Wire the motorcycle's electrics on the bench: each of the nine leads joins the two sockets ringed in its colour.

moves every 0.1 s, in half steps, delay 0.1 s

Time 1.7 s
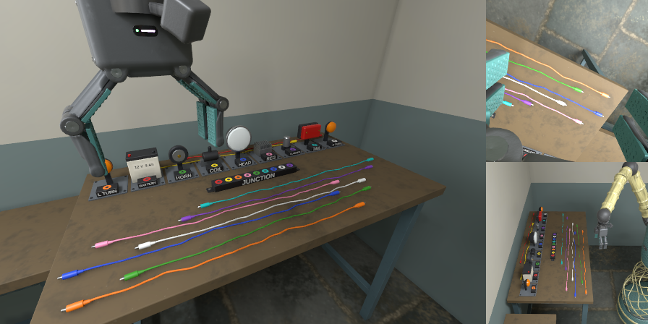C527 R477526306500600500417500445112e591434297

hold
B505500500
B517500500
B532500499
B544500499
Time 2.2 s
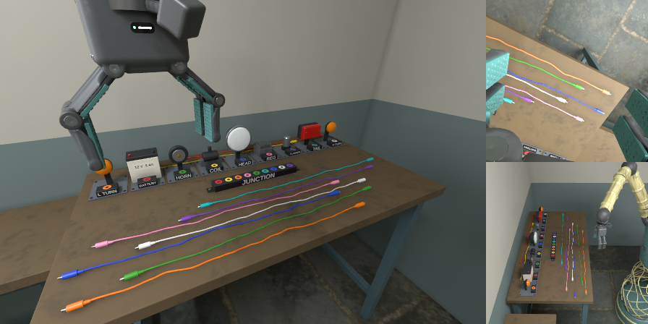C527 R473525312499600501417500445112e588434303

B549500499
B547500499
B538500500
B524500500
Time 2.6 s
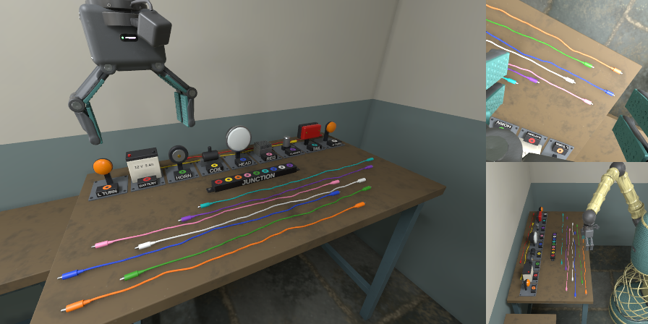C527 R462526329500600500417500445112e577434319

hold
hold
hold
hold
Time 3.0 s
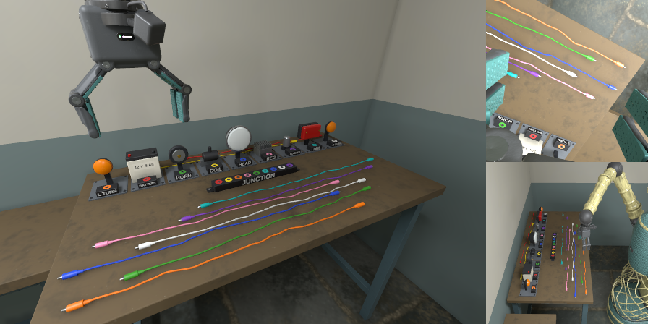C527 R461525330500600501417500445112e576434321

hold
hold
hold
hold
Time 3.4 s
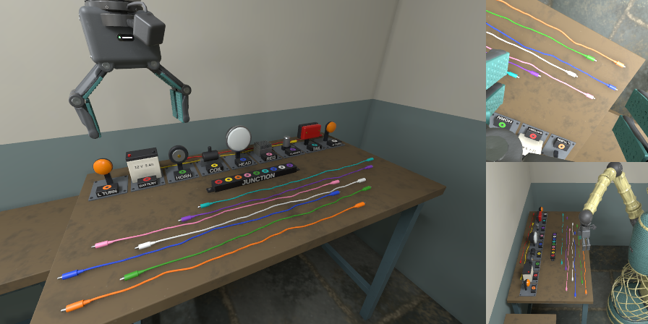C527 R461526331500600501417500445112e576434321

hold
R511498525490512502460
R522496548480524504460
R530514564477528507460
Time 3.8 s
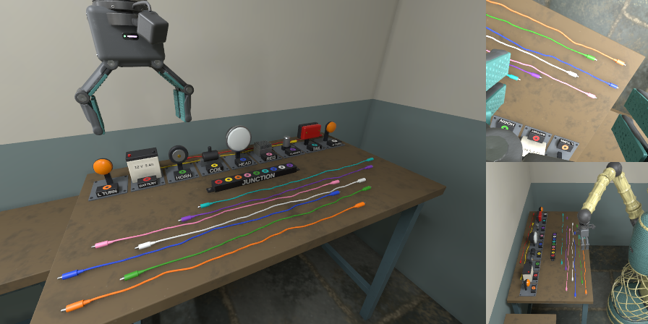C527 R463525336498600494412495453094e579435325

R529532562477528507470
R518532541477528507500e535534558
R511526525478528505500
R509526519478528505500
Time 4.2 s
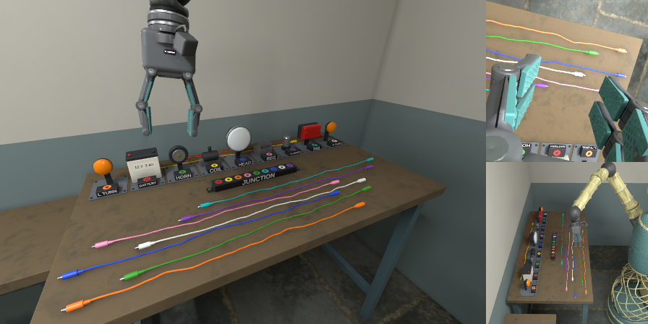C527 R468532346490597478405484474065e587442337

R509532519477528507500
R510540522477528507500
R511544525477528507500
R511550525477528507500
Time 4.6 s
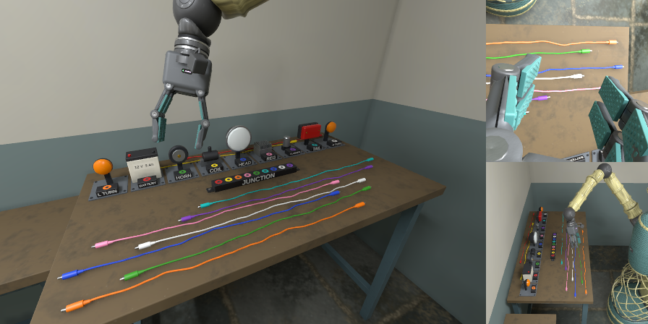C527 R470540351478591464403476499065e593449346

R513552526477528507500e534546551
R512554527477530507500e534550551
R511554529477530507500e534548546
R512554527478528505500e533550544
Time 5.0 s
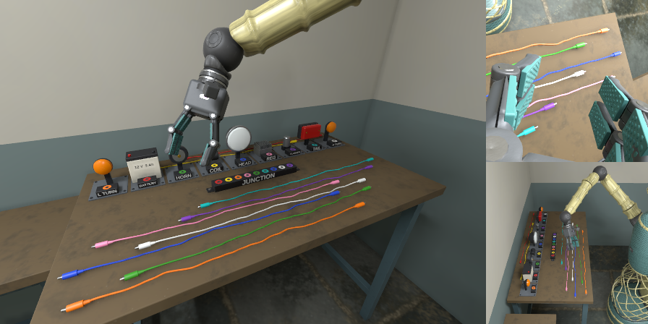C527 R472552357465582455407474525065e600459356

R513552526478528505500e535552543
R512550527477528507500e536552541
R510548527477528507500e537554539
R509546524477528507500
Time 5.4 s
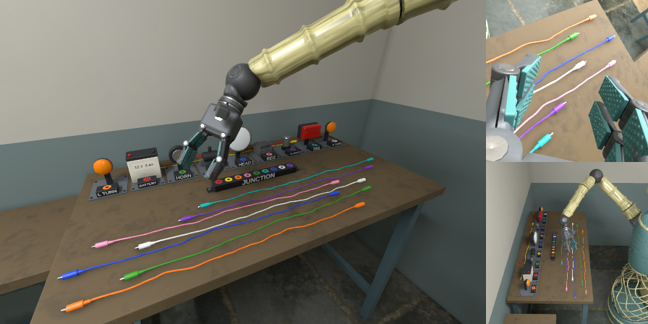C527 R475563363451572450416476548064e608471365

R510540522477528507500
R510534522477528507500
R511534525478528505500
R517542539480528506500
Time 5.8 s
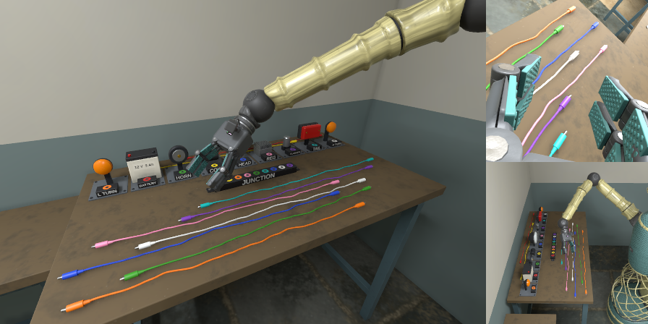C527 R477572368437560450429483569065e617482372

R523550555480528506500
R523544555478528505500
R518534543477528507500
R510538527477528507500
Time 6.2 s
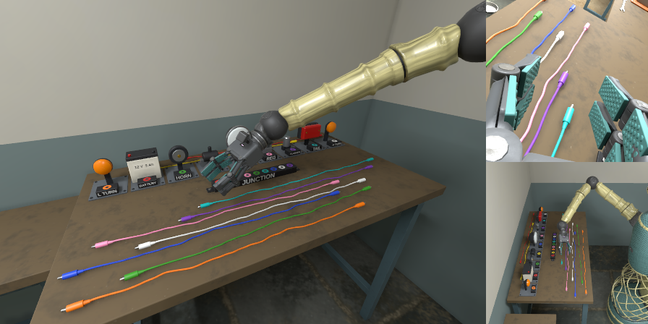C527 R482581380425549456446493584065e627496377

R507546514480526506500
R503532508488516503500
R501510503
hold
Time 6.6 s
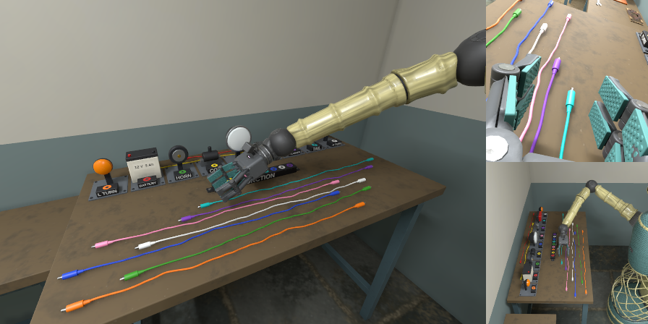C527 R483588382418542461457501590065e632506379

hold
hold
hold
R482516501500502500460
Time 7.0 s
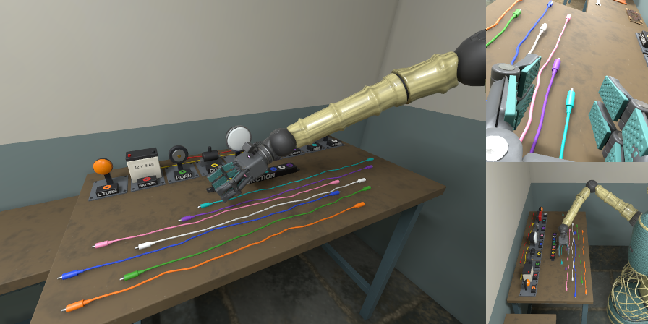C527 R483588382418543461457500590065e632505379

R464534501500502500460
R462540502500502500460
R469532501502502501473
R480522500
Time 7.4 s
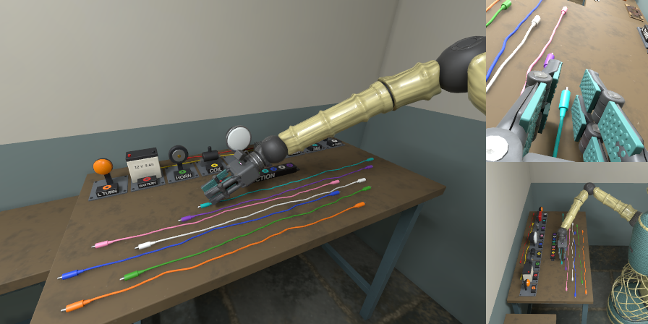C527 R475595383418542462458500591022e625511382

R486518496500500500500
R488516497
R491516496
R495508498
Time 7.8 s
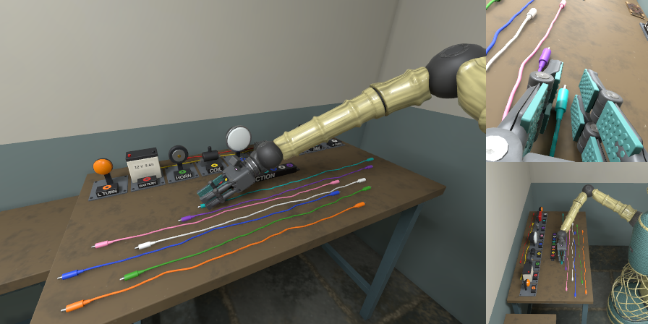C527 R473598382418542462458500591022e622513384

R495508496500500500479
hold
R496508498
hold
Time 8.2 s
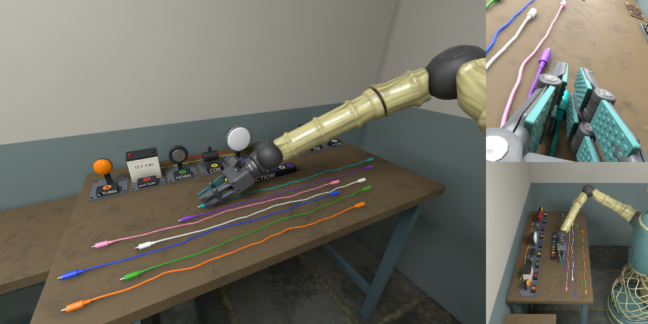C527 R473598382418542462458499591011e622514384

hold
hold
R501464503501498498500e508476493
R504426506505496498500e511440481
R510422507516488494500e495414473
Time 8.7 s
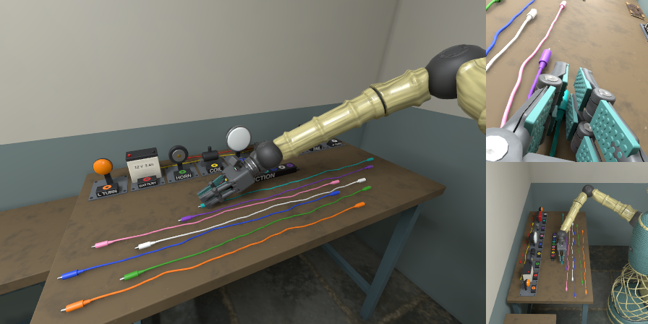C527 R473593383418543462457499590011e623508382

R513444506525482489500
R513454510530478487500
R518452513530476487500
R520448514529478489500
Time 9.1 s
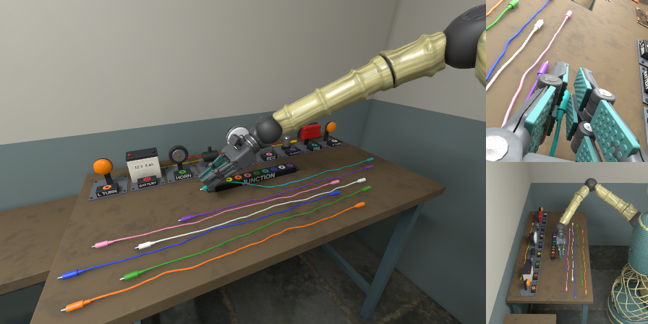C527 R476581385427555460445486582011e619489375

R520448514529478489500
R521454516530476487500
R525458518532476488500
R527462519532478488500
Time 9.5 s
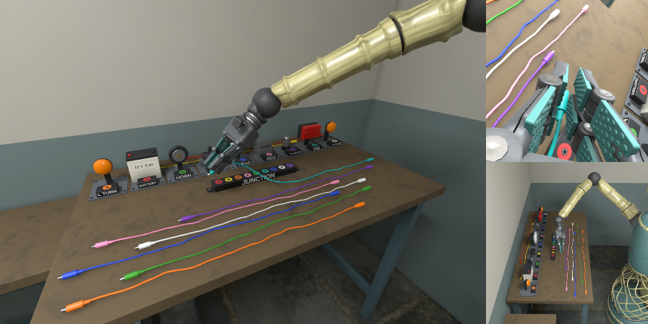C527 R481570388438569463431475568011e616474367

R530468520530478487500e490450469
R533474524530478487500
R536480527530478487500
R538484528530478487500
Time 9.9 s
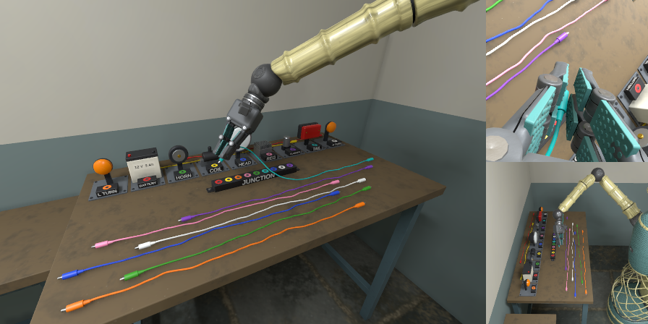C527 R488563393450582471419468548011e614464360

R539488529530478487500
R542492533529476489500
R546498534529476489500e506478478
R546502534532478488500e504478477
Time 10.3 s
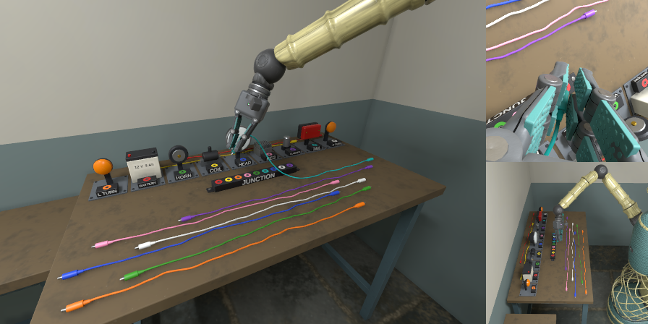C527 R497561400461591483410466526011e615458355

R542504533532478488500
R539502529530478487500
R539506529530478487500
R542512533530478487500
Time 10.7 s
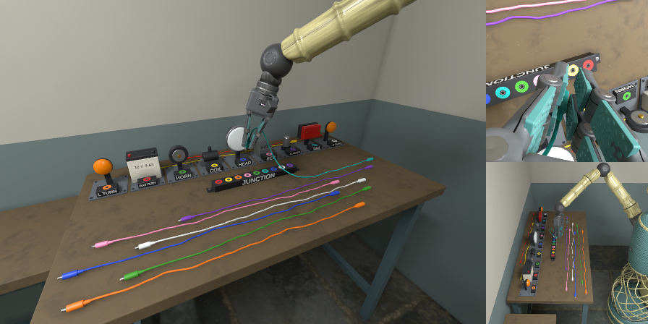C527 R507562407471596498404471503011e615453350

R548518535529478489500
R547526532531478490500e499484482
R541530530531478490500e489482482
R533534524530478487500e472478479
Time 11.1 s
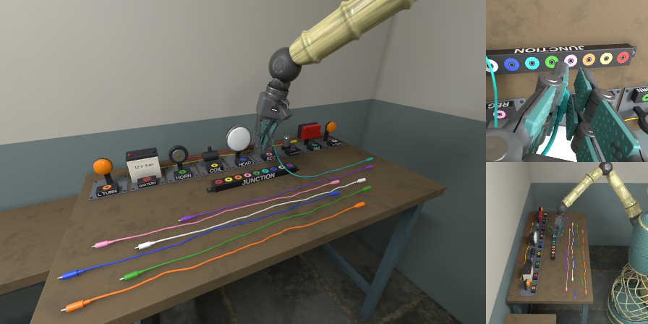C527 R517566414477596516404480481011e615450346

R525536518530480487500
R515546511531480490500
R508550506528480491500
R504534502517488492500
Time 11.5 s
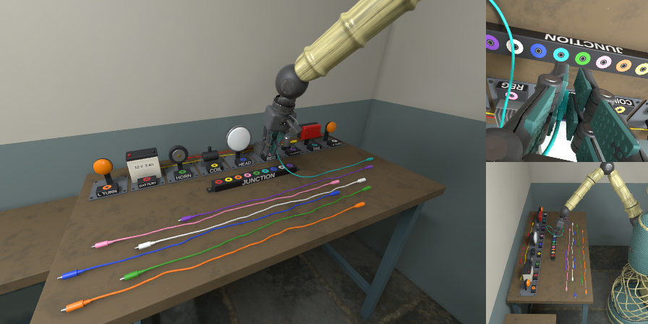C527 R522576418481592534407495463011e601444340

R500510500506496496500
hold
hold
hold
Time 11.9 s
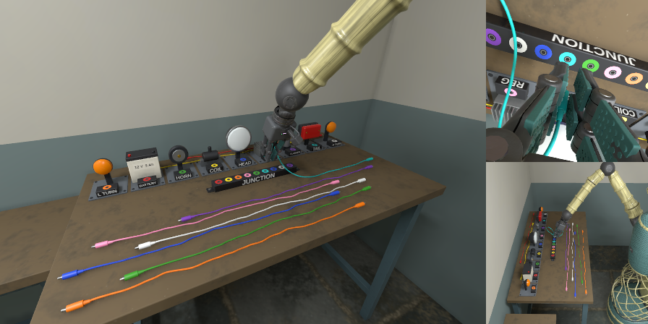C527 R523578419482591538409499460011e597443339

R500528500
R503552499e462514516
R502554501
R500536500
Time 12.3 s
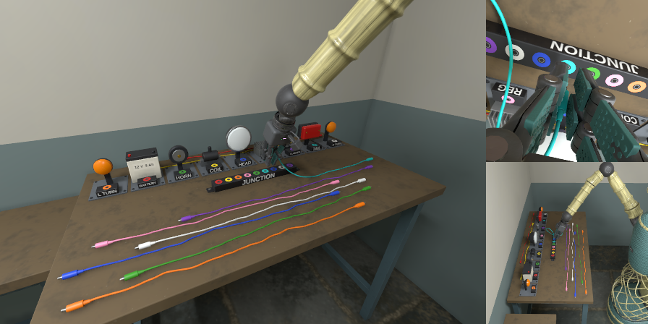C527 R523586419482591538409499460011e591445341

R502524496
R501518498
R500518500
R500516500
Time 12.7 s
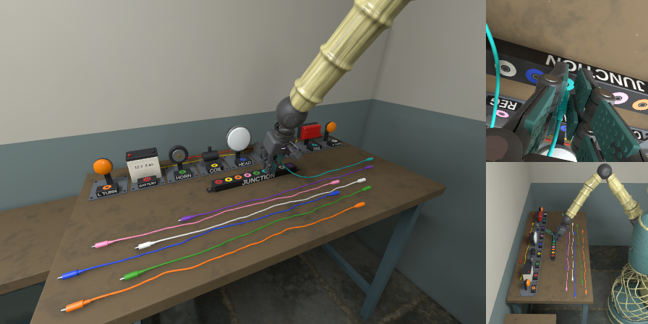C527 R523591419482591538409499460011e585447342

R501510498
hold
hold
hold
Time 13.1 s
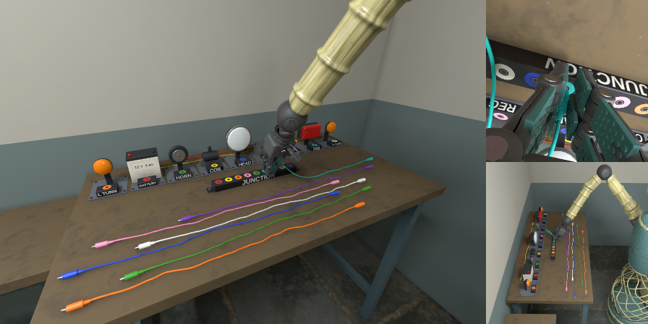C527 R523592419482590539408499460011e583446341

hold
R498514499
R498518499
R500522500
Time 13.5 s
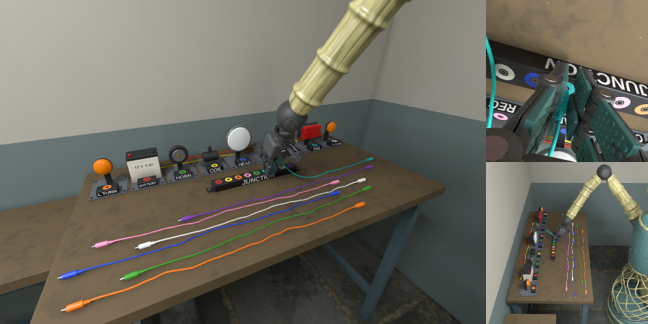C527 R523593419482590539408499460011e581446341

R500526500
R500526500
hold
hold
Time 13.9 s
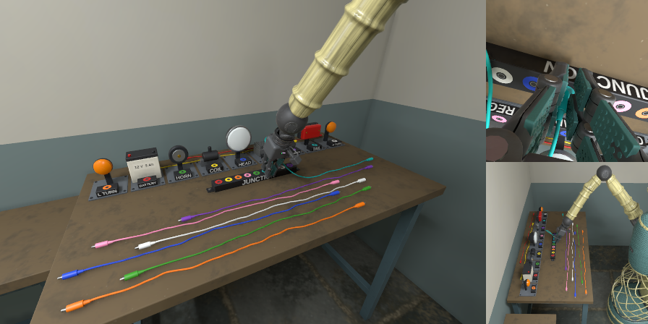C527 R523594419481590540409499460011e579447341

R500506500
R500498500
R500496500
hold
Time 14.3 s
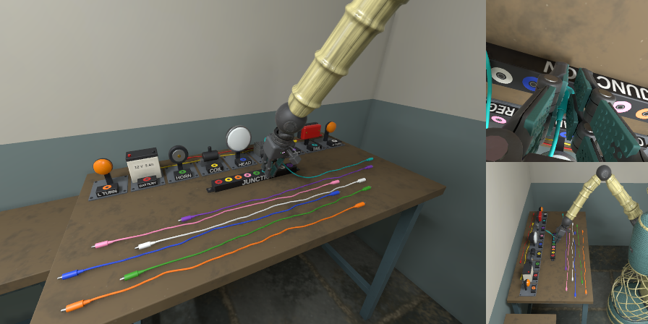C527 R523594419482591538409499460011e583447342

hold
R498496499500500500513
hold
hold
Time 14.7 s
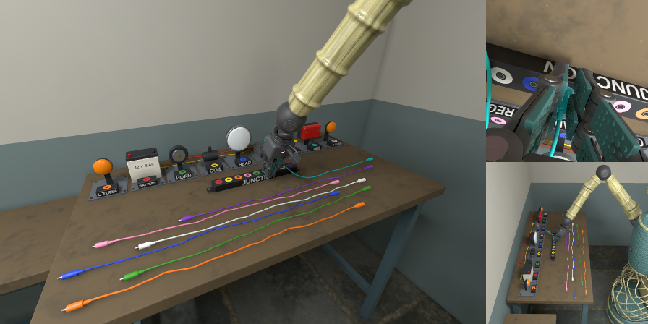C527 R523593419482591538409499460020e584447343

hold
hold
hold
R511458485500500500521e545478483
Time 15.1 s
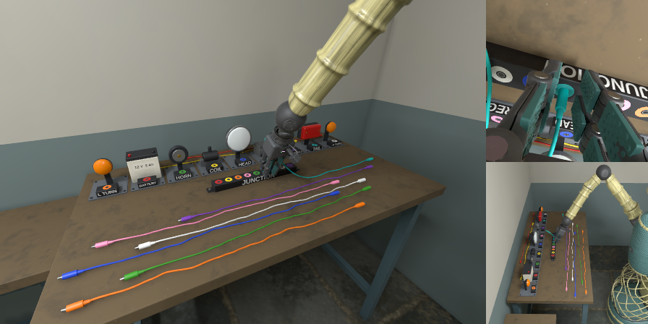C527 R523593419482591538409499460024e584447342

R525418474501498498500e587462467
R542410484501490489500e606472476
R553428504500482476500e600492493
R556444521498478471500e584502499
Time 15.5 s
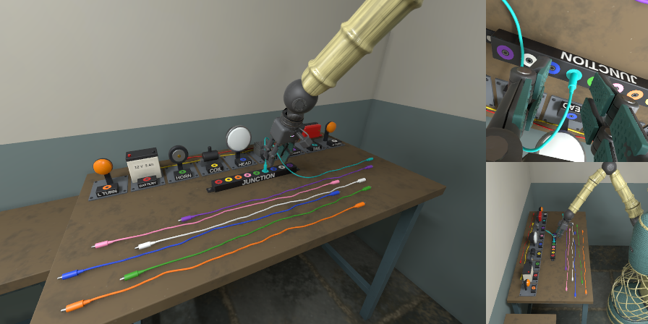C527 R531576416488592538412507453045e604441337

R561446526498478471500e565504497
R568448524499478469500e553502495
R570454525499478469500e537500495
R569468527497480468500e526502496
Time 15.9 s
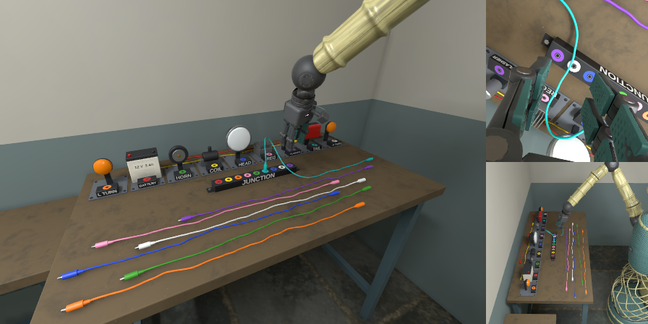C527 R546565422502593536425525439045e617442336

R568476529497480468500e513502500
R565484525497480468500e504502502
R562490524495480467500e494500504
R562494524495480467500e489502504
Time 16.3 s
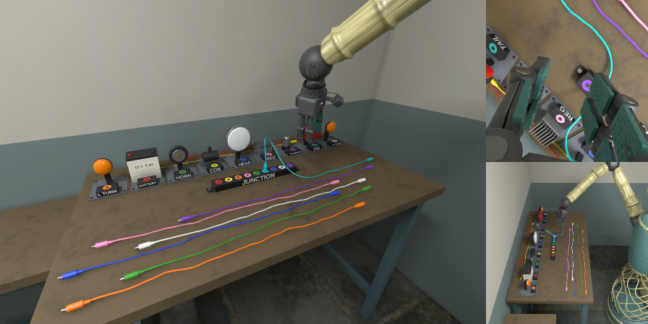C527 R560561427519592534442539428045e619442336

R563498525495480467500e489502506
R568500524493482466500e490504508
R569498527493482468500
R569498527493482468500
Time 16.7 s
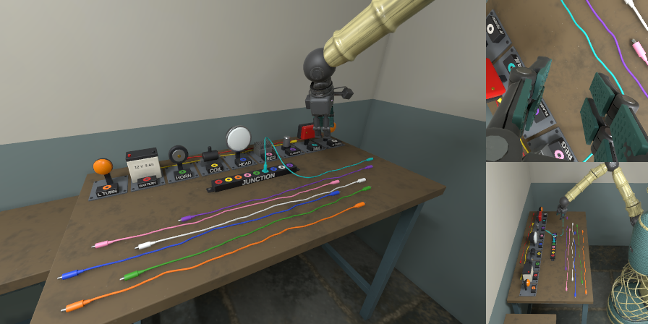C527 R575561433536587534464546419045e618443338

R568500524491482467500
R565500525491482467500e486508511
R563502525491484467500e487510514
R562506524488484468500
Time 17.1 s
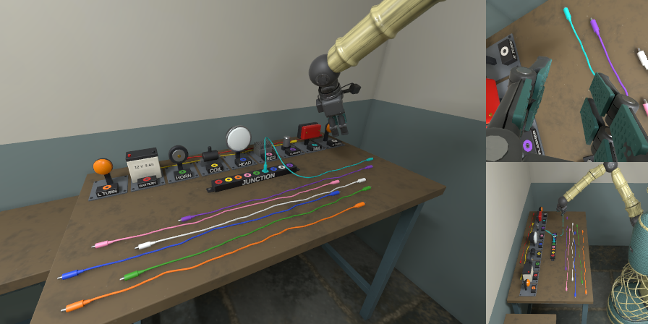C527 R590561438551579533486546412045e616445340

R558508522488484468500
R558512522488484468500
R562518524487484470500e478518523
R566528524486484469500e481524531
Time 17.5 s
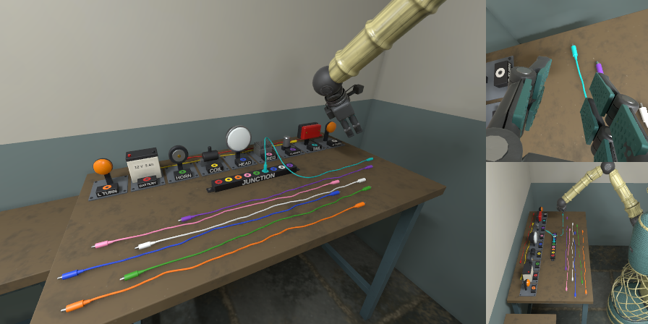C527 R603563444564569533507537407045e611447344

R568538524486486469500e477530536
R563544525486486469500e472534538
R558548522484486468500e468540540
R553550518483486470500
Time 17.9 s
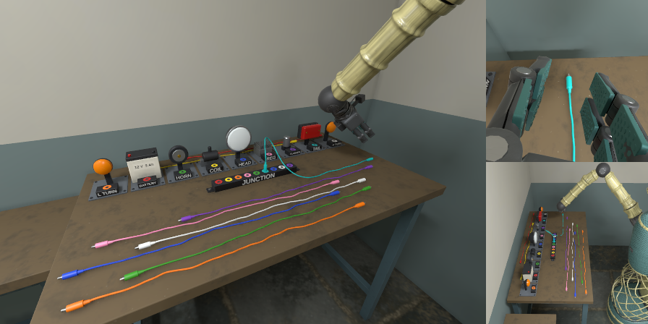C527 R618573449576557533524522405045e606455353

R547554517483486470500
R537566515483486470500e456554548
R526574510484486473500e456560548
R514550504490490484500
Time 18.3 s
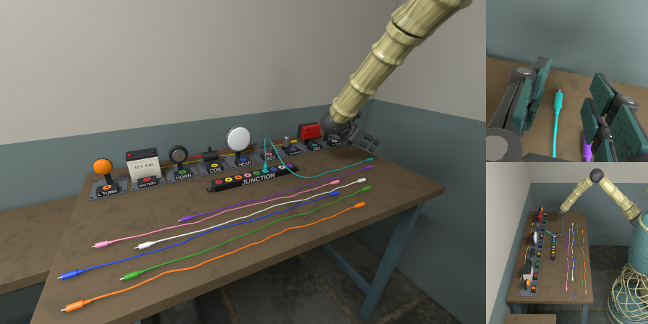C527 R626587453583544534537502407045e597467363

R504516500
R500496496
hold
hold
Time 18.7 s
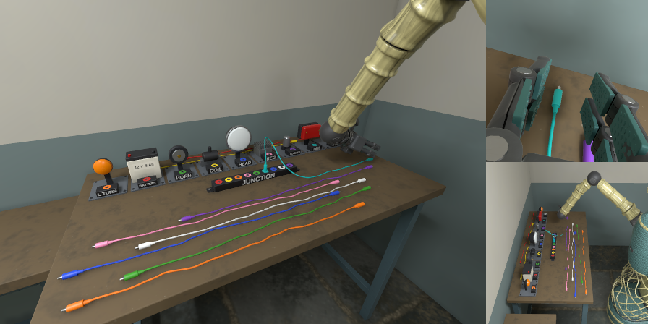C527 R627589452584542535538500408045e596468364

hold
R508514506500498500479
R518528515500494500477
R518530515
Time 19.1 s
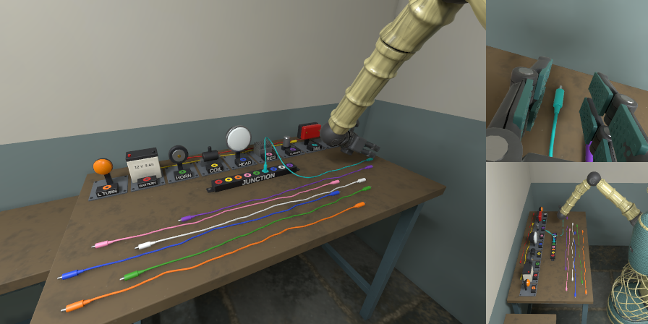C527 R629593454583543536540500408024e596471365

R514524508
R510514502e507514510
R507510499e508510506
R509512500e506510507
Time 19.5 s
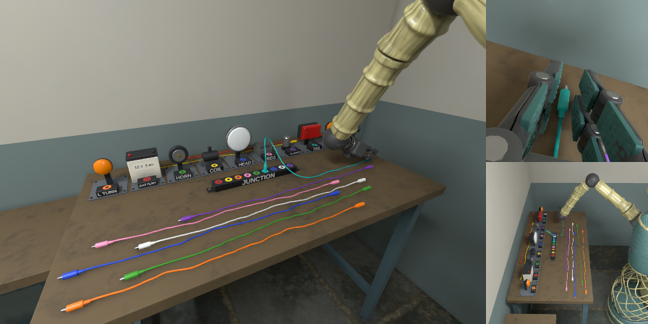C527 R632597456583543537541500409022e597474368

R508512502e504510506
R504508502e500506504
R501504498500498500479e501504503
hold
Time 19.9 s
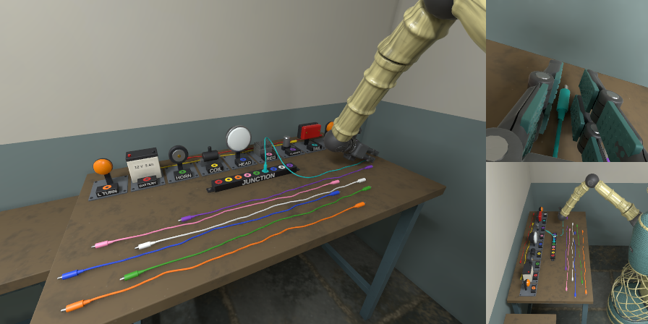C527 R633598456583542538541500409021e597475368

hold
hold
hold
hold
R498462499499502502500
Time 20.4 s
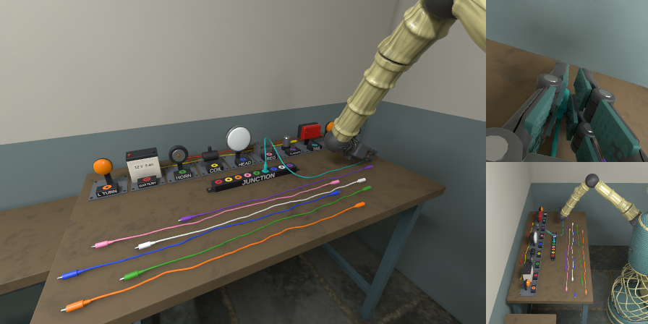C527 R633598456582542538542500409011e597475368

R495424502502506505500e519450467
R488422501507512514500e536454468
R488448501512520523500
R488462508513522526500
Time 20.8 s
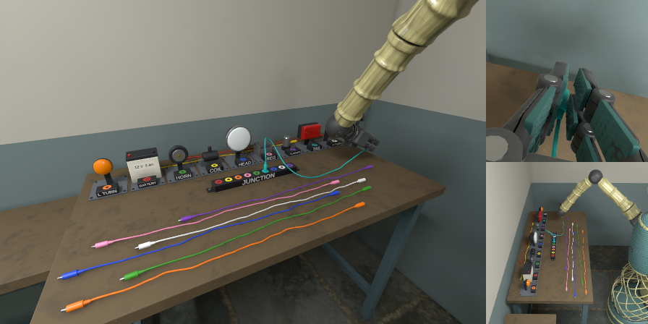C527 R631584456581549533533509406011e604466362

R485460509513524526500
R482452505513524526500e546480481
R480450504514522528500
R483456508514522528500
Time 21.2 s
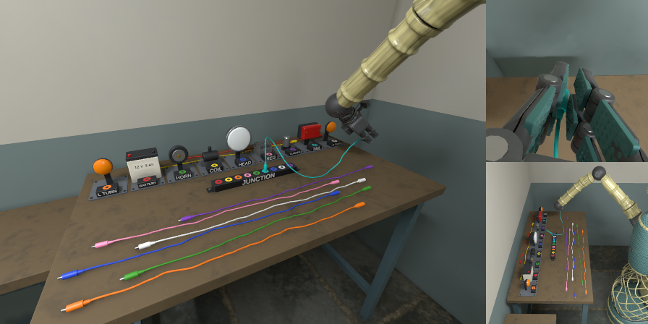C527 R627575458574562525513523403011e613461358

R482460511513522526500
R478462510513522526500
R476466509513524526500e538498489
R475468511512524527500
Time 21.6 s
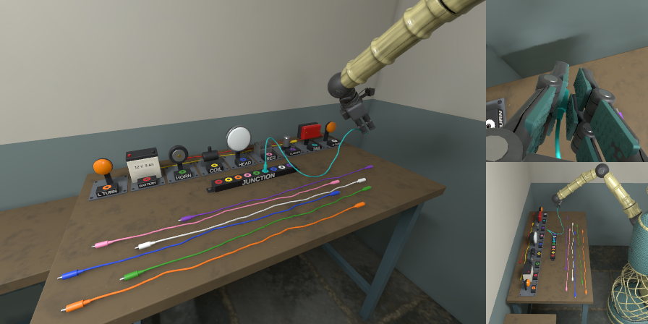C527 R623567460564574519491532406011e621459355

R474474514514522528500
R467478515514522526500
R463480514513522526500
R461484517512522527500
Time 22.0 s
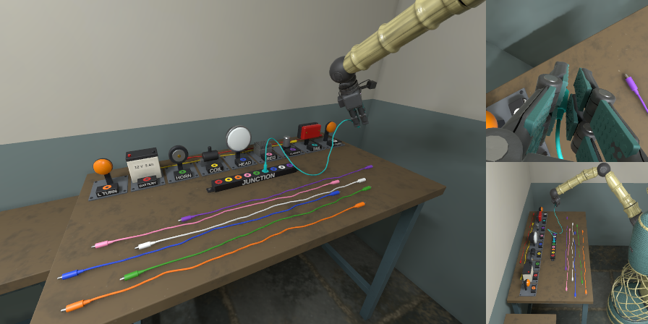C527 R616562463551584517467537413010e626460354

R460490519514522528500
R458496520514522526500
R455498521514522526500e516514509
R456500519514524528500
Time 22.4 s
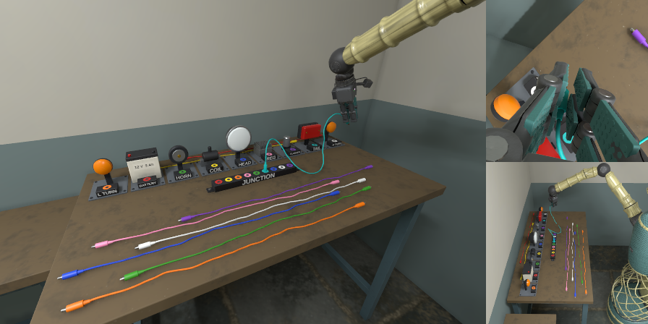C527 R607561468536591518446537424010e629462355

R460504519514522528500
R463504518514522528500
R459506517514522528500
R456512519514522528500
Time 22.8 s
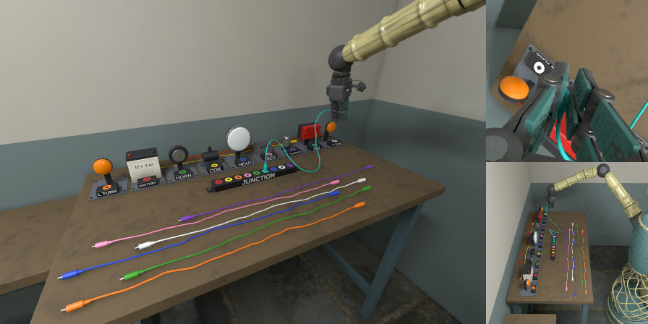C527 R598562473520595523427530439010e632464356

R452518522513522526500
R455526521513522526500
R463530518514522528500e518518508
R473530512515522529500e526516505
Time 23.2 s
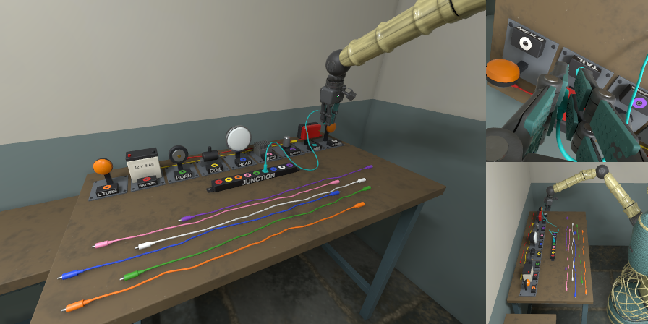C527 R589567478505595530412519455010e632468359

R481534509514522528500
R485542504514522528500
R490544502513520526500
R496528498509512515500
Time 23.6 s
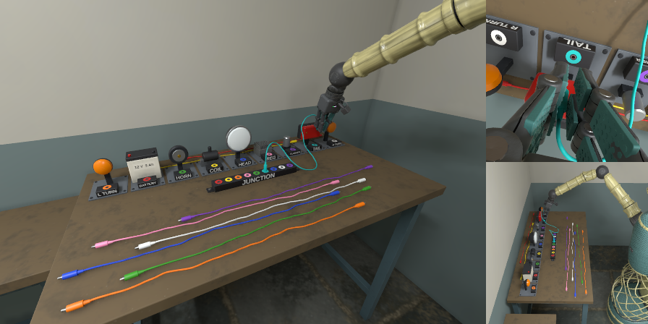C527 R585576479491591540404503472010e636470359

hold
hold
R498498499500500500500
hold
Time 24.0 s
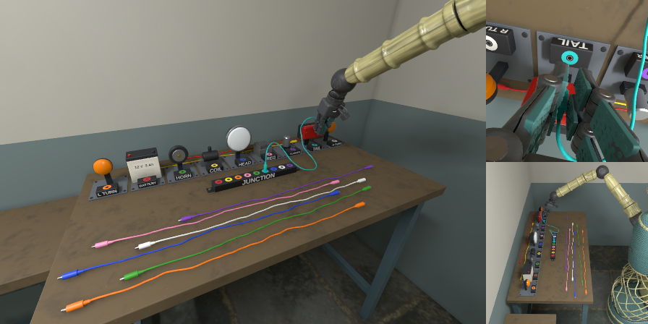C527 R585577479490591541404501473010e637470359

R501504498
R501526498
R501548498
R500552500
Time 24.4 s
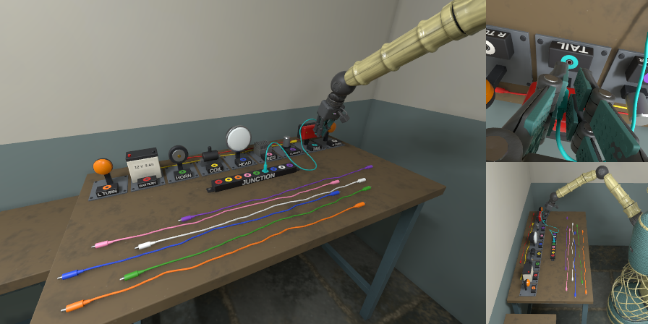C527 R586583479490591541404501473010e636472361

R499542497e499518513
R500526496e500514509
R499518497
R498514499
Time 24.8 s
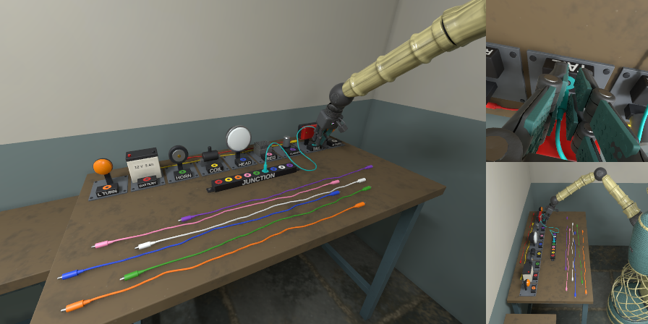C527 R586590479490591541404501474010e635475363

R498516499
hold
hold
hold
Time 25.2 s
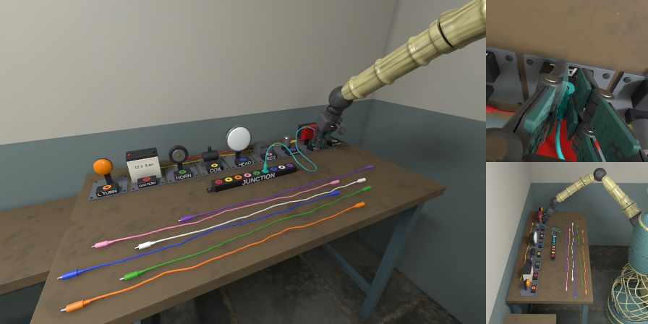C527 R585592479490590542404501473010e634475364

hold
hold
hold
hold
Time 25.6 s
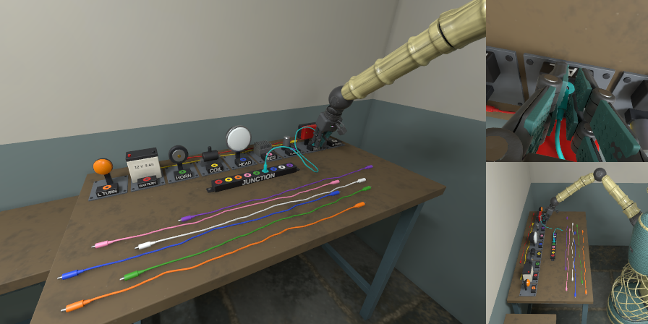C527 R585592479490590542404501473010e634475364

hold
R501510498
R501516498
R501522498497502501500
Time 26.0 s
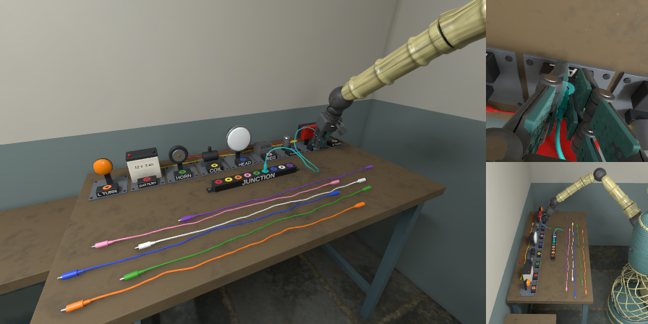C527 R585593479490590542404501473010e634476364

R500522500
R501520498
hold
hold
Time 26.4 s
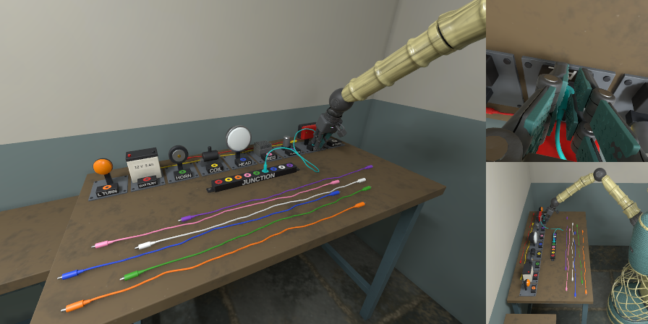C527 R586593479489590543403501474011e633476364

R500506500
R500496500
R500494500
hold
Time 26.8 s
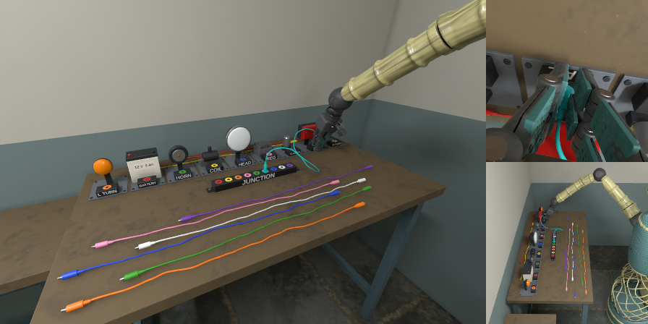C527 R586593479490591540403501474010e634476364

hold
R498494499503500499513
hold
hold
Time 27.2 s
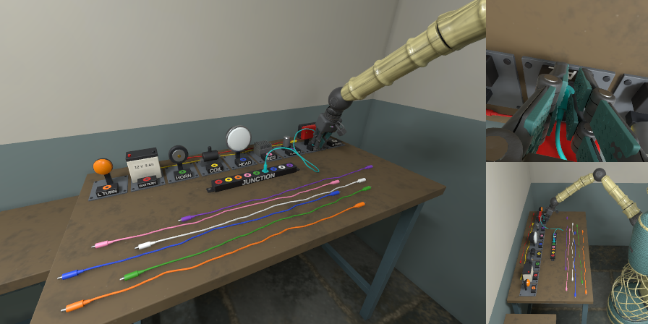C527 R585593479490591541403501474023e634476364

R501500498500500500500
R501502498
hold
hold
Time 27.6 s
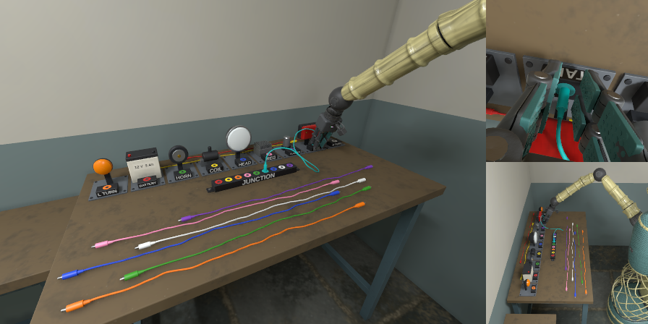C527 R586593479490591541403501474024e634476364

hold
hold
R499458478
R496418456497500501500e525448454
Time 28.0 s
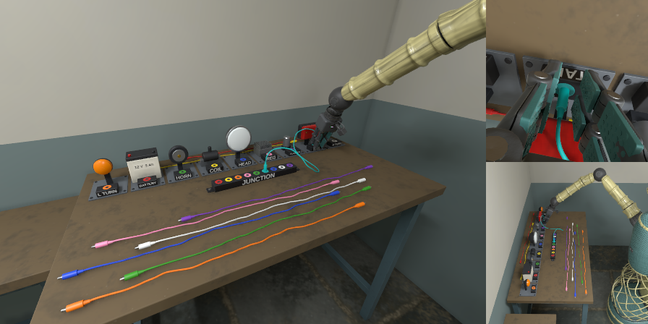C527 R586590478490591541403501474024e634473362

R477408445489508504500e521454459
R454428442479514508500
R436444442473518510500
R429448439471520511500
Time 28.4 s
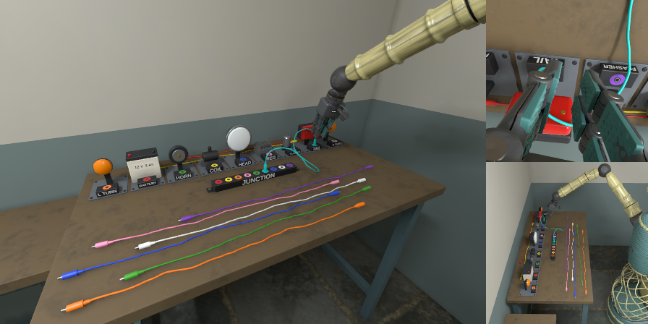C527 R577574465488595530402493483024e636464355

R423446432472518514500e485480489
R421450428473518512500e489484491
R422464429473518512500
R423478432473518512500
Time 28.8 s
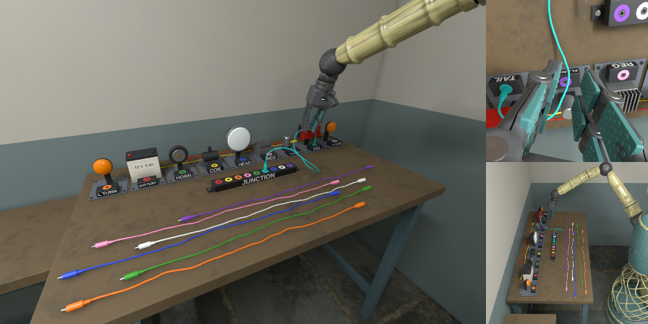C527 R561564451482598513402482499024e632460352

R424490435470518513500
R425496433469520514500
R422504429469520514500e488508512
R419508428470520513500e487510514
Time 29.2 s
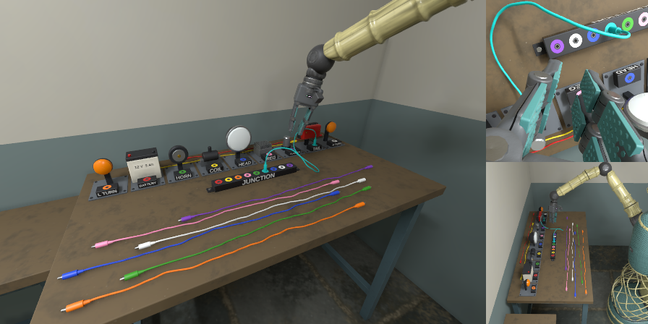C527 R545563436474596496405475518024e628459353

R416510424470520513500e484512515
R414512423470520513500
R414510423469520514500
R414510423469520514500
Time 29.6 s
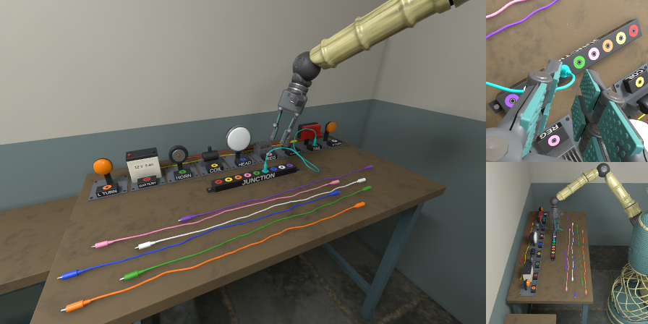C527 R526566420463591480412472538024e624461356

R416512424472520514500e490518517
R415510426472520514500
R419510428469520514500
R422512429469520514500
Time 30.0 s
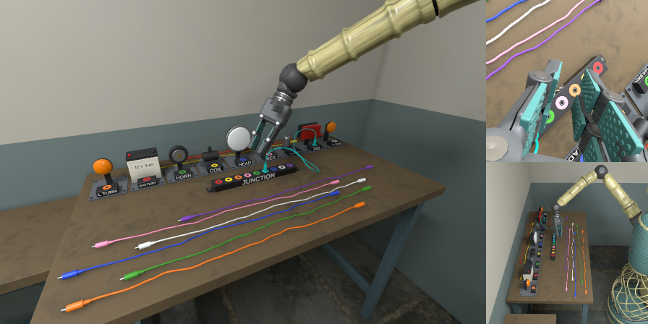C527 R508568404451581468421475556024e620464359

R425514433469520514500
R426516435472520514500
R425522433474518513500e493540530
R421526428474518513500e487546534
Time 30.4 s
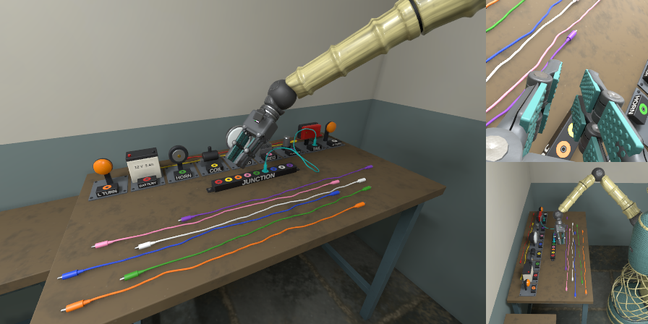C527 R492572390439568460432481571024e618471365

R420532430474518513500e485554537
R422534431473518512500
R428534436472520514500
R437536445471522515500
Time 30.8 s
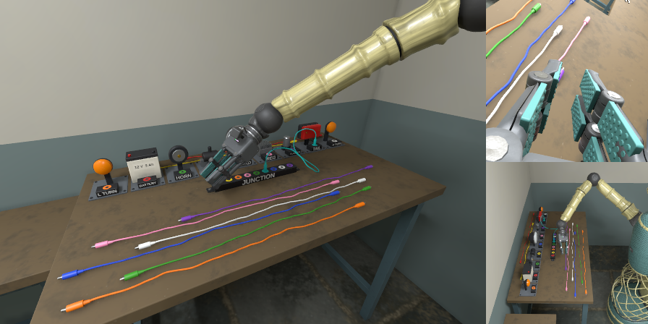C527 R475579375428554457444491582024e613483373

R457550460474518513500
R473560477480514511500
R488542488489508506500
hold
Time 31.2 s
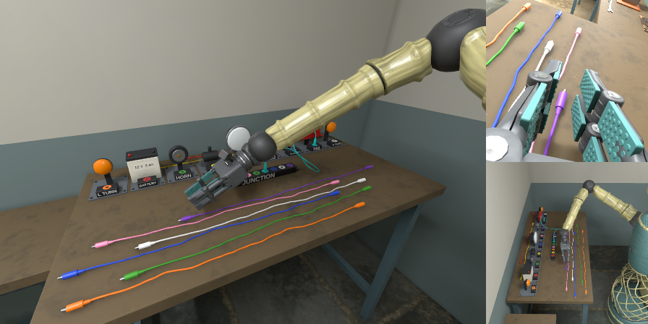C527 R468590370421543457453500588024e614500380

hold
hold
hold
hold
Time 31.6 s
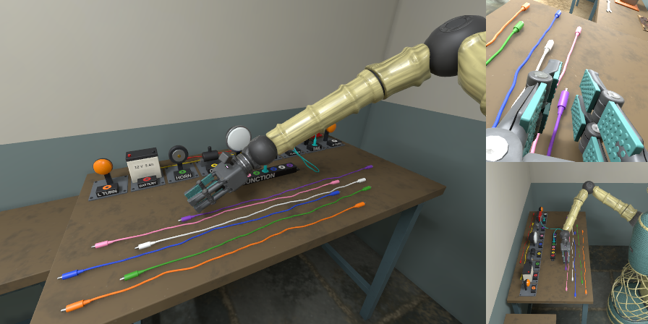C527 R468590369420543457453500588024e614501381

R487516494500506500500
R476530491500512500494
R477532494
R486522498500504500500
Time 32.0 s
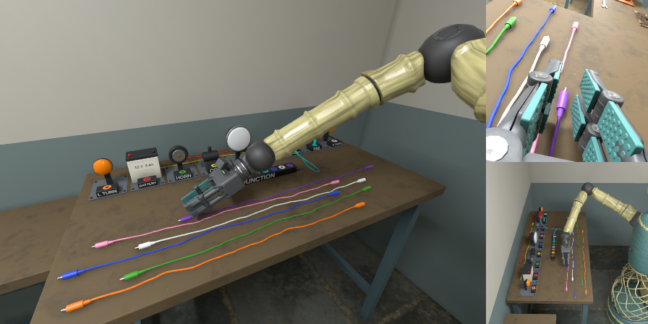C527 R464595368418543461457500590018e612506383

R489514495
R491514496
R490514498
R492512498
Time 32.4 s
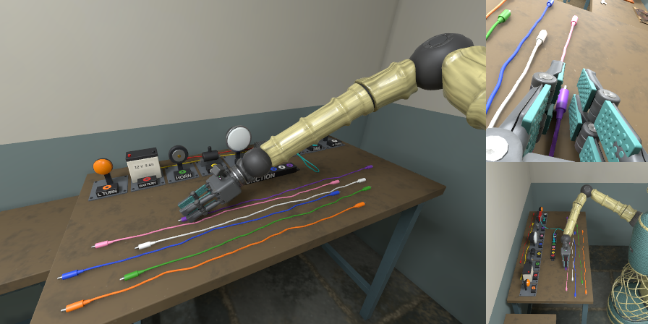C527 R462598368418543462458500591018e611509384

hold
R494510499502502501482
hold
hold
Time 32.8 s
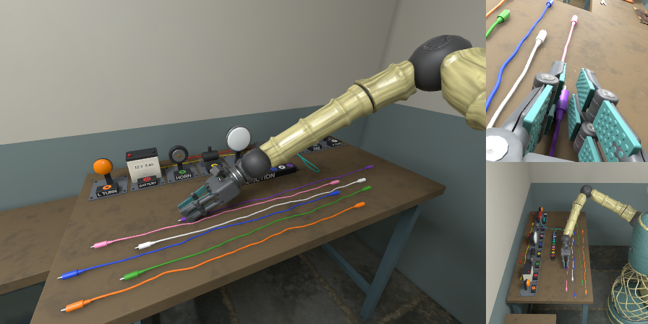C527 R462598367418542462458501591011e610509384

R496510500
R496510500502500501500
hold
hold
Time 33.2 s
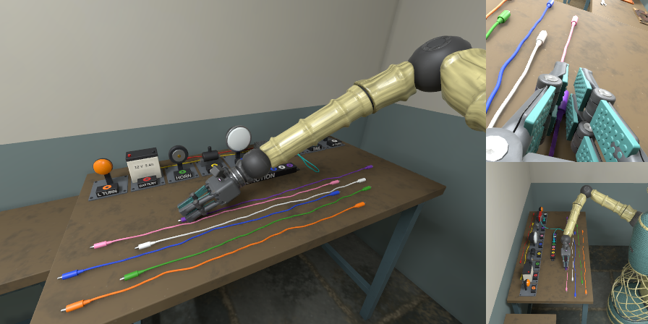C527 R462598367418542462458501591011e611509384

hold
R501470507503500499500
R509434513507498499500
R524428515516490494500
R534444518524482491500
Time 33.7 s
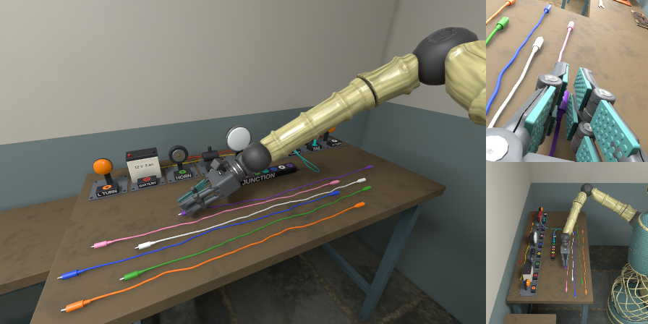C527 R464589369419544462457497590011e612497380

R538454528527478488500
R542454533527478488500e490408454
R550452534527478488500e497416453
R553454538528478486500e502422453
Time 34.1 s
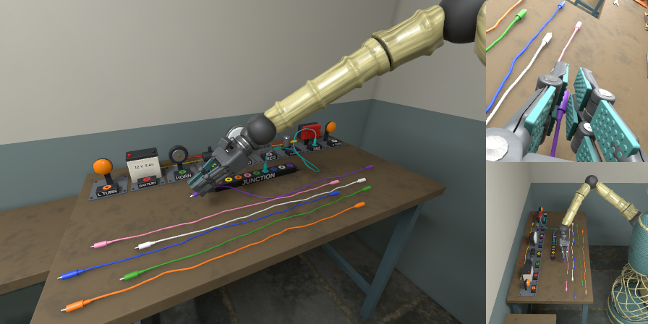C527 R473579375428557460443484581011e611478370

R556460541530478487500e503432455
R558466542529478489500
R555474538527478488500
R550480536528478486500
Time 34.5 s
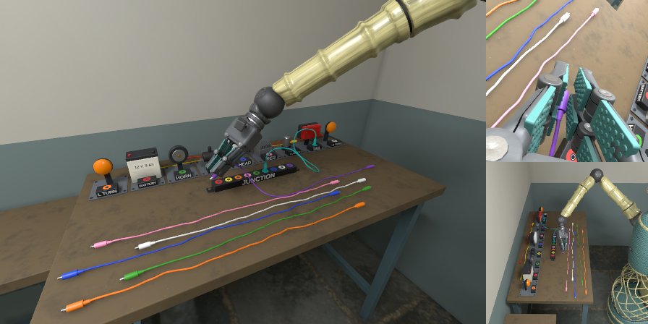C527 R485570384439571464430473566011e613465361

R548486535528478486500
R551486537527478488500
R558486542529480489500
R561488544529480489500
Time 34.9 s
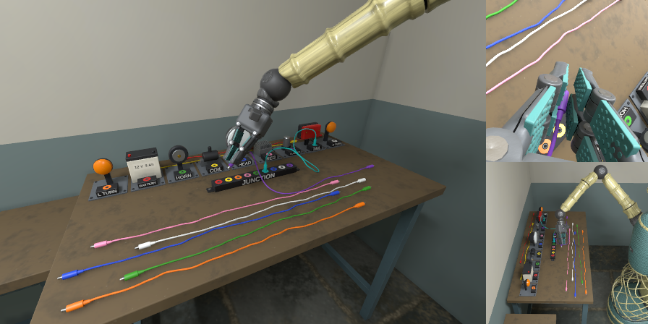C527 R497567392451582471418468547011e613457354

R560488543528478486500
R558488542528478486500e510476474
R558488542529478489500
R560490543529478489500
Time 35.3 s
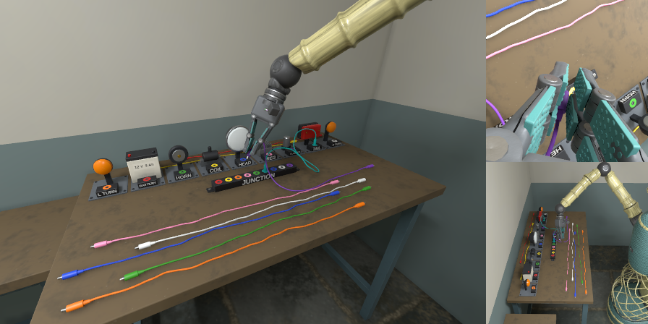C527 R510564401462591483409467526011e616452349

R557490539527480488500
R551494537528480486500
R548496535530478487500
R550498536529478489500
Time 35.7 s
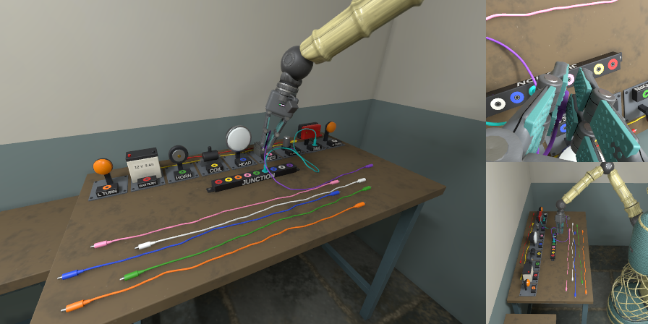C527 R522563410471596497404471505011e618448343

R561504544529480489500e513486482
R570512549527480488500e519492487
R568518549527480488500e514494489
R561522545529480489500
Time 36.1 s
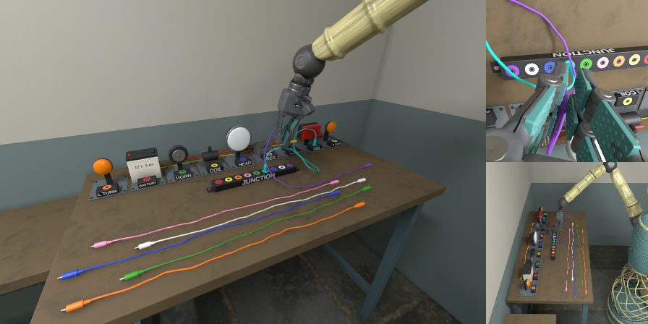C527 R536564420478597514403480484011e622446340

R550524536529480489500
R540528527529480489500
R528544521527480488500
R519556515525482489500
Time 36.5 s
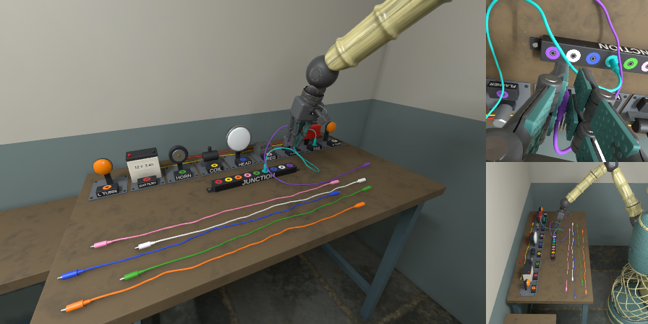C527 R546570428482593531406493466011e617443338

R508540506516488494500
R503514499
hold
hold
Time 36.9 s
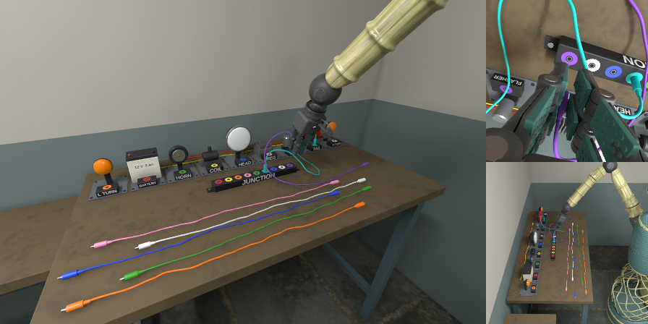C527 R548577429483591538409500459011e610442338

hold
hold
R496498498
hold
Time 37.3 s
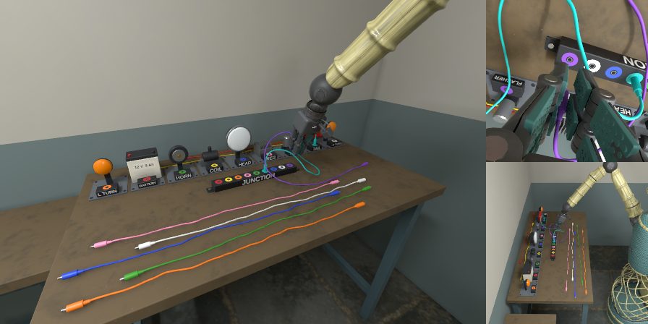C527 R548577429483591538409500459011e610442338

hold
hold
hold
hold
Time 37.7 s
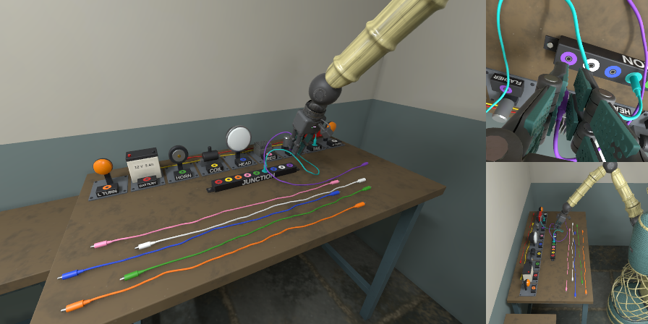C527 R548577429483591538409500459011e610442338

hold
R498528499501500498500
R500554500
R498556499501500498500
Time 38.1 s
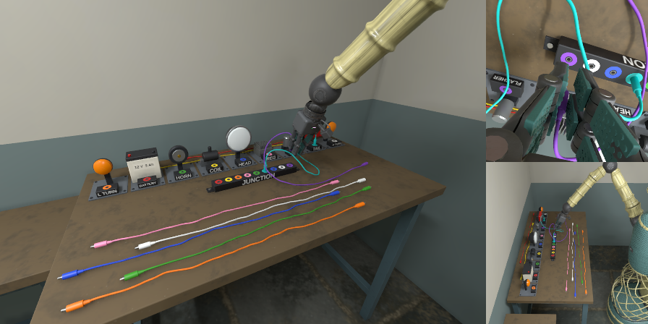C527 R548581429484591538409501459011e605444340

R500542500
R501528498
R501520498
R498518499
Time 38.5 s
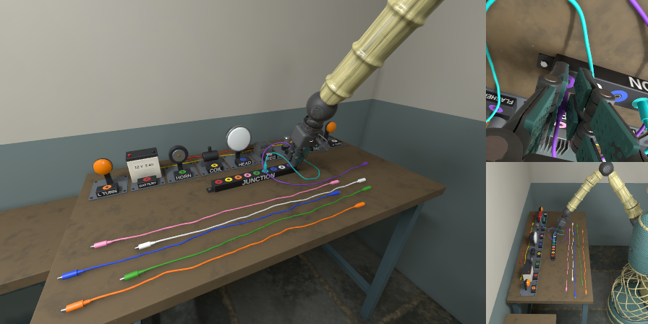C527 R548590429484591539409501459011e599446343

R498514499
R501510498
hold
hold
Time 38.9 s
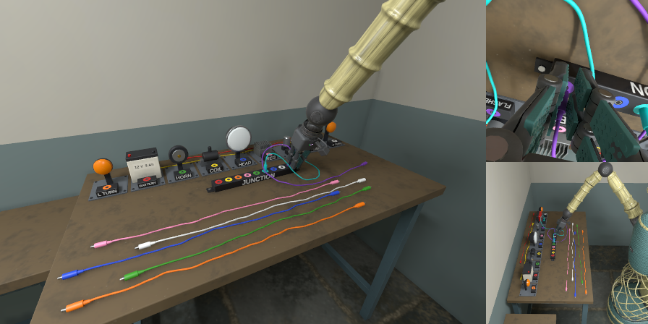C527 R548592429483590540409501460011e596446343

hold
hold
hold
hold
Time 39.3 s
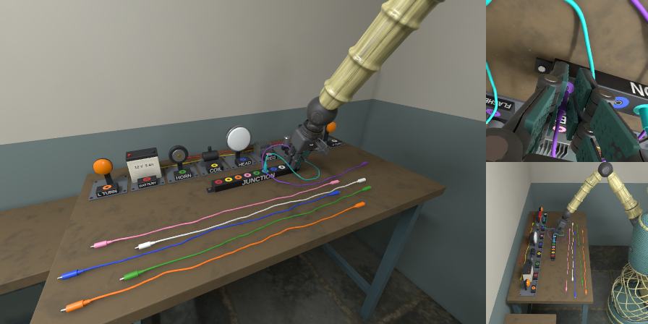C527 R548592429484590540409501459011e596446343

hold
hold
hold
hold
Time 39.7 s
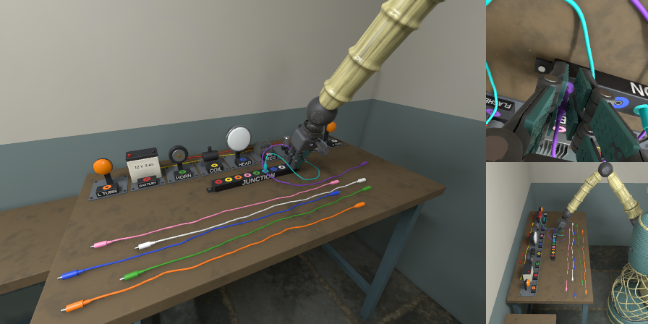C527 R548592429484590540409501459011e596446343

R500514500
R500518500
R501522498
R501524498
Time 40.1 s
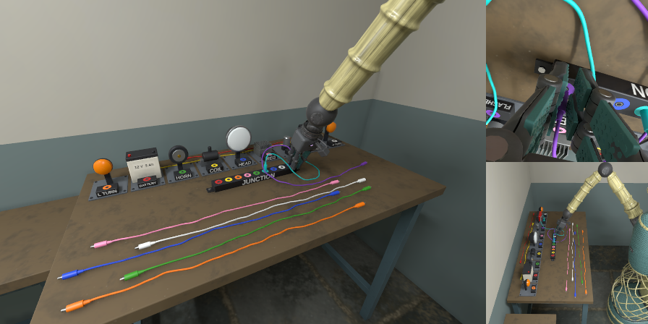C527 R548592429483590540409501460011e594446343

hold
hold
hold
hold
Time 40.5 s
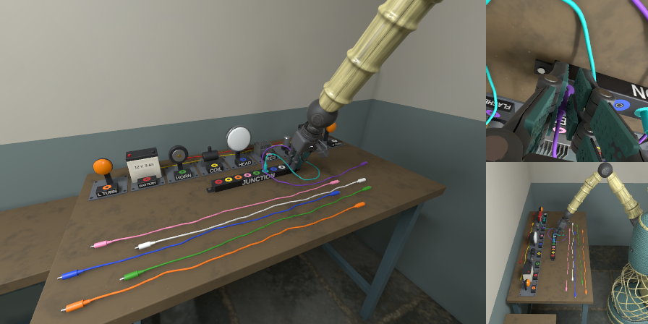C527 R548593429483590541409501459011e593446343

hold
hold
hold
R500510500e519508511
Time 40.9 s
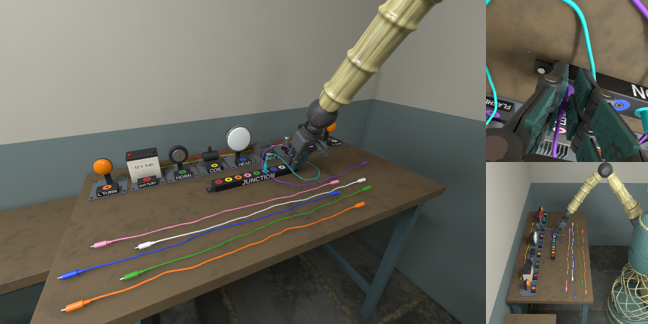C527 R548593429483590541409501459011e593446343

R500500500495500498510e527506508
R500498500496500498506e525504507
hold
hold
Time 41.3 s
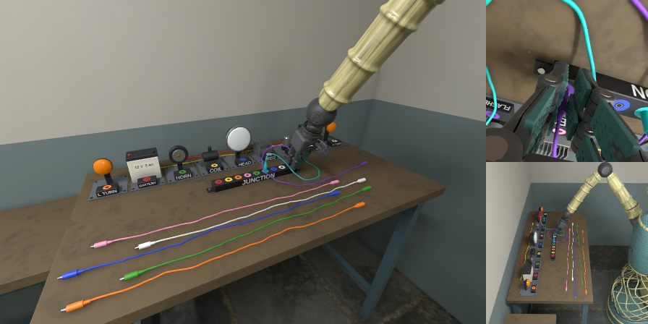C527 R548593429484591539409501459011e597447344

hold
hold
R499498497
R498486499
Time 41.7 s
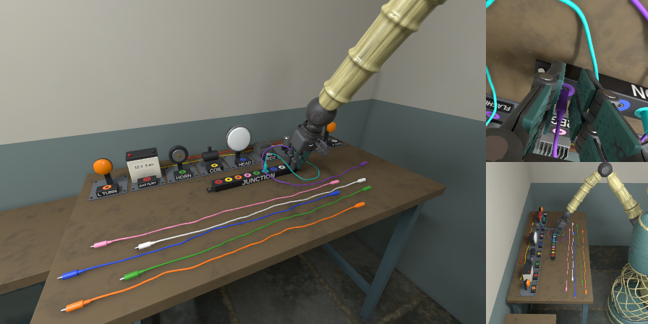C527 R548592429484591539409501459017e597447344

R498476499
R501482498
hold
hold
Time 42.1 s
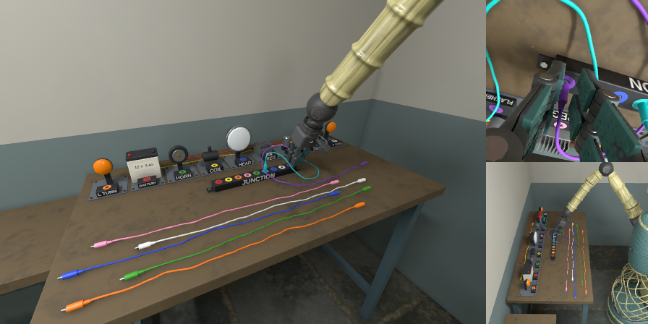C527 R548589429484591539409501460017e600445342

R497500501500500500483
hold
hold
hold
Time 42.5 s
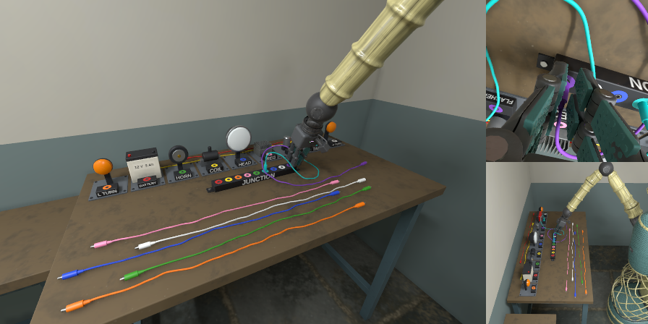C527 R548589429484591539409501460006e600445342

hold
hold
R501504498
R501512498
R501518498
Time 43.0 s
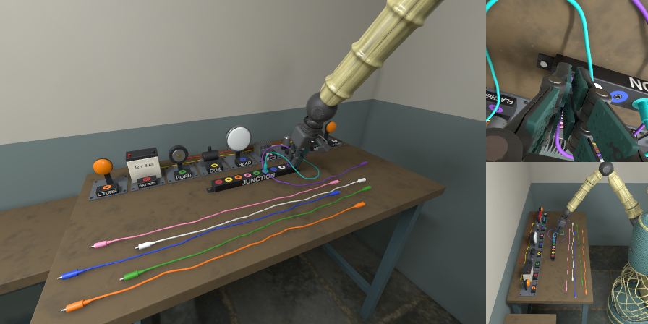C527 R548589429484590540409501459005e598445342

R500524500
R500524500
hold
hold
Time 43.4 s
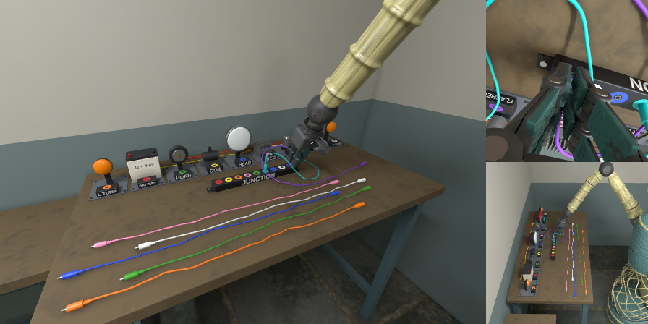C527 R548590429483590541409502460005e596445342

hold
hold
hold
hold
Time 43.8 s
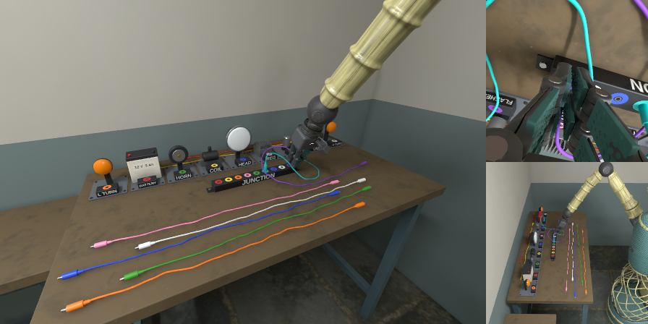C527 R548590429483590541409501459005e596445342

hold
hold
R500504500
R500494500
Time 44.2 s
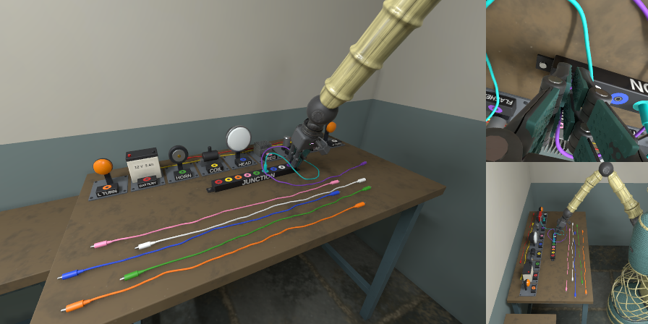C527 R548590429483590541409501460005e597445342

R500492500
hold
hold
hold
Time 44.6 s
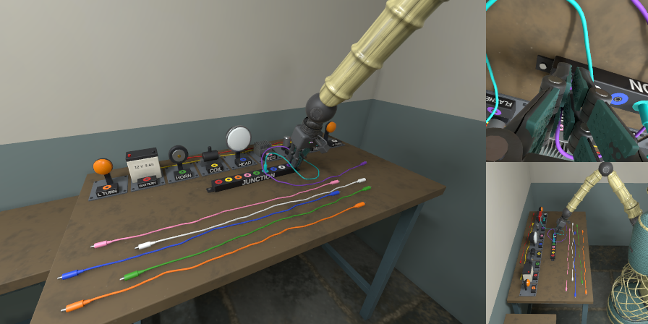C527 R548590429484591538409501459005e600446343

R501492498
hold
hold
R499492497
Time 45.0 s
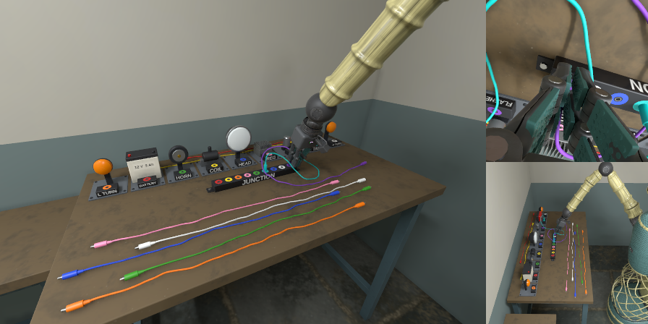C527 R548590429484591538409501459005e600446343

hold
R499492497502500501518
hold
hold
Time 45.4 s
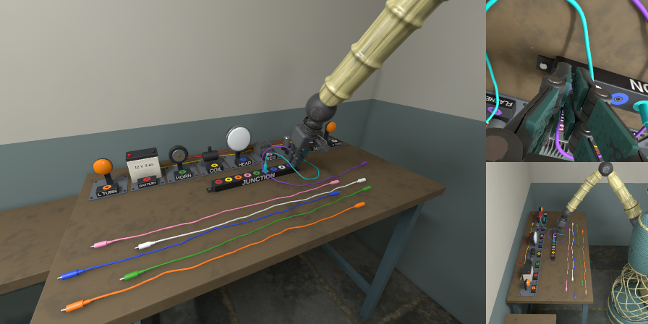C527 R548589429484591539409501459020e600445342

hold
hold
R500500500
hold
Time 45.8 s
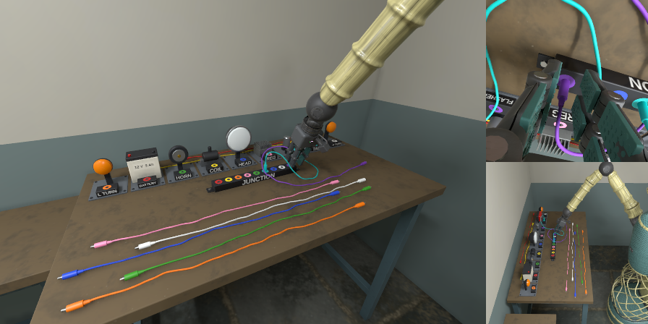C527 R548589429484591539409501459024e600445342

hold
hold
R509456484
R520418472499500497500
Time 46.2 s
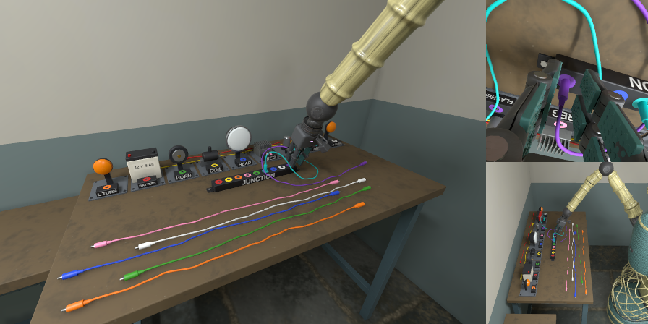C527 R548586428484591539409501459024e602444340

R527418475497492488500e572474463
R527446490493482477500
R529464509491478472500
R532464512489476471500
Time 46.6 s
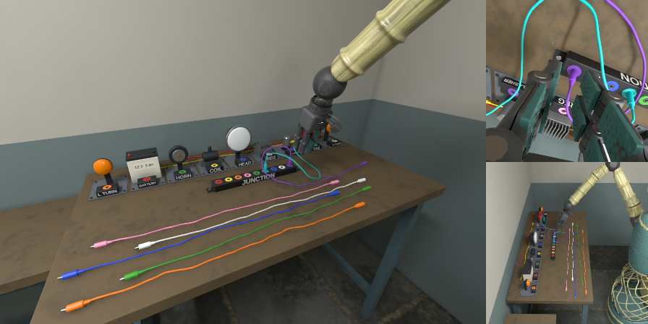C527 R554572426493594534414512450024e615440335

R536460508492476470500
R540466509492476470500
R544478514492478470500
R550486516492478470500
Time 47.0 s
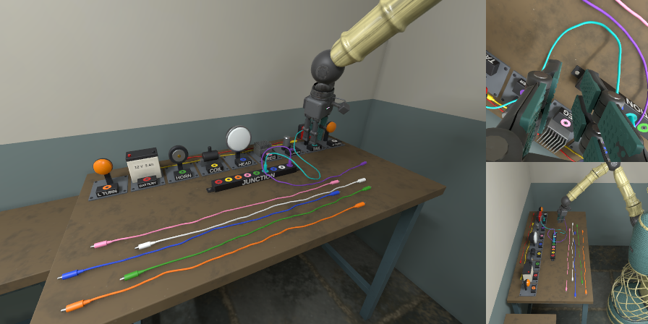C527 R563565428509596528429526434024e619441335

R547490513492478470500e496508509
R541494512492478470500e491508511
R541502512492476470500e481506513
R543504513492476470500e475504511
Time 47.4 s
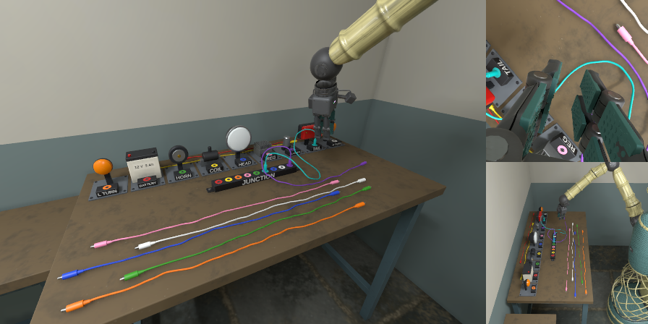C527 R573564431526594525449535421024e618443337

R545504512492478470500
R545506512491478472500
R546510515491476472500
R548512515492476470500
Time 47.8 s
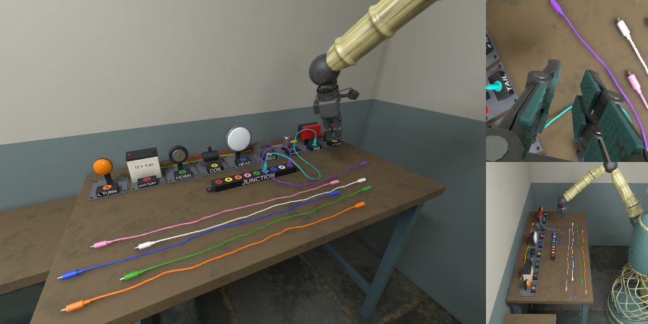C527 R584565434541588524472537412024e613444339

R547512513492478470500e472508514
R543512513492478470500e472508514
R541512512492476470500e468508512
R541514512492476470500e466508511
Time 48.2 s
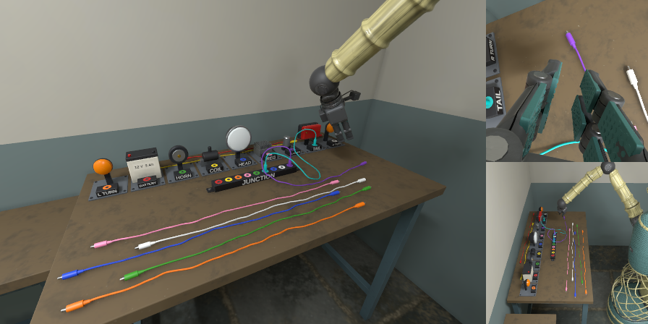C527 R594568437556579527496535406024e607446342

R545516512494478471500
R549520514494478471500
R549526514491476472500
R549530514491476472500e470520522
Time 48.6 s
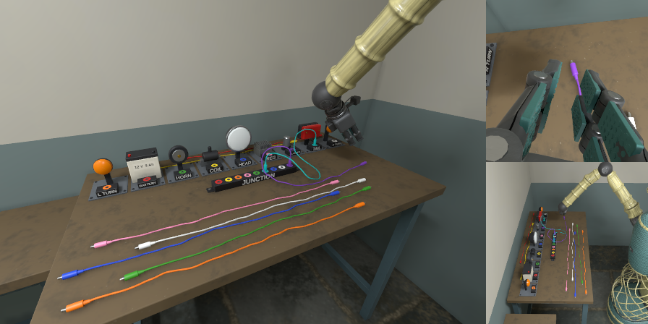C527 R604573440567567533520527406024e600448345

R544532514492476470500e466522522
R539532511492476470500
R532532508492478470500
R523534506493478473500
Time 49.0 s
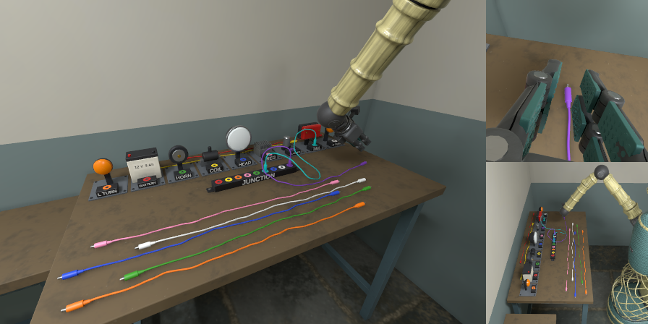C527 R613580443574553541541513410024e591454351

R515542505493476473500e445536528
R510546502493478473500e447540529
R504530500495486482500
R498510499
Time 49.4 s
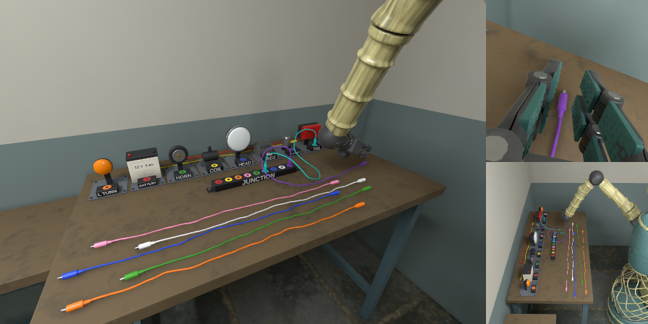C527 R616589444576542550555500417024e581461356

R499498497
hold
hold
hold
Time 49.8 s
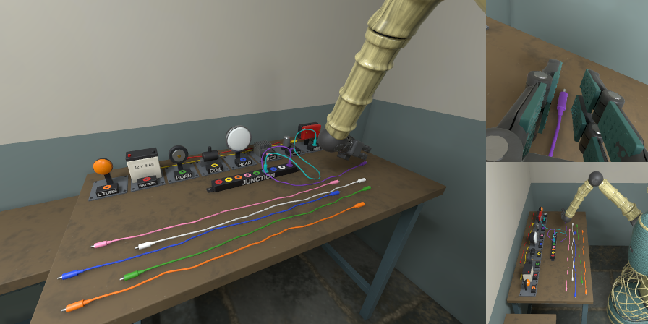C527 R616589444576542550555500417024e580461356

R500498500
hold
R500498500
hold
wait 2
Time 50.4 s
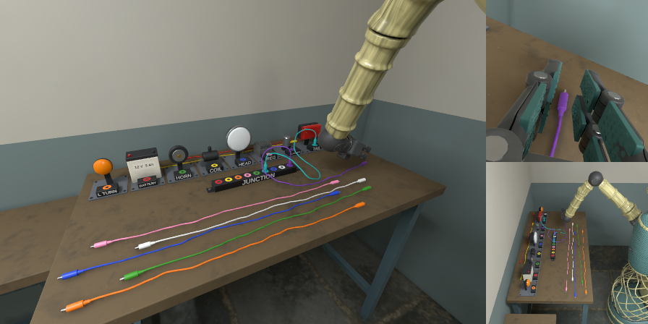C527 R616589444576542550555500417024e581461356

R510518502
R522534506500500500497
R521534507
R515522505
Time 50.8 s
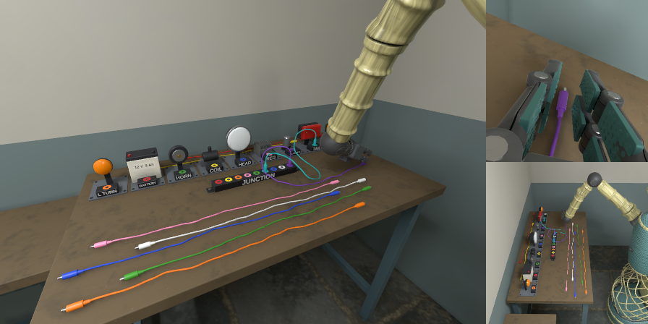C527 R619595446576542550555500417021e581465359

R510512502
R508512502e508510510
R508514502e511510509
R510514502
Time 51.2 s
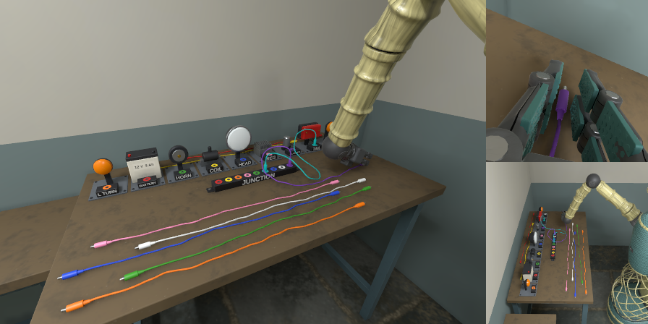C527 R621598446576542550555500417021e582467361

hold
R504504500500500500479
hold
hold
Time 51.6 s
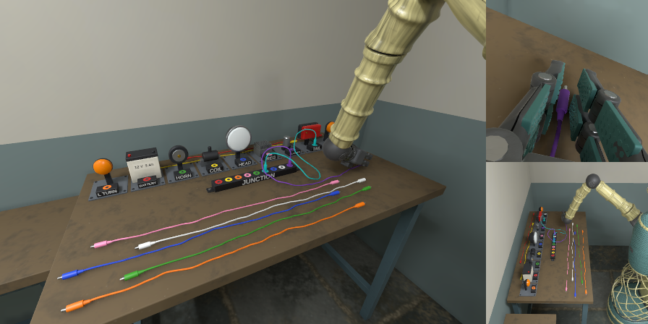C527 R622598447575542551556501417011e582468362

R503504499
hold
hold
R497464501
R490428502500504504500e517450464
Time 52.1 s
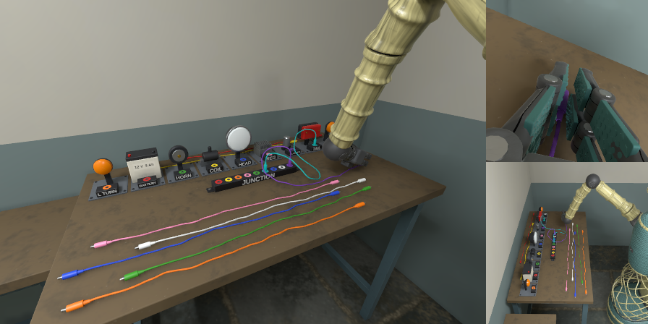C527 R622598446575542550556500417011e582466360

R483428503504512515500e534448465
R481452502509520524500e541466477
R479466508508522526500e543474482
R473464510508522526500e543476482
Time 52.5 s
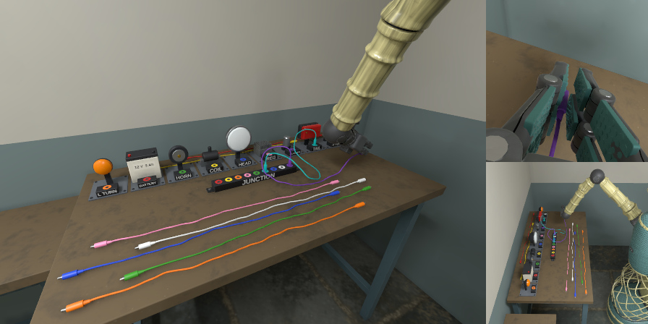C527 R619585447574550545546510412011e591457354

R470458508510522527500e542478484
R468460507510524527500e542482486
R465462510510524527500e536488488
R464468512510522527500
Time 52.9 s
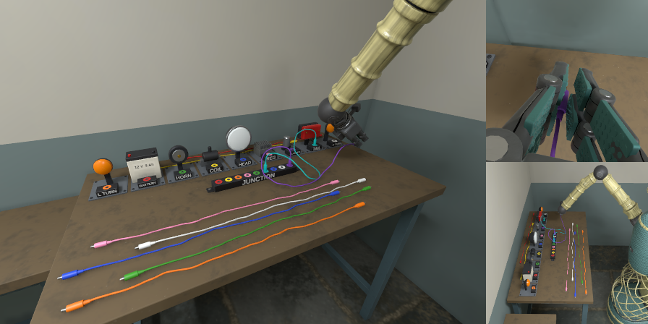C527 R612576449570562536526524407011e599453351

R461470513510522527500
R459472512510522527500
R460478510508522526500
R462482511509522528500
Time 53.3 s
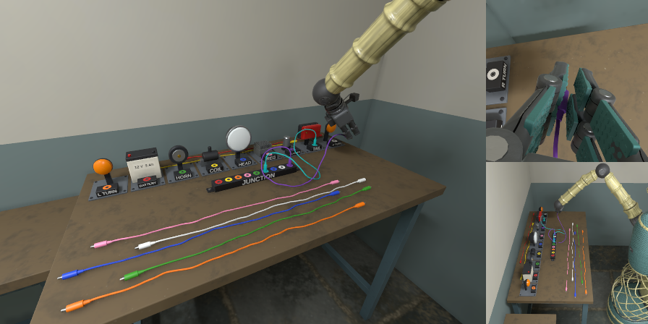C527 R603570452562573529504534406011e605452350

R462484511509522528500
R460484510509522528500e529506504
R458484514510524527500e526508505
R456486515510524527500
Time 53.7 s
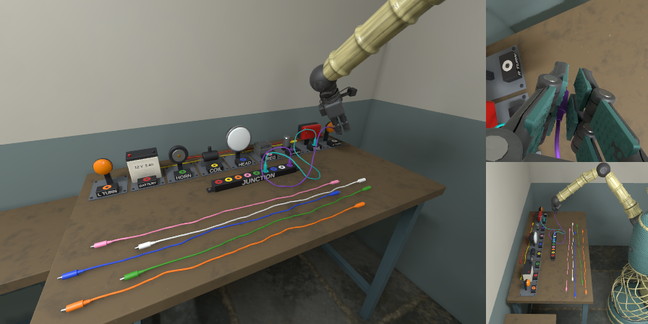C527 R595566455550583525480539410011e610453350

R457488513508522526500
R455488512510522527500
R457490511509522528500
R457490513509522528500
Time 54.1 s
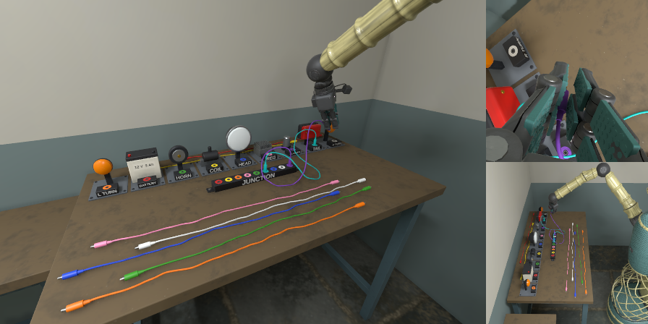C527 R585564458537590523457539418011e613455351

R461494513510522527500
R462496511510522527500
R457498513509522528500
R451500515509522528500e514510508
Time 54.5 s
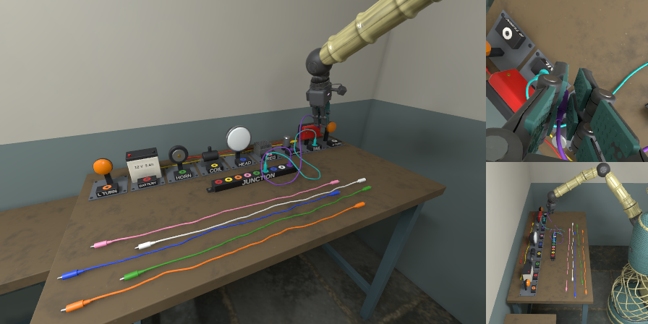C527 R576563461522594525437533430011e615456352

R449508514510522527500e508512510
R449516514510522527500
R454520514509522528500
R461524513509522528500
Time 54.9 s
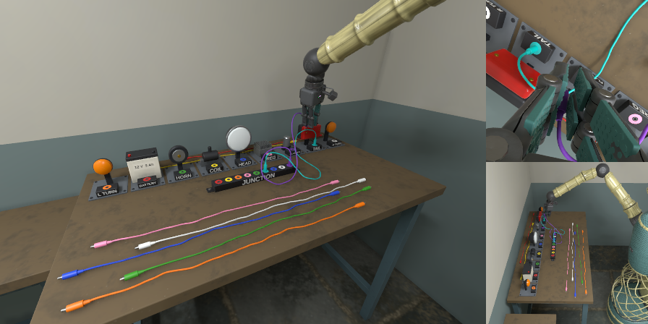C527 R565565464507595529420523444011e616459355

R472530509510522527500
R477534507512522527500
R483540503511522529500
R491542500508522526500
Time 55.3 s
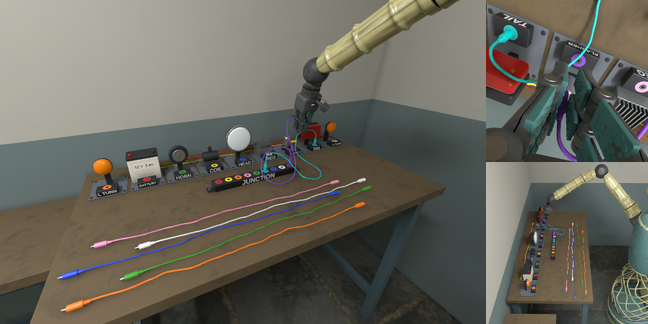C527 R559572467493593536409508460011e617460356

R496528498504514515500
R498508499502504505500
hold
hold
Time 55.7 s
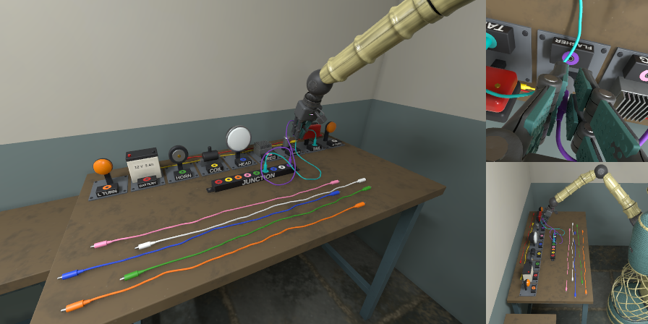C527 R558577467487591540405500468011e617461357

hold
hold
R498528499
R498554499e490522522
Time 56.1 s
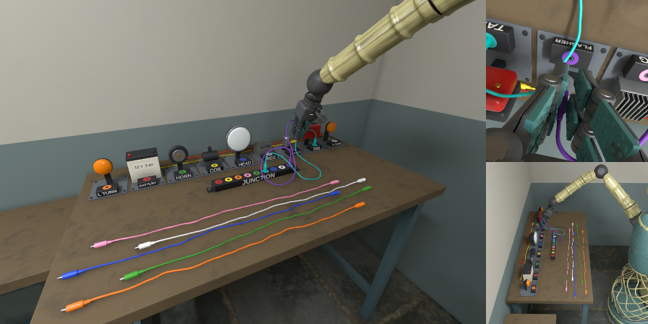C527 R558578467487591540405500468011e616462357

R497558501
R500544500
R501528498
R499518497
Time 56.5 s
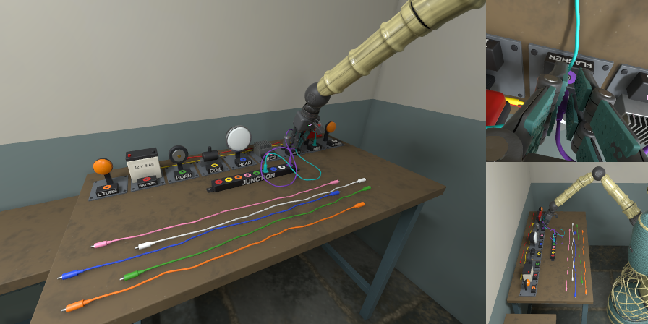C527 R558589467487591539405500468011e614466361

R498516499
R498516499
hold
hold
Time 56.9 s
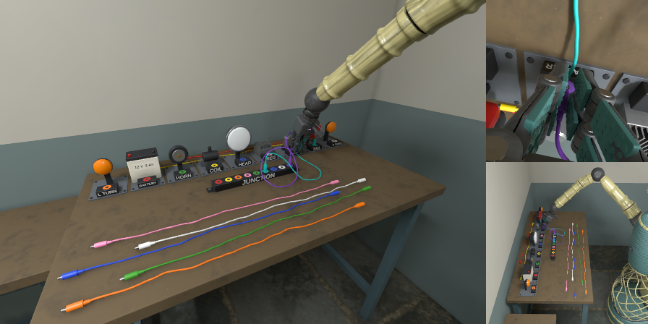C527 R558592467486591540405500468011e612466362

hold
R500510500
R500516500
R500520500
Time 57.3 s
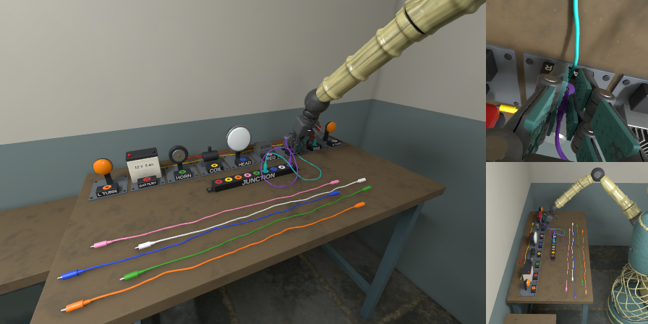C527 R558593467486590541405500468011e612466362

R500522500
R500518500
hold
hold
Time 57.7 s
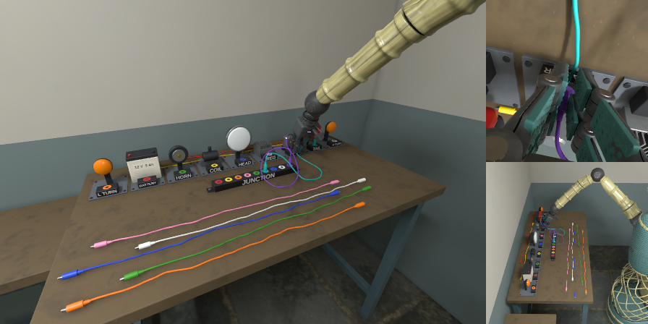C527 R558594467486590541405500468011e611467362

R500506500
R500496500
R500494500
hold
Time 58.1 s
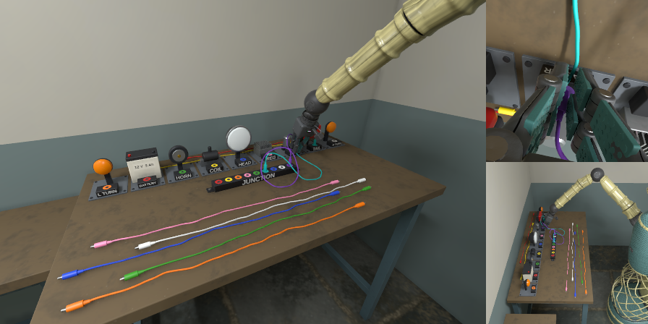C527 R558593467487591539405500468011e612467362

hold
R498494499502500501513
hold
hold
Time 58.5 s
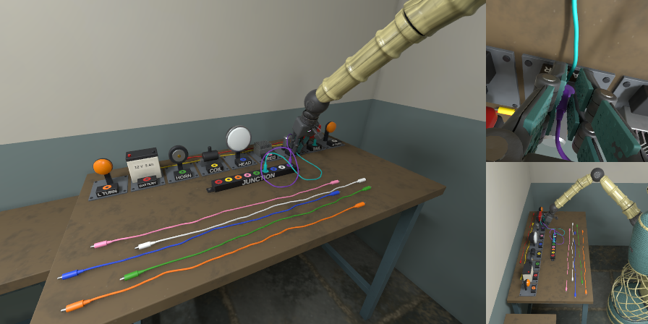C527 R558593467486591540405500468024e613467362

hold
hold
hold
hold
R501458478
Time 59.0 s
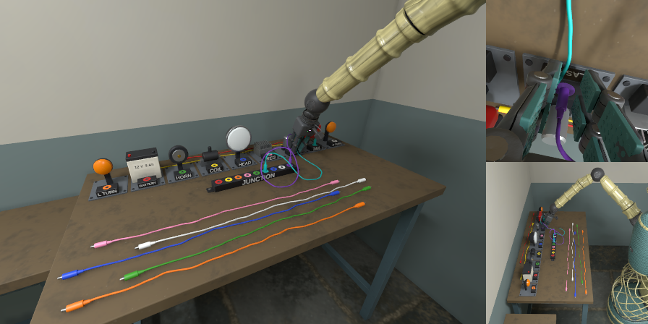C527 R558593467486591540405500468024e612467362

R499422460497502501500
R478414446489508504500e524456458
R454434442481514507500e515474472
R436452442476518509500
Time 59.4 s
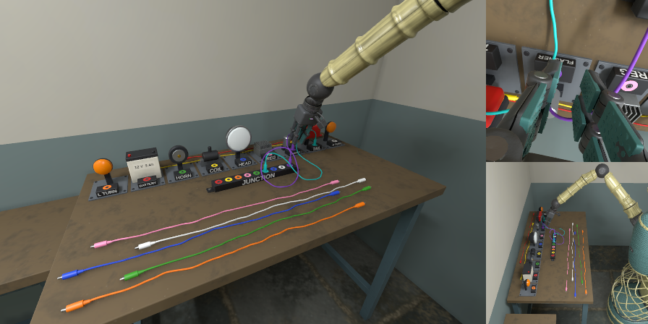C527 R553577457485593534404495473024e616457354

R428452441475518511500
R424450435475518511500
R423452432475518511500
R421464433475516511500e486488492
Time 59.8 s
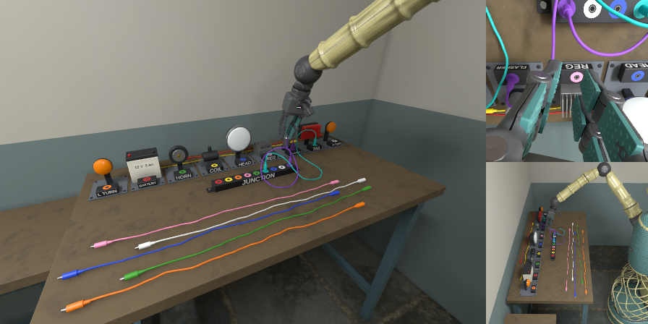C527 R537567443482596520402484489024e612453349

R419474432475516511500e484494497
R423482434475518511500e482498501
R424490435473520512500
R423498434472520514500
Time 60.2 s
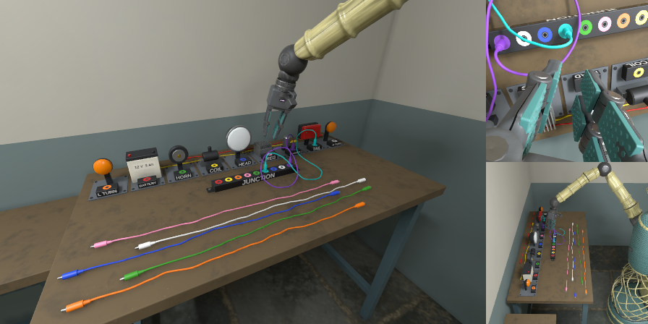C527 R521562429476597505403475506024e608451349

R419506432472520514500
R415510430472520514500
R414510428474518513500
R414510428474518513500e480516515
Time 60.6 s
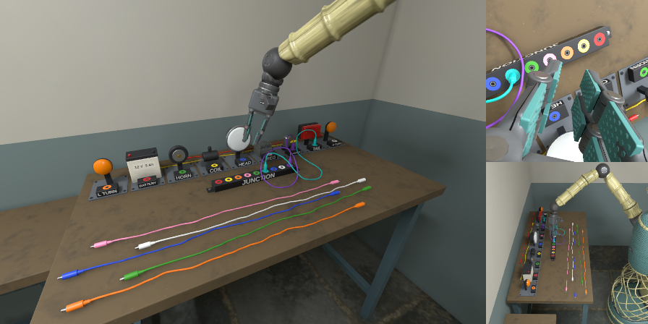C527 R503564414467594491408470525024e602453350

R416510429474520513500e481518518
R418512429474520513500
R416512429474518513500
R414510428474518513500
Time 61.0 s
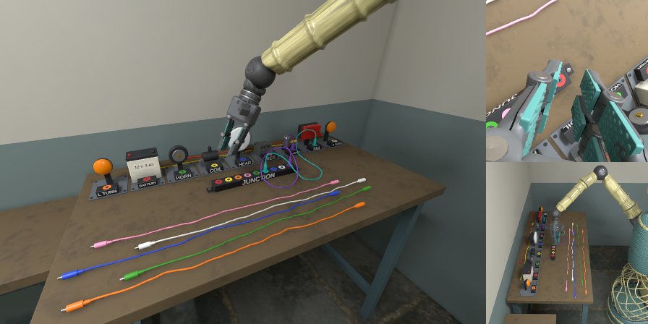C527 R484566399457588479416468543024e596456353

R414510428474520513500
R416510429473520512500
R418512429472520514500e483534527
R421512433474520514500e489540533
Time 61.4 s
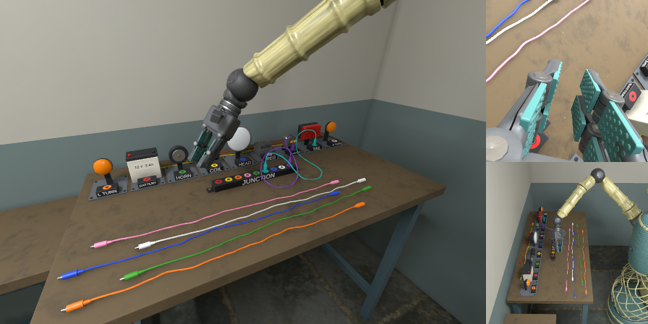C527 R466569383446579470426472561024e590460357

R425512437472520514500
R424516435474520513500
R421520433477518512500
R419524432477516512500
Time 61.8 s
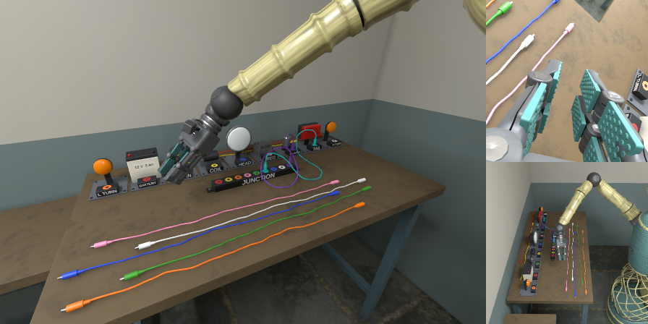C527 R449572369435568465438479575024e584469363

R421528433477516512500
R421530433477518512500
R423532434476520513500
R427532438474520513500
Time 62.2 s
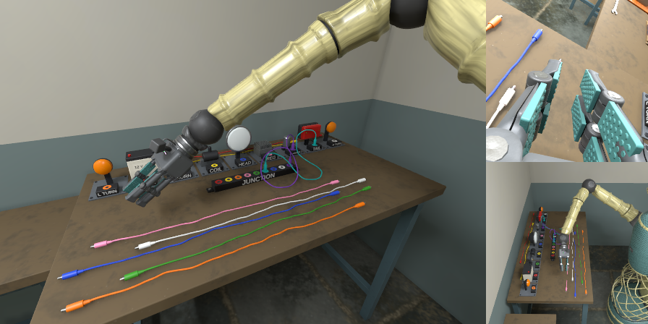C527 R432578355425556464449488585024e576483370

R436536447473520512500
R456548462477518512500
R474558479482514510500
R488540492490508507500
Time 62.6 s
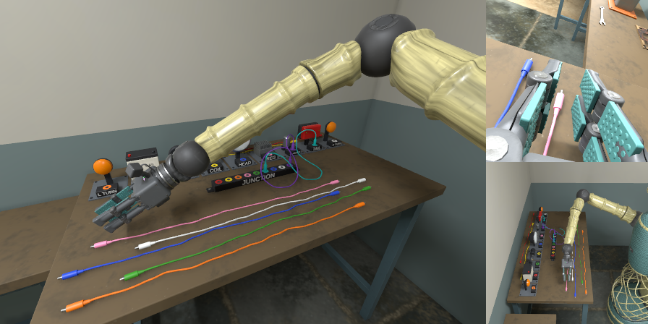C527 R421588346417544465461499592024e574507380

hold
hold
R501500498
hold
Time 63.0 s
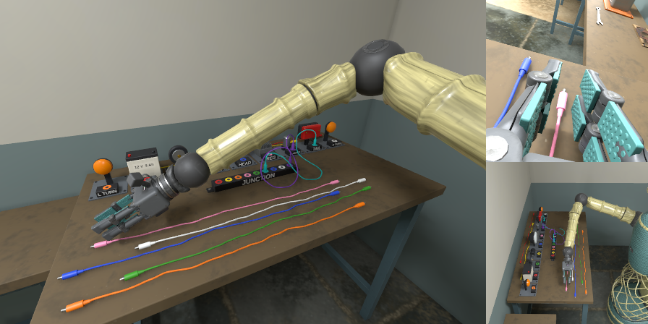C527 R421590346416543466462500592024e575511382

hold
hold
R499500497
hold
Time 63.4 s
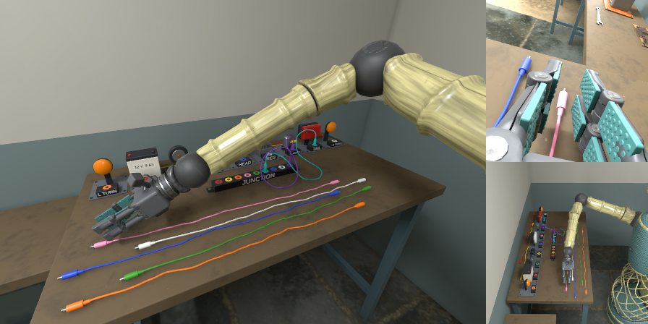C527 R421590346416543466462500592024e575512382

hold
hold
R490516498
R480532495500500500497
R480532495
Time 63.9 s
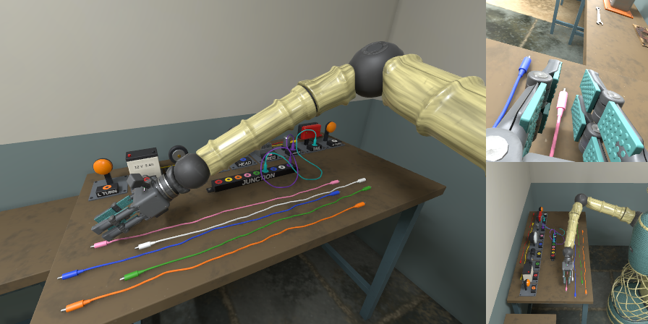C527 R420593346416543466462500592024e573515382

R486520496
R493514497
R492512498
R489512499
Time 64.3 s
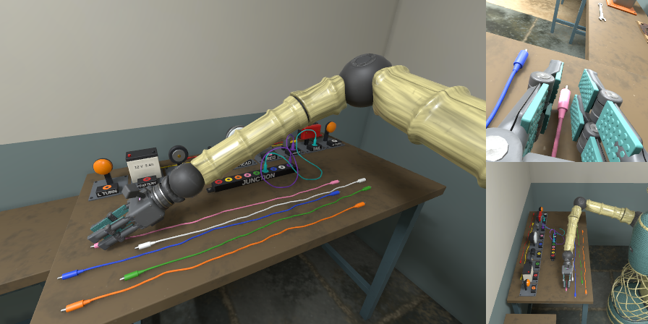C527 R417597345416543466462500592021e570519383

R492512498
R496508498
R497508497498500499500
R497508497498500499490
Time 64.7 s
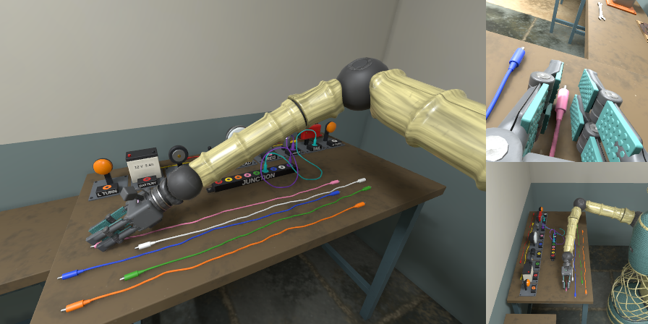C527 R416598345416542466462500592021e570520383

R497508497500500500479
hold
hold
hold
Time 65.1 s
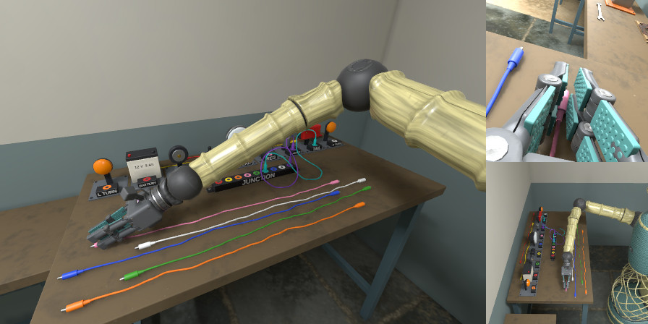C527 R415598345416542466462499593011e570520383

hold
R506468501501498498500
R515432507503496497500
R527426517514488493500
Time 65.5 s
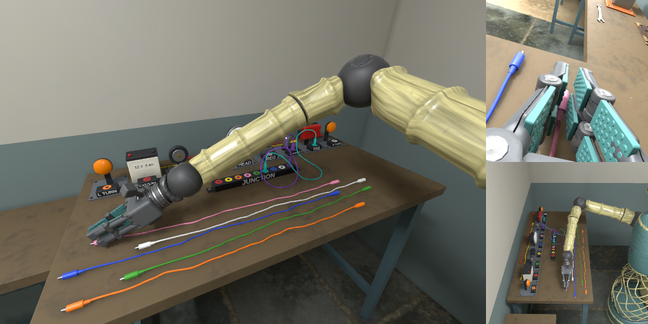C527 R417591346417543465461499592011e571512381

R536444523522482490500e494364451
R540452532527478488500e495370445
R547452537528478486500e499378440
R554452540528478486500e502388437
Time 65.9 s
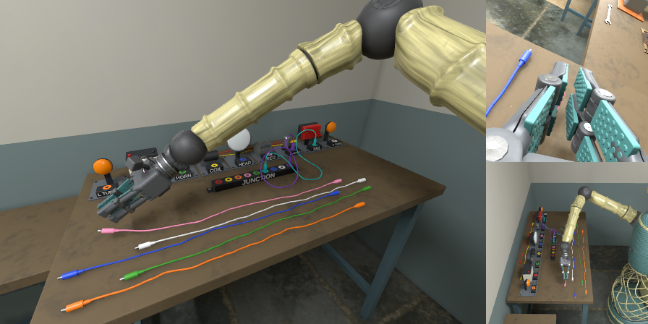C527 R426580352426556463447485584000e571485370

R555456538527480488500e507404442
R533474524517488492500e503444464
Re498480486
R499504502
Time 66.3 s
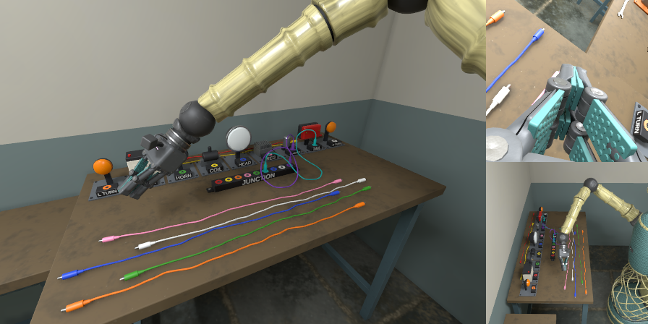C527 R433574358432564464439478576000e572473363

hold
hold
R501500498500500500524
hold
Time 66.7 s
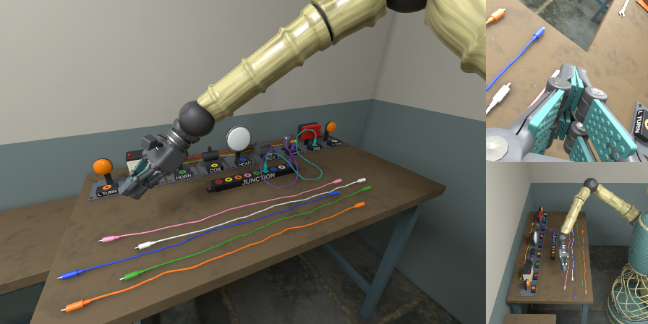C527 R433574358432564464439478576000e572472363

R500500500
hold
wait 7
R499498497
hold
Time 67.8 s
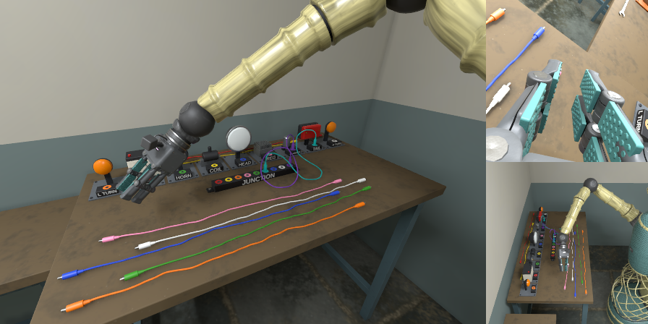C527 R433574358432564464439479576024e572472363

hold
R500500500
R500498500
R493480492495504502500
R483458484489512504500
R477482478483518508500
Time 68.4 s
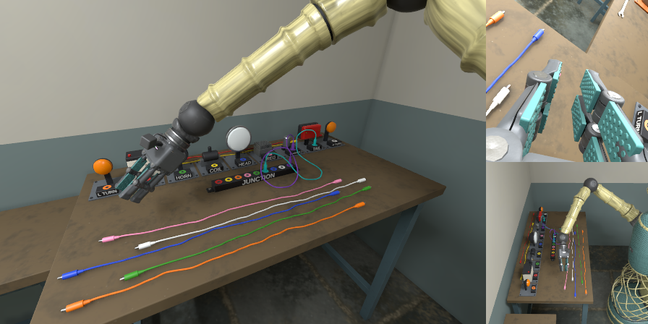C527 R432571356431562464441480578024e573471362

R475526478480522511500
R474560479475524511500
R475568478475522511500
R481566480477522512500
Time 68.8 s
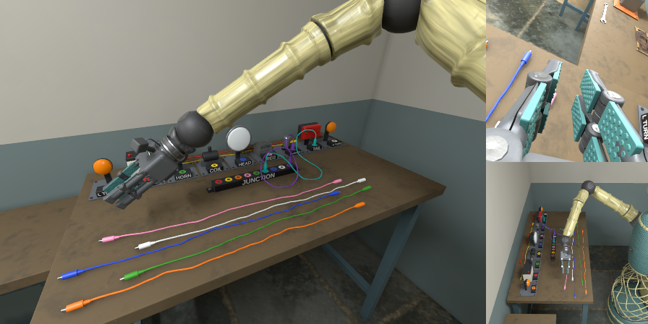C527 R427577352421552467456490589024e576490374

R488566488480522511500
R497556497485516509500
R500528500491508505500
R501506498
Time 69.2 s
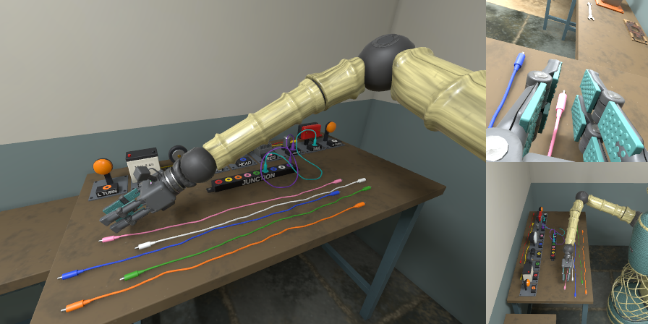C527 R424589350414543471468500595024e581513384

hold
hold
R486520498
R474536495502502501497
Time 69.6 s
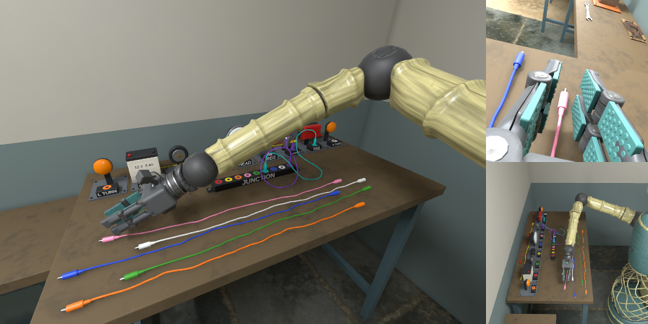C527 R424590350414542472469500595024e580516384

R473534492
R483522499500500500500
R487516499
R488516497
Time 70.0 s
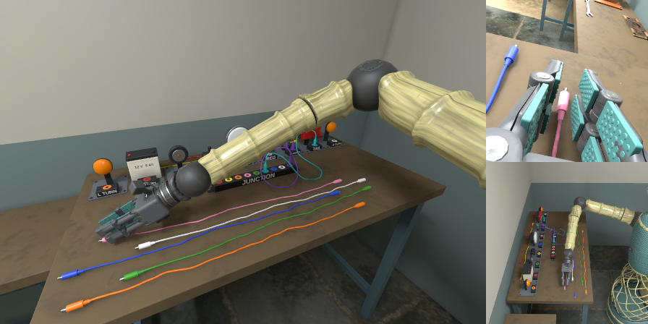C527 R419596349414542472469500595021e575522384

R492510498
hold
hold
hold
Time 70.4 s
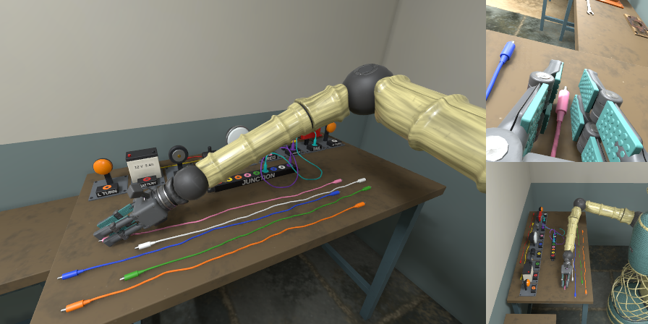C527 R418598349414542472469500595021e575523384

R500502500500502500500
R500504500
R500506500
hold
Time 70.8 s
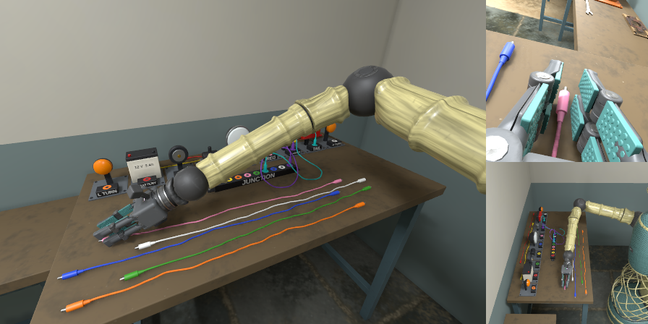C527 R418598349413542473470500595021e575524385

hold
R500506500501502498490
R500506500501502498490
R500506500499500497490
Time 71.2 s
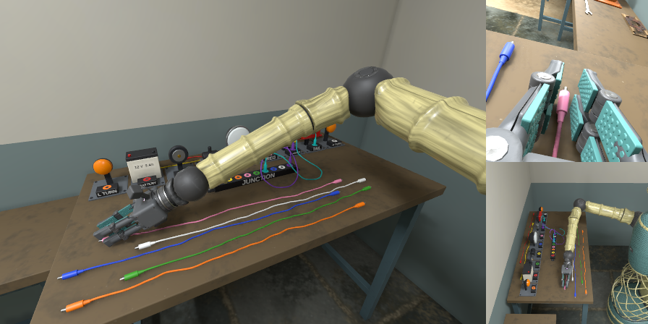C527 R418598349413542474471499596012e575525385

R499504502501500498494
R499504502500500500494
R499504502500500500494
hold
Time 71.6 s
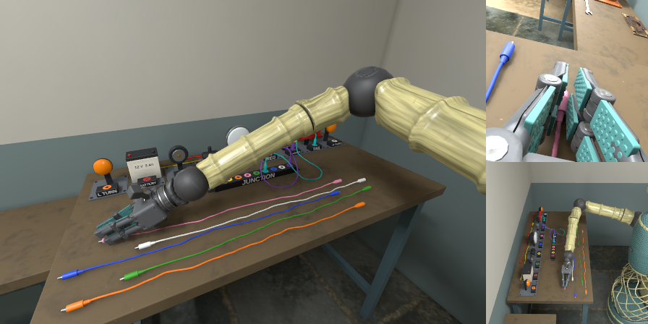C527 R418598349413542473470500595011e575525385

hold
R506464507503498499500
R516428514506496496500
R526426516514490493500
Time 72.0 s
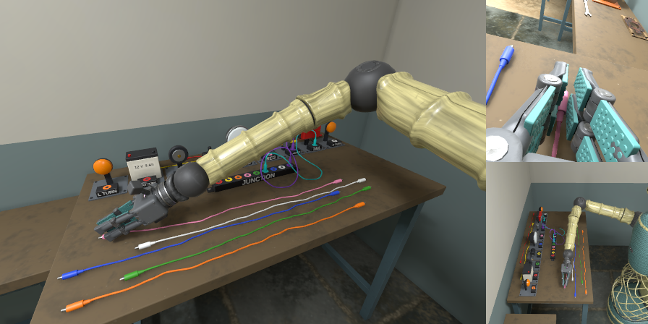C527 R420591351414543473469498595011e576514383

R532446517522482490500
R539456526526478487500e479346431
R544456533526478486500e480350423
R551452537529478485500e490370425
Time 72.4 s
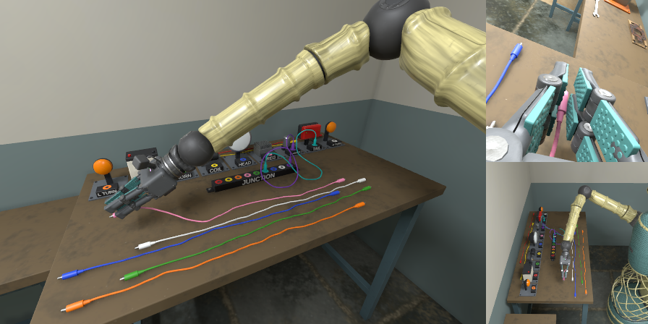C527 R428580356422554469455485588011e574484371

R557452539529478485500e498388428
R560460543528476486500e501408435
R559466545528476486500e503424440
R554474540528478486500
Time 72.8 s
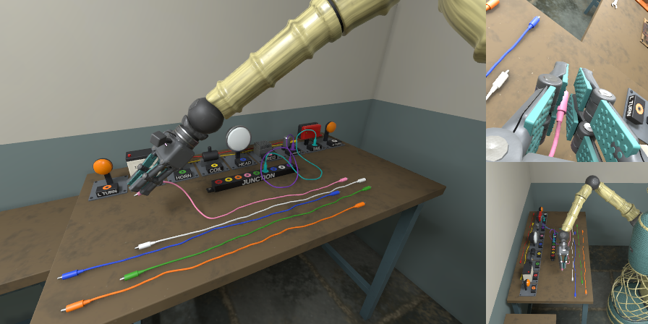C527 R441571364433568470439472574011e575464357

R550480536528478486500
R552486535529476485500
R555488538529478485500
R558488542528478486500
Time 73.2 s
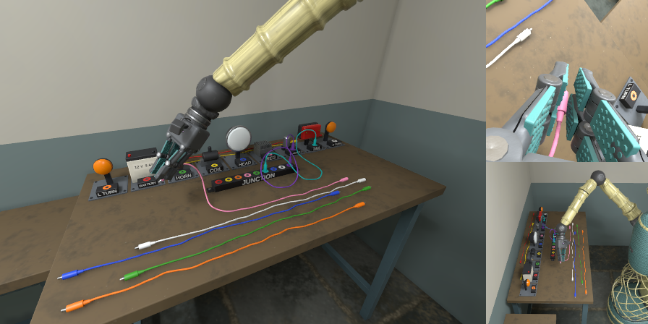C527 R452567372445580476425465556011e576454348

R560488543528476486500
R561488544528478486500
R561488544528478486500
R561488544528478486500
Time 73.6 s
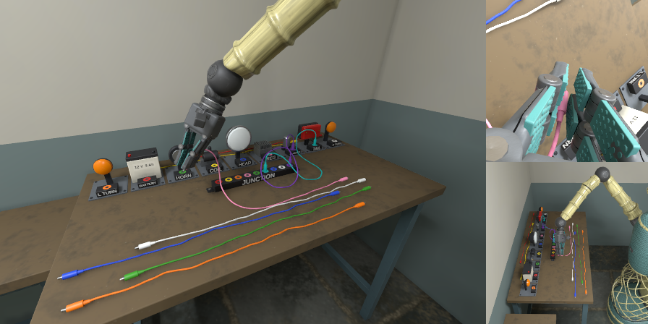C527 R466564382455588485414463535011e578447341

R561490544528478486500
R558492542528476486500
R553494538528476486500e503480475
R550496536529478485500e499480473
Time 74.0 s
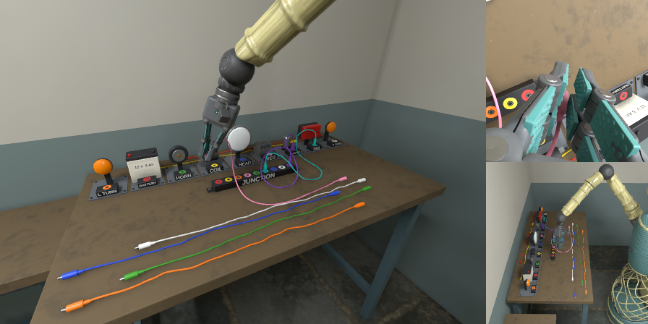C527 R478562391465594497407466512011e580442335

R551500537529478485500e497480472
R561506544528478486500e502484477
R572510550527478488500
R572518550527478488500
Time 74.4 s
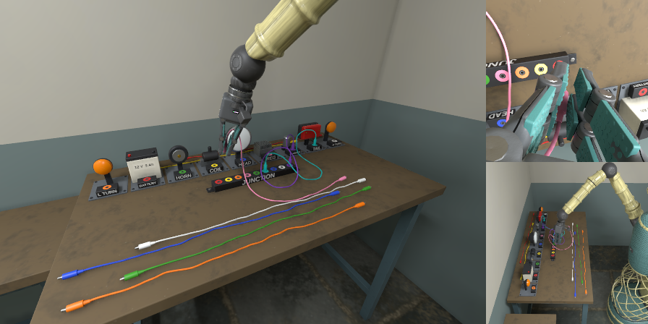C527 R492564400474596512404475490011e582439331

R562524546528478486500
R551528537529478485500
R541528530528478486500
R531542523527478488500
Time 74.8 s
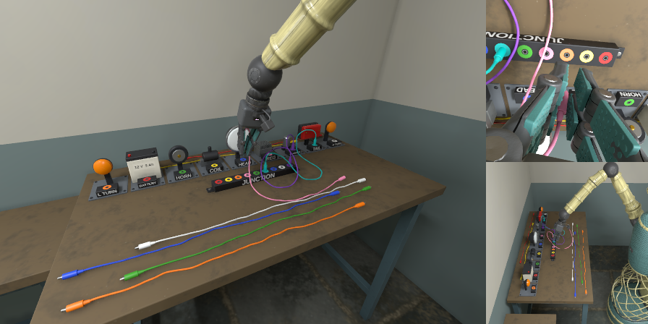C527 R503569409480594528405488470011e579437328

R523558517526480487500
R512544508517488492500
R502516501
hold
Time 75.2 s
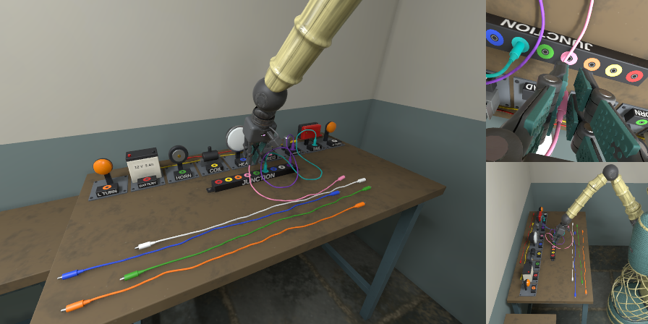C527 R506577411482591537408498460011e569438325

R503500499500500500500
R498500499
hold
hold
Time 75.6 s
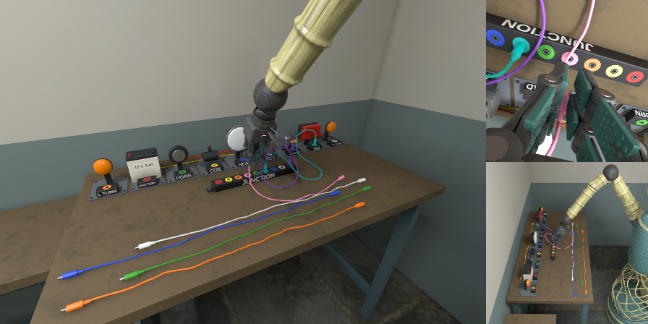C527 R507577411482591537408498460011e569438325

hold
hold
hold
hold
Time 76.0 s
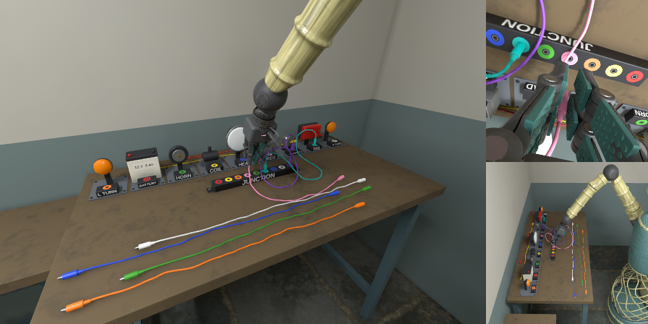C527 R507577411482591537408498460011e569438325

hold
hold
hold
hold
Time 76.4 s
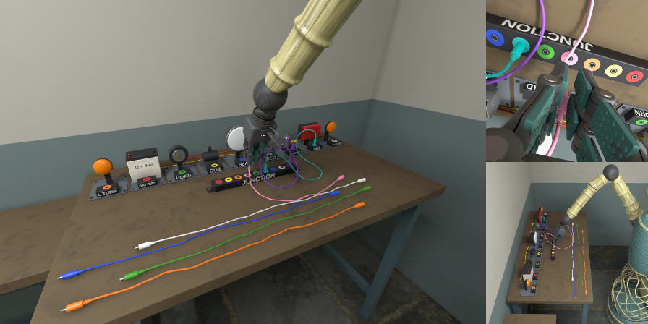C527 R507577411482591537408498460011e569438325

R498528499
R498554499
R497558501
R498544499
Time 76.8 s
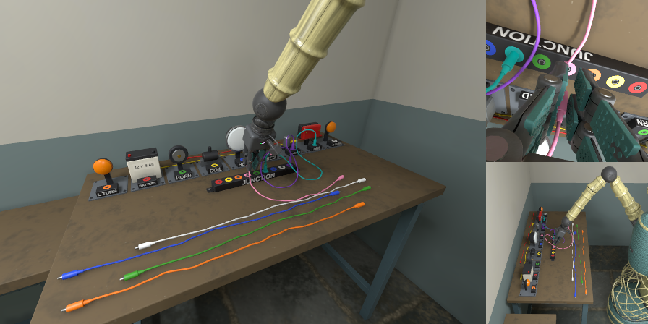C527 R506586412482591537408498460011e563442328

R501528498
R501520498
R501518498
R501516498
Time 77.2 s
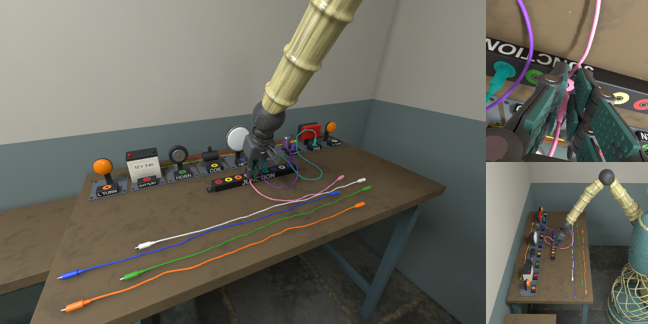C527 R506592411482591537408498460011e559445330

R501510498
hold
hold
hold
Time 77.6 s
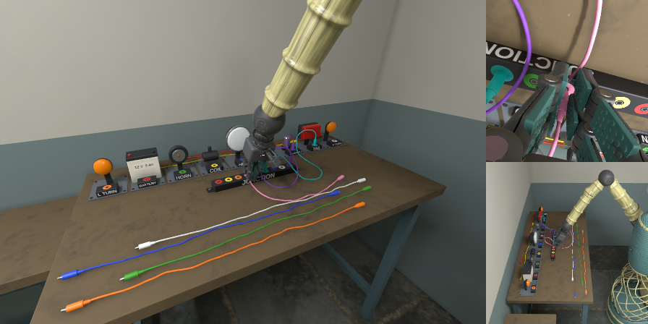C527 R506593411481591538408498460011e558445330

hold
R500510500
R500514500
R500518500
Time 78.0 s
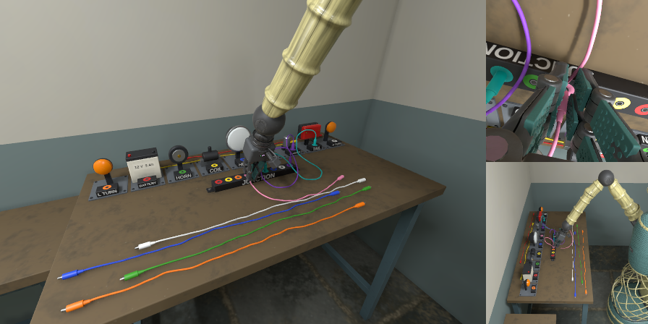C527 R506593411481590538408498460011e558446330

R500520500
R500520500
hold
hold
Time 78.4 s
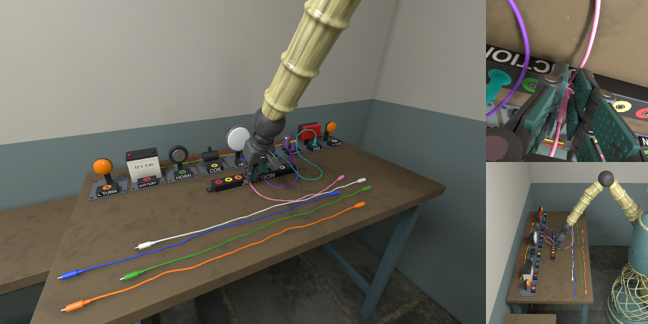C527 R506594411481590539408498460011e556446330

hold
hold
hold
hold
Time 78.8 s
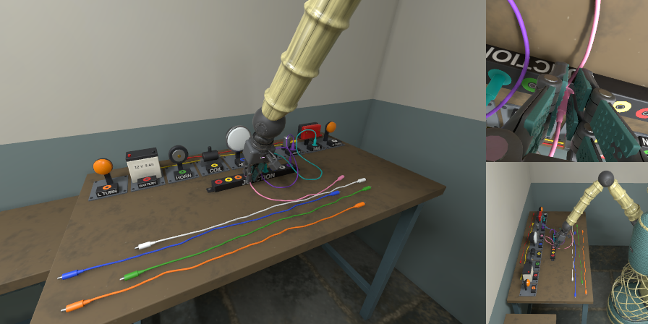C527 R506594411481590539408498460011e556446330

R500504500
R500496500
R500494500
hold
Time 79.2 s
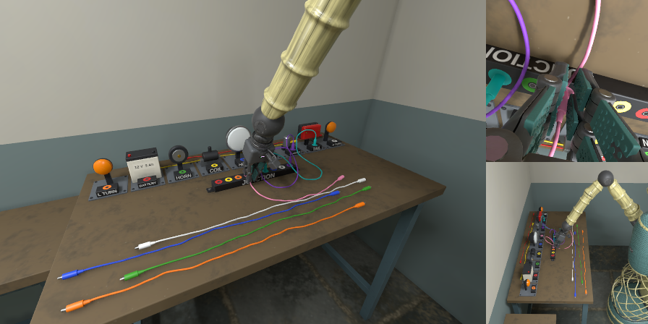C527 R506594411482591537408498460011e558446331

hold
R501502498
R501508498
R500506500
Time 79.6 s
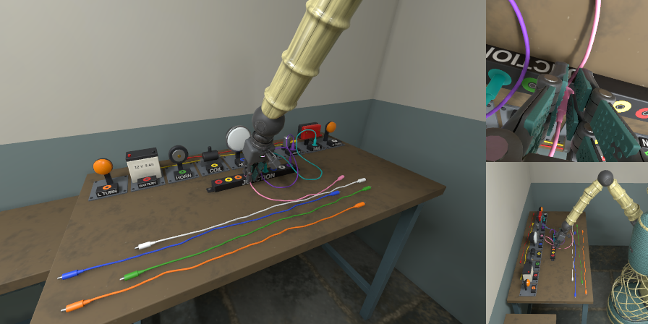C527 R506594411481591538408498460011e558446331

R500504500498500499513
R500502500
hold
hold
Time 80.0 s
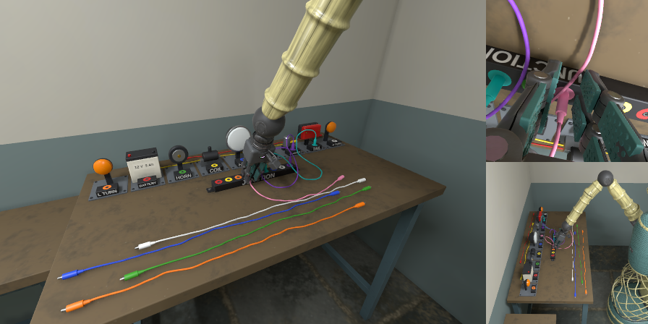C527 R506594412481591537408498460024e558446331

hold
hold
R511458485
R522420471501498498500
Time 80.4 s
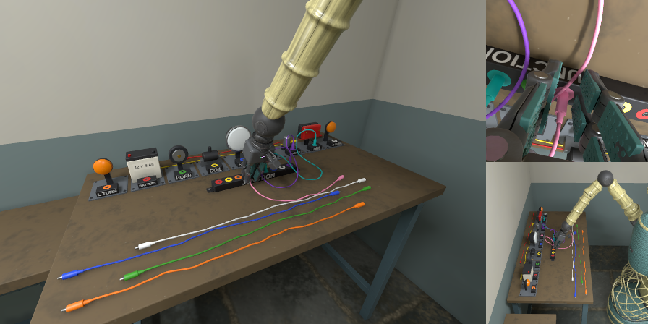C527 R507592411481591537408498460024e560444329

R526418472499490488500e562454465
R526442487495482478500e557474491
R526458505493478473500
R531460505493478473500
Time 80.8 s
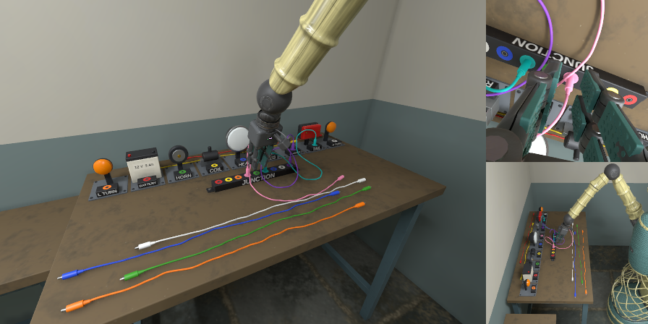C527 R513577407490594533414509450024e572437324

R534454502493478473500
R536456503494476471500
R537464506494476471500
R541472506494476471500
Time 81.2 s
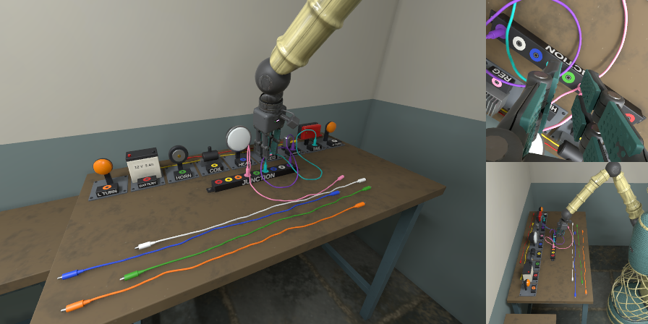C527 R521568408505596528428523435024e579435324

R546478506494476471500
R547484504494478471500
R544492505494478471500
R542496504494476471500
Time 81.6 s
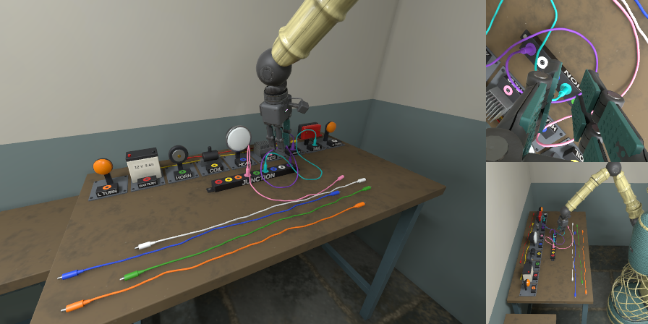C527 R531564409521594526447533422024e581435324

R544500505494476471500e495506506
R548502506494478471500
R550506505494478471500
R550508505494476471500
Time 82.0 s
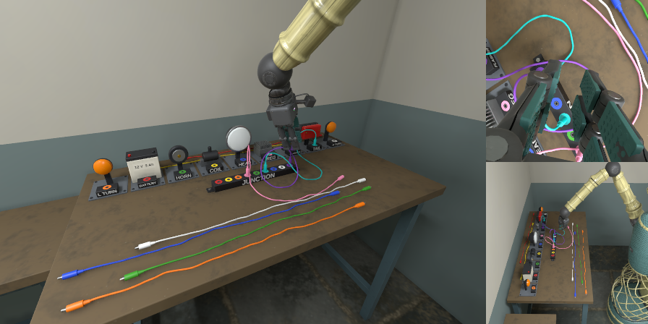C527 R542565410536589526469538413024e579436325

R550510505495476472500
R552512506495478473500
R550512505493478473500
R547512504494476471500e479508503
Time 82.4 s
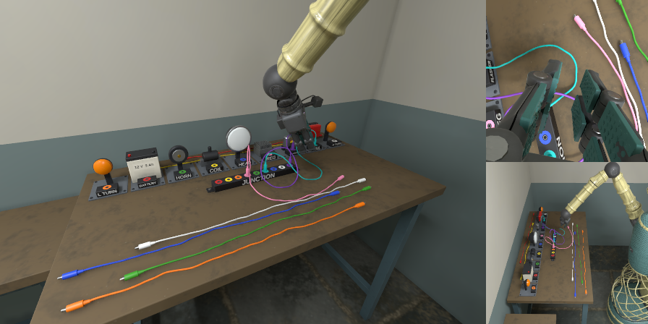C527 R553567412549582529493537407024e575437325

R544512505494476471500
R544512505495476472500
R548516505495476472500
R552520506494478471500
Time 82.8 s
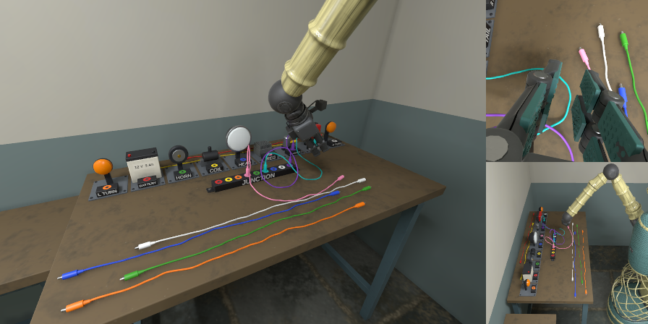C527 R563570413560571536518532407024e569438326

R554526507494478471500
R554530507494476471500e464518512
R548530505495476473500
R544530505495476473500
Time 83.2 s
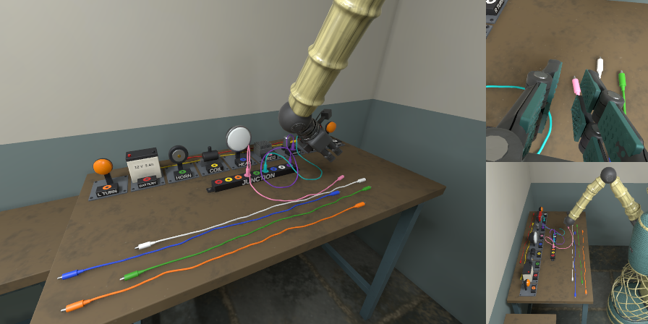C527 R575577415567559544540521411024e561443328

R534532502494476471500
R525536503494478471500
R519544502495478472500e436548519
R511548501495478473500
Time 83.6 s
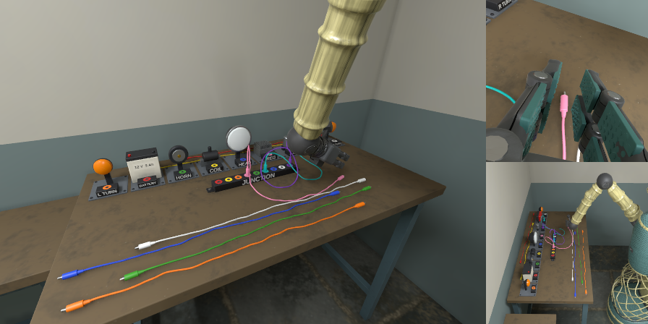C527 R581585416570546554558506419024e548451331

R504532500496486485500
hold
R501498498
R501500498500500500500
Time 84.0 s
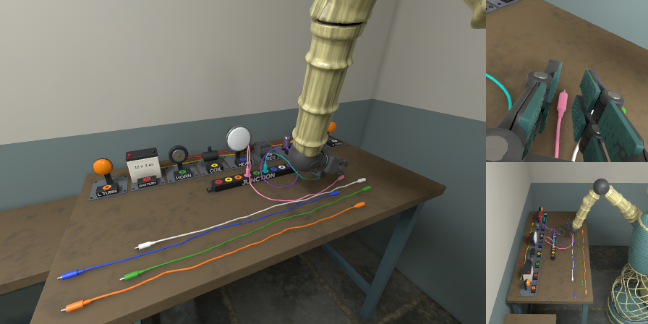C527 R582589416570543557563500423024e543456333

R500504500
R509516504
R519530507500498500497
R518532508
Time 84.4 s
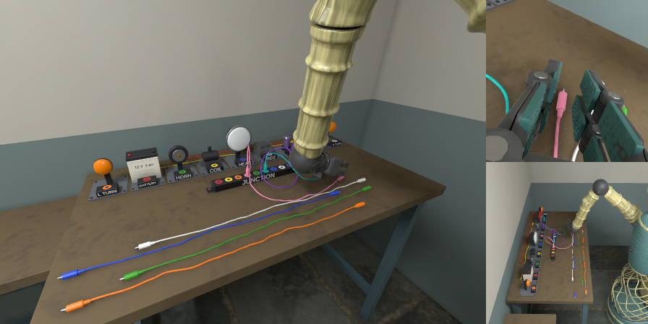C527 R584593416570542558564500423024e542458336

R513522506500498500500
R507514503
R508512502
R507514503e504510515
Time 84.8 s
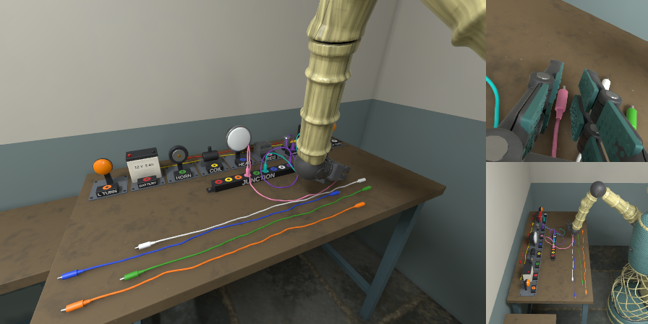C527 R587597418569542558565500424021e542462339

R506512505e505510513
R505508502e503506508
R503504499500500500479
hold
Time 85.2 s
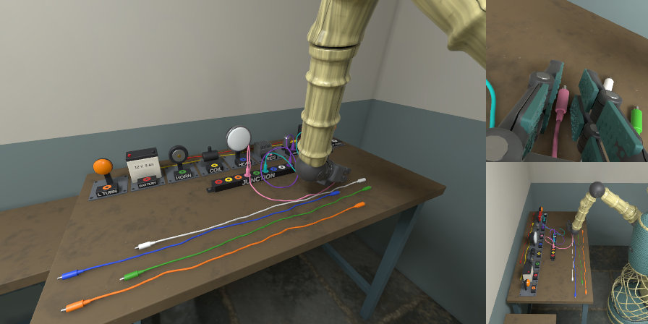C527 R587598418569542559565500424021e542463340

hold
hold
hold
hold
R497464503499502502500
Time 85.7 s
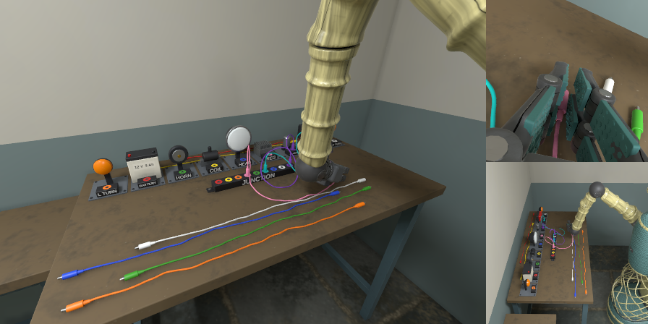C527 R587598419569542559565500424011e542463340

R491428505500504504500e532442460
R487428505504512515500e548440467
R483452508507520523500e554454483
R480466515505524527500
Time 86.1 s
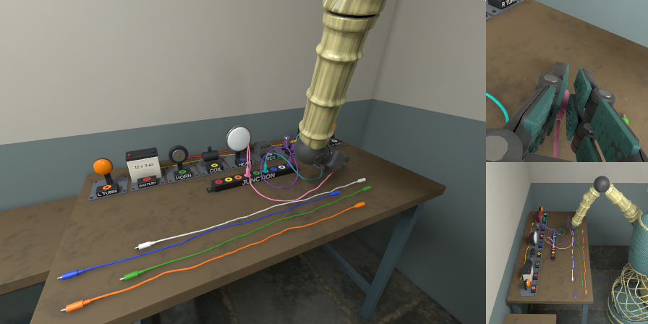C527 R585585420569548554557509419011e551452334

R477464516505524527500
R475460515507524527500
R473460516507524527500
R468464521507522527500
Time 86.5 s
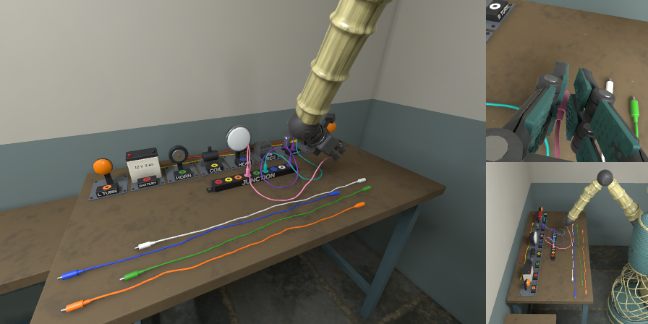C527 R579577423567560544538523410011e564445333

R466468522507522527500e557484504
R466470522507524527500
R466474522506524529500
R466480522507524527500
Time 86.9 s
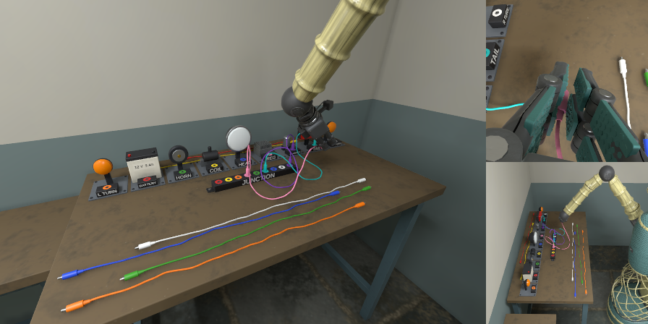C527 R572571428560572536516534407011e575442334

R464482521507522527500
R464484521507522527500
R466484522507524527500
R463486523507524527500
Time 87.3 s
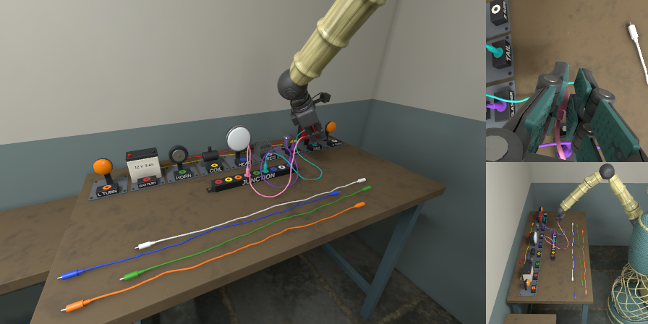C527 R564567433550581530491539408011e581443336

R461488524507522527500e532506517
R460488526506522529500
R462490526506522529500
R462492525507524527500
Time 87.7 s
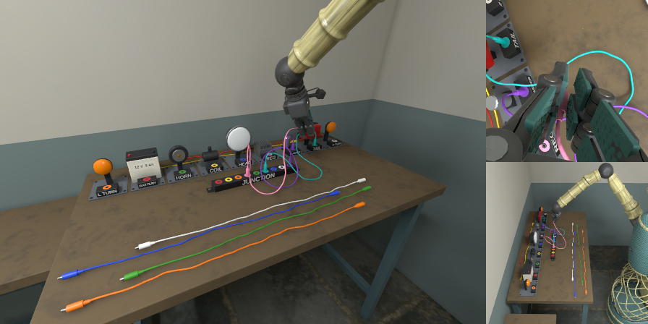C527 R556564439536589527467539414011e587444340

R461492522507524527500
R464492521507522527500
R467496520508522530500
R463500523508524530500
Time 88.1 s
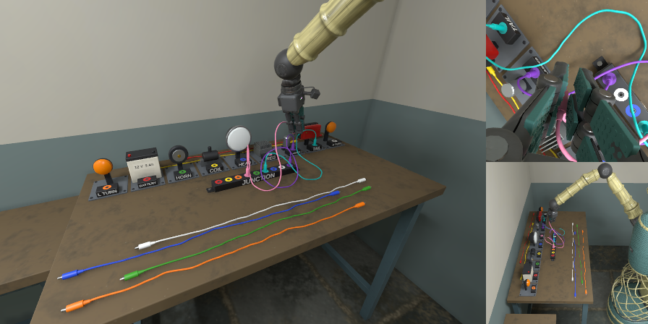C527 R548563443521594527445534424011e591446342

R457500527507524527500
R454506529507522527500
R454516528507522527500e507520523
R460522526507522527500
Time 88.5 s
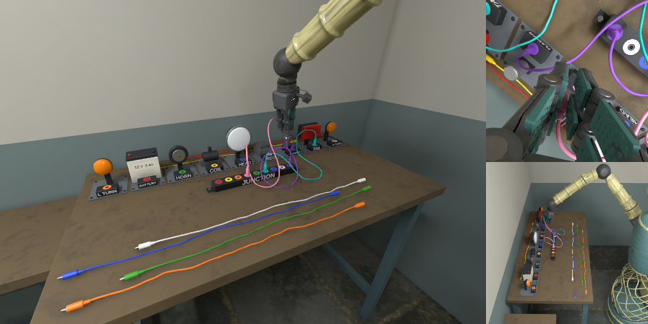C527 R538565450507595529426524437011e591450347

R466524522506522529500
R471528515508524530500
R479534512509524528500
R485542509507522527500
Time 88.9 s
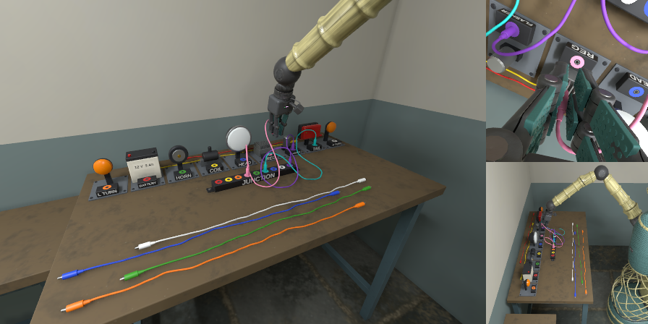C527 R532571454492594535412510453011e592453350

R491544505505520527500
R497528501503514517500
hold
hold
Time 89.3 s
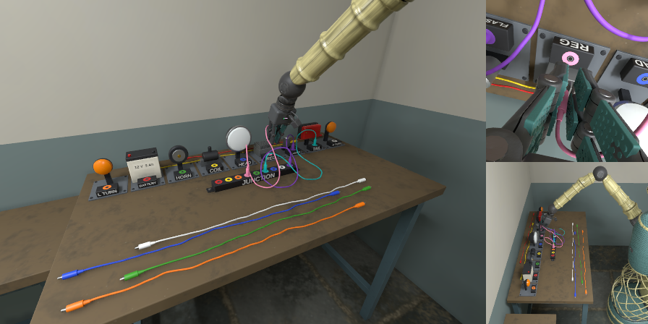C527 R530577455484591538407499463011e592454351

hold
hold
R500528500
R499554497
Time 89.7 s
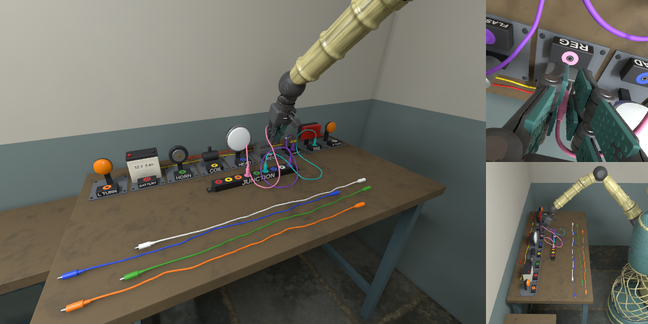C527 R531579455484591538407499462011e591455352

R498556499502500501500
R498542499
R499528497
R499520497
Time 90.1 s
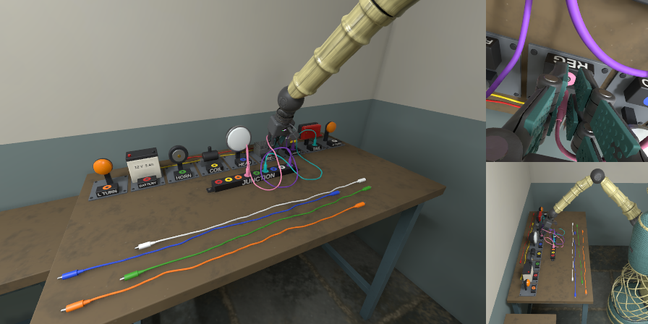C527 R530589455483591539407499462011e587459355

R501518498
R501516498
hold
R500506500
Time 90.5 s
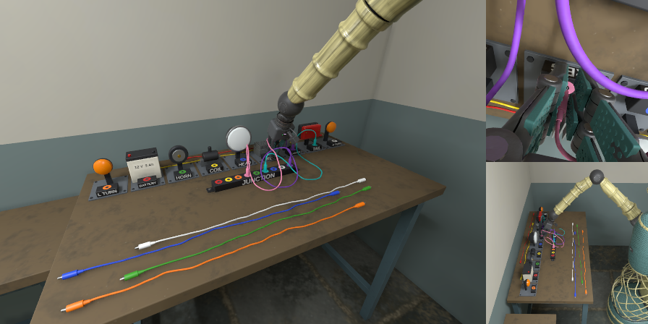C527 R530592455483590539407499462011e586460356

R500506500
hold
hold
R500510500
R500516500
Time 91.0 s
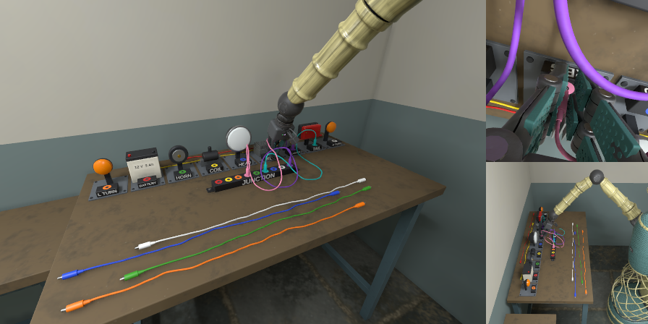C527 R530592455483590539407499462011e586460356

R500520500
R500522500
R500520500
hold
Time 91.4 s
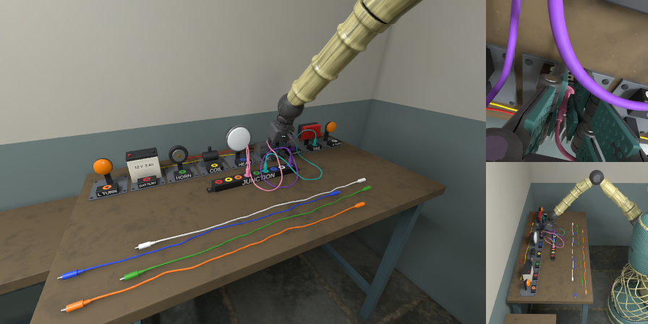C527 R530594455483590540407499462011e585461356

hold
R500504500
R500498500
R500496500
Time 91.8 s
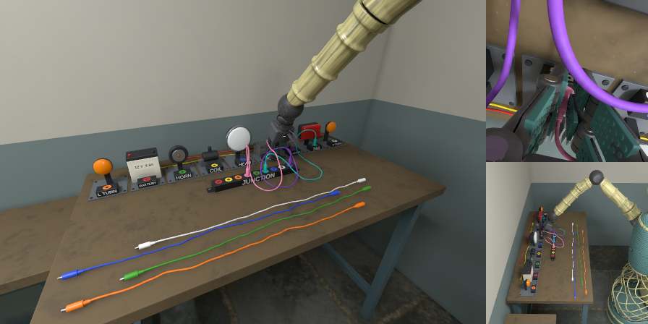C527 R530594455483590539407499462011e586461356

hold
hold
R500496500500500500513
hold
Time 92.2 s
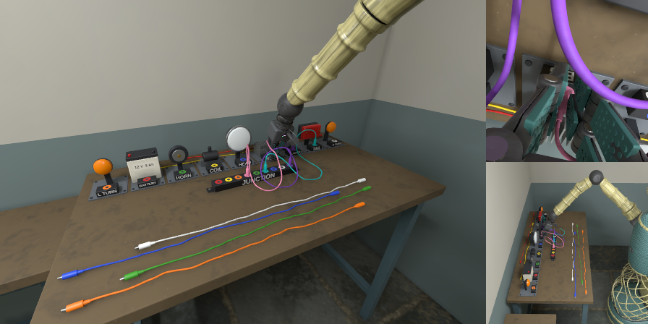C527 R530593455483591538407499462011e586461357

hold
R499500497
hold
hold
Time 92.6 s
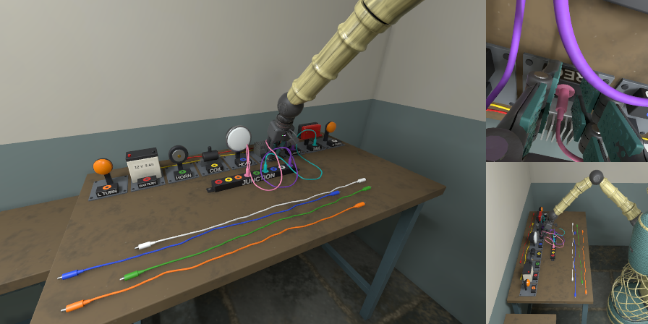C527 R530593455483591538407499462024e586461357

hold
R503458479
R505418460498502499500e531444452
R490412449489508504500e537452458
R474434446481514509500e531472475
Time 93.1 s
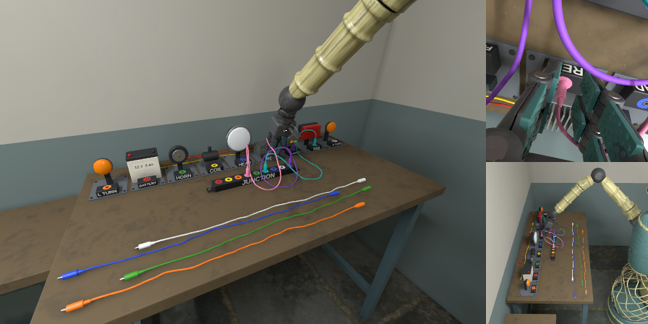C527 R531582449484591538407498464024e591452349

R460450449473520510500e525482483
R453448443471522511500
R448444432471522511500
R443450428471520511500
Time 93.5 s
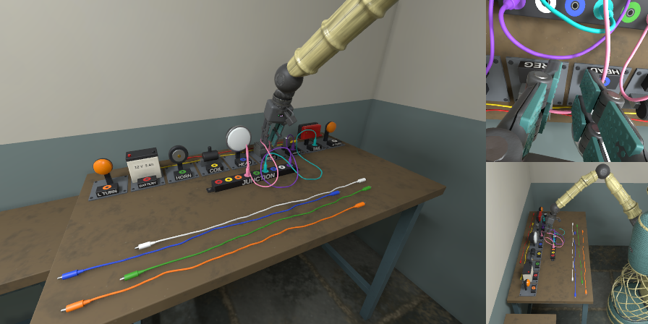C527 R522570437480595522403485479024e595448345

R441466427471520511500
R442476430470522513500
R445486433470522513500
R450494437470522513500e508510512
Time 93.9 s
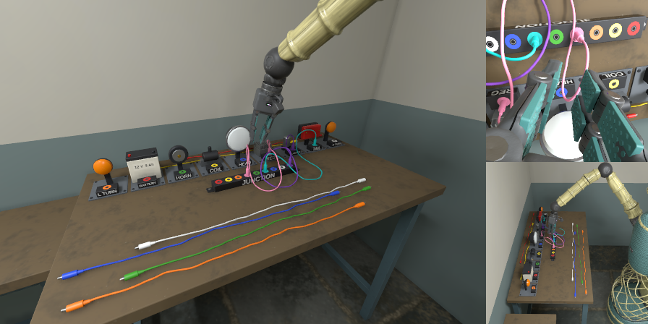C527 R510563421474597506403474499024e594446343

R449504435468520512500e508514517
R446508431468520512500e501514516
R441510427470522513500e498512514
R440510424471522511500e500514515
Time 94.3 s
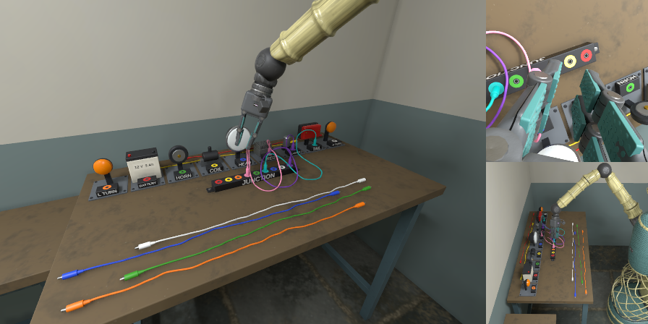C527 R498564407466593489407468521024e594448345

R440512424471522511500e501516518
R439514426470522513500e500518520
R440514424470522513500
R440512424470522513500
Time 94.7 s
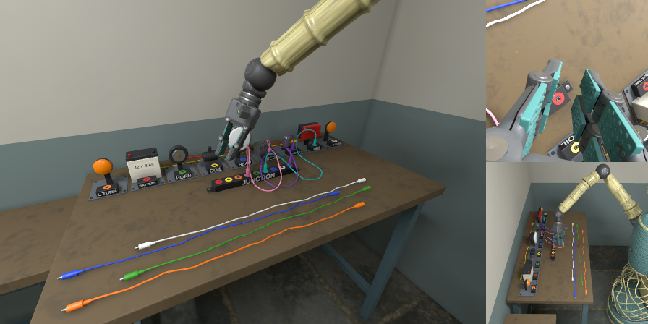C527 R485567391455586476415468542024e593451348

R443512428470522513500
R447512434470522513500
R451514438470522513500
R451518438472522514500
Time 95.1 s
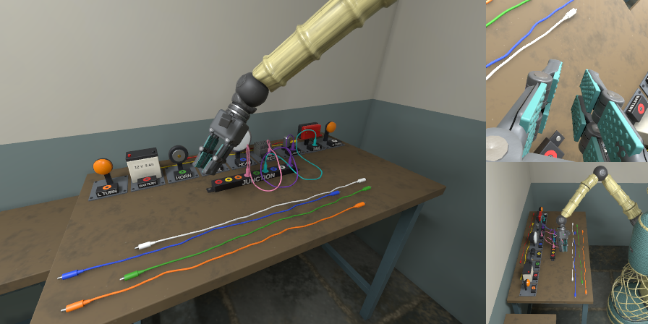C527 R473569375444576467427473562024e594457354

R446524431473522512500
R438530423473520512500
R436534423473520512500
R443536428470522513500
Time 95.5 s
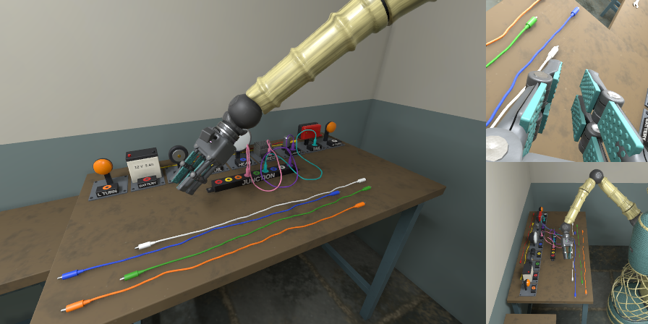C527 R460575360432563462439481577024e593468363

R451536438470522513500
R460536449470522513500
R469548462473520512500
R481560478478518510500
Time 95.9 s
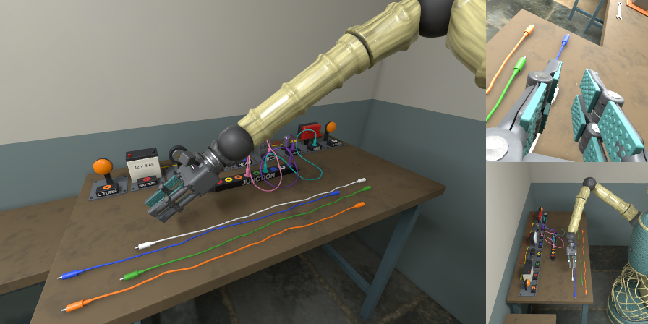C527 R450583347421549462454494588024e596493378

R493544490486512507500e519604540
Re511542514
R499500497
hold
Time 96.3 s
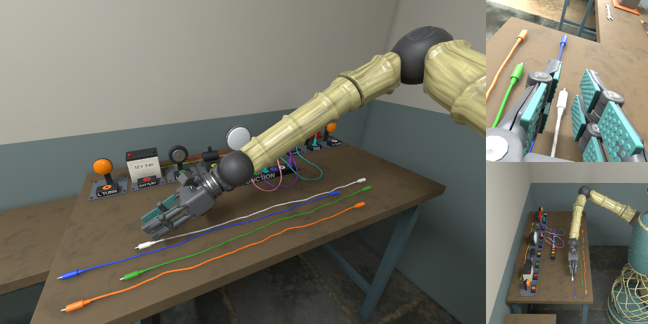C527 R448590345417542464460500592024e599505383

hold
R500502500
hold
R501502498
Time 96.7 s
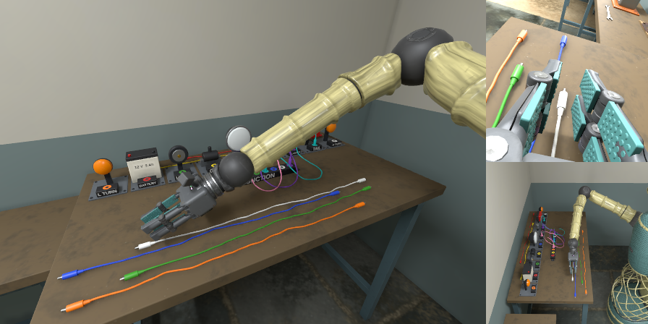C527 R448590345417542464460500592024e599506383

R500502500
hold
hold
R488516497
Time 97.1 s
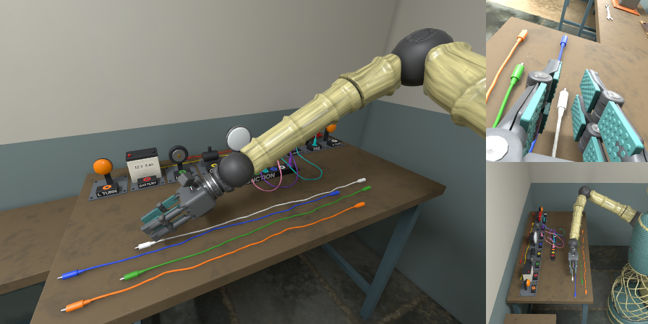C527 R448590345417542464460500592024e599506383

R479532497500500500494
R479530497
R486518498
R490512498
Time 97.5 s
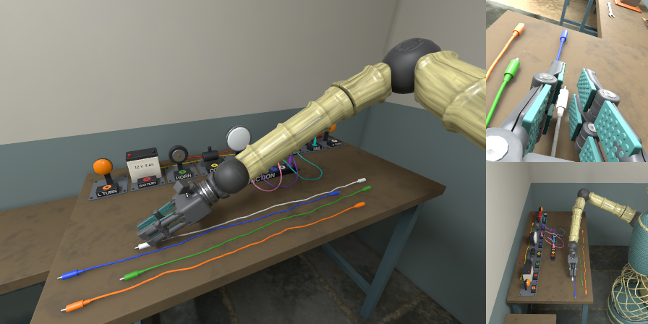C527 R444595345417542463460501592018e595512385

R490514498
R490516498
R493512497
R496506498
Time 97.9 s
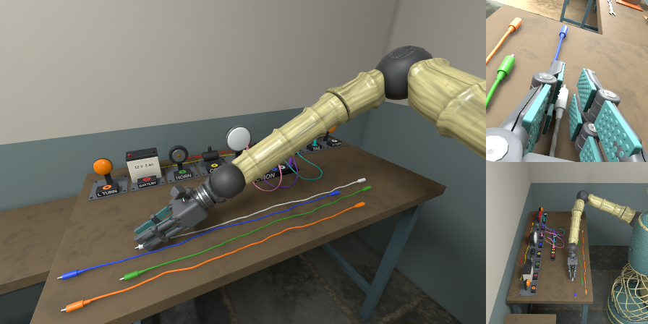C527 R443598345417542464460500592018e593515385

R496506498
R496506498500500500483
hold
hold
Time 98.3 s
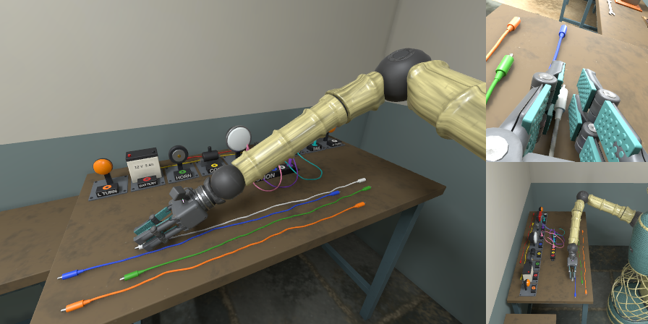C527 R442598345417542464460499592011e593516385

hold
hold
hold
R507466503501498498500
R515430511503496497500
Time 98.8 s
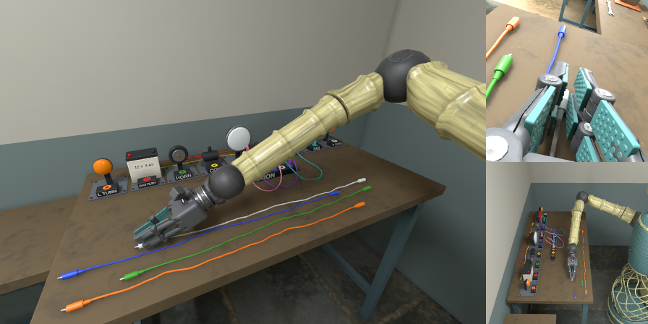C527 R443598345417542464460500592011e594513385

R528424521514490493500e497362453
R538442528524482491500e491358443
R546452539527478488500e487360432
R552452546528478486500
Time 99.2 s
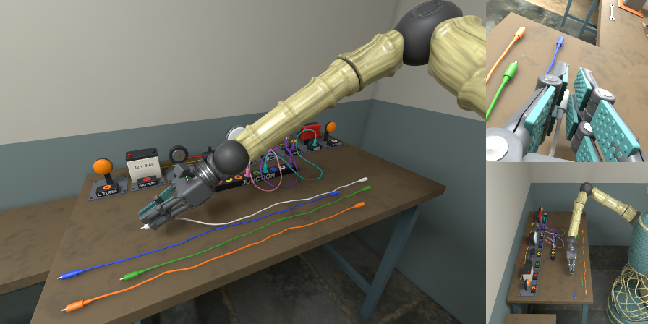C527 R449583350422550462451491587011e593484374

R559450549528478486500
R564452553530478487500
R565460556530478487500
R564468553527478488500
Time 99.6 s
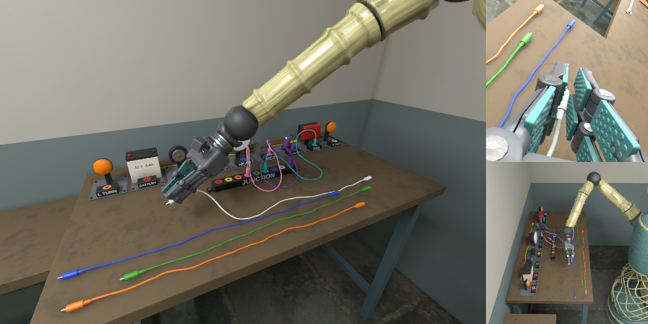C527 R463573361433565463437478574011e594462359

R557476548527478488500
R554482546530478487500
R557486548530478487500
R562486552528478486500
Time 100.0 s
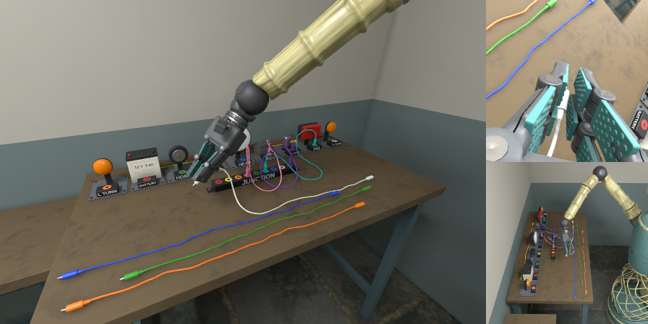C527 R475568372445577468424470558011e595452349

R565488556528478486500
R566488557529478489500
R567488555529478489500
R567488555530478487500
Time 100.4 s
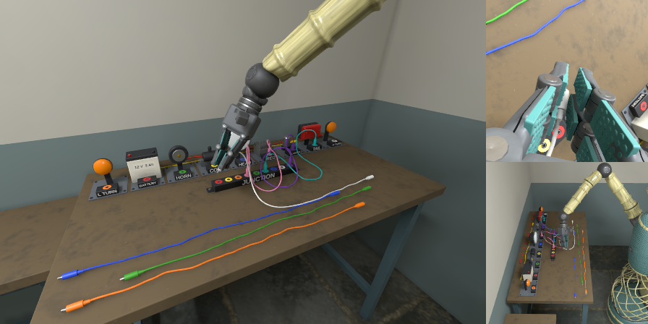C527 R490566384456587477414466538011e597446342

R566490557530478487500e510478474
R564488558530478487500e513482477
R563490555530478487500
R560492552530478487500
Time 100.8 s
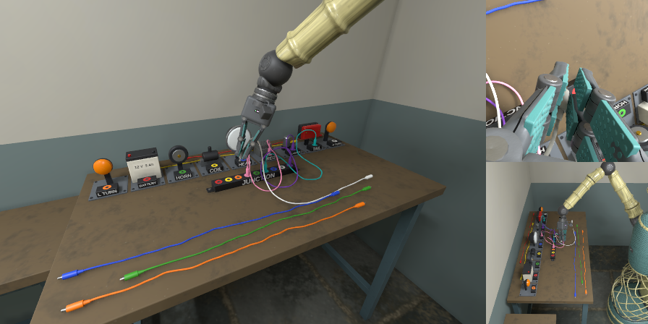C527 R504563396467594491407468516011e600442337

R554496545528478486500
R553498544527478488500
R563504555529480489500
R575512563529480489500
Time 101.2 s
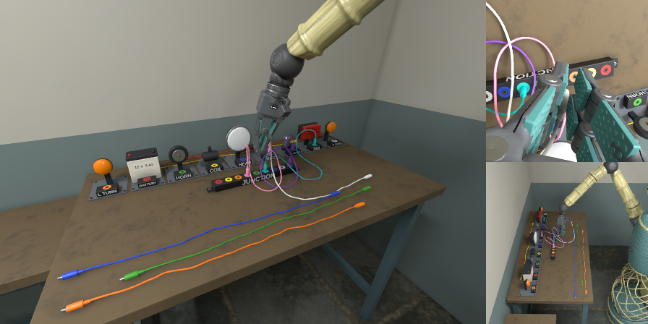C527 R516563406475597506403475494011e601439333

R575518563527480488500e502494492
R568522558527478488500
R558524551529478489500
R549528542529480489500
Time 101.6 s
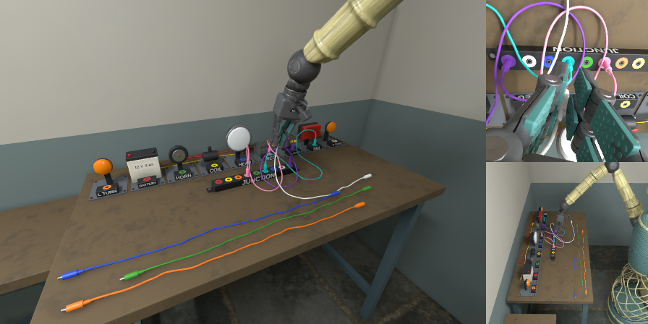C527 R532567420480596522404486475011e602438333

R537542530527480488500
R524556520525482489500
R511542509516488494500
hold
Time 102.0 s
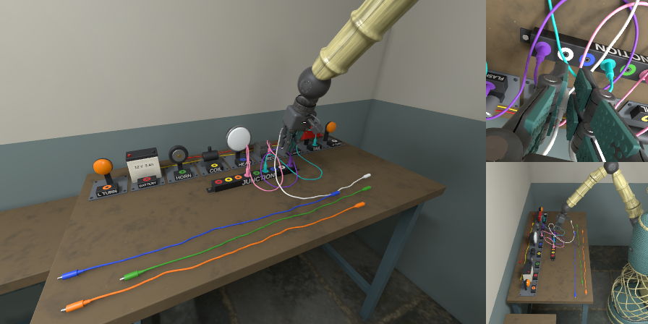C527 R539577426483591537408499460011e594439333

R501500498503500499500
hold
hold
hold
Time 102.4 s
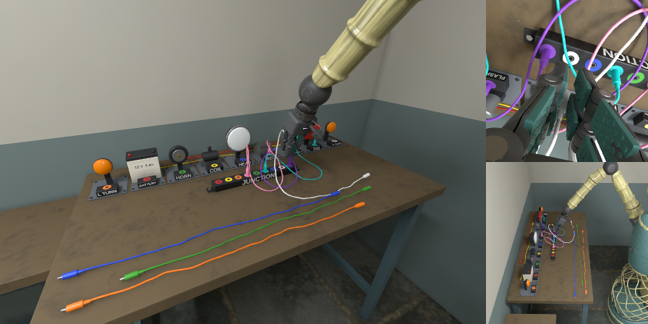C527 R539577426483591539409501460011e592439333

hold
hold
R500498500
hold
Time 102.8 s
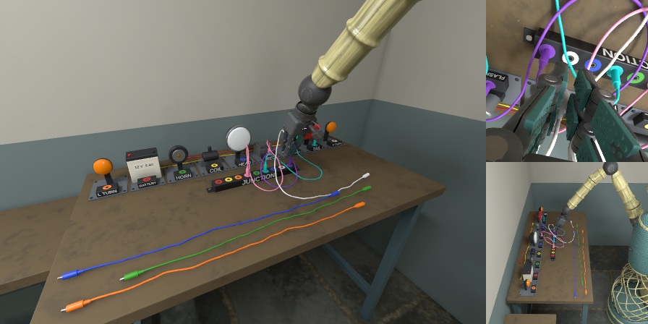C527 R539577426483591539409500460011e592439333

hold
hold
hold
hold
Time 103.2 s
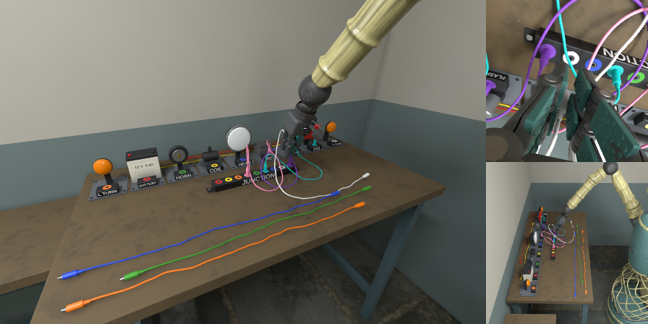C527 R540577426483591539409500460011e592439333

R498528499
R497554501
R497558501
R498542499
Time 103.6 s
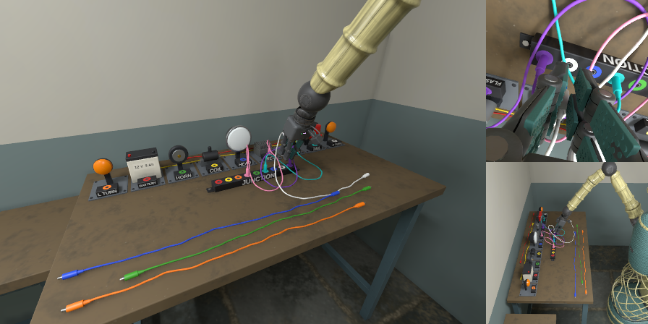C527 R539585426483591538409500460011e587442337

R501528498
R500520500
R500520500
R500516500
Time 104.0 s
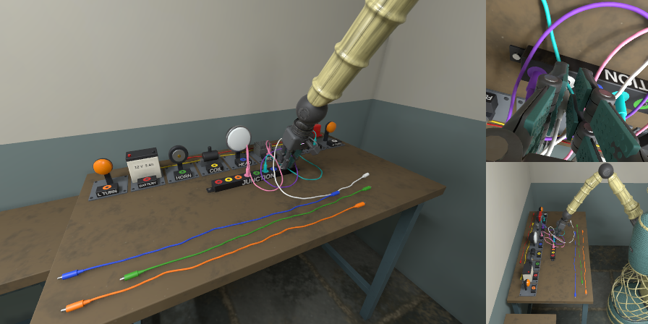C527 R539591426483591539409500460011e584445339

R501508498
hold
hold
hold
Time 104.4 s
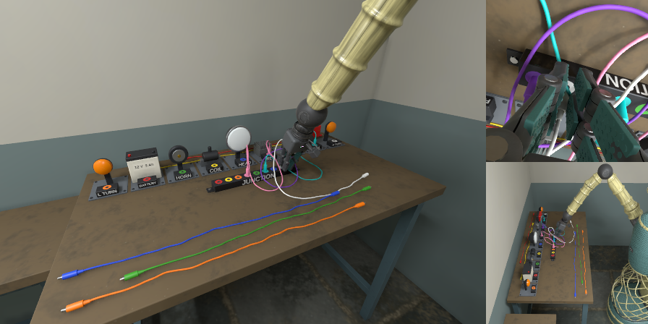C527 R539592426483590539409500460011e583445339

hold
R500510500
R500516500
R500520500
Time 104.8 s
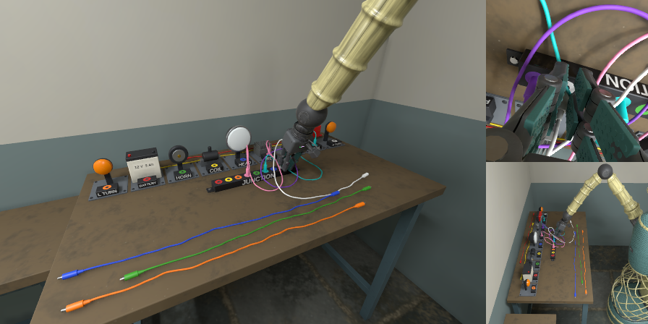C527 R539592426483590540409500460011e583445340

R500524500
hold
hold
hold
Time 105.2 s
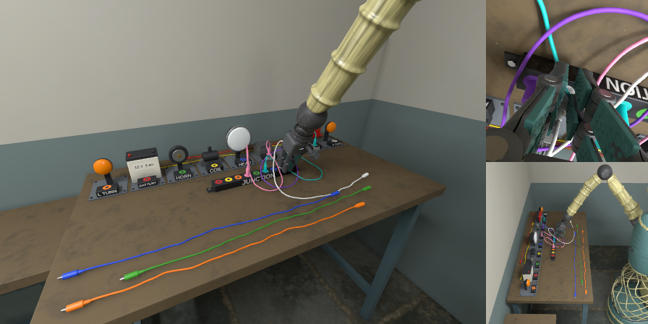C527 R539594426483590540409500460011e582446340

hold
R500504500
R500496500
R500494500
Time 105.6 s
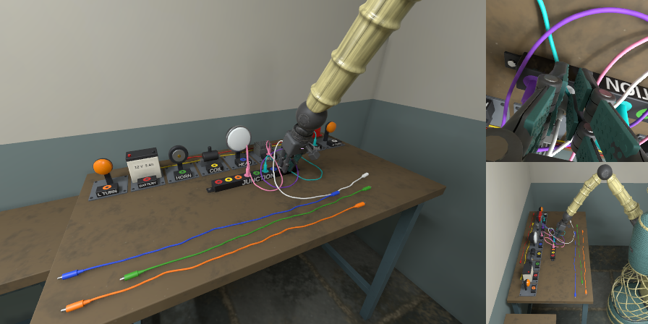C527 R539594426483591539409501460011e583445340

hold
hold
R499498497
hold
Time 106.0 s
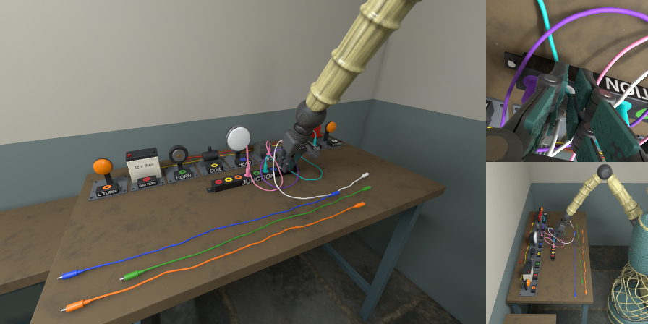C527 R539594426483591538409500460011e583446340

hold
hold
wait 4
R500498500500500500513
hold
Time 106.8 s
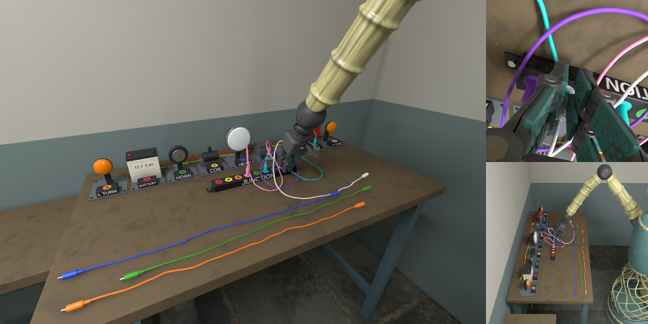C527 R539594426483591539409501460011e583446340

hold
hold
hold
hold
R507458484
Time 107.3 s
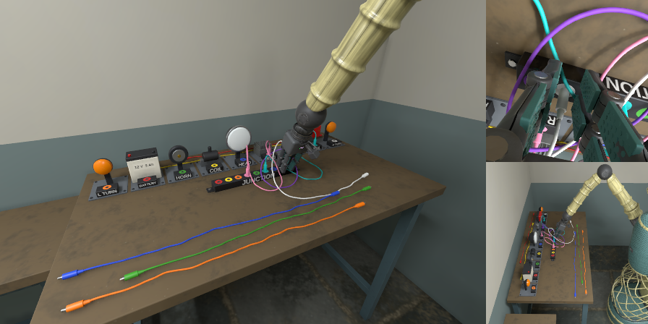C527 R539593426483591539409500460024e583445340

R518418471499498497500
R526412472501490489500
R529434485501480478500
R527454499502476472500
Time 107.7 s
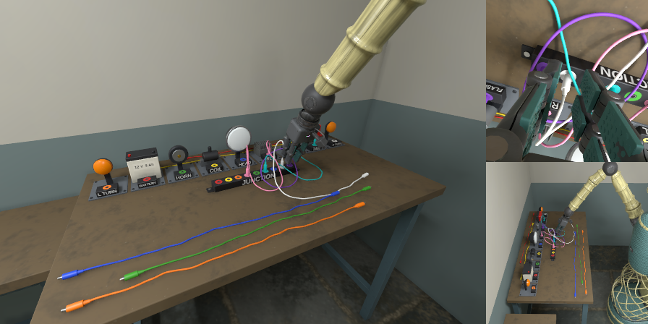C527 R544578421486591538411506455024e591436329

R530458503502476472500
R531456499502476472500
R534460498501476470500
R536470499501478470500
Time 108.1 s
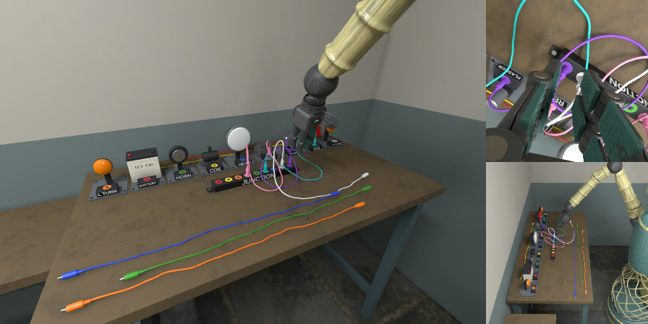C527 R551569421499592538424524440024e592432323

R538478500500478471500
R540484499500478471500
R540488499501480470500e482494487
R538494500499480469500e474498490
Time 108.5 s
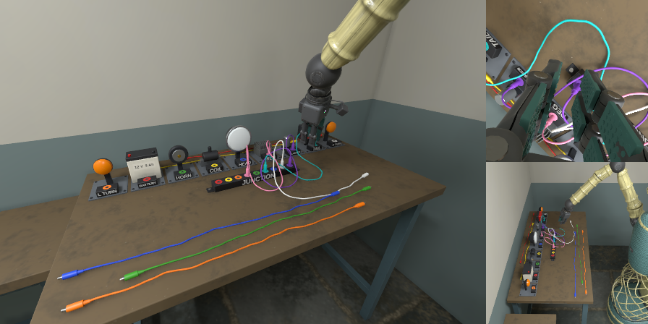C527 R559564421513591539442539428024e589431319

R536496499499480469500e467500489
R538500500499480469500e464502492
R540502499496480470500e463502494
R542506499496480470500e460504497
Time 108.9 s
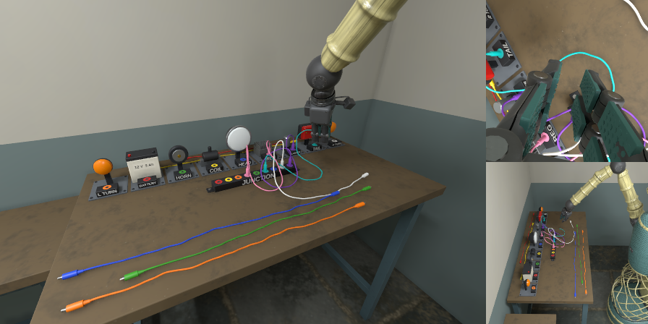C527 R568564421528587541465549420024e583431317

R540508499496480470500
R543510498494482469500
R542510499495482467500
R539512500494482469500
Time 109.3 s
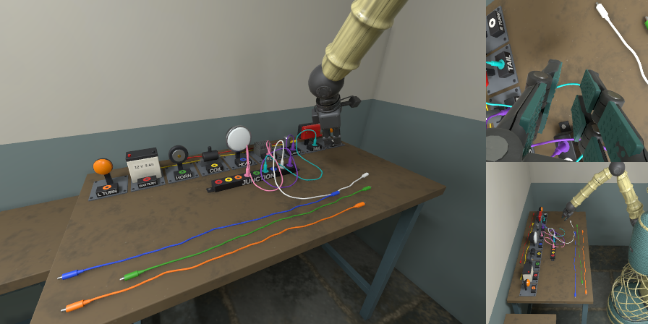C527 R577566421541580543489551415024e573432317

R538512498493482468500
R538512498493484468500
R538512500493484468500
R540516499491484467500e455524512
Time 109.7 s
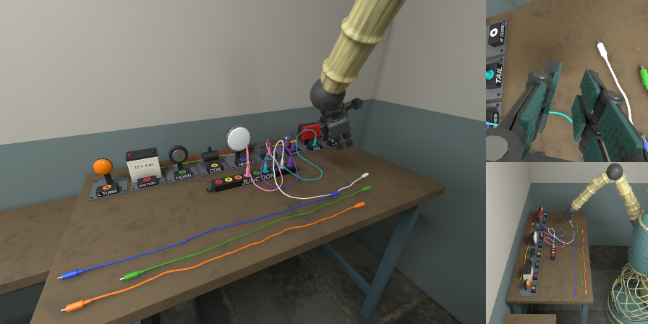C527 R586569421553571545512546412024e562436319

R547520497490484469500e455528517
R549526498490484469500e448534518
R547528499488484468500e444540523
R540530499488484468500e443544524
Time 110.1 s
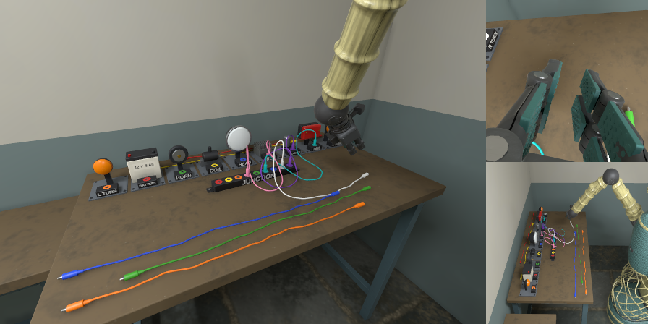C527 R596574421564561547533534412024e552444323

R538530498487484470500
R534534498487486470500
R525538498487486470500
R518546499486484469500
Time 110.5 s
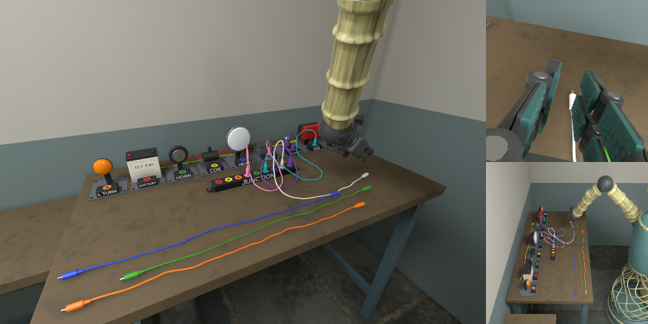C527 R604581421571550549549515414024e540455329

R512548499486486472500
R505530498492492483500
hold
R499498497
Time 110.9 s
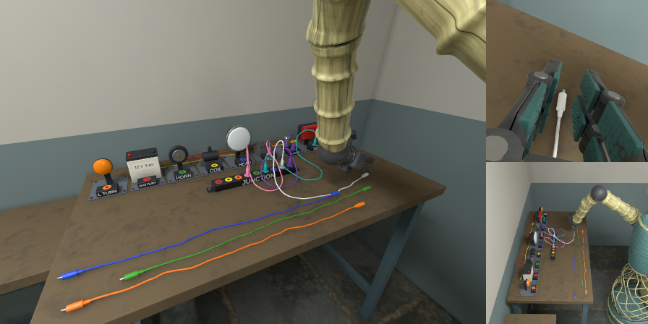C527 R606589421574542552557500418024e532464333

hold
hold
hold
R509516504500498500500e503512517
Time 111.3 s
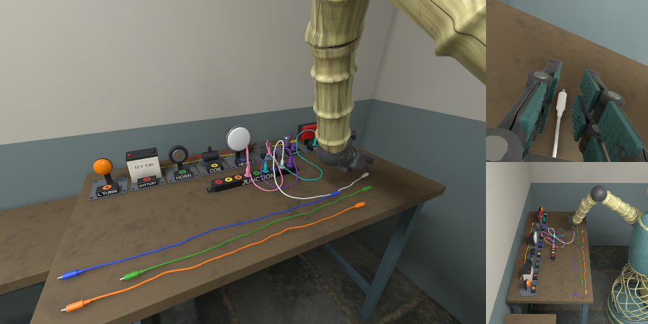C527 R606589421574543552557500418024e532464333

R518532508500498500497e501526531
R517534510500498500500e500528529
R513524506e502520521
R511514501e502514514
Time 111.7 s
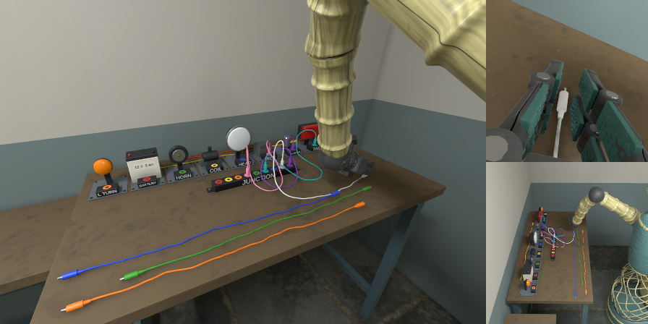C527 R609595423574543553558500419021e533469339

R508512502e503512512
R507514503e503512512
R507512503e501510512
R504506500e501506507
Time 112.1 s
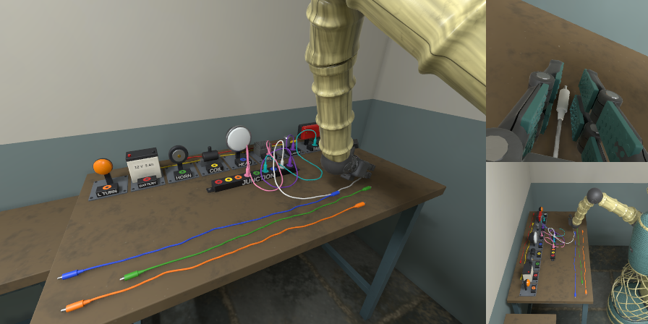C527 R611598423573543553558500419021e533471342

R503502499500500500479e501504503
Re502500501
hold
R501502498
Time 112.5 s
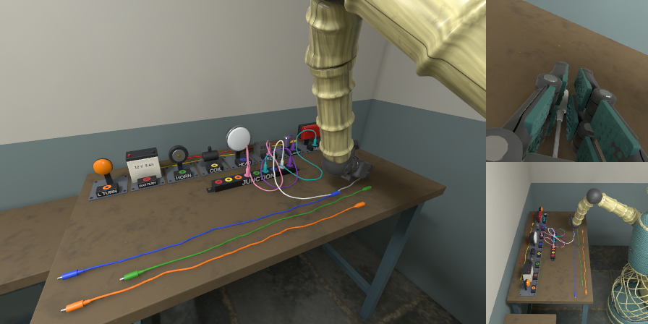C527 R612598423573542553559500419011e533472342

hold
hold
R501460507501504503500
R500424513501510507500e536434466
R500428515501518516500
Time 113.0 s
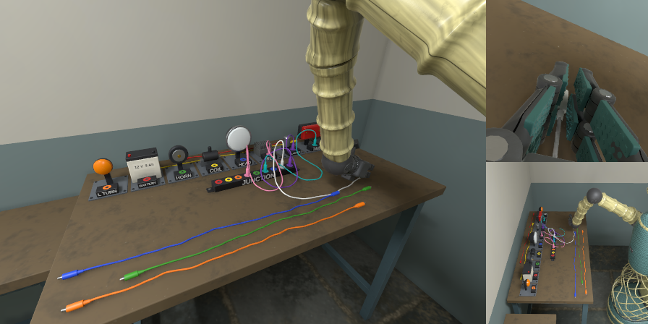C527 R612593425574543552557501418011e537465338

R501454516503524521500
R500470524504528524500
R499468526504530524500
R501462527504530524500
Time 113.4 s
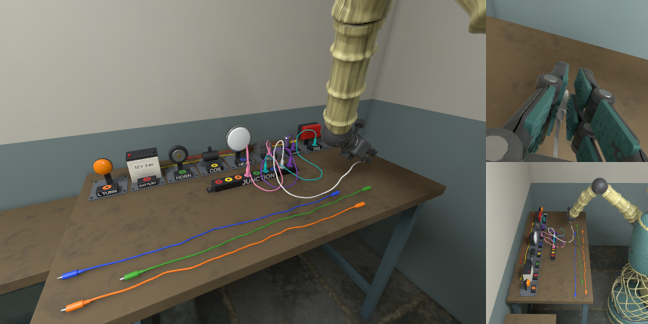C527 R612583429575554539539512409011e554453338

R502462529504530524500e600468513
R501466536505530522500e594478516
R502468538507530523500
R501470540508530521500
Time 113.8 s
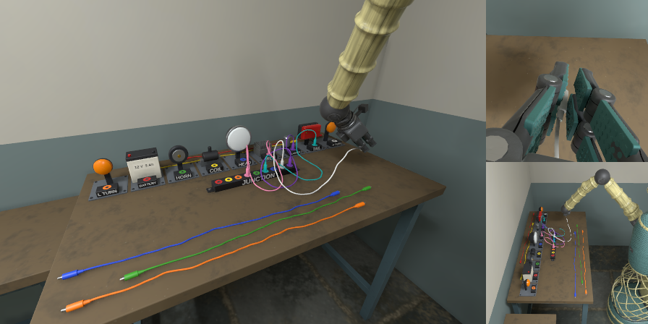C527 R612575436571566524514520403011e575448341

R500472539508530521500
R499476541508530521500
R501480542508530521500
R502484543510528522500
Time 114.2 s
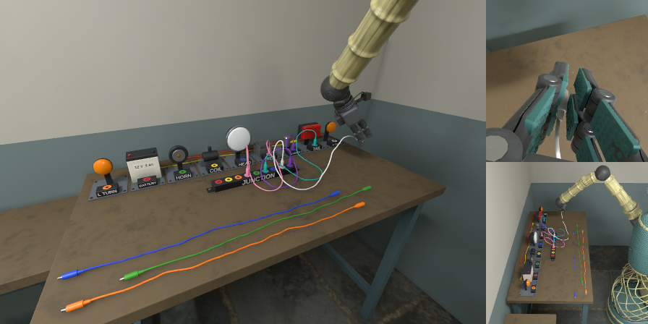C527 R612569445563577512488526404011e587450346

R502484545512528523500
R501484547512528523500
R499484550512528521500
R501486551514528522500
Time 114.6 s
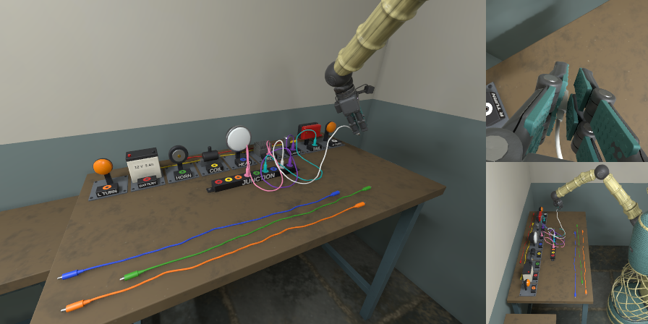C527 R613566455551586506463528412011e597453351

R501488551516528523500
R503490547516526523500e546520519
R500492544516526523500
R500496544518524524500
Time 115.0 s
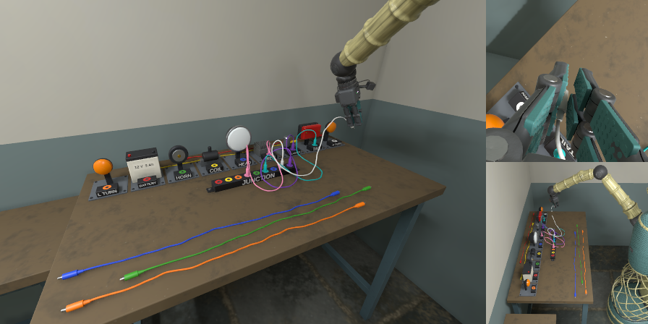C527 R613563466537593507440529425011e606458355

R499498546518524524500
R500502548518524524500
R501506551520524524500
R501512551520522524500
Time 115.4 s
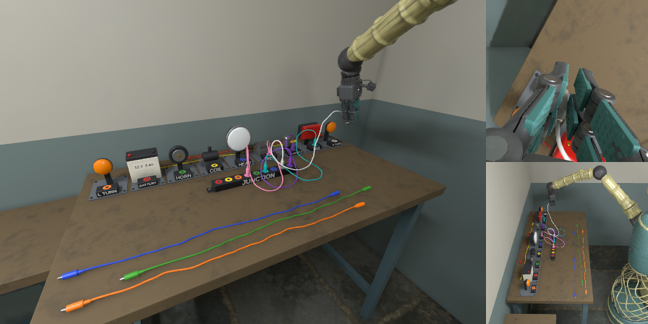C527 R613564476522597513423525442011e613463359

R500516548520522524500
R499520541519522526500
R498524534519522526500
R499528526519522526500
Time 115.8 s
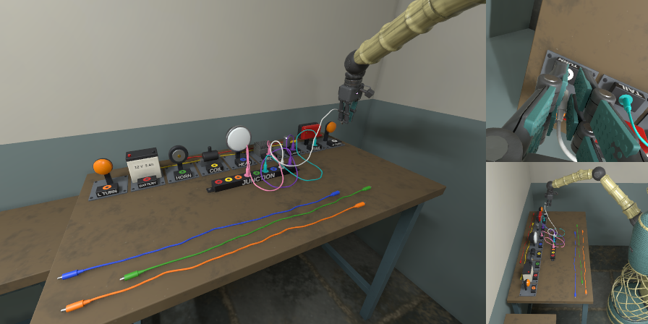C527 R613568487506597524410516460011e621468362

R498530519521522527500
R499536513521520527500
R498538505518518524500
R497524503510512516500
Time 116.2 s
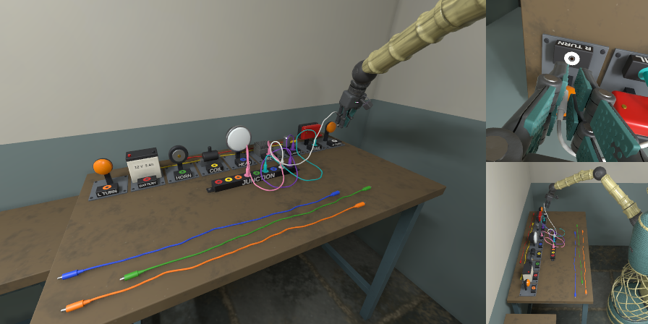C527 R614575491493592538403502476011e629470362

hold
R497498497
hold
hold
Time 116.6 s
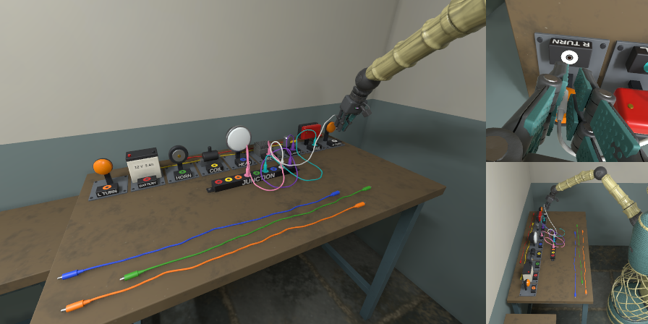C527 R613577491490591541402498480011e631471362

hold
hold
R499526497
R499552497
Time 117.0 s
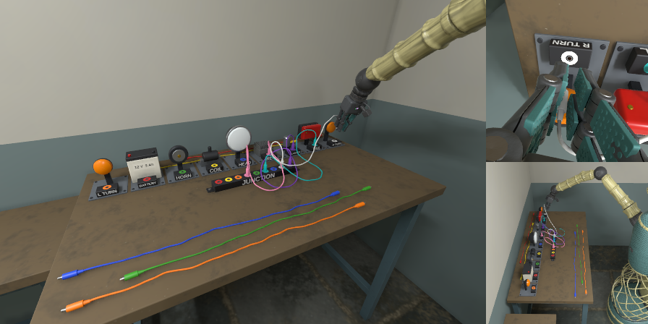C527 R613578491490591541402498480011e631472362

R498556499
R498542499
R499526497
R499516497
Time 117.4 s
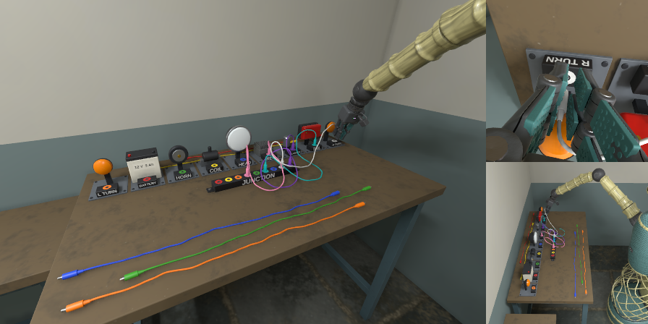C527 R613589491490591540402498480011e630476365

R499516497
R501516498
R501510498
hold
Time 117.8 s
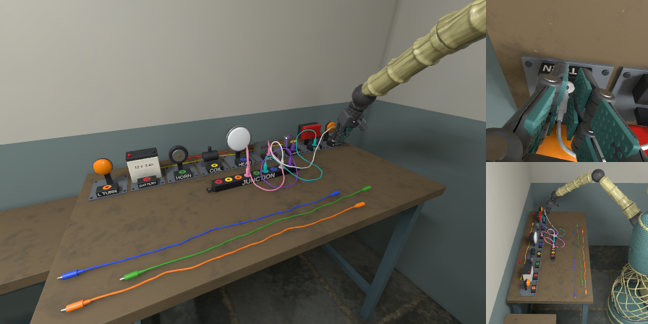C527 R613592491489590541402498480011e631477366

hold
R500514500
R500522500
R500528500
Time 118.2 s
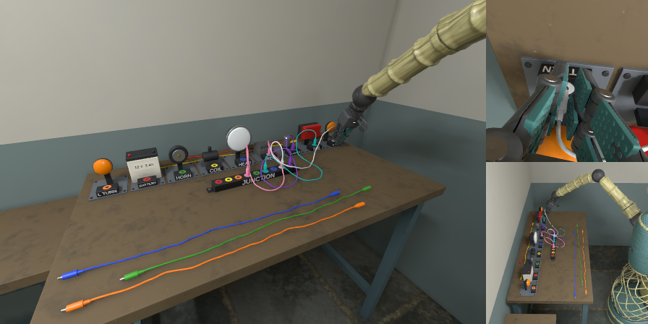C527 R613592491489590542402498480011e631477366

R501532498
R501532498
hold
hold
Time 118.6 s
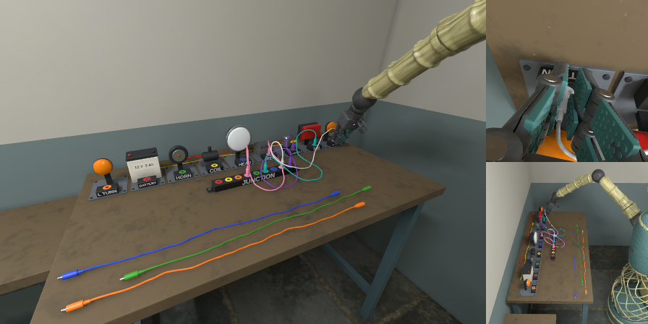C527 R613594491489589543402498480011e631478366

R500508500
R500498500
R500494500
hold
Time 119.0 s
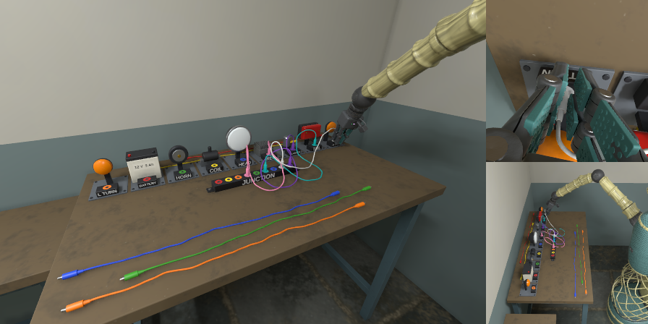C527 R613593491489591541402498480011e630478366

hold
R498496499502500501513
hold
hold
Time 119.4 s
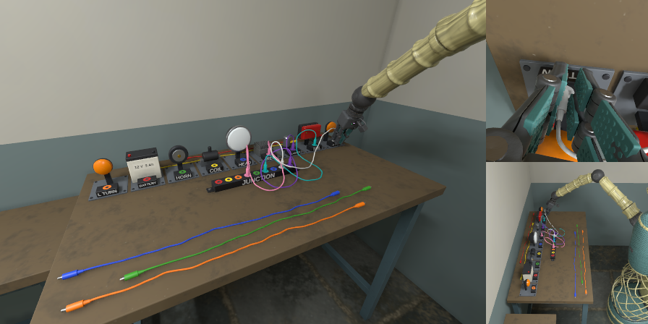C527 R613593491489591541402498480025e631478366

hold
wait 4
R499496497
hold
hold
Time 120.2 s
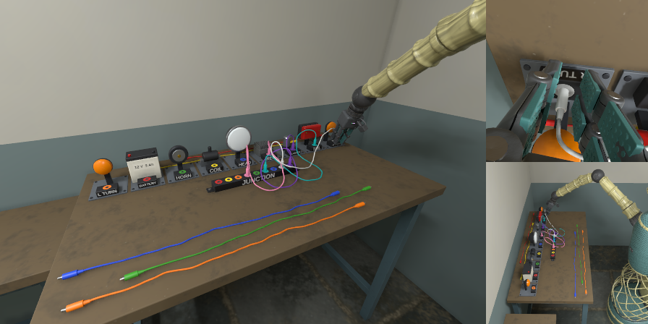C527 R613593491489591541402498480024e631477366

hold
R497458477
R492420455498502499500
R468414439492506503500
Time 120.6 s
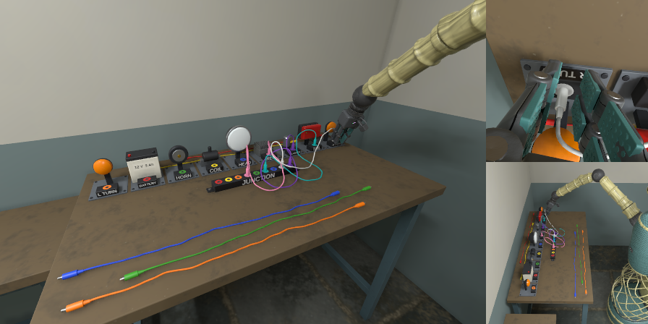C527 R613588489489591541402497480024e630470361

R438436434484510506500e477446463
R420454435481512507500
R416458433481512507500
R419460432481512509500
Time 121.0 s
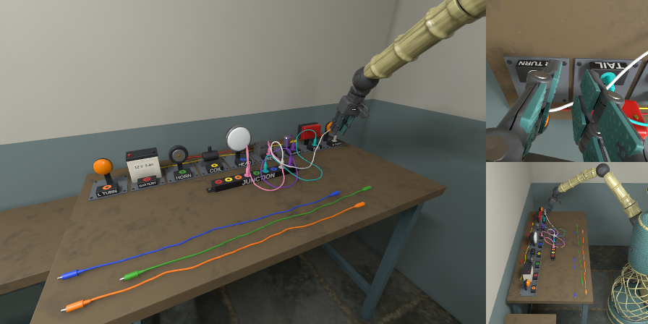C527 R600575475488594532401491488024e623458353

R423462434480512511500
R420466435481512509500
R414464432481512509500
R412466429481510507500
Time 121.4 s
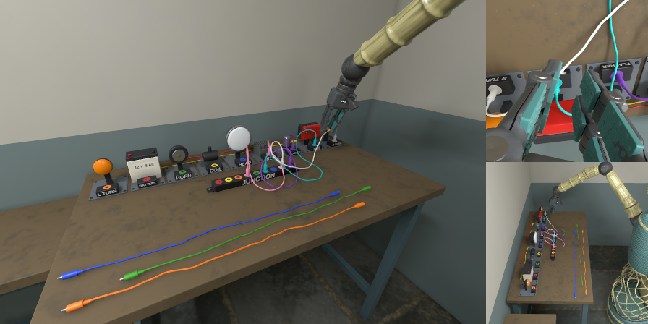C527 R583567461484596521401484499024e615450346

R414476428483510508500
R413484430481512509500
R414492428477514512500
R412498429477514512500
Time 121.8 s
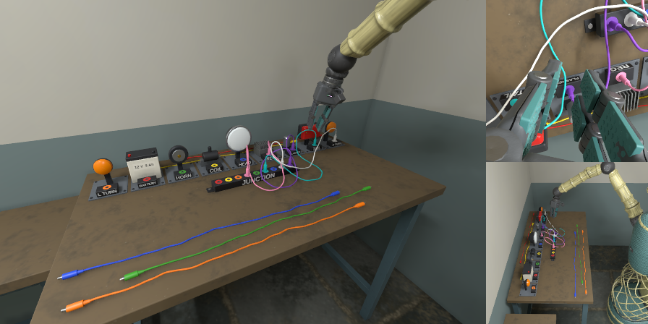C527 R564562445479597510403478510024e607444341

R412504427480514511500
R411506426480512511500e477494492
R412506427481512509500e480496495
R412508429481512509500e476496495
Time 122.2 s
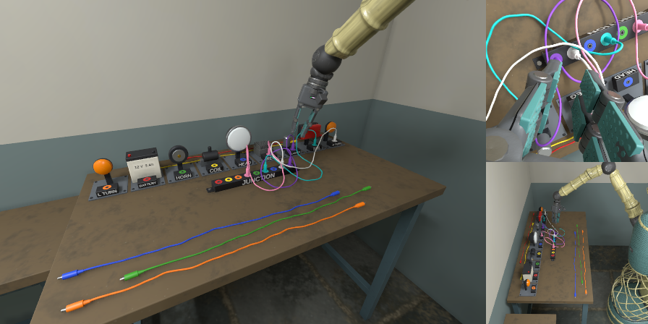C527 R545563430472596498406473523024e601442338

R412508429480512511500
R412508427480512511500
R412506429482512510500
R412508429482512510500
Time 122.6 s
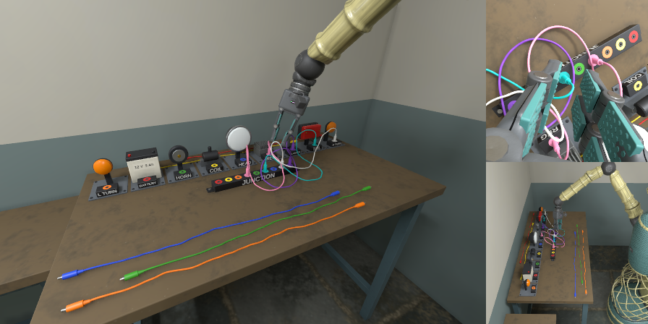C527 R526564414465593488411471535024e595441337

R412508429481512509500
R414508428480512511500
R413506430480512511500
R412506427481514509500
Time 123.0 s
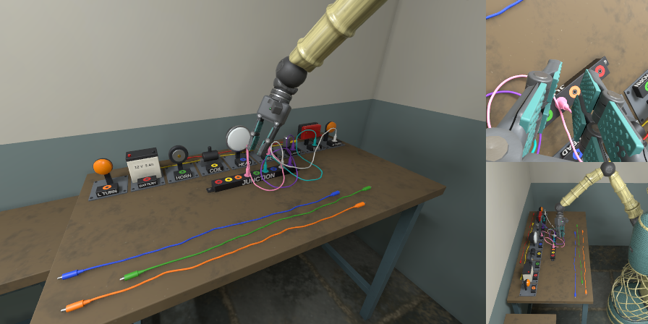C527 R507566399458588479417471547024e589442337

R412508429482514510500
R412506429482512511500
R414506428480512511500
R413508430481512509500
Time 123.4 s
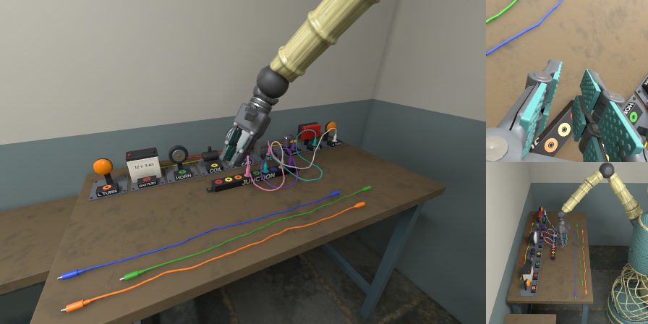C527 R488568384450582471423473559024e584444339

R412508429482512510500
R412508429479514512500
R413510430476516513500
R414512432480514511500
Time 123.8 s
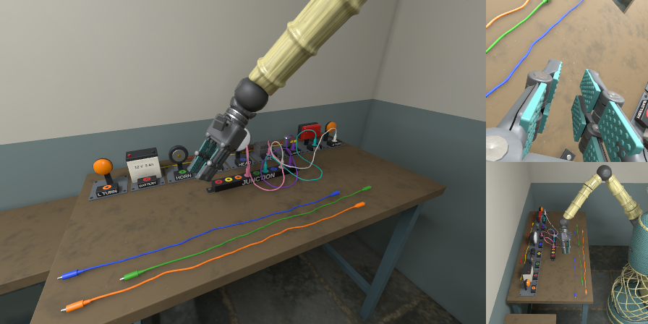C527 R469569368441573465431478569024e579449343

R413514430482512510500
R414516428485512509500
R415520430485512509500
R415522430482512510500
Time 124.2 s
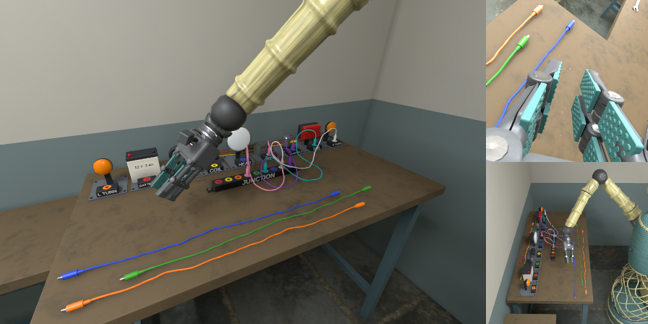C527 R450573353434565462439483578024e572456349

R414524432482512511500
R416524433482512511500
R418524434481514509500
R422522436480514511500e478600563
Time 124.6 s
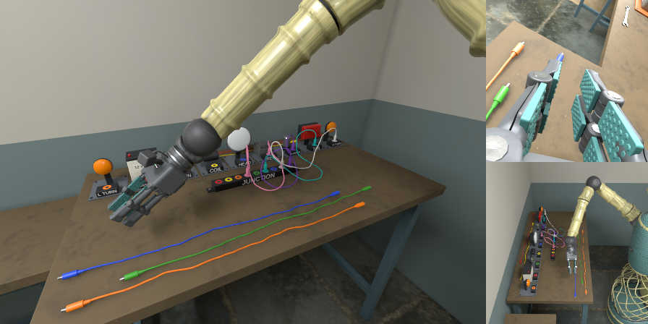C527 R431578338426555461448490585024e565472360

R428524441482514511500e484618568
R447538458484512510500
R468554474488508508500
R485546489491506505500e512612552
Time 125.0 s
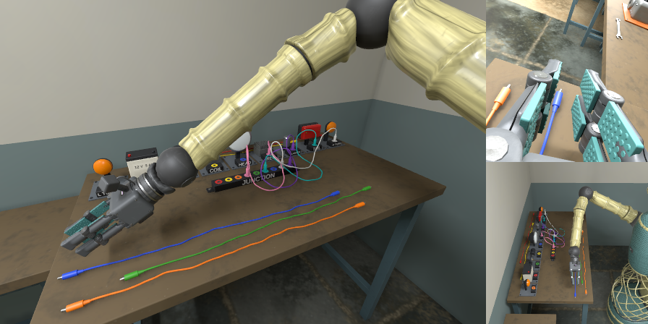C527 R418585327419545461456498590024e563498374

R494520495e508558526
Re507520510
hold
hold
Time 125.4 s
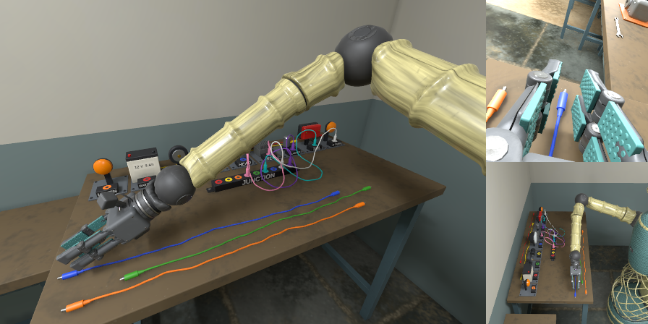C527 R416590326418543462458500591024e564505377

R500500500
hold
R500502500
R502502501
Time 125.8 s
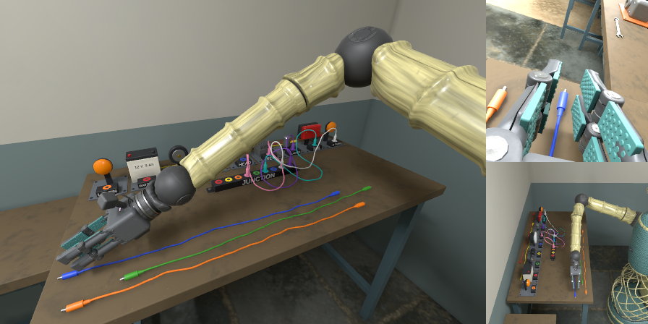C527 R416590326418543462458500591024e564506377

hold
hold
hold
R487514494500502500500
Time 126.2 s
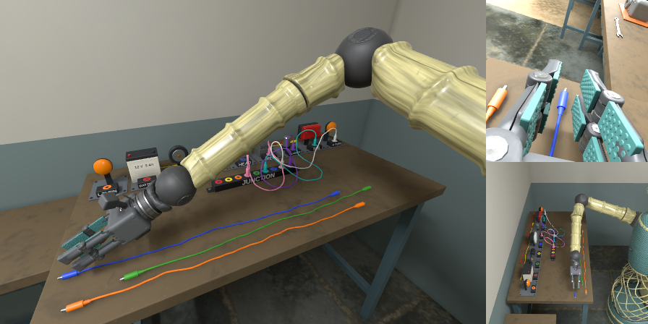C527 R417590327418543462458500591024e564506377

R477528492500506500497
R480530495500506500500
R488520501
R491512496
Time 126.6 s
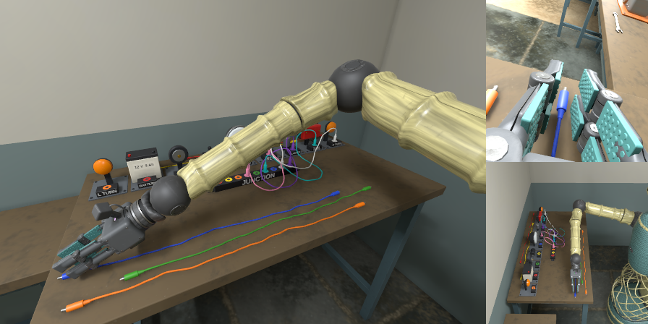C527 R413595326417543464461500592021e565522382

R490514493
R490514498
R491512500
R495508498
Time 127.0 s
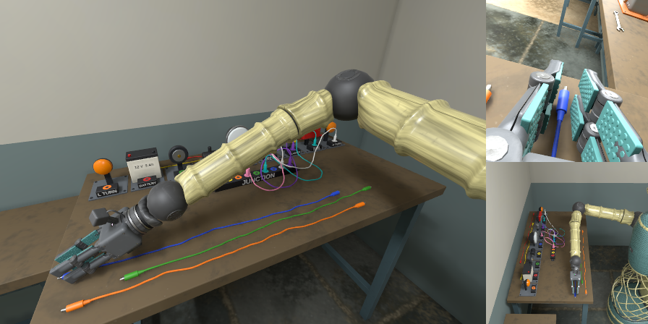C527 R411598325417542464460500592021e563526382

hold
hold
hold
hold
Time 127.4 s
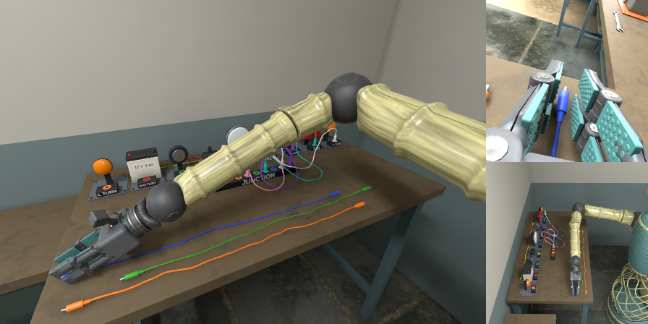C527 R411598325417542464461500592021e563528382

R500504500498500499479
hold
hold
hold
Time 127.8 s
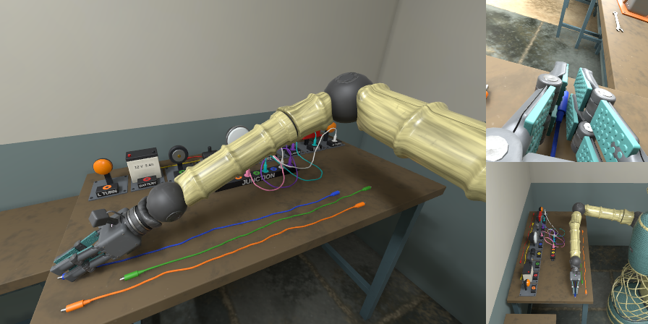C527 R411598325417542464461500592011e563527382

hold
hold
R505472504503500499500
R512442512503498499500e495382473
R516436518506496496500e484338453
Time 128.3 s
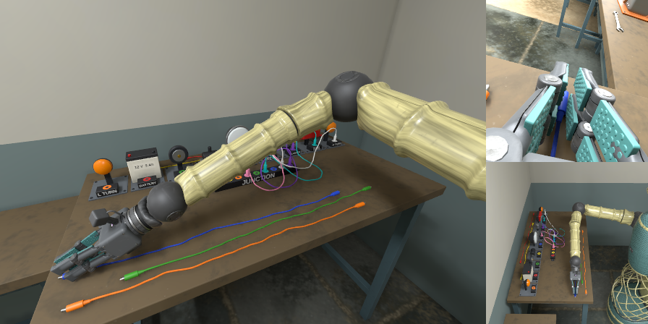C527 R411594326417542465461500592011e563517380

R519454522511492494500e478344442
R522470530514488493500e480364438
R526474534516488494500e485386441
R534466542521484492500e492386435
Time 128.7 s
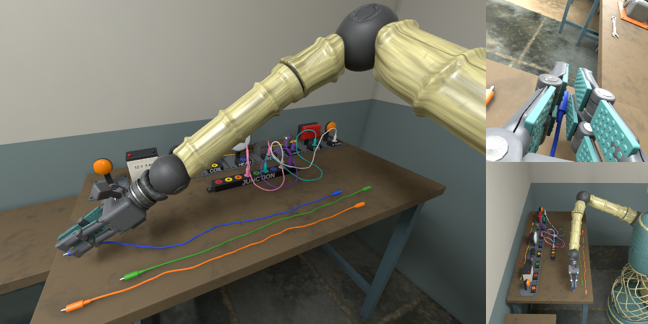C527 R416585332421548462454493589011e560488368

R543456555525482489500
R552452568527480488500
R558452575527478488500
R557460577527478488500
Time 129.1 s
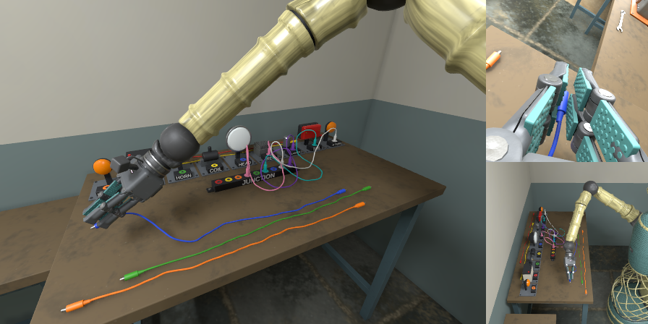C527 R426575344429560462442481579011e560464352

R554468573527480488500
R552478568529480489500
R550482565529478489500
R552488568529476489500
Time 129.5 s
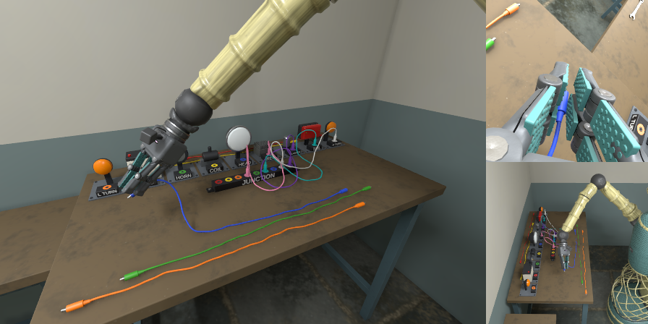C527 R439569360440573466429471564011e561453342

R556490574529476489500
R561490578529476489500
R562490581529478489500
R560490580529478489500
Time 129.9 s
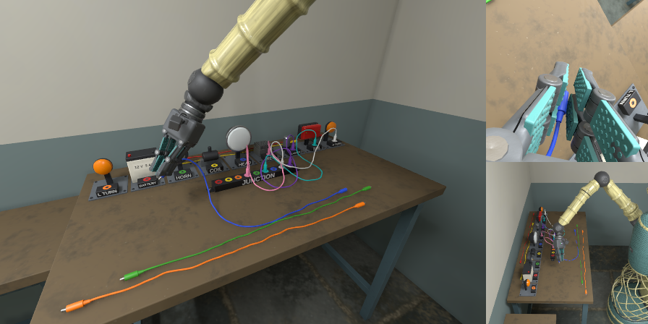C527 R452566377452584474417466543011e562449337

R560490580529476489500
R560492580532476488500
R561492578532478488500
R557492577529478489500
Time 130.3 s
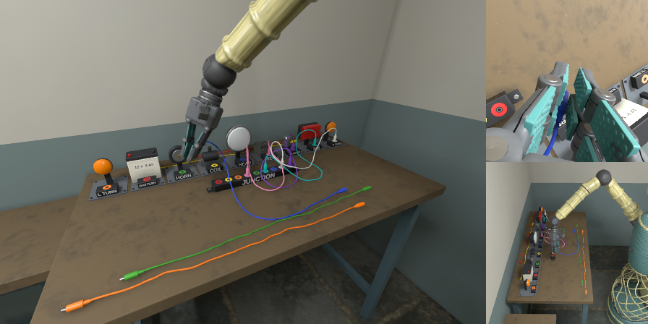C527 R466564395463592486408466521011e564447335

R554494573529476489500
R552498570529476489500
R549500566529478489500
R552506568529478489500
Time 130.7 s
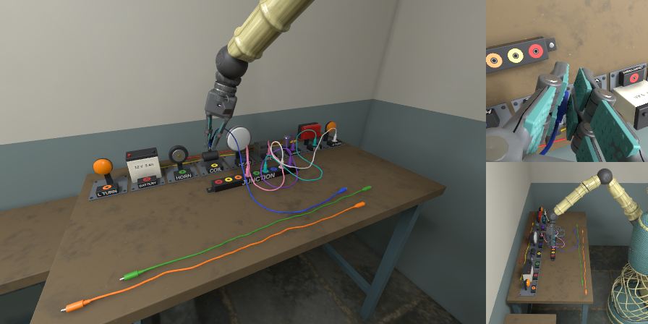C527 R478562411471596501404471498011e565446334

R559514578528480491500
R563522584527480490500
R561528583527478490500
R555530576529476489500
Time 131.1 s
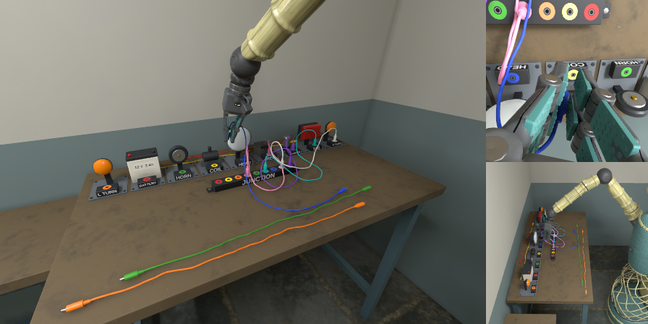C527 R492564428477596517404481479011e568448338

R549530566531476490500
R537542548528480491500
R523560531526482492500
R510554518519486493500
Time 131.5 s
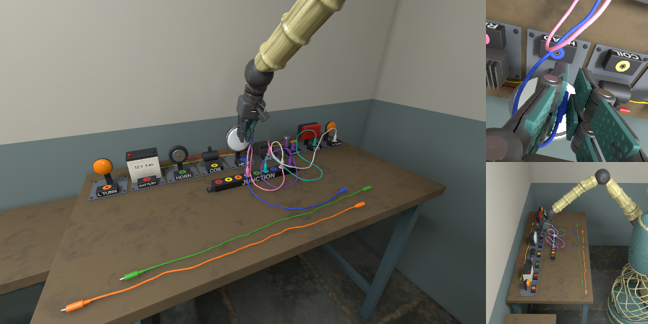C527 R502572441480592533408494461011e567450341

R500528504
hold
hold
hold
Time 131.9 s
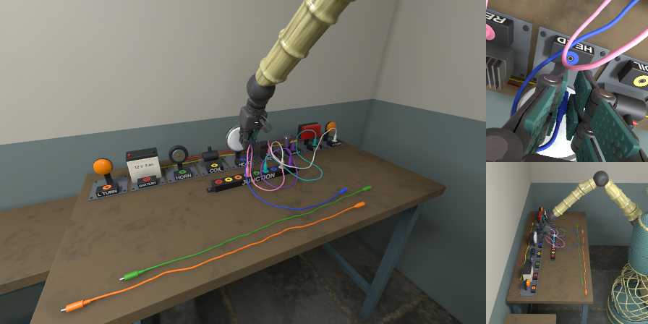C527 R503577442481591537410499457011e565451341

hold
hold
R500500500
hold
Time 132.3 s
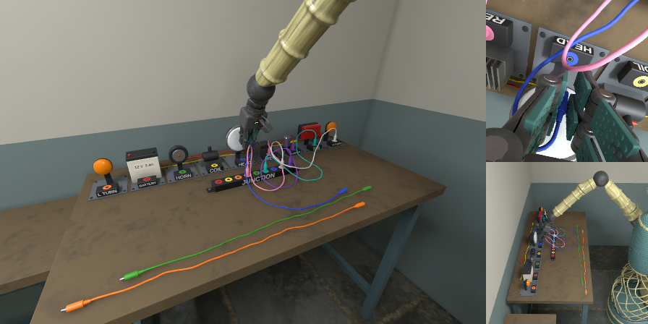C527 R503577442481591537410499457011e565452341

R498502499
hold
hold
R501526498
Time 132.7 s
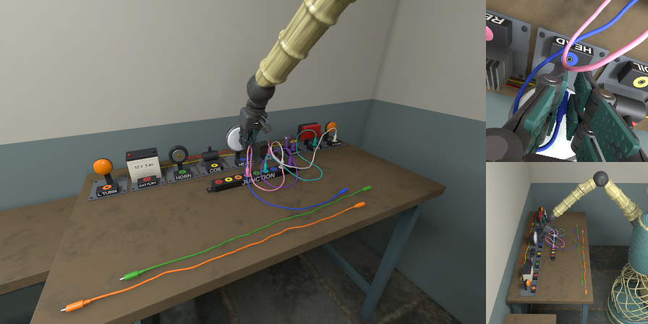C527 R503578442481591537410499457011e565452342

R499552497
R498554499
R498540499
R499526497
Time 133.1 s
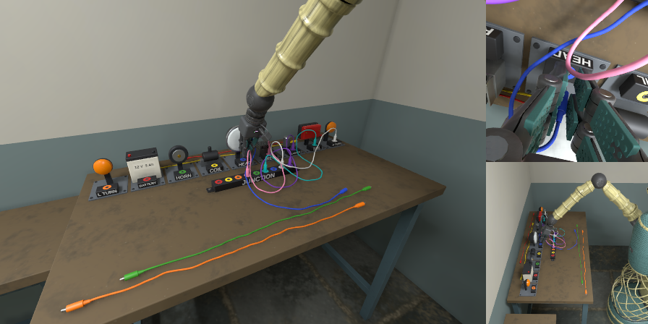C527 R502587443481591537410499457011e561456345

R501518498
R501518498
R501516498
R498510499
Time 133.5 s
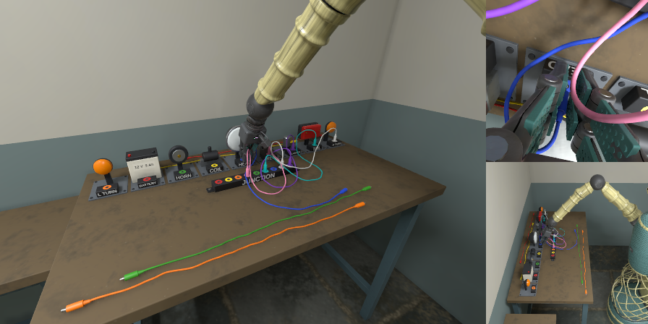C527 R503592442481591537410499457011e560458346

hold
hold
R501510498
R501516498
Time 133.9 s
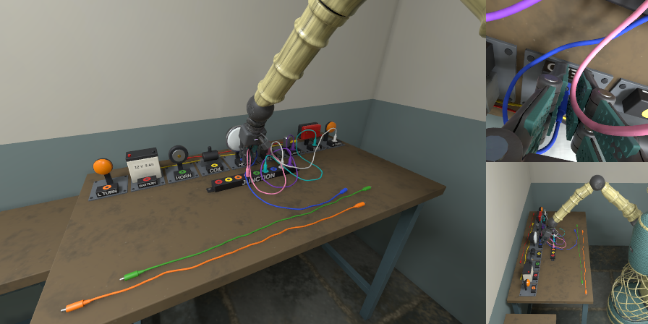C527 R503592442481590538410499457011e560458346

R499518497
R499520497
R499520497
hold
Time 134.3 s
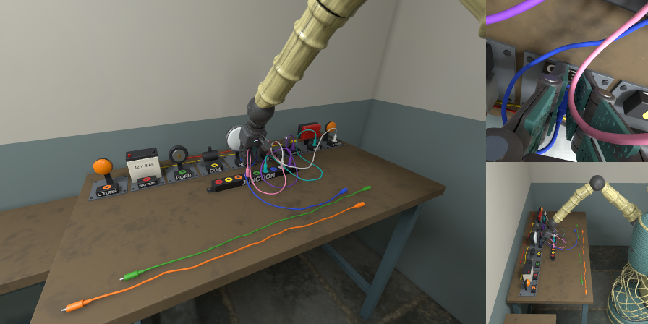C527 R503593442480590539410499457011e559459347

hold
hold
R499504497
R499498497
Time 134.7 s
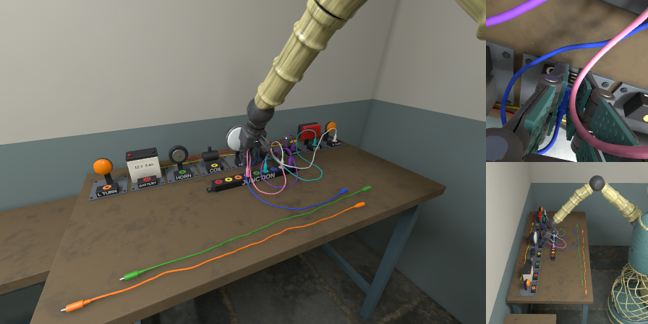C527 R503594442480590539410499457011e559459347

R499496497
hold
hold
R499496497500500500513
hold
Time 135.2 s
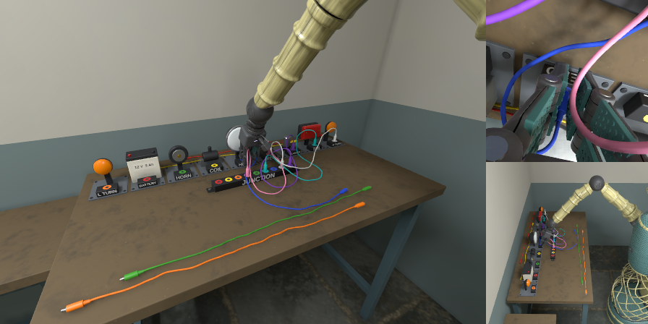C527 R503594442481591537410499457011e559459347

hold
hold
hold
hold
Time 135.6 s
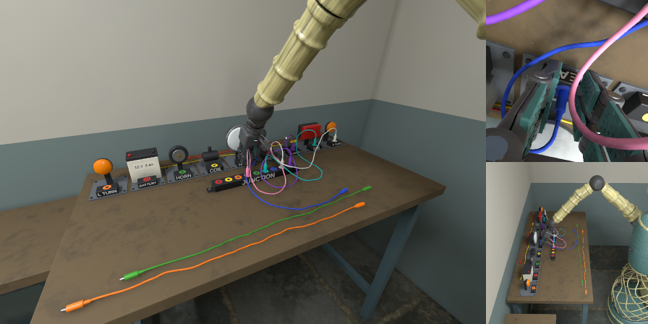C527 R502593442481591537410499457024e559459347

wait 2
R500498500
hold
R501498498
R501498498
hold
R501492498500500500510
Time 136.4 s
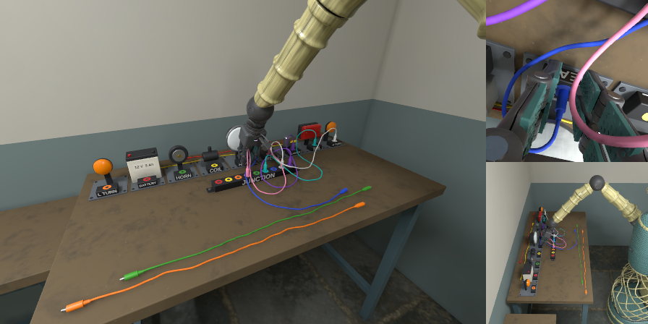C527 R503593442481591537410499457024e560459346

R510458483
R521424468497498497500
R524424467491492487500
R523446473484486477500
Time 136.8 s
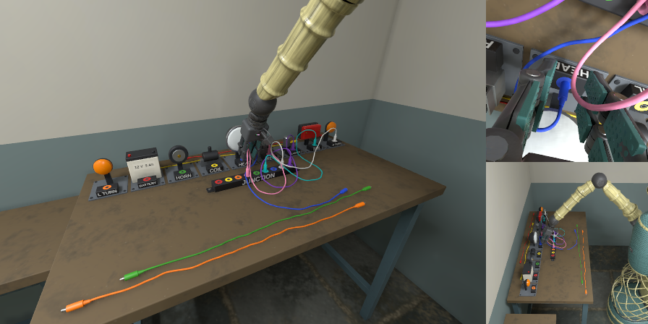C527 R506582438482592536410500456034e565450340

R523464484479482473500e522492501
R527466484478482472500e521500507
R532462482478482472500
R530464478478480472500
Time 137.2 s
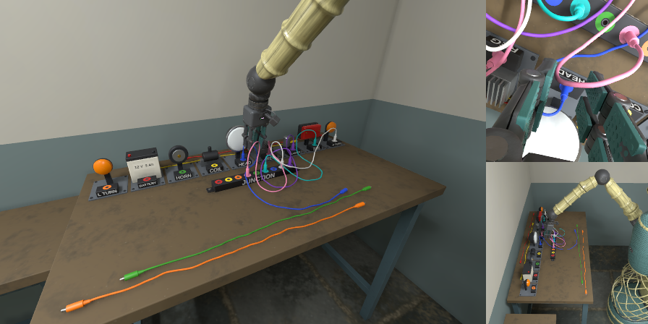C527 R512573433497598521418509444034e569449340

R532468479477480474500
R537470477477480474500
R543474473477480474500
R546480472477480474500
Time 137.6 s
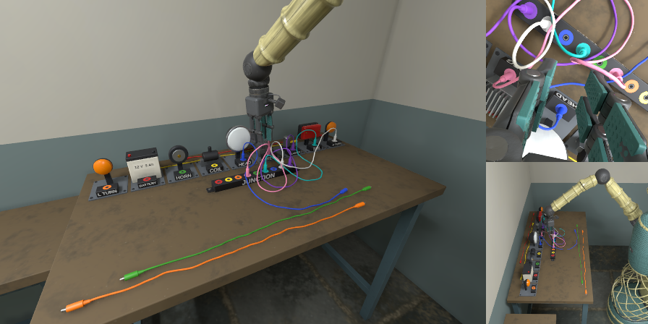C527 R519566428514599505430514430034e570449340

R546486472476480476500
R546492471478478477500
R550500468478476477500
R553502467480476476500
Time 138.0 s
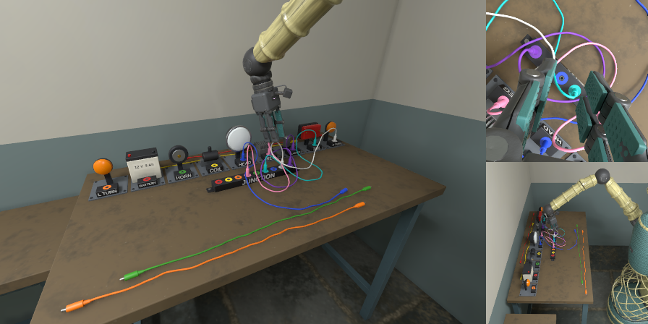C527 R529563422531595493444512418034e570449341

R559508463482474476500
R565512459484472477500
R567514460486470478500
R564516461489468480500e506486487
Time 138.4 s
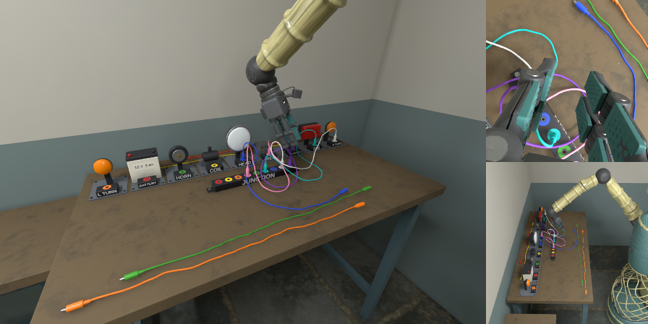C527 R543565414548587489464509407034e570447338

R559516463491468481500
R553516467494468480500
R550516468498466479500
R550518468500466480500
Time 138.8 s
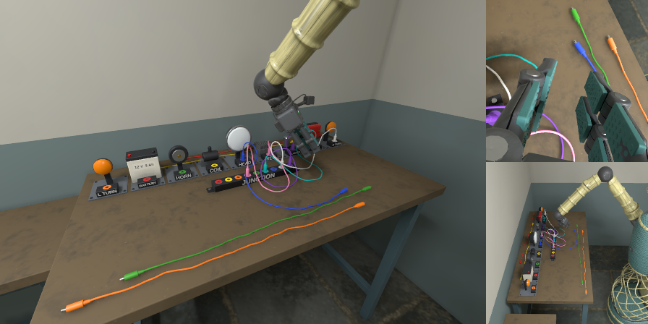C527 R555569406562578499488507401034e569443333

R552522469500468480500
R551526470502468481500
R546526472502466481500e467494472
R541526473503468479500e459500475
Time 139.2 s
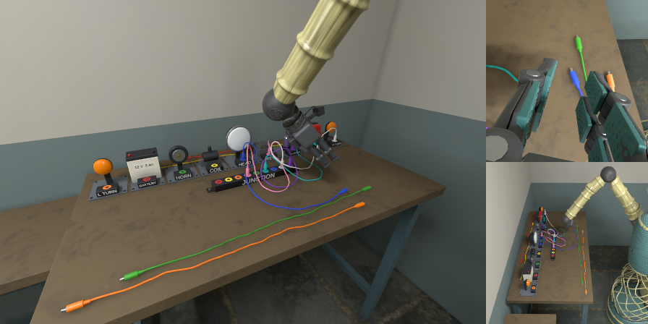C527 R566574400571568516515508401034e563441326

R537526477503468479500
R528528482503468479500
R522528486503470479500
R517530488504470477500
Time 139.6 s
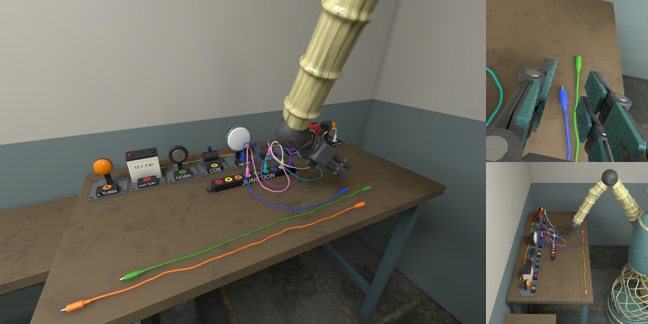C527 R574581395575556536540506408034e549444321

R512538492504470477500e413544489
R509540495503472479500e437546508
R503526497501482487500e472528514
Re493508506
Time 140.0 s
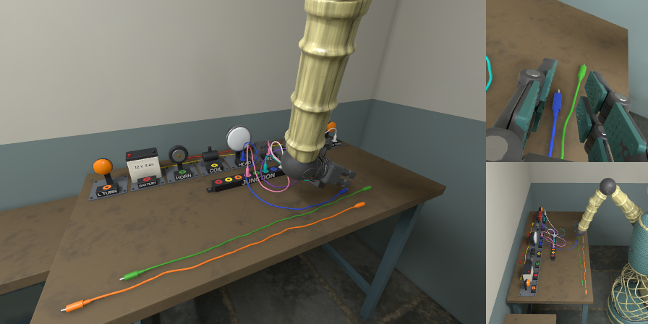C527 R576589394573543553558500419034e536452321

hold
R498500499
R502504501500500500491
R511518505500498500500
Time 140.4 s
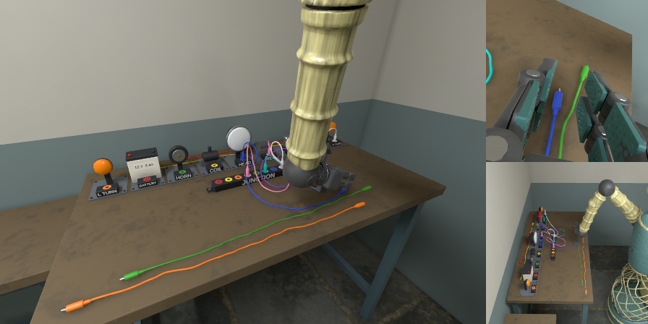C527 R576589394573542554559500420034e535452321

R518532508500496500500
R518530508
R516522507e499518522
R515514507e502512519
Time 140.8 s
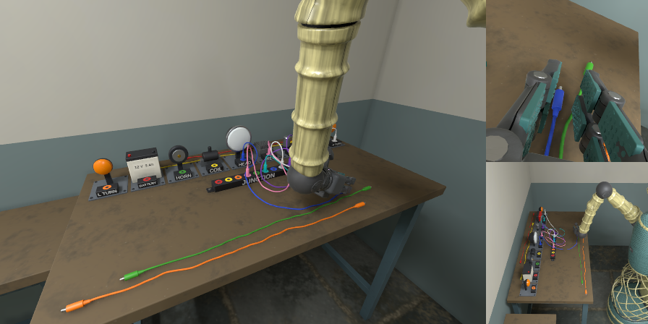C527 R580595396572542555561499421025e534457326

R513510506e502510514
R505506502e500506509
hold
hold
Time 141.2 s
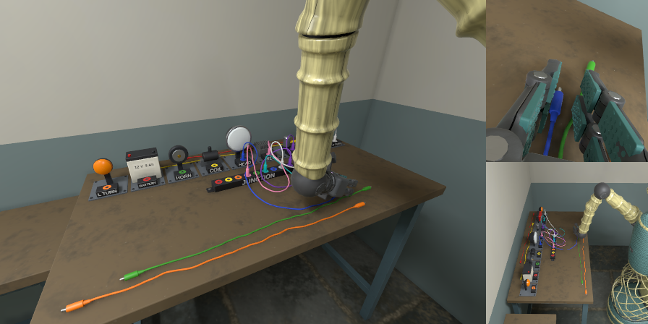C527 R582597397572542555561500421025e534459329

R500500500502500501490
R500500500
hold
hold
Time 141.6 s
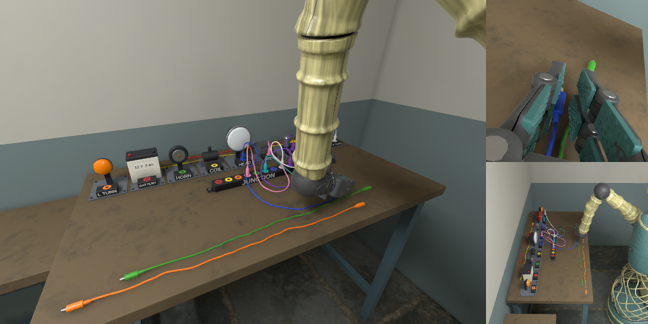C527 R582597397572542555561500421015e533459328

R500500500
R500506500
R500512500
R500510500
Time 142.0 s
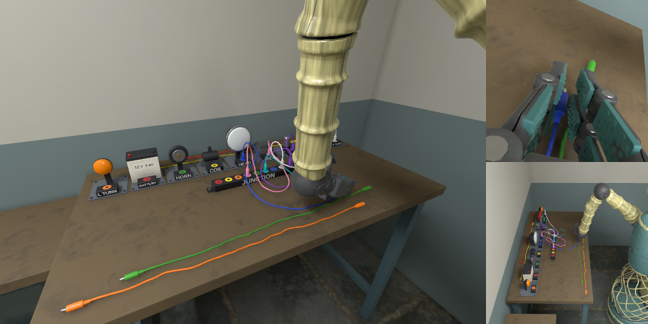C527 R582598397572542555561500421015e533460329

R500506500
R500506500500500500485
hold
hold
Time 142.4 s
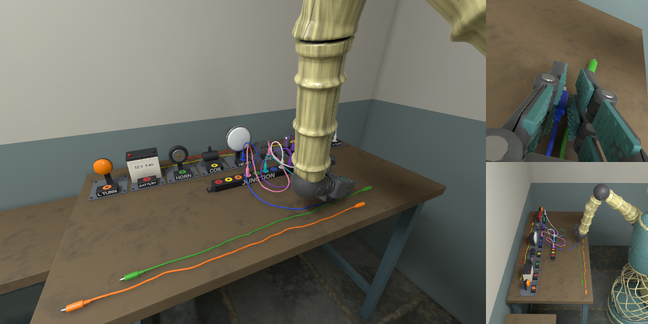C527 R582598396572541555561500420011e532460329

hold
hold
hold
R494466504500500504500
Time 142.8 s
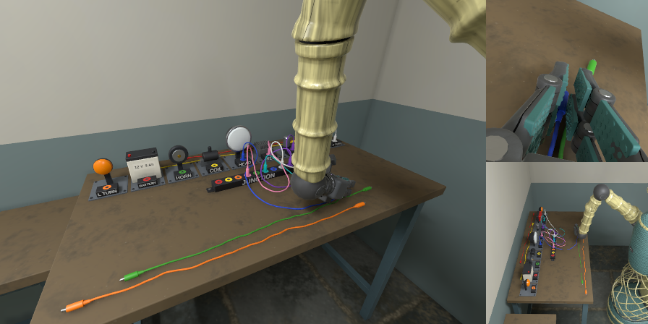C527 R582598396573541555561500420011e532460329

R488430508501502507500e546434457
R489432504504512515500
R489456504505520522500
R484468510505522527500
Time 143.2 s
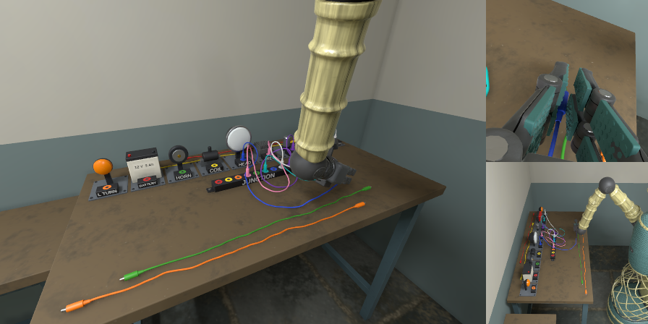C527 R580586398572548551554508416011e543448322

R480466511507522527500
R479462508507522527500
R478464510507522527500
R474466513507522527500e567472498
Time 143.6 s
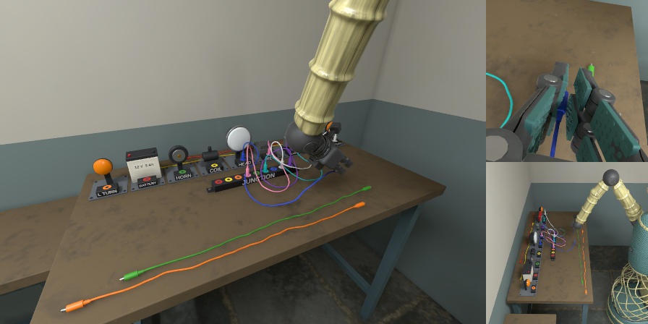C527 R575578400568561542536522409011e557439320

R474468514505524527500
R471468515505524527500
R468472516507522527500
R467478514507522527500
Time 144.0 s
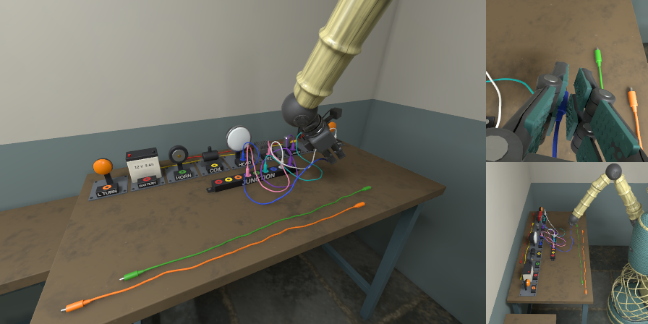C527 R569571403561572533514532406011e570435320

R469480514507522527500
R468482516507522527500
R468484516507522527500
R466484517507522527500
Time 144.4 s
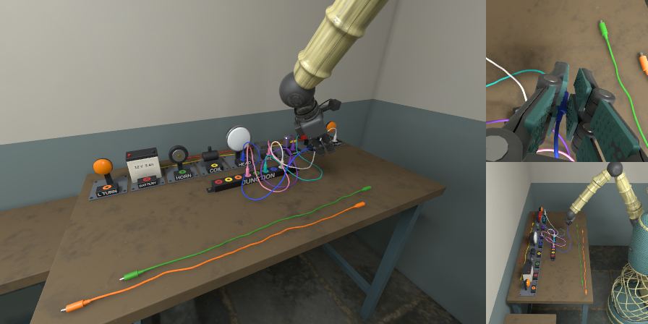C527 R562567407550582528490538408011e579433321

R463486518507522527500e536500512
R463488518507522527500e534502513
R463490518507522527500e530502511
R463490518507522527500
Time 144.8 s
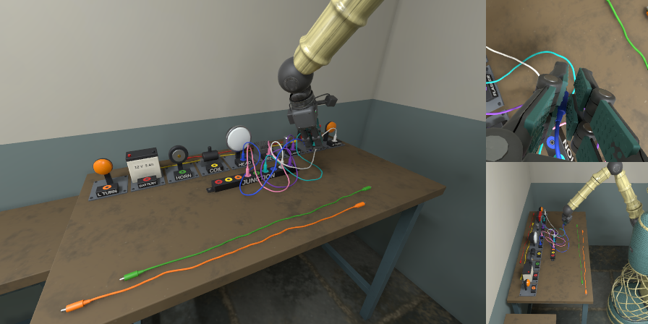C527 R554564411536590526467538414011e586433323

R464492516507522527500
R467494515507522527500
R469496514507522527500
R466498517507522527500
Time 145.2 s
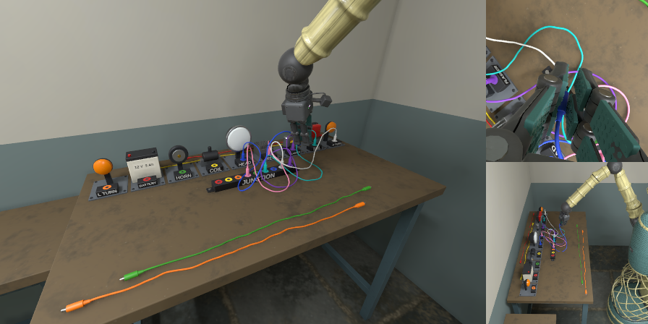C527 R546563414522594526445533423011e590434325

R460502521507522527500
R457510522507522527500
R460518519507522527500
R467522515506522529500
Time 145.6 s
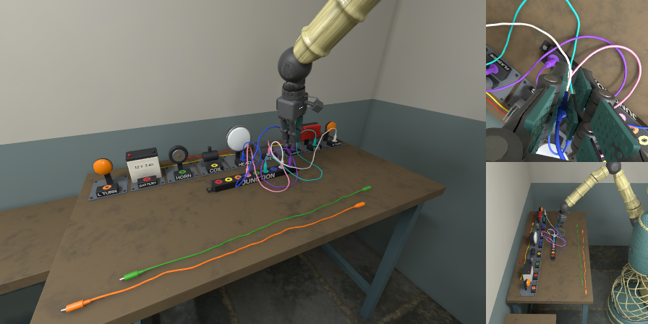C527 R537565419506596528427524436011e590435328

R472524514506522529500
R478530510507522527500
R481536507507524527500
R487540505509522528500
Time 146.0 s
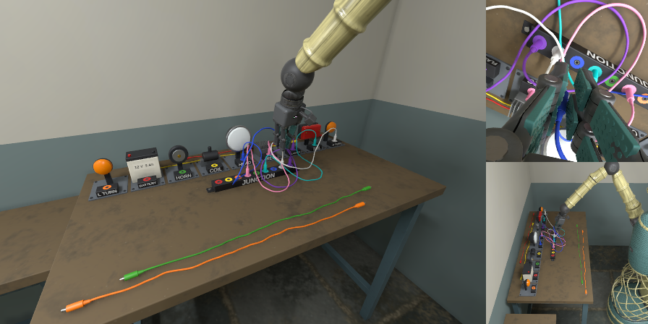C527 R532572422491594533413509451011e589437330

R492540503508520526500
R498524499504512515500
R501508498502504505500
R501500498
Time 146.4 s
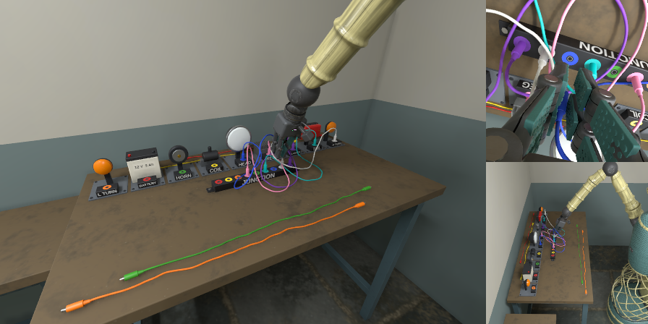C527 R531577422483591538409500459011e587438331

hold
hold
hold
R498526499
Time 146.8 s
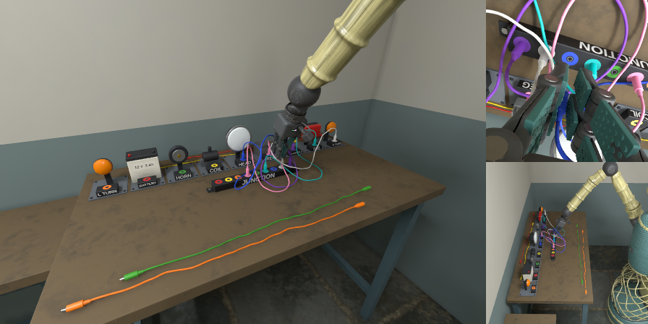C527 R531577422483591538409500460011e587438331

R498552499
R497558501
R500544500
R501528498
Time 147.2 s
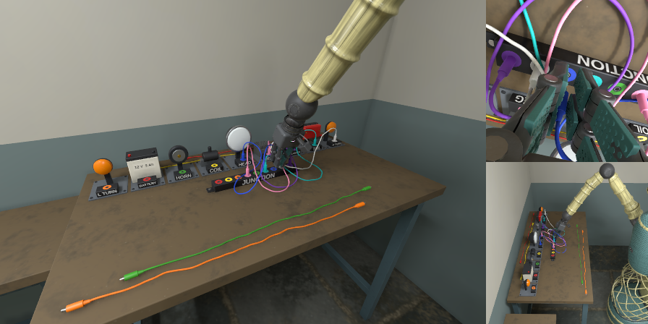C527 R531588422483591538409500460011e580443336

R499520497
R498518499
R500516500
R500510500
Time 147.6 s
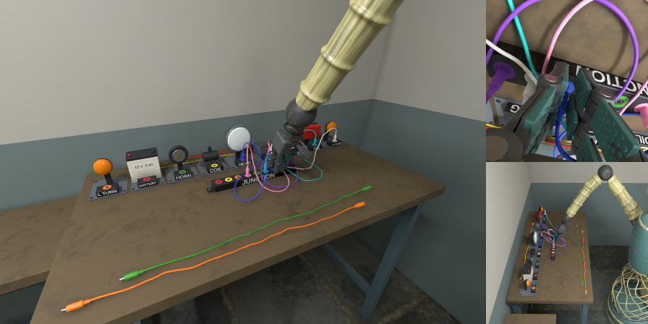C527 R531592422483591539409500460011e577444337

hold
hold
R500514500
R500520500
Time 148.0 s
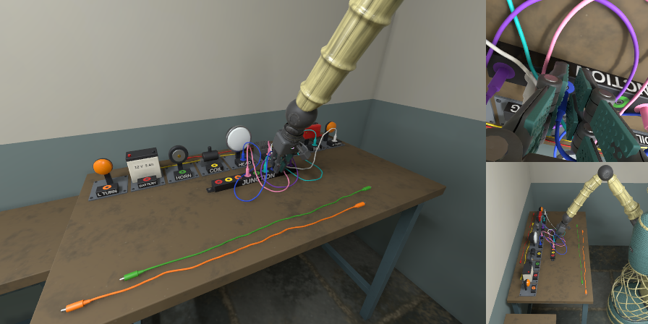C527 R531592422483590539409500460011e577444337

R500524500
R500522500
R500520500496500498500
hold
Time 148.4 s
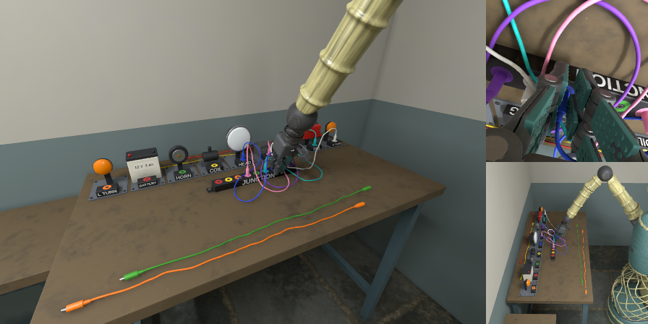C527 R531594422483590540408500460011e575445338

hold
R500504500
R500494500
hold
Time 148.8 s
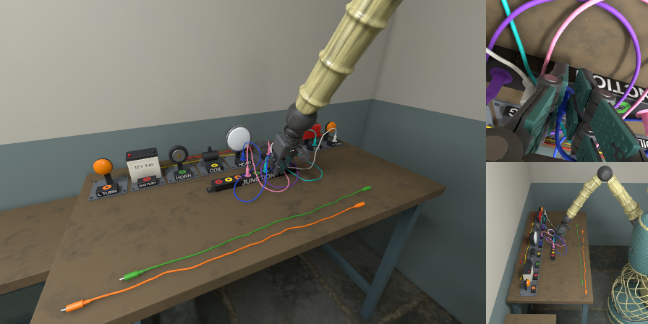C527 R531594422483591538408500460011e576445338

R500494500
hold
hold
R500500500
R500506500
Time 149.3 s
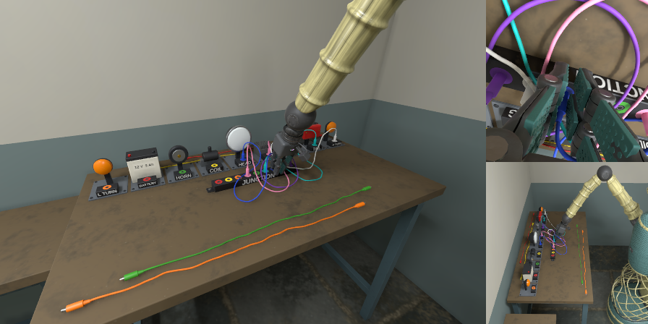C527 R531594422483591537409500460011e577445339

hold
R500502500500500500513
hold
hold
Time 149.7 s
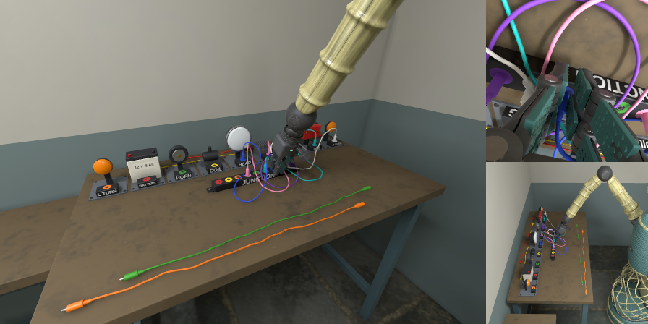C527 R531594422483591538409500460017e576445338

hold
hold
hold
R510458483
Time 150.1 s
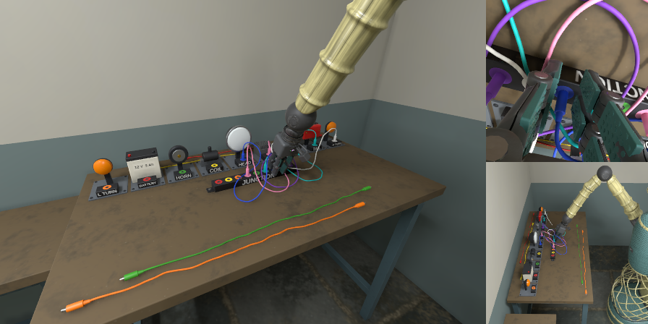C527 R531594422483591538409500459024e576445339

R519418467499500497504e559450448
R526414468494492489500e568458456
R524438480490484478500e556478479
R523456493486480472500e546488490
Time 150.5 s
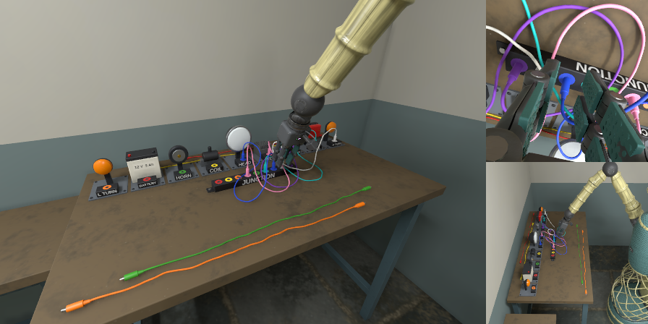C527 R536579416487593535410504456028e589437330

R527454495487478470500e538492493
R532452488487478470500e532494493
R536454488487478470500e521494492
R538466489486478469500
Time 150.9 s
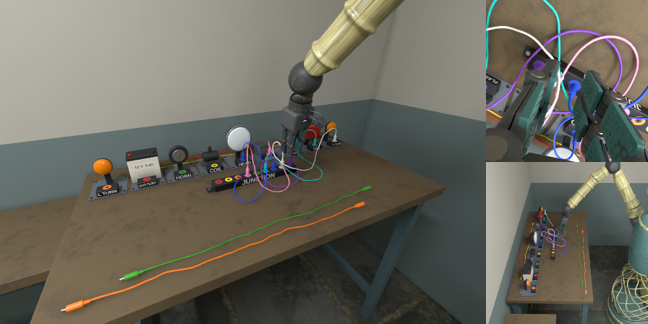C527 R542569415503597526421518441028e596435328

R543474489487478470500
R543482487487478470500
R544488485487478470500
R543496487487478470500
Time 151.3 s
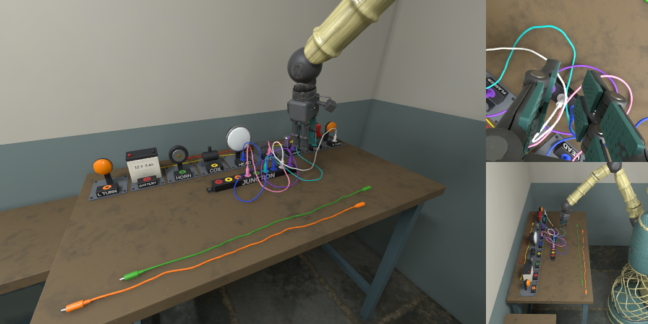C527 R552564412521596518437527427028e596435327

R545500488487478470500
R548504487487478470500
R551508484487478470500
R551512484487478470500e476504504
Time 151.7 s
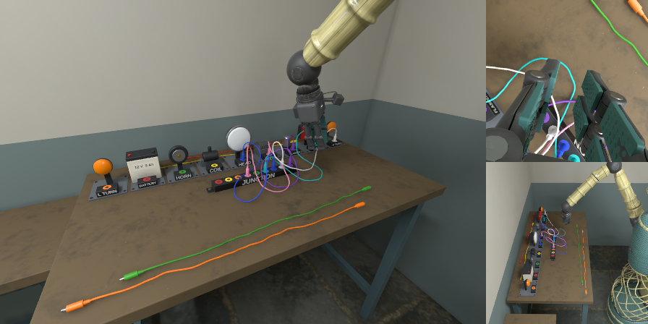C527 R562564409539591514457531415028e592435326

R551514486488478468500e474506508
R550516488488478468500e469508506
R548516487487478470500e463508503
R546514486487480470500e461508504
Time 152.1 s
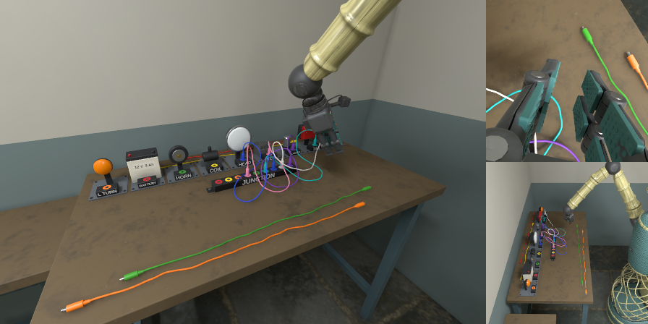C527 R573568406556581514480530407028e586436328

R546516486487480470500
R551524486487478470500
R556530484487478470500
R553534485489478471500
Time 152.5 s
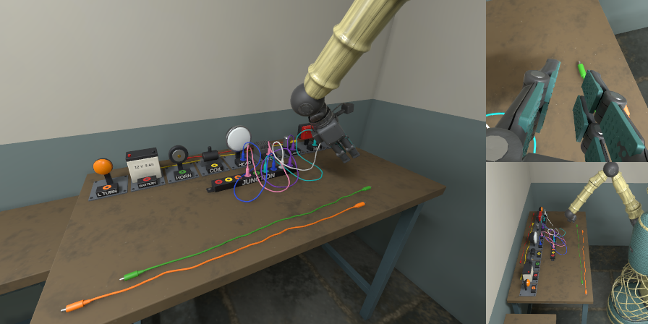C527 R585573403571568517502523403028e577439329

R545536488488478473500
R535536490486478472500e444532523
R526538492487478470500e437540526
R519546493489478471500e427550530
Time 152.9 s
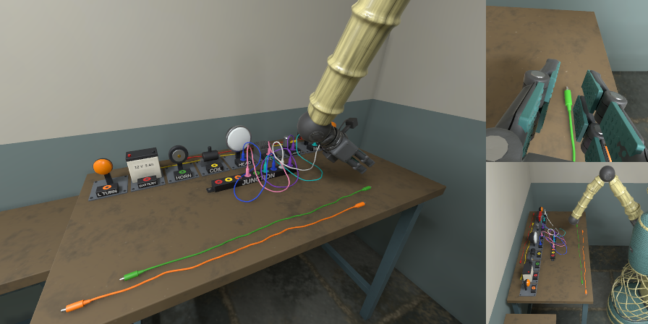C527 R594581401581554524522511403028e565446334

R511550496490480473500e427556530
R505534498492488483500
hold
R501498498
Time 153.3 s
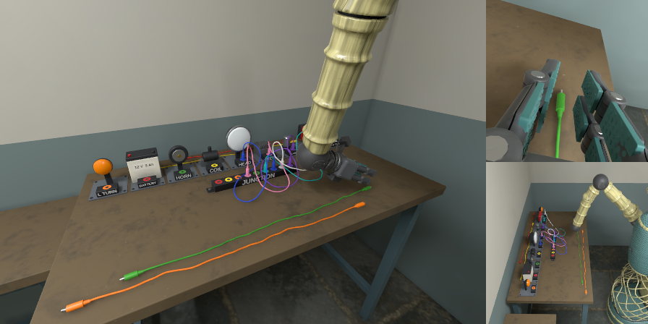C527 R596589401585542530534500406028e555454339

hold
R500504500500500500497
R508518502500502500500
R518532504500506500500
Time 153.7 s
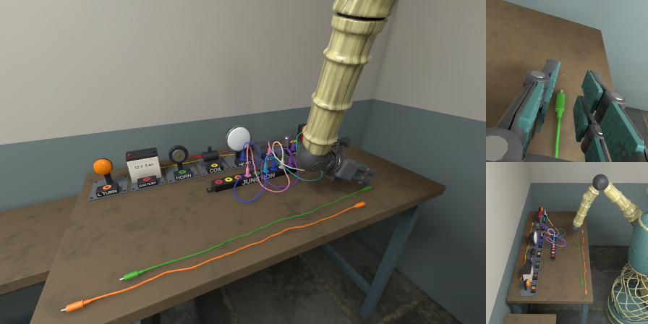C527 R596590400585542530534500406025e554455340

R517532506
R514524504500502500500
R509514500
R509512500
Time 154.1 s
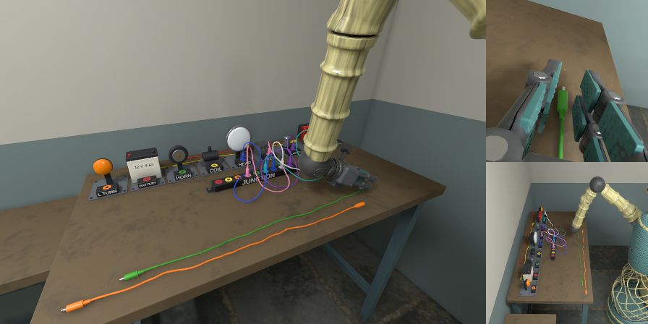C527 R600596401586542528531500405025e554459344

R509514500e505510513
R508514502
R504506500
R503504499500500500476
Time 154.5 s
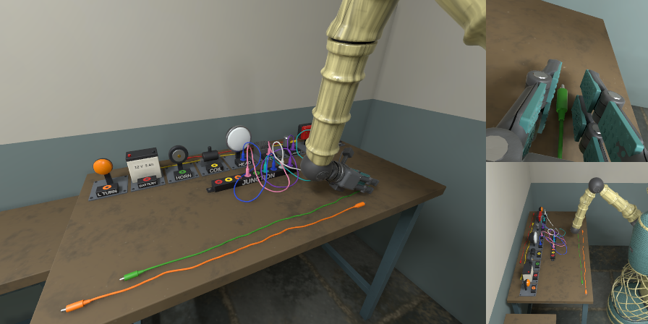C527 R601598402586542528531500405024e554461346

hold
hold
hold
hold
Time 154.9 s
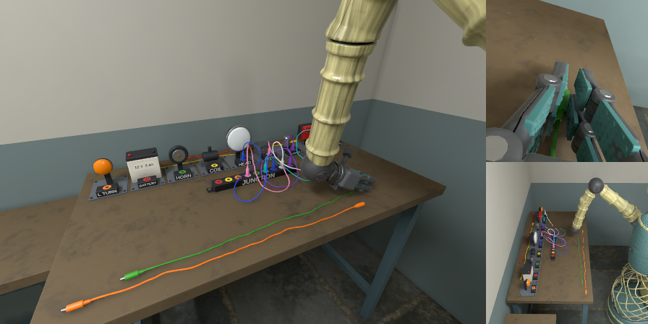C527 R602599402586542528531501405011e554461346

hold
R494462499501502503500
R485426500502506505500e536438455
R473422501506512516500
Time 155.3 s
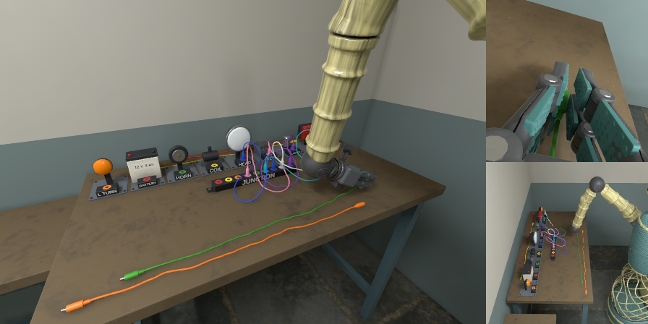C527 R600591402586544527529502404011e557455341

R468444503511518525500
R461456509512520527500
R455456508512522527500
R447452506514522528500e556464475
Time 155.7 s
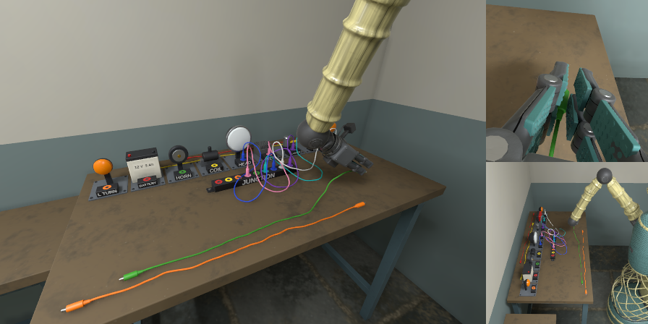C527 R592580403579558519514514402011e569444334

R444454507514522528500e555470477
R440462510514520528500e546476481
R439468509512520527500
R439474507512522527500
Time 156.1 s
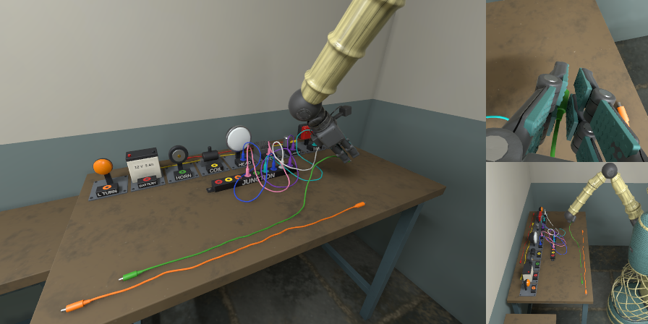C527 R579571405568572514494525403011e579438329

R444480507513522530500
R446484508513520530500
R443484509514520528500
R437486508514522528500
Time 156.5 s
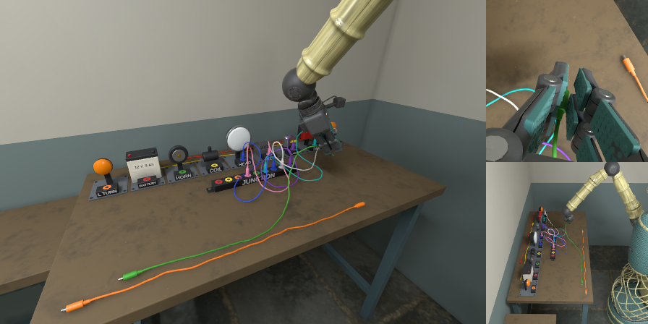C527 R566567407553584512472530409011e585436327

R432488509513522530500
R434488509513520530500e522498501
R436488510513520530500e520498500
R438490511513520530500e513498500
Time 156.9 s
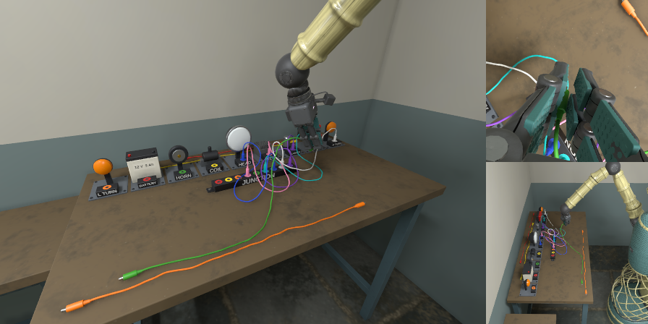C527 R552564409535593514451531418011e588435327

R439492509514520528500e512498499
R444494507514522528500e511498496
R446498508513522530500e507496494
R436502510513520530500
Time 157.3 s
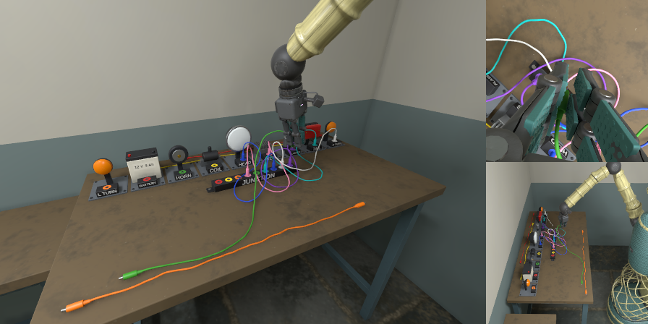C527 R539563411517597519433525430011e589435326

R424508512514520528500
R423516511514520528500
R430524510513520530500
R446528508513520530500
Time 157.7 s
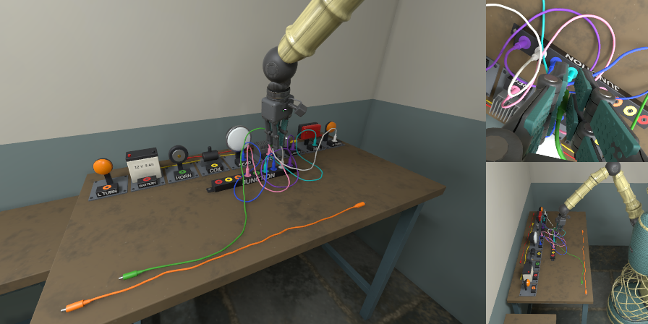C527 R522566413500596527419515444011e583436326

R457532507514520528500
R468546503514520528500
R478556501512518527500
R490540502508512517500
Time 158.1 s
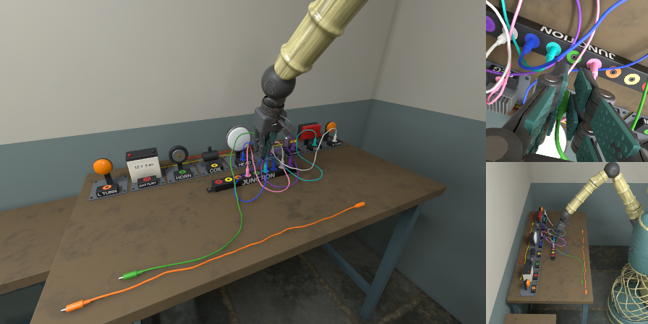C527 R515575415485592537409502458011e574437326

R500516500504504506500
hold
hold
hold
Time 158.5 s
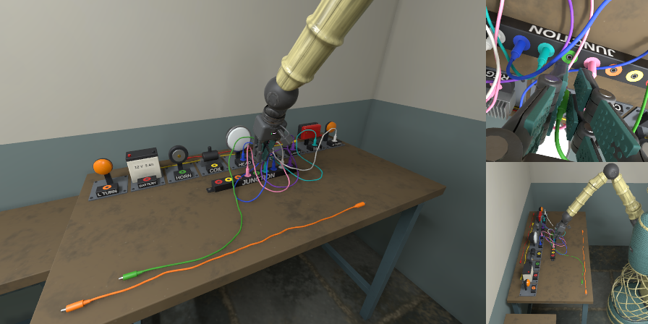C527 R515577415483591539408500460011e572438326

hold
R500500500
R500502500
hold
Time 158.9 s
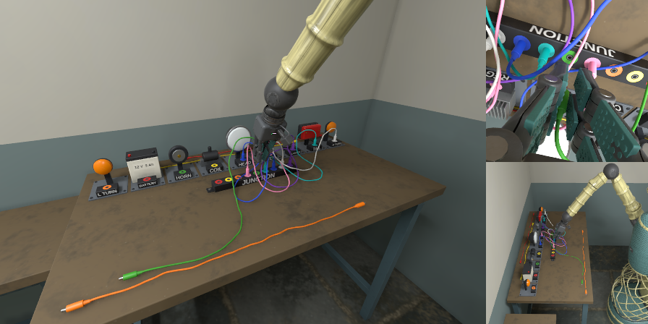C527 R515577415483591539409500460011e572438326

hold
hold
R507524485501500498500
R512548473
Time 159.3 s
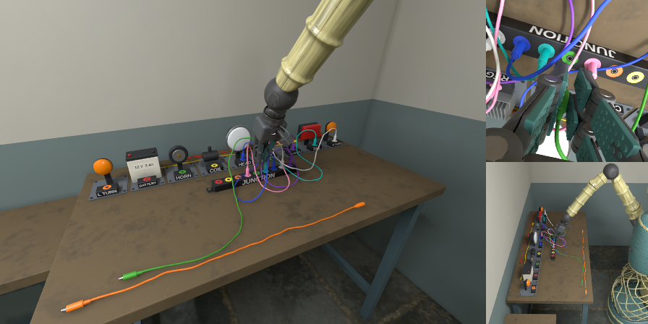C527 R515579414483591539409500460011e571438326

R512554473501500498500
R509550480
R504546491501500498500
R496540494
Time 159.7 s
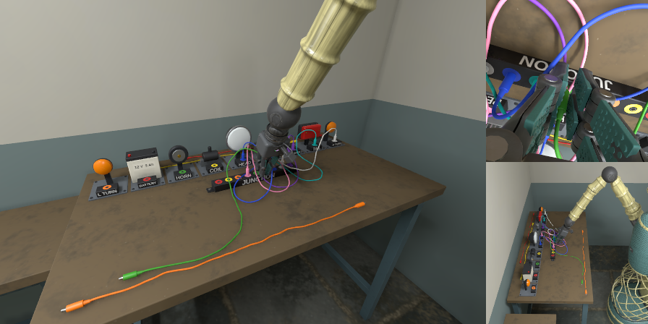C527 R517591410484591539409502459011e562442327

R484524493
R473506488
R468500483
R469498486
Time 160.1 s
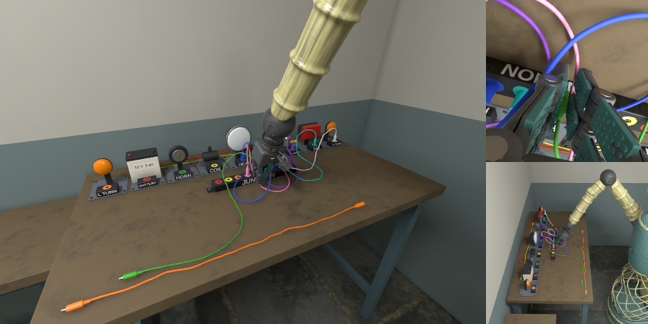C527 R512594407485591540409502460011e555443325

R480484491
R496470500
R509472515
R515486529
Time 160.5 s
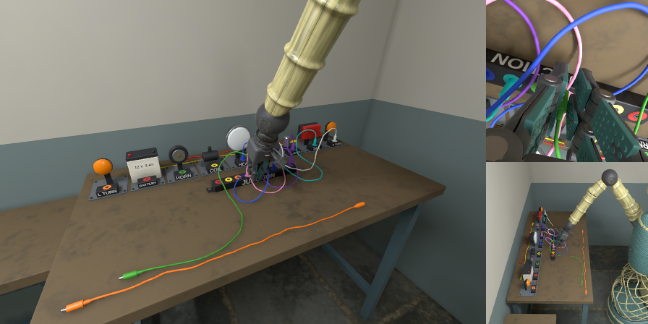C527 R511589408485591539409502459011e557441324

R517498539
R516502536
R512506523
R507512510
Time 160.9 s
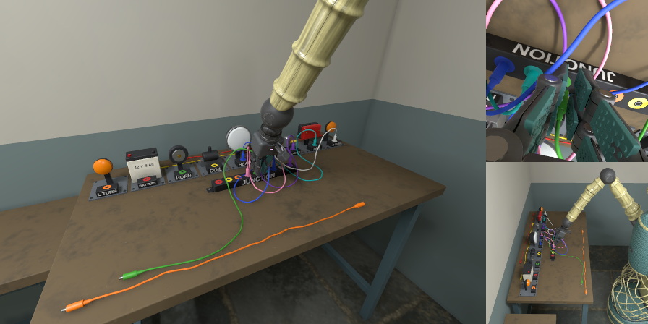C527 R514589415484591539409502459011e562443329

R501518503
R500518500
R500510500
hold
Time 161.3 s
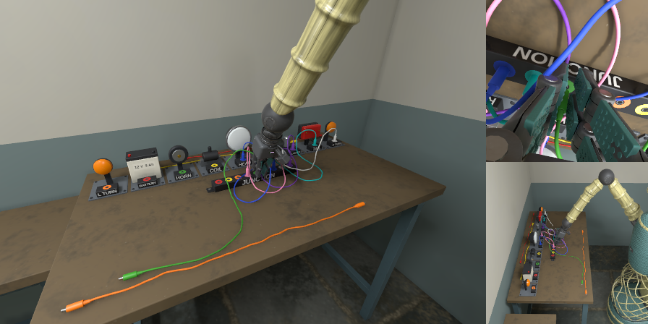C527 R514592415484590540409502459011e560445330

hold
hold
hold
hold
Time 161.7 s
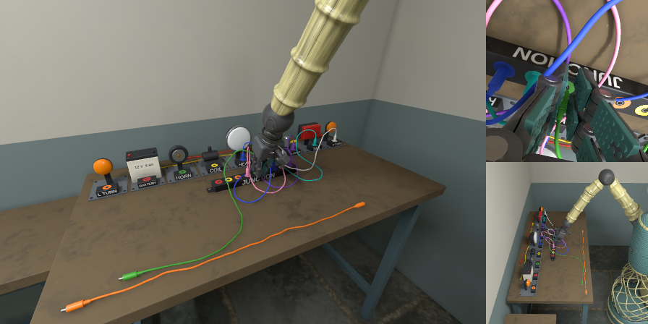C527 R514592415484590540409502459011e560445330

R500512500
R500518500
R500520500
R500524500
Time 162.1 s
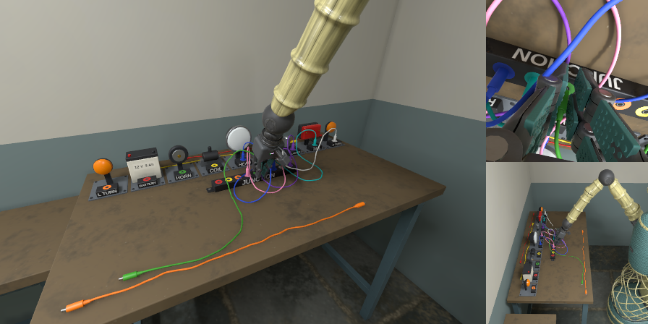C527 R514593415484590541409502459011e559445330

hold
hold
hold
hold
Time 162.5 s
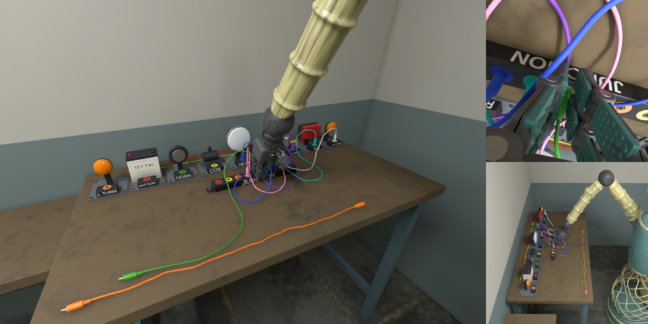C527 R514594415484590541409502459011e558446330

hold
R500506500
R500498500
R500496500
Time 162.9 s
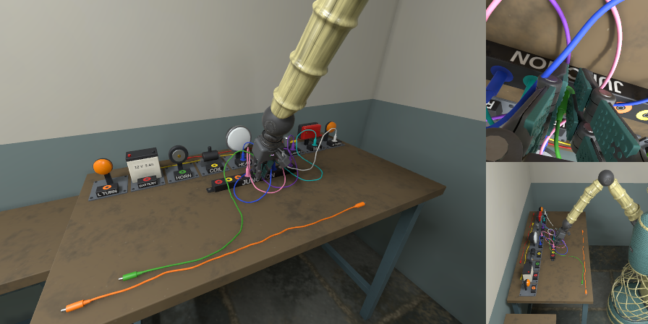C527 R514594415484590540409502459011e559445331

hold
hold
R500496500500500500513
hold
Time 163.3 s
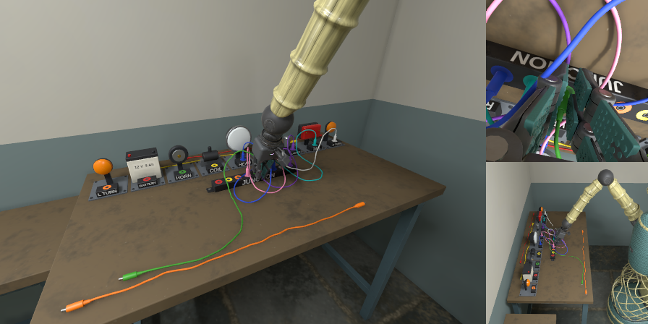C527 R514593415484591539409502459017e560445331

hold
hold
hold
hold
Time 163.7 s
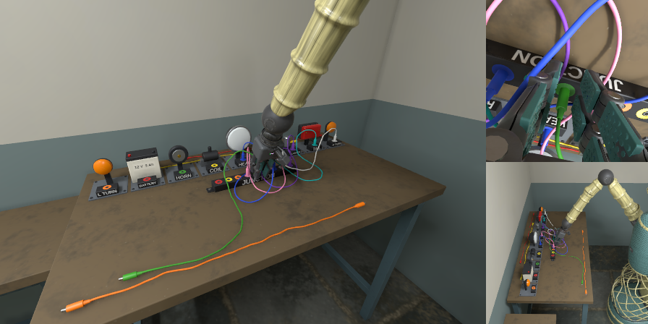C527 R514593415484591539409502459024e560445331

hold
hold
hold
R499498497
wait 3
R504458482e525472474
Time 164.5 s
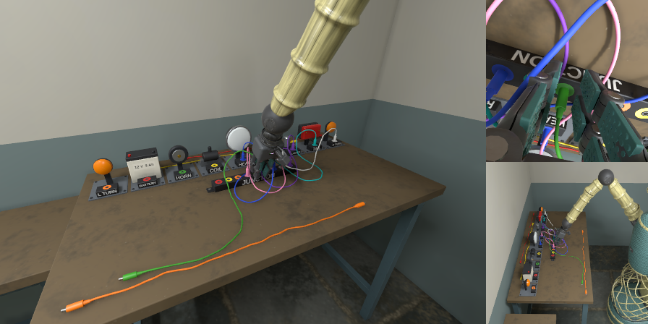C527 R514593415484591539409502459024e560445331

R504420462499502502500e550448448
R496414452491510505500e569454464
R483438455479516508500e576474493
R471452463473520510500e570486506
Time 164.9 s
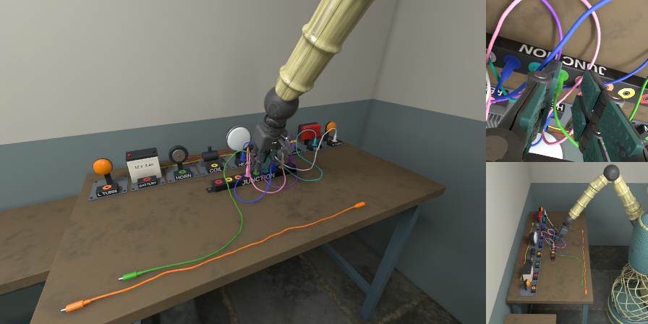C527 R514578407484592536407498464024e573436323

R465454457471522511500e562492509
R460448449470524513500
R455452444472524514500
R452466441472522514500
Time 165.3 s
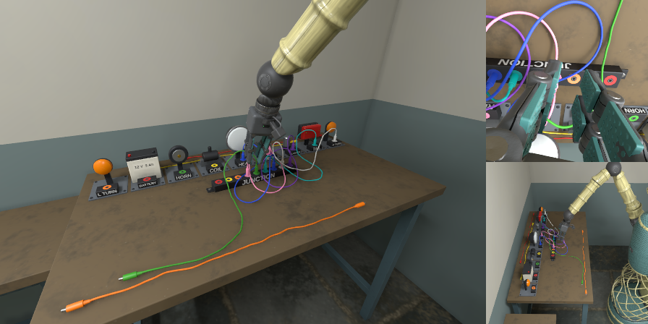C527 R506568397480596519403483482024e584434323

R451476438470522513500
R456484442470522513500
R460492449470522513500
R459500450469524514500
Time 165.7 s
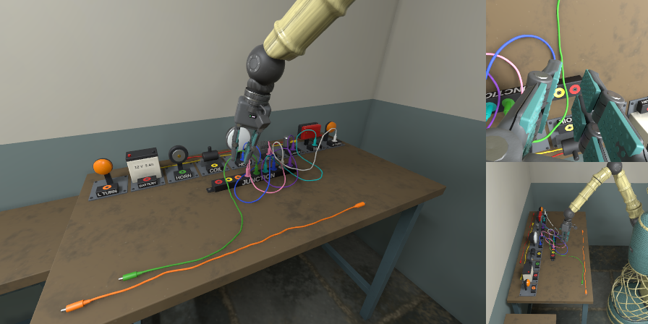C527 R497563384473596503404473503024e588435326

R458506448471524515500
R454508442472522514500
R451510438470522513500
R450514437470524513500e510526540
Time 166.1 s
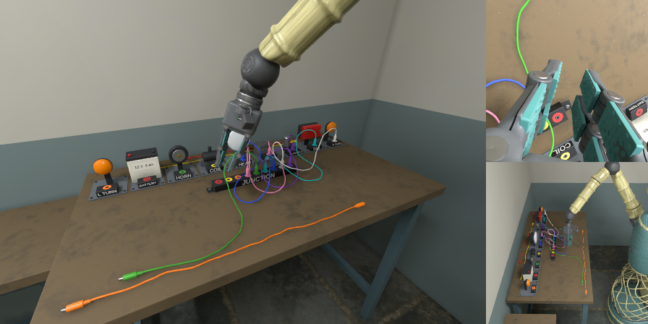C527 R487564372463592488409467526024e590438331

R451514438470524513500
R453514439472522514500
R453512439472522514500
R454514442470524513500
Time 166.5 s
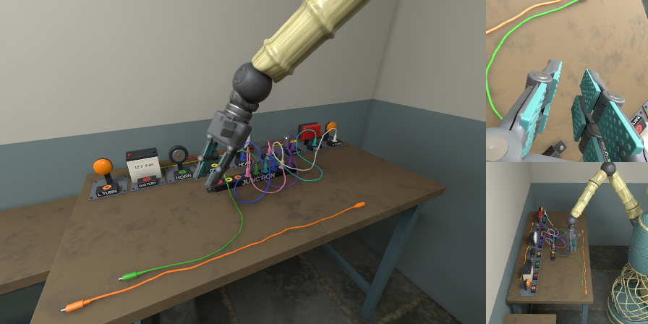C527 R477567359452584477419467548024e591443339

R456514447471524515500
R460516449471524515500
R462516449472524514500
R453522439472522514500
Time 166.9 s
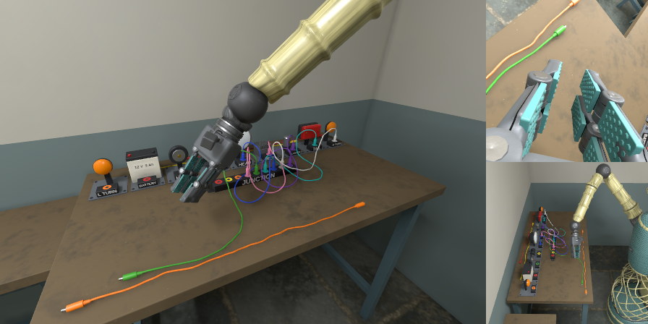C527 R467570347439573469432472568024e594453350

R444532430470522513500
R447538434470524513500
R454536442472524514500
R466530454474520514500
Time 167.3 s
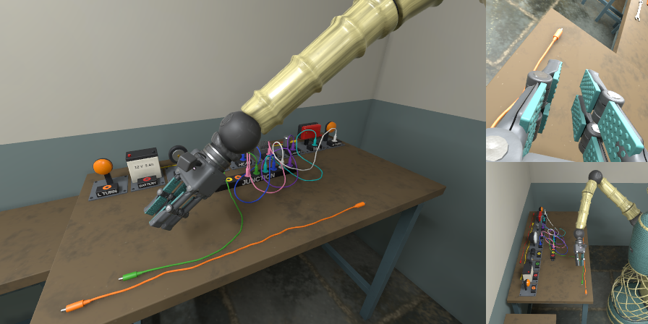C527 R456577333427560467447482583024e594474368

R476528467477518512500
R480530476478518510500
R485540480480516511500
R489548486482516510500e524660553
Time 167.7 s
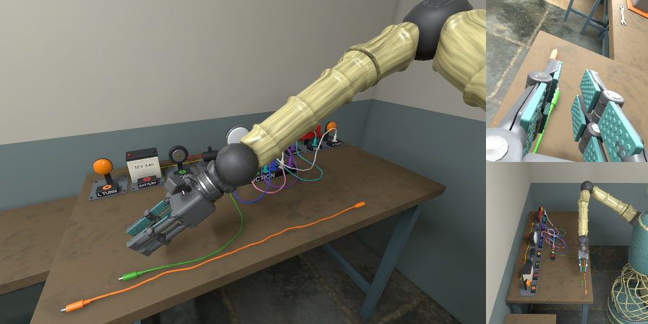C527 R450583326419549468460494591024e598505383

R494542493485512509500e518622532
R497522497491506505500e513566515
R499506497e506526505
hold
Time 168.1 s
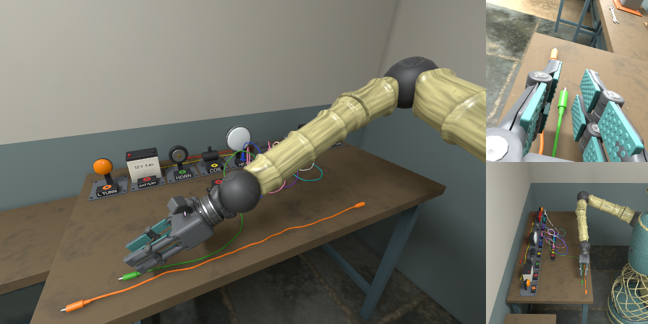C527 R449590325415543470467500594024e601521387

hold
R487518499500498500500
R477532498500496500494
R475532497
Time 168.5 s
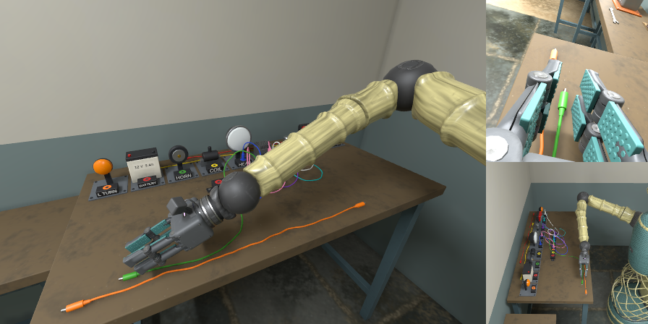C527 R447592324415542469466500594023e597524387

R484522497
R490516498
R490514498
R490514498
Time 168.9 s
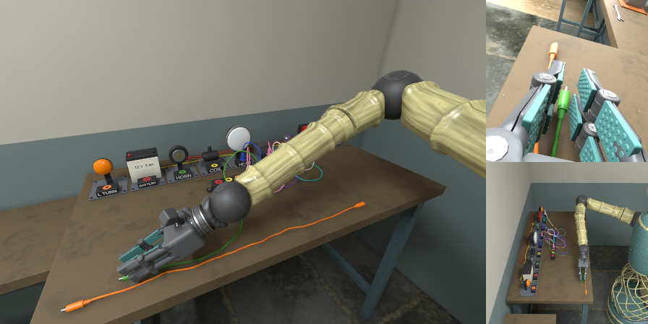C527 R444597324415542468465500594018e594528388

R490514498
hold
R496506498500500500482
hold
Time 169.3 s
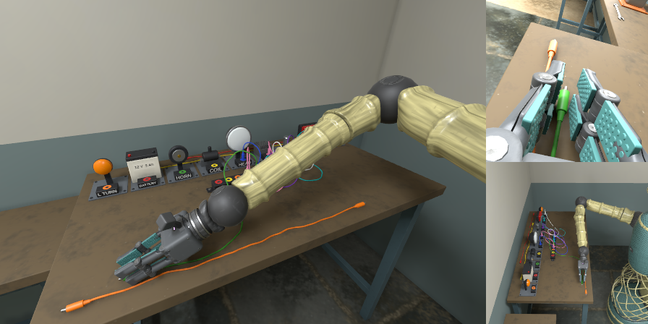C527 R443598324415542468465500594018e593530388

hold
hold
hold
hold
R498466508501498498500
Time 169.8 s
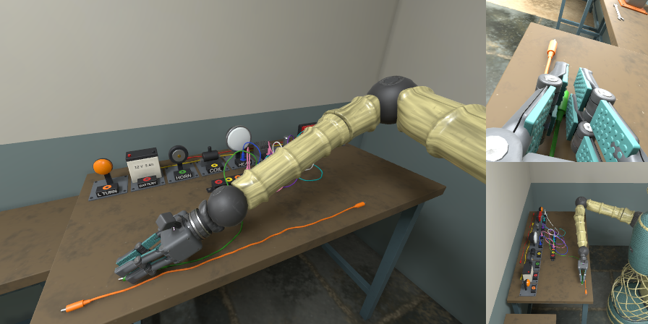C527 R443598324415542468465500594011e593530388

R499430517505494498500
R499430522513488495500
R500452524521484492500
R499462535524480491500
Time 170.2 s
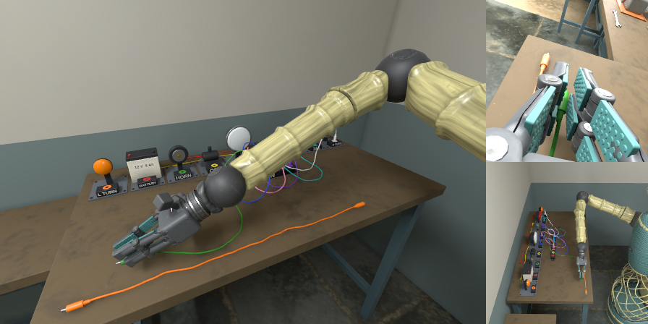C527 R443587327418546466459494591011e591504382

R501458540527478490500
R503454547529478489500
R503456552531478490500
R502460558529476489500
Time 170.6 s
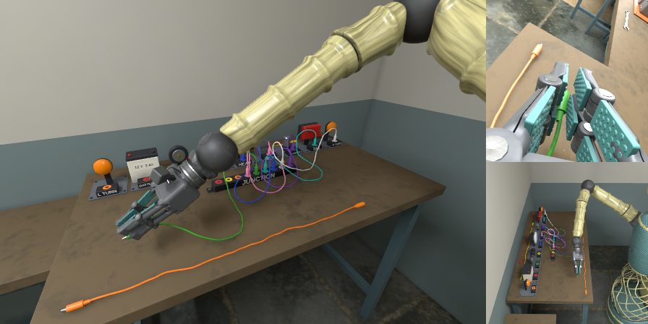C527 R443577337427558464444480580011e583474366

R501462564529476489500
R502468563529476489500e465436442
R501478555531476490500e467452452
R502484554531478490500e465462457
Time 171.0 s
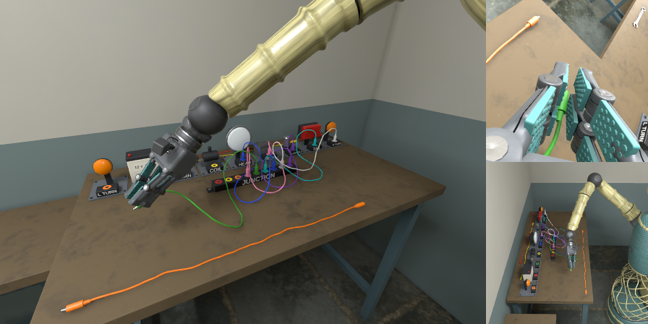C527 R444570350438571466429469563011e576460354

R501486555529478489500e466470460
R502486558529476489500e466476464
R503488561528476491500
R503488565530476492500
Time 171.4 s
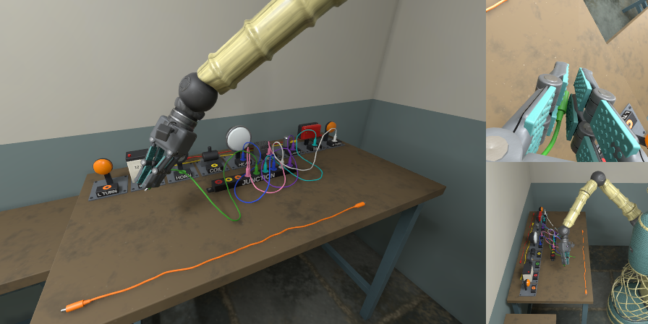C527 R445566363450582473417463542011e570455347

R502490567531476490500
R500490566529478489500
R500490562528478491500
R503492561528478491500
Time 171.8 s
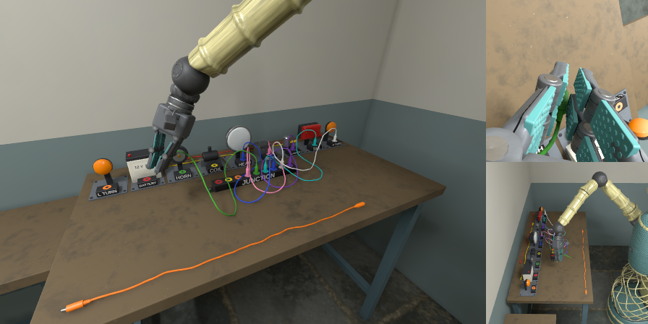C527 R445564378460590484409463518011e563453343

R504494559530476492500
R501496555531476490500
R500498553529476489500
R501504560529478489500
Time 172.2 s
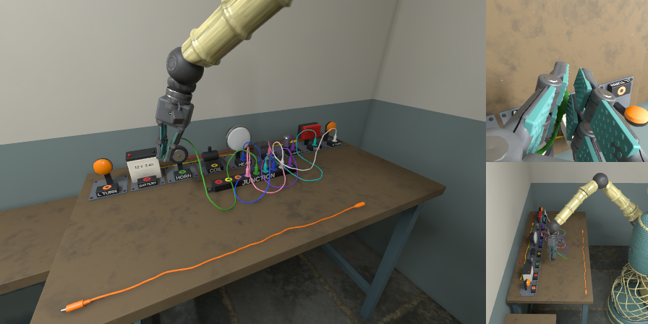C527 R446562391468595498405468493011e557453339

R503510574530478492500
R504516579530476492500
R503522574530476492500
R501526560530478492500
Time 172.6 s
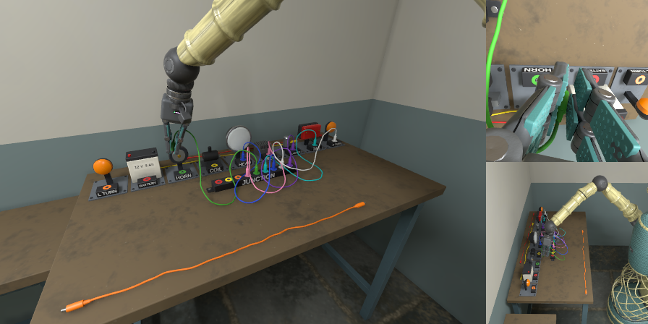C527 R447565407474596513407479470011e551457340

R502528549530478492500e471512496
R501538536528476491500e469512490
R502554525528476491500e459512484
R500550513523482493500e462510483
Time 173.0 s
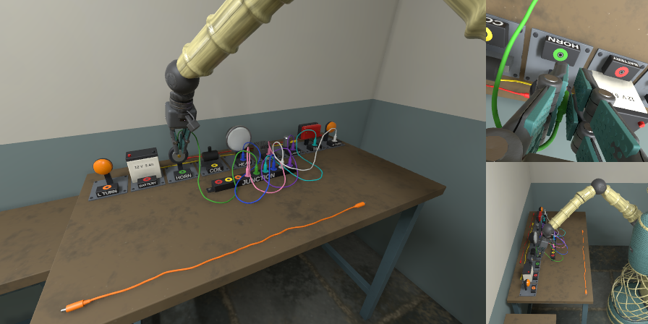C527 R448572417477593529413494451011e544460338

R500526504512492497500e479504488
R501506498
hold
hold
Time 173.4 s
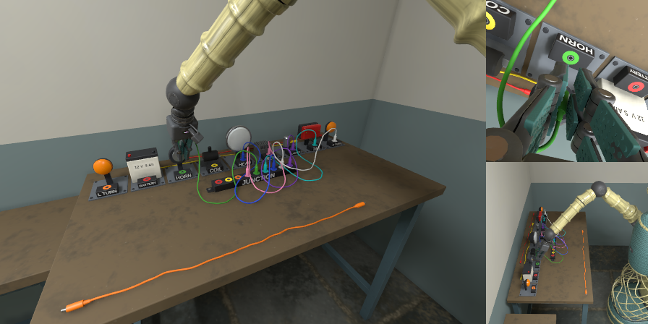C527 R448577418477591536416500446011e541460337

hold
hold
hold
R500528500
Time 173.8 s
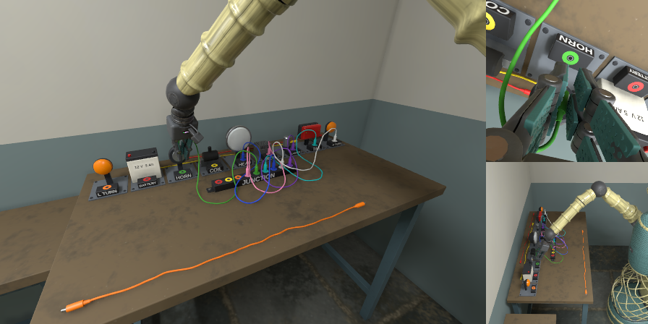C527 R448577418477591535416500446011e541460337

R498554499
R498556499
R498542499
R501528498
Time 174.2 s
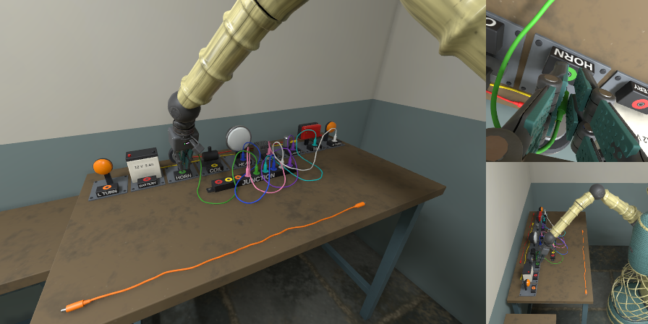C527 R447588418477591535416500446011e537465338

R501520498
R500518500
R500516500
R500510500
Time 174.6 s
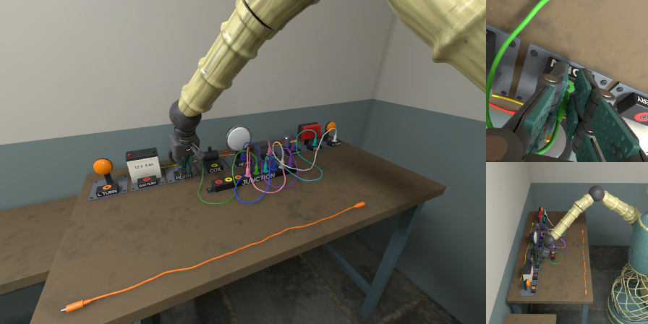C527 R447592418477591536416500446011e535467339

hold
hold
hold
R500510500
R498514499
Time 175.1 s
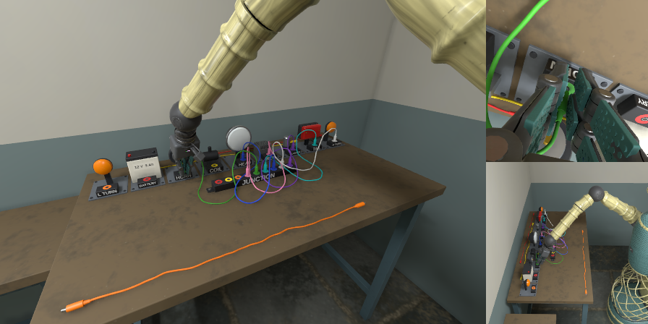C527 R447592418477590536416500446011e535467339

R498518499
R500520500
R500516500
hold
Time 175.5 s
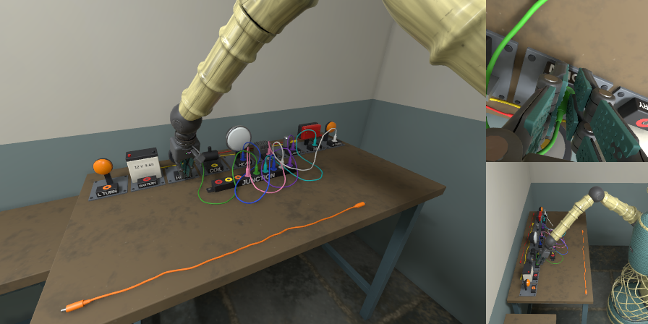C527 R447594418476590537416500446011e534468338

hold
R500504500
R500496500
R500494500
hold
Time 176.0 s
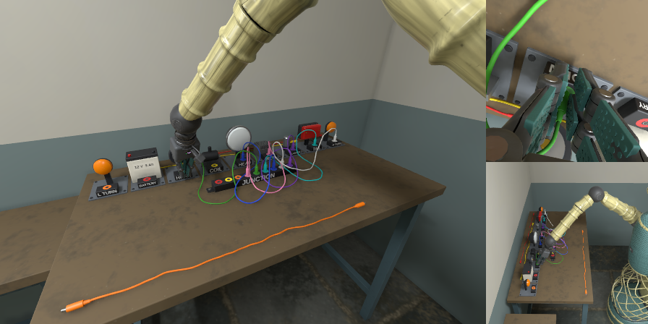C527 R447594418477591535416500446011e535468339

hold
R498494499500500500513
hold
R501496498
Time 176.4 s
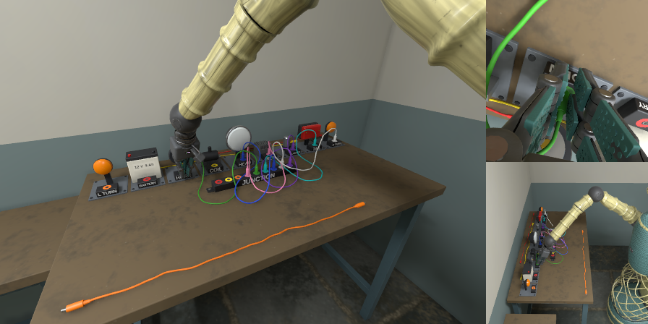C527 R447593418477591535416500446022e535468339

hold
hold
hold
hold
R514460484
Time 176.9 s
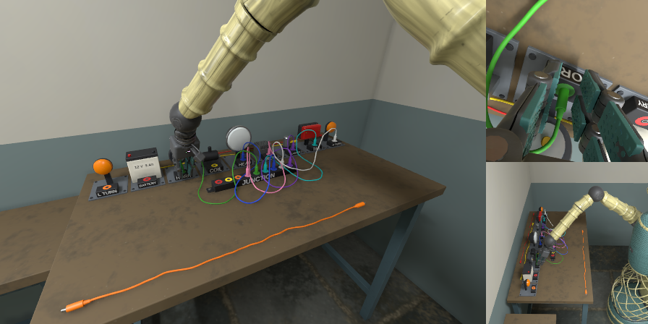C527 R447593418477591535416500446024e535467339

R527424470501500498500e542440471
R544416467498494490500e555442481
R554436474494486480500
R564448481490482473500
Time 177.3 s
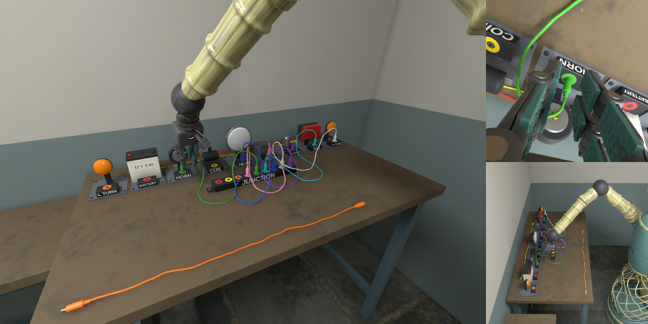C527 R456577412482593533419505442024e545456335

R573448480489480471500
R581444476490480469500
R586452476490480469500
R588466476490482469500
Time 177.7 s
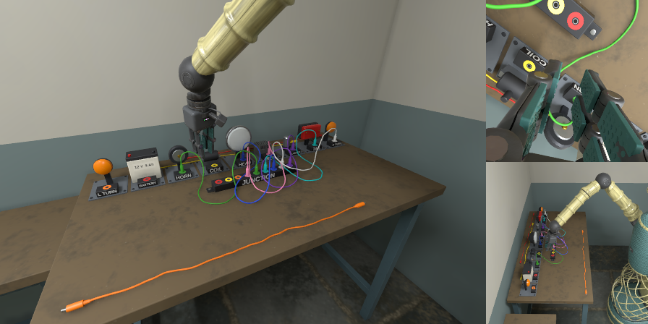C527 R473566407498597525431517430024e557448334

R590476477489482471500
R583486477490480469500e534484498
R578494479490480469500
R578504479490480469500
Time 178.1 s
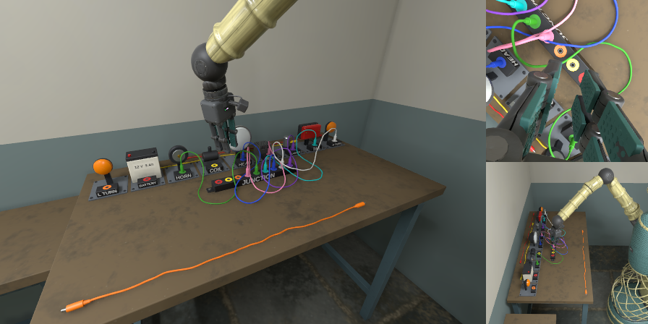C527 R491563402516597519446525419024e565444332

R585508477490480469500
R591510474491480467500
R594512473490480469500e514492493
R593512474490482469500e516492494
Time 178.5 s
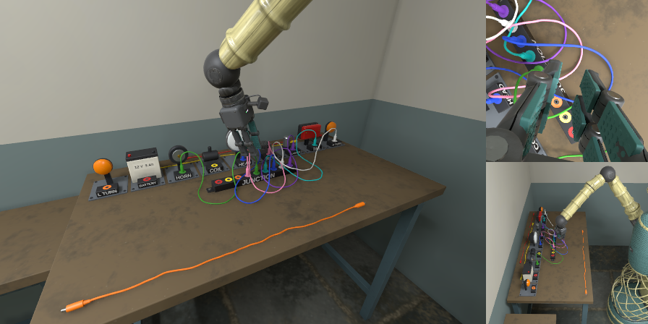C527 R510565397535592517466529411024e569441330

R595512475490482469500e511492494
R595512475488480468500
R593512474491480467500
R588512476491480467500
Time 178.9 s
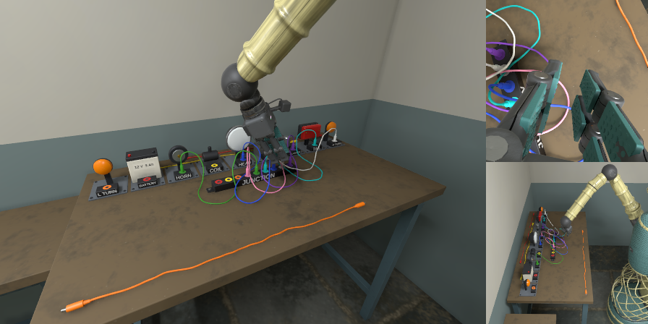C527 R531567392552584517485529405024e571439327

R581512476490480469500e495496491
R578514479490480469500e494500495
R578516479490480469500e487502494
R585522477491482472500e486500496
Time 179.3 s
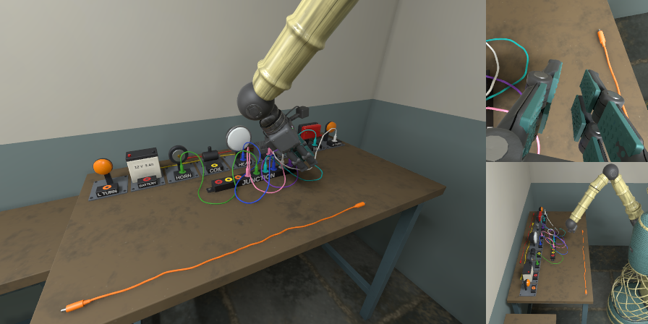C527 R548570387567571521506523403024e570438326

R593528474493484473500e486502498
R594532473491482472500
R589534475489480471500
R578534479490480469500
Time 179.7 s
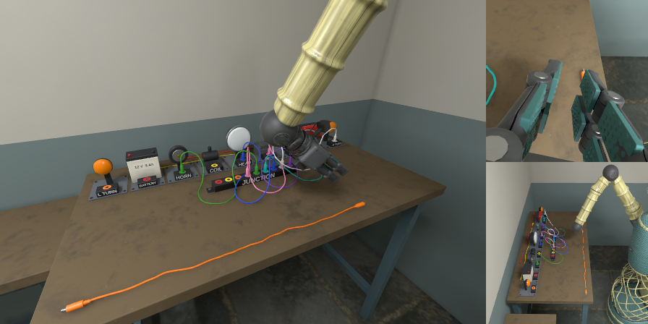C527 R568577381577558526523513404024e566439325

R566536482492480470500e449528516
R545548488493482473500e440544530
R527558493493486477500
R511540496
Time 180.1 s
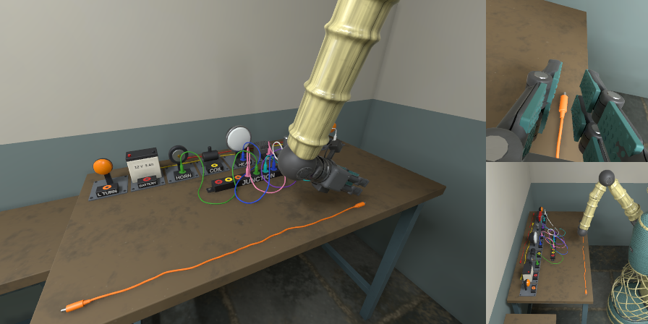C527 R579587379583543534537501407024e553448331

R503512497499498497500
hold
R501500498
hold
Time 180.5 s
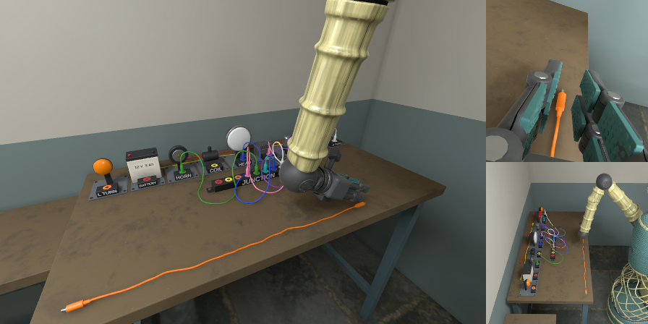C527 R580589378584543535538501408024e552450332

hold
hold
R500498500
hold
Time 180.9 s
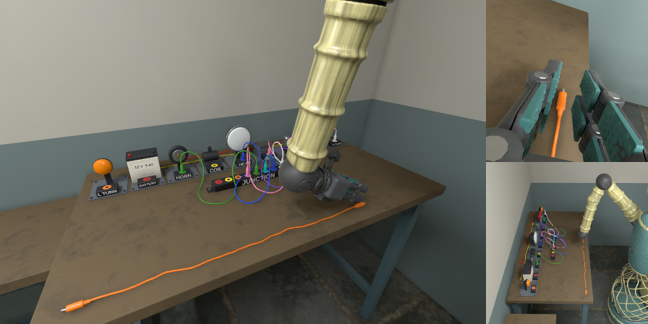C527 R579589379584543535538501408024e552450332

hold
hold
R511518501500498500500
R521534503500496500497
R520532505
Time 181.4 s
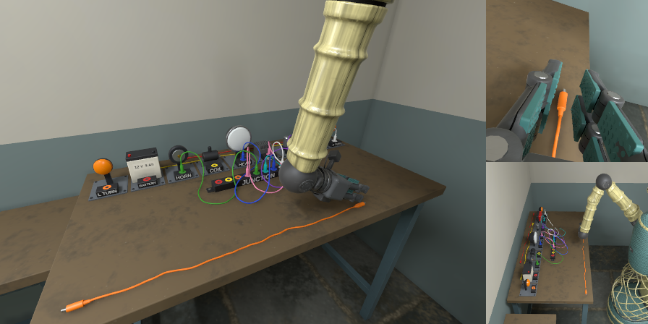C527 R581592379583543535539500408023e550452334

R514522504500498500500
R511516501
R509514500e501512516
R508514502
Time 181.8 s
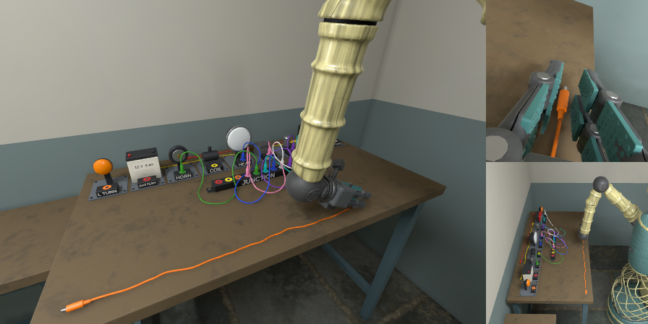C527 R584597379583542536540500408021e549456337

R508514502
R504508500
R503504499498500499480
R502504501498500499500
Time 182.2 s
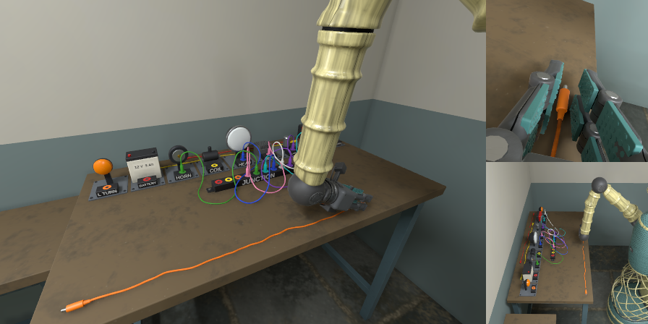C527 R585599380583542537540501408021e549457339

hold
hold
hold
hold
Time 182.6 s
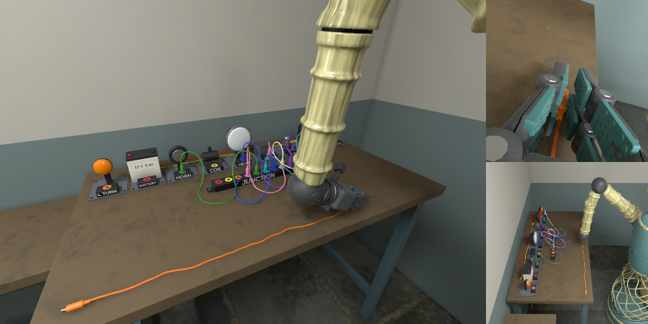C527 R585599380583542537540500408011e548457339

R494464499499502502500
R486428502502504505500e546438453
R476426504506510516500e564434457
R470446508510518522500e564450470
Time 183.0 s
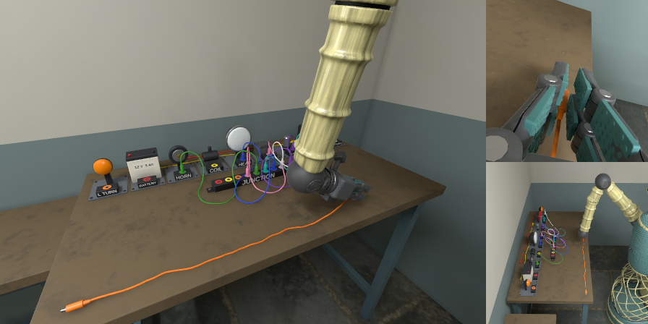C527 R583587380582546534537505407011e557447331

R463458514510522527500e561460477
R458458514510522527500e558464478
R452454513510520527500e556468479
R447456515510520527500e552474482
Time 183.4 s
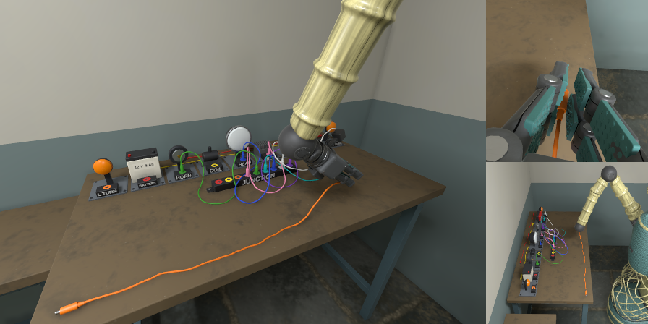C527 R573578383576560526519517403011e570439326

R443462518510520527500e543480487
R441466519512522527500e536486492
R444472516512522527500
R449480516511520529500
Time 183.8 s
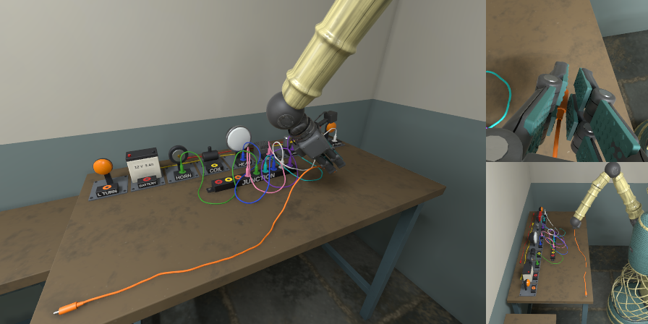C527 R561570387566573520498527404011e578435324

R450484517511520529500
R449486516510520527500
R442486517510520527500
R439488518512522527500
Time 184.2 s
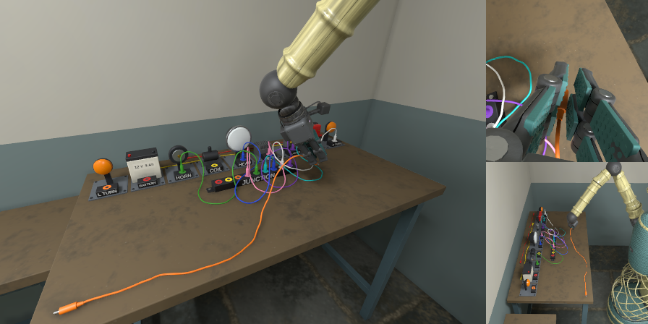C527 R549567391552584517478532408011e582434324

R439488518511522529500e516502507
R438488520511520529500e518502508
R441488519511520529500e513502506
R442490517512520527500e507502503
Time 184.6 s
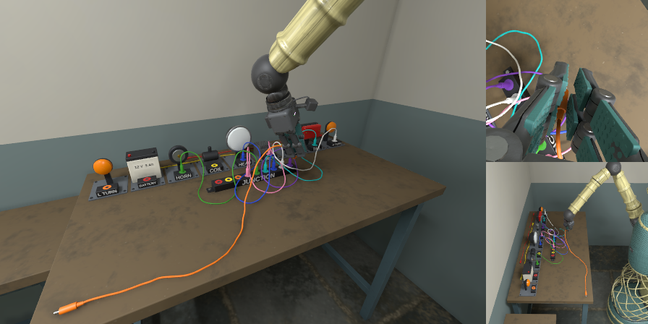C527 R536564395536592517456532416011e585435325

R442492517512520527500e505500502
R446494517511520529500
R449496516511520529500
R449498516511522529500
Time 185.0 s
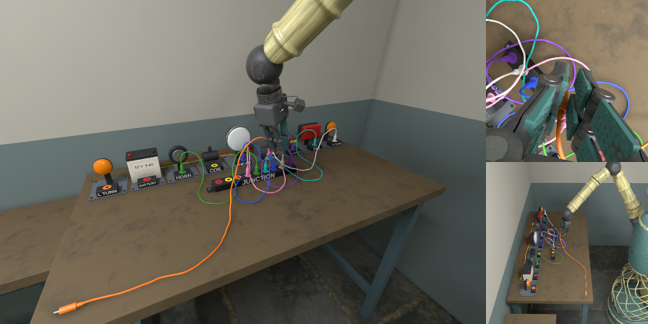C527 R524563399519596520437528427011e585435326

R436504519510522527500
R426512523510520527500
R427520524511520529500
R438524520513520530500
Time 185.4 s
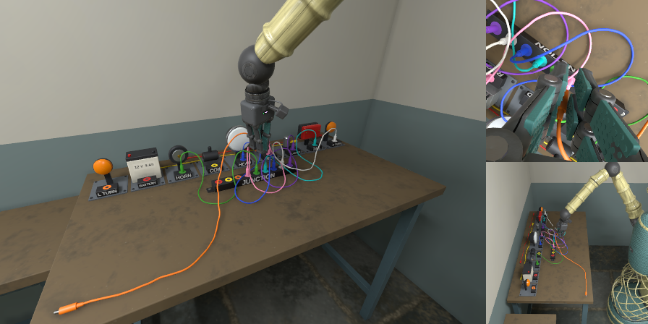C527 R508565404503597526422518441011e579437327

R452526513512520527500
R462530511512520527500
R472544509512520527500
R481554507510520527500
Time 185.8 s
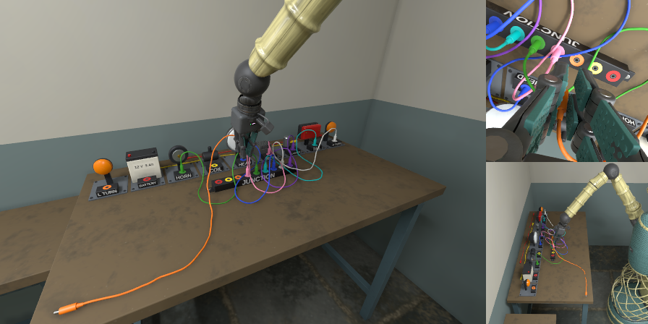C527 R499572407488593535411505455011e569438325

R490538502506512516500
hold
hold
hold
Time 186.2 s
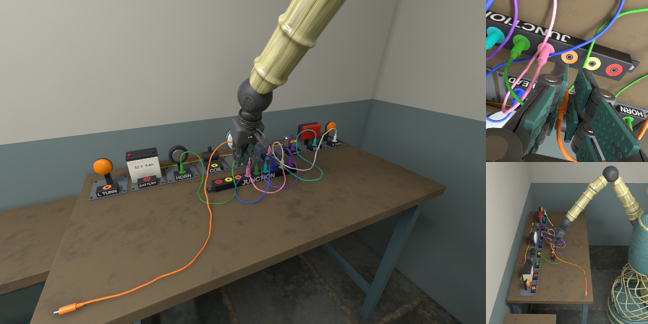C527 R498577408483591538408500460011e564439324

hold
hold
R501502498
hold
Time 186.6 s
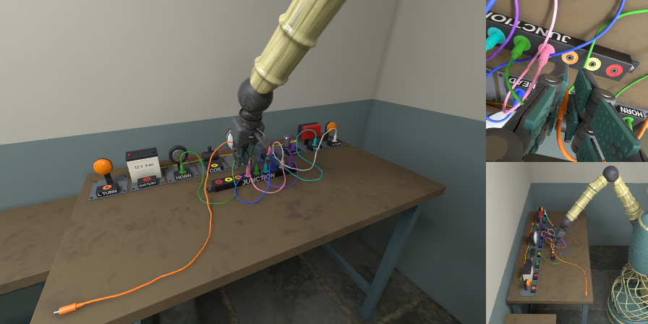C527 R498577408483591538409500460011e564439324

hold
hold
hold
R500526500
R498554499
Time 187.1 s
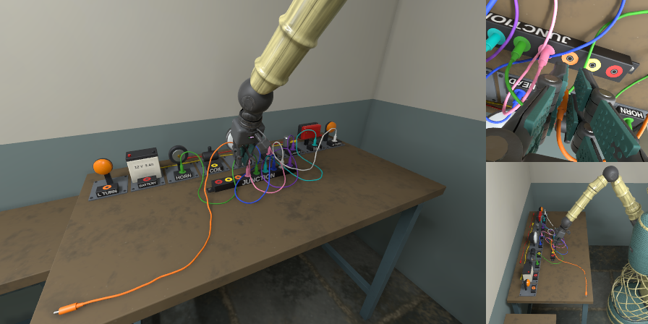C527 R498578408483591538409500460011e563440325

R497558501
R498544499
R501528498501500503500
R501520498
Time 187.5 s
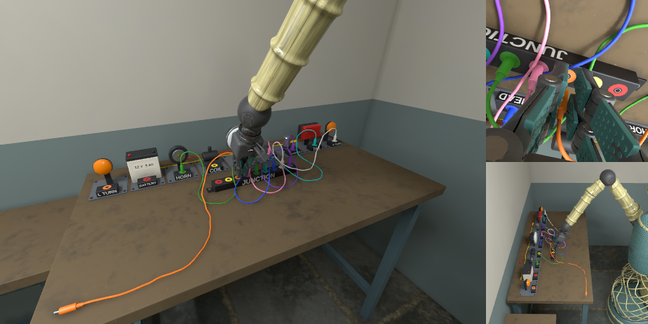C527 R498589408483591538409500460011e555444327

R500518500
R500516500
R500510500
hold
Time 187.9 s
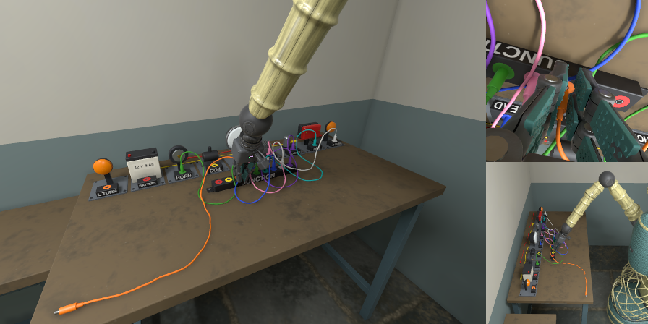C527 R498592408482590539409499460011e553446327

hold
hold
R500510500
R500516500
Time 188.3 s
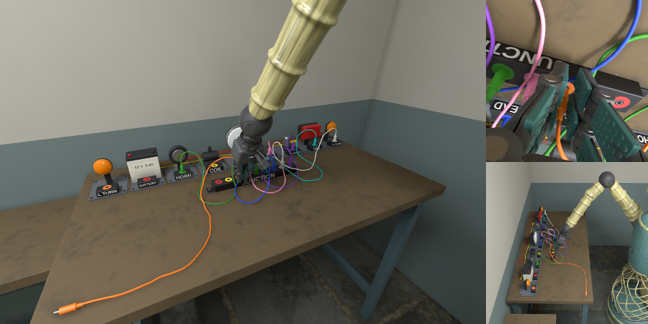C527 R498592408482590539409499460011e553446327

R500518500
R500518500
R500516500
hold
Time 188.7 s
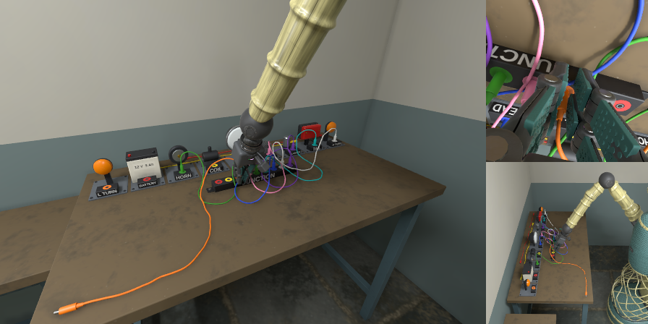C527 R498594408481590540409499459011e551446327

hold
R500506500
R500496500
hold
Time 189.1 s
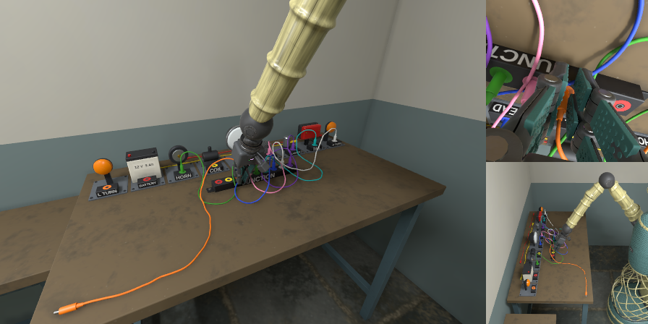C527 R498593408482591539409499459011e552446327

R500496500
hold
hold
R500496500500500500513
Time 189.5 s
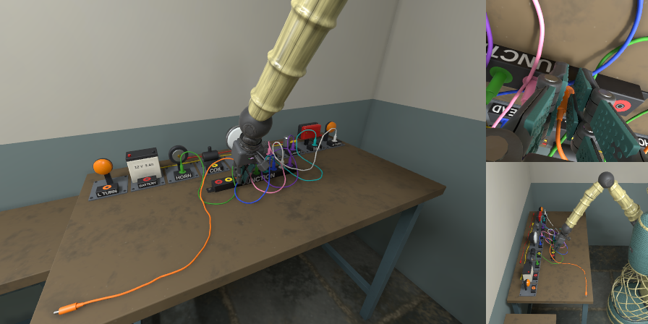C527 R498593408482591538409499460011e553446328

hold
hold
hold
hold
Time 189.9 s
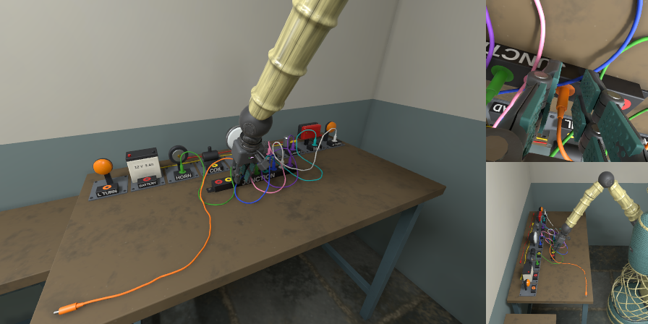C527 R498593408482591538409499459024e554446328

hold
R505458480e526472477
R505420460500502500500e555448457
R496416452491508505500e573456474
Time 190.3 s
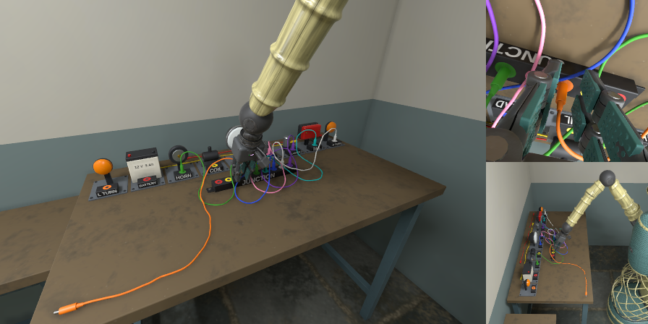C527 R499585404482591538408499460024e559440323

R480438451479516508500e577476504
R467450456472520509500e573488518
R461450451471522511500e563494520
R457448441470522513500
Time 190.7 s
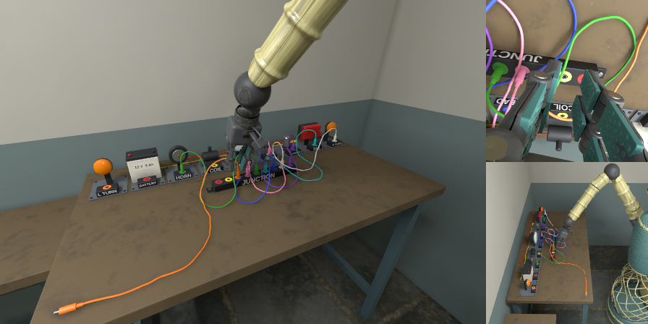C527 R493572393480595524404487475024e574436324

R452454436470522513500
R449466435470522513500
R448476432470522513500
R452484436470522513500
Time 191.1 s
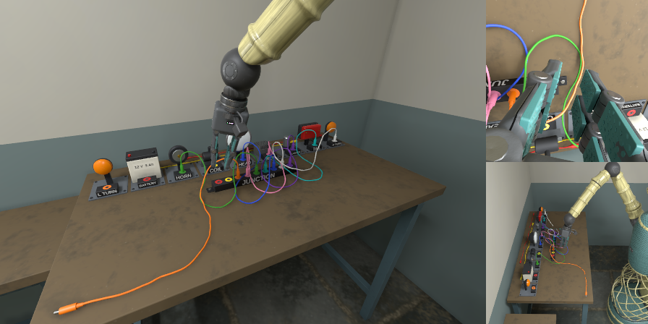C527 R482564379474596508403474495024e579436326

R456494442470522513500
R455502444470522513500
R452508441470522513500
R450510435470522513500e503524537
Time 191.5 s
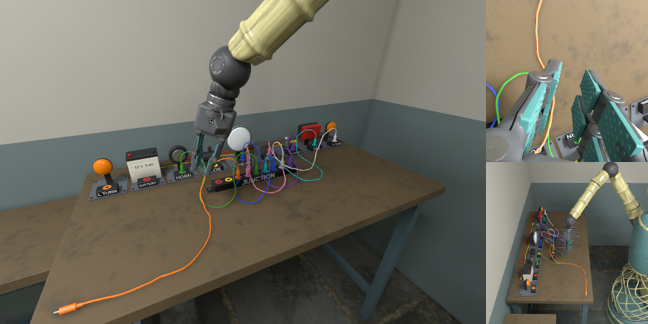C527 R473564366466594492407467517024e580439330

R449512433470522513500e500526538
R448512432470522513500e497528536
R448512432470524513500e497530536
R448514430470524513500e495532540
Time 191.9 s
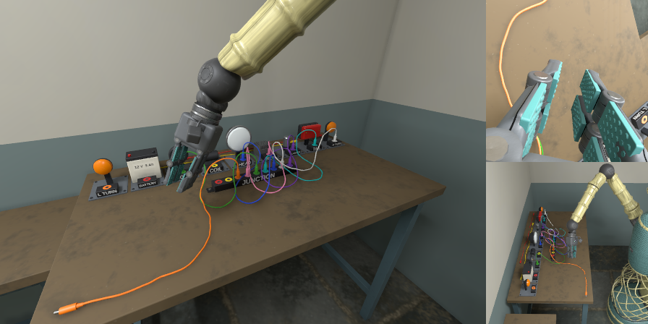C527 R461566352455587479415466540024e579444337

R449512433470522513500e495536544
R451514438470522513500e498540547
R454514442470522513500e500546553
R458514443470522513500e502554558
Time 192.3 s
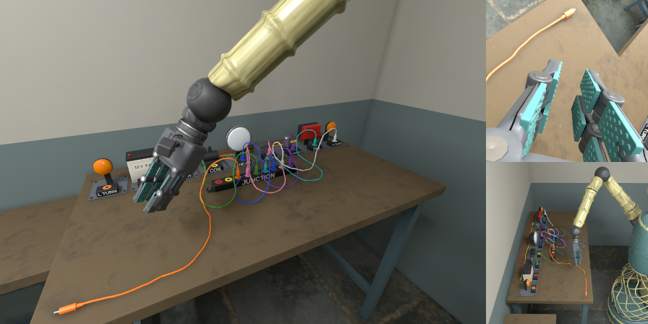C527 R451569338444577470426470560024e578451346

R458516443472522514500e502562563
R450524435472524514500
R443532428470524513500
R443536428470522513500
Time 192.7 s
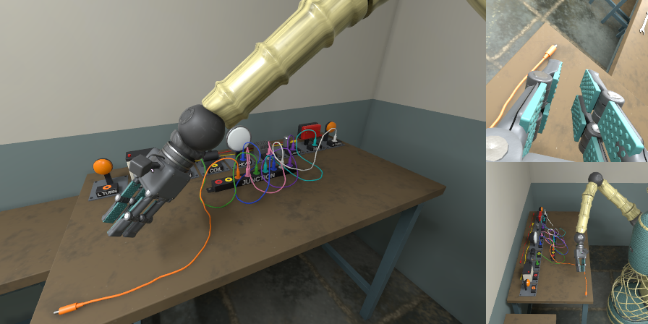C527 R440573324432565466441478577024e575466358

R450538435472522514500
R459536446472522514500
R466534454470522513500e496654577
R476546467473520512500e500660568
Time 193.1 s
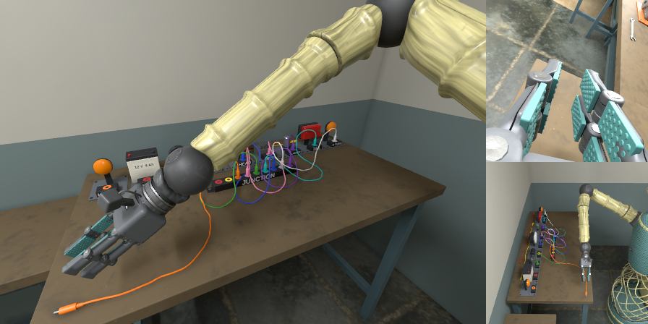C527 R430581312421551466455491589024e571493375

R483558479477518512500e504664559
R492546490483514508500e505620537
R497520497e502554514
hold
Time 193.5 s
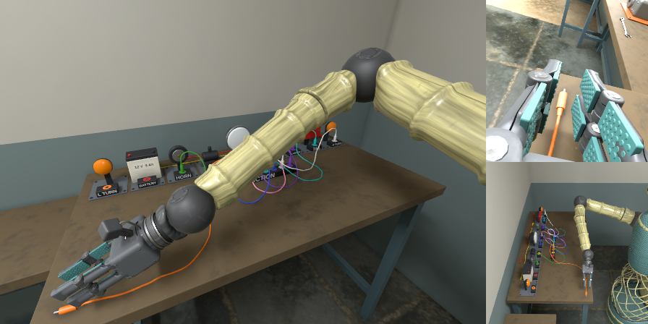C527 R428590309416543468464500593024e572516382

hold
R513482501500500500537
R525462503
R522468501
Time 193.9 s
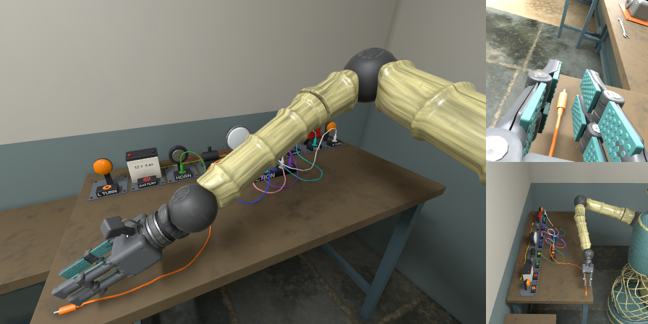C527 R431586309415543468464500593040e575512382

hold
hold
hold
hold
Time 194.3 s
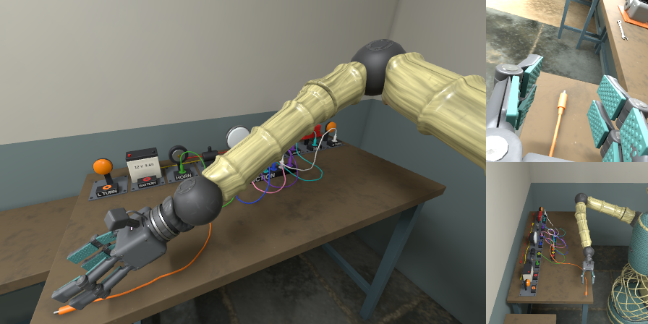C527 R431584309416543468464500593061e576511382

hold
hold
R487518499500500500463
R476536495
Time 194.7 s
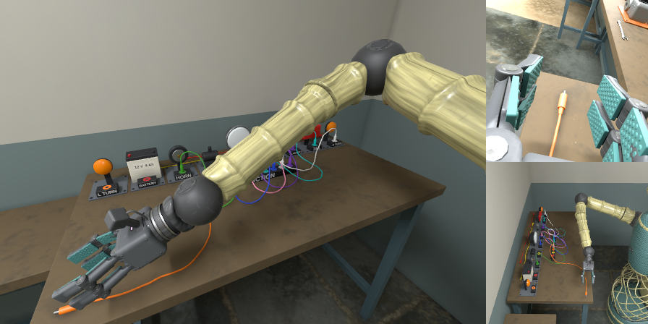C527 R431586309415543468464500593061e575512382

R471546496
R474542495499502502500
R480530495
R484522497500502500466
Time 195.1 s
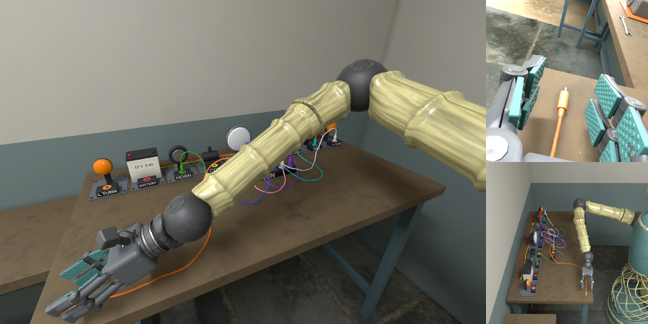C527 R425594308415542468465500594032e569523383

R488518497
R490516498500500500500
R489514499
R492512498
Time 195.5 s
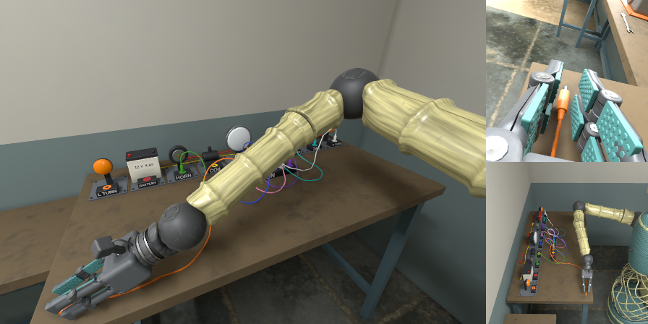C527 R422598308415542468465500594021e566526383

R495508498
hold
hold
R498506499500500500490
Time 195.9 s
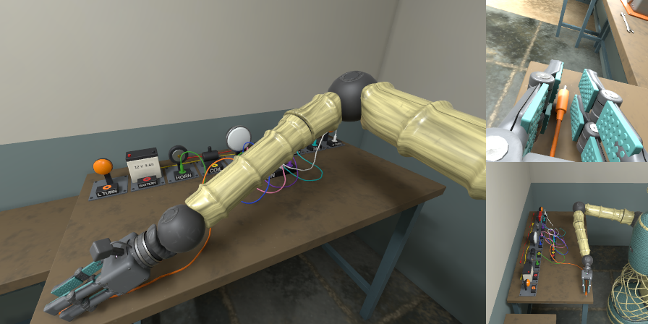C527 R422598308415542469465500594021e566527383

R498506499500500500490
R498506499498500499490
R497506501501500498489
R498506499501500498500
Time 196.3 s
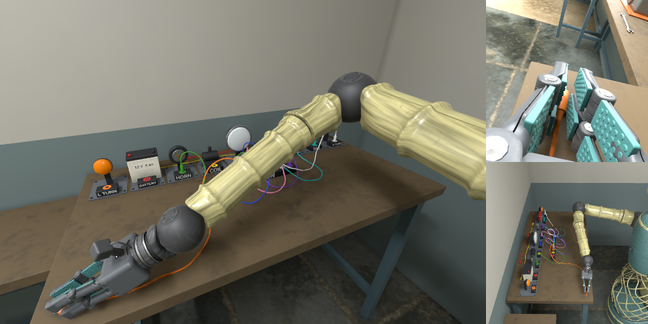C527 R422599308415542469465500594011e565527383

hold
hold
hold
R495466506503498499500
R493430516505496498500
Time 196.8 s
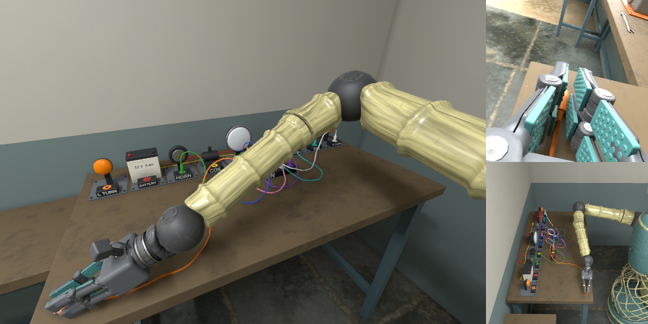C527 R421596309415542468465499594010e565524382

R493428521513488495500
R491450524523480493500
R485460533527478490500
R484458539528478491500
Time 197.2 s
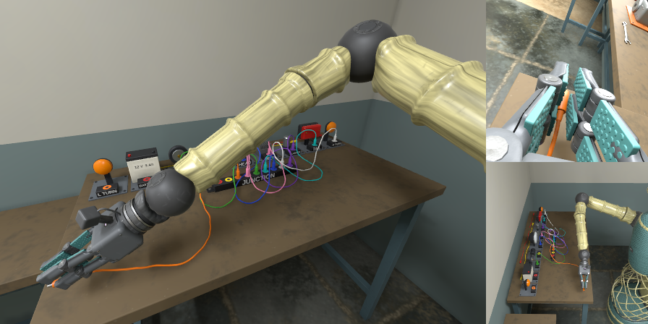C527 R419584314421551465453488588010e562496373

R485456542528476491500
R485458546528476491500
R481462551528478491500e474422437
R480464554528478491500
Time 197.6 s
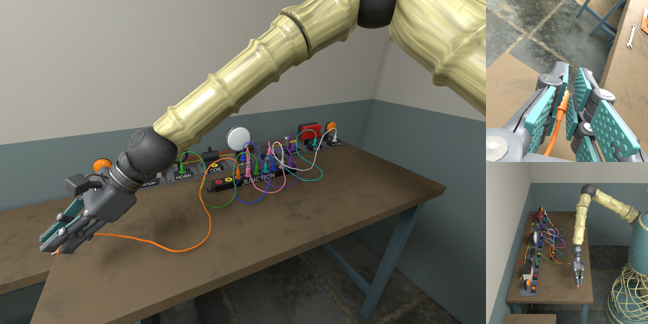C527 R416574324431563464437474574010e557475359

R480472553528478491500
R483478547528478491500
R483484543528478491500
R484484545527478493500
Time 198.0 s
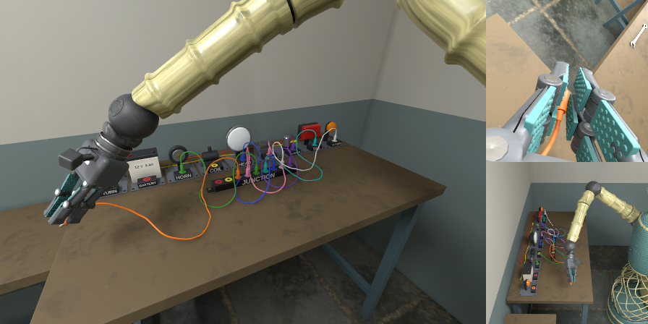C527 R412569335442575468424465555010e550466348

R482488549527478493500
R480488553527478493500
R480488554528478491500
R479488556528478491500e463504479
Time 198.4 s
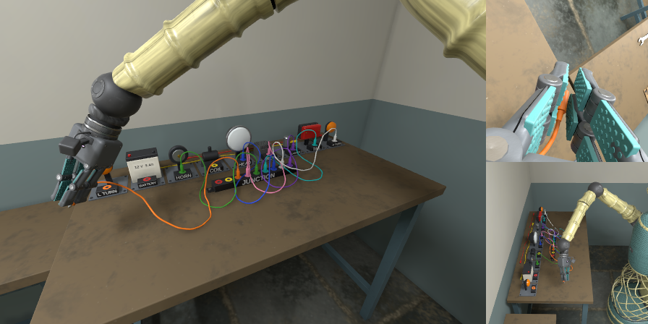C527 R408566347452584475414461533010e542465342

R480490557528478491500
R480492557527478493500
R480490553527478493500
R481492551527476493500
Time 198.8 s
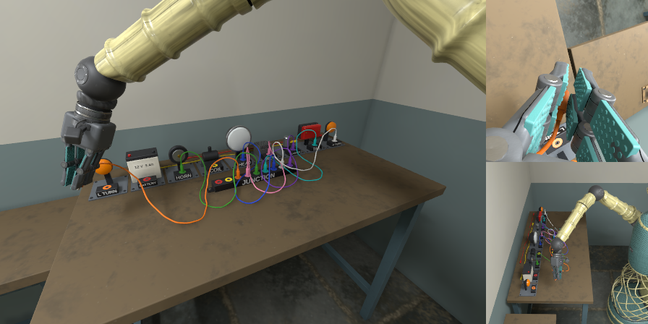C527 R404564359461591486408462509010e534467338

R482494549528476491500
R483498547528478491500
R482500549527478493500
R480502553529478494500
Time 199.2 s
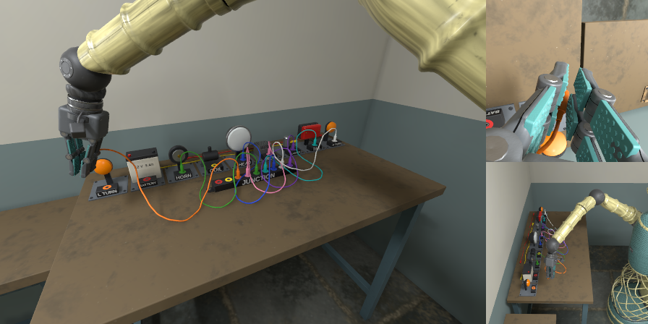C527 R400563370469595498406469485010e526471335

R478506563529478494500
R475514565528478491500e461542498
R476522562528478491500
R479526556527478493500
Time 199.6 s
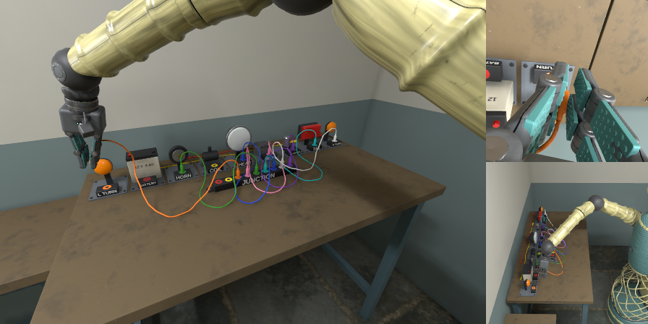C527 R395566384474596514409481464010e518479334

R484526545529476494500
R487530534529476494500
R493544525529478494500
R495554515526480492500
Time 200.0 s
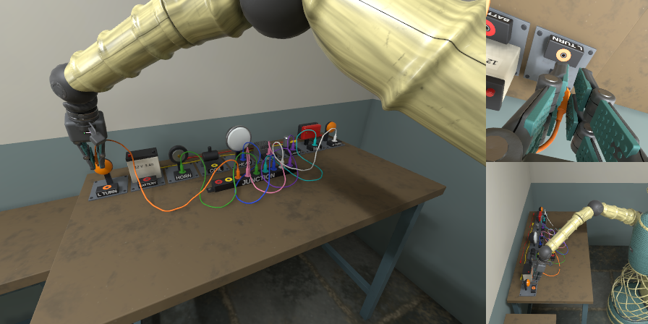C527 R392572393476592529416495446010e512484331

R498538505515486496500
R500512500
R503500499502500501500
hold
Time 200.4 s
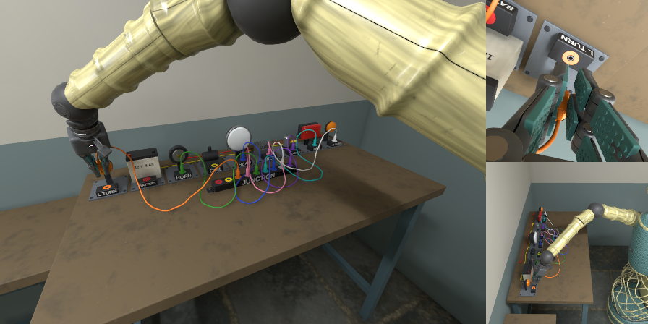C527 R392577394475591534419501441010e510485329

hold
hold
hold
hold
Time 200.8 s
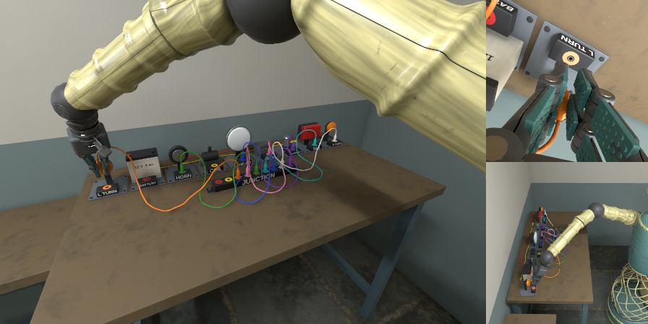C527 R392577394475591535419501441010e510485329

R500526500501500498500
R501552498
R498556499501500498500
R500540500
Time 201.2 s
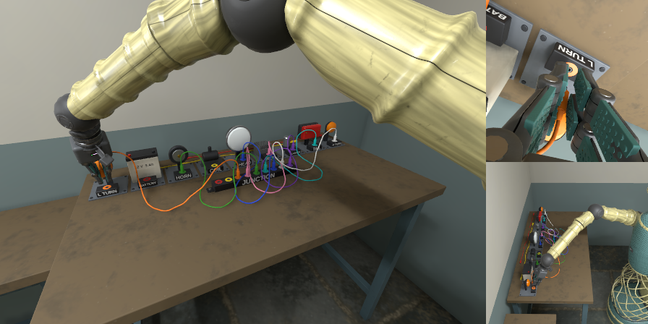C527 R392586394477591535419502441010e508489329

R501526498
R501520498
R500518500
R501516498
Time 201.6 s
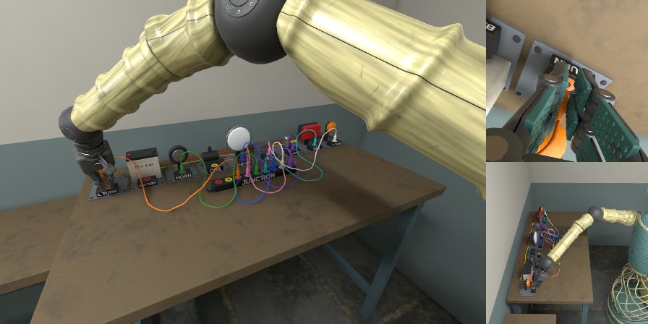C527 R392591394477591535419502441010e506491330

R501510498
hold
hold
hold
R500510500e501508507
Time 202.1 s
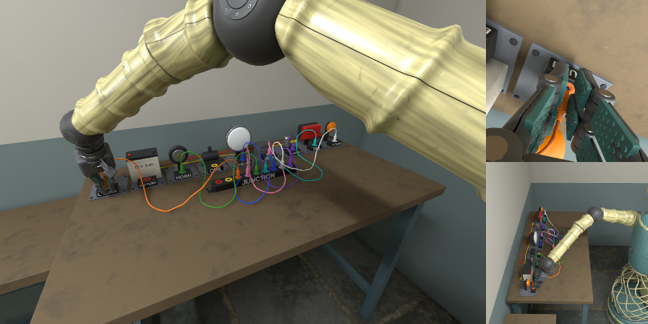C527 R392592394476590536419502441011e506491329

R500514500e500512509
R502518501
R502522501
R500520500499500497500
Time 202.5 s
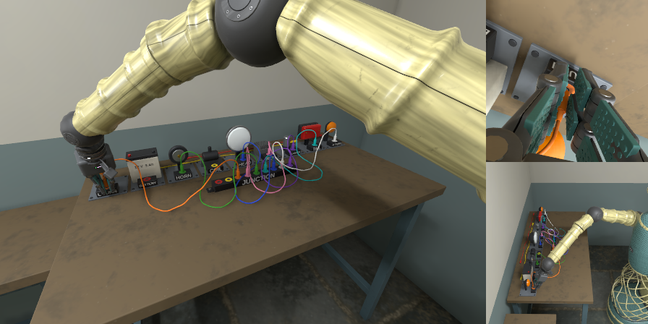C527 R392593394476590536420502441011e506492330

hold
hold
R502504501
R502496501
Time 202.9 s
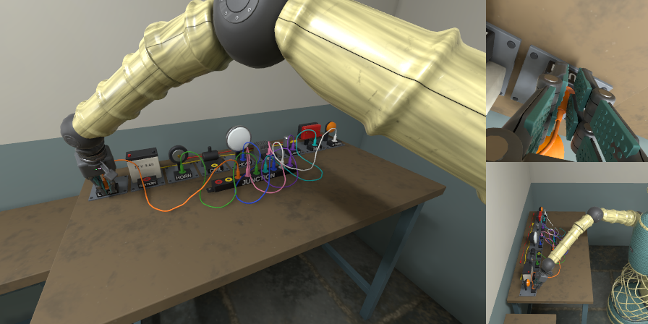C527 R392594394476590536419502441010e506492329

hold
R500496500
hold
hold
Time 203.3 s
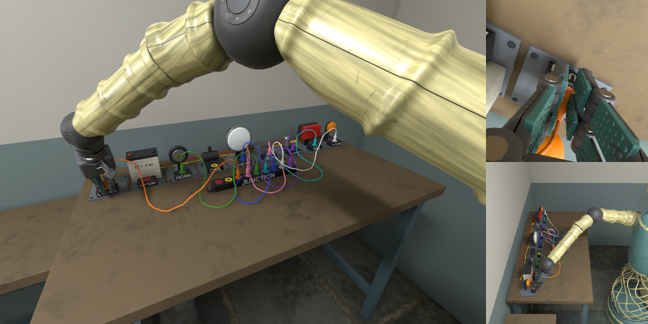C527 R392593394477591535420502441010e506492330

R502496501500500500513
hold
hold
R499500497
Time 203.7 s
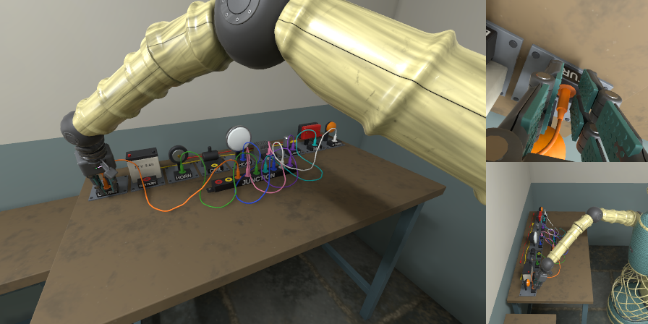C527 R392593394477591535420502441024e506492330

hold
hold
hold
hold
R508464488
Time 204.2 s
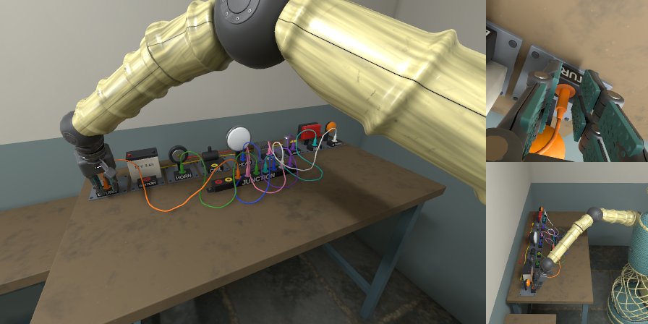C527 R392593394477591535420502441024e506492330

R515428476
R517408477
R509410484e527450490
R502414496e526462496
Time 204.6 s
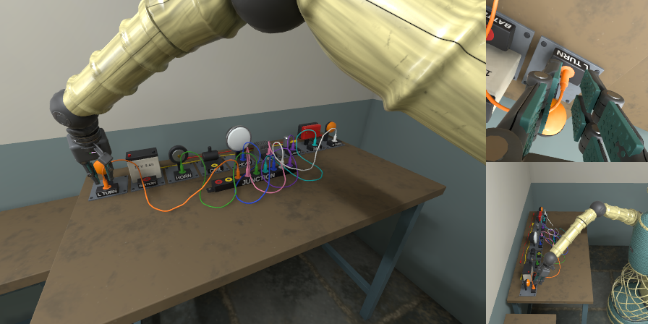C527 R395575389477591535420503441024e511480326

R502412501e522468495
R500408500e519472493
R498408499e517474492
R500412500e515476491
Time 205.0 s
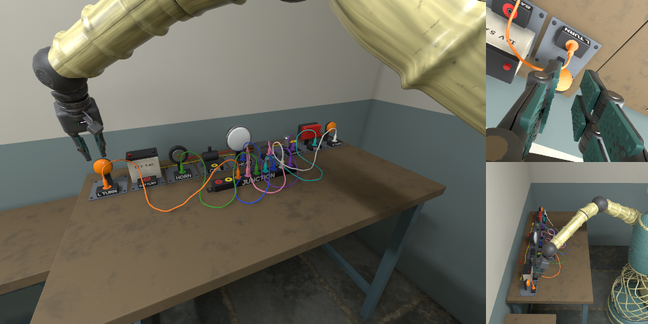C527 R395556389477591535420502441024e515473325

R499418502e512480492
R500446500e506488496
hold
hold
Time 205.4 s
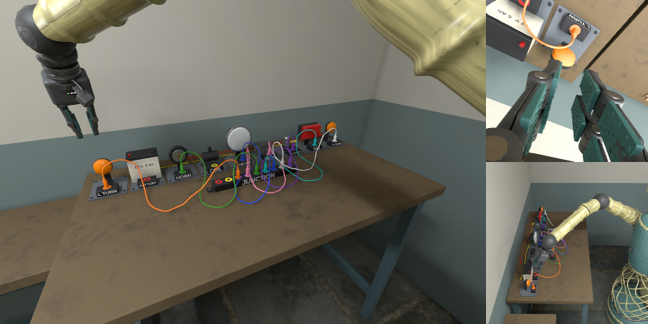C527 R395544389477591535420502441024e517470324

R499502502
hold
hold
R500498500
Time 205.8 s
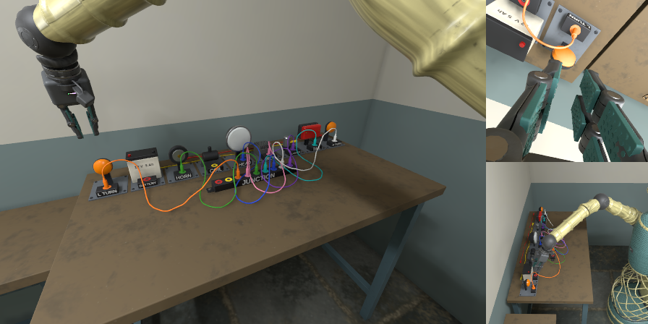C527 R395544389477591535420502441024e517470324

hold
hold
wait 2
B504500500
B514500500
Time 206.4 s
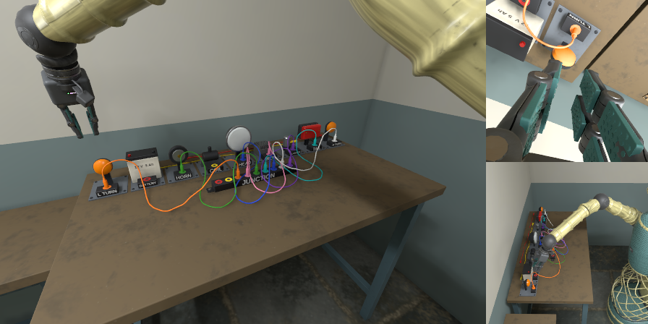C527 R395544389477591535420502441024e517470324

R499502502 B528500500
B540500500
B547500500
B549500499
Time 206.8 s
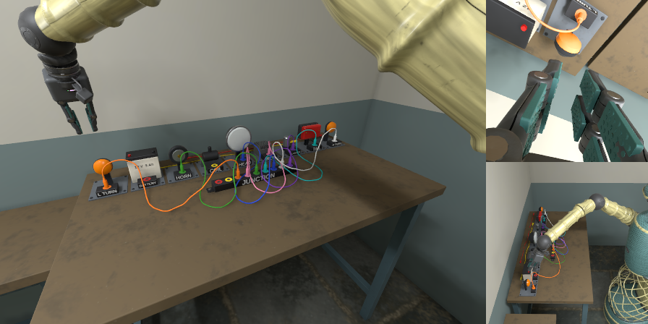C527 R387544401477591535420502441024e508470337

B545500499
B537500500
B524500500
B510500500
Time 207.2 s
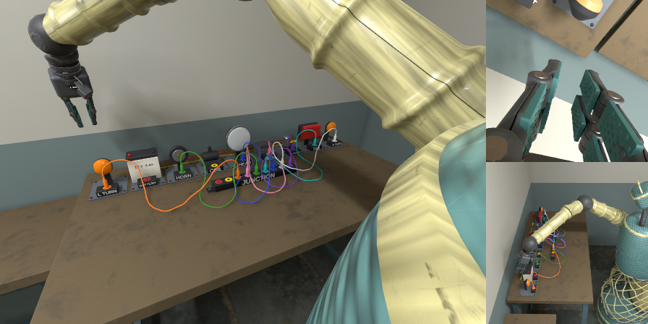C527 R377545416477591535420502441024e499470351

hold
hold
hold
R505500504500500500525
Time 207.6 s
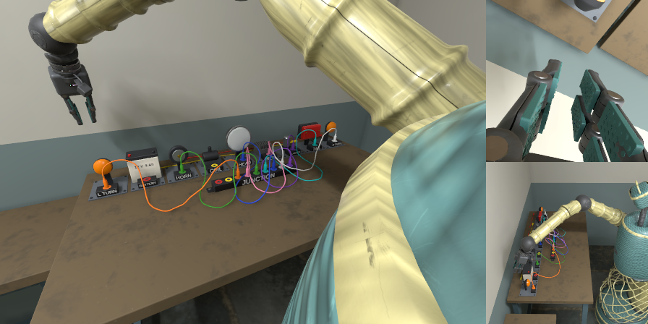C527 R377544417477591535420502441024e499470351

R535486516499498497500
R564476529497494492500
R565486532495488482500
R551500528492482474500
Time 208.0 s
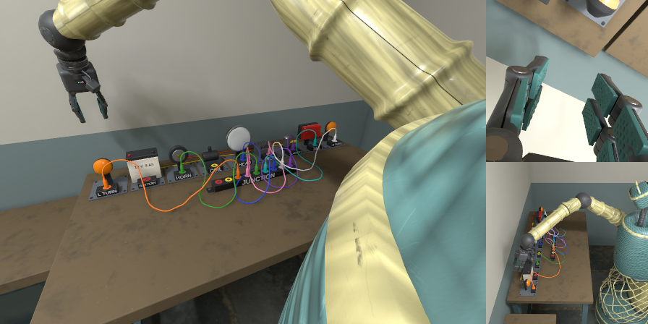C527 R386541421480592533422505438049e506466355

R548506524492480470500
R561506530492480470500
R579504538491480472500e523512537
R589506545491482472500e531508538
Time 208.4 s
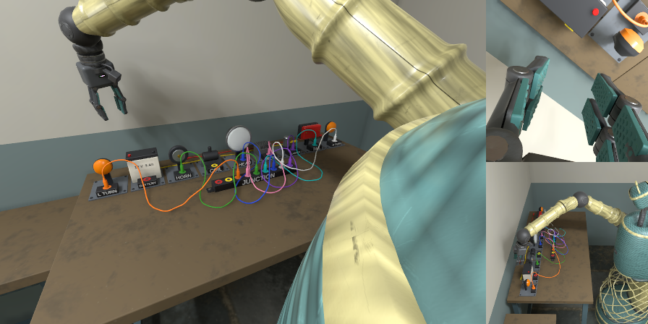C527 R399542427496597526434517426049e509469362

R591510546491482472500e529506533
R590508543491480472500e528506530
R590506543494480471500e527506528
R591506546494482471500
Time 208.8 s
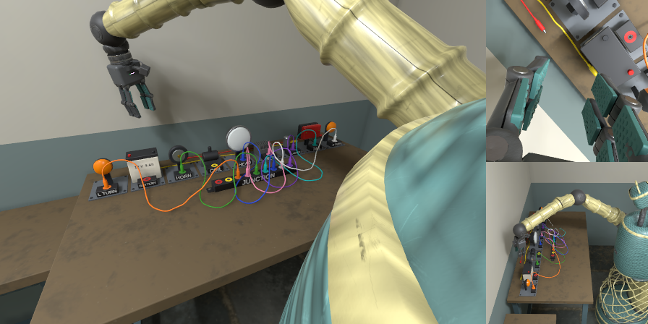C527 R419543437512597520450523417049e516470369

R591508546491482472500
R591506546491480472500
R591506546494480471500
R591506546494482471500e521506521
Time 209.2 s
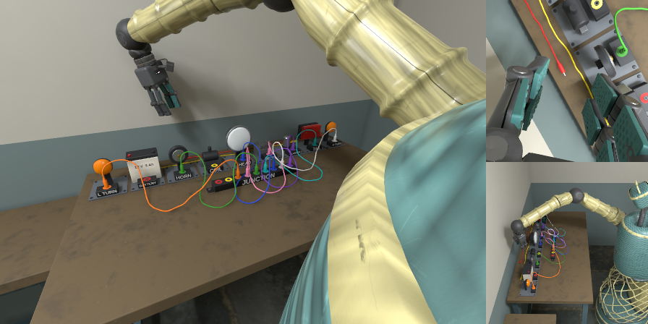C527 R439545448530594517468527409049e521471373

R589506545492482470500e523508522
R591508546491480472500e522506519
R591508546493480473500e521504516
R591504546494482471500e521504516
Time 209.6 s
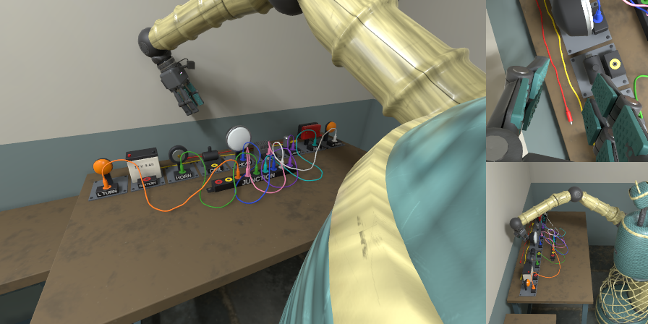C527 R459546458546587517487525404049e527472378

R591504546494482471500e519502515
R591508546494480471500e520502514
R591506546492480470500e523502513
R591506546491480472500e523502513
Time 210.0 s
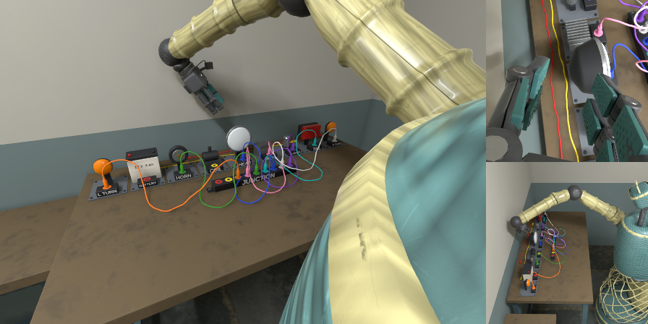C527 R479548468561576520506521402049e532472381

R588506547493480473500e523500513
R588506547494480471500e522500510
R584504543494480471500e518500508
R578508540493480473500e516500507
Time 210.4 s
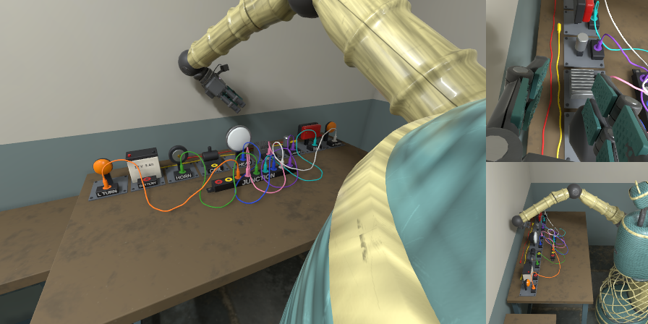C527 R499549478573564526524511404049e538472384

R569510536493482473500e512502508
R564514534494482475500e512502508
R569522536496488485500e525504513
R578530540e537510521
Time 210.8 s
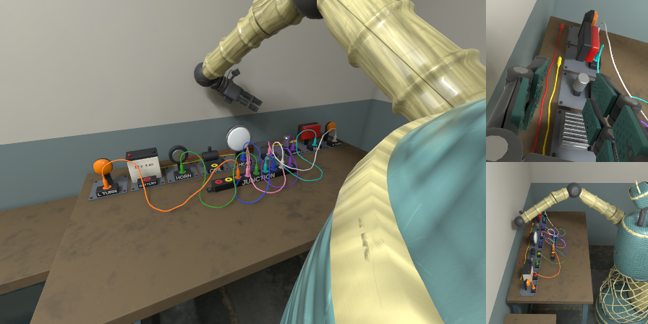C527 R515552486580551532538500407049e542473386

R582540542e541514525
R578548540e539518526
R576552537e536522527
R572554535e533526528
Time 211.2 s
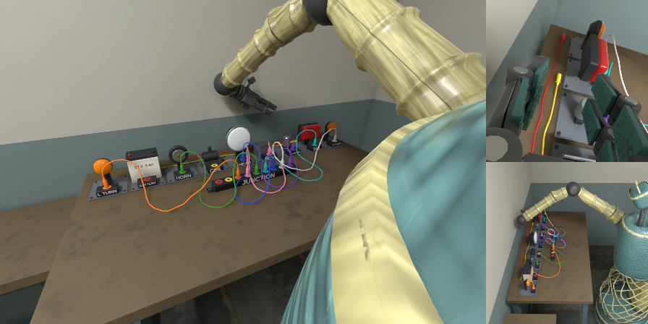C527 R532561495580550533538499408049e550477392

R574554536e533528528
R573556538e533532528
R569558536e531534528
R563558531e526534525
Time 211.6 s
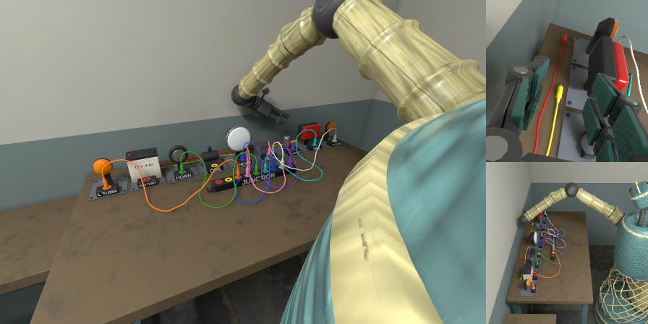C527 R549574504580550532538499407049e557484398

R544562520e514536522
R522562510e502536519
R508538502e498522510
R501510498e499506502
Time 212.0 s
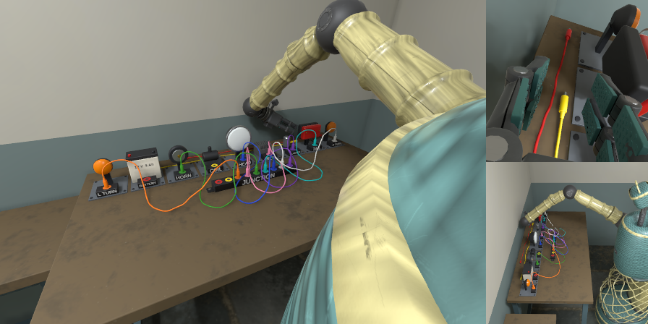C527 R557587508580550533538499408049e559491402

Re502500501
hold
R500502500500500500477
R508520502500498500500
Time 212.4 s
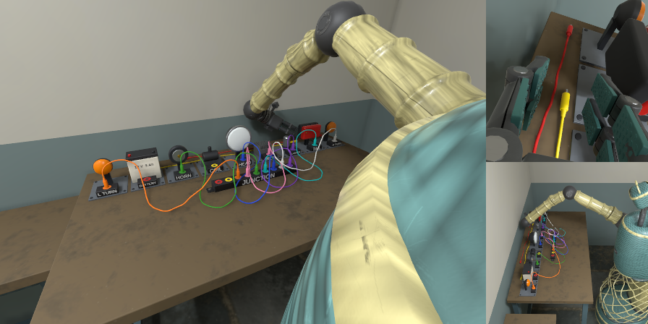C527 R557587508580550533538500408049e559491402

R517534501503496499500
R520532500501496498500
R515524500
R513516500
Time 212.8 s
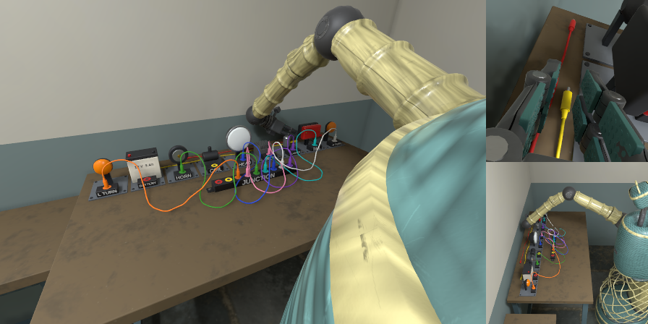C527 R561594508580550535540500409026e560494403

R513512500
R508506502
hold
hold
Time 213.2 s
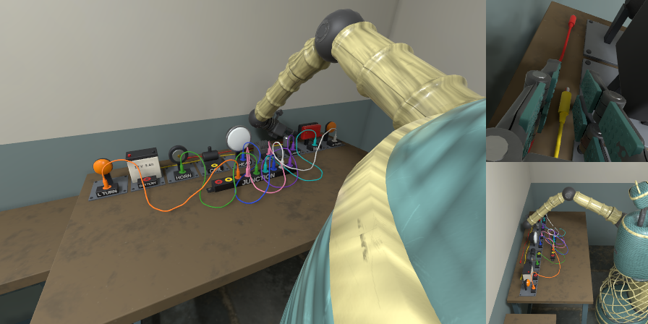C527 R563596509580550535540500409026e560495404

R499498497502500501489
hold
hold
hold
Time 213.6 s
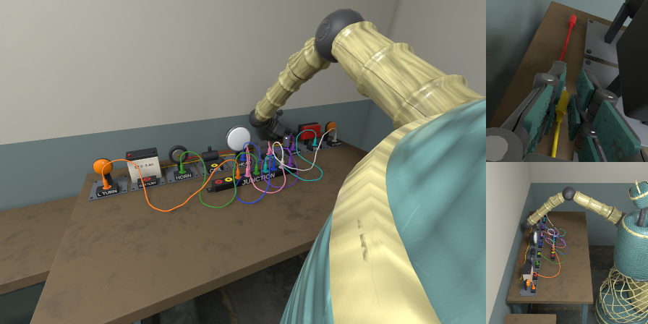C527 R563596509579550535540500409015e560494404

hold
R500506500
R500512500
hold
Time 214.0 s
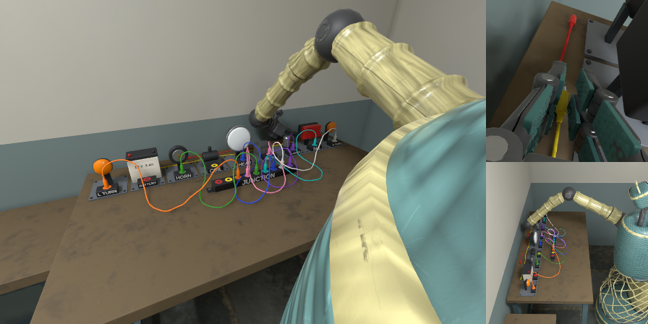C527 R563597509579550535540500409014e560495404

R499508497498500499486
R500508500e508504502
hold
R501506498
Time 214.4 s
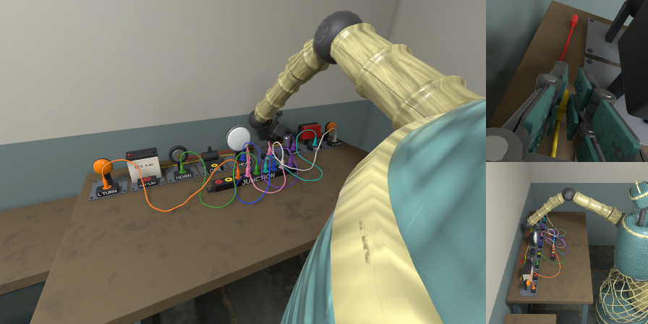C527 R563597509580549535540500409011e560495404

hold
hold
R530474511
R561440526
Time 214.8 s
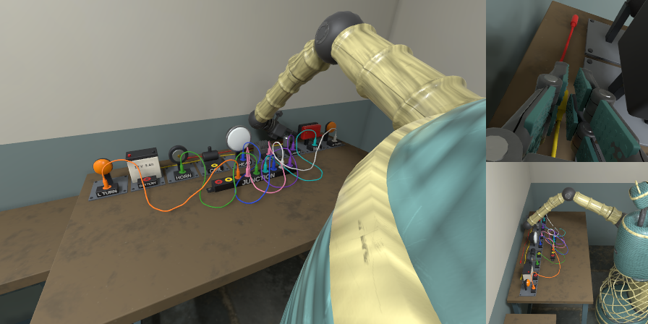C527 R563597509580549535541500409011e562494404

R575420532499500502500e561460491
R569416527501500503500e560460490
R547414513504504506500e550454483
R519412491507508510500e540448474
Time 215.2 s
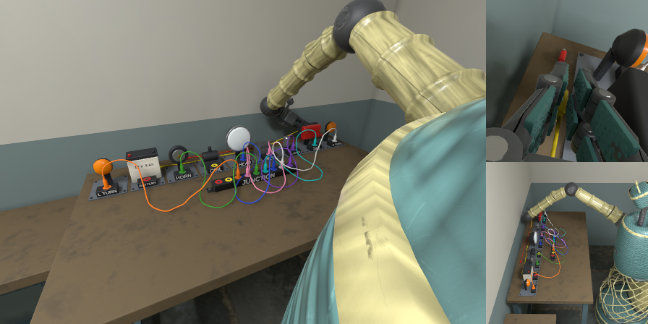C527 R579580515579551535540501408011e574485401

R487412466508514517500
R463416446507518523500
R451418438509520524500
R450422435509522524500e525440459
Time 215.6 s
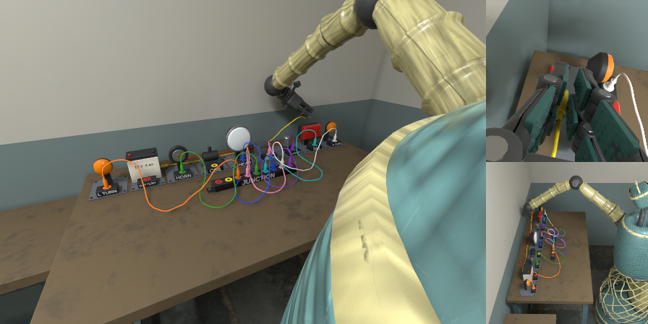C527 R575562507574560530530511405011e580471393

R445428433508522526500e527446460
R440436429508520526500e521448459
R437450425509520524500e516454461
R436462424509520524500e515458463
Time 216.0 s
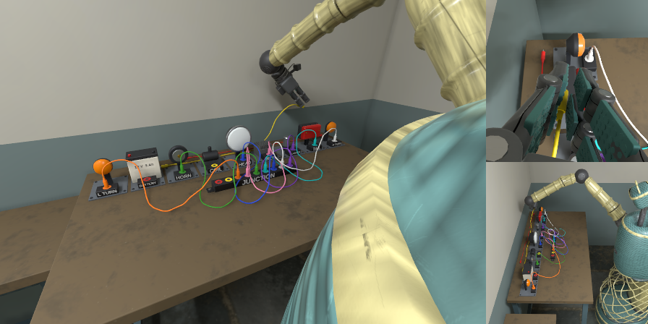C527 R563547492566571525512523403011e585459384

R436478423508520526500e518464466
R435488420509522528500e519468467
R433496416509522528500e518470466
R428500412507522527500e515470467
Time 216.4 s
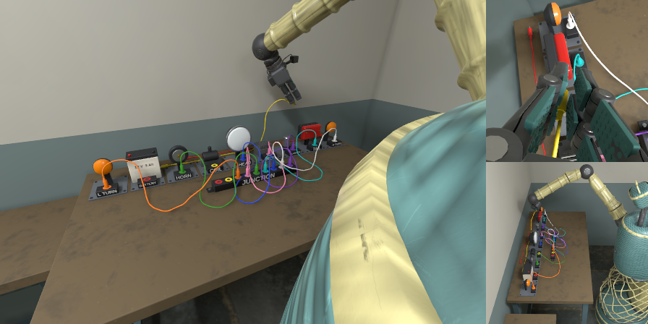C527 R550542475555581522492531405011e589451376

R424500410507520527500e512470468
R424502410507520527500e511470466
R427502409509520528500e510472465
R429502410510522527500e508472464
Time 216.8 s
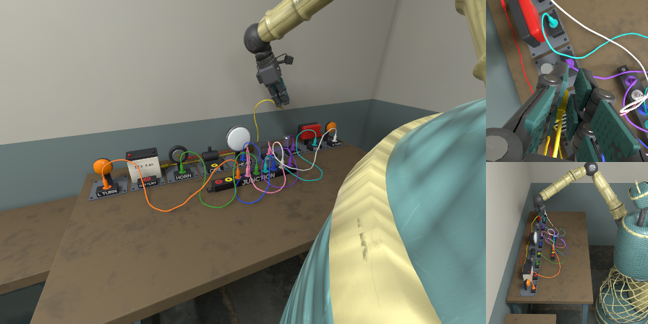C527 R534543456541589521472534410011e591444368

R427500409508522526500e505474465
R426502411507520527500e503474464
R426502411507520527500e500472462
R427500409508520526500e496472461
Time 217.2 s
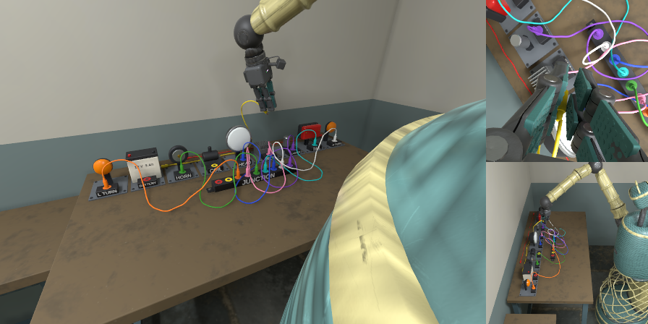C527 R518543437526594523453533418011e591438359

R426500411510520527500
R428502412509520528500
R433504416509520528500e488474455
R438510423508520530500
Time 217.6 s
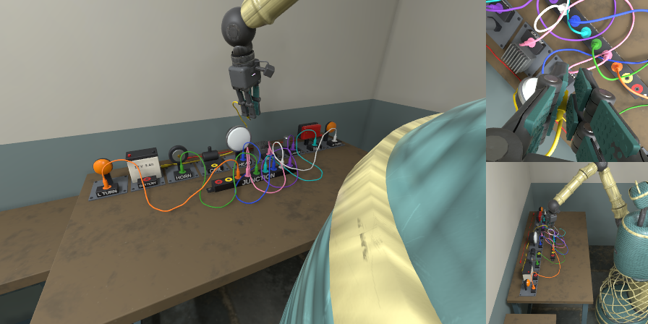C527 R503543418511596528435528429011e588431348

R445524433509520528500
R451540443508520526500
R463568457508520526500
R476592471509520528500e418488463
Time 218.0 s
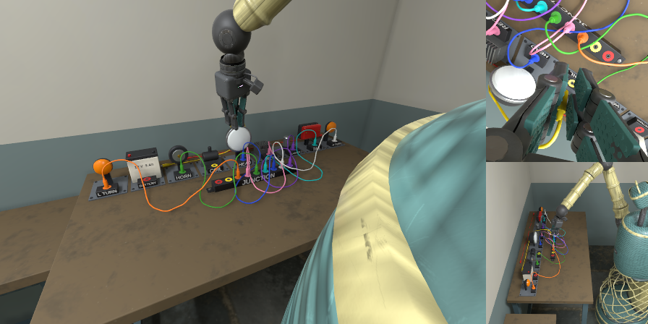C527 R492549405496594534420518442011e578426338

R487602485509520528500e394494458
R495598496510520527500e378502455
R499578497507514519500e389508460
R500556496503508512500e399510461
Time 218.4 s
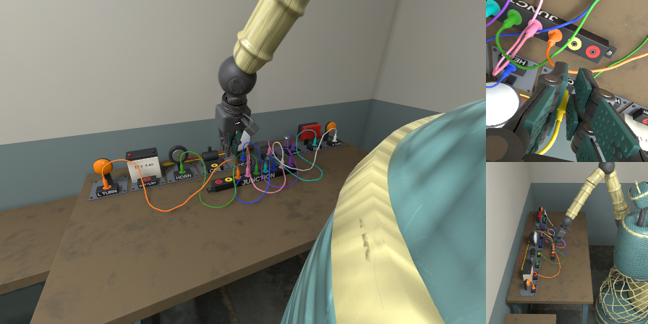C527 R489570403484589542411505455011e554426329

R501546498503506508500e391514450
R501538498504506506500e393520445
R499520497e436514462
Re480504486
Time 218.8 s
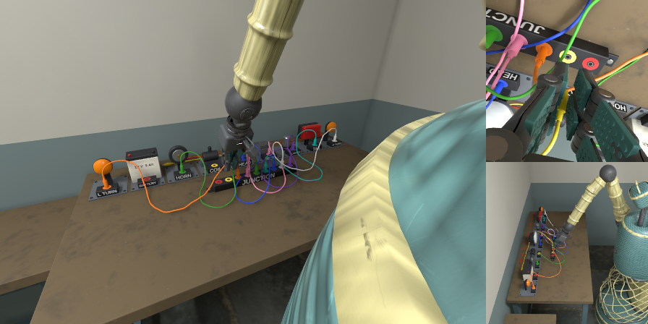C527 R489579403481587545409501459011e535429320

hold
hold
hold
R498500499500500500500
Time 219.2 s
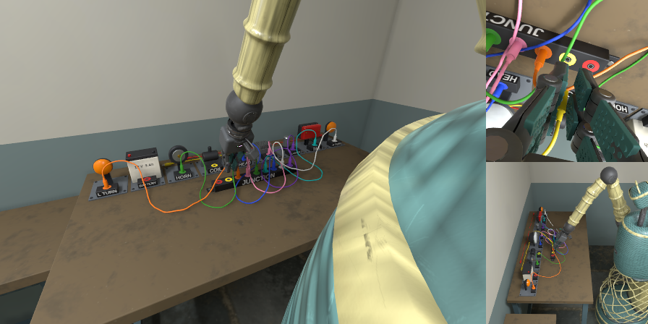C527 R489579403481587545409501459011e535429320

hold
R498500499
R498500499
hold
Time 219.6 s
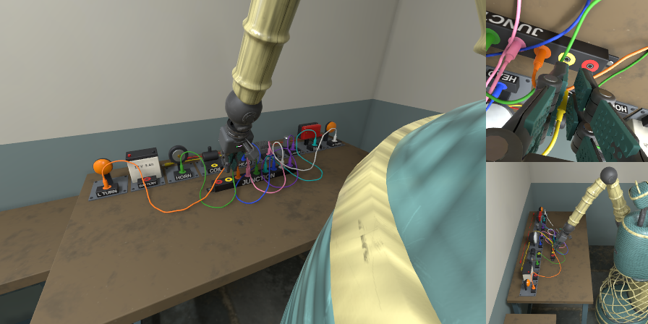C527 R489580403480587545409500459011e535430320

hold
hold
hold
hold
Re516498514
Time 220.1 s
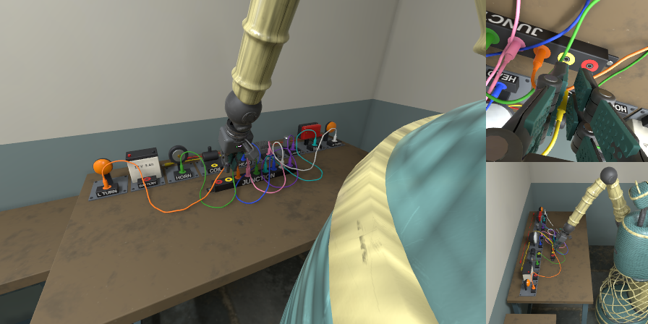C527 R489580403480587545409500459011e535430320

hold
R500500500e521496521
Re530496527
Re532498530
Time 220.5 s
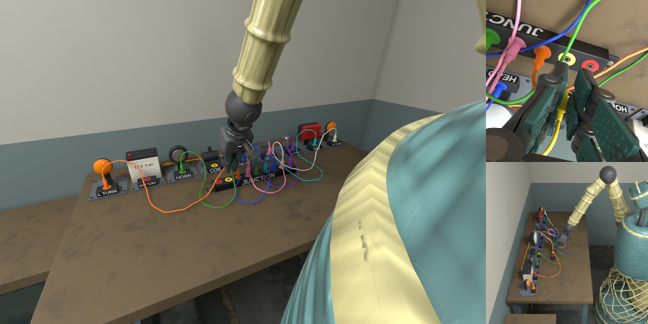C527 R489579403480587545409500459011e540429325

Re537498535
Re542500539
Re546502543
Re552504546
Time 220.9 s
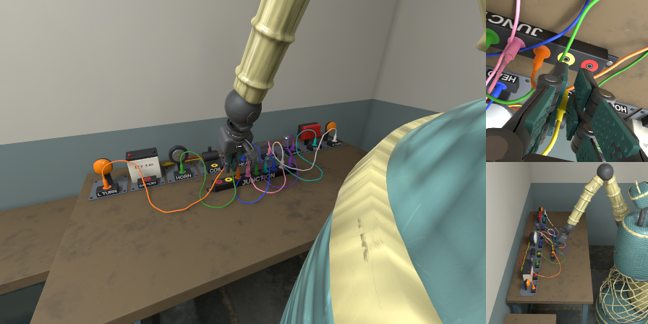C527 R489580403481587545409501460011e549429333

Re551506547
Re552510550
R500514500e545518560
R503538503499500502500e522528563
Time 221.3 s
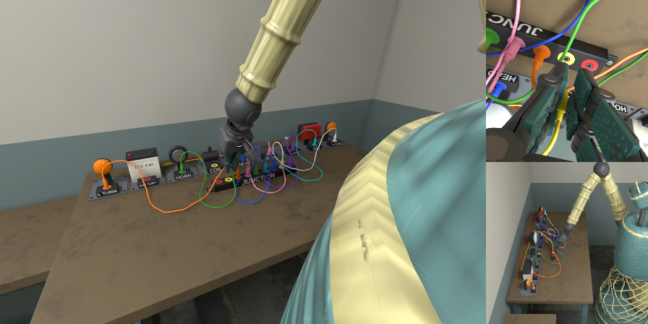C527 R489580403481587545409501460011e560431345

R504548506e502530554
R503542503
R502528501
R501520498
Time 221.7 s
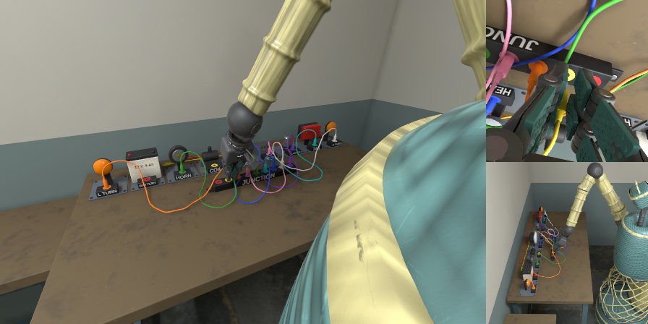C527 R490589404480587545409500460011e560437354

R501518498
R500516500
R500512500
hold
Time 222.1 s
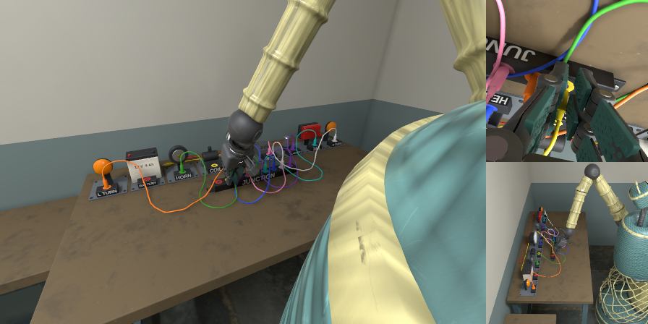C527 R490592404480587545409500460011e560440359

hold
hold
R500512500
R500516500
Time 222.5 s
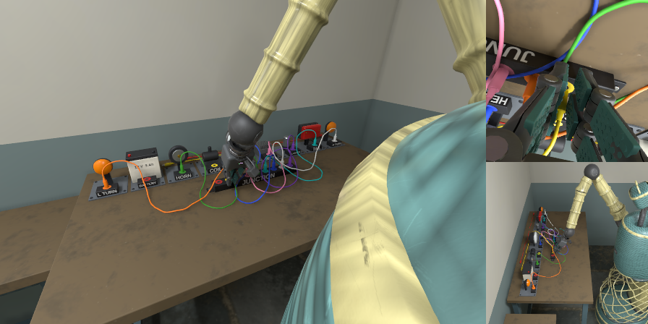C527 R490593404480586546408500460011e560440359

R500520500
R500522500
hold
hold
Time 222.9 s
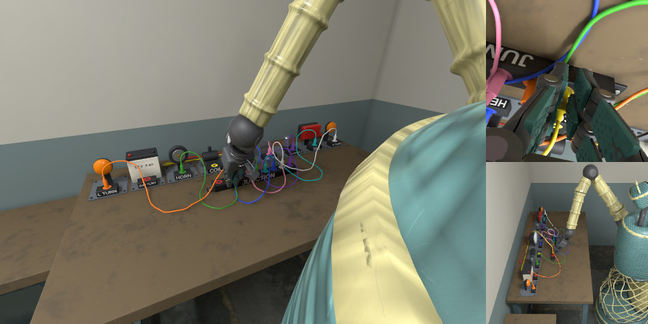C527 R490594404479586547408500460011e561442362

hold
R500504500
R500496500
R498494499
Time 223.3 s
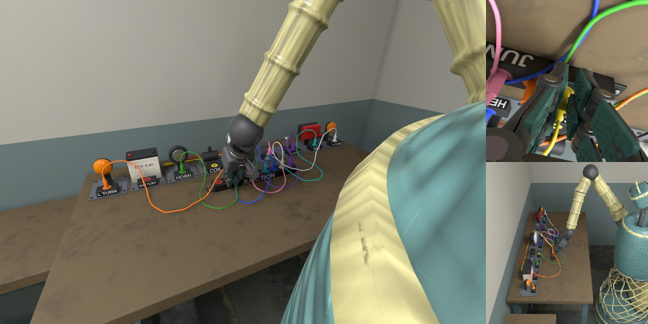C527 R490594404479587545409499460011e561441360

hold
hold
R500500500500500500500
hold
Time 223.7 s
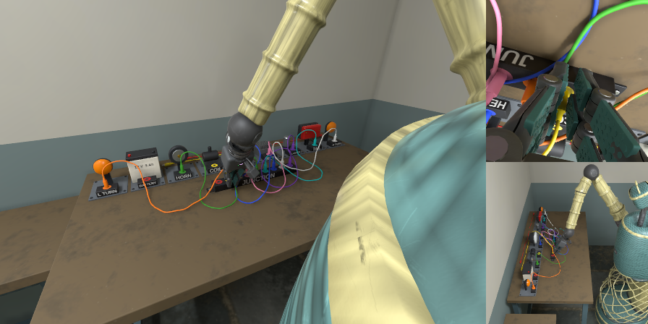C527 R490594404480587545408500460011e559440359

hold
hold
R500500500500500500513
hold
hold
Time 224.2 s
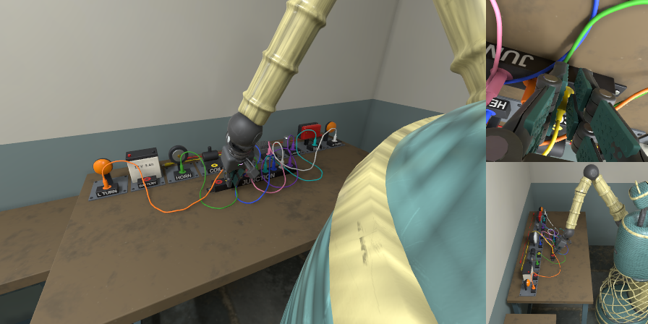C527 R490594404480587545408500460023e560440359

hold
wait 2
R508456482
R516414465
R512392468
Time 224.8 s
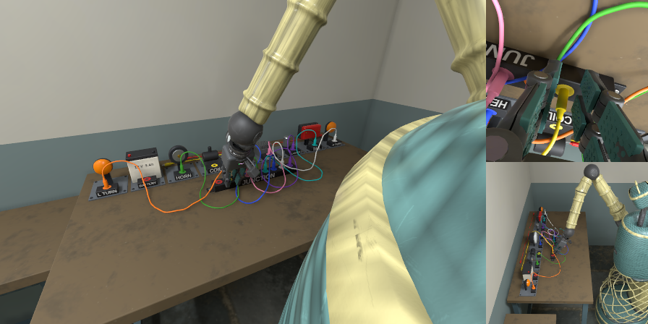C527 R491588402480587544408500460024e562433349

R503394484500498500500e567454425
R498396499e606476471
R500396504e618492497
R494394504e606500504
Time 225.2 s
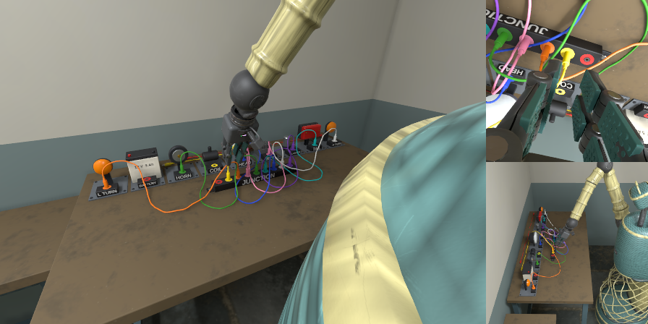C527 R492564398480587545409500459024e582427339

R479396508e583506507
R463406518e548508511
R451414530e517508516
R434428538e485510524
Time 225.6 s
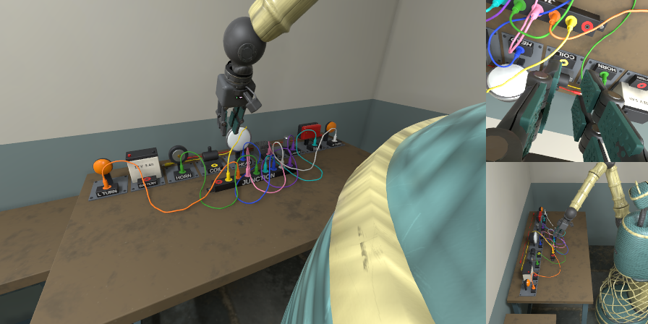C527 R487542401480587544409500459024e594428341

R422442541e460512530
R414452544502500501500e446512532
R418460544e443512529
R450478528e462510516
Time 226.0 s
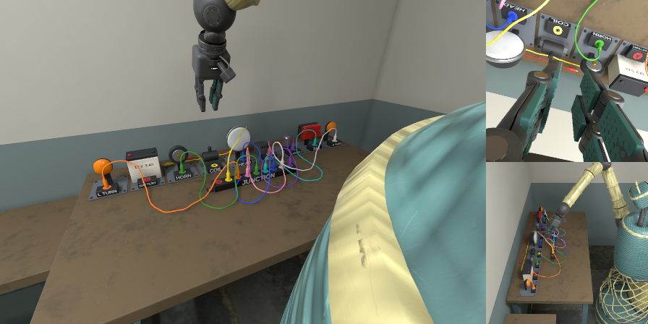C527 R471529410480588544409500459024e583431348

Re487504505
R500498500
hold
hold
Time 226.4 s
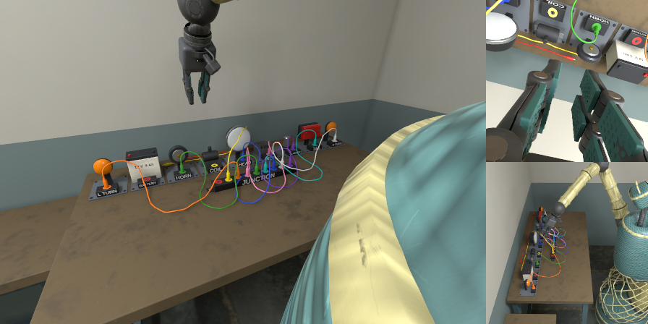C527 R466528412480587544409499459024e582431348

R500502500500502500500
R501500498497502503500
R501502498492504503500
R502506501489508504500e501504507
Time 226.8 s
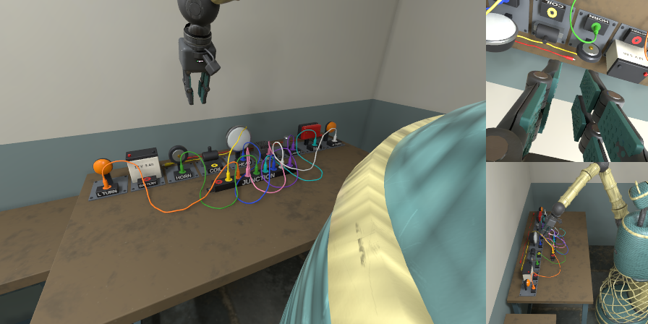C527 R466528412479588543408498460024e582432350

R500508500486510507500e502504505
R499506497483512508500e506506511
R501508498479514508500e506508516
R501510498475516511500e506508516
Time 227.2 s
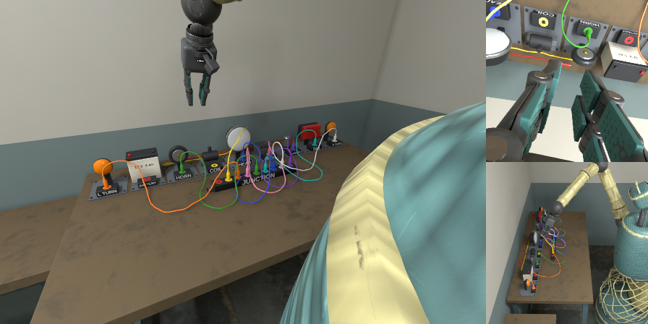C527 R467529412478591535406489469024e583433352

R502512496473518512500e507510514
R504512491471520511500e504510515
R505514489468522507500e500508513
R507518490466524507500e495506511
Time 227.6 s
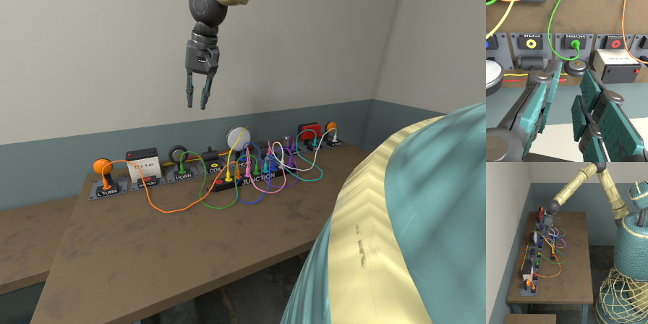C527 R467532411474595518404476486024e584435355

R507520485464526506500e493504506
R511520481464528506500e490502502
R512518479463528503500e488498497
R510516478463530503500e485498495
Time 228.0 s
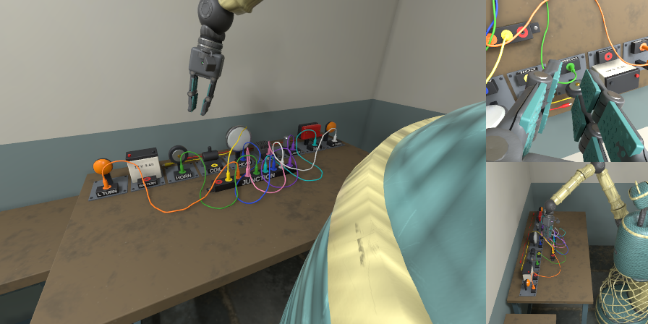C527 R469537408471596498405472513024e582435355

R507512481463530505500e483496494
R504508482463530505500e483496494
R502502486463532505500e483496494
R499498488464532506500e484498493
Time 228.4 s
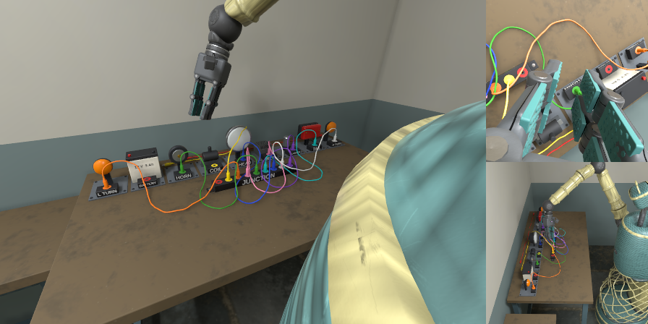C527 R471539403465591478412477542024e578434353

R494492493467530509500e484496493
R492488498469530510500e484496493
R492486503469530510500e484498493
R490484508473528512500e485498493
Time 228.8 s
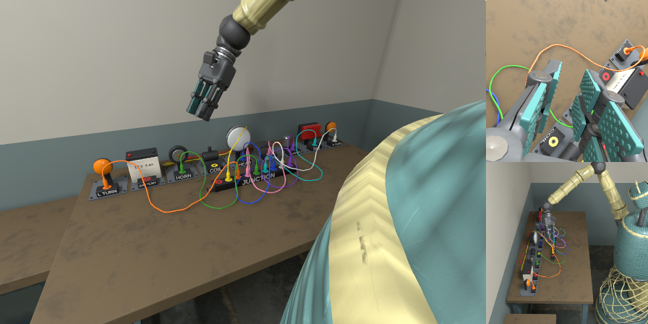C527 R469537403453581466427485566024e574433351

R488480512475526511500e487498494
R490478513477524512500e487498494
R491480516480522511500e490498493
R493480516484520510500e492498494
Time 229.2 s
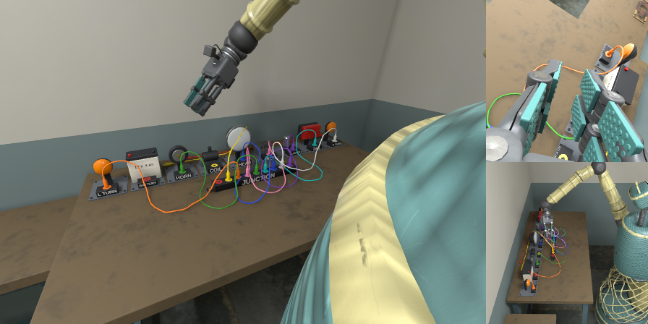C527 R467533405439569462442493581024e571433350

R493482516486518511500e492498494
R493482515487516509500e493498497
R496486514490512507500e495498498
R497488512493510506500e496498498
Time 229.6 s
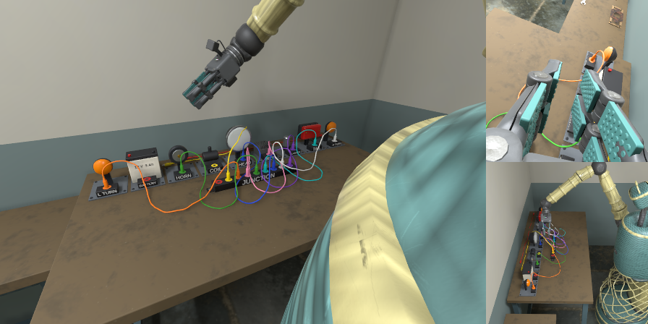C527 R466529409429561464453498588024e570432349

R497492507496508505500e496500498
R498494504497504503500e498500499
Re500502500
hold
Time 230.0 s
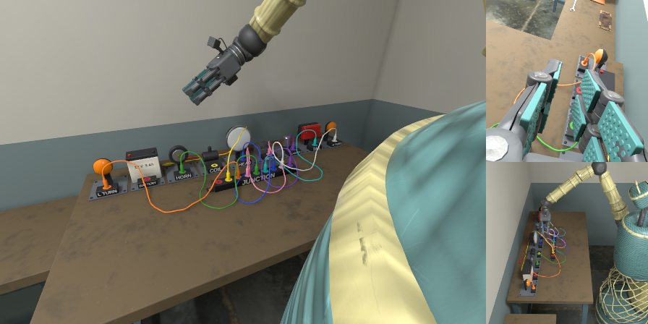C527 R465527410426557465457500590024e569432348

R500500500
hold
R497500503
R471500529
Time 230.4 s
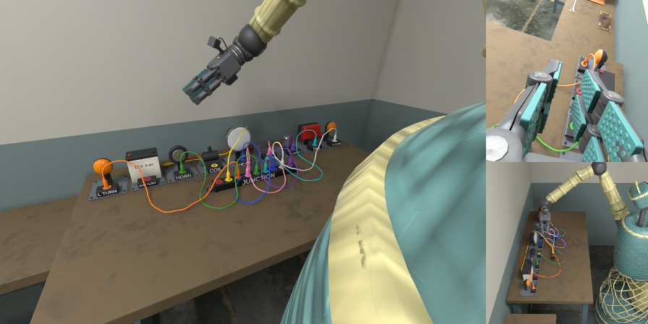C527 R465527411426557465457500590024e569433349

R441502561
R428524575500500500500
R430546571e434556562
R437558566e434560562
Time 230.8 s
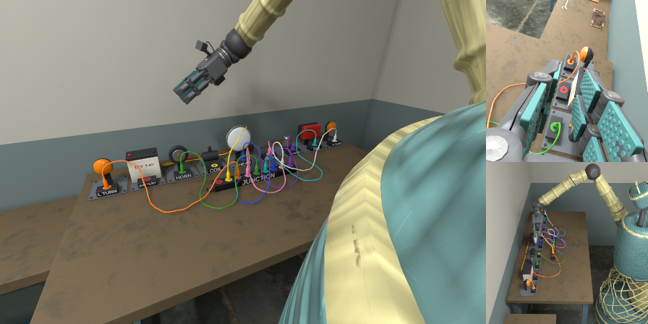C527 R452532425427558464457501590024e556442360

R439564562e441566561
R441572561e446570561
R444576560e447574557
R446576556e449578554
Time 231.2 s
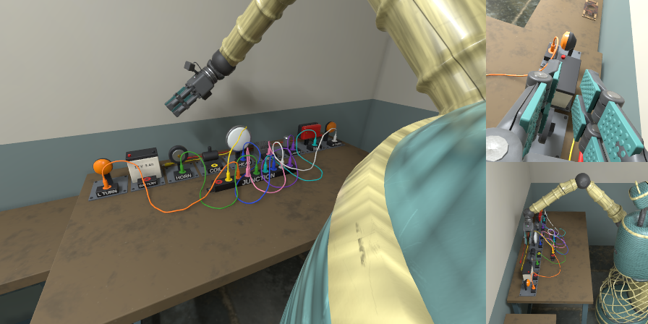C527 R439547439427558464457501590024e543458374

R448580551e451582550
R457590542e459580547
R467598533e467576542
R480604519e477568536
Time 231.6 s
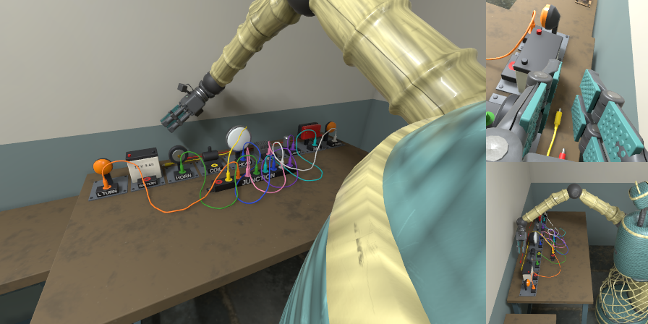C527 R429566449427558464456501590024e534476384

R493606506e486558531
R500598500e492550527
R501582498e494544522
R501550498e497526512
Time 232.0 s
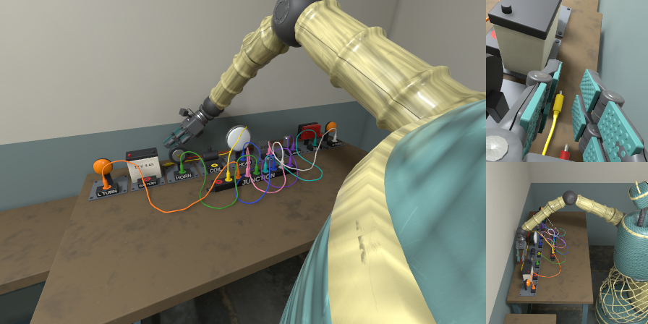C527 R428587450426557465457500590024e531488391

hold
R500496500502500501500
hold
R498502499500500500497
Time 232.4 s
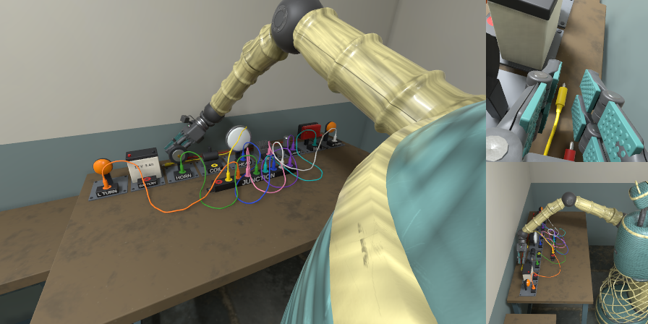C527 R428589450426557465457500590024e531489391

R491518496500502500500
R484532491
R484534493501502498500
R488524497
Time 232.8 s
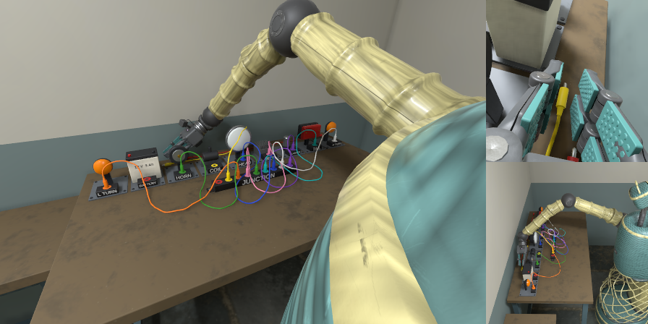C527 R426595449426557466458500591021e529492392

R492516498
R493514497
R495512498
hold
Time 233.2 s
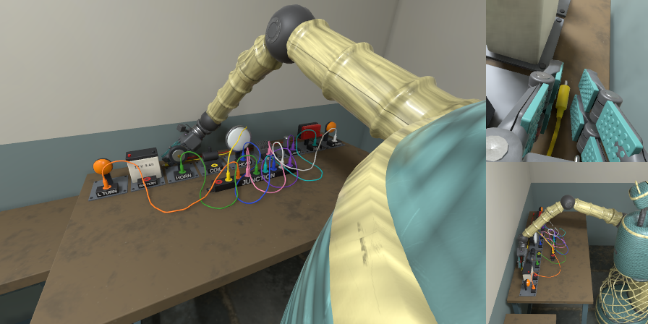C527 R424598449426558466458499591021e528494392

R498504499500500500479
hold
hold
hold
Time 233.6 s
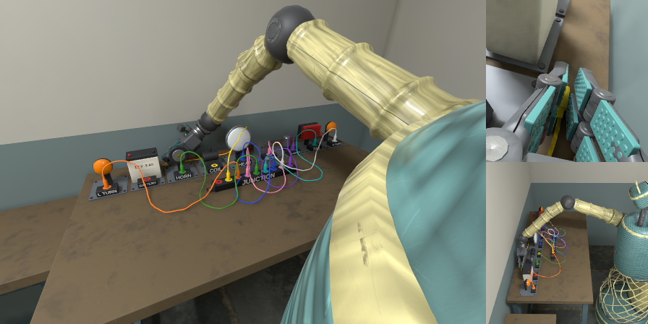C527 R424598449425558466458499591010e528494392

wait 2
R502460496
R504420495503498499500
R509412495513488495500
R512434492524480491500e483448459
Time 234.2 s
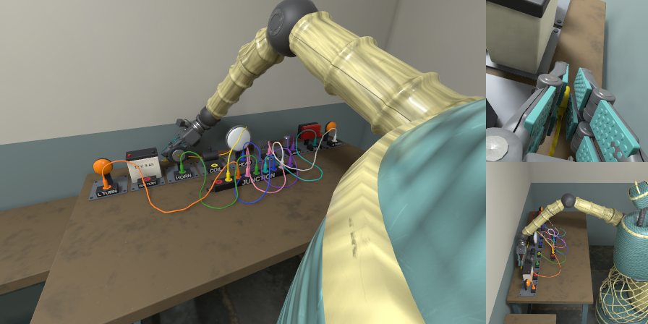C527 R425587448426559466457498590010e529485388

R513444495528478491500
R516436494528478491500
R519428493529478489500
R516430494529476489500
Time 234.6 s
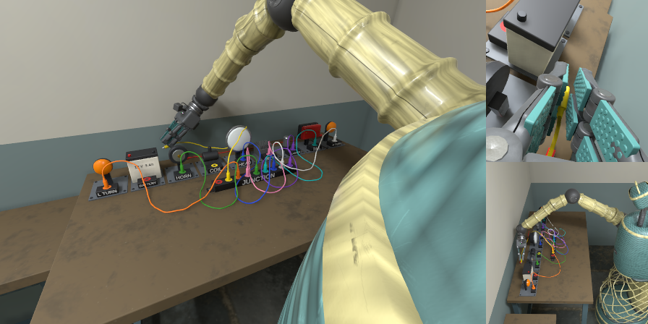C527 R428573447436570469442483580010e527473379

R514434493529476489500
R516434494527478490500
R520436494527478490500
R521444492529478489500
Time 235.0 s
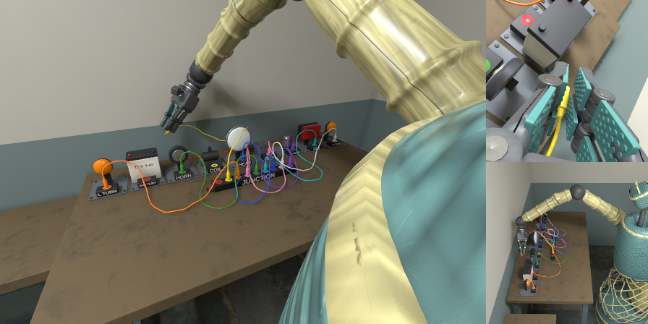C527 R432558446447581475428472564010e526463369

R522452490529478489500e490456445
R527456488529478489500
R537458486528478491500
R546462481528478491500
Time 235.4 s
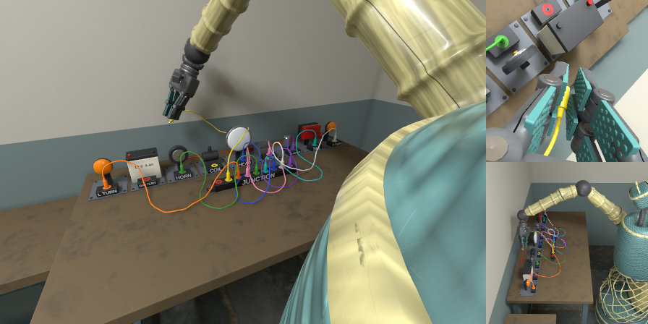C527 R438548443456589486417466544010e526452357

R556472479528478491500
R559484476527478488500
R562496475527478488500
R561506477529478489500
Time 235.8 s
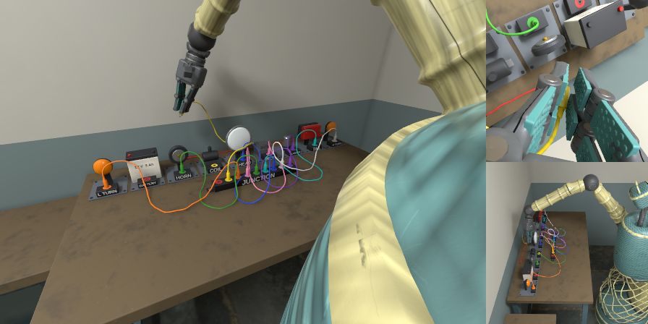C527 R450543439464593500409465522010e531442345

R558516478529478489500
R551524479527478488500
R543532482527478488500
R540540485528478491500
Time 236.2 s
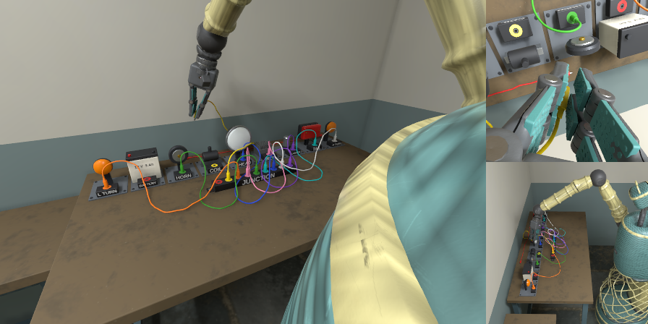C527 R462547434470594515405470498010e535435336

R535548485528478491500
R532556488528478491500
R527562490529478489500
R524562491529480489500
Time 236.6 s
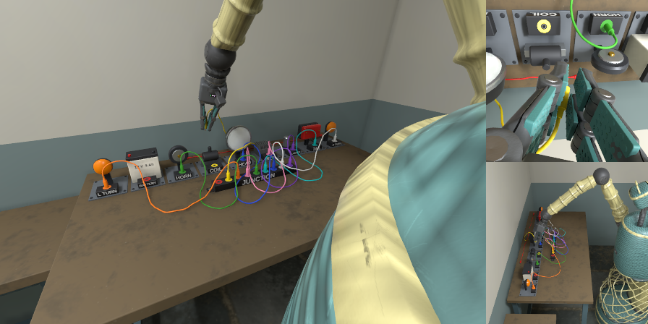C527 R470559432472591530405479476010e536434333

R521558492528480491500
R519554493528478491500
R513562495527480490500
R506566496524482491500
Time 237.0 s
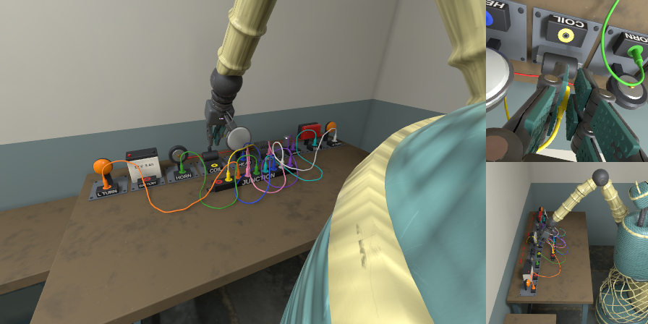C527 R474572430473585545409493458010e531437335

R502542496515488496500
hold
R503498499
R500498500
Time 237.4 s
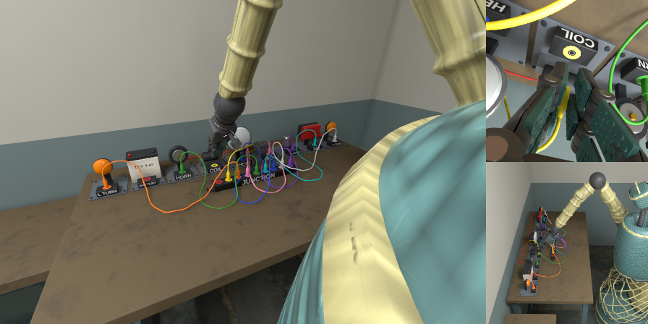C527 R475579430472582551413500452010e529439337

hold
hold
hold
R500524500
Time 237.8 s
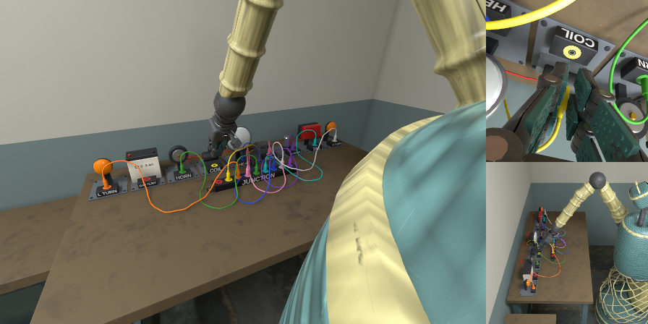C527 R475579430472582550412500452010e529439337

R498548499
R497550501
R500536500
R502524496
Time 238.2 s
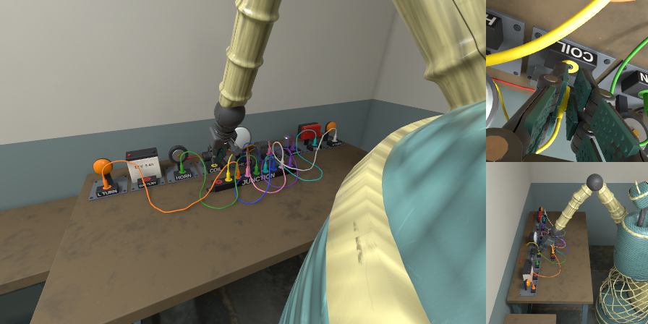C527 R474588430472582550412500452010e526443342

R501518498
R500516500
R500516500
hold
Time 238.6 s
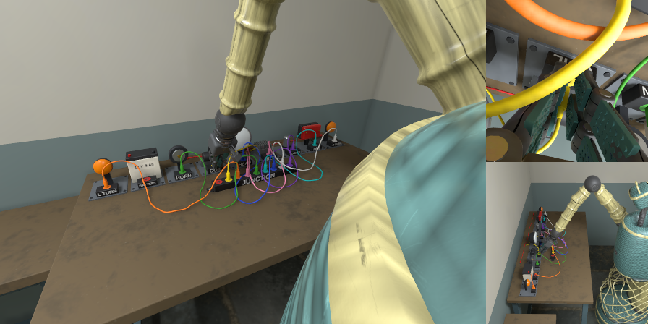C527 R475592430472582550412500452010e524445345

hold
hold
R500510500
R500514500
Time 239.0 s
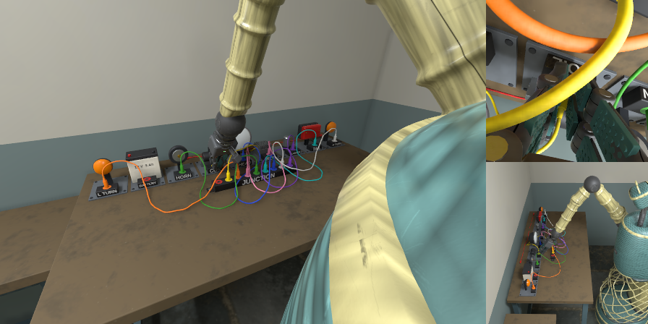C527 R475593430471581551412500452010e524446345

R500518500
R500520500
hold
R500514500
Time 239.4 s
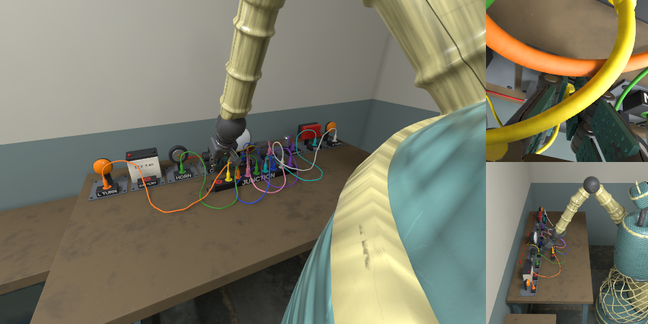C527 R475594430471581552412500452010e524446346

hold
hold
R500504500
R500496500
R500494500
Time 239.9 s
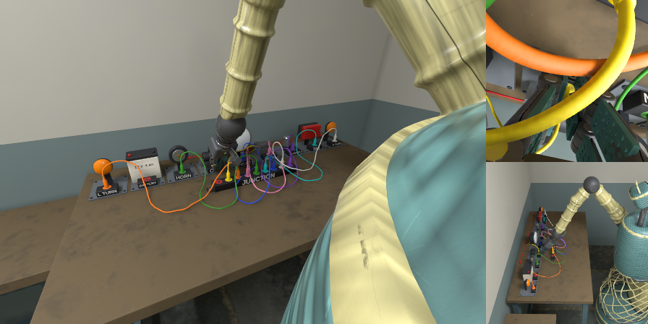C527 R475594430472582551412500452010e524446345

hold
hold
R500498500500500500500
hold
hold
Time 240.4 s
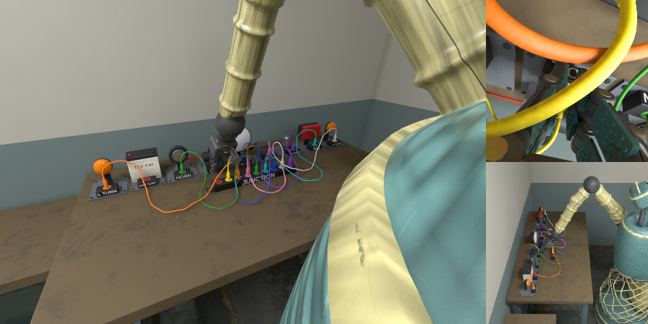C527 R475594430472582550413499452010e524446346

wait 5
R500500500500500500514
hold
hold
hold
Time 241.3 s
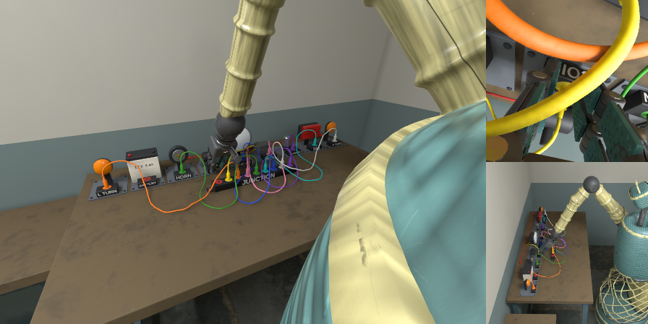C527 R475594430472582550413499452025e524446346

hold
hold
R515458481503502499500
R530420468501500498515
R540412481496494489500
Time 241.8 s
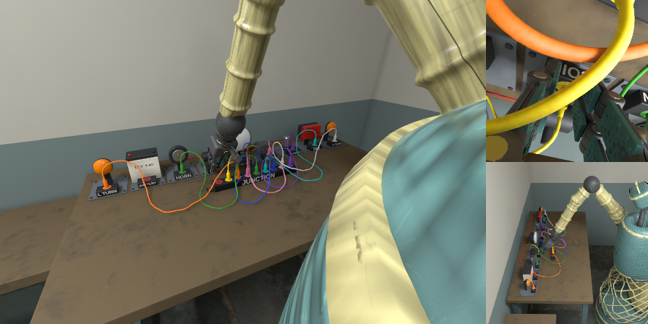C527 R477588428473582550412500452025e528440338

R545428512492488479500
R548438540489482471500
R553434548488482468500
R557428548488482468500
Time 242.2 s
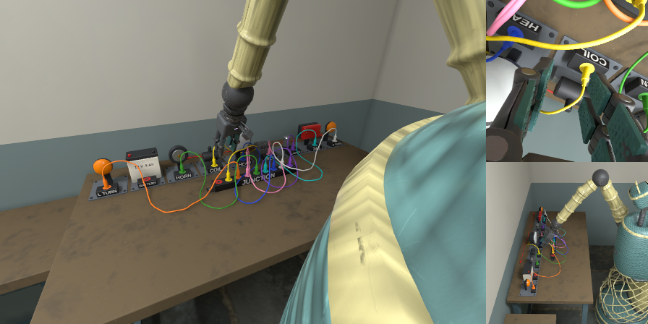C527 R487572431482588543419511443040e536434333

R559428549488482468500
R563436555490482469500
R566444559490484469500
R567456559489484471500
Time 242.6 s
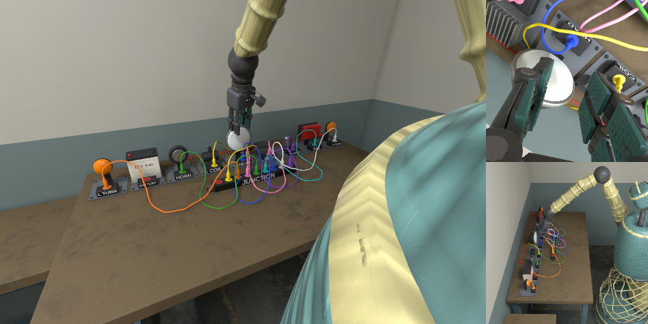C527 R501557442498594534431523431040e542432335

R564468558491484472500
R561480554492482470500
R560488552490482469500
R565494556488482468500
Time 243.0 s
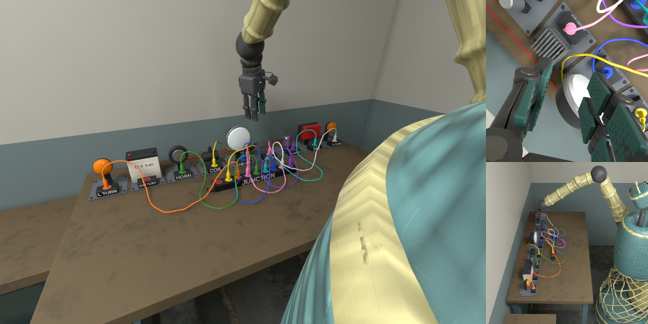C527 R515551454515595528447531421040e543436344

R572498564490482469500
R577502566490482469500
R577500566491482467500
R576498565491482467500
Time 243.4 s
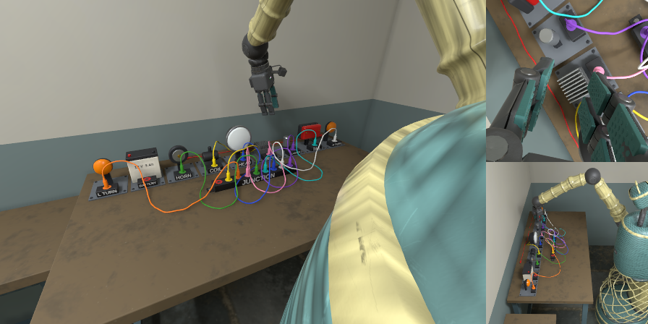C527 R531550468533592522466534412040e543443355

R575500567490482469500
R577500568490482469500
R578500569491482467500
R577500568491482467500
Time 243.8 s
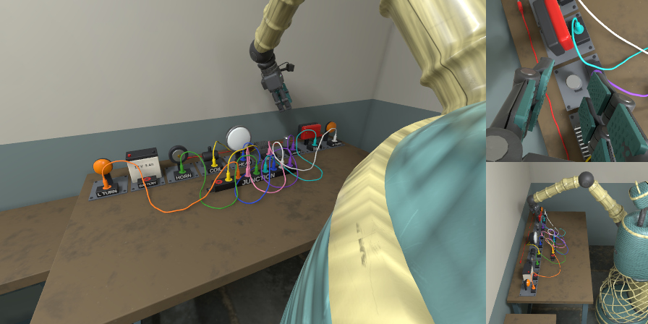C527 R548550483551584520486532406040e543452367

R576500565490480469500
R576500565490480469500
R577498568492480470500
R576498570493480468500
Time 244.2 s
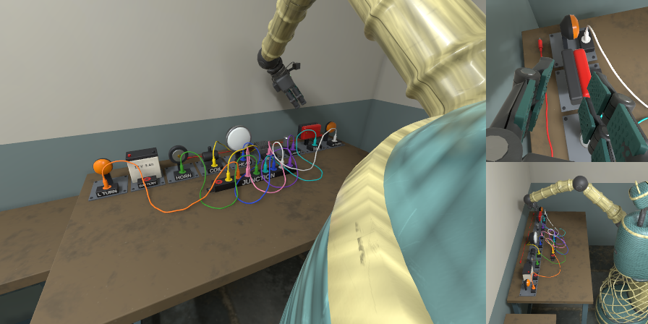C527 R565549498566572522506524403040e543462377

R575500567491480467500
R574500565491482467500
R568502562490482469500
R557506553490480469500
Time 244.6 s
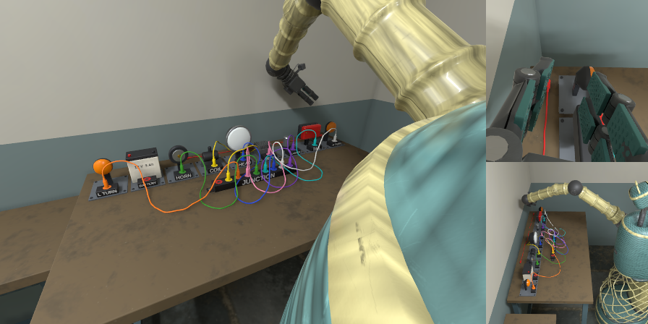C527 R582549512578557527523513404040e544473387

R547512541492480470500
R543530540495486478500
R543550540498490486500
R536580532499494493500
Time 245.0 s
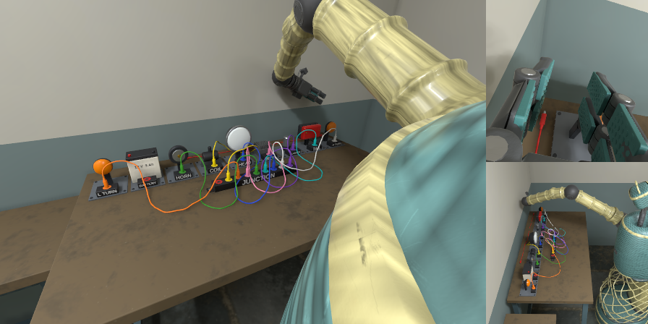C527 R593554522584544532535501406040e544484394

R518598517
R505602504
R499600497e494556523
R499592497
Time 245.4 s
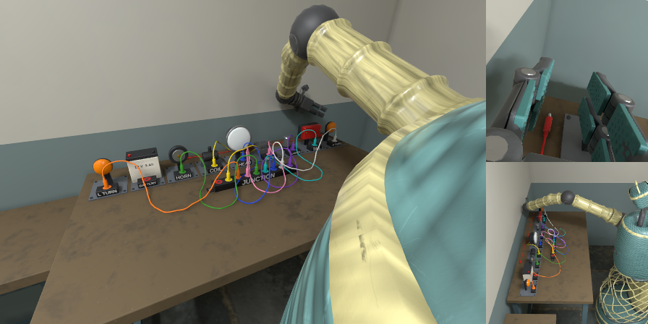C527 R597575526584542534537500407040e542498400

R501578498
R498546499
hold
R499494497
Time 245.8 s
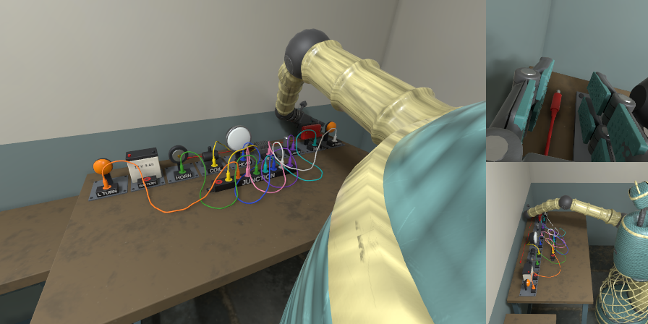C527 R597589526584542534537500407040e541505403

hold
hold
hold
R508516502500504500493
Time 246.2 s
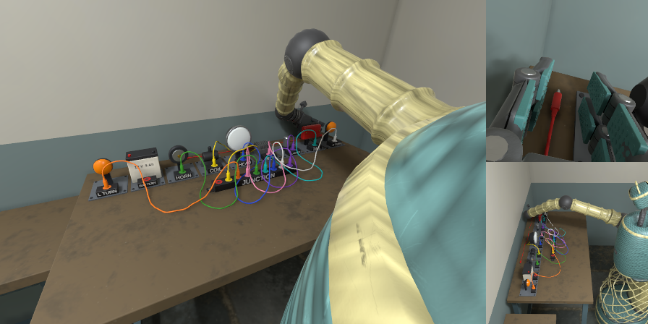C527 R597589526584542534537500407040e542504403

R518532504500506500500
R522534506500504500500
R519524502500502500500
R513510500500502500500
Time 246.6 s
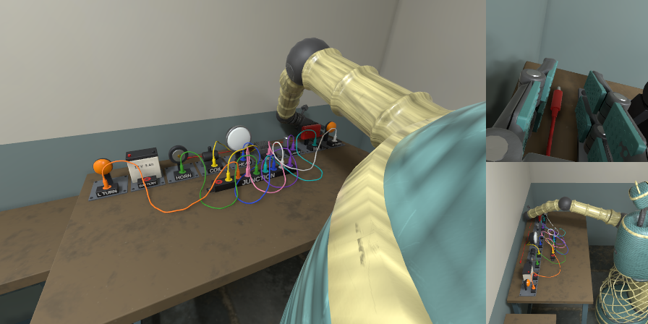C527 R601595527585542531534500406033e544510405

R510508498
R507506499
hold
R500498500
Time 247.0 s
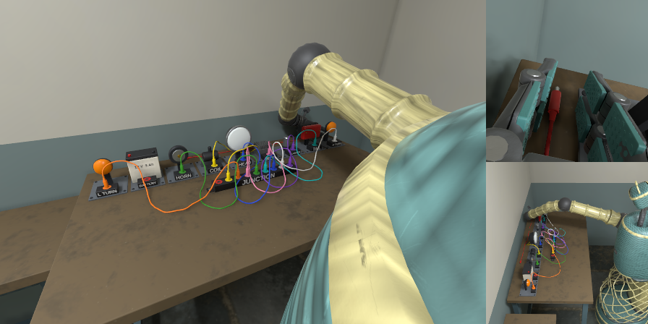C527 R603597527585542530533500406033e545511406

R498498499500500500483
hold
hold
hold
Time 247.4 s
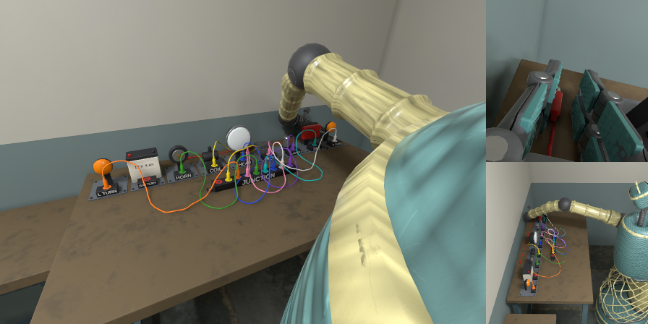C527 R603597527585542530533500406016e545512406

hold
R499504497
R501510498
R500510500
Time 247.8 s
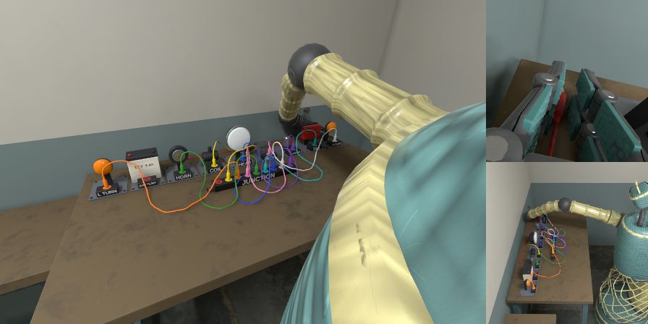C527 R603597527585542530533500406016e545513406

hold
hold
R498500499500500500485
hold
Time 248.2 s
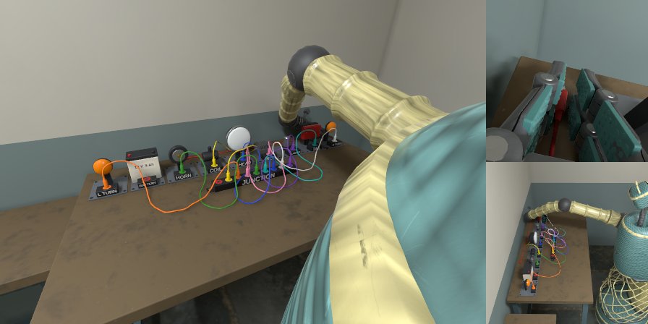C527 R603598527586542530533500406016e545513406

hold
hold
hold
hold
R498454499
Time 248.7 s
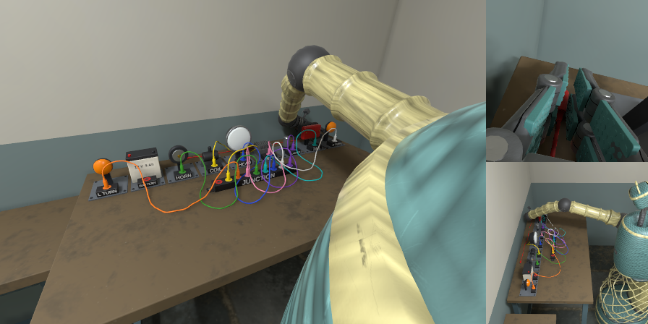C527 R603598527586542530533500406011e545513406

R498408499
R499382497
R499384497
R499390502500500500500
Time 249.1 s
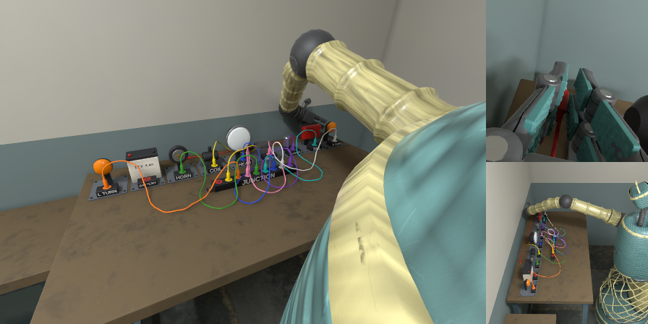C527 R603579527585542531534500406012e546499402

R499394502
R494392493e513438475
R485392484
R472408470501502503500
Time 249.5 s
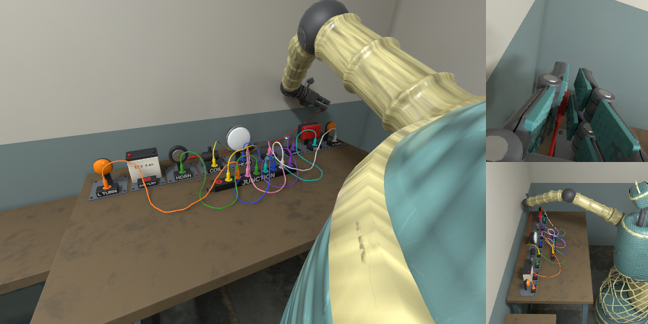C527 R602556526585542531534500406011e548485396

R460430458503506508500
R451456449508514517500
R449476444511520525500
R440490435510522527500
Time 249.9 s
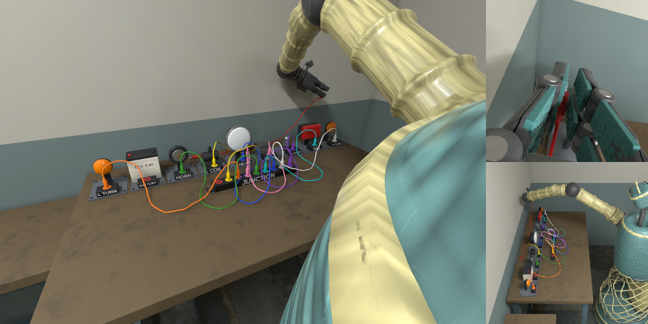C527 R593542516583549527527507404011e546472387

R429498426510522527500
R423500419510520527500
R422500416510520527500
R426502418512522527500e495450449
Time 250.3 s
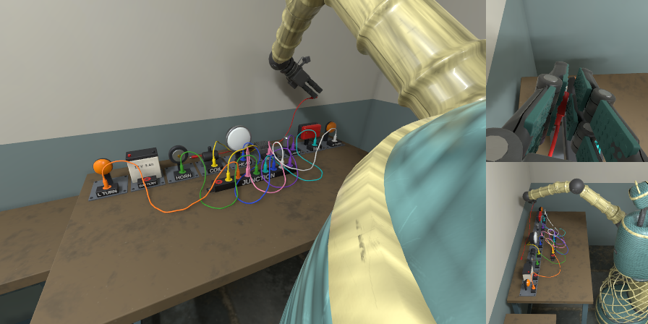C527 R578542500575562520511519402011e542460376

R425504419510522527500
R423504419509520528500
R420502420509520528500
R423500419510520527500
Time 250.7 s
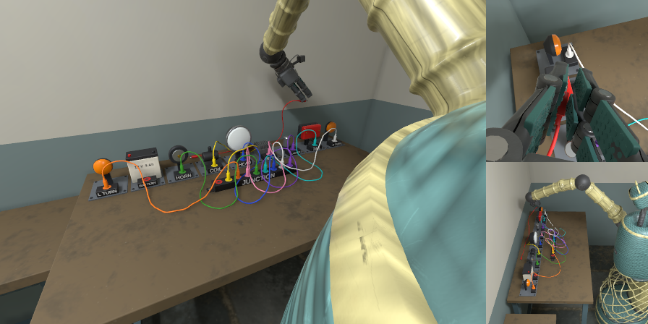C527 R561542483564575516492527404011e540450363

R423502419510520527500
R423502419509522528500
R422502420509522528500
R424502421510520527500
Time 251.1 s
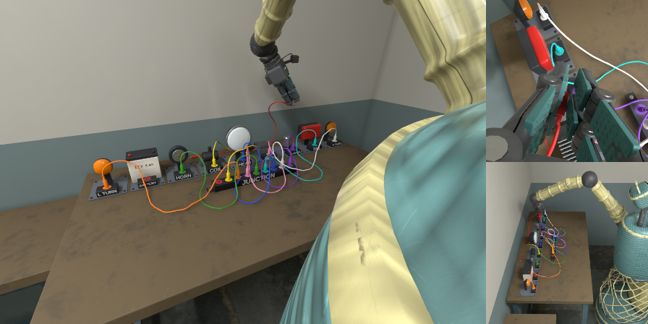C527 R545542465551585514472532409011e539441350

R422502420510520527500
R423500419510520527500
R423500419511520529500
R426504422511520529500
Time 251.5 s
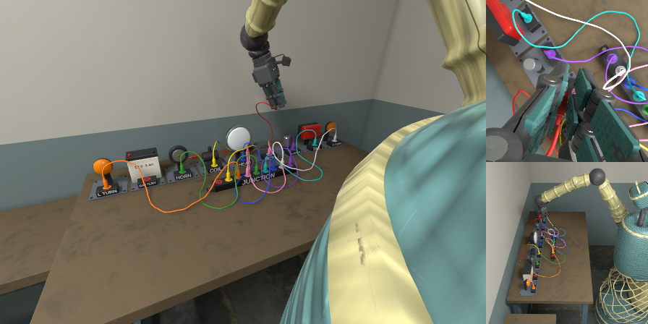C527 R528542448536592515453532417011e538434335

R429506426511522529500
R432512432509520528500
R437518436510520527500
R436528433509518524500
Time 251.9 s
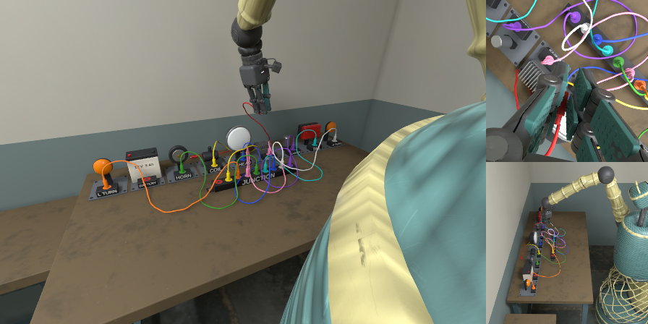C527 R513544432519596520436527428011e537429322

R431538429509516524500
R430548431509516524500
R434556432508518526500
R438560434510518527500
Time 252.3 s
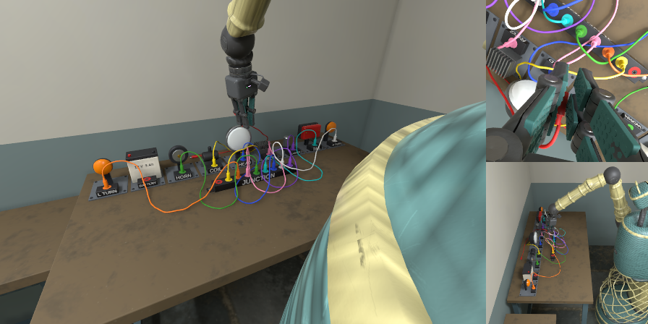C527 R498553417505597525423520439010e533428312

R439562437510518527500
R443560441510520527500
R451558449512518527500
R467564465509516524500
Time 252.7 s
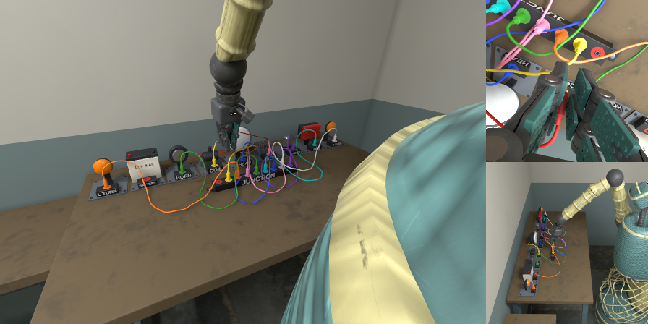C527 R485567404491594533412508453010e528430307

R483566479507512519500
R491544491504506511500
R497516497
hold
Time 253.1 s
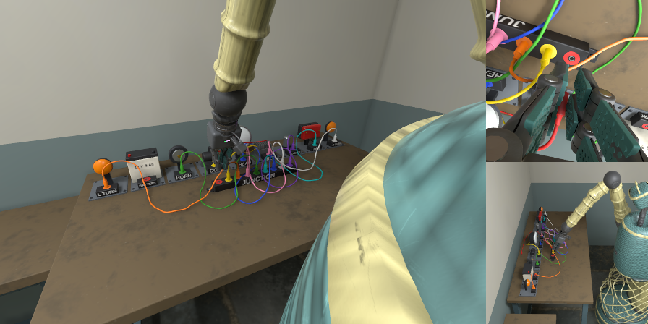C527 R482578400483591539409500459010e526432312

hold
R499500502
hold
hold
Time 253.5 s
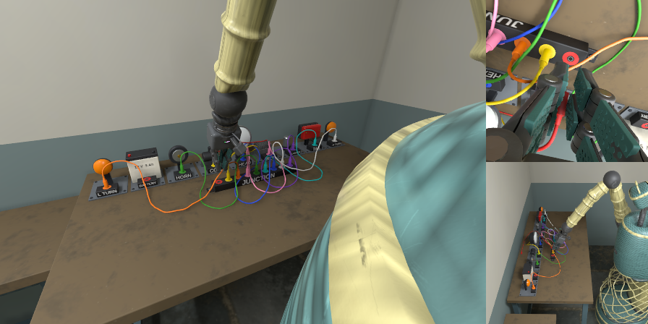C527 R482578400483591538409500459010e526432312

hold
hold
hold
hold
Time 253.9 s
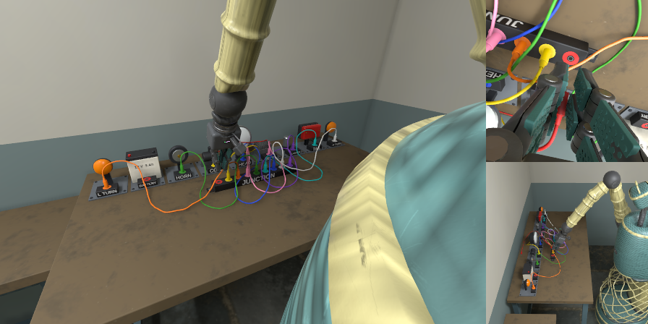C527 R482578400483591538409500459010e526432312

hold
hold
hold
R498528499
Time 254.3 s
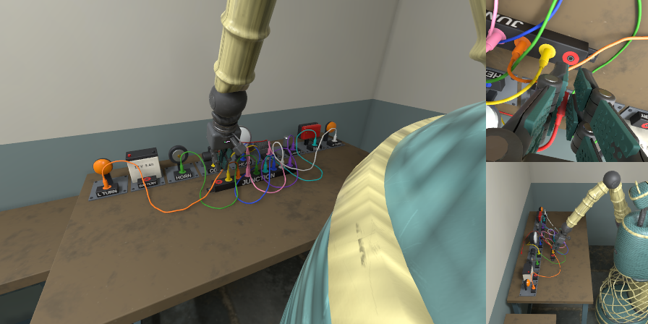C527 R482578400483591538409500459010e526432312

R498554499499500502500
R497558501
R500544500499500502500
R501528498
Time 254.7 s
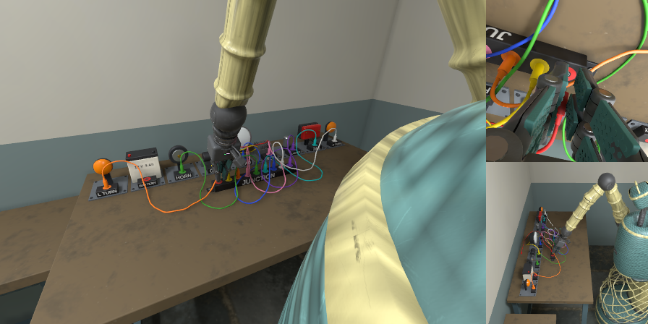C527 R481589400482591538409499459010e523436321

R501520498
R500518500
R500518500
R501510498
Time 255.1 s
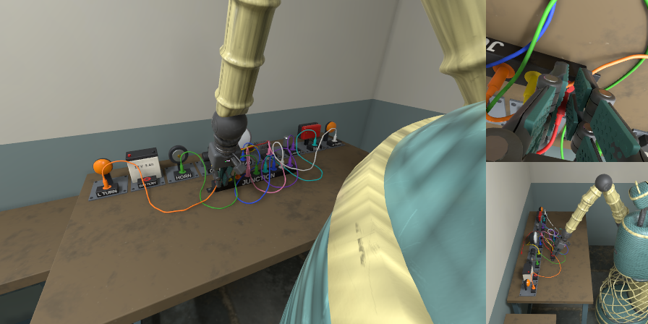C527 R481592401482590538409499459011e521438324

hold
R501506498
hold
R501508498
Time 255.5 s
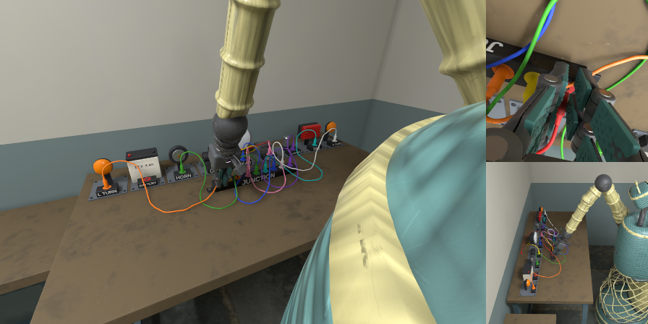C527 R481593401481590539409499459011e521438324

R501512498
R501516498
R501522498
R502526496
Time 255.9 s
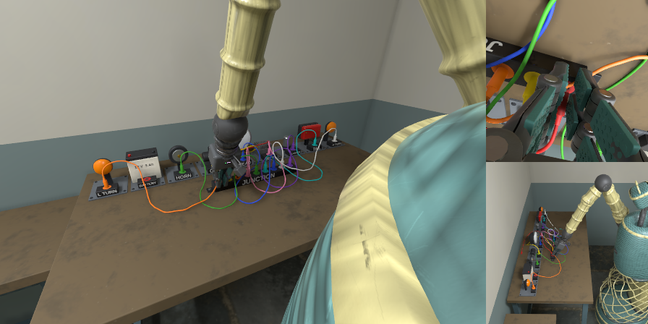C527 R481593401480589540409499459011e521438325

hold
hold
hold
hold
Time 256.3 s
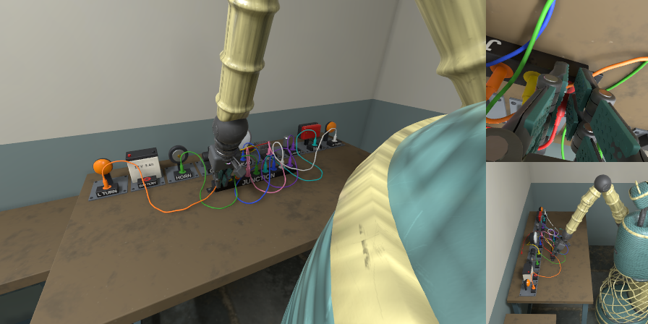C527 R481593401480589541409499459011e521438325

hold
hold
hold
R504524491
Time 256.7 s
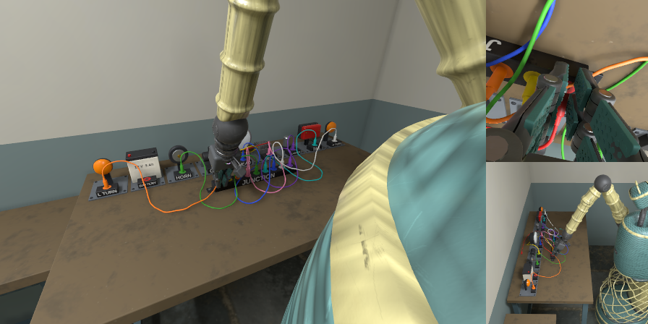C527 R481593401480589541409499459011e521438325

R504526491
R504526491
hold
hold
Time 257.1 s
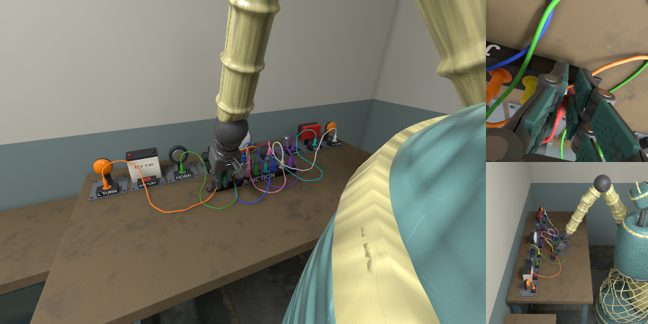C527 R481594401481590540409498459011e521439326

hold
hold
hold
hold
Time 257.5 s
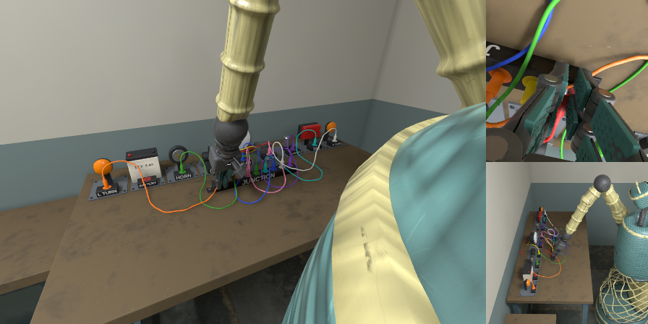C527 R481594401481590540409498459010e521439326

R502512496
R502504496
R501496498
R501488498
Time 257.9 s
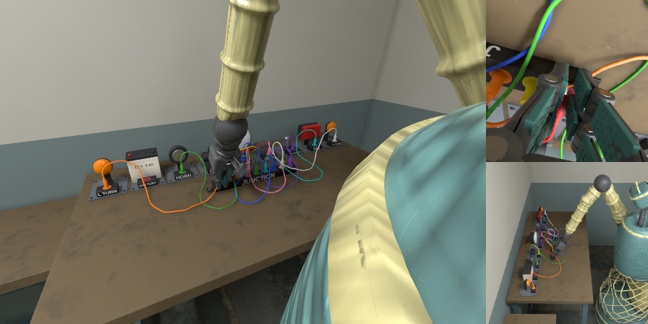C527 R481594400482591538409499459011e521438325

R498480499
R500474500
R500462500
R500450500
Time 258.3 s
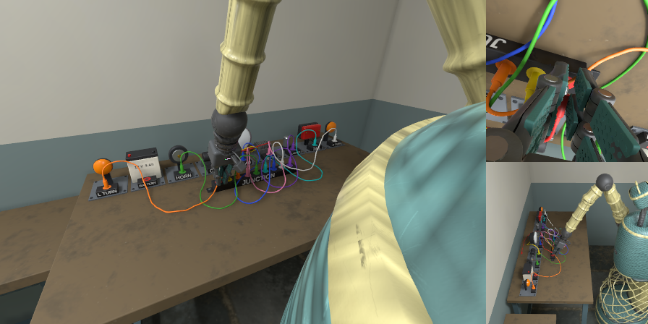C527 R481588400482591538409499459011e523435321

R500442500
R500446500
R500468500
hold
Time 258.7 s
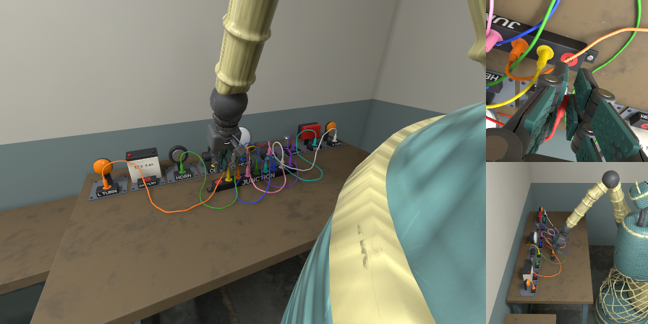C527 R482577400482591538409499459011e528431313

hold
hold
hold
R498528499
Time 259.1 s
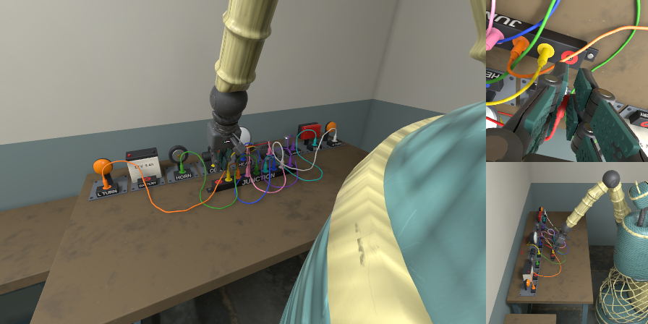C527 R481577400482591538409499459011e528431313

R498554499501500498500
R500558500
R501544498
R502530496
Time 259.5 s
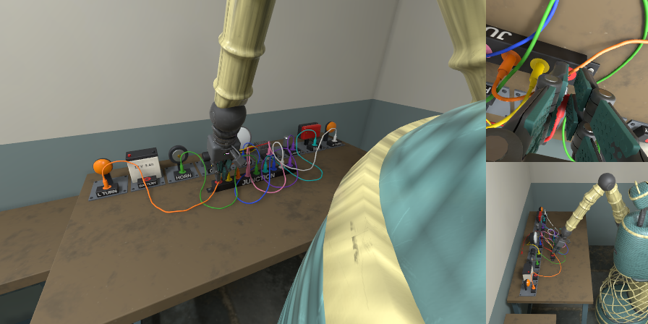C527 R481588400483591538409500459011e522436320

R501522498
R500518500
R500516500
R500510500
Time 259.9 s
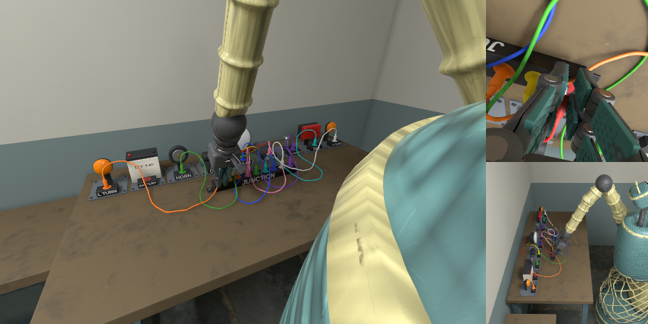C527 R481593400483591538409500459011e520438324

R500504500
hold
hold
R500504500
R500510500
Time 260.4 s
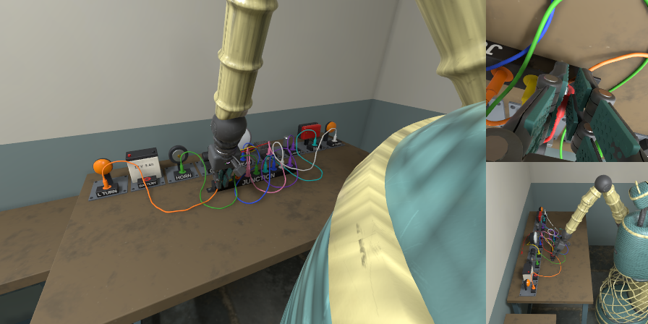C527 R481593400482591538409500459011e520438324

R500514500
R501516498
R501520498
R501524498
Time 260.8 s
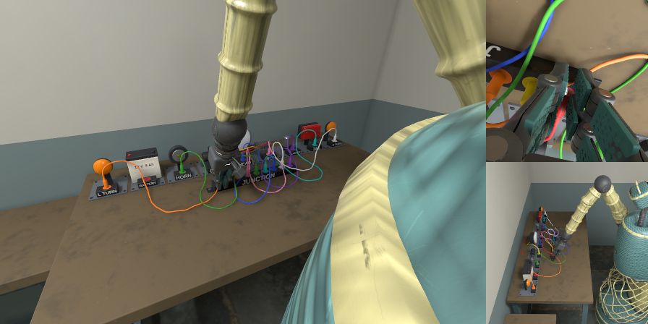C527 R481595401482590540409500459011e519439325

R502524496
hold
R502522496495500496500
hold
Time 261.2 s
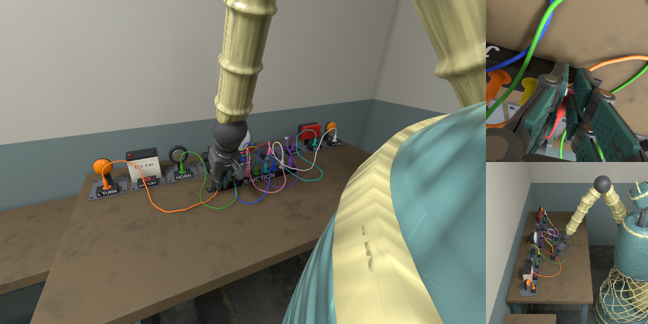C527 R481595401482590540409500459010e519439325

hold
R502510496
R502502496495500498510
R501500498496500498507
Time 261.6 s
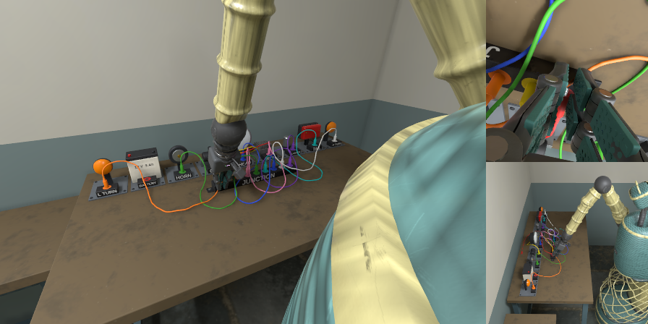C527 R481595400483590539409500459011e519439324

R500498500
R500500500500500500497
R500500500
hold
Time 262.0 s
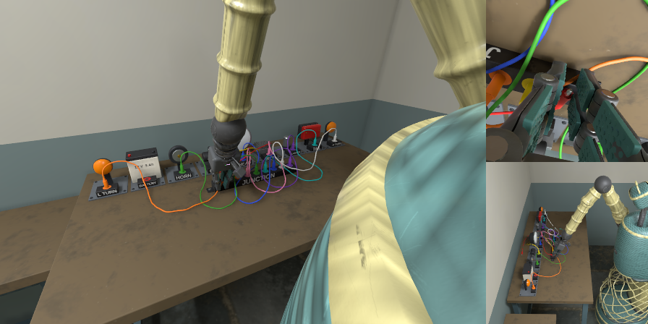C527 R481595400483591539409500459015e519439324

hold
hold
hold
hold
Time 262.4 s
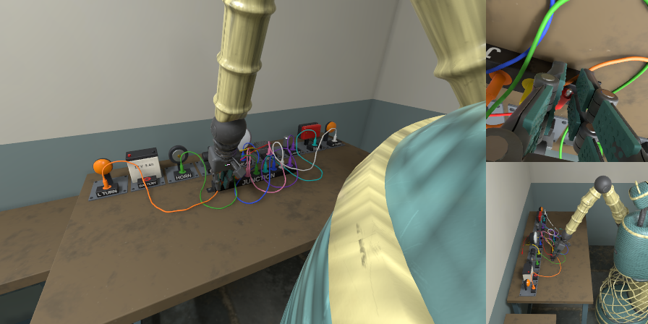C527 R481595400483591539409500459015e519439324

hold
hold
hold
hold
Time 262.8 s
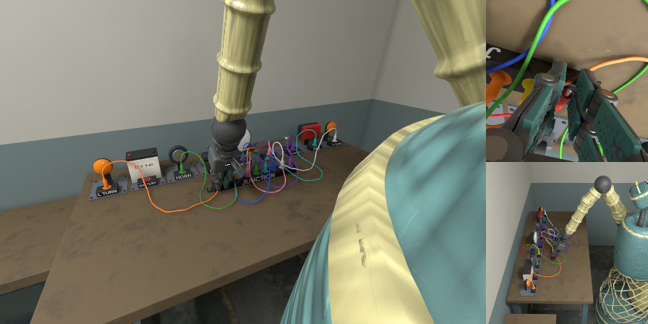C527 R481595400483591539409500459015e519439324

hold
hold
hold
hold
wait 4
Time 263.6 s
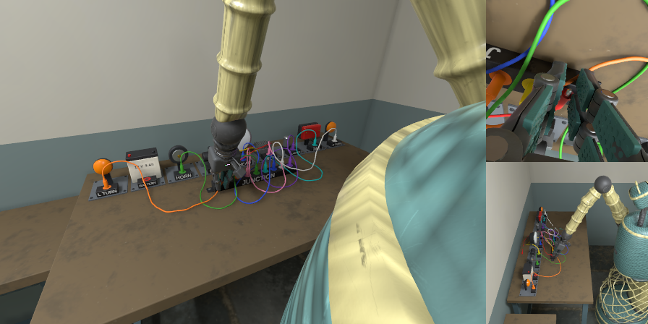C527 R481595400483591539409500459015e519439324

hold
hold
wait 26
R500498500
R500490500
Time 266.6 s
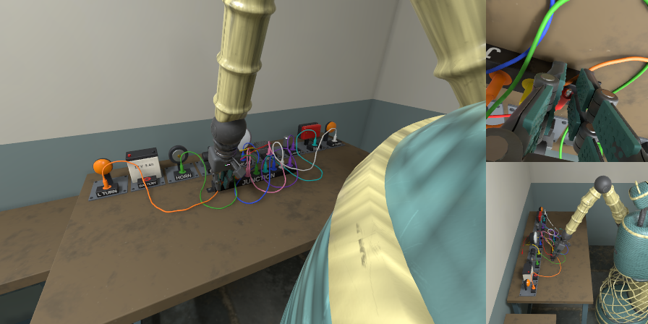C527 R481595400483591539409500459015e519439324

R500480500
R500474500500500500503
R500474500
R500484500
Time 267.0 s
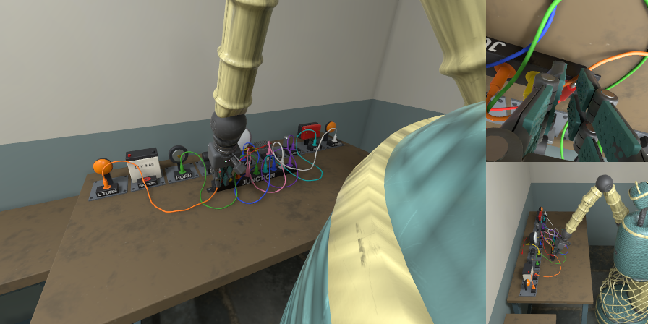C527 R481590400483591538409500459018e521437321

hold
hold
R498500499500500500482
R498500499
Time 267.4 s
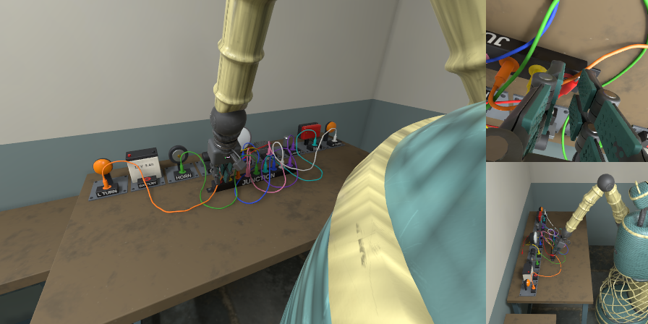C527 R481589400483591538409500459017e521436320

R500500500
hold
hold
hold
hold
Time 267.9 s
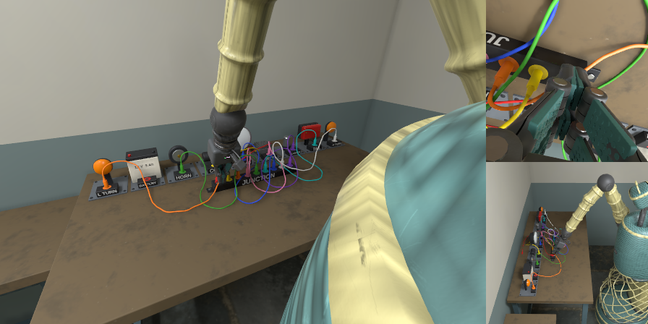C527 R481589400483591538409500459000e521436320

R500500500500500500517
hold
hold
hold
hold
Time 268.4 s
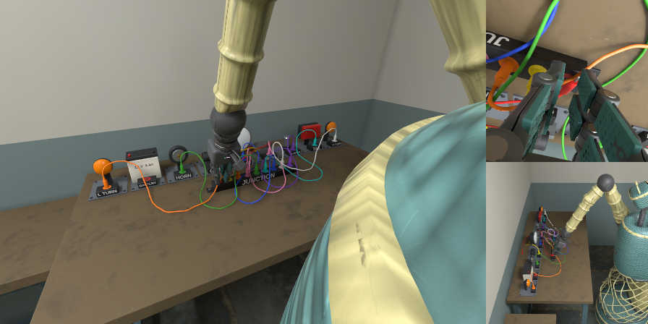C527 R481589400483591538409500459017e521436320

R500502500
R500504500
R498504499
hold
hold
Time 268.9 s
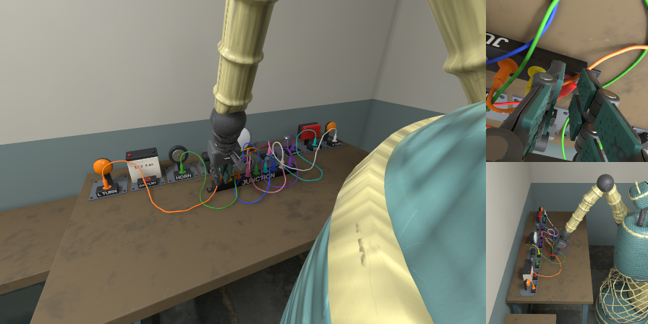C527 R481590400483591538409500459017e521437321

R501500498500500500483
hold
hold
R500498500
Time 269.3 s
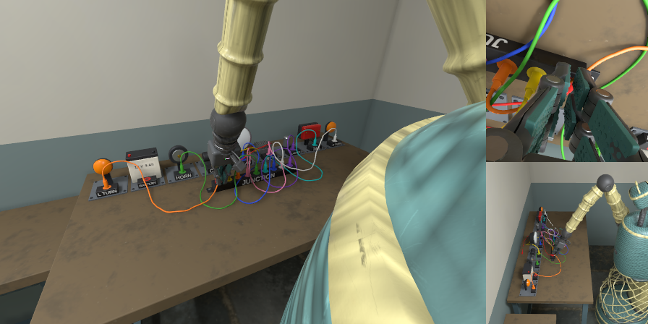C527 R481590400483591538409500459000e521437321

hold
hold
R500500500
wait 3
R500500500500500500517
hold
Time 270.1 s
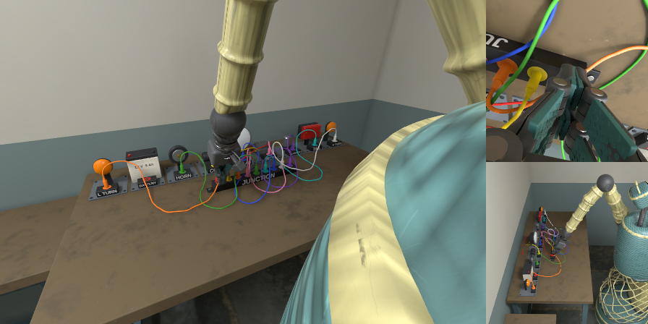C527 R481590400483591538409500459000e521437321

hold
hold
hold
R500502500
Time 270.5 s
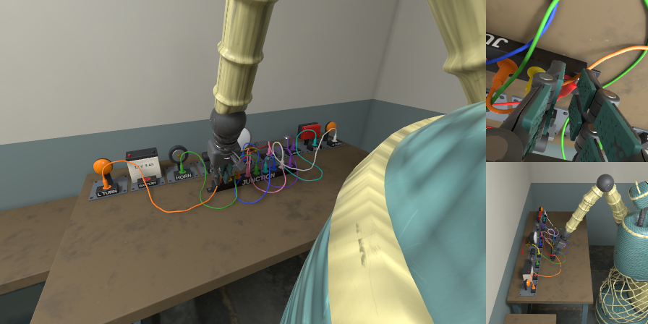C527 R481590400483591538409500459017e521437321

R500504500
R500504500
hold
hold
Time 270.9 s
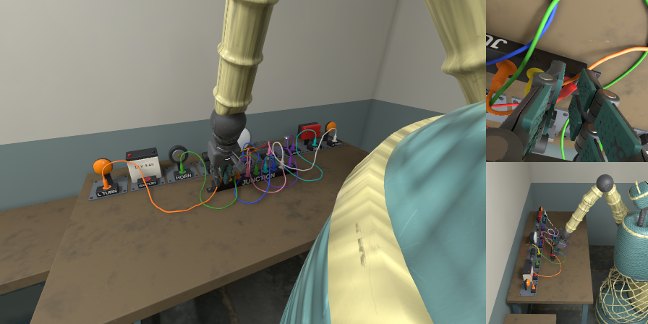C527 R481591400483591538409500459017e521437321

R501500498500500500483
hold
hold
hold
hold
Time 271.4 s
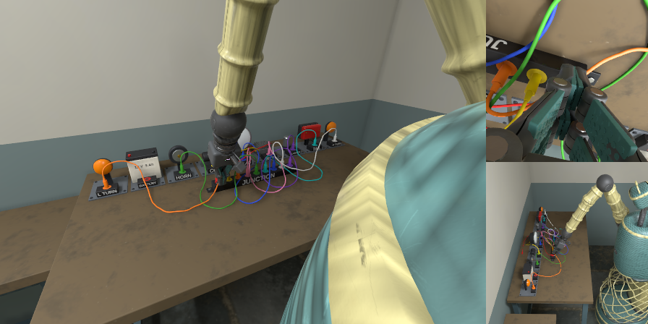C527 R481591400483591538409500459000e521437321

hold
hold
R500500500500500500517
hold
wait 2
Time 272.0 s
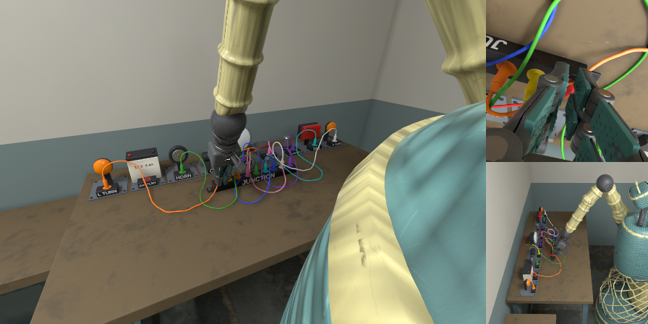C527 R481591400483591538409500459017e521437322

hold
R498502499
R498504499
hold
hold
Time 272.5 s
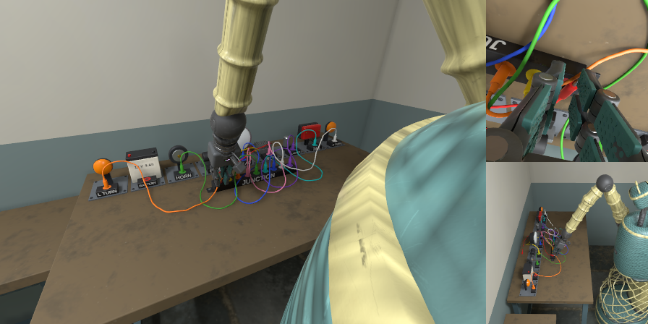C527 R481591400483591538409500459017e520437322

R500500500500500500483
hold
hold
hold
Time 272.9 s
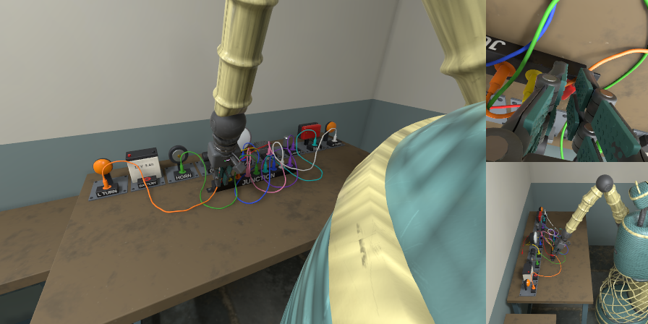C527 R481591400483591538409500459000e520437322

hold
hold
R504474491
R507450484498500499524
R507452490488502497500
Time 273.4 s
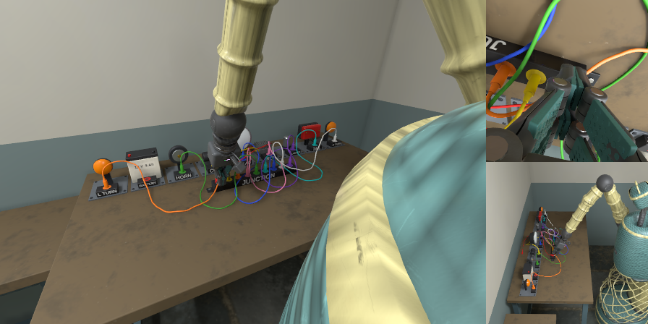C527 R482588399483591538409500459000e523434317

R500472504475506493500
R494488517467506491500
R493490519465506490500e501512542
R493486519464506488500
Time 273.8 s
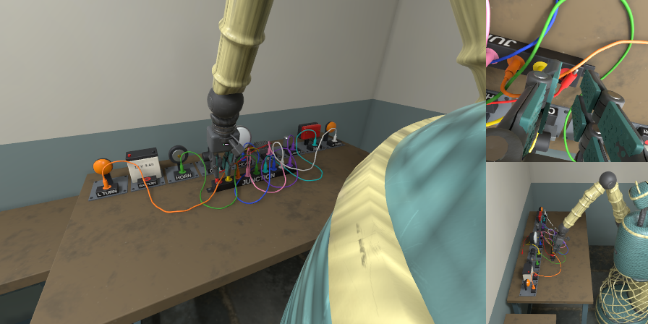C527 R482582400489597521407497463024e526434322

R491486520464506488500
R493490521465506490500
R494492522465506490500
R494488522465506490500
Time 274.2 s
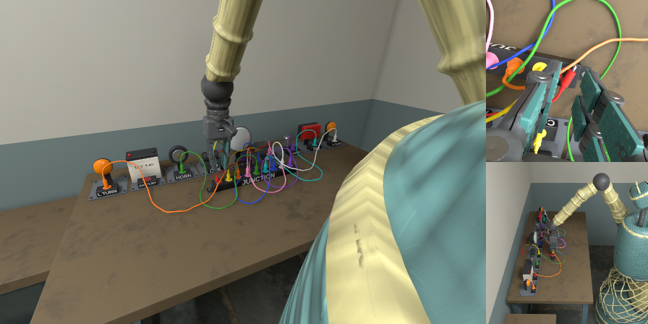C527 R480579405497600494405496468024e525440334

R493488521465506490500
R494490517463506490500
R495494515463506490500
R494496513465506490500
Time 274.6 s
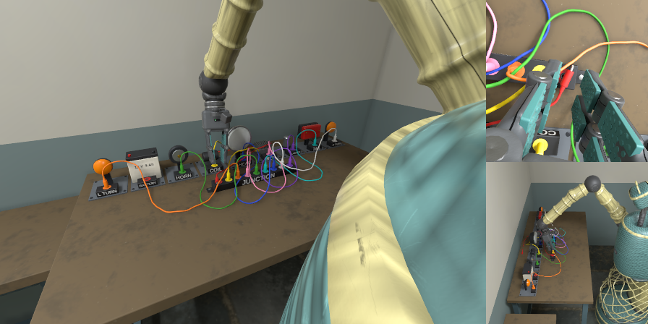C527 R479576409504594467404495474024e525448350

R496500509464508488500
R496506509464506488500
R496512509465506490500
R498516505465506490500
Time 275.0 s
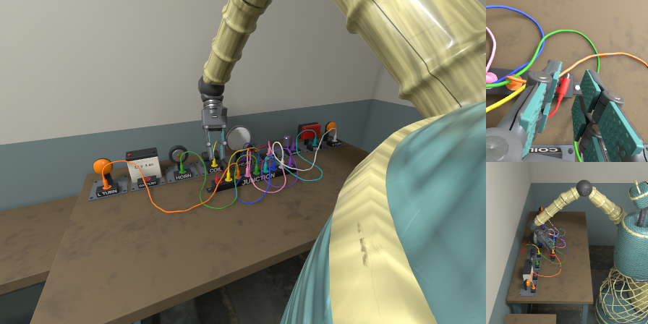C527 R478576411509581443402497479024e524460364

R497520501465506490500
R498524499465508490500
R499524497467506491500
R499516497478504494500
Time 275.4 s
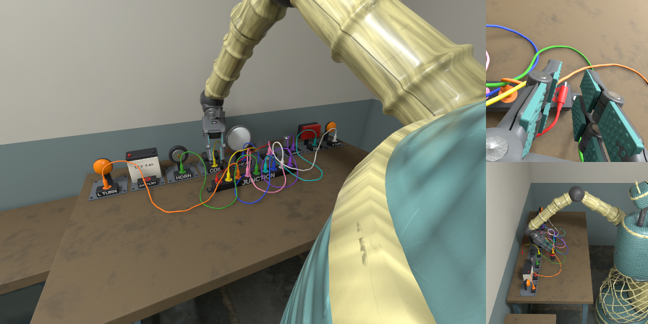C527 R478581412511563423401500485024e523474377

hold
hold
hold
R500522491500500500496
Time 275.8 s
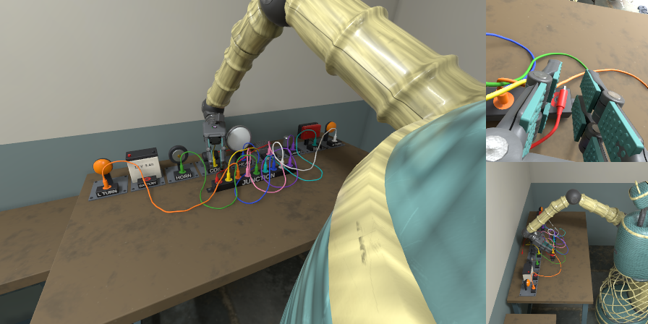C527 R478582412511558419401500486024e523476379

R500542485
R499538484
R499522488e488508497
R501516489
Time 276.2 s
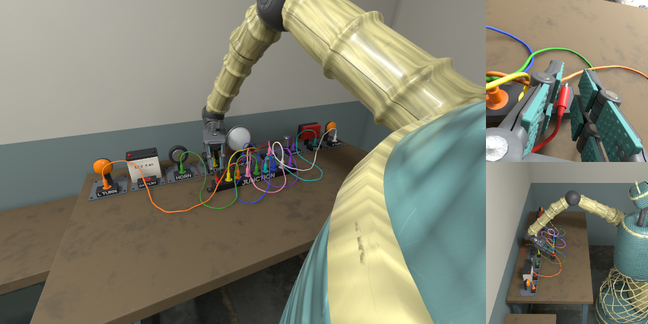C527 R478589409511557419401500486020e521479379

R498516490
R498510495
hold
R501502498500500500480
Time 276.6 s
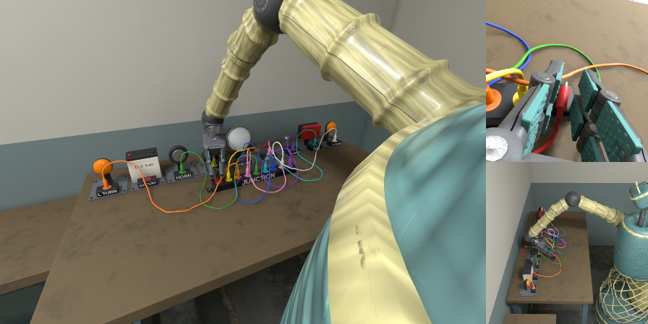C527 R477592408511558419401500486020e520479379

hold
hold
hold
hold
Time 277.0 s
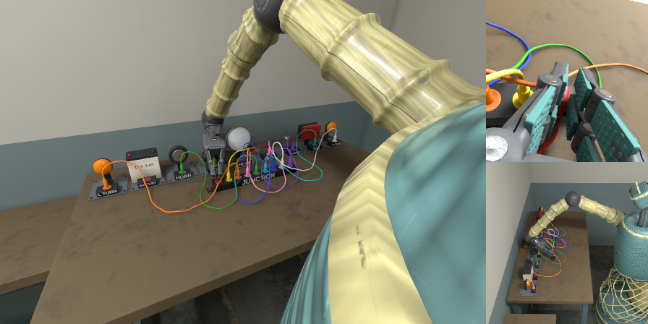C527 R478592408511558419401500486011e520479379

hold
R502474495
R504450491502500501500
R504456491515498505500
R502482495527496508500
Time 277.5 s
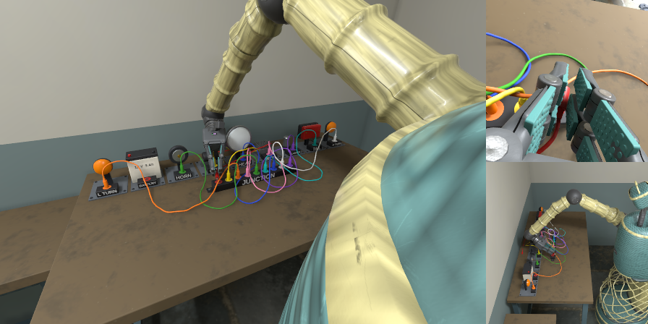C527 R478585406511562422401499486011e522472374

R502496496535494510500
R503496499537494510500
R502494496537494510500
R502494495537494510500
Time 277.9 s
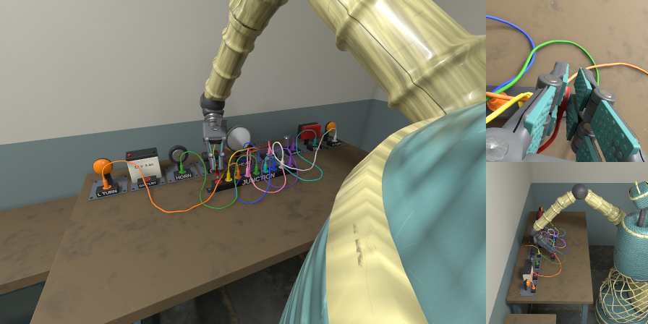C527 R479584406508581441402496481011e523460363

R502496495537494510500
R502494495537494510500
R502494495537494510500e496452428
R502496495537496510500
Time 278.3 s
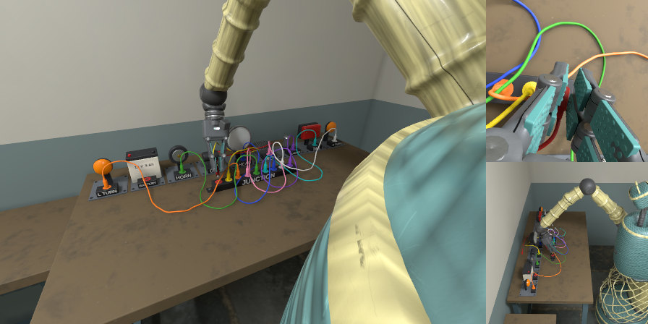C527 R479583405503594466403494475011e523448348

R503496493537496510500
R505494494535494510500
R505494494535494510500
R502496495537496510500
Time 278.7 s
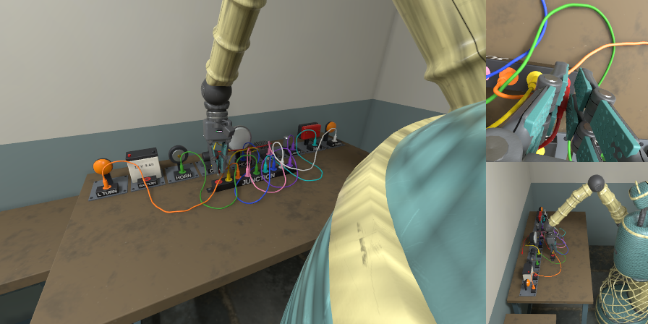C527 R480582403496600493405494470011e524440334

R502494495537496510500
R503494493535494510500
R503494493535494510500
R503494493537496510500
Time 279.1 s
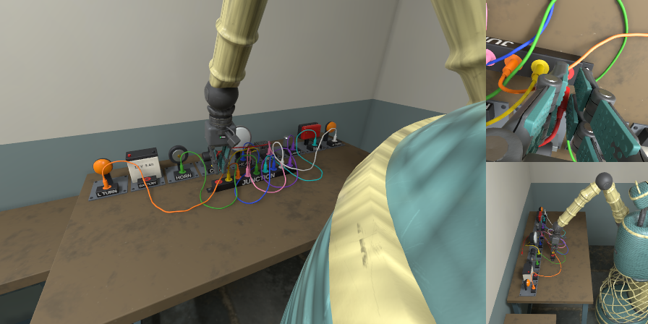C527 R481581402488597520406496465011e525435322

R502494492536494512500
R503494493536494512500
R505494494535496510500
R503494493533496509500
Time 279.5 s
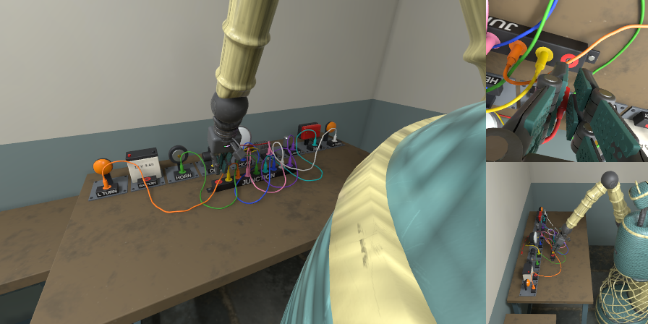C527 R482580401479587545408498461011e525432313

R500496496522496506500
R499498497
hold
hold
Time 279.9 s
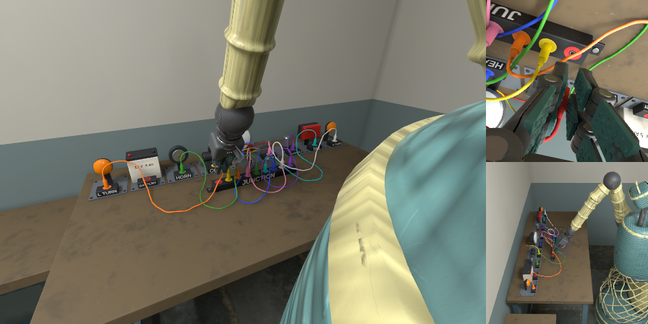C527 R482580400476582553409500459011e525432311

hold
hold
hold
hold
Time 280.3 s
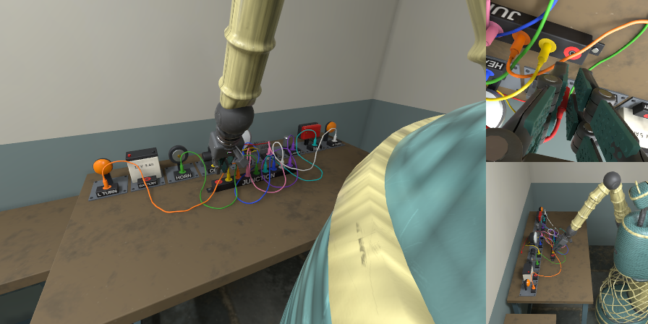C527 R482580400476582553409500459011e525432311

R500500500
hold
R500502500
R500522500
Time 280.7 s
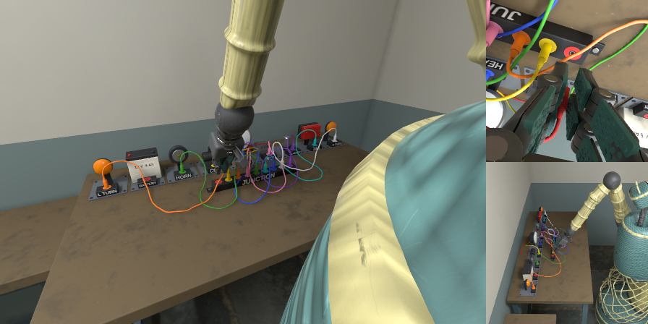C527 R482580400476582553409500459011e525432311

R498546499
R497550501
R497538501
R501524498
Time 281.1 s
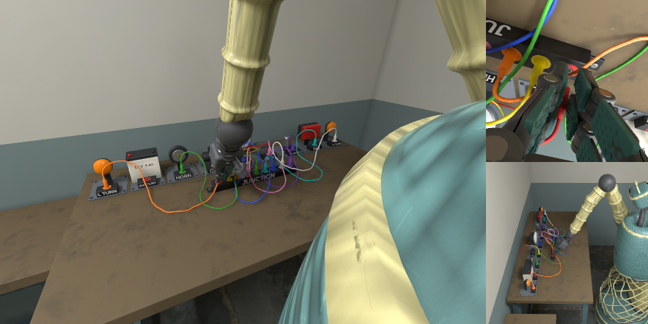C527 R481589400476582553409500459011e520437319

R501518498e501508527
R500516500e505506527
R500516500
R499510497
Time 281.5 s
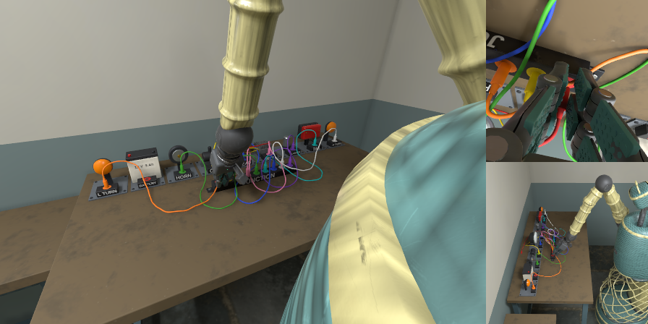C527 R481593400476581553409500459011e520438324

hold
R501504498497500501500
R501504498497500501500
hold
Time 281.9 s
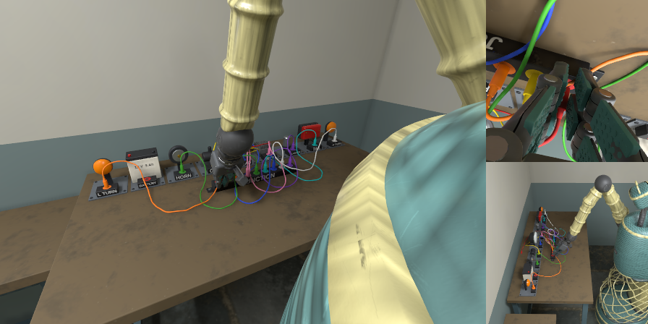C527 R481593400475581553409499459011e521438325

hold
R499508497
R499514497
R501518498
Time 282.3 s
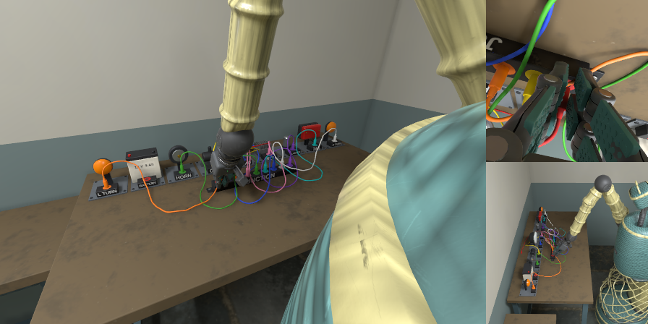C527 R481594400476581554409499459011e520439325

R501520498
R501516498
hold
hold
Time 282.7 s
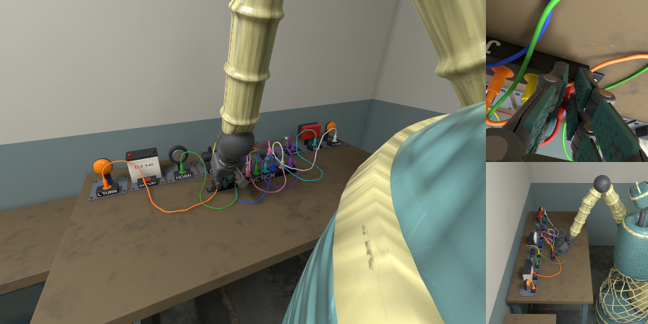C527 R481594400475580554409499459011e520439326

R498506499
R498498499
R500496500
R501496498
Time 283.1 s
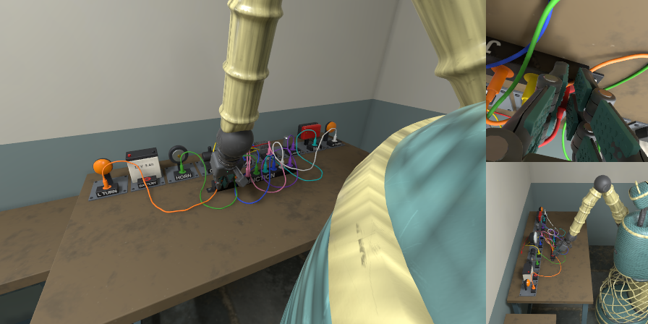C527 R481594400476582552409499459011e520439325

hold
hold
R500500500500500500500
hold
hold
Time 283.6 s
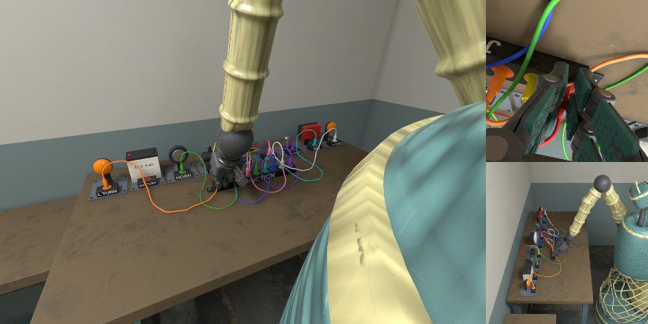C527 R481594400476582552409499459011e521439326

hold
R501500498500500500513
hold
hold
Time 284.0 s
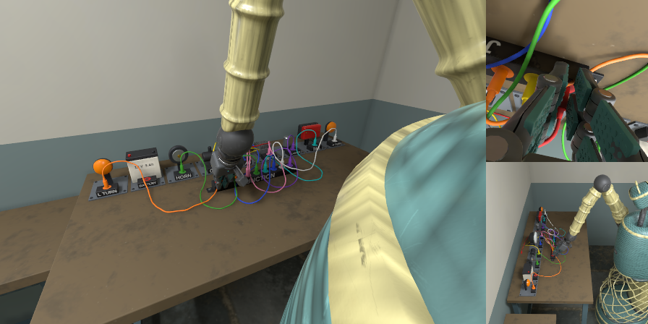C527 R481594400476582552409499459014e521438326

hold
hold
hold
R509456480503500499500
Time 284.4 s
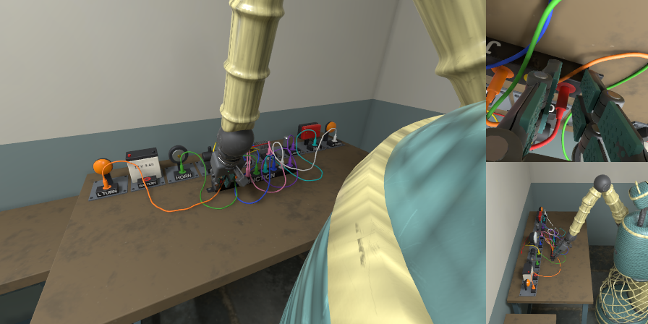C527 R481594400476582552409499459024e521438326

R517422464
R515438467e535464437
R505480489e523486488
Re516496514
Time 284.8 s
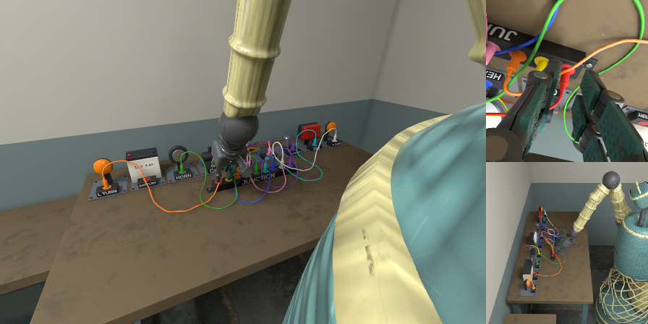C527 R484582394476581553409500459024e527432313

hold
Re515496516
Re519496522
Re520496523
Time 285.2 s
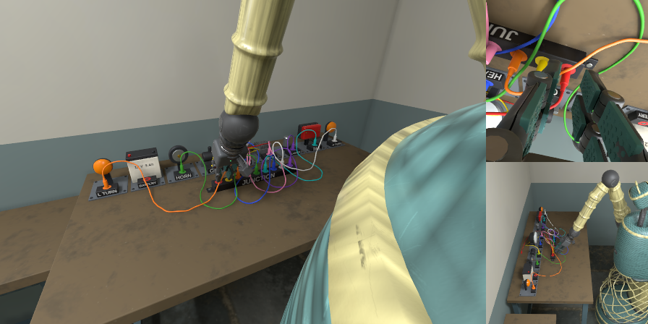C527 R484583395476581553409500459024e530431317

Re520498523
Re520498523
Re522496523
Re523498526
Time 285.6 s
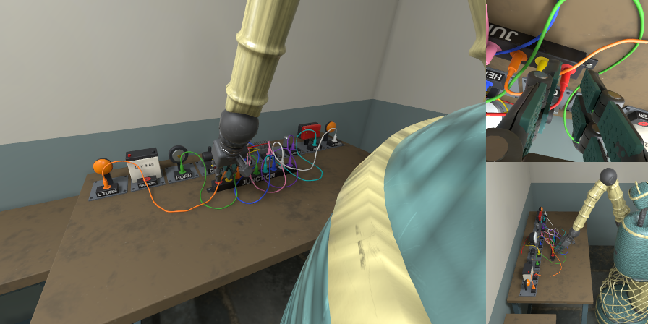C527 R484583395476581553409500459024e535430322

Re526498530
Re532498532
Re534500536
Re535502538
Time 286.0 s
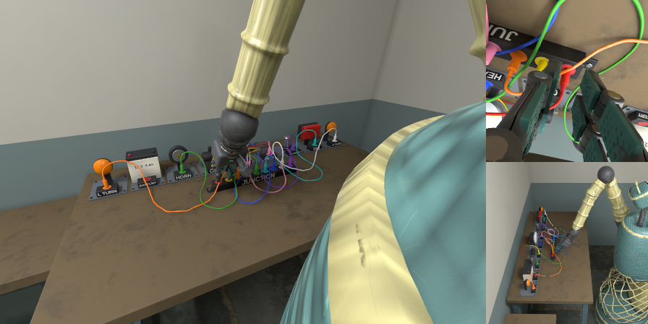C527 R484583395476581553409500459024e541430329

Re537502543
Re542506548
Re545508551
Re548510553
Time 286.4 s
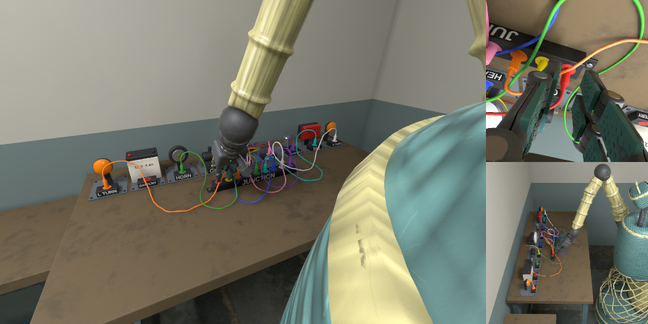C527 R484583395476581553409500459024e550431339

Re550514558
Re552518559
Re554522560
Re553526562
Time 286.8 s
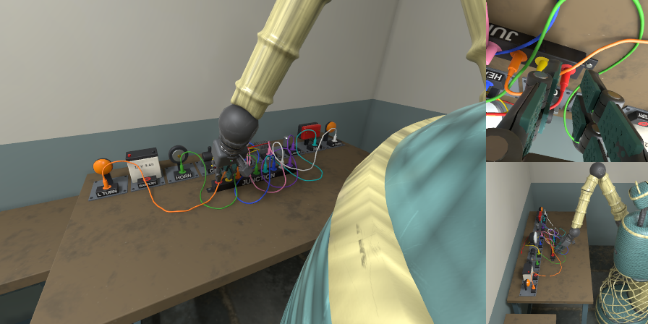C527 R484583395476581553409500459024e561435351

Re552530564
Re551532561
Re551538561
Re550540560
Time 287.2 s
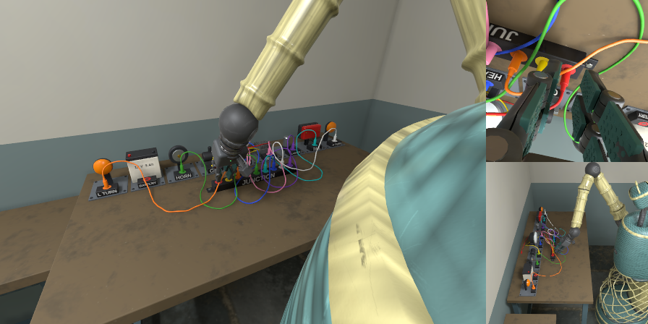C527 R484583395476581553409500459024e572442364

Re548544559
Re546546558
Re545550556
Re544552553
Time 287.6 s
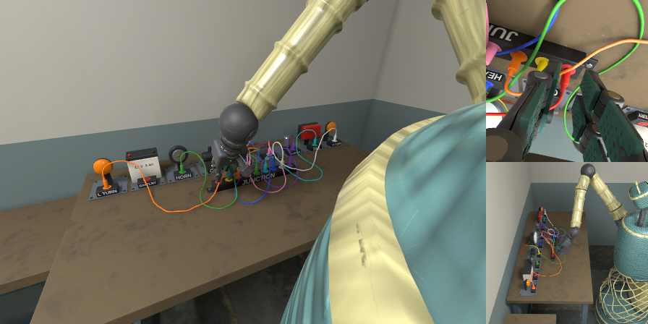C527 R484583395476581553409500459024e582452377

Re542556552
R499500497e538556551
Re536558547
Re535560544
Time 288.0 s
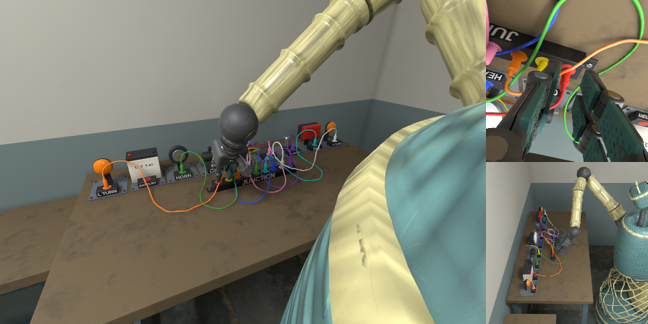C527 R484583395476581553409500459024e591464388

R500500500500500500504e533560544
R499472511e537534521
R496430523e547494489
R495402531e550472472
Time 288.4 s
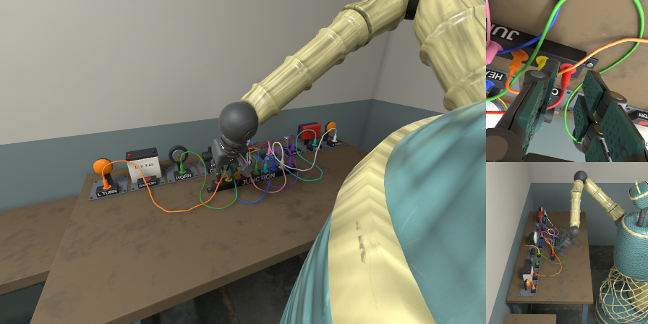C527 R484579397476582553409500459028e600471392

R493396539e545470470
R491402549e538476474
R489406552e532482477
R489414557497502501500e526490486
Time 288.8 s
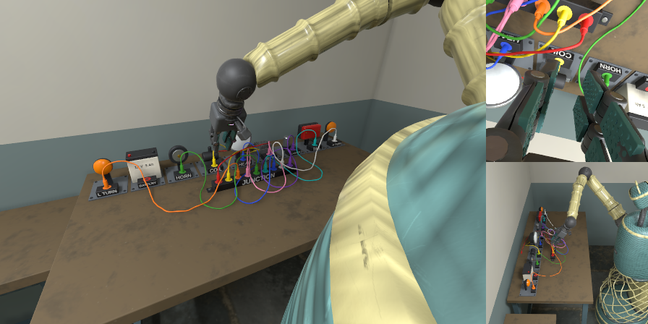C527 R482557406476582553409499459028e609466386

R490430561492506503500e519500498
R490452561486510507500
R491472553478516510500
R492484547473520512500
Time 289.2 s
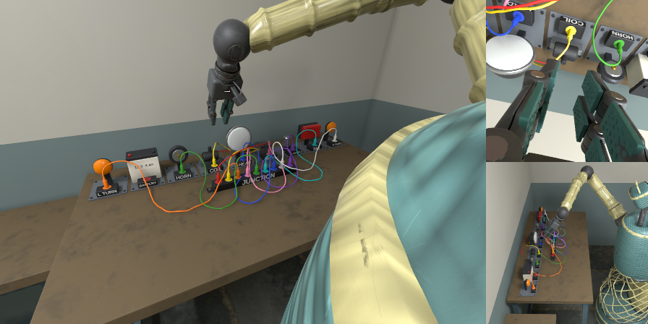C527 R481543419476585547407493465028e611468387

R491488549470520513500
R491492553470520513500
R490496555470520513500
R490500555472520514500
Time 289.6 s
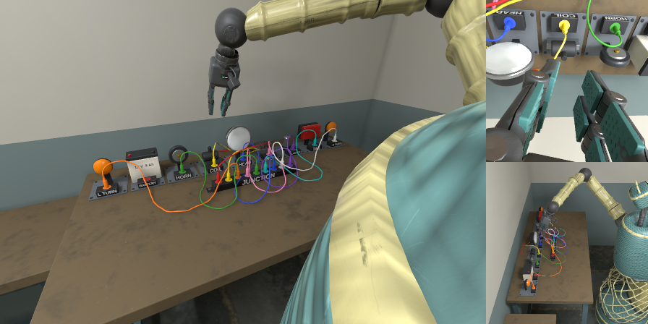C527 R479540430473592530404478483028e611474392

R489500557472520514500
R490502555470520513500
R490504555470520513500
R490508550472520514500
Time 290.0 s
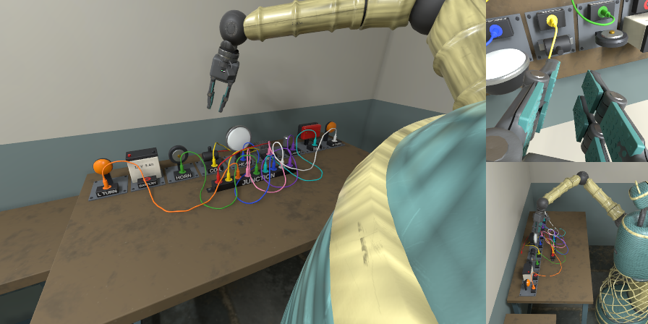C527 R477541442468594513406467504028e609482397

R491512549472520514500
R493516545472520514500
R492522542473520512500
R491528540471520511500
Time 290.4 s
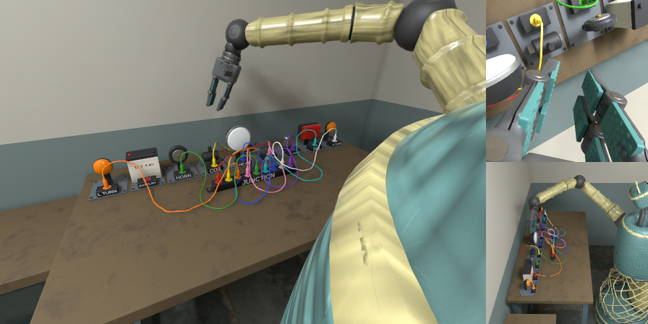C527 R475544453459591497412461526028e606491402

R491530538470520513500
R493534534472520514500
R495540531472520514500
R494544528470520513500
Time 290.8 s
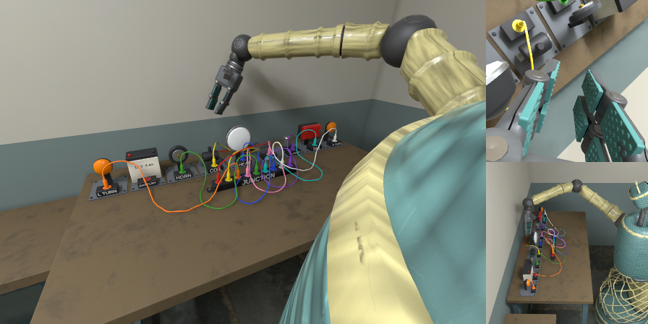C527 R474551462450585484421462548028e604501407

R493548525470520513500e502564521
R494550523472520514500e505562518
R495552524472520514500e506564516
R494552522470520513500e508580517
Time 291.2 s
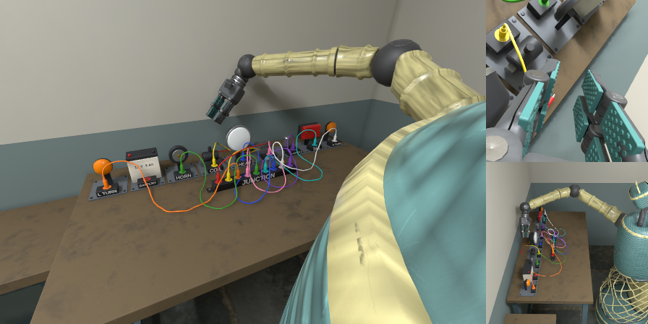C527 R473562468439575474433468567028e604515411

R493554521470520513500e510592516
R494554522470520513500e512598512
R496552523470522513500e511598509
R496550518472520514500e511588505
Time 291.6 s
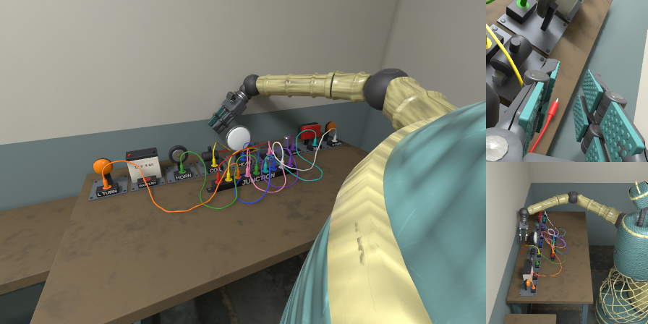C527 R471574473428562469447480582028e606535414

R495544515472520514500e510578502
R496546509472520514500
R497558507472520514500e516592494
R498548504480514511500e511580494
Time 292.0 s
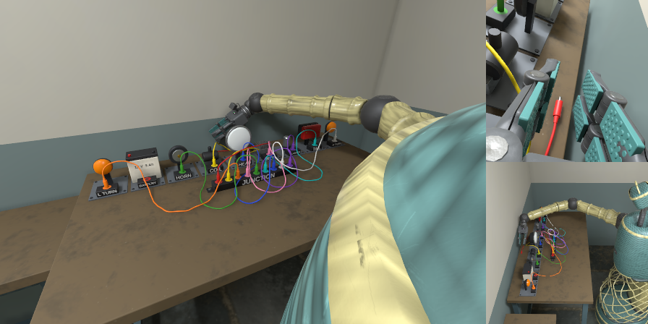C527 R471584476418547468462495592028e608553414

R499524502491506505500e503538497
Re503508497
hold
R499500497
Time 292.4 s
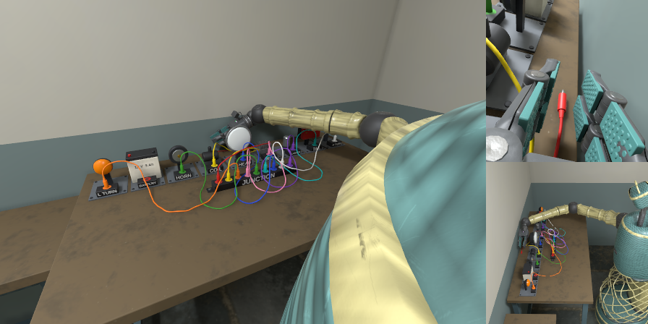C527 R471589477415542469466500594028e609558414

hold
hold
hold
hold
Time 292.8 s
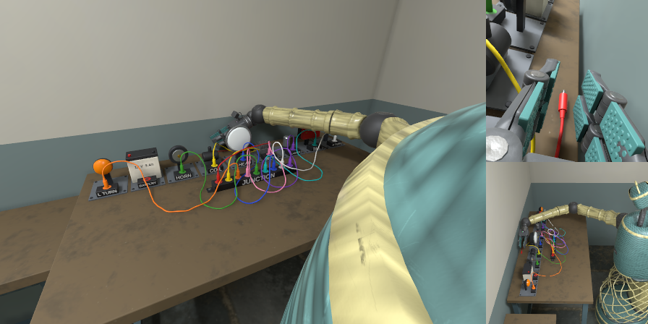C527 R471589477415542469466500594028e609558414

R500500500
hold
hold
R490516498500502500497e494522499
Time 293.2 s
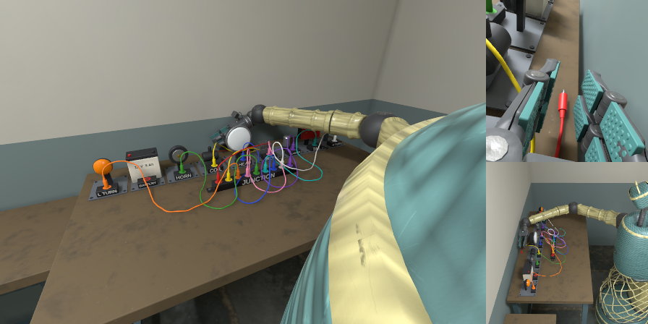C527 R471589477415542469466500594028e609558414

R481532498e488536497
R481534498500502500500e487528499
R486522498500502500500e491512500
R491512496e493508501
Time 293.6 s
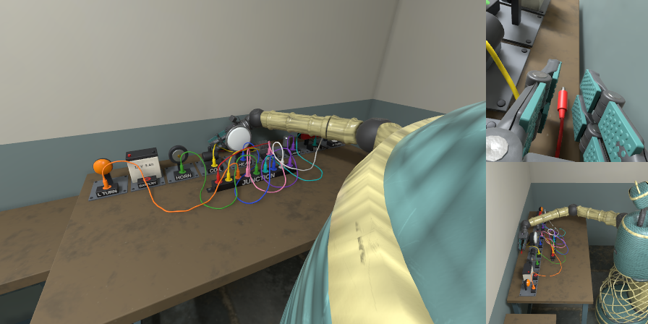C527 R468595477414542470467500594025e606564413

R491512496
R490514498
R490512498
hold
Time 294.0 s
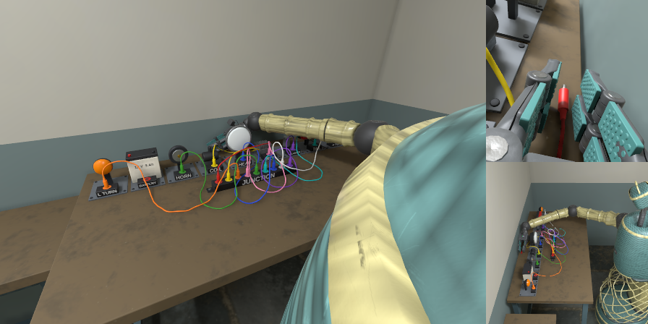C527 R466598476414542471467500595025e605565413

R495506498
R496506498498500499475
R496506498
hold
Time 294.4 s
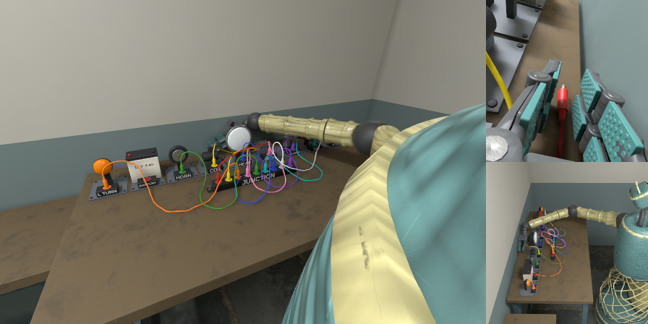C527 R465598477414542471468500595013e605565413

hold
hold
hold
R501468498
R504430500
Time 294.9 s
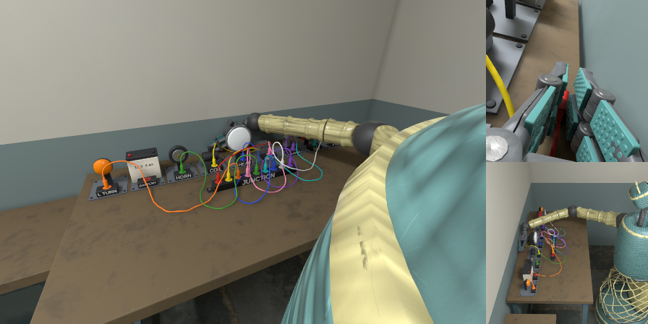C527 R465598476414542471468500595011e605564414

R508406502
R509408500
R510412502
R514412504
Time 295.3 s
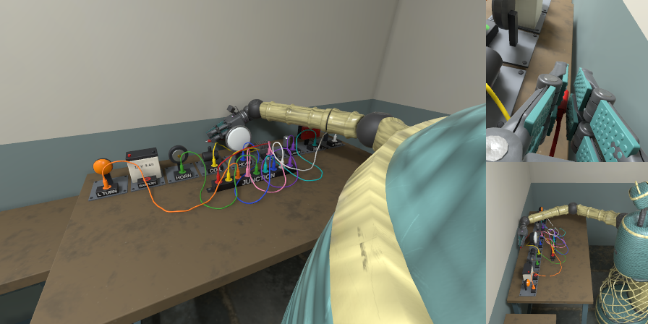C527 R467579477414542470468500595011e607555414

R523406504
R531402505
R536400508
R538400509
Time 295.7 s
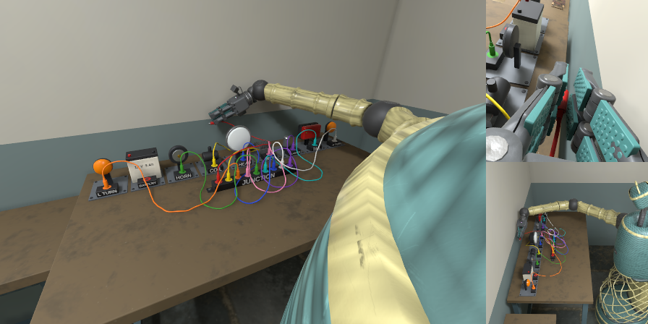C527 R473558478414542471468500595011e611546414

R541400506
R542402499503498499500
R542408491507494499500
R542418480511490496500
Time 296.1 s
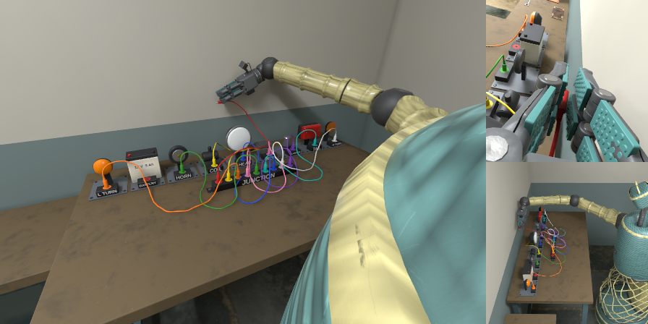C527 R482536479415543470467499594011e615537412

R539430472519484493500
R536442466526478492500
R532450460527476490500
R532452455527476490500
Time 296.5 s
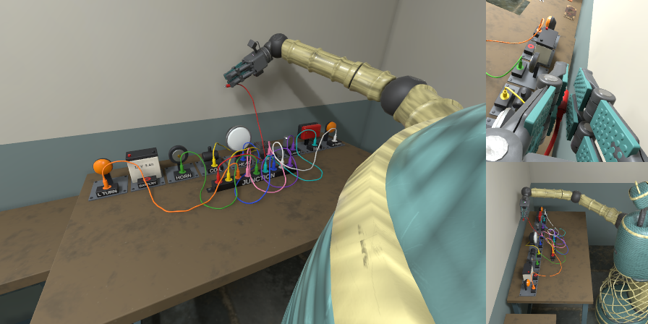C527 R491522472421552467455487588011e618529411

R534456450528476491500
R533460447528476491500
R529466445527476490500
R522472442527474490500
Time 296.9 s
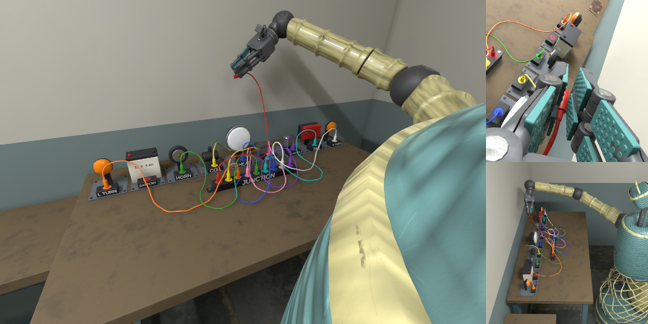C527 R499513461431564467439473574011e623523408

R517480439527474490500
R516484437528476491500
R515490434528476491500
R512494431526476492500
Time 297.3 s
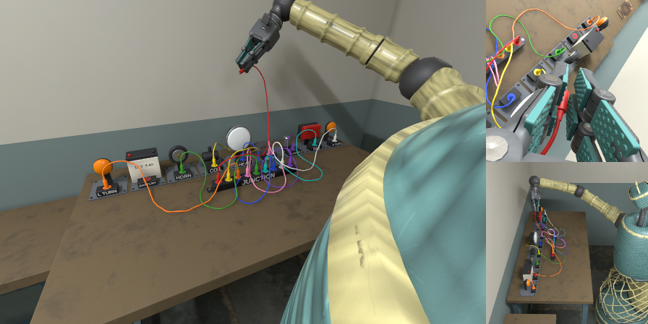C527 R503509448442575470425463555011e627519406

R504500429526476492500
R499504429527476490500
R493506433527476490500
R487506437527476490500
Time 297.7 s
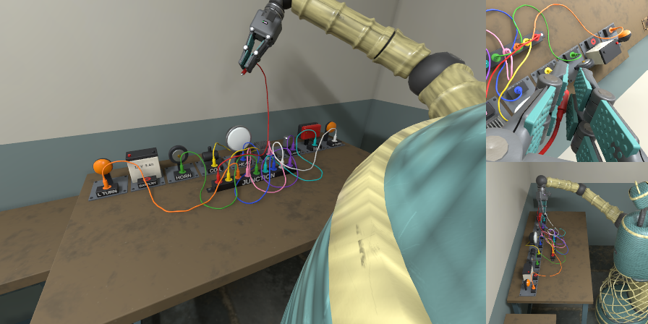C527 R504510433452585477414460532011e630516404

R478508442527476490500
R471510447527476490500
R463510452528476491500
R456512456527476493500
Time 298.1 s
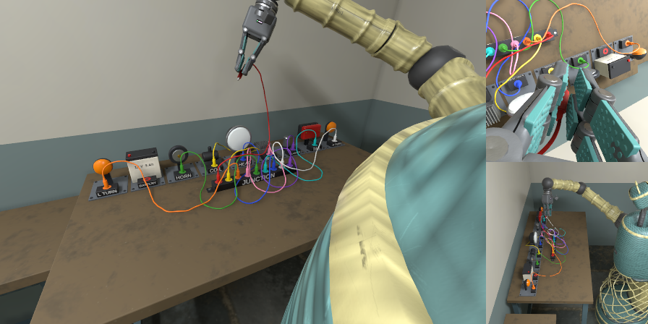C527 R498512421462592488408462508011e625512405

R450514460526476492500
R444514463527476490500e447482511
R439514465528476491500e440482512
R435514468527478493500
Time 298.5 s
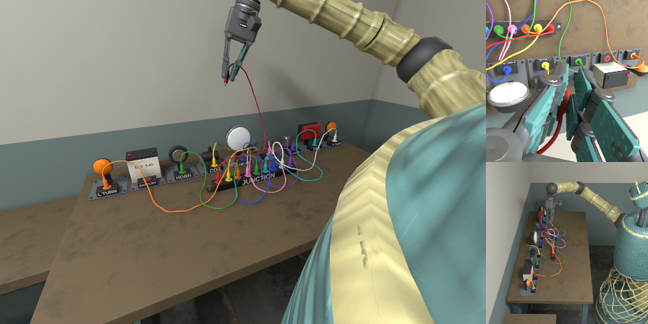C527 R487515412469595501406470483011e614507407

R435514470527478493500
R440512473526478492500
R462508483518486495500
hold
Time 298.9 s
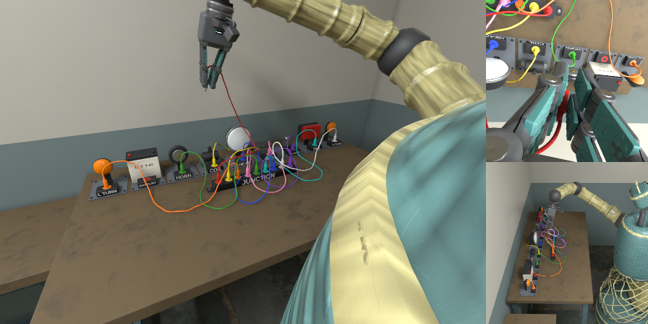C527 R474518406474595515409481463011e602502408

hold
hold
hold
hold
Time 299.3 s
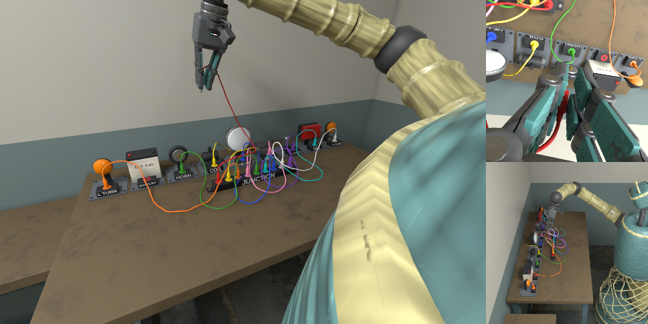C527 R473518406473595516409481462011e602502408

hold
hold
R498500499
hold
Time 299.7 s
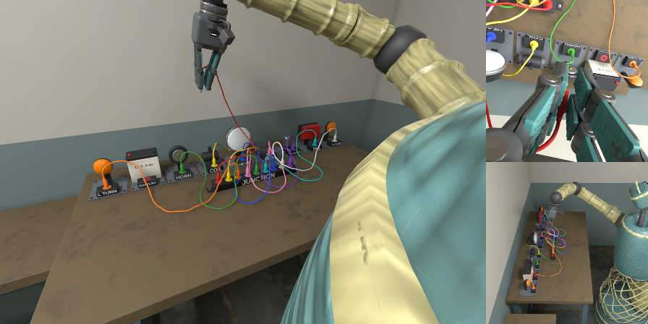C527 R473518406473595516409481463011e602502408

hold
hold
R459516488508492497500
R420532479515486496500
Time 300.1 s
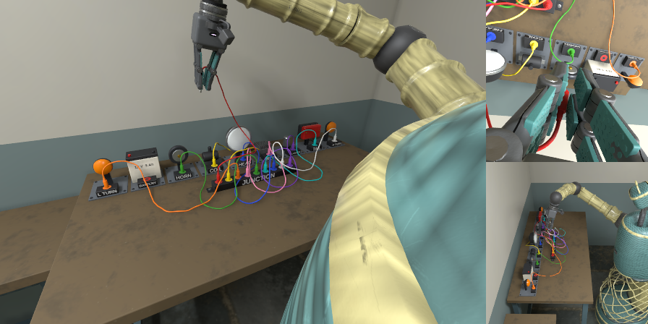C527 R471519405473595517410482460011e599502408

R398540473520484494500e403494504
R400540474520484494500
R408544480520484496500
R413550484520484496500
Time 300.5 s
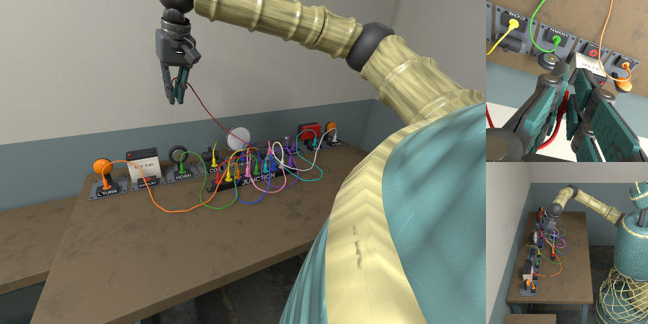C527 R449528401476593528415494448011e578500408

R415562490517486497500
R420570496512490499500
R430578508e439534503
R442586515e448546507
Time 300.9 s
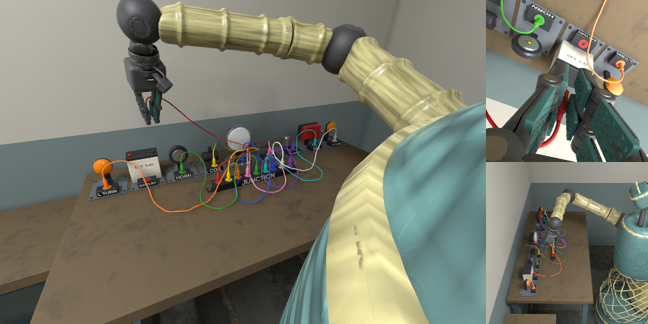C527 R432543400476591534419500442011e562504408

R447590520e457548507
R453592520e460550506
R463588518
R476584513
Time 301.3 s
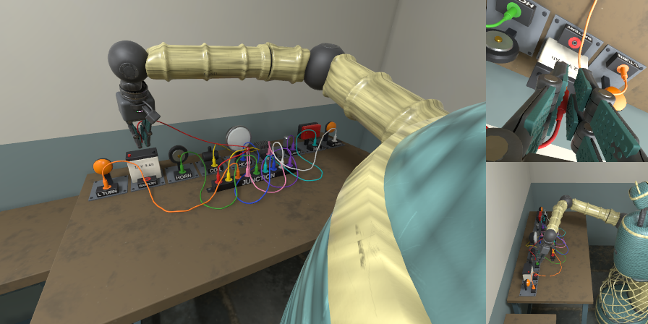C527 R422563404476591534419500442011e553514409

R488582508
R494574504
R497544501
R500514500
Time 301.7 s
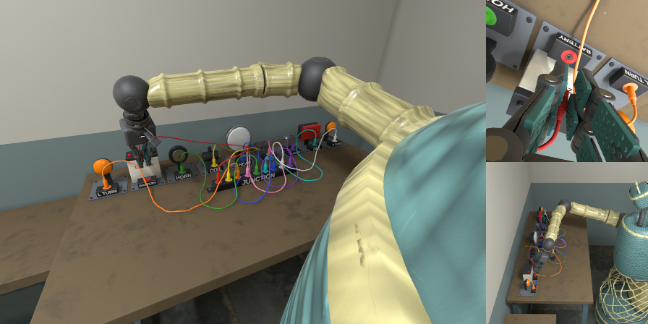C527 R419578406475591534419500442011e551520410

hold
hold
hold
hold
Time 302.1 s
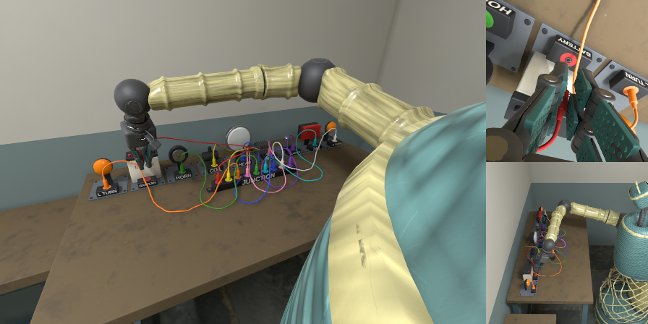C527 R420578405475591534419500442011e552521410

hold
R500496500
hold
hold
hold
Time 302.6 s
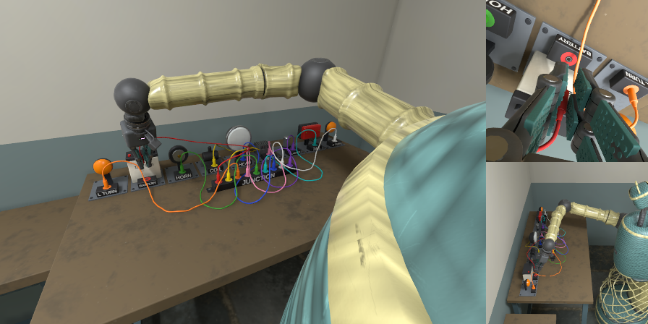C527 R420577406475591534419500442011e552520410

R500528500e498522504
R499554502e498534505
R498556504e496530505
R499540502
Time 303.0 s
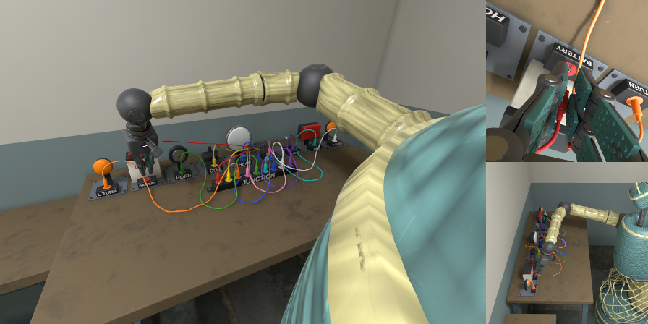C527 R420586406476591534419500442011e551526411

R499528497
R501522498
R500518500
R500516500
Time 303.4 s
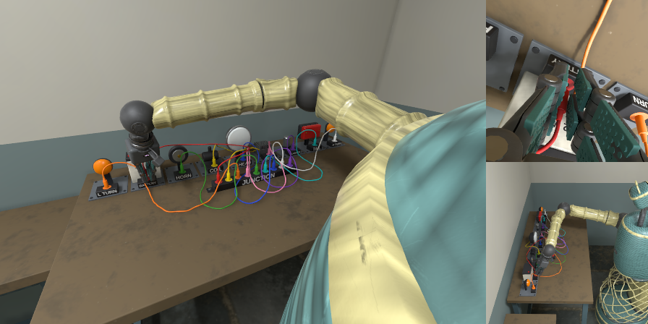C527 R419592406475591534419500442011e551528411

R501510498
hold
hold
R501514498
R500520500
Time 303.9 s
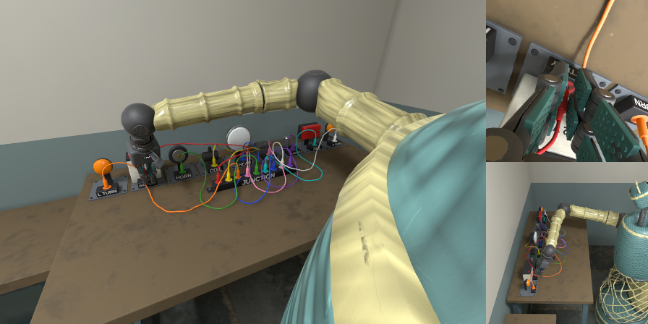C527 R420592406474590535419500442011e551528411

R498524499
R498526499
hold
R500520500
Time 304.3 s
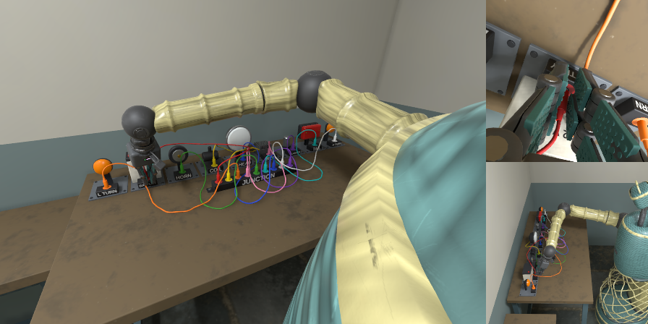C527 R420594406474590536419500442011e551529411

hold
hold
R500506500
R498498499
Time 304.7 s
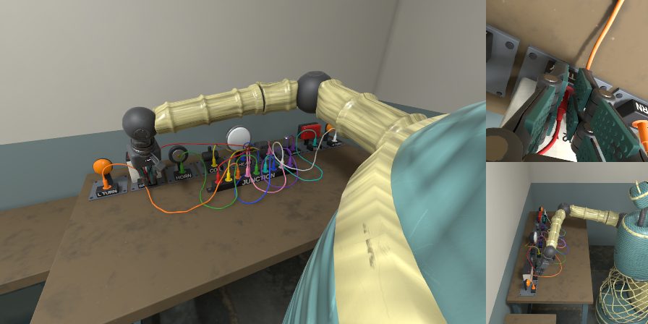C527 R420594406474590535419500442011e551529411

R498496499
hold
hold
R501496498500500500513
hold
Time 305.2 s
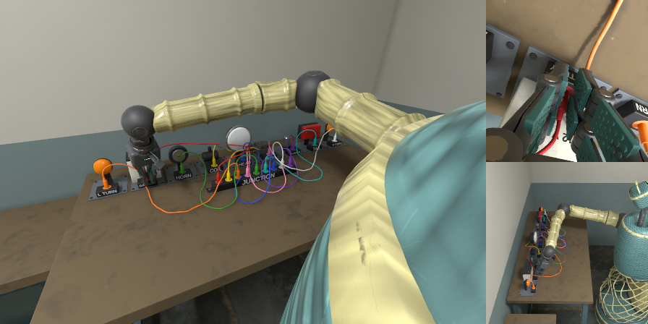C527 R419594406476591534419500442011e551528411

hold
hold
hold
hold
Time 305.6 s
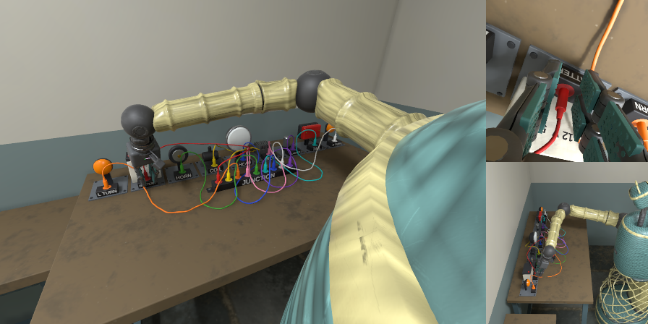C527 R420593406476591534419500442024e551528411

hold
R508456486e509484500
R518414475e519460498
R517392477e516446494
R508392482500500500540e509444491
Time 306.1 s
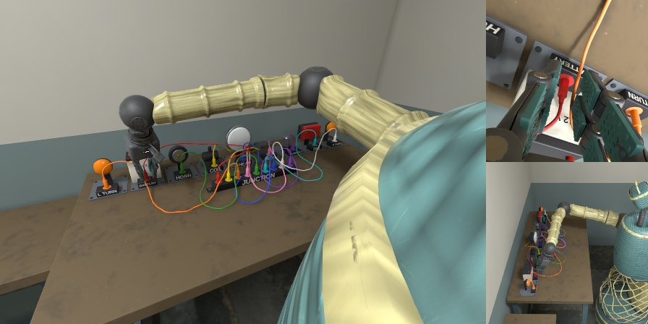C527 R422581403475591534419500442024e554521411

R509398476500500500540e507448490
R517402464500500500540e509448489
R526408448500500500540e509452489
R528416438499500497540
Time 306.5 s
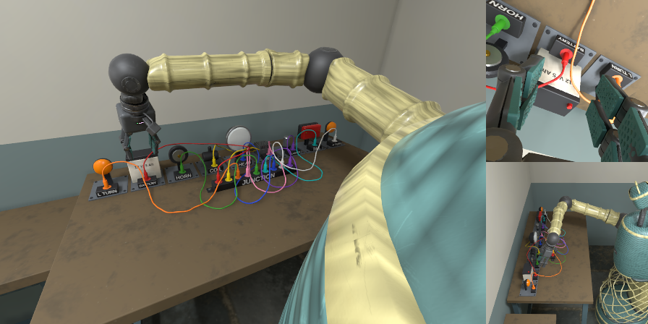C527 R425559396475590534419499442070e556510409

R530424435499500497534
R531424433
R533422432500500500500
R534422430e507454484
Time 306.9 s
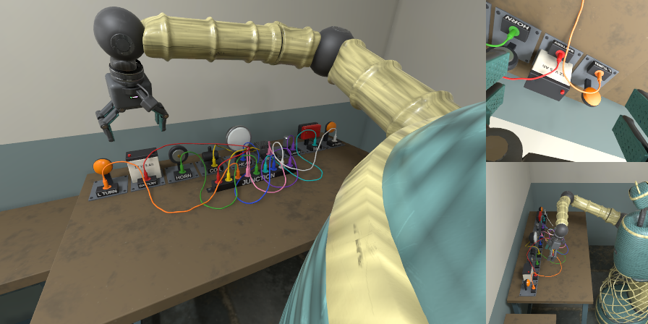C527 R432542381475591534419500442112e558498405

R532424431e504456482
R529430436e502458481
R518456460
R504486486
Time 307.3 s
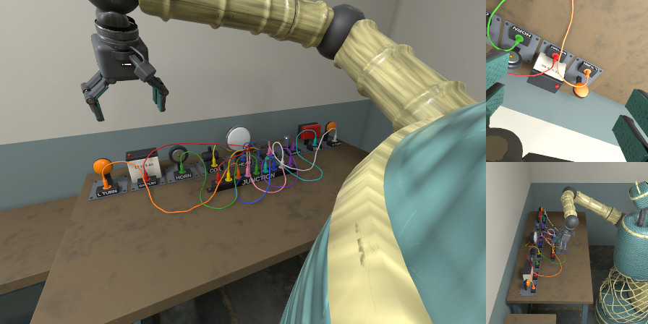C527 R439526367475590534419500442112e560490402

hold
hold
hold
hold
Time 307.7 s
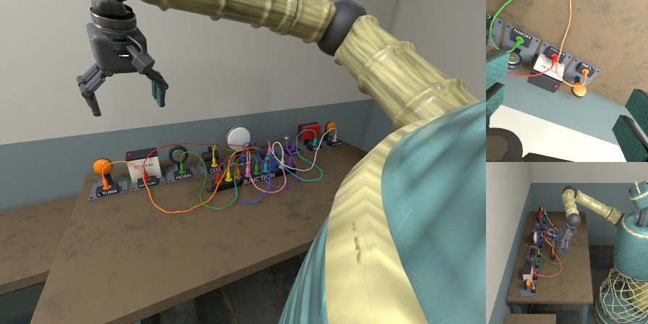C527 R439525367475591534419500442112e559490402

R501500498
hold
hold
hold
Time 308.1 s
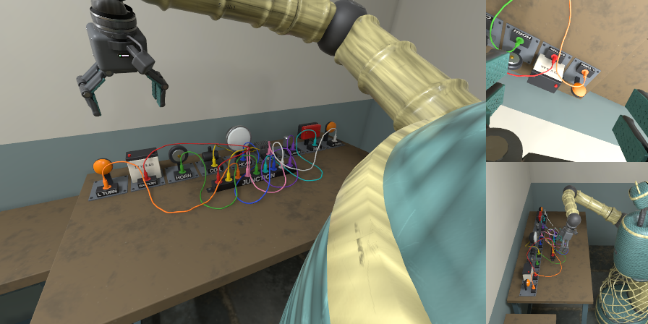C527 R439525367475591534419500442112e559490402

R498500499
hold
hold
hold
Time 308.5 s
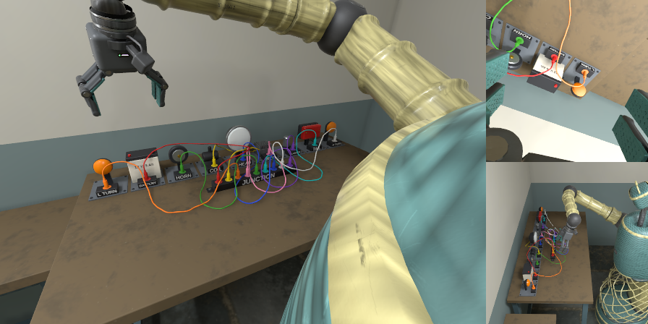C527 R439525367475591534419500442112e559490402

hold
hold
hold
hold
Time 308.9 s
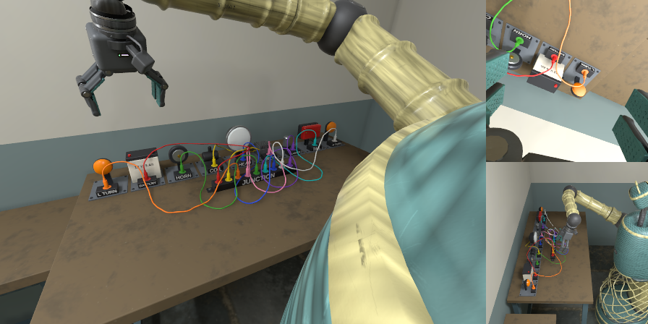C527 R439525367475591534419500442112e559490402

done
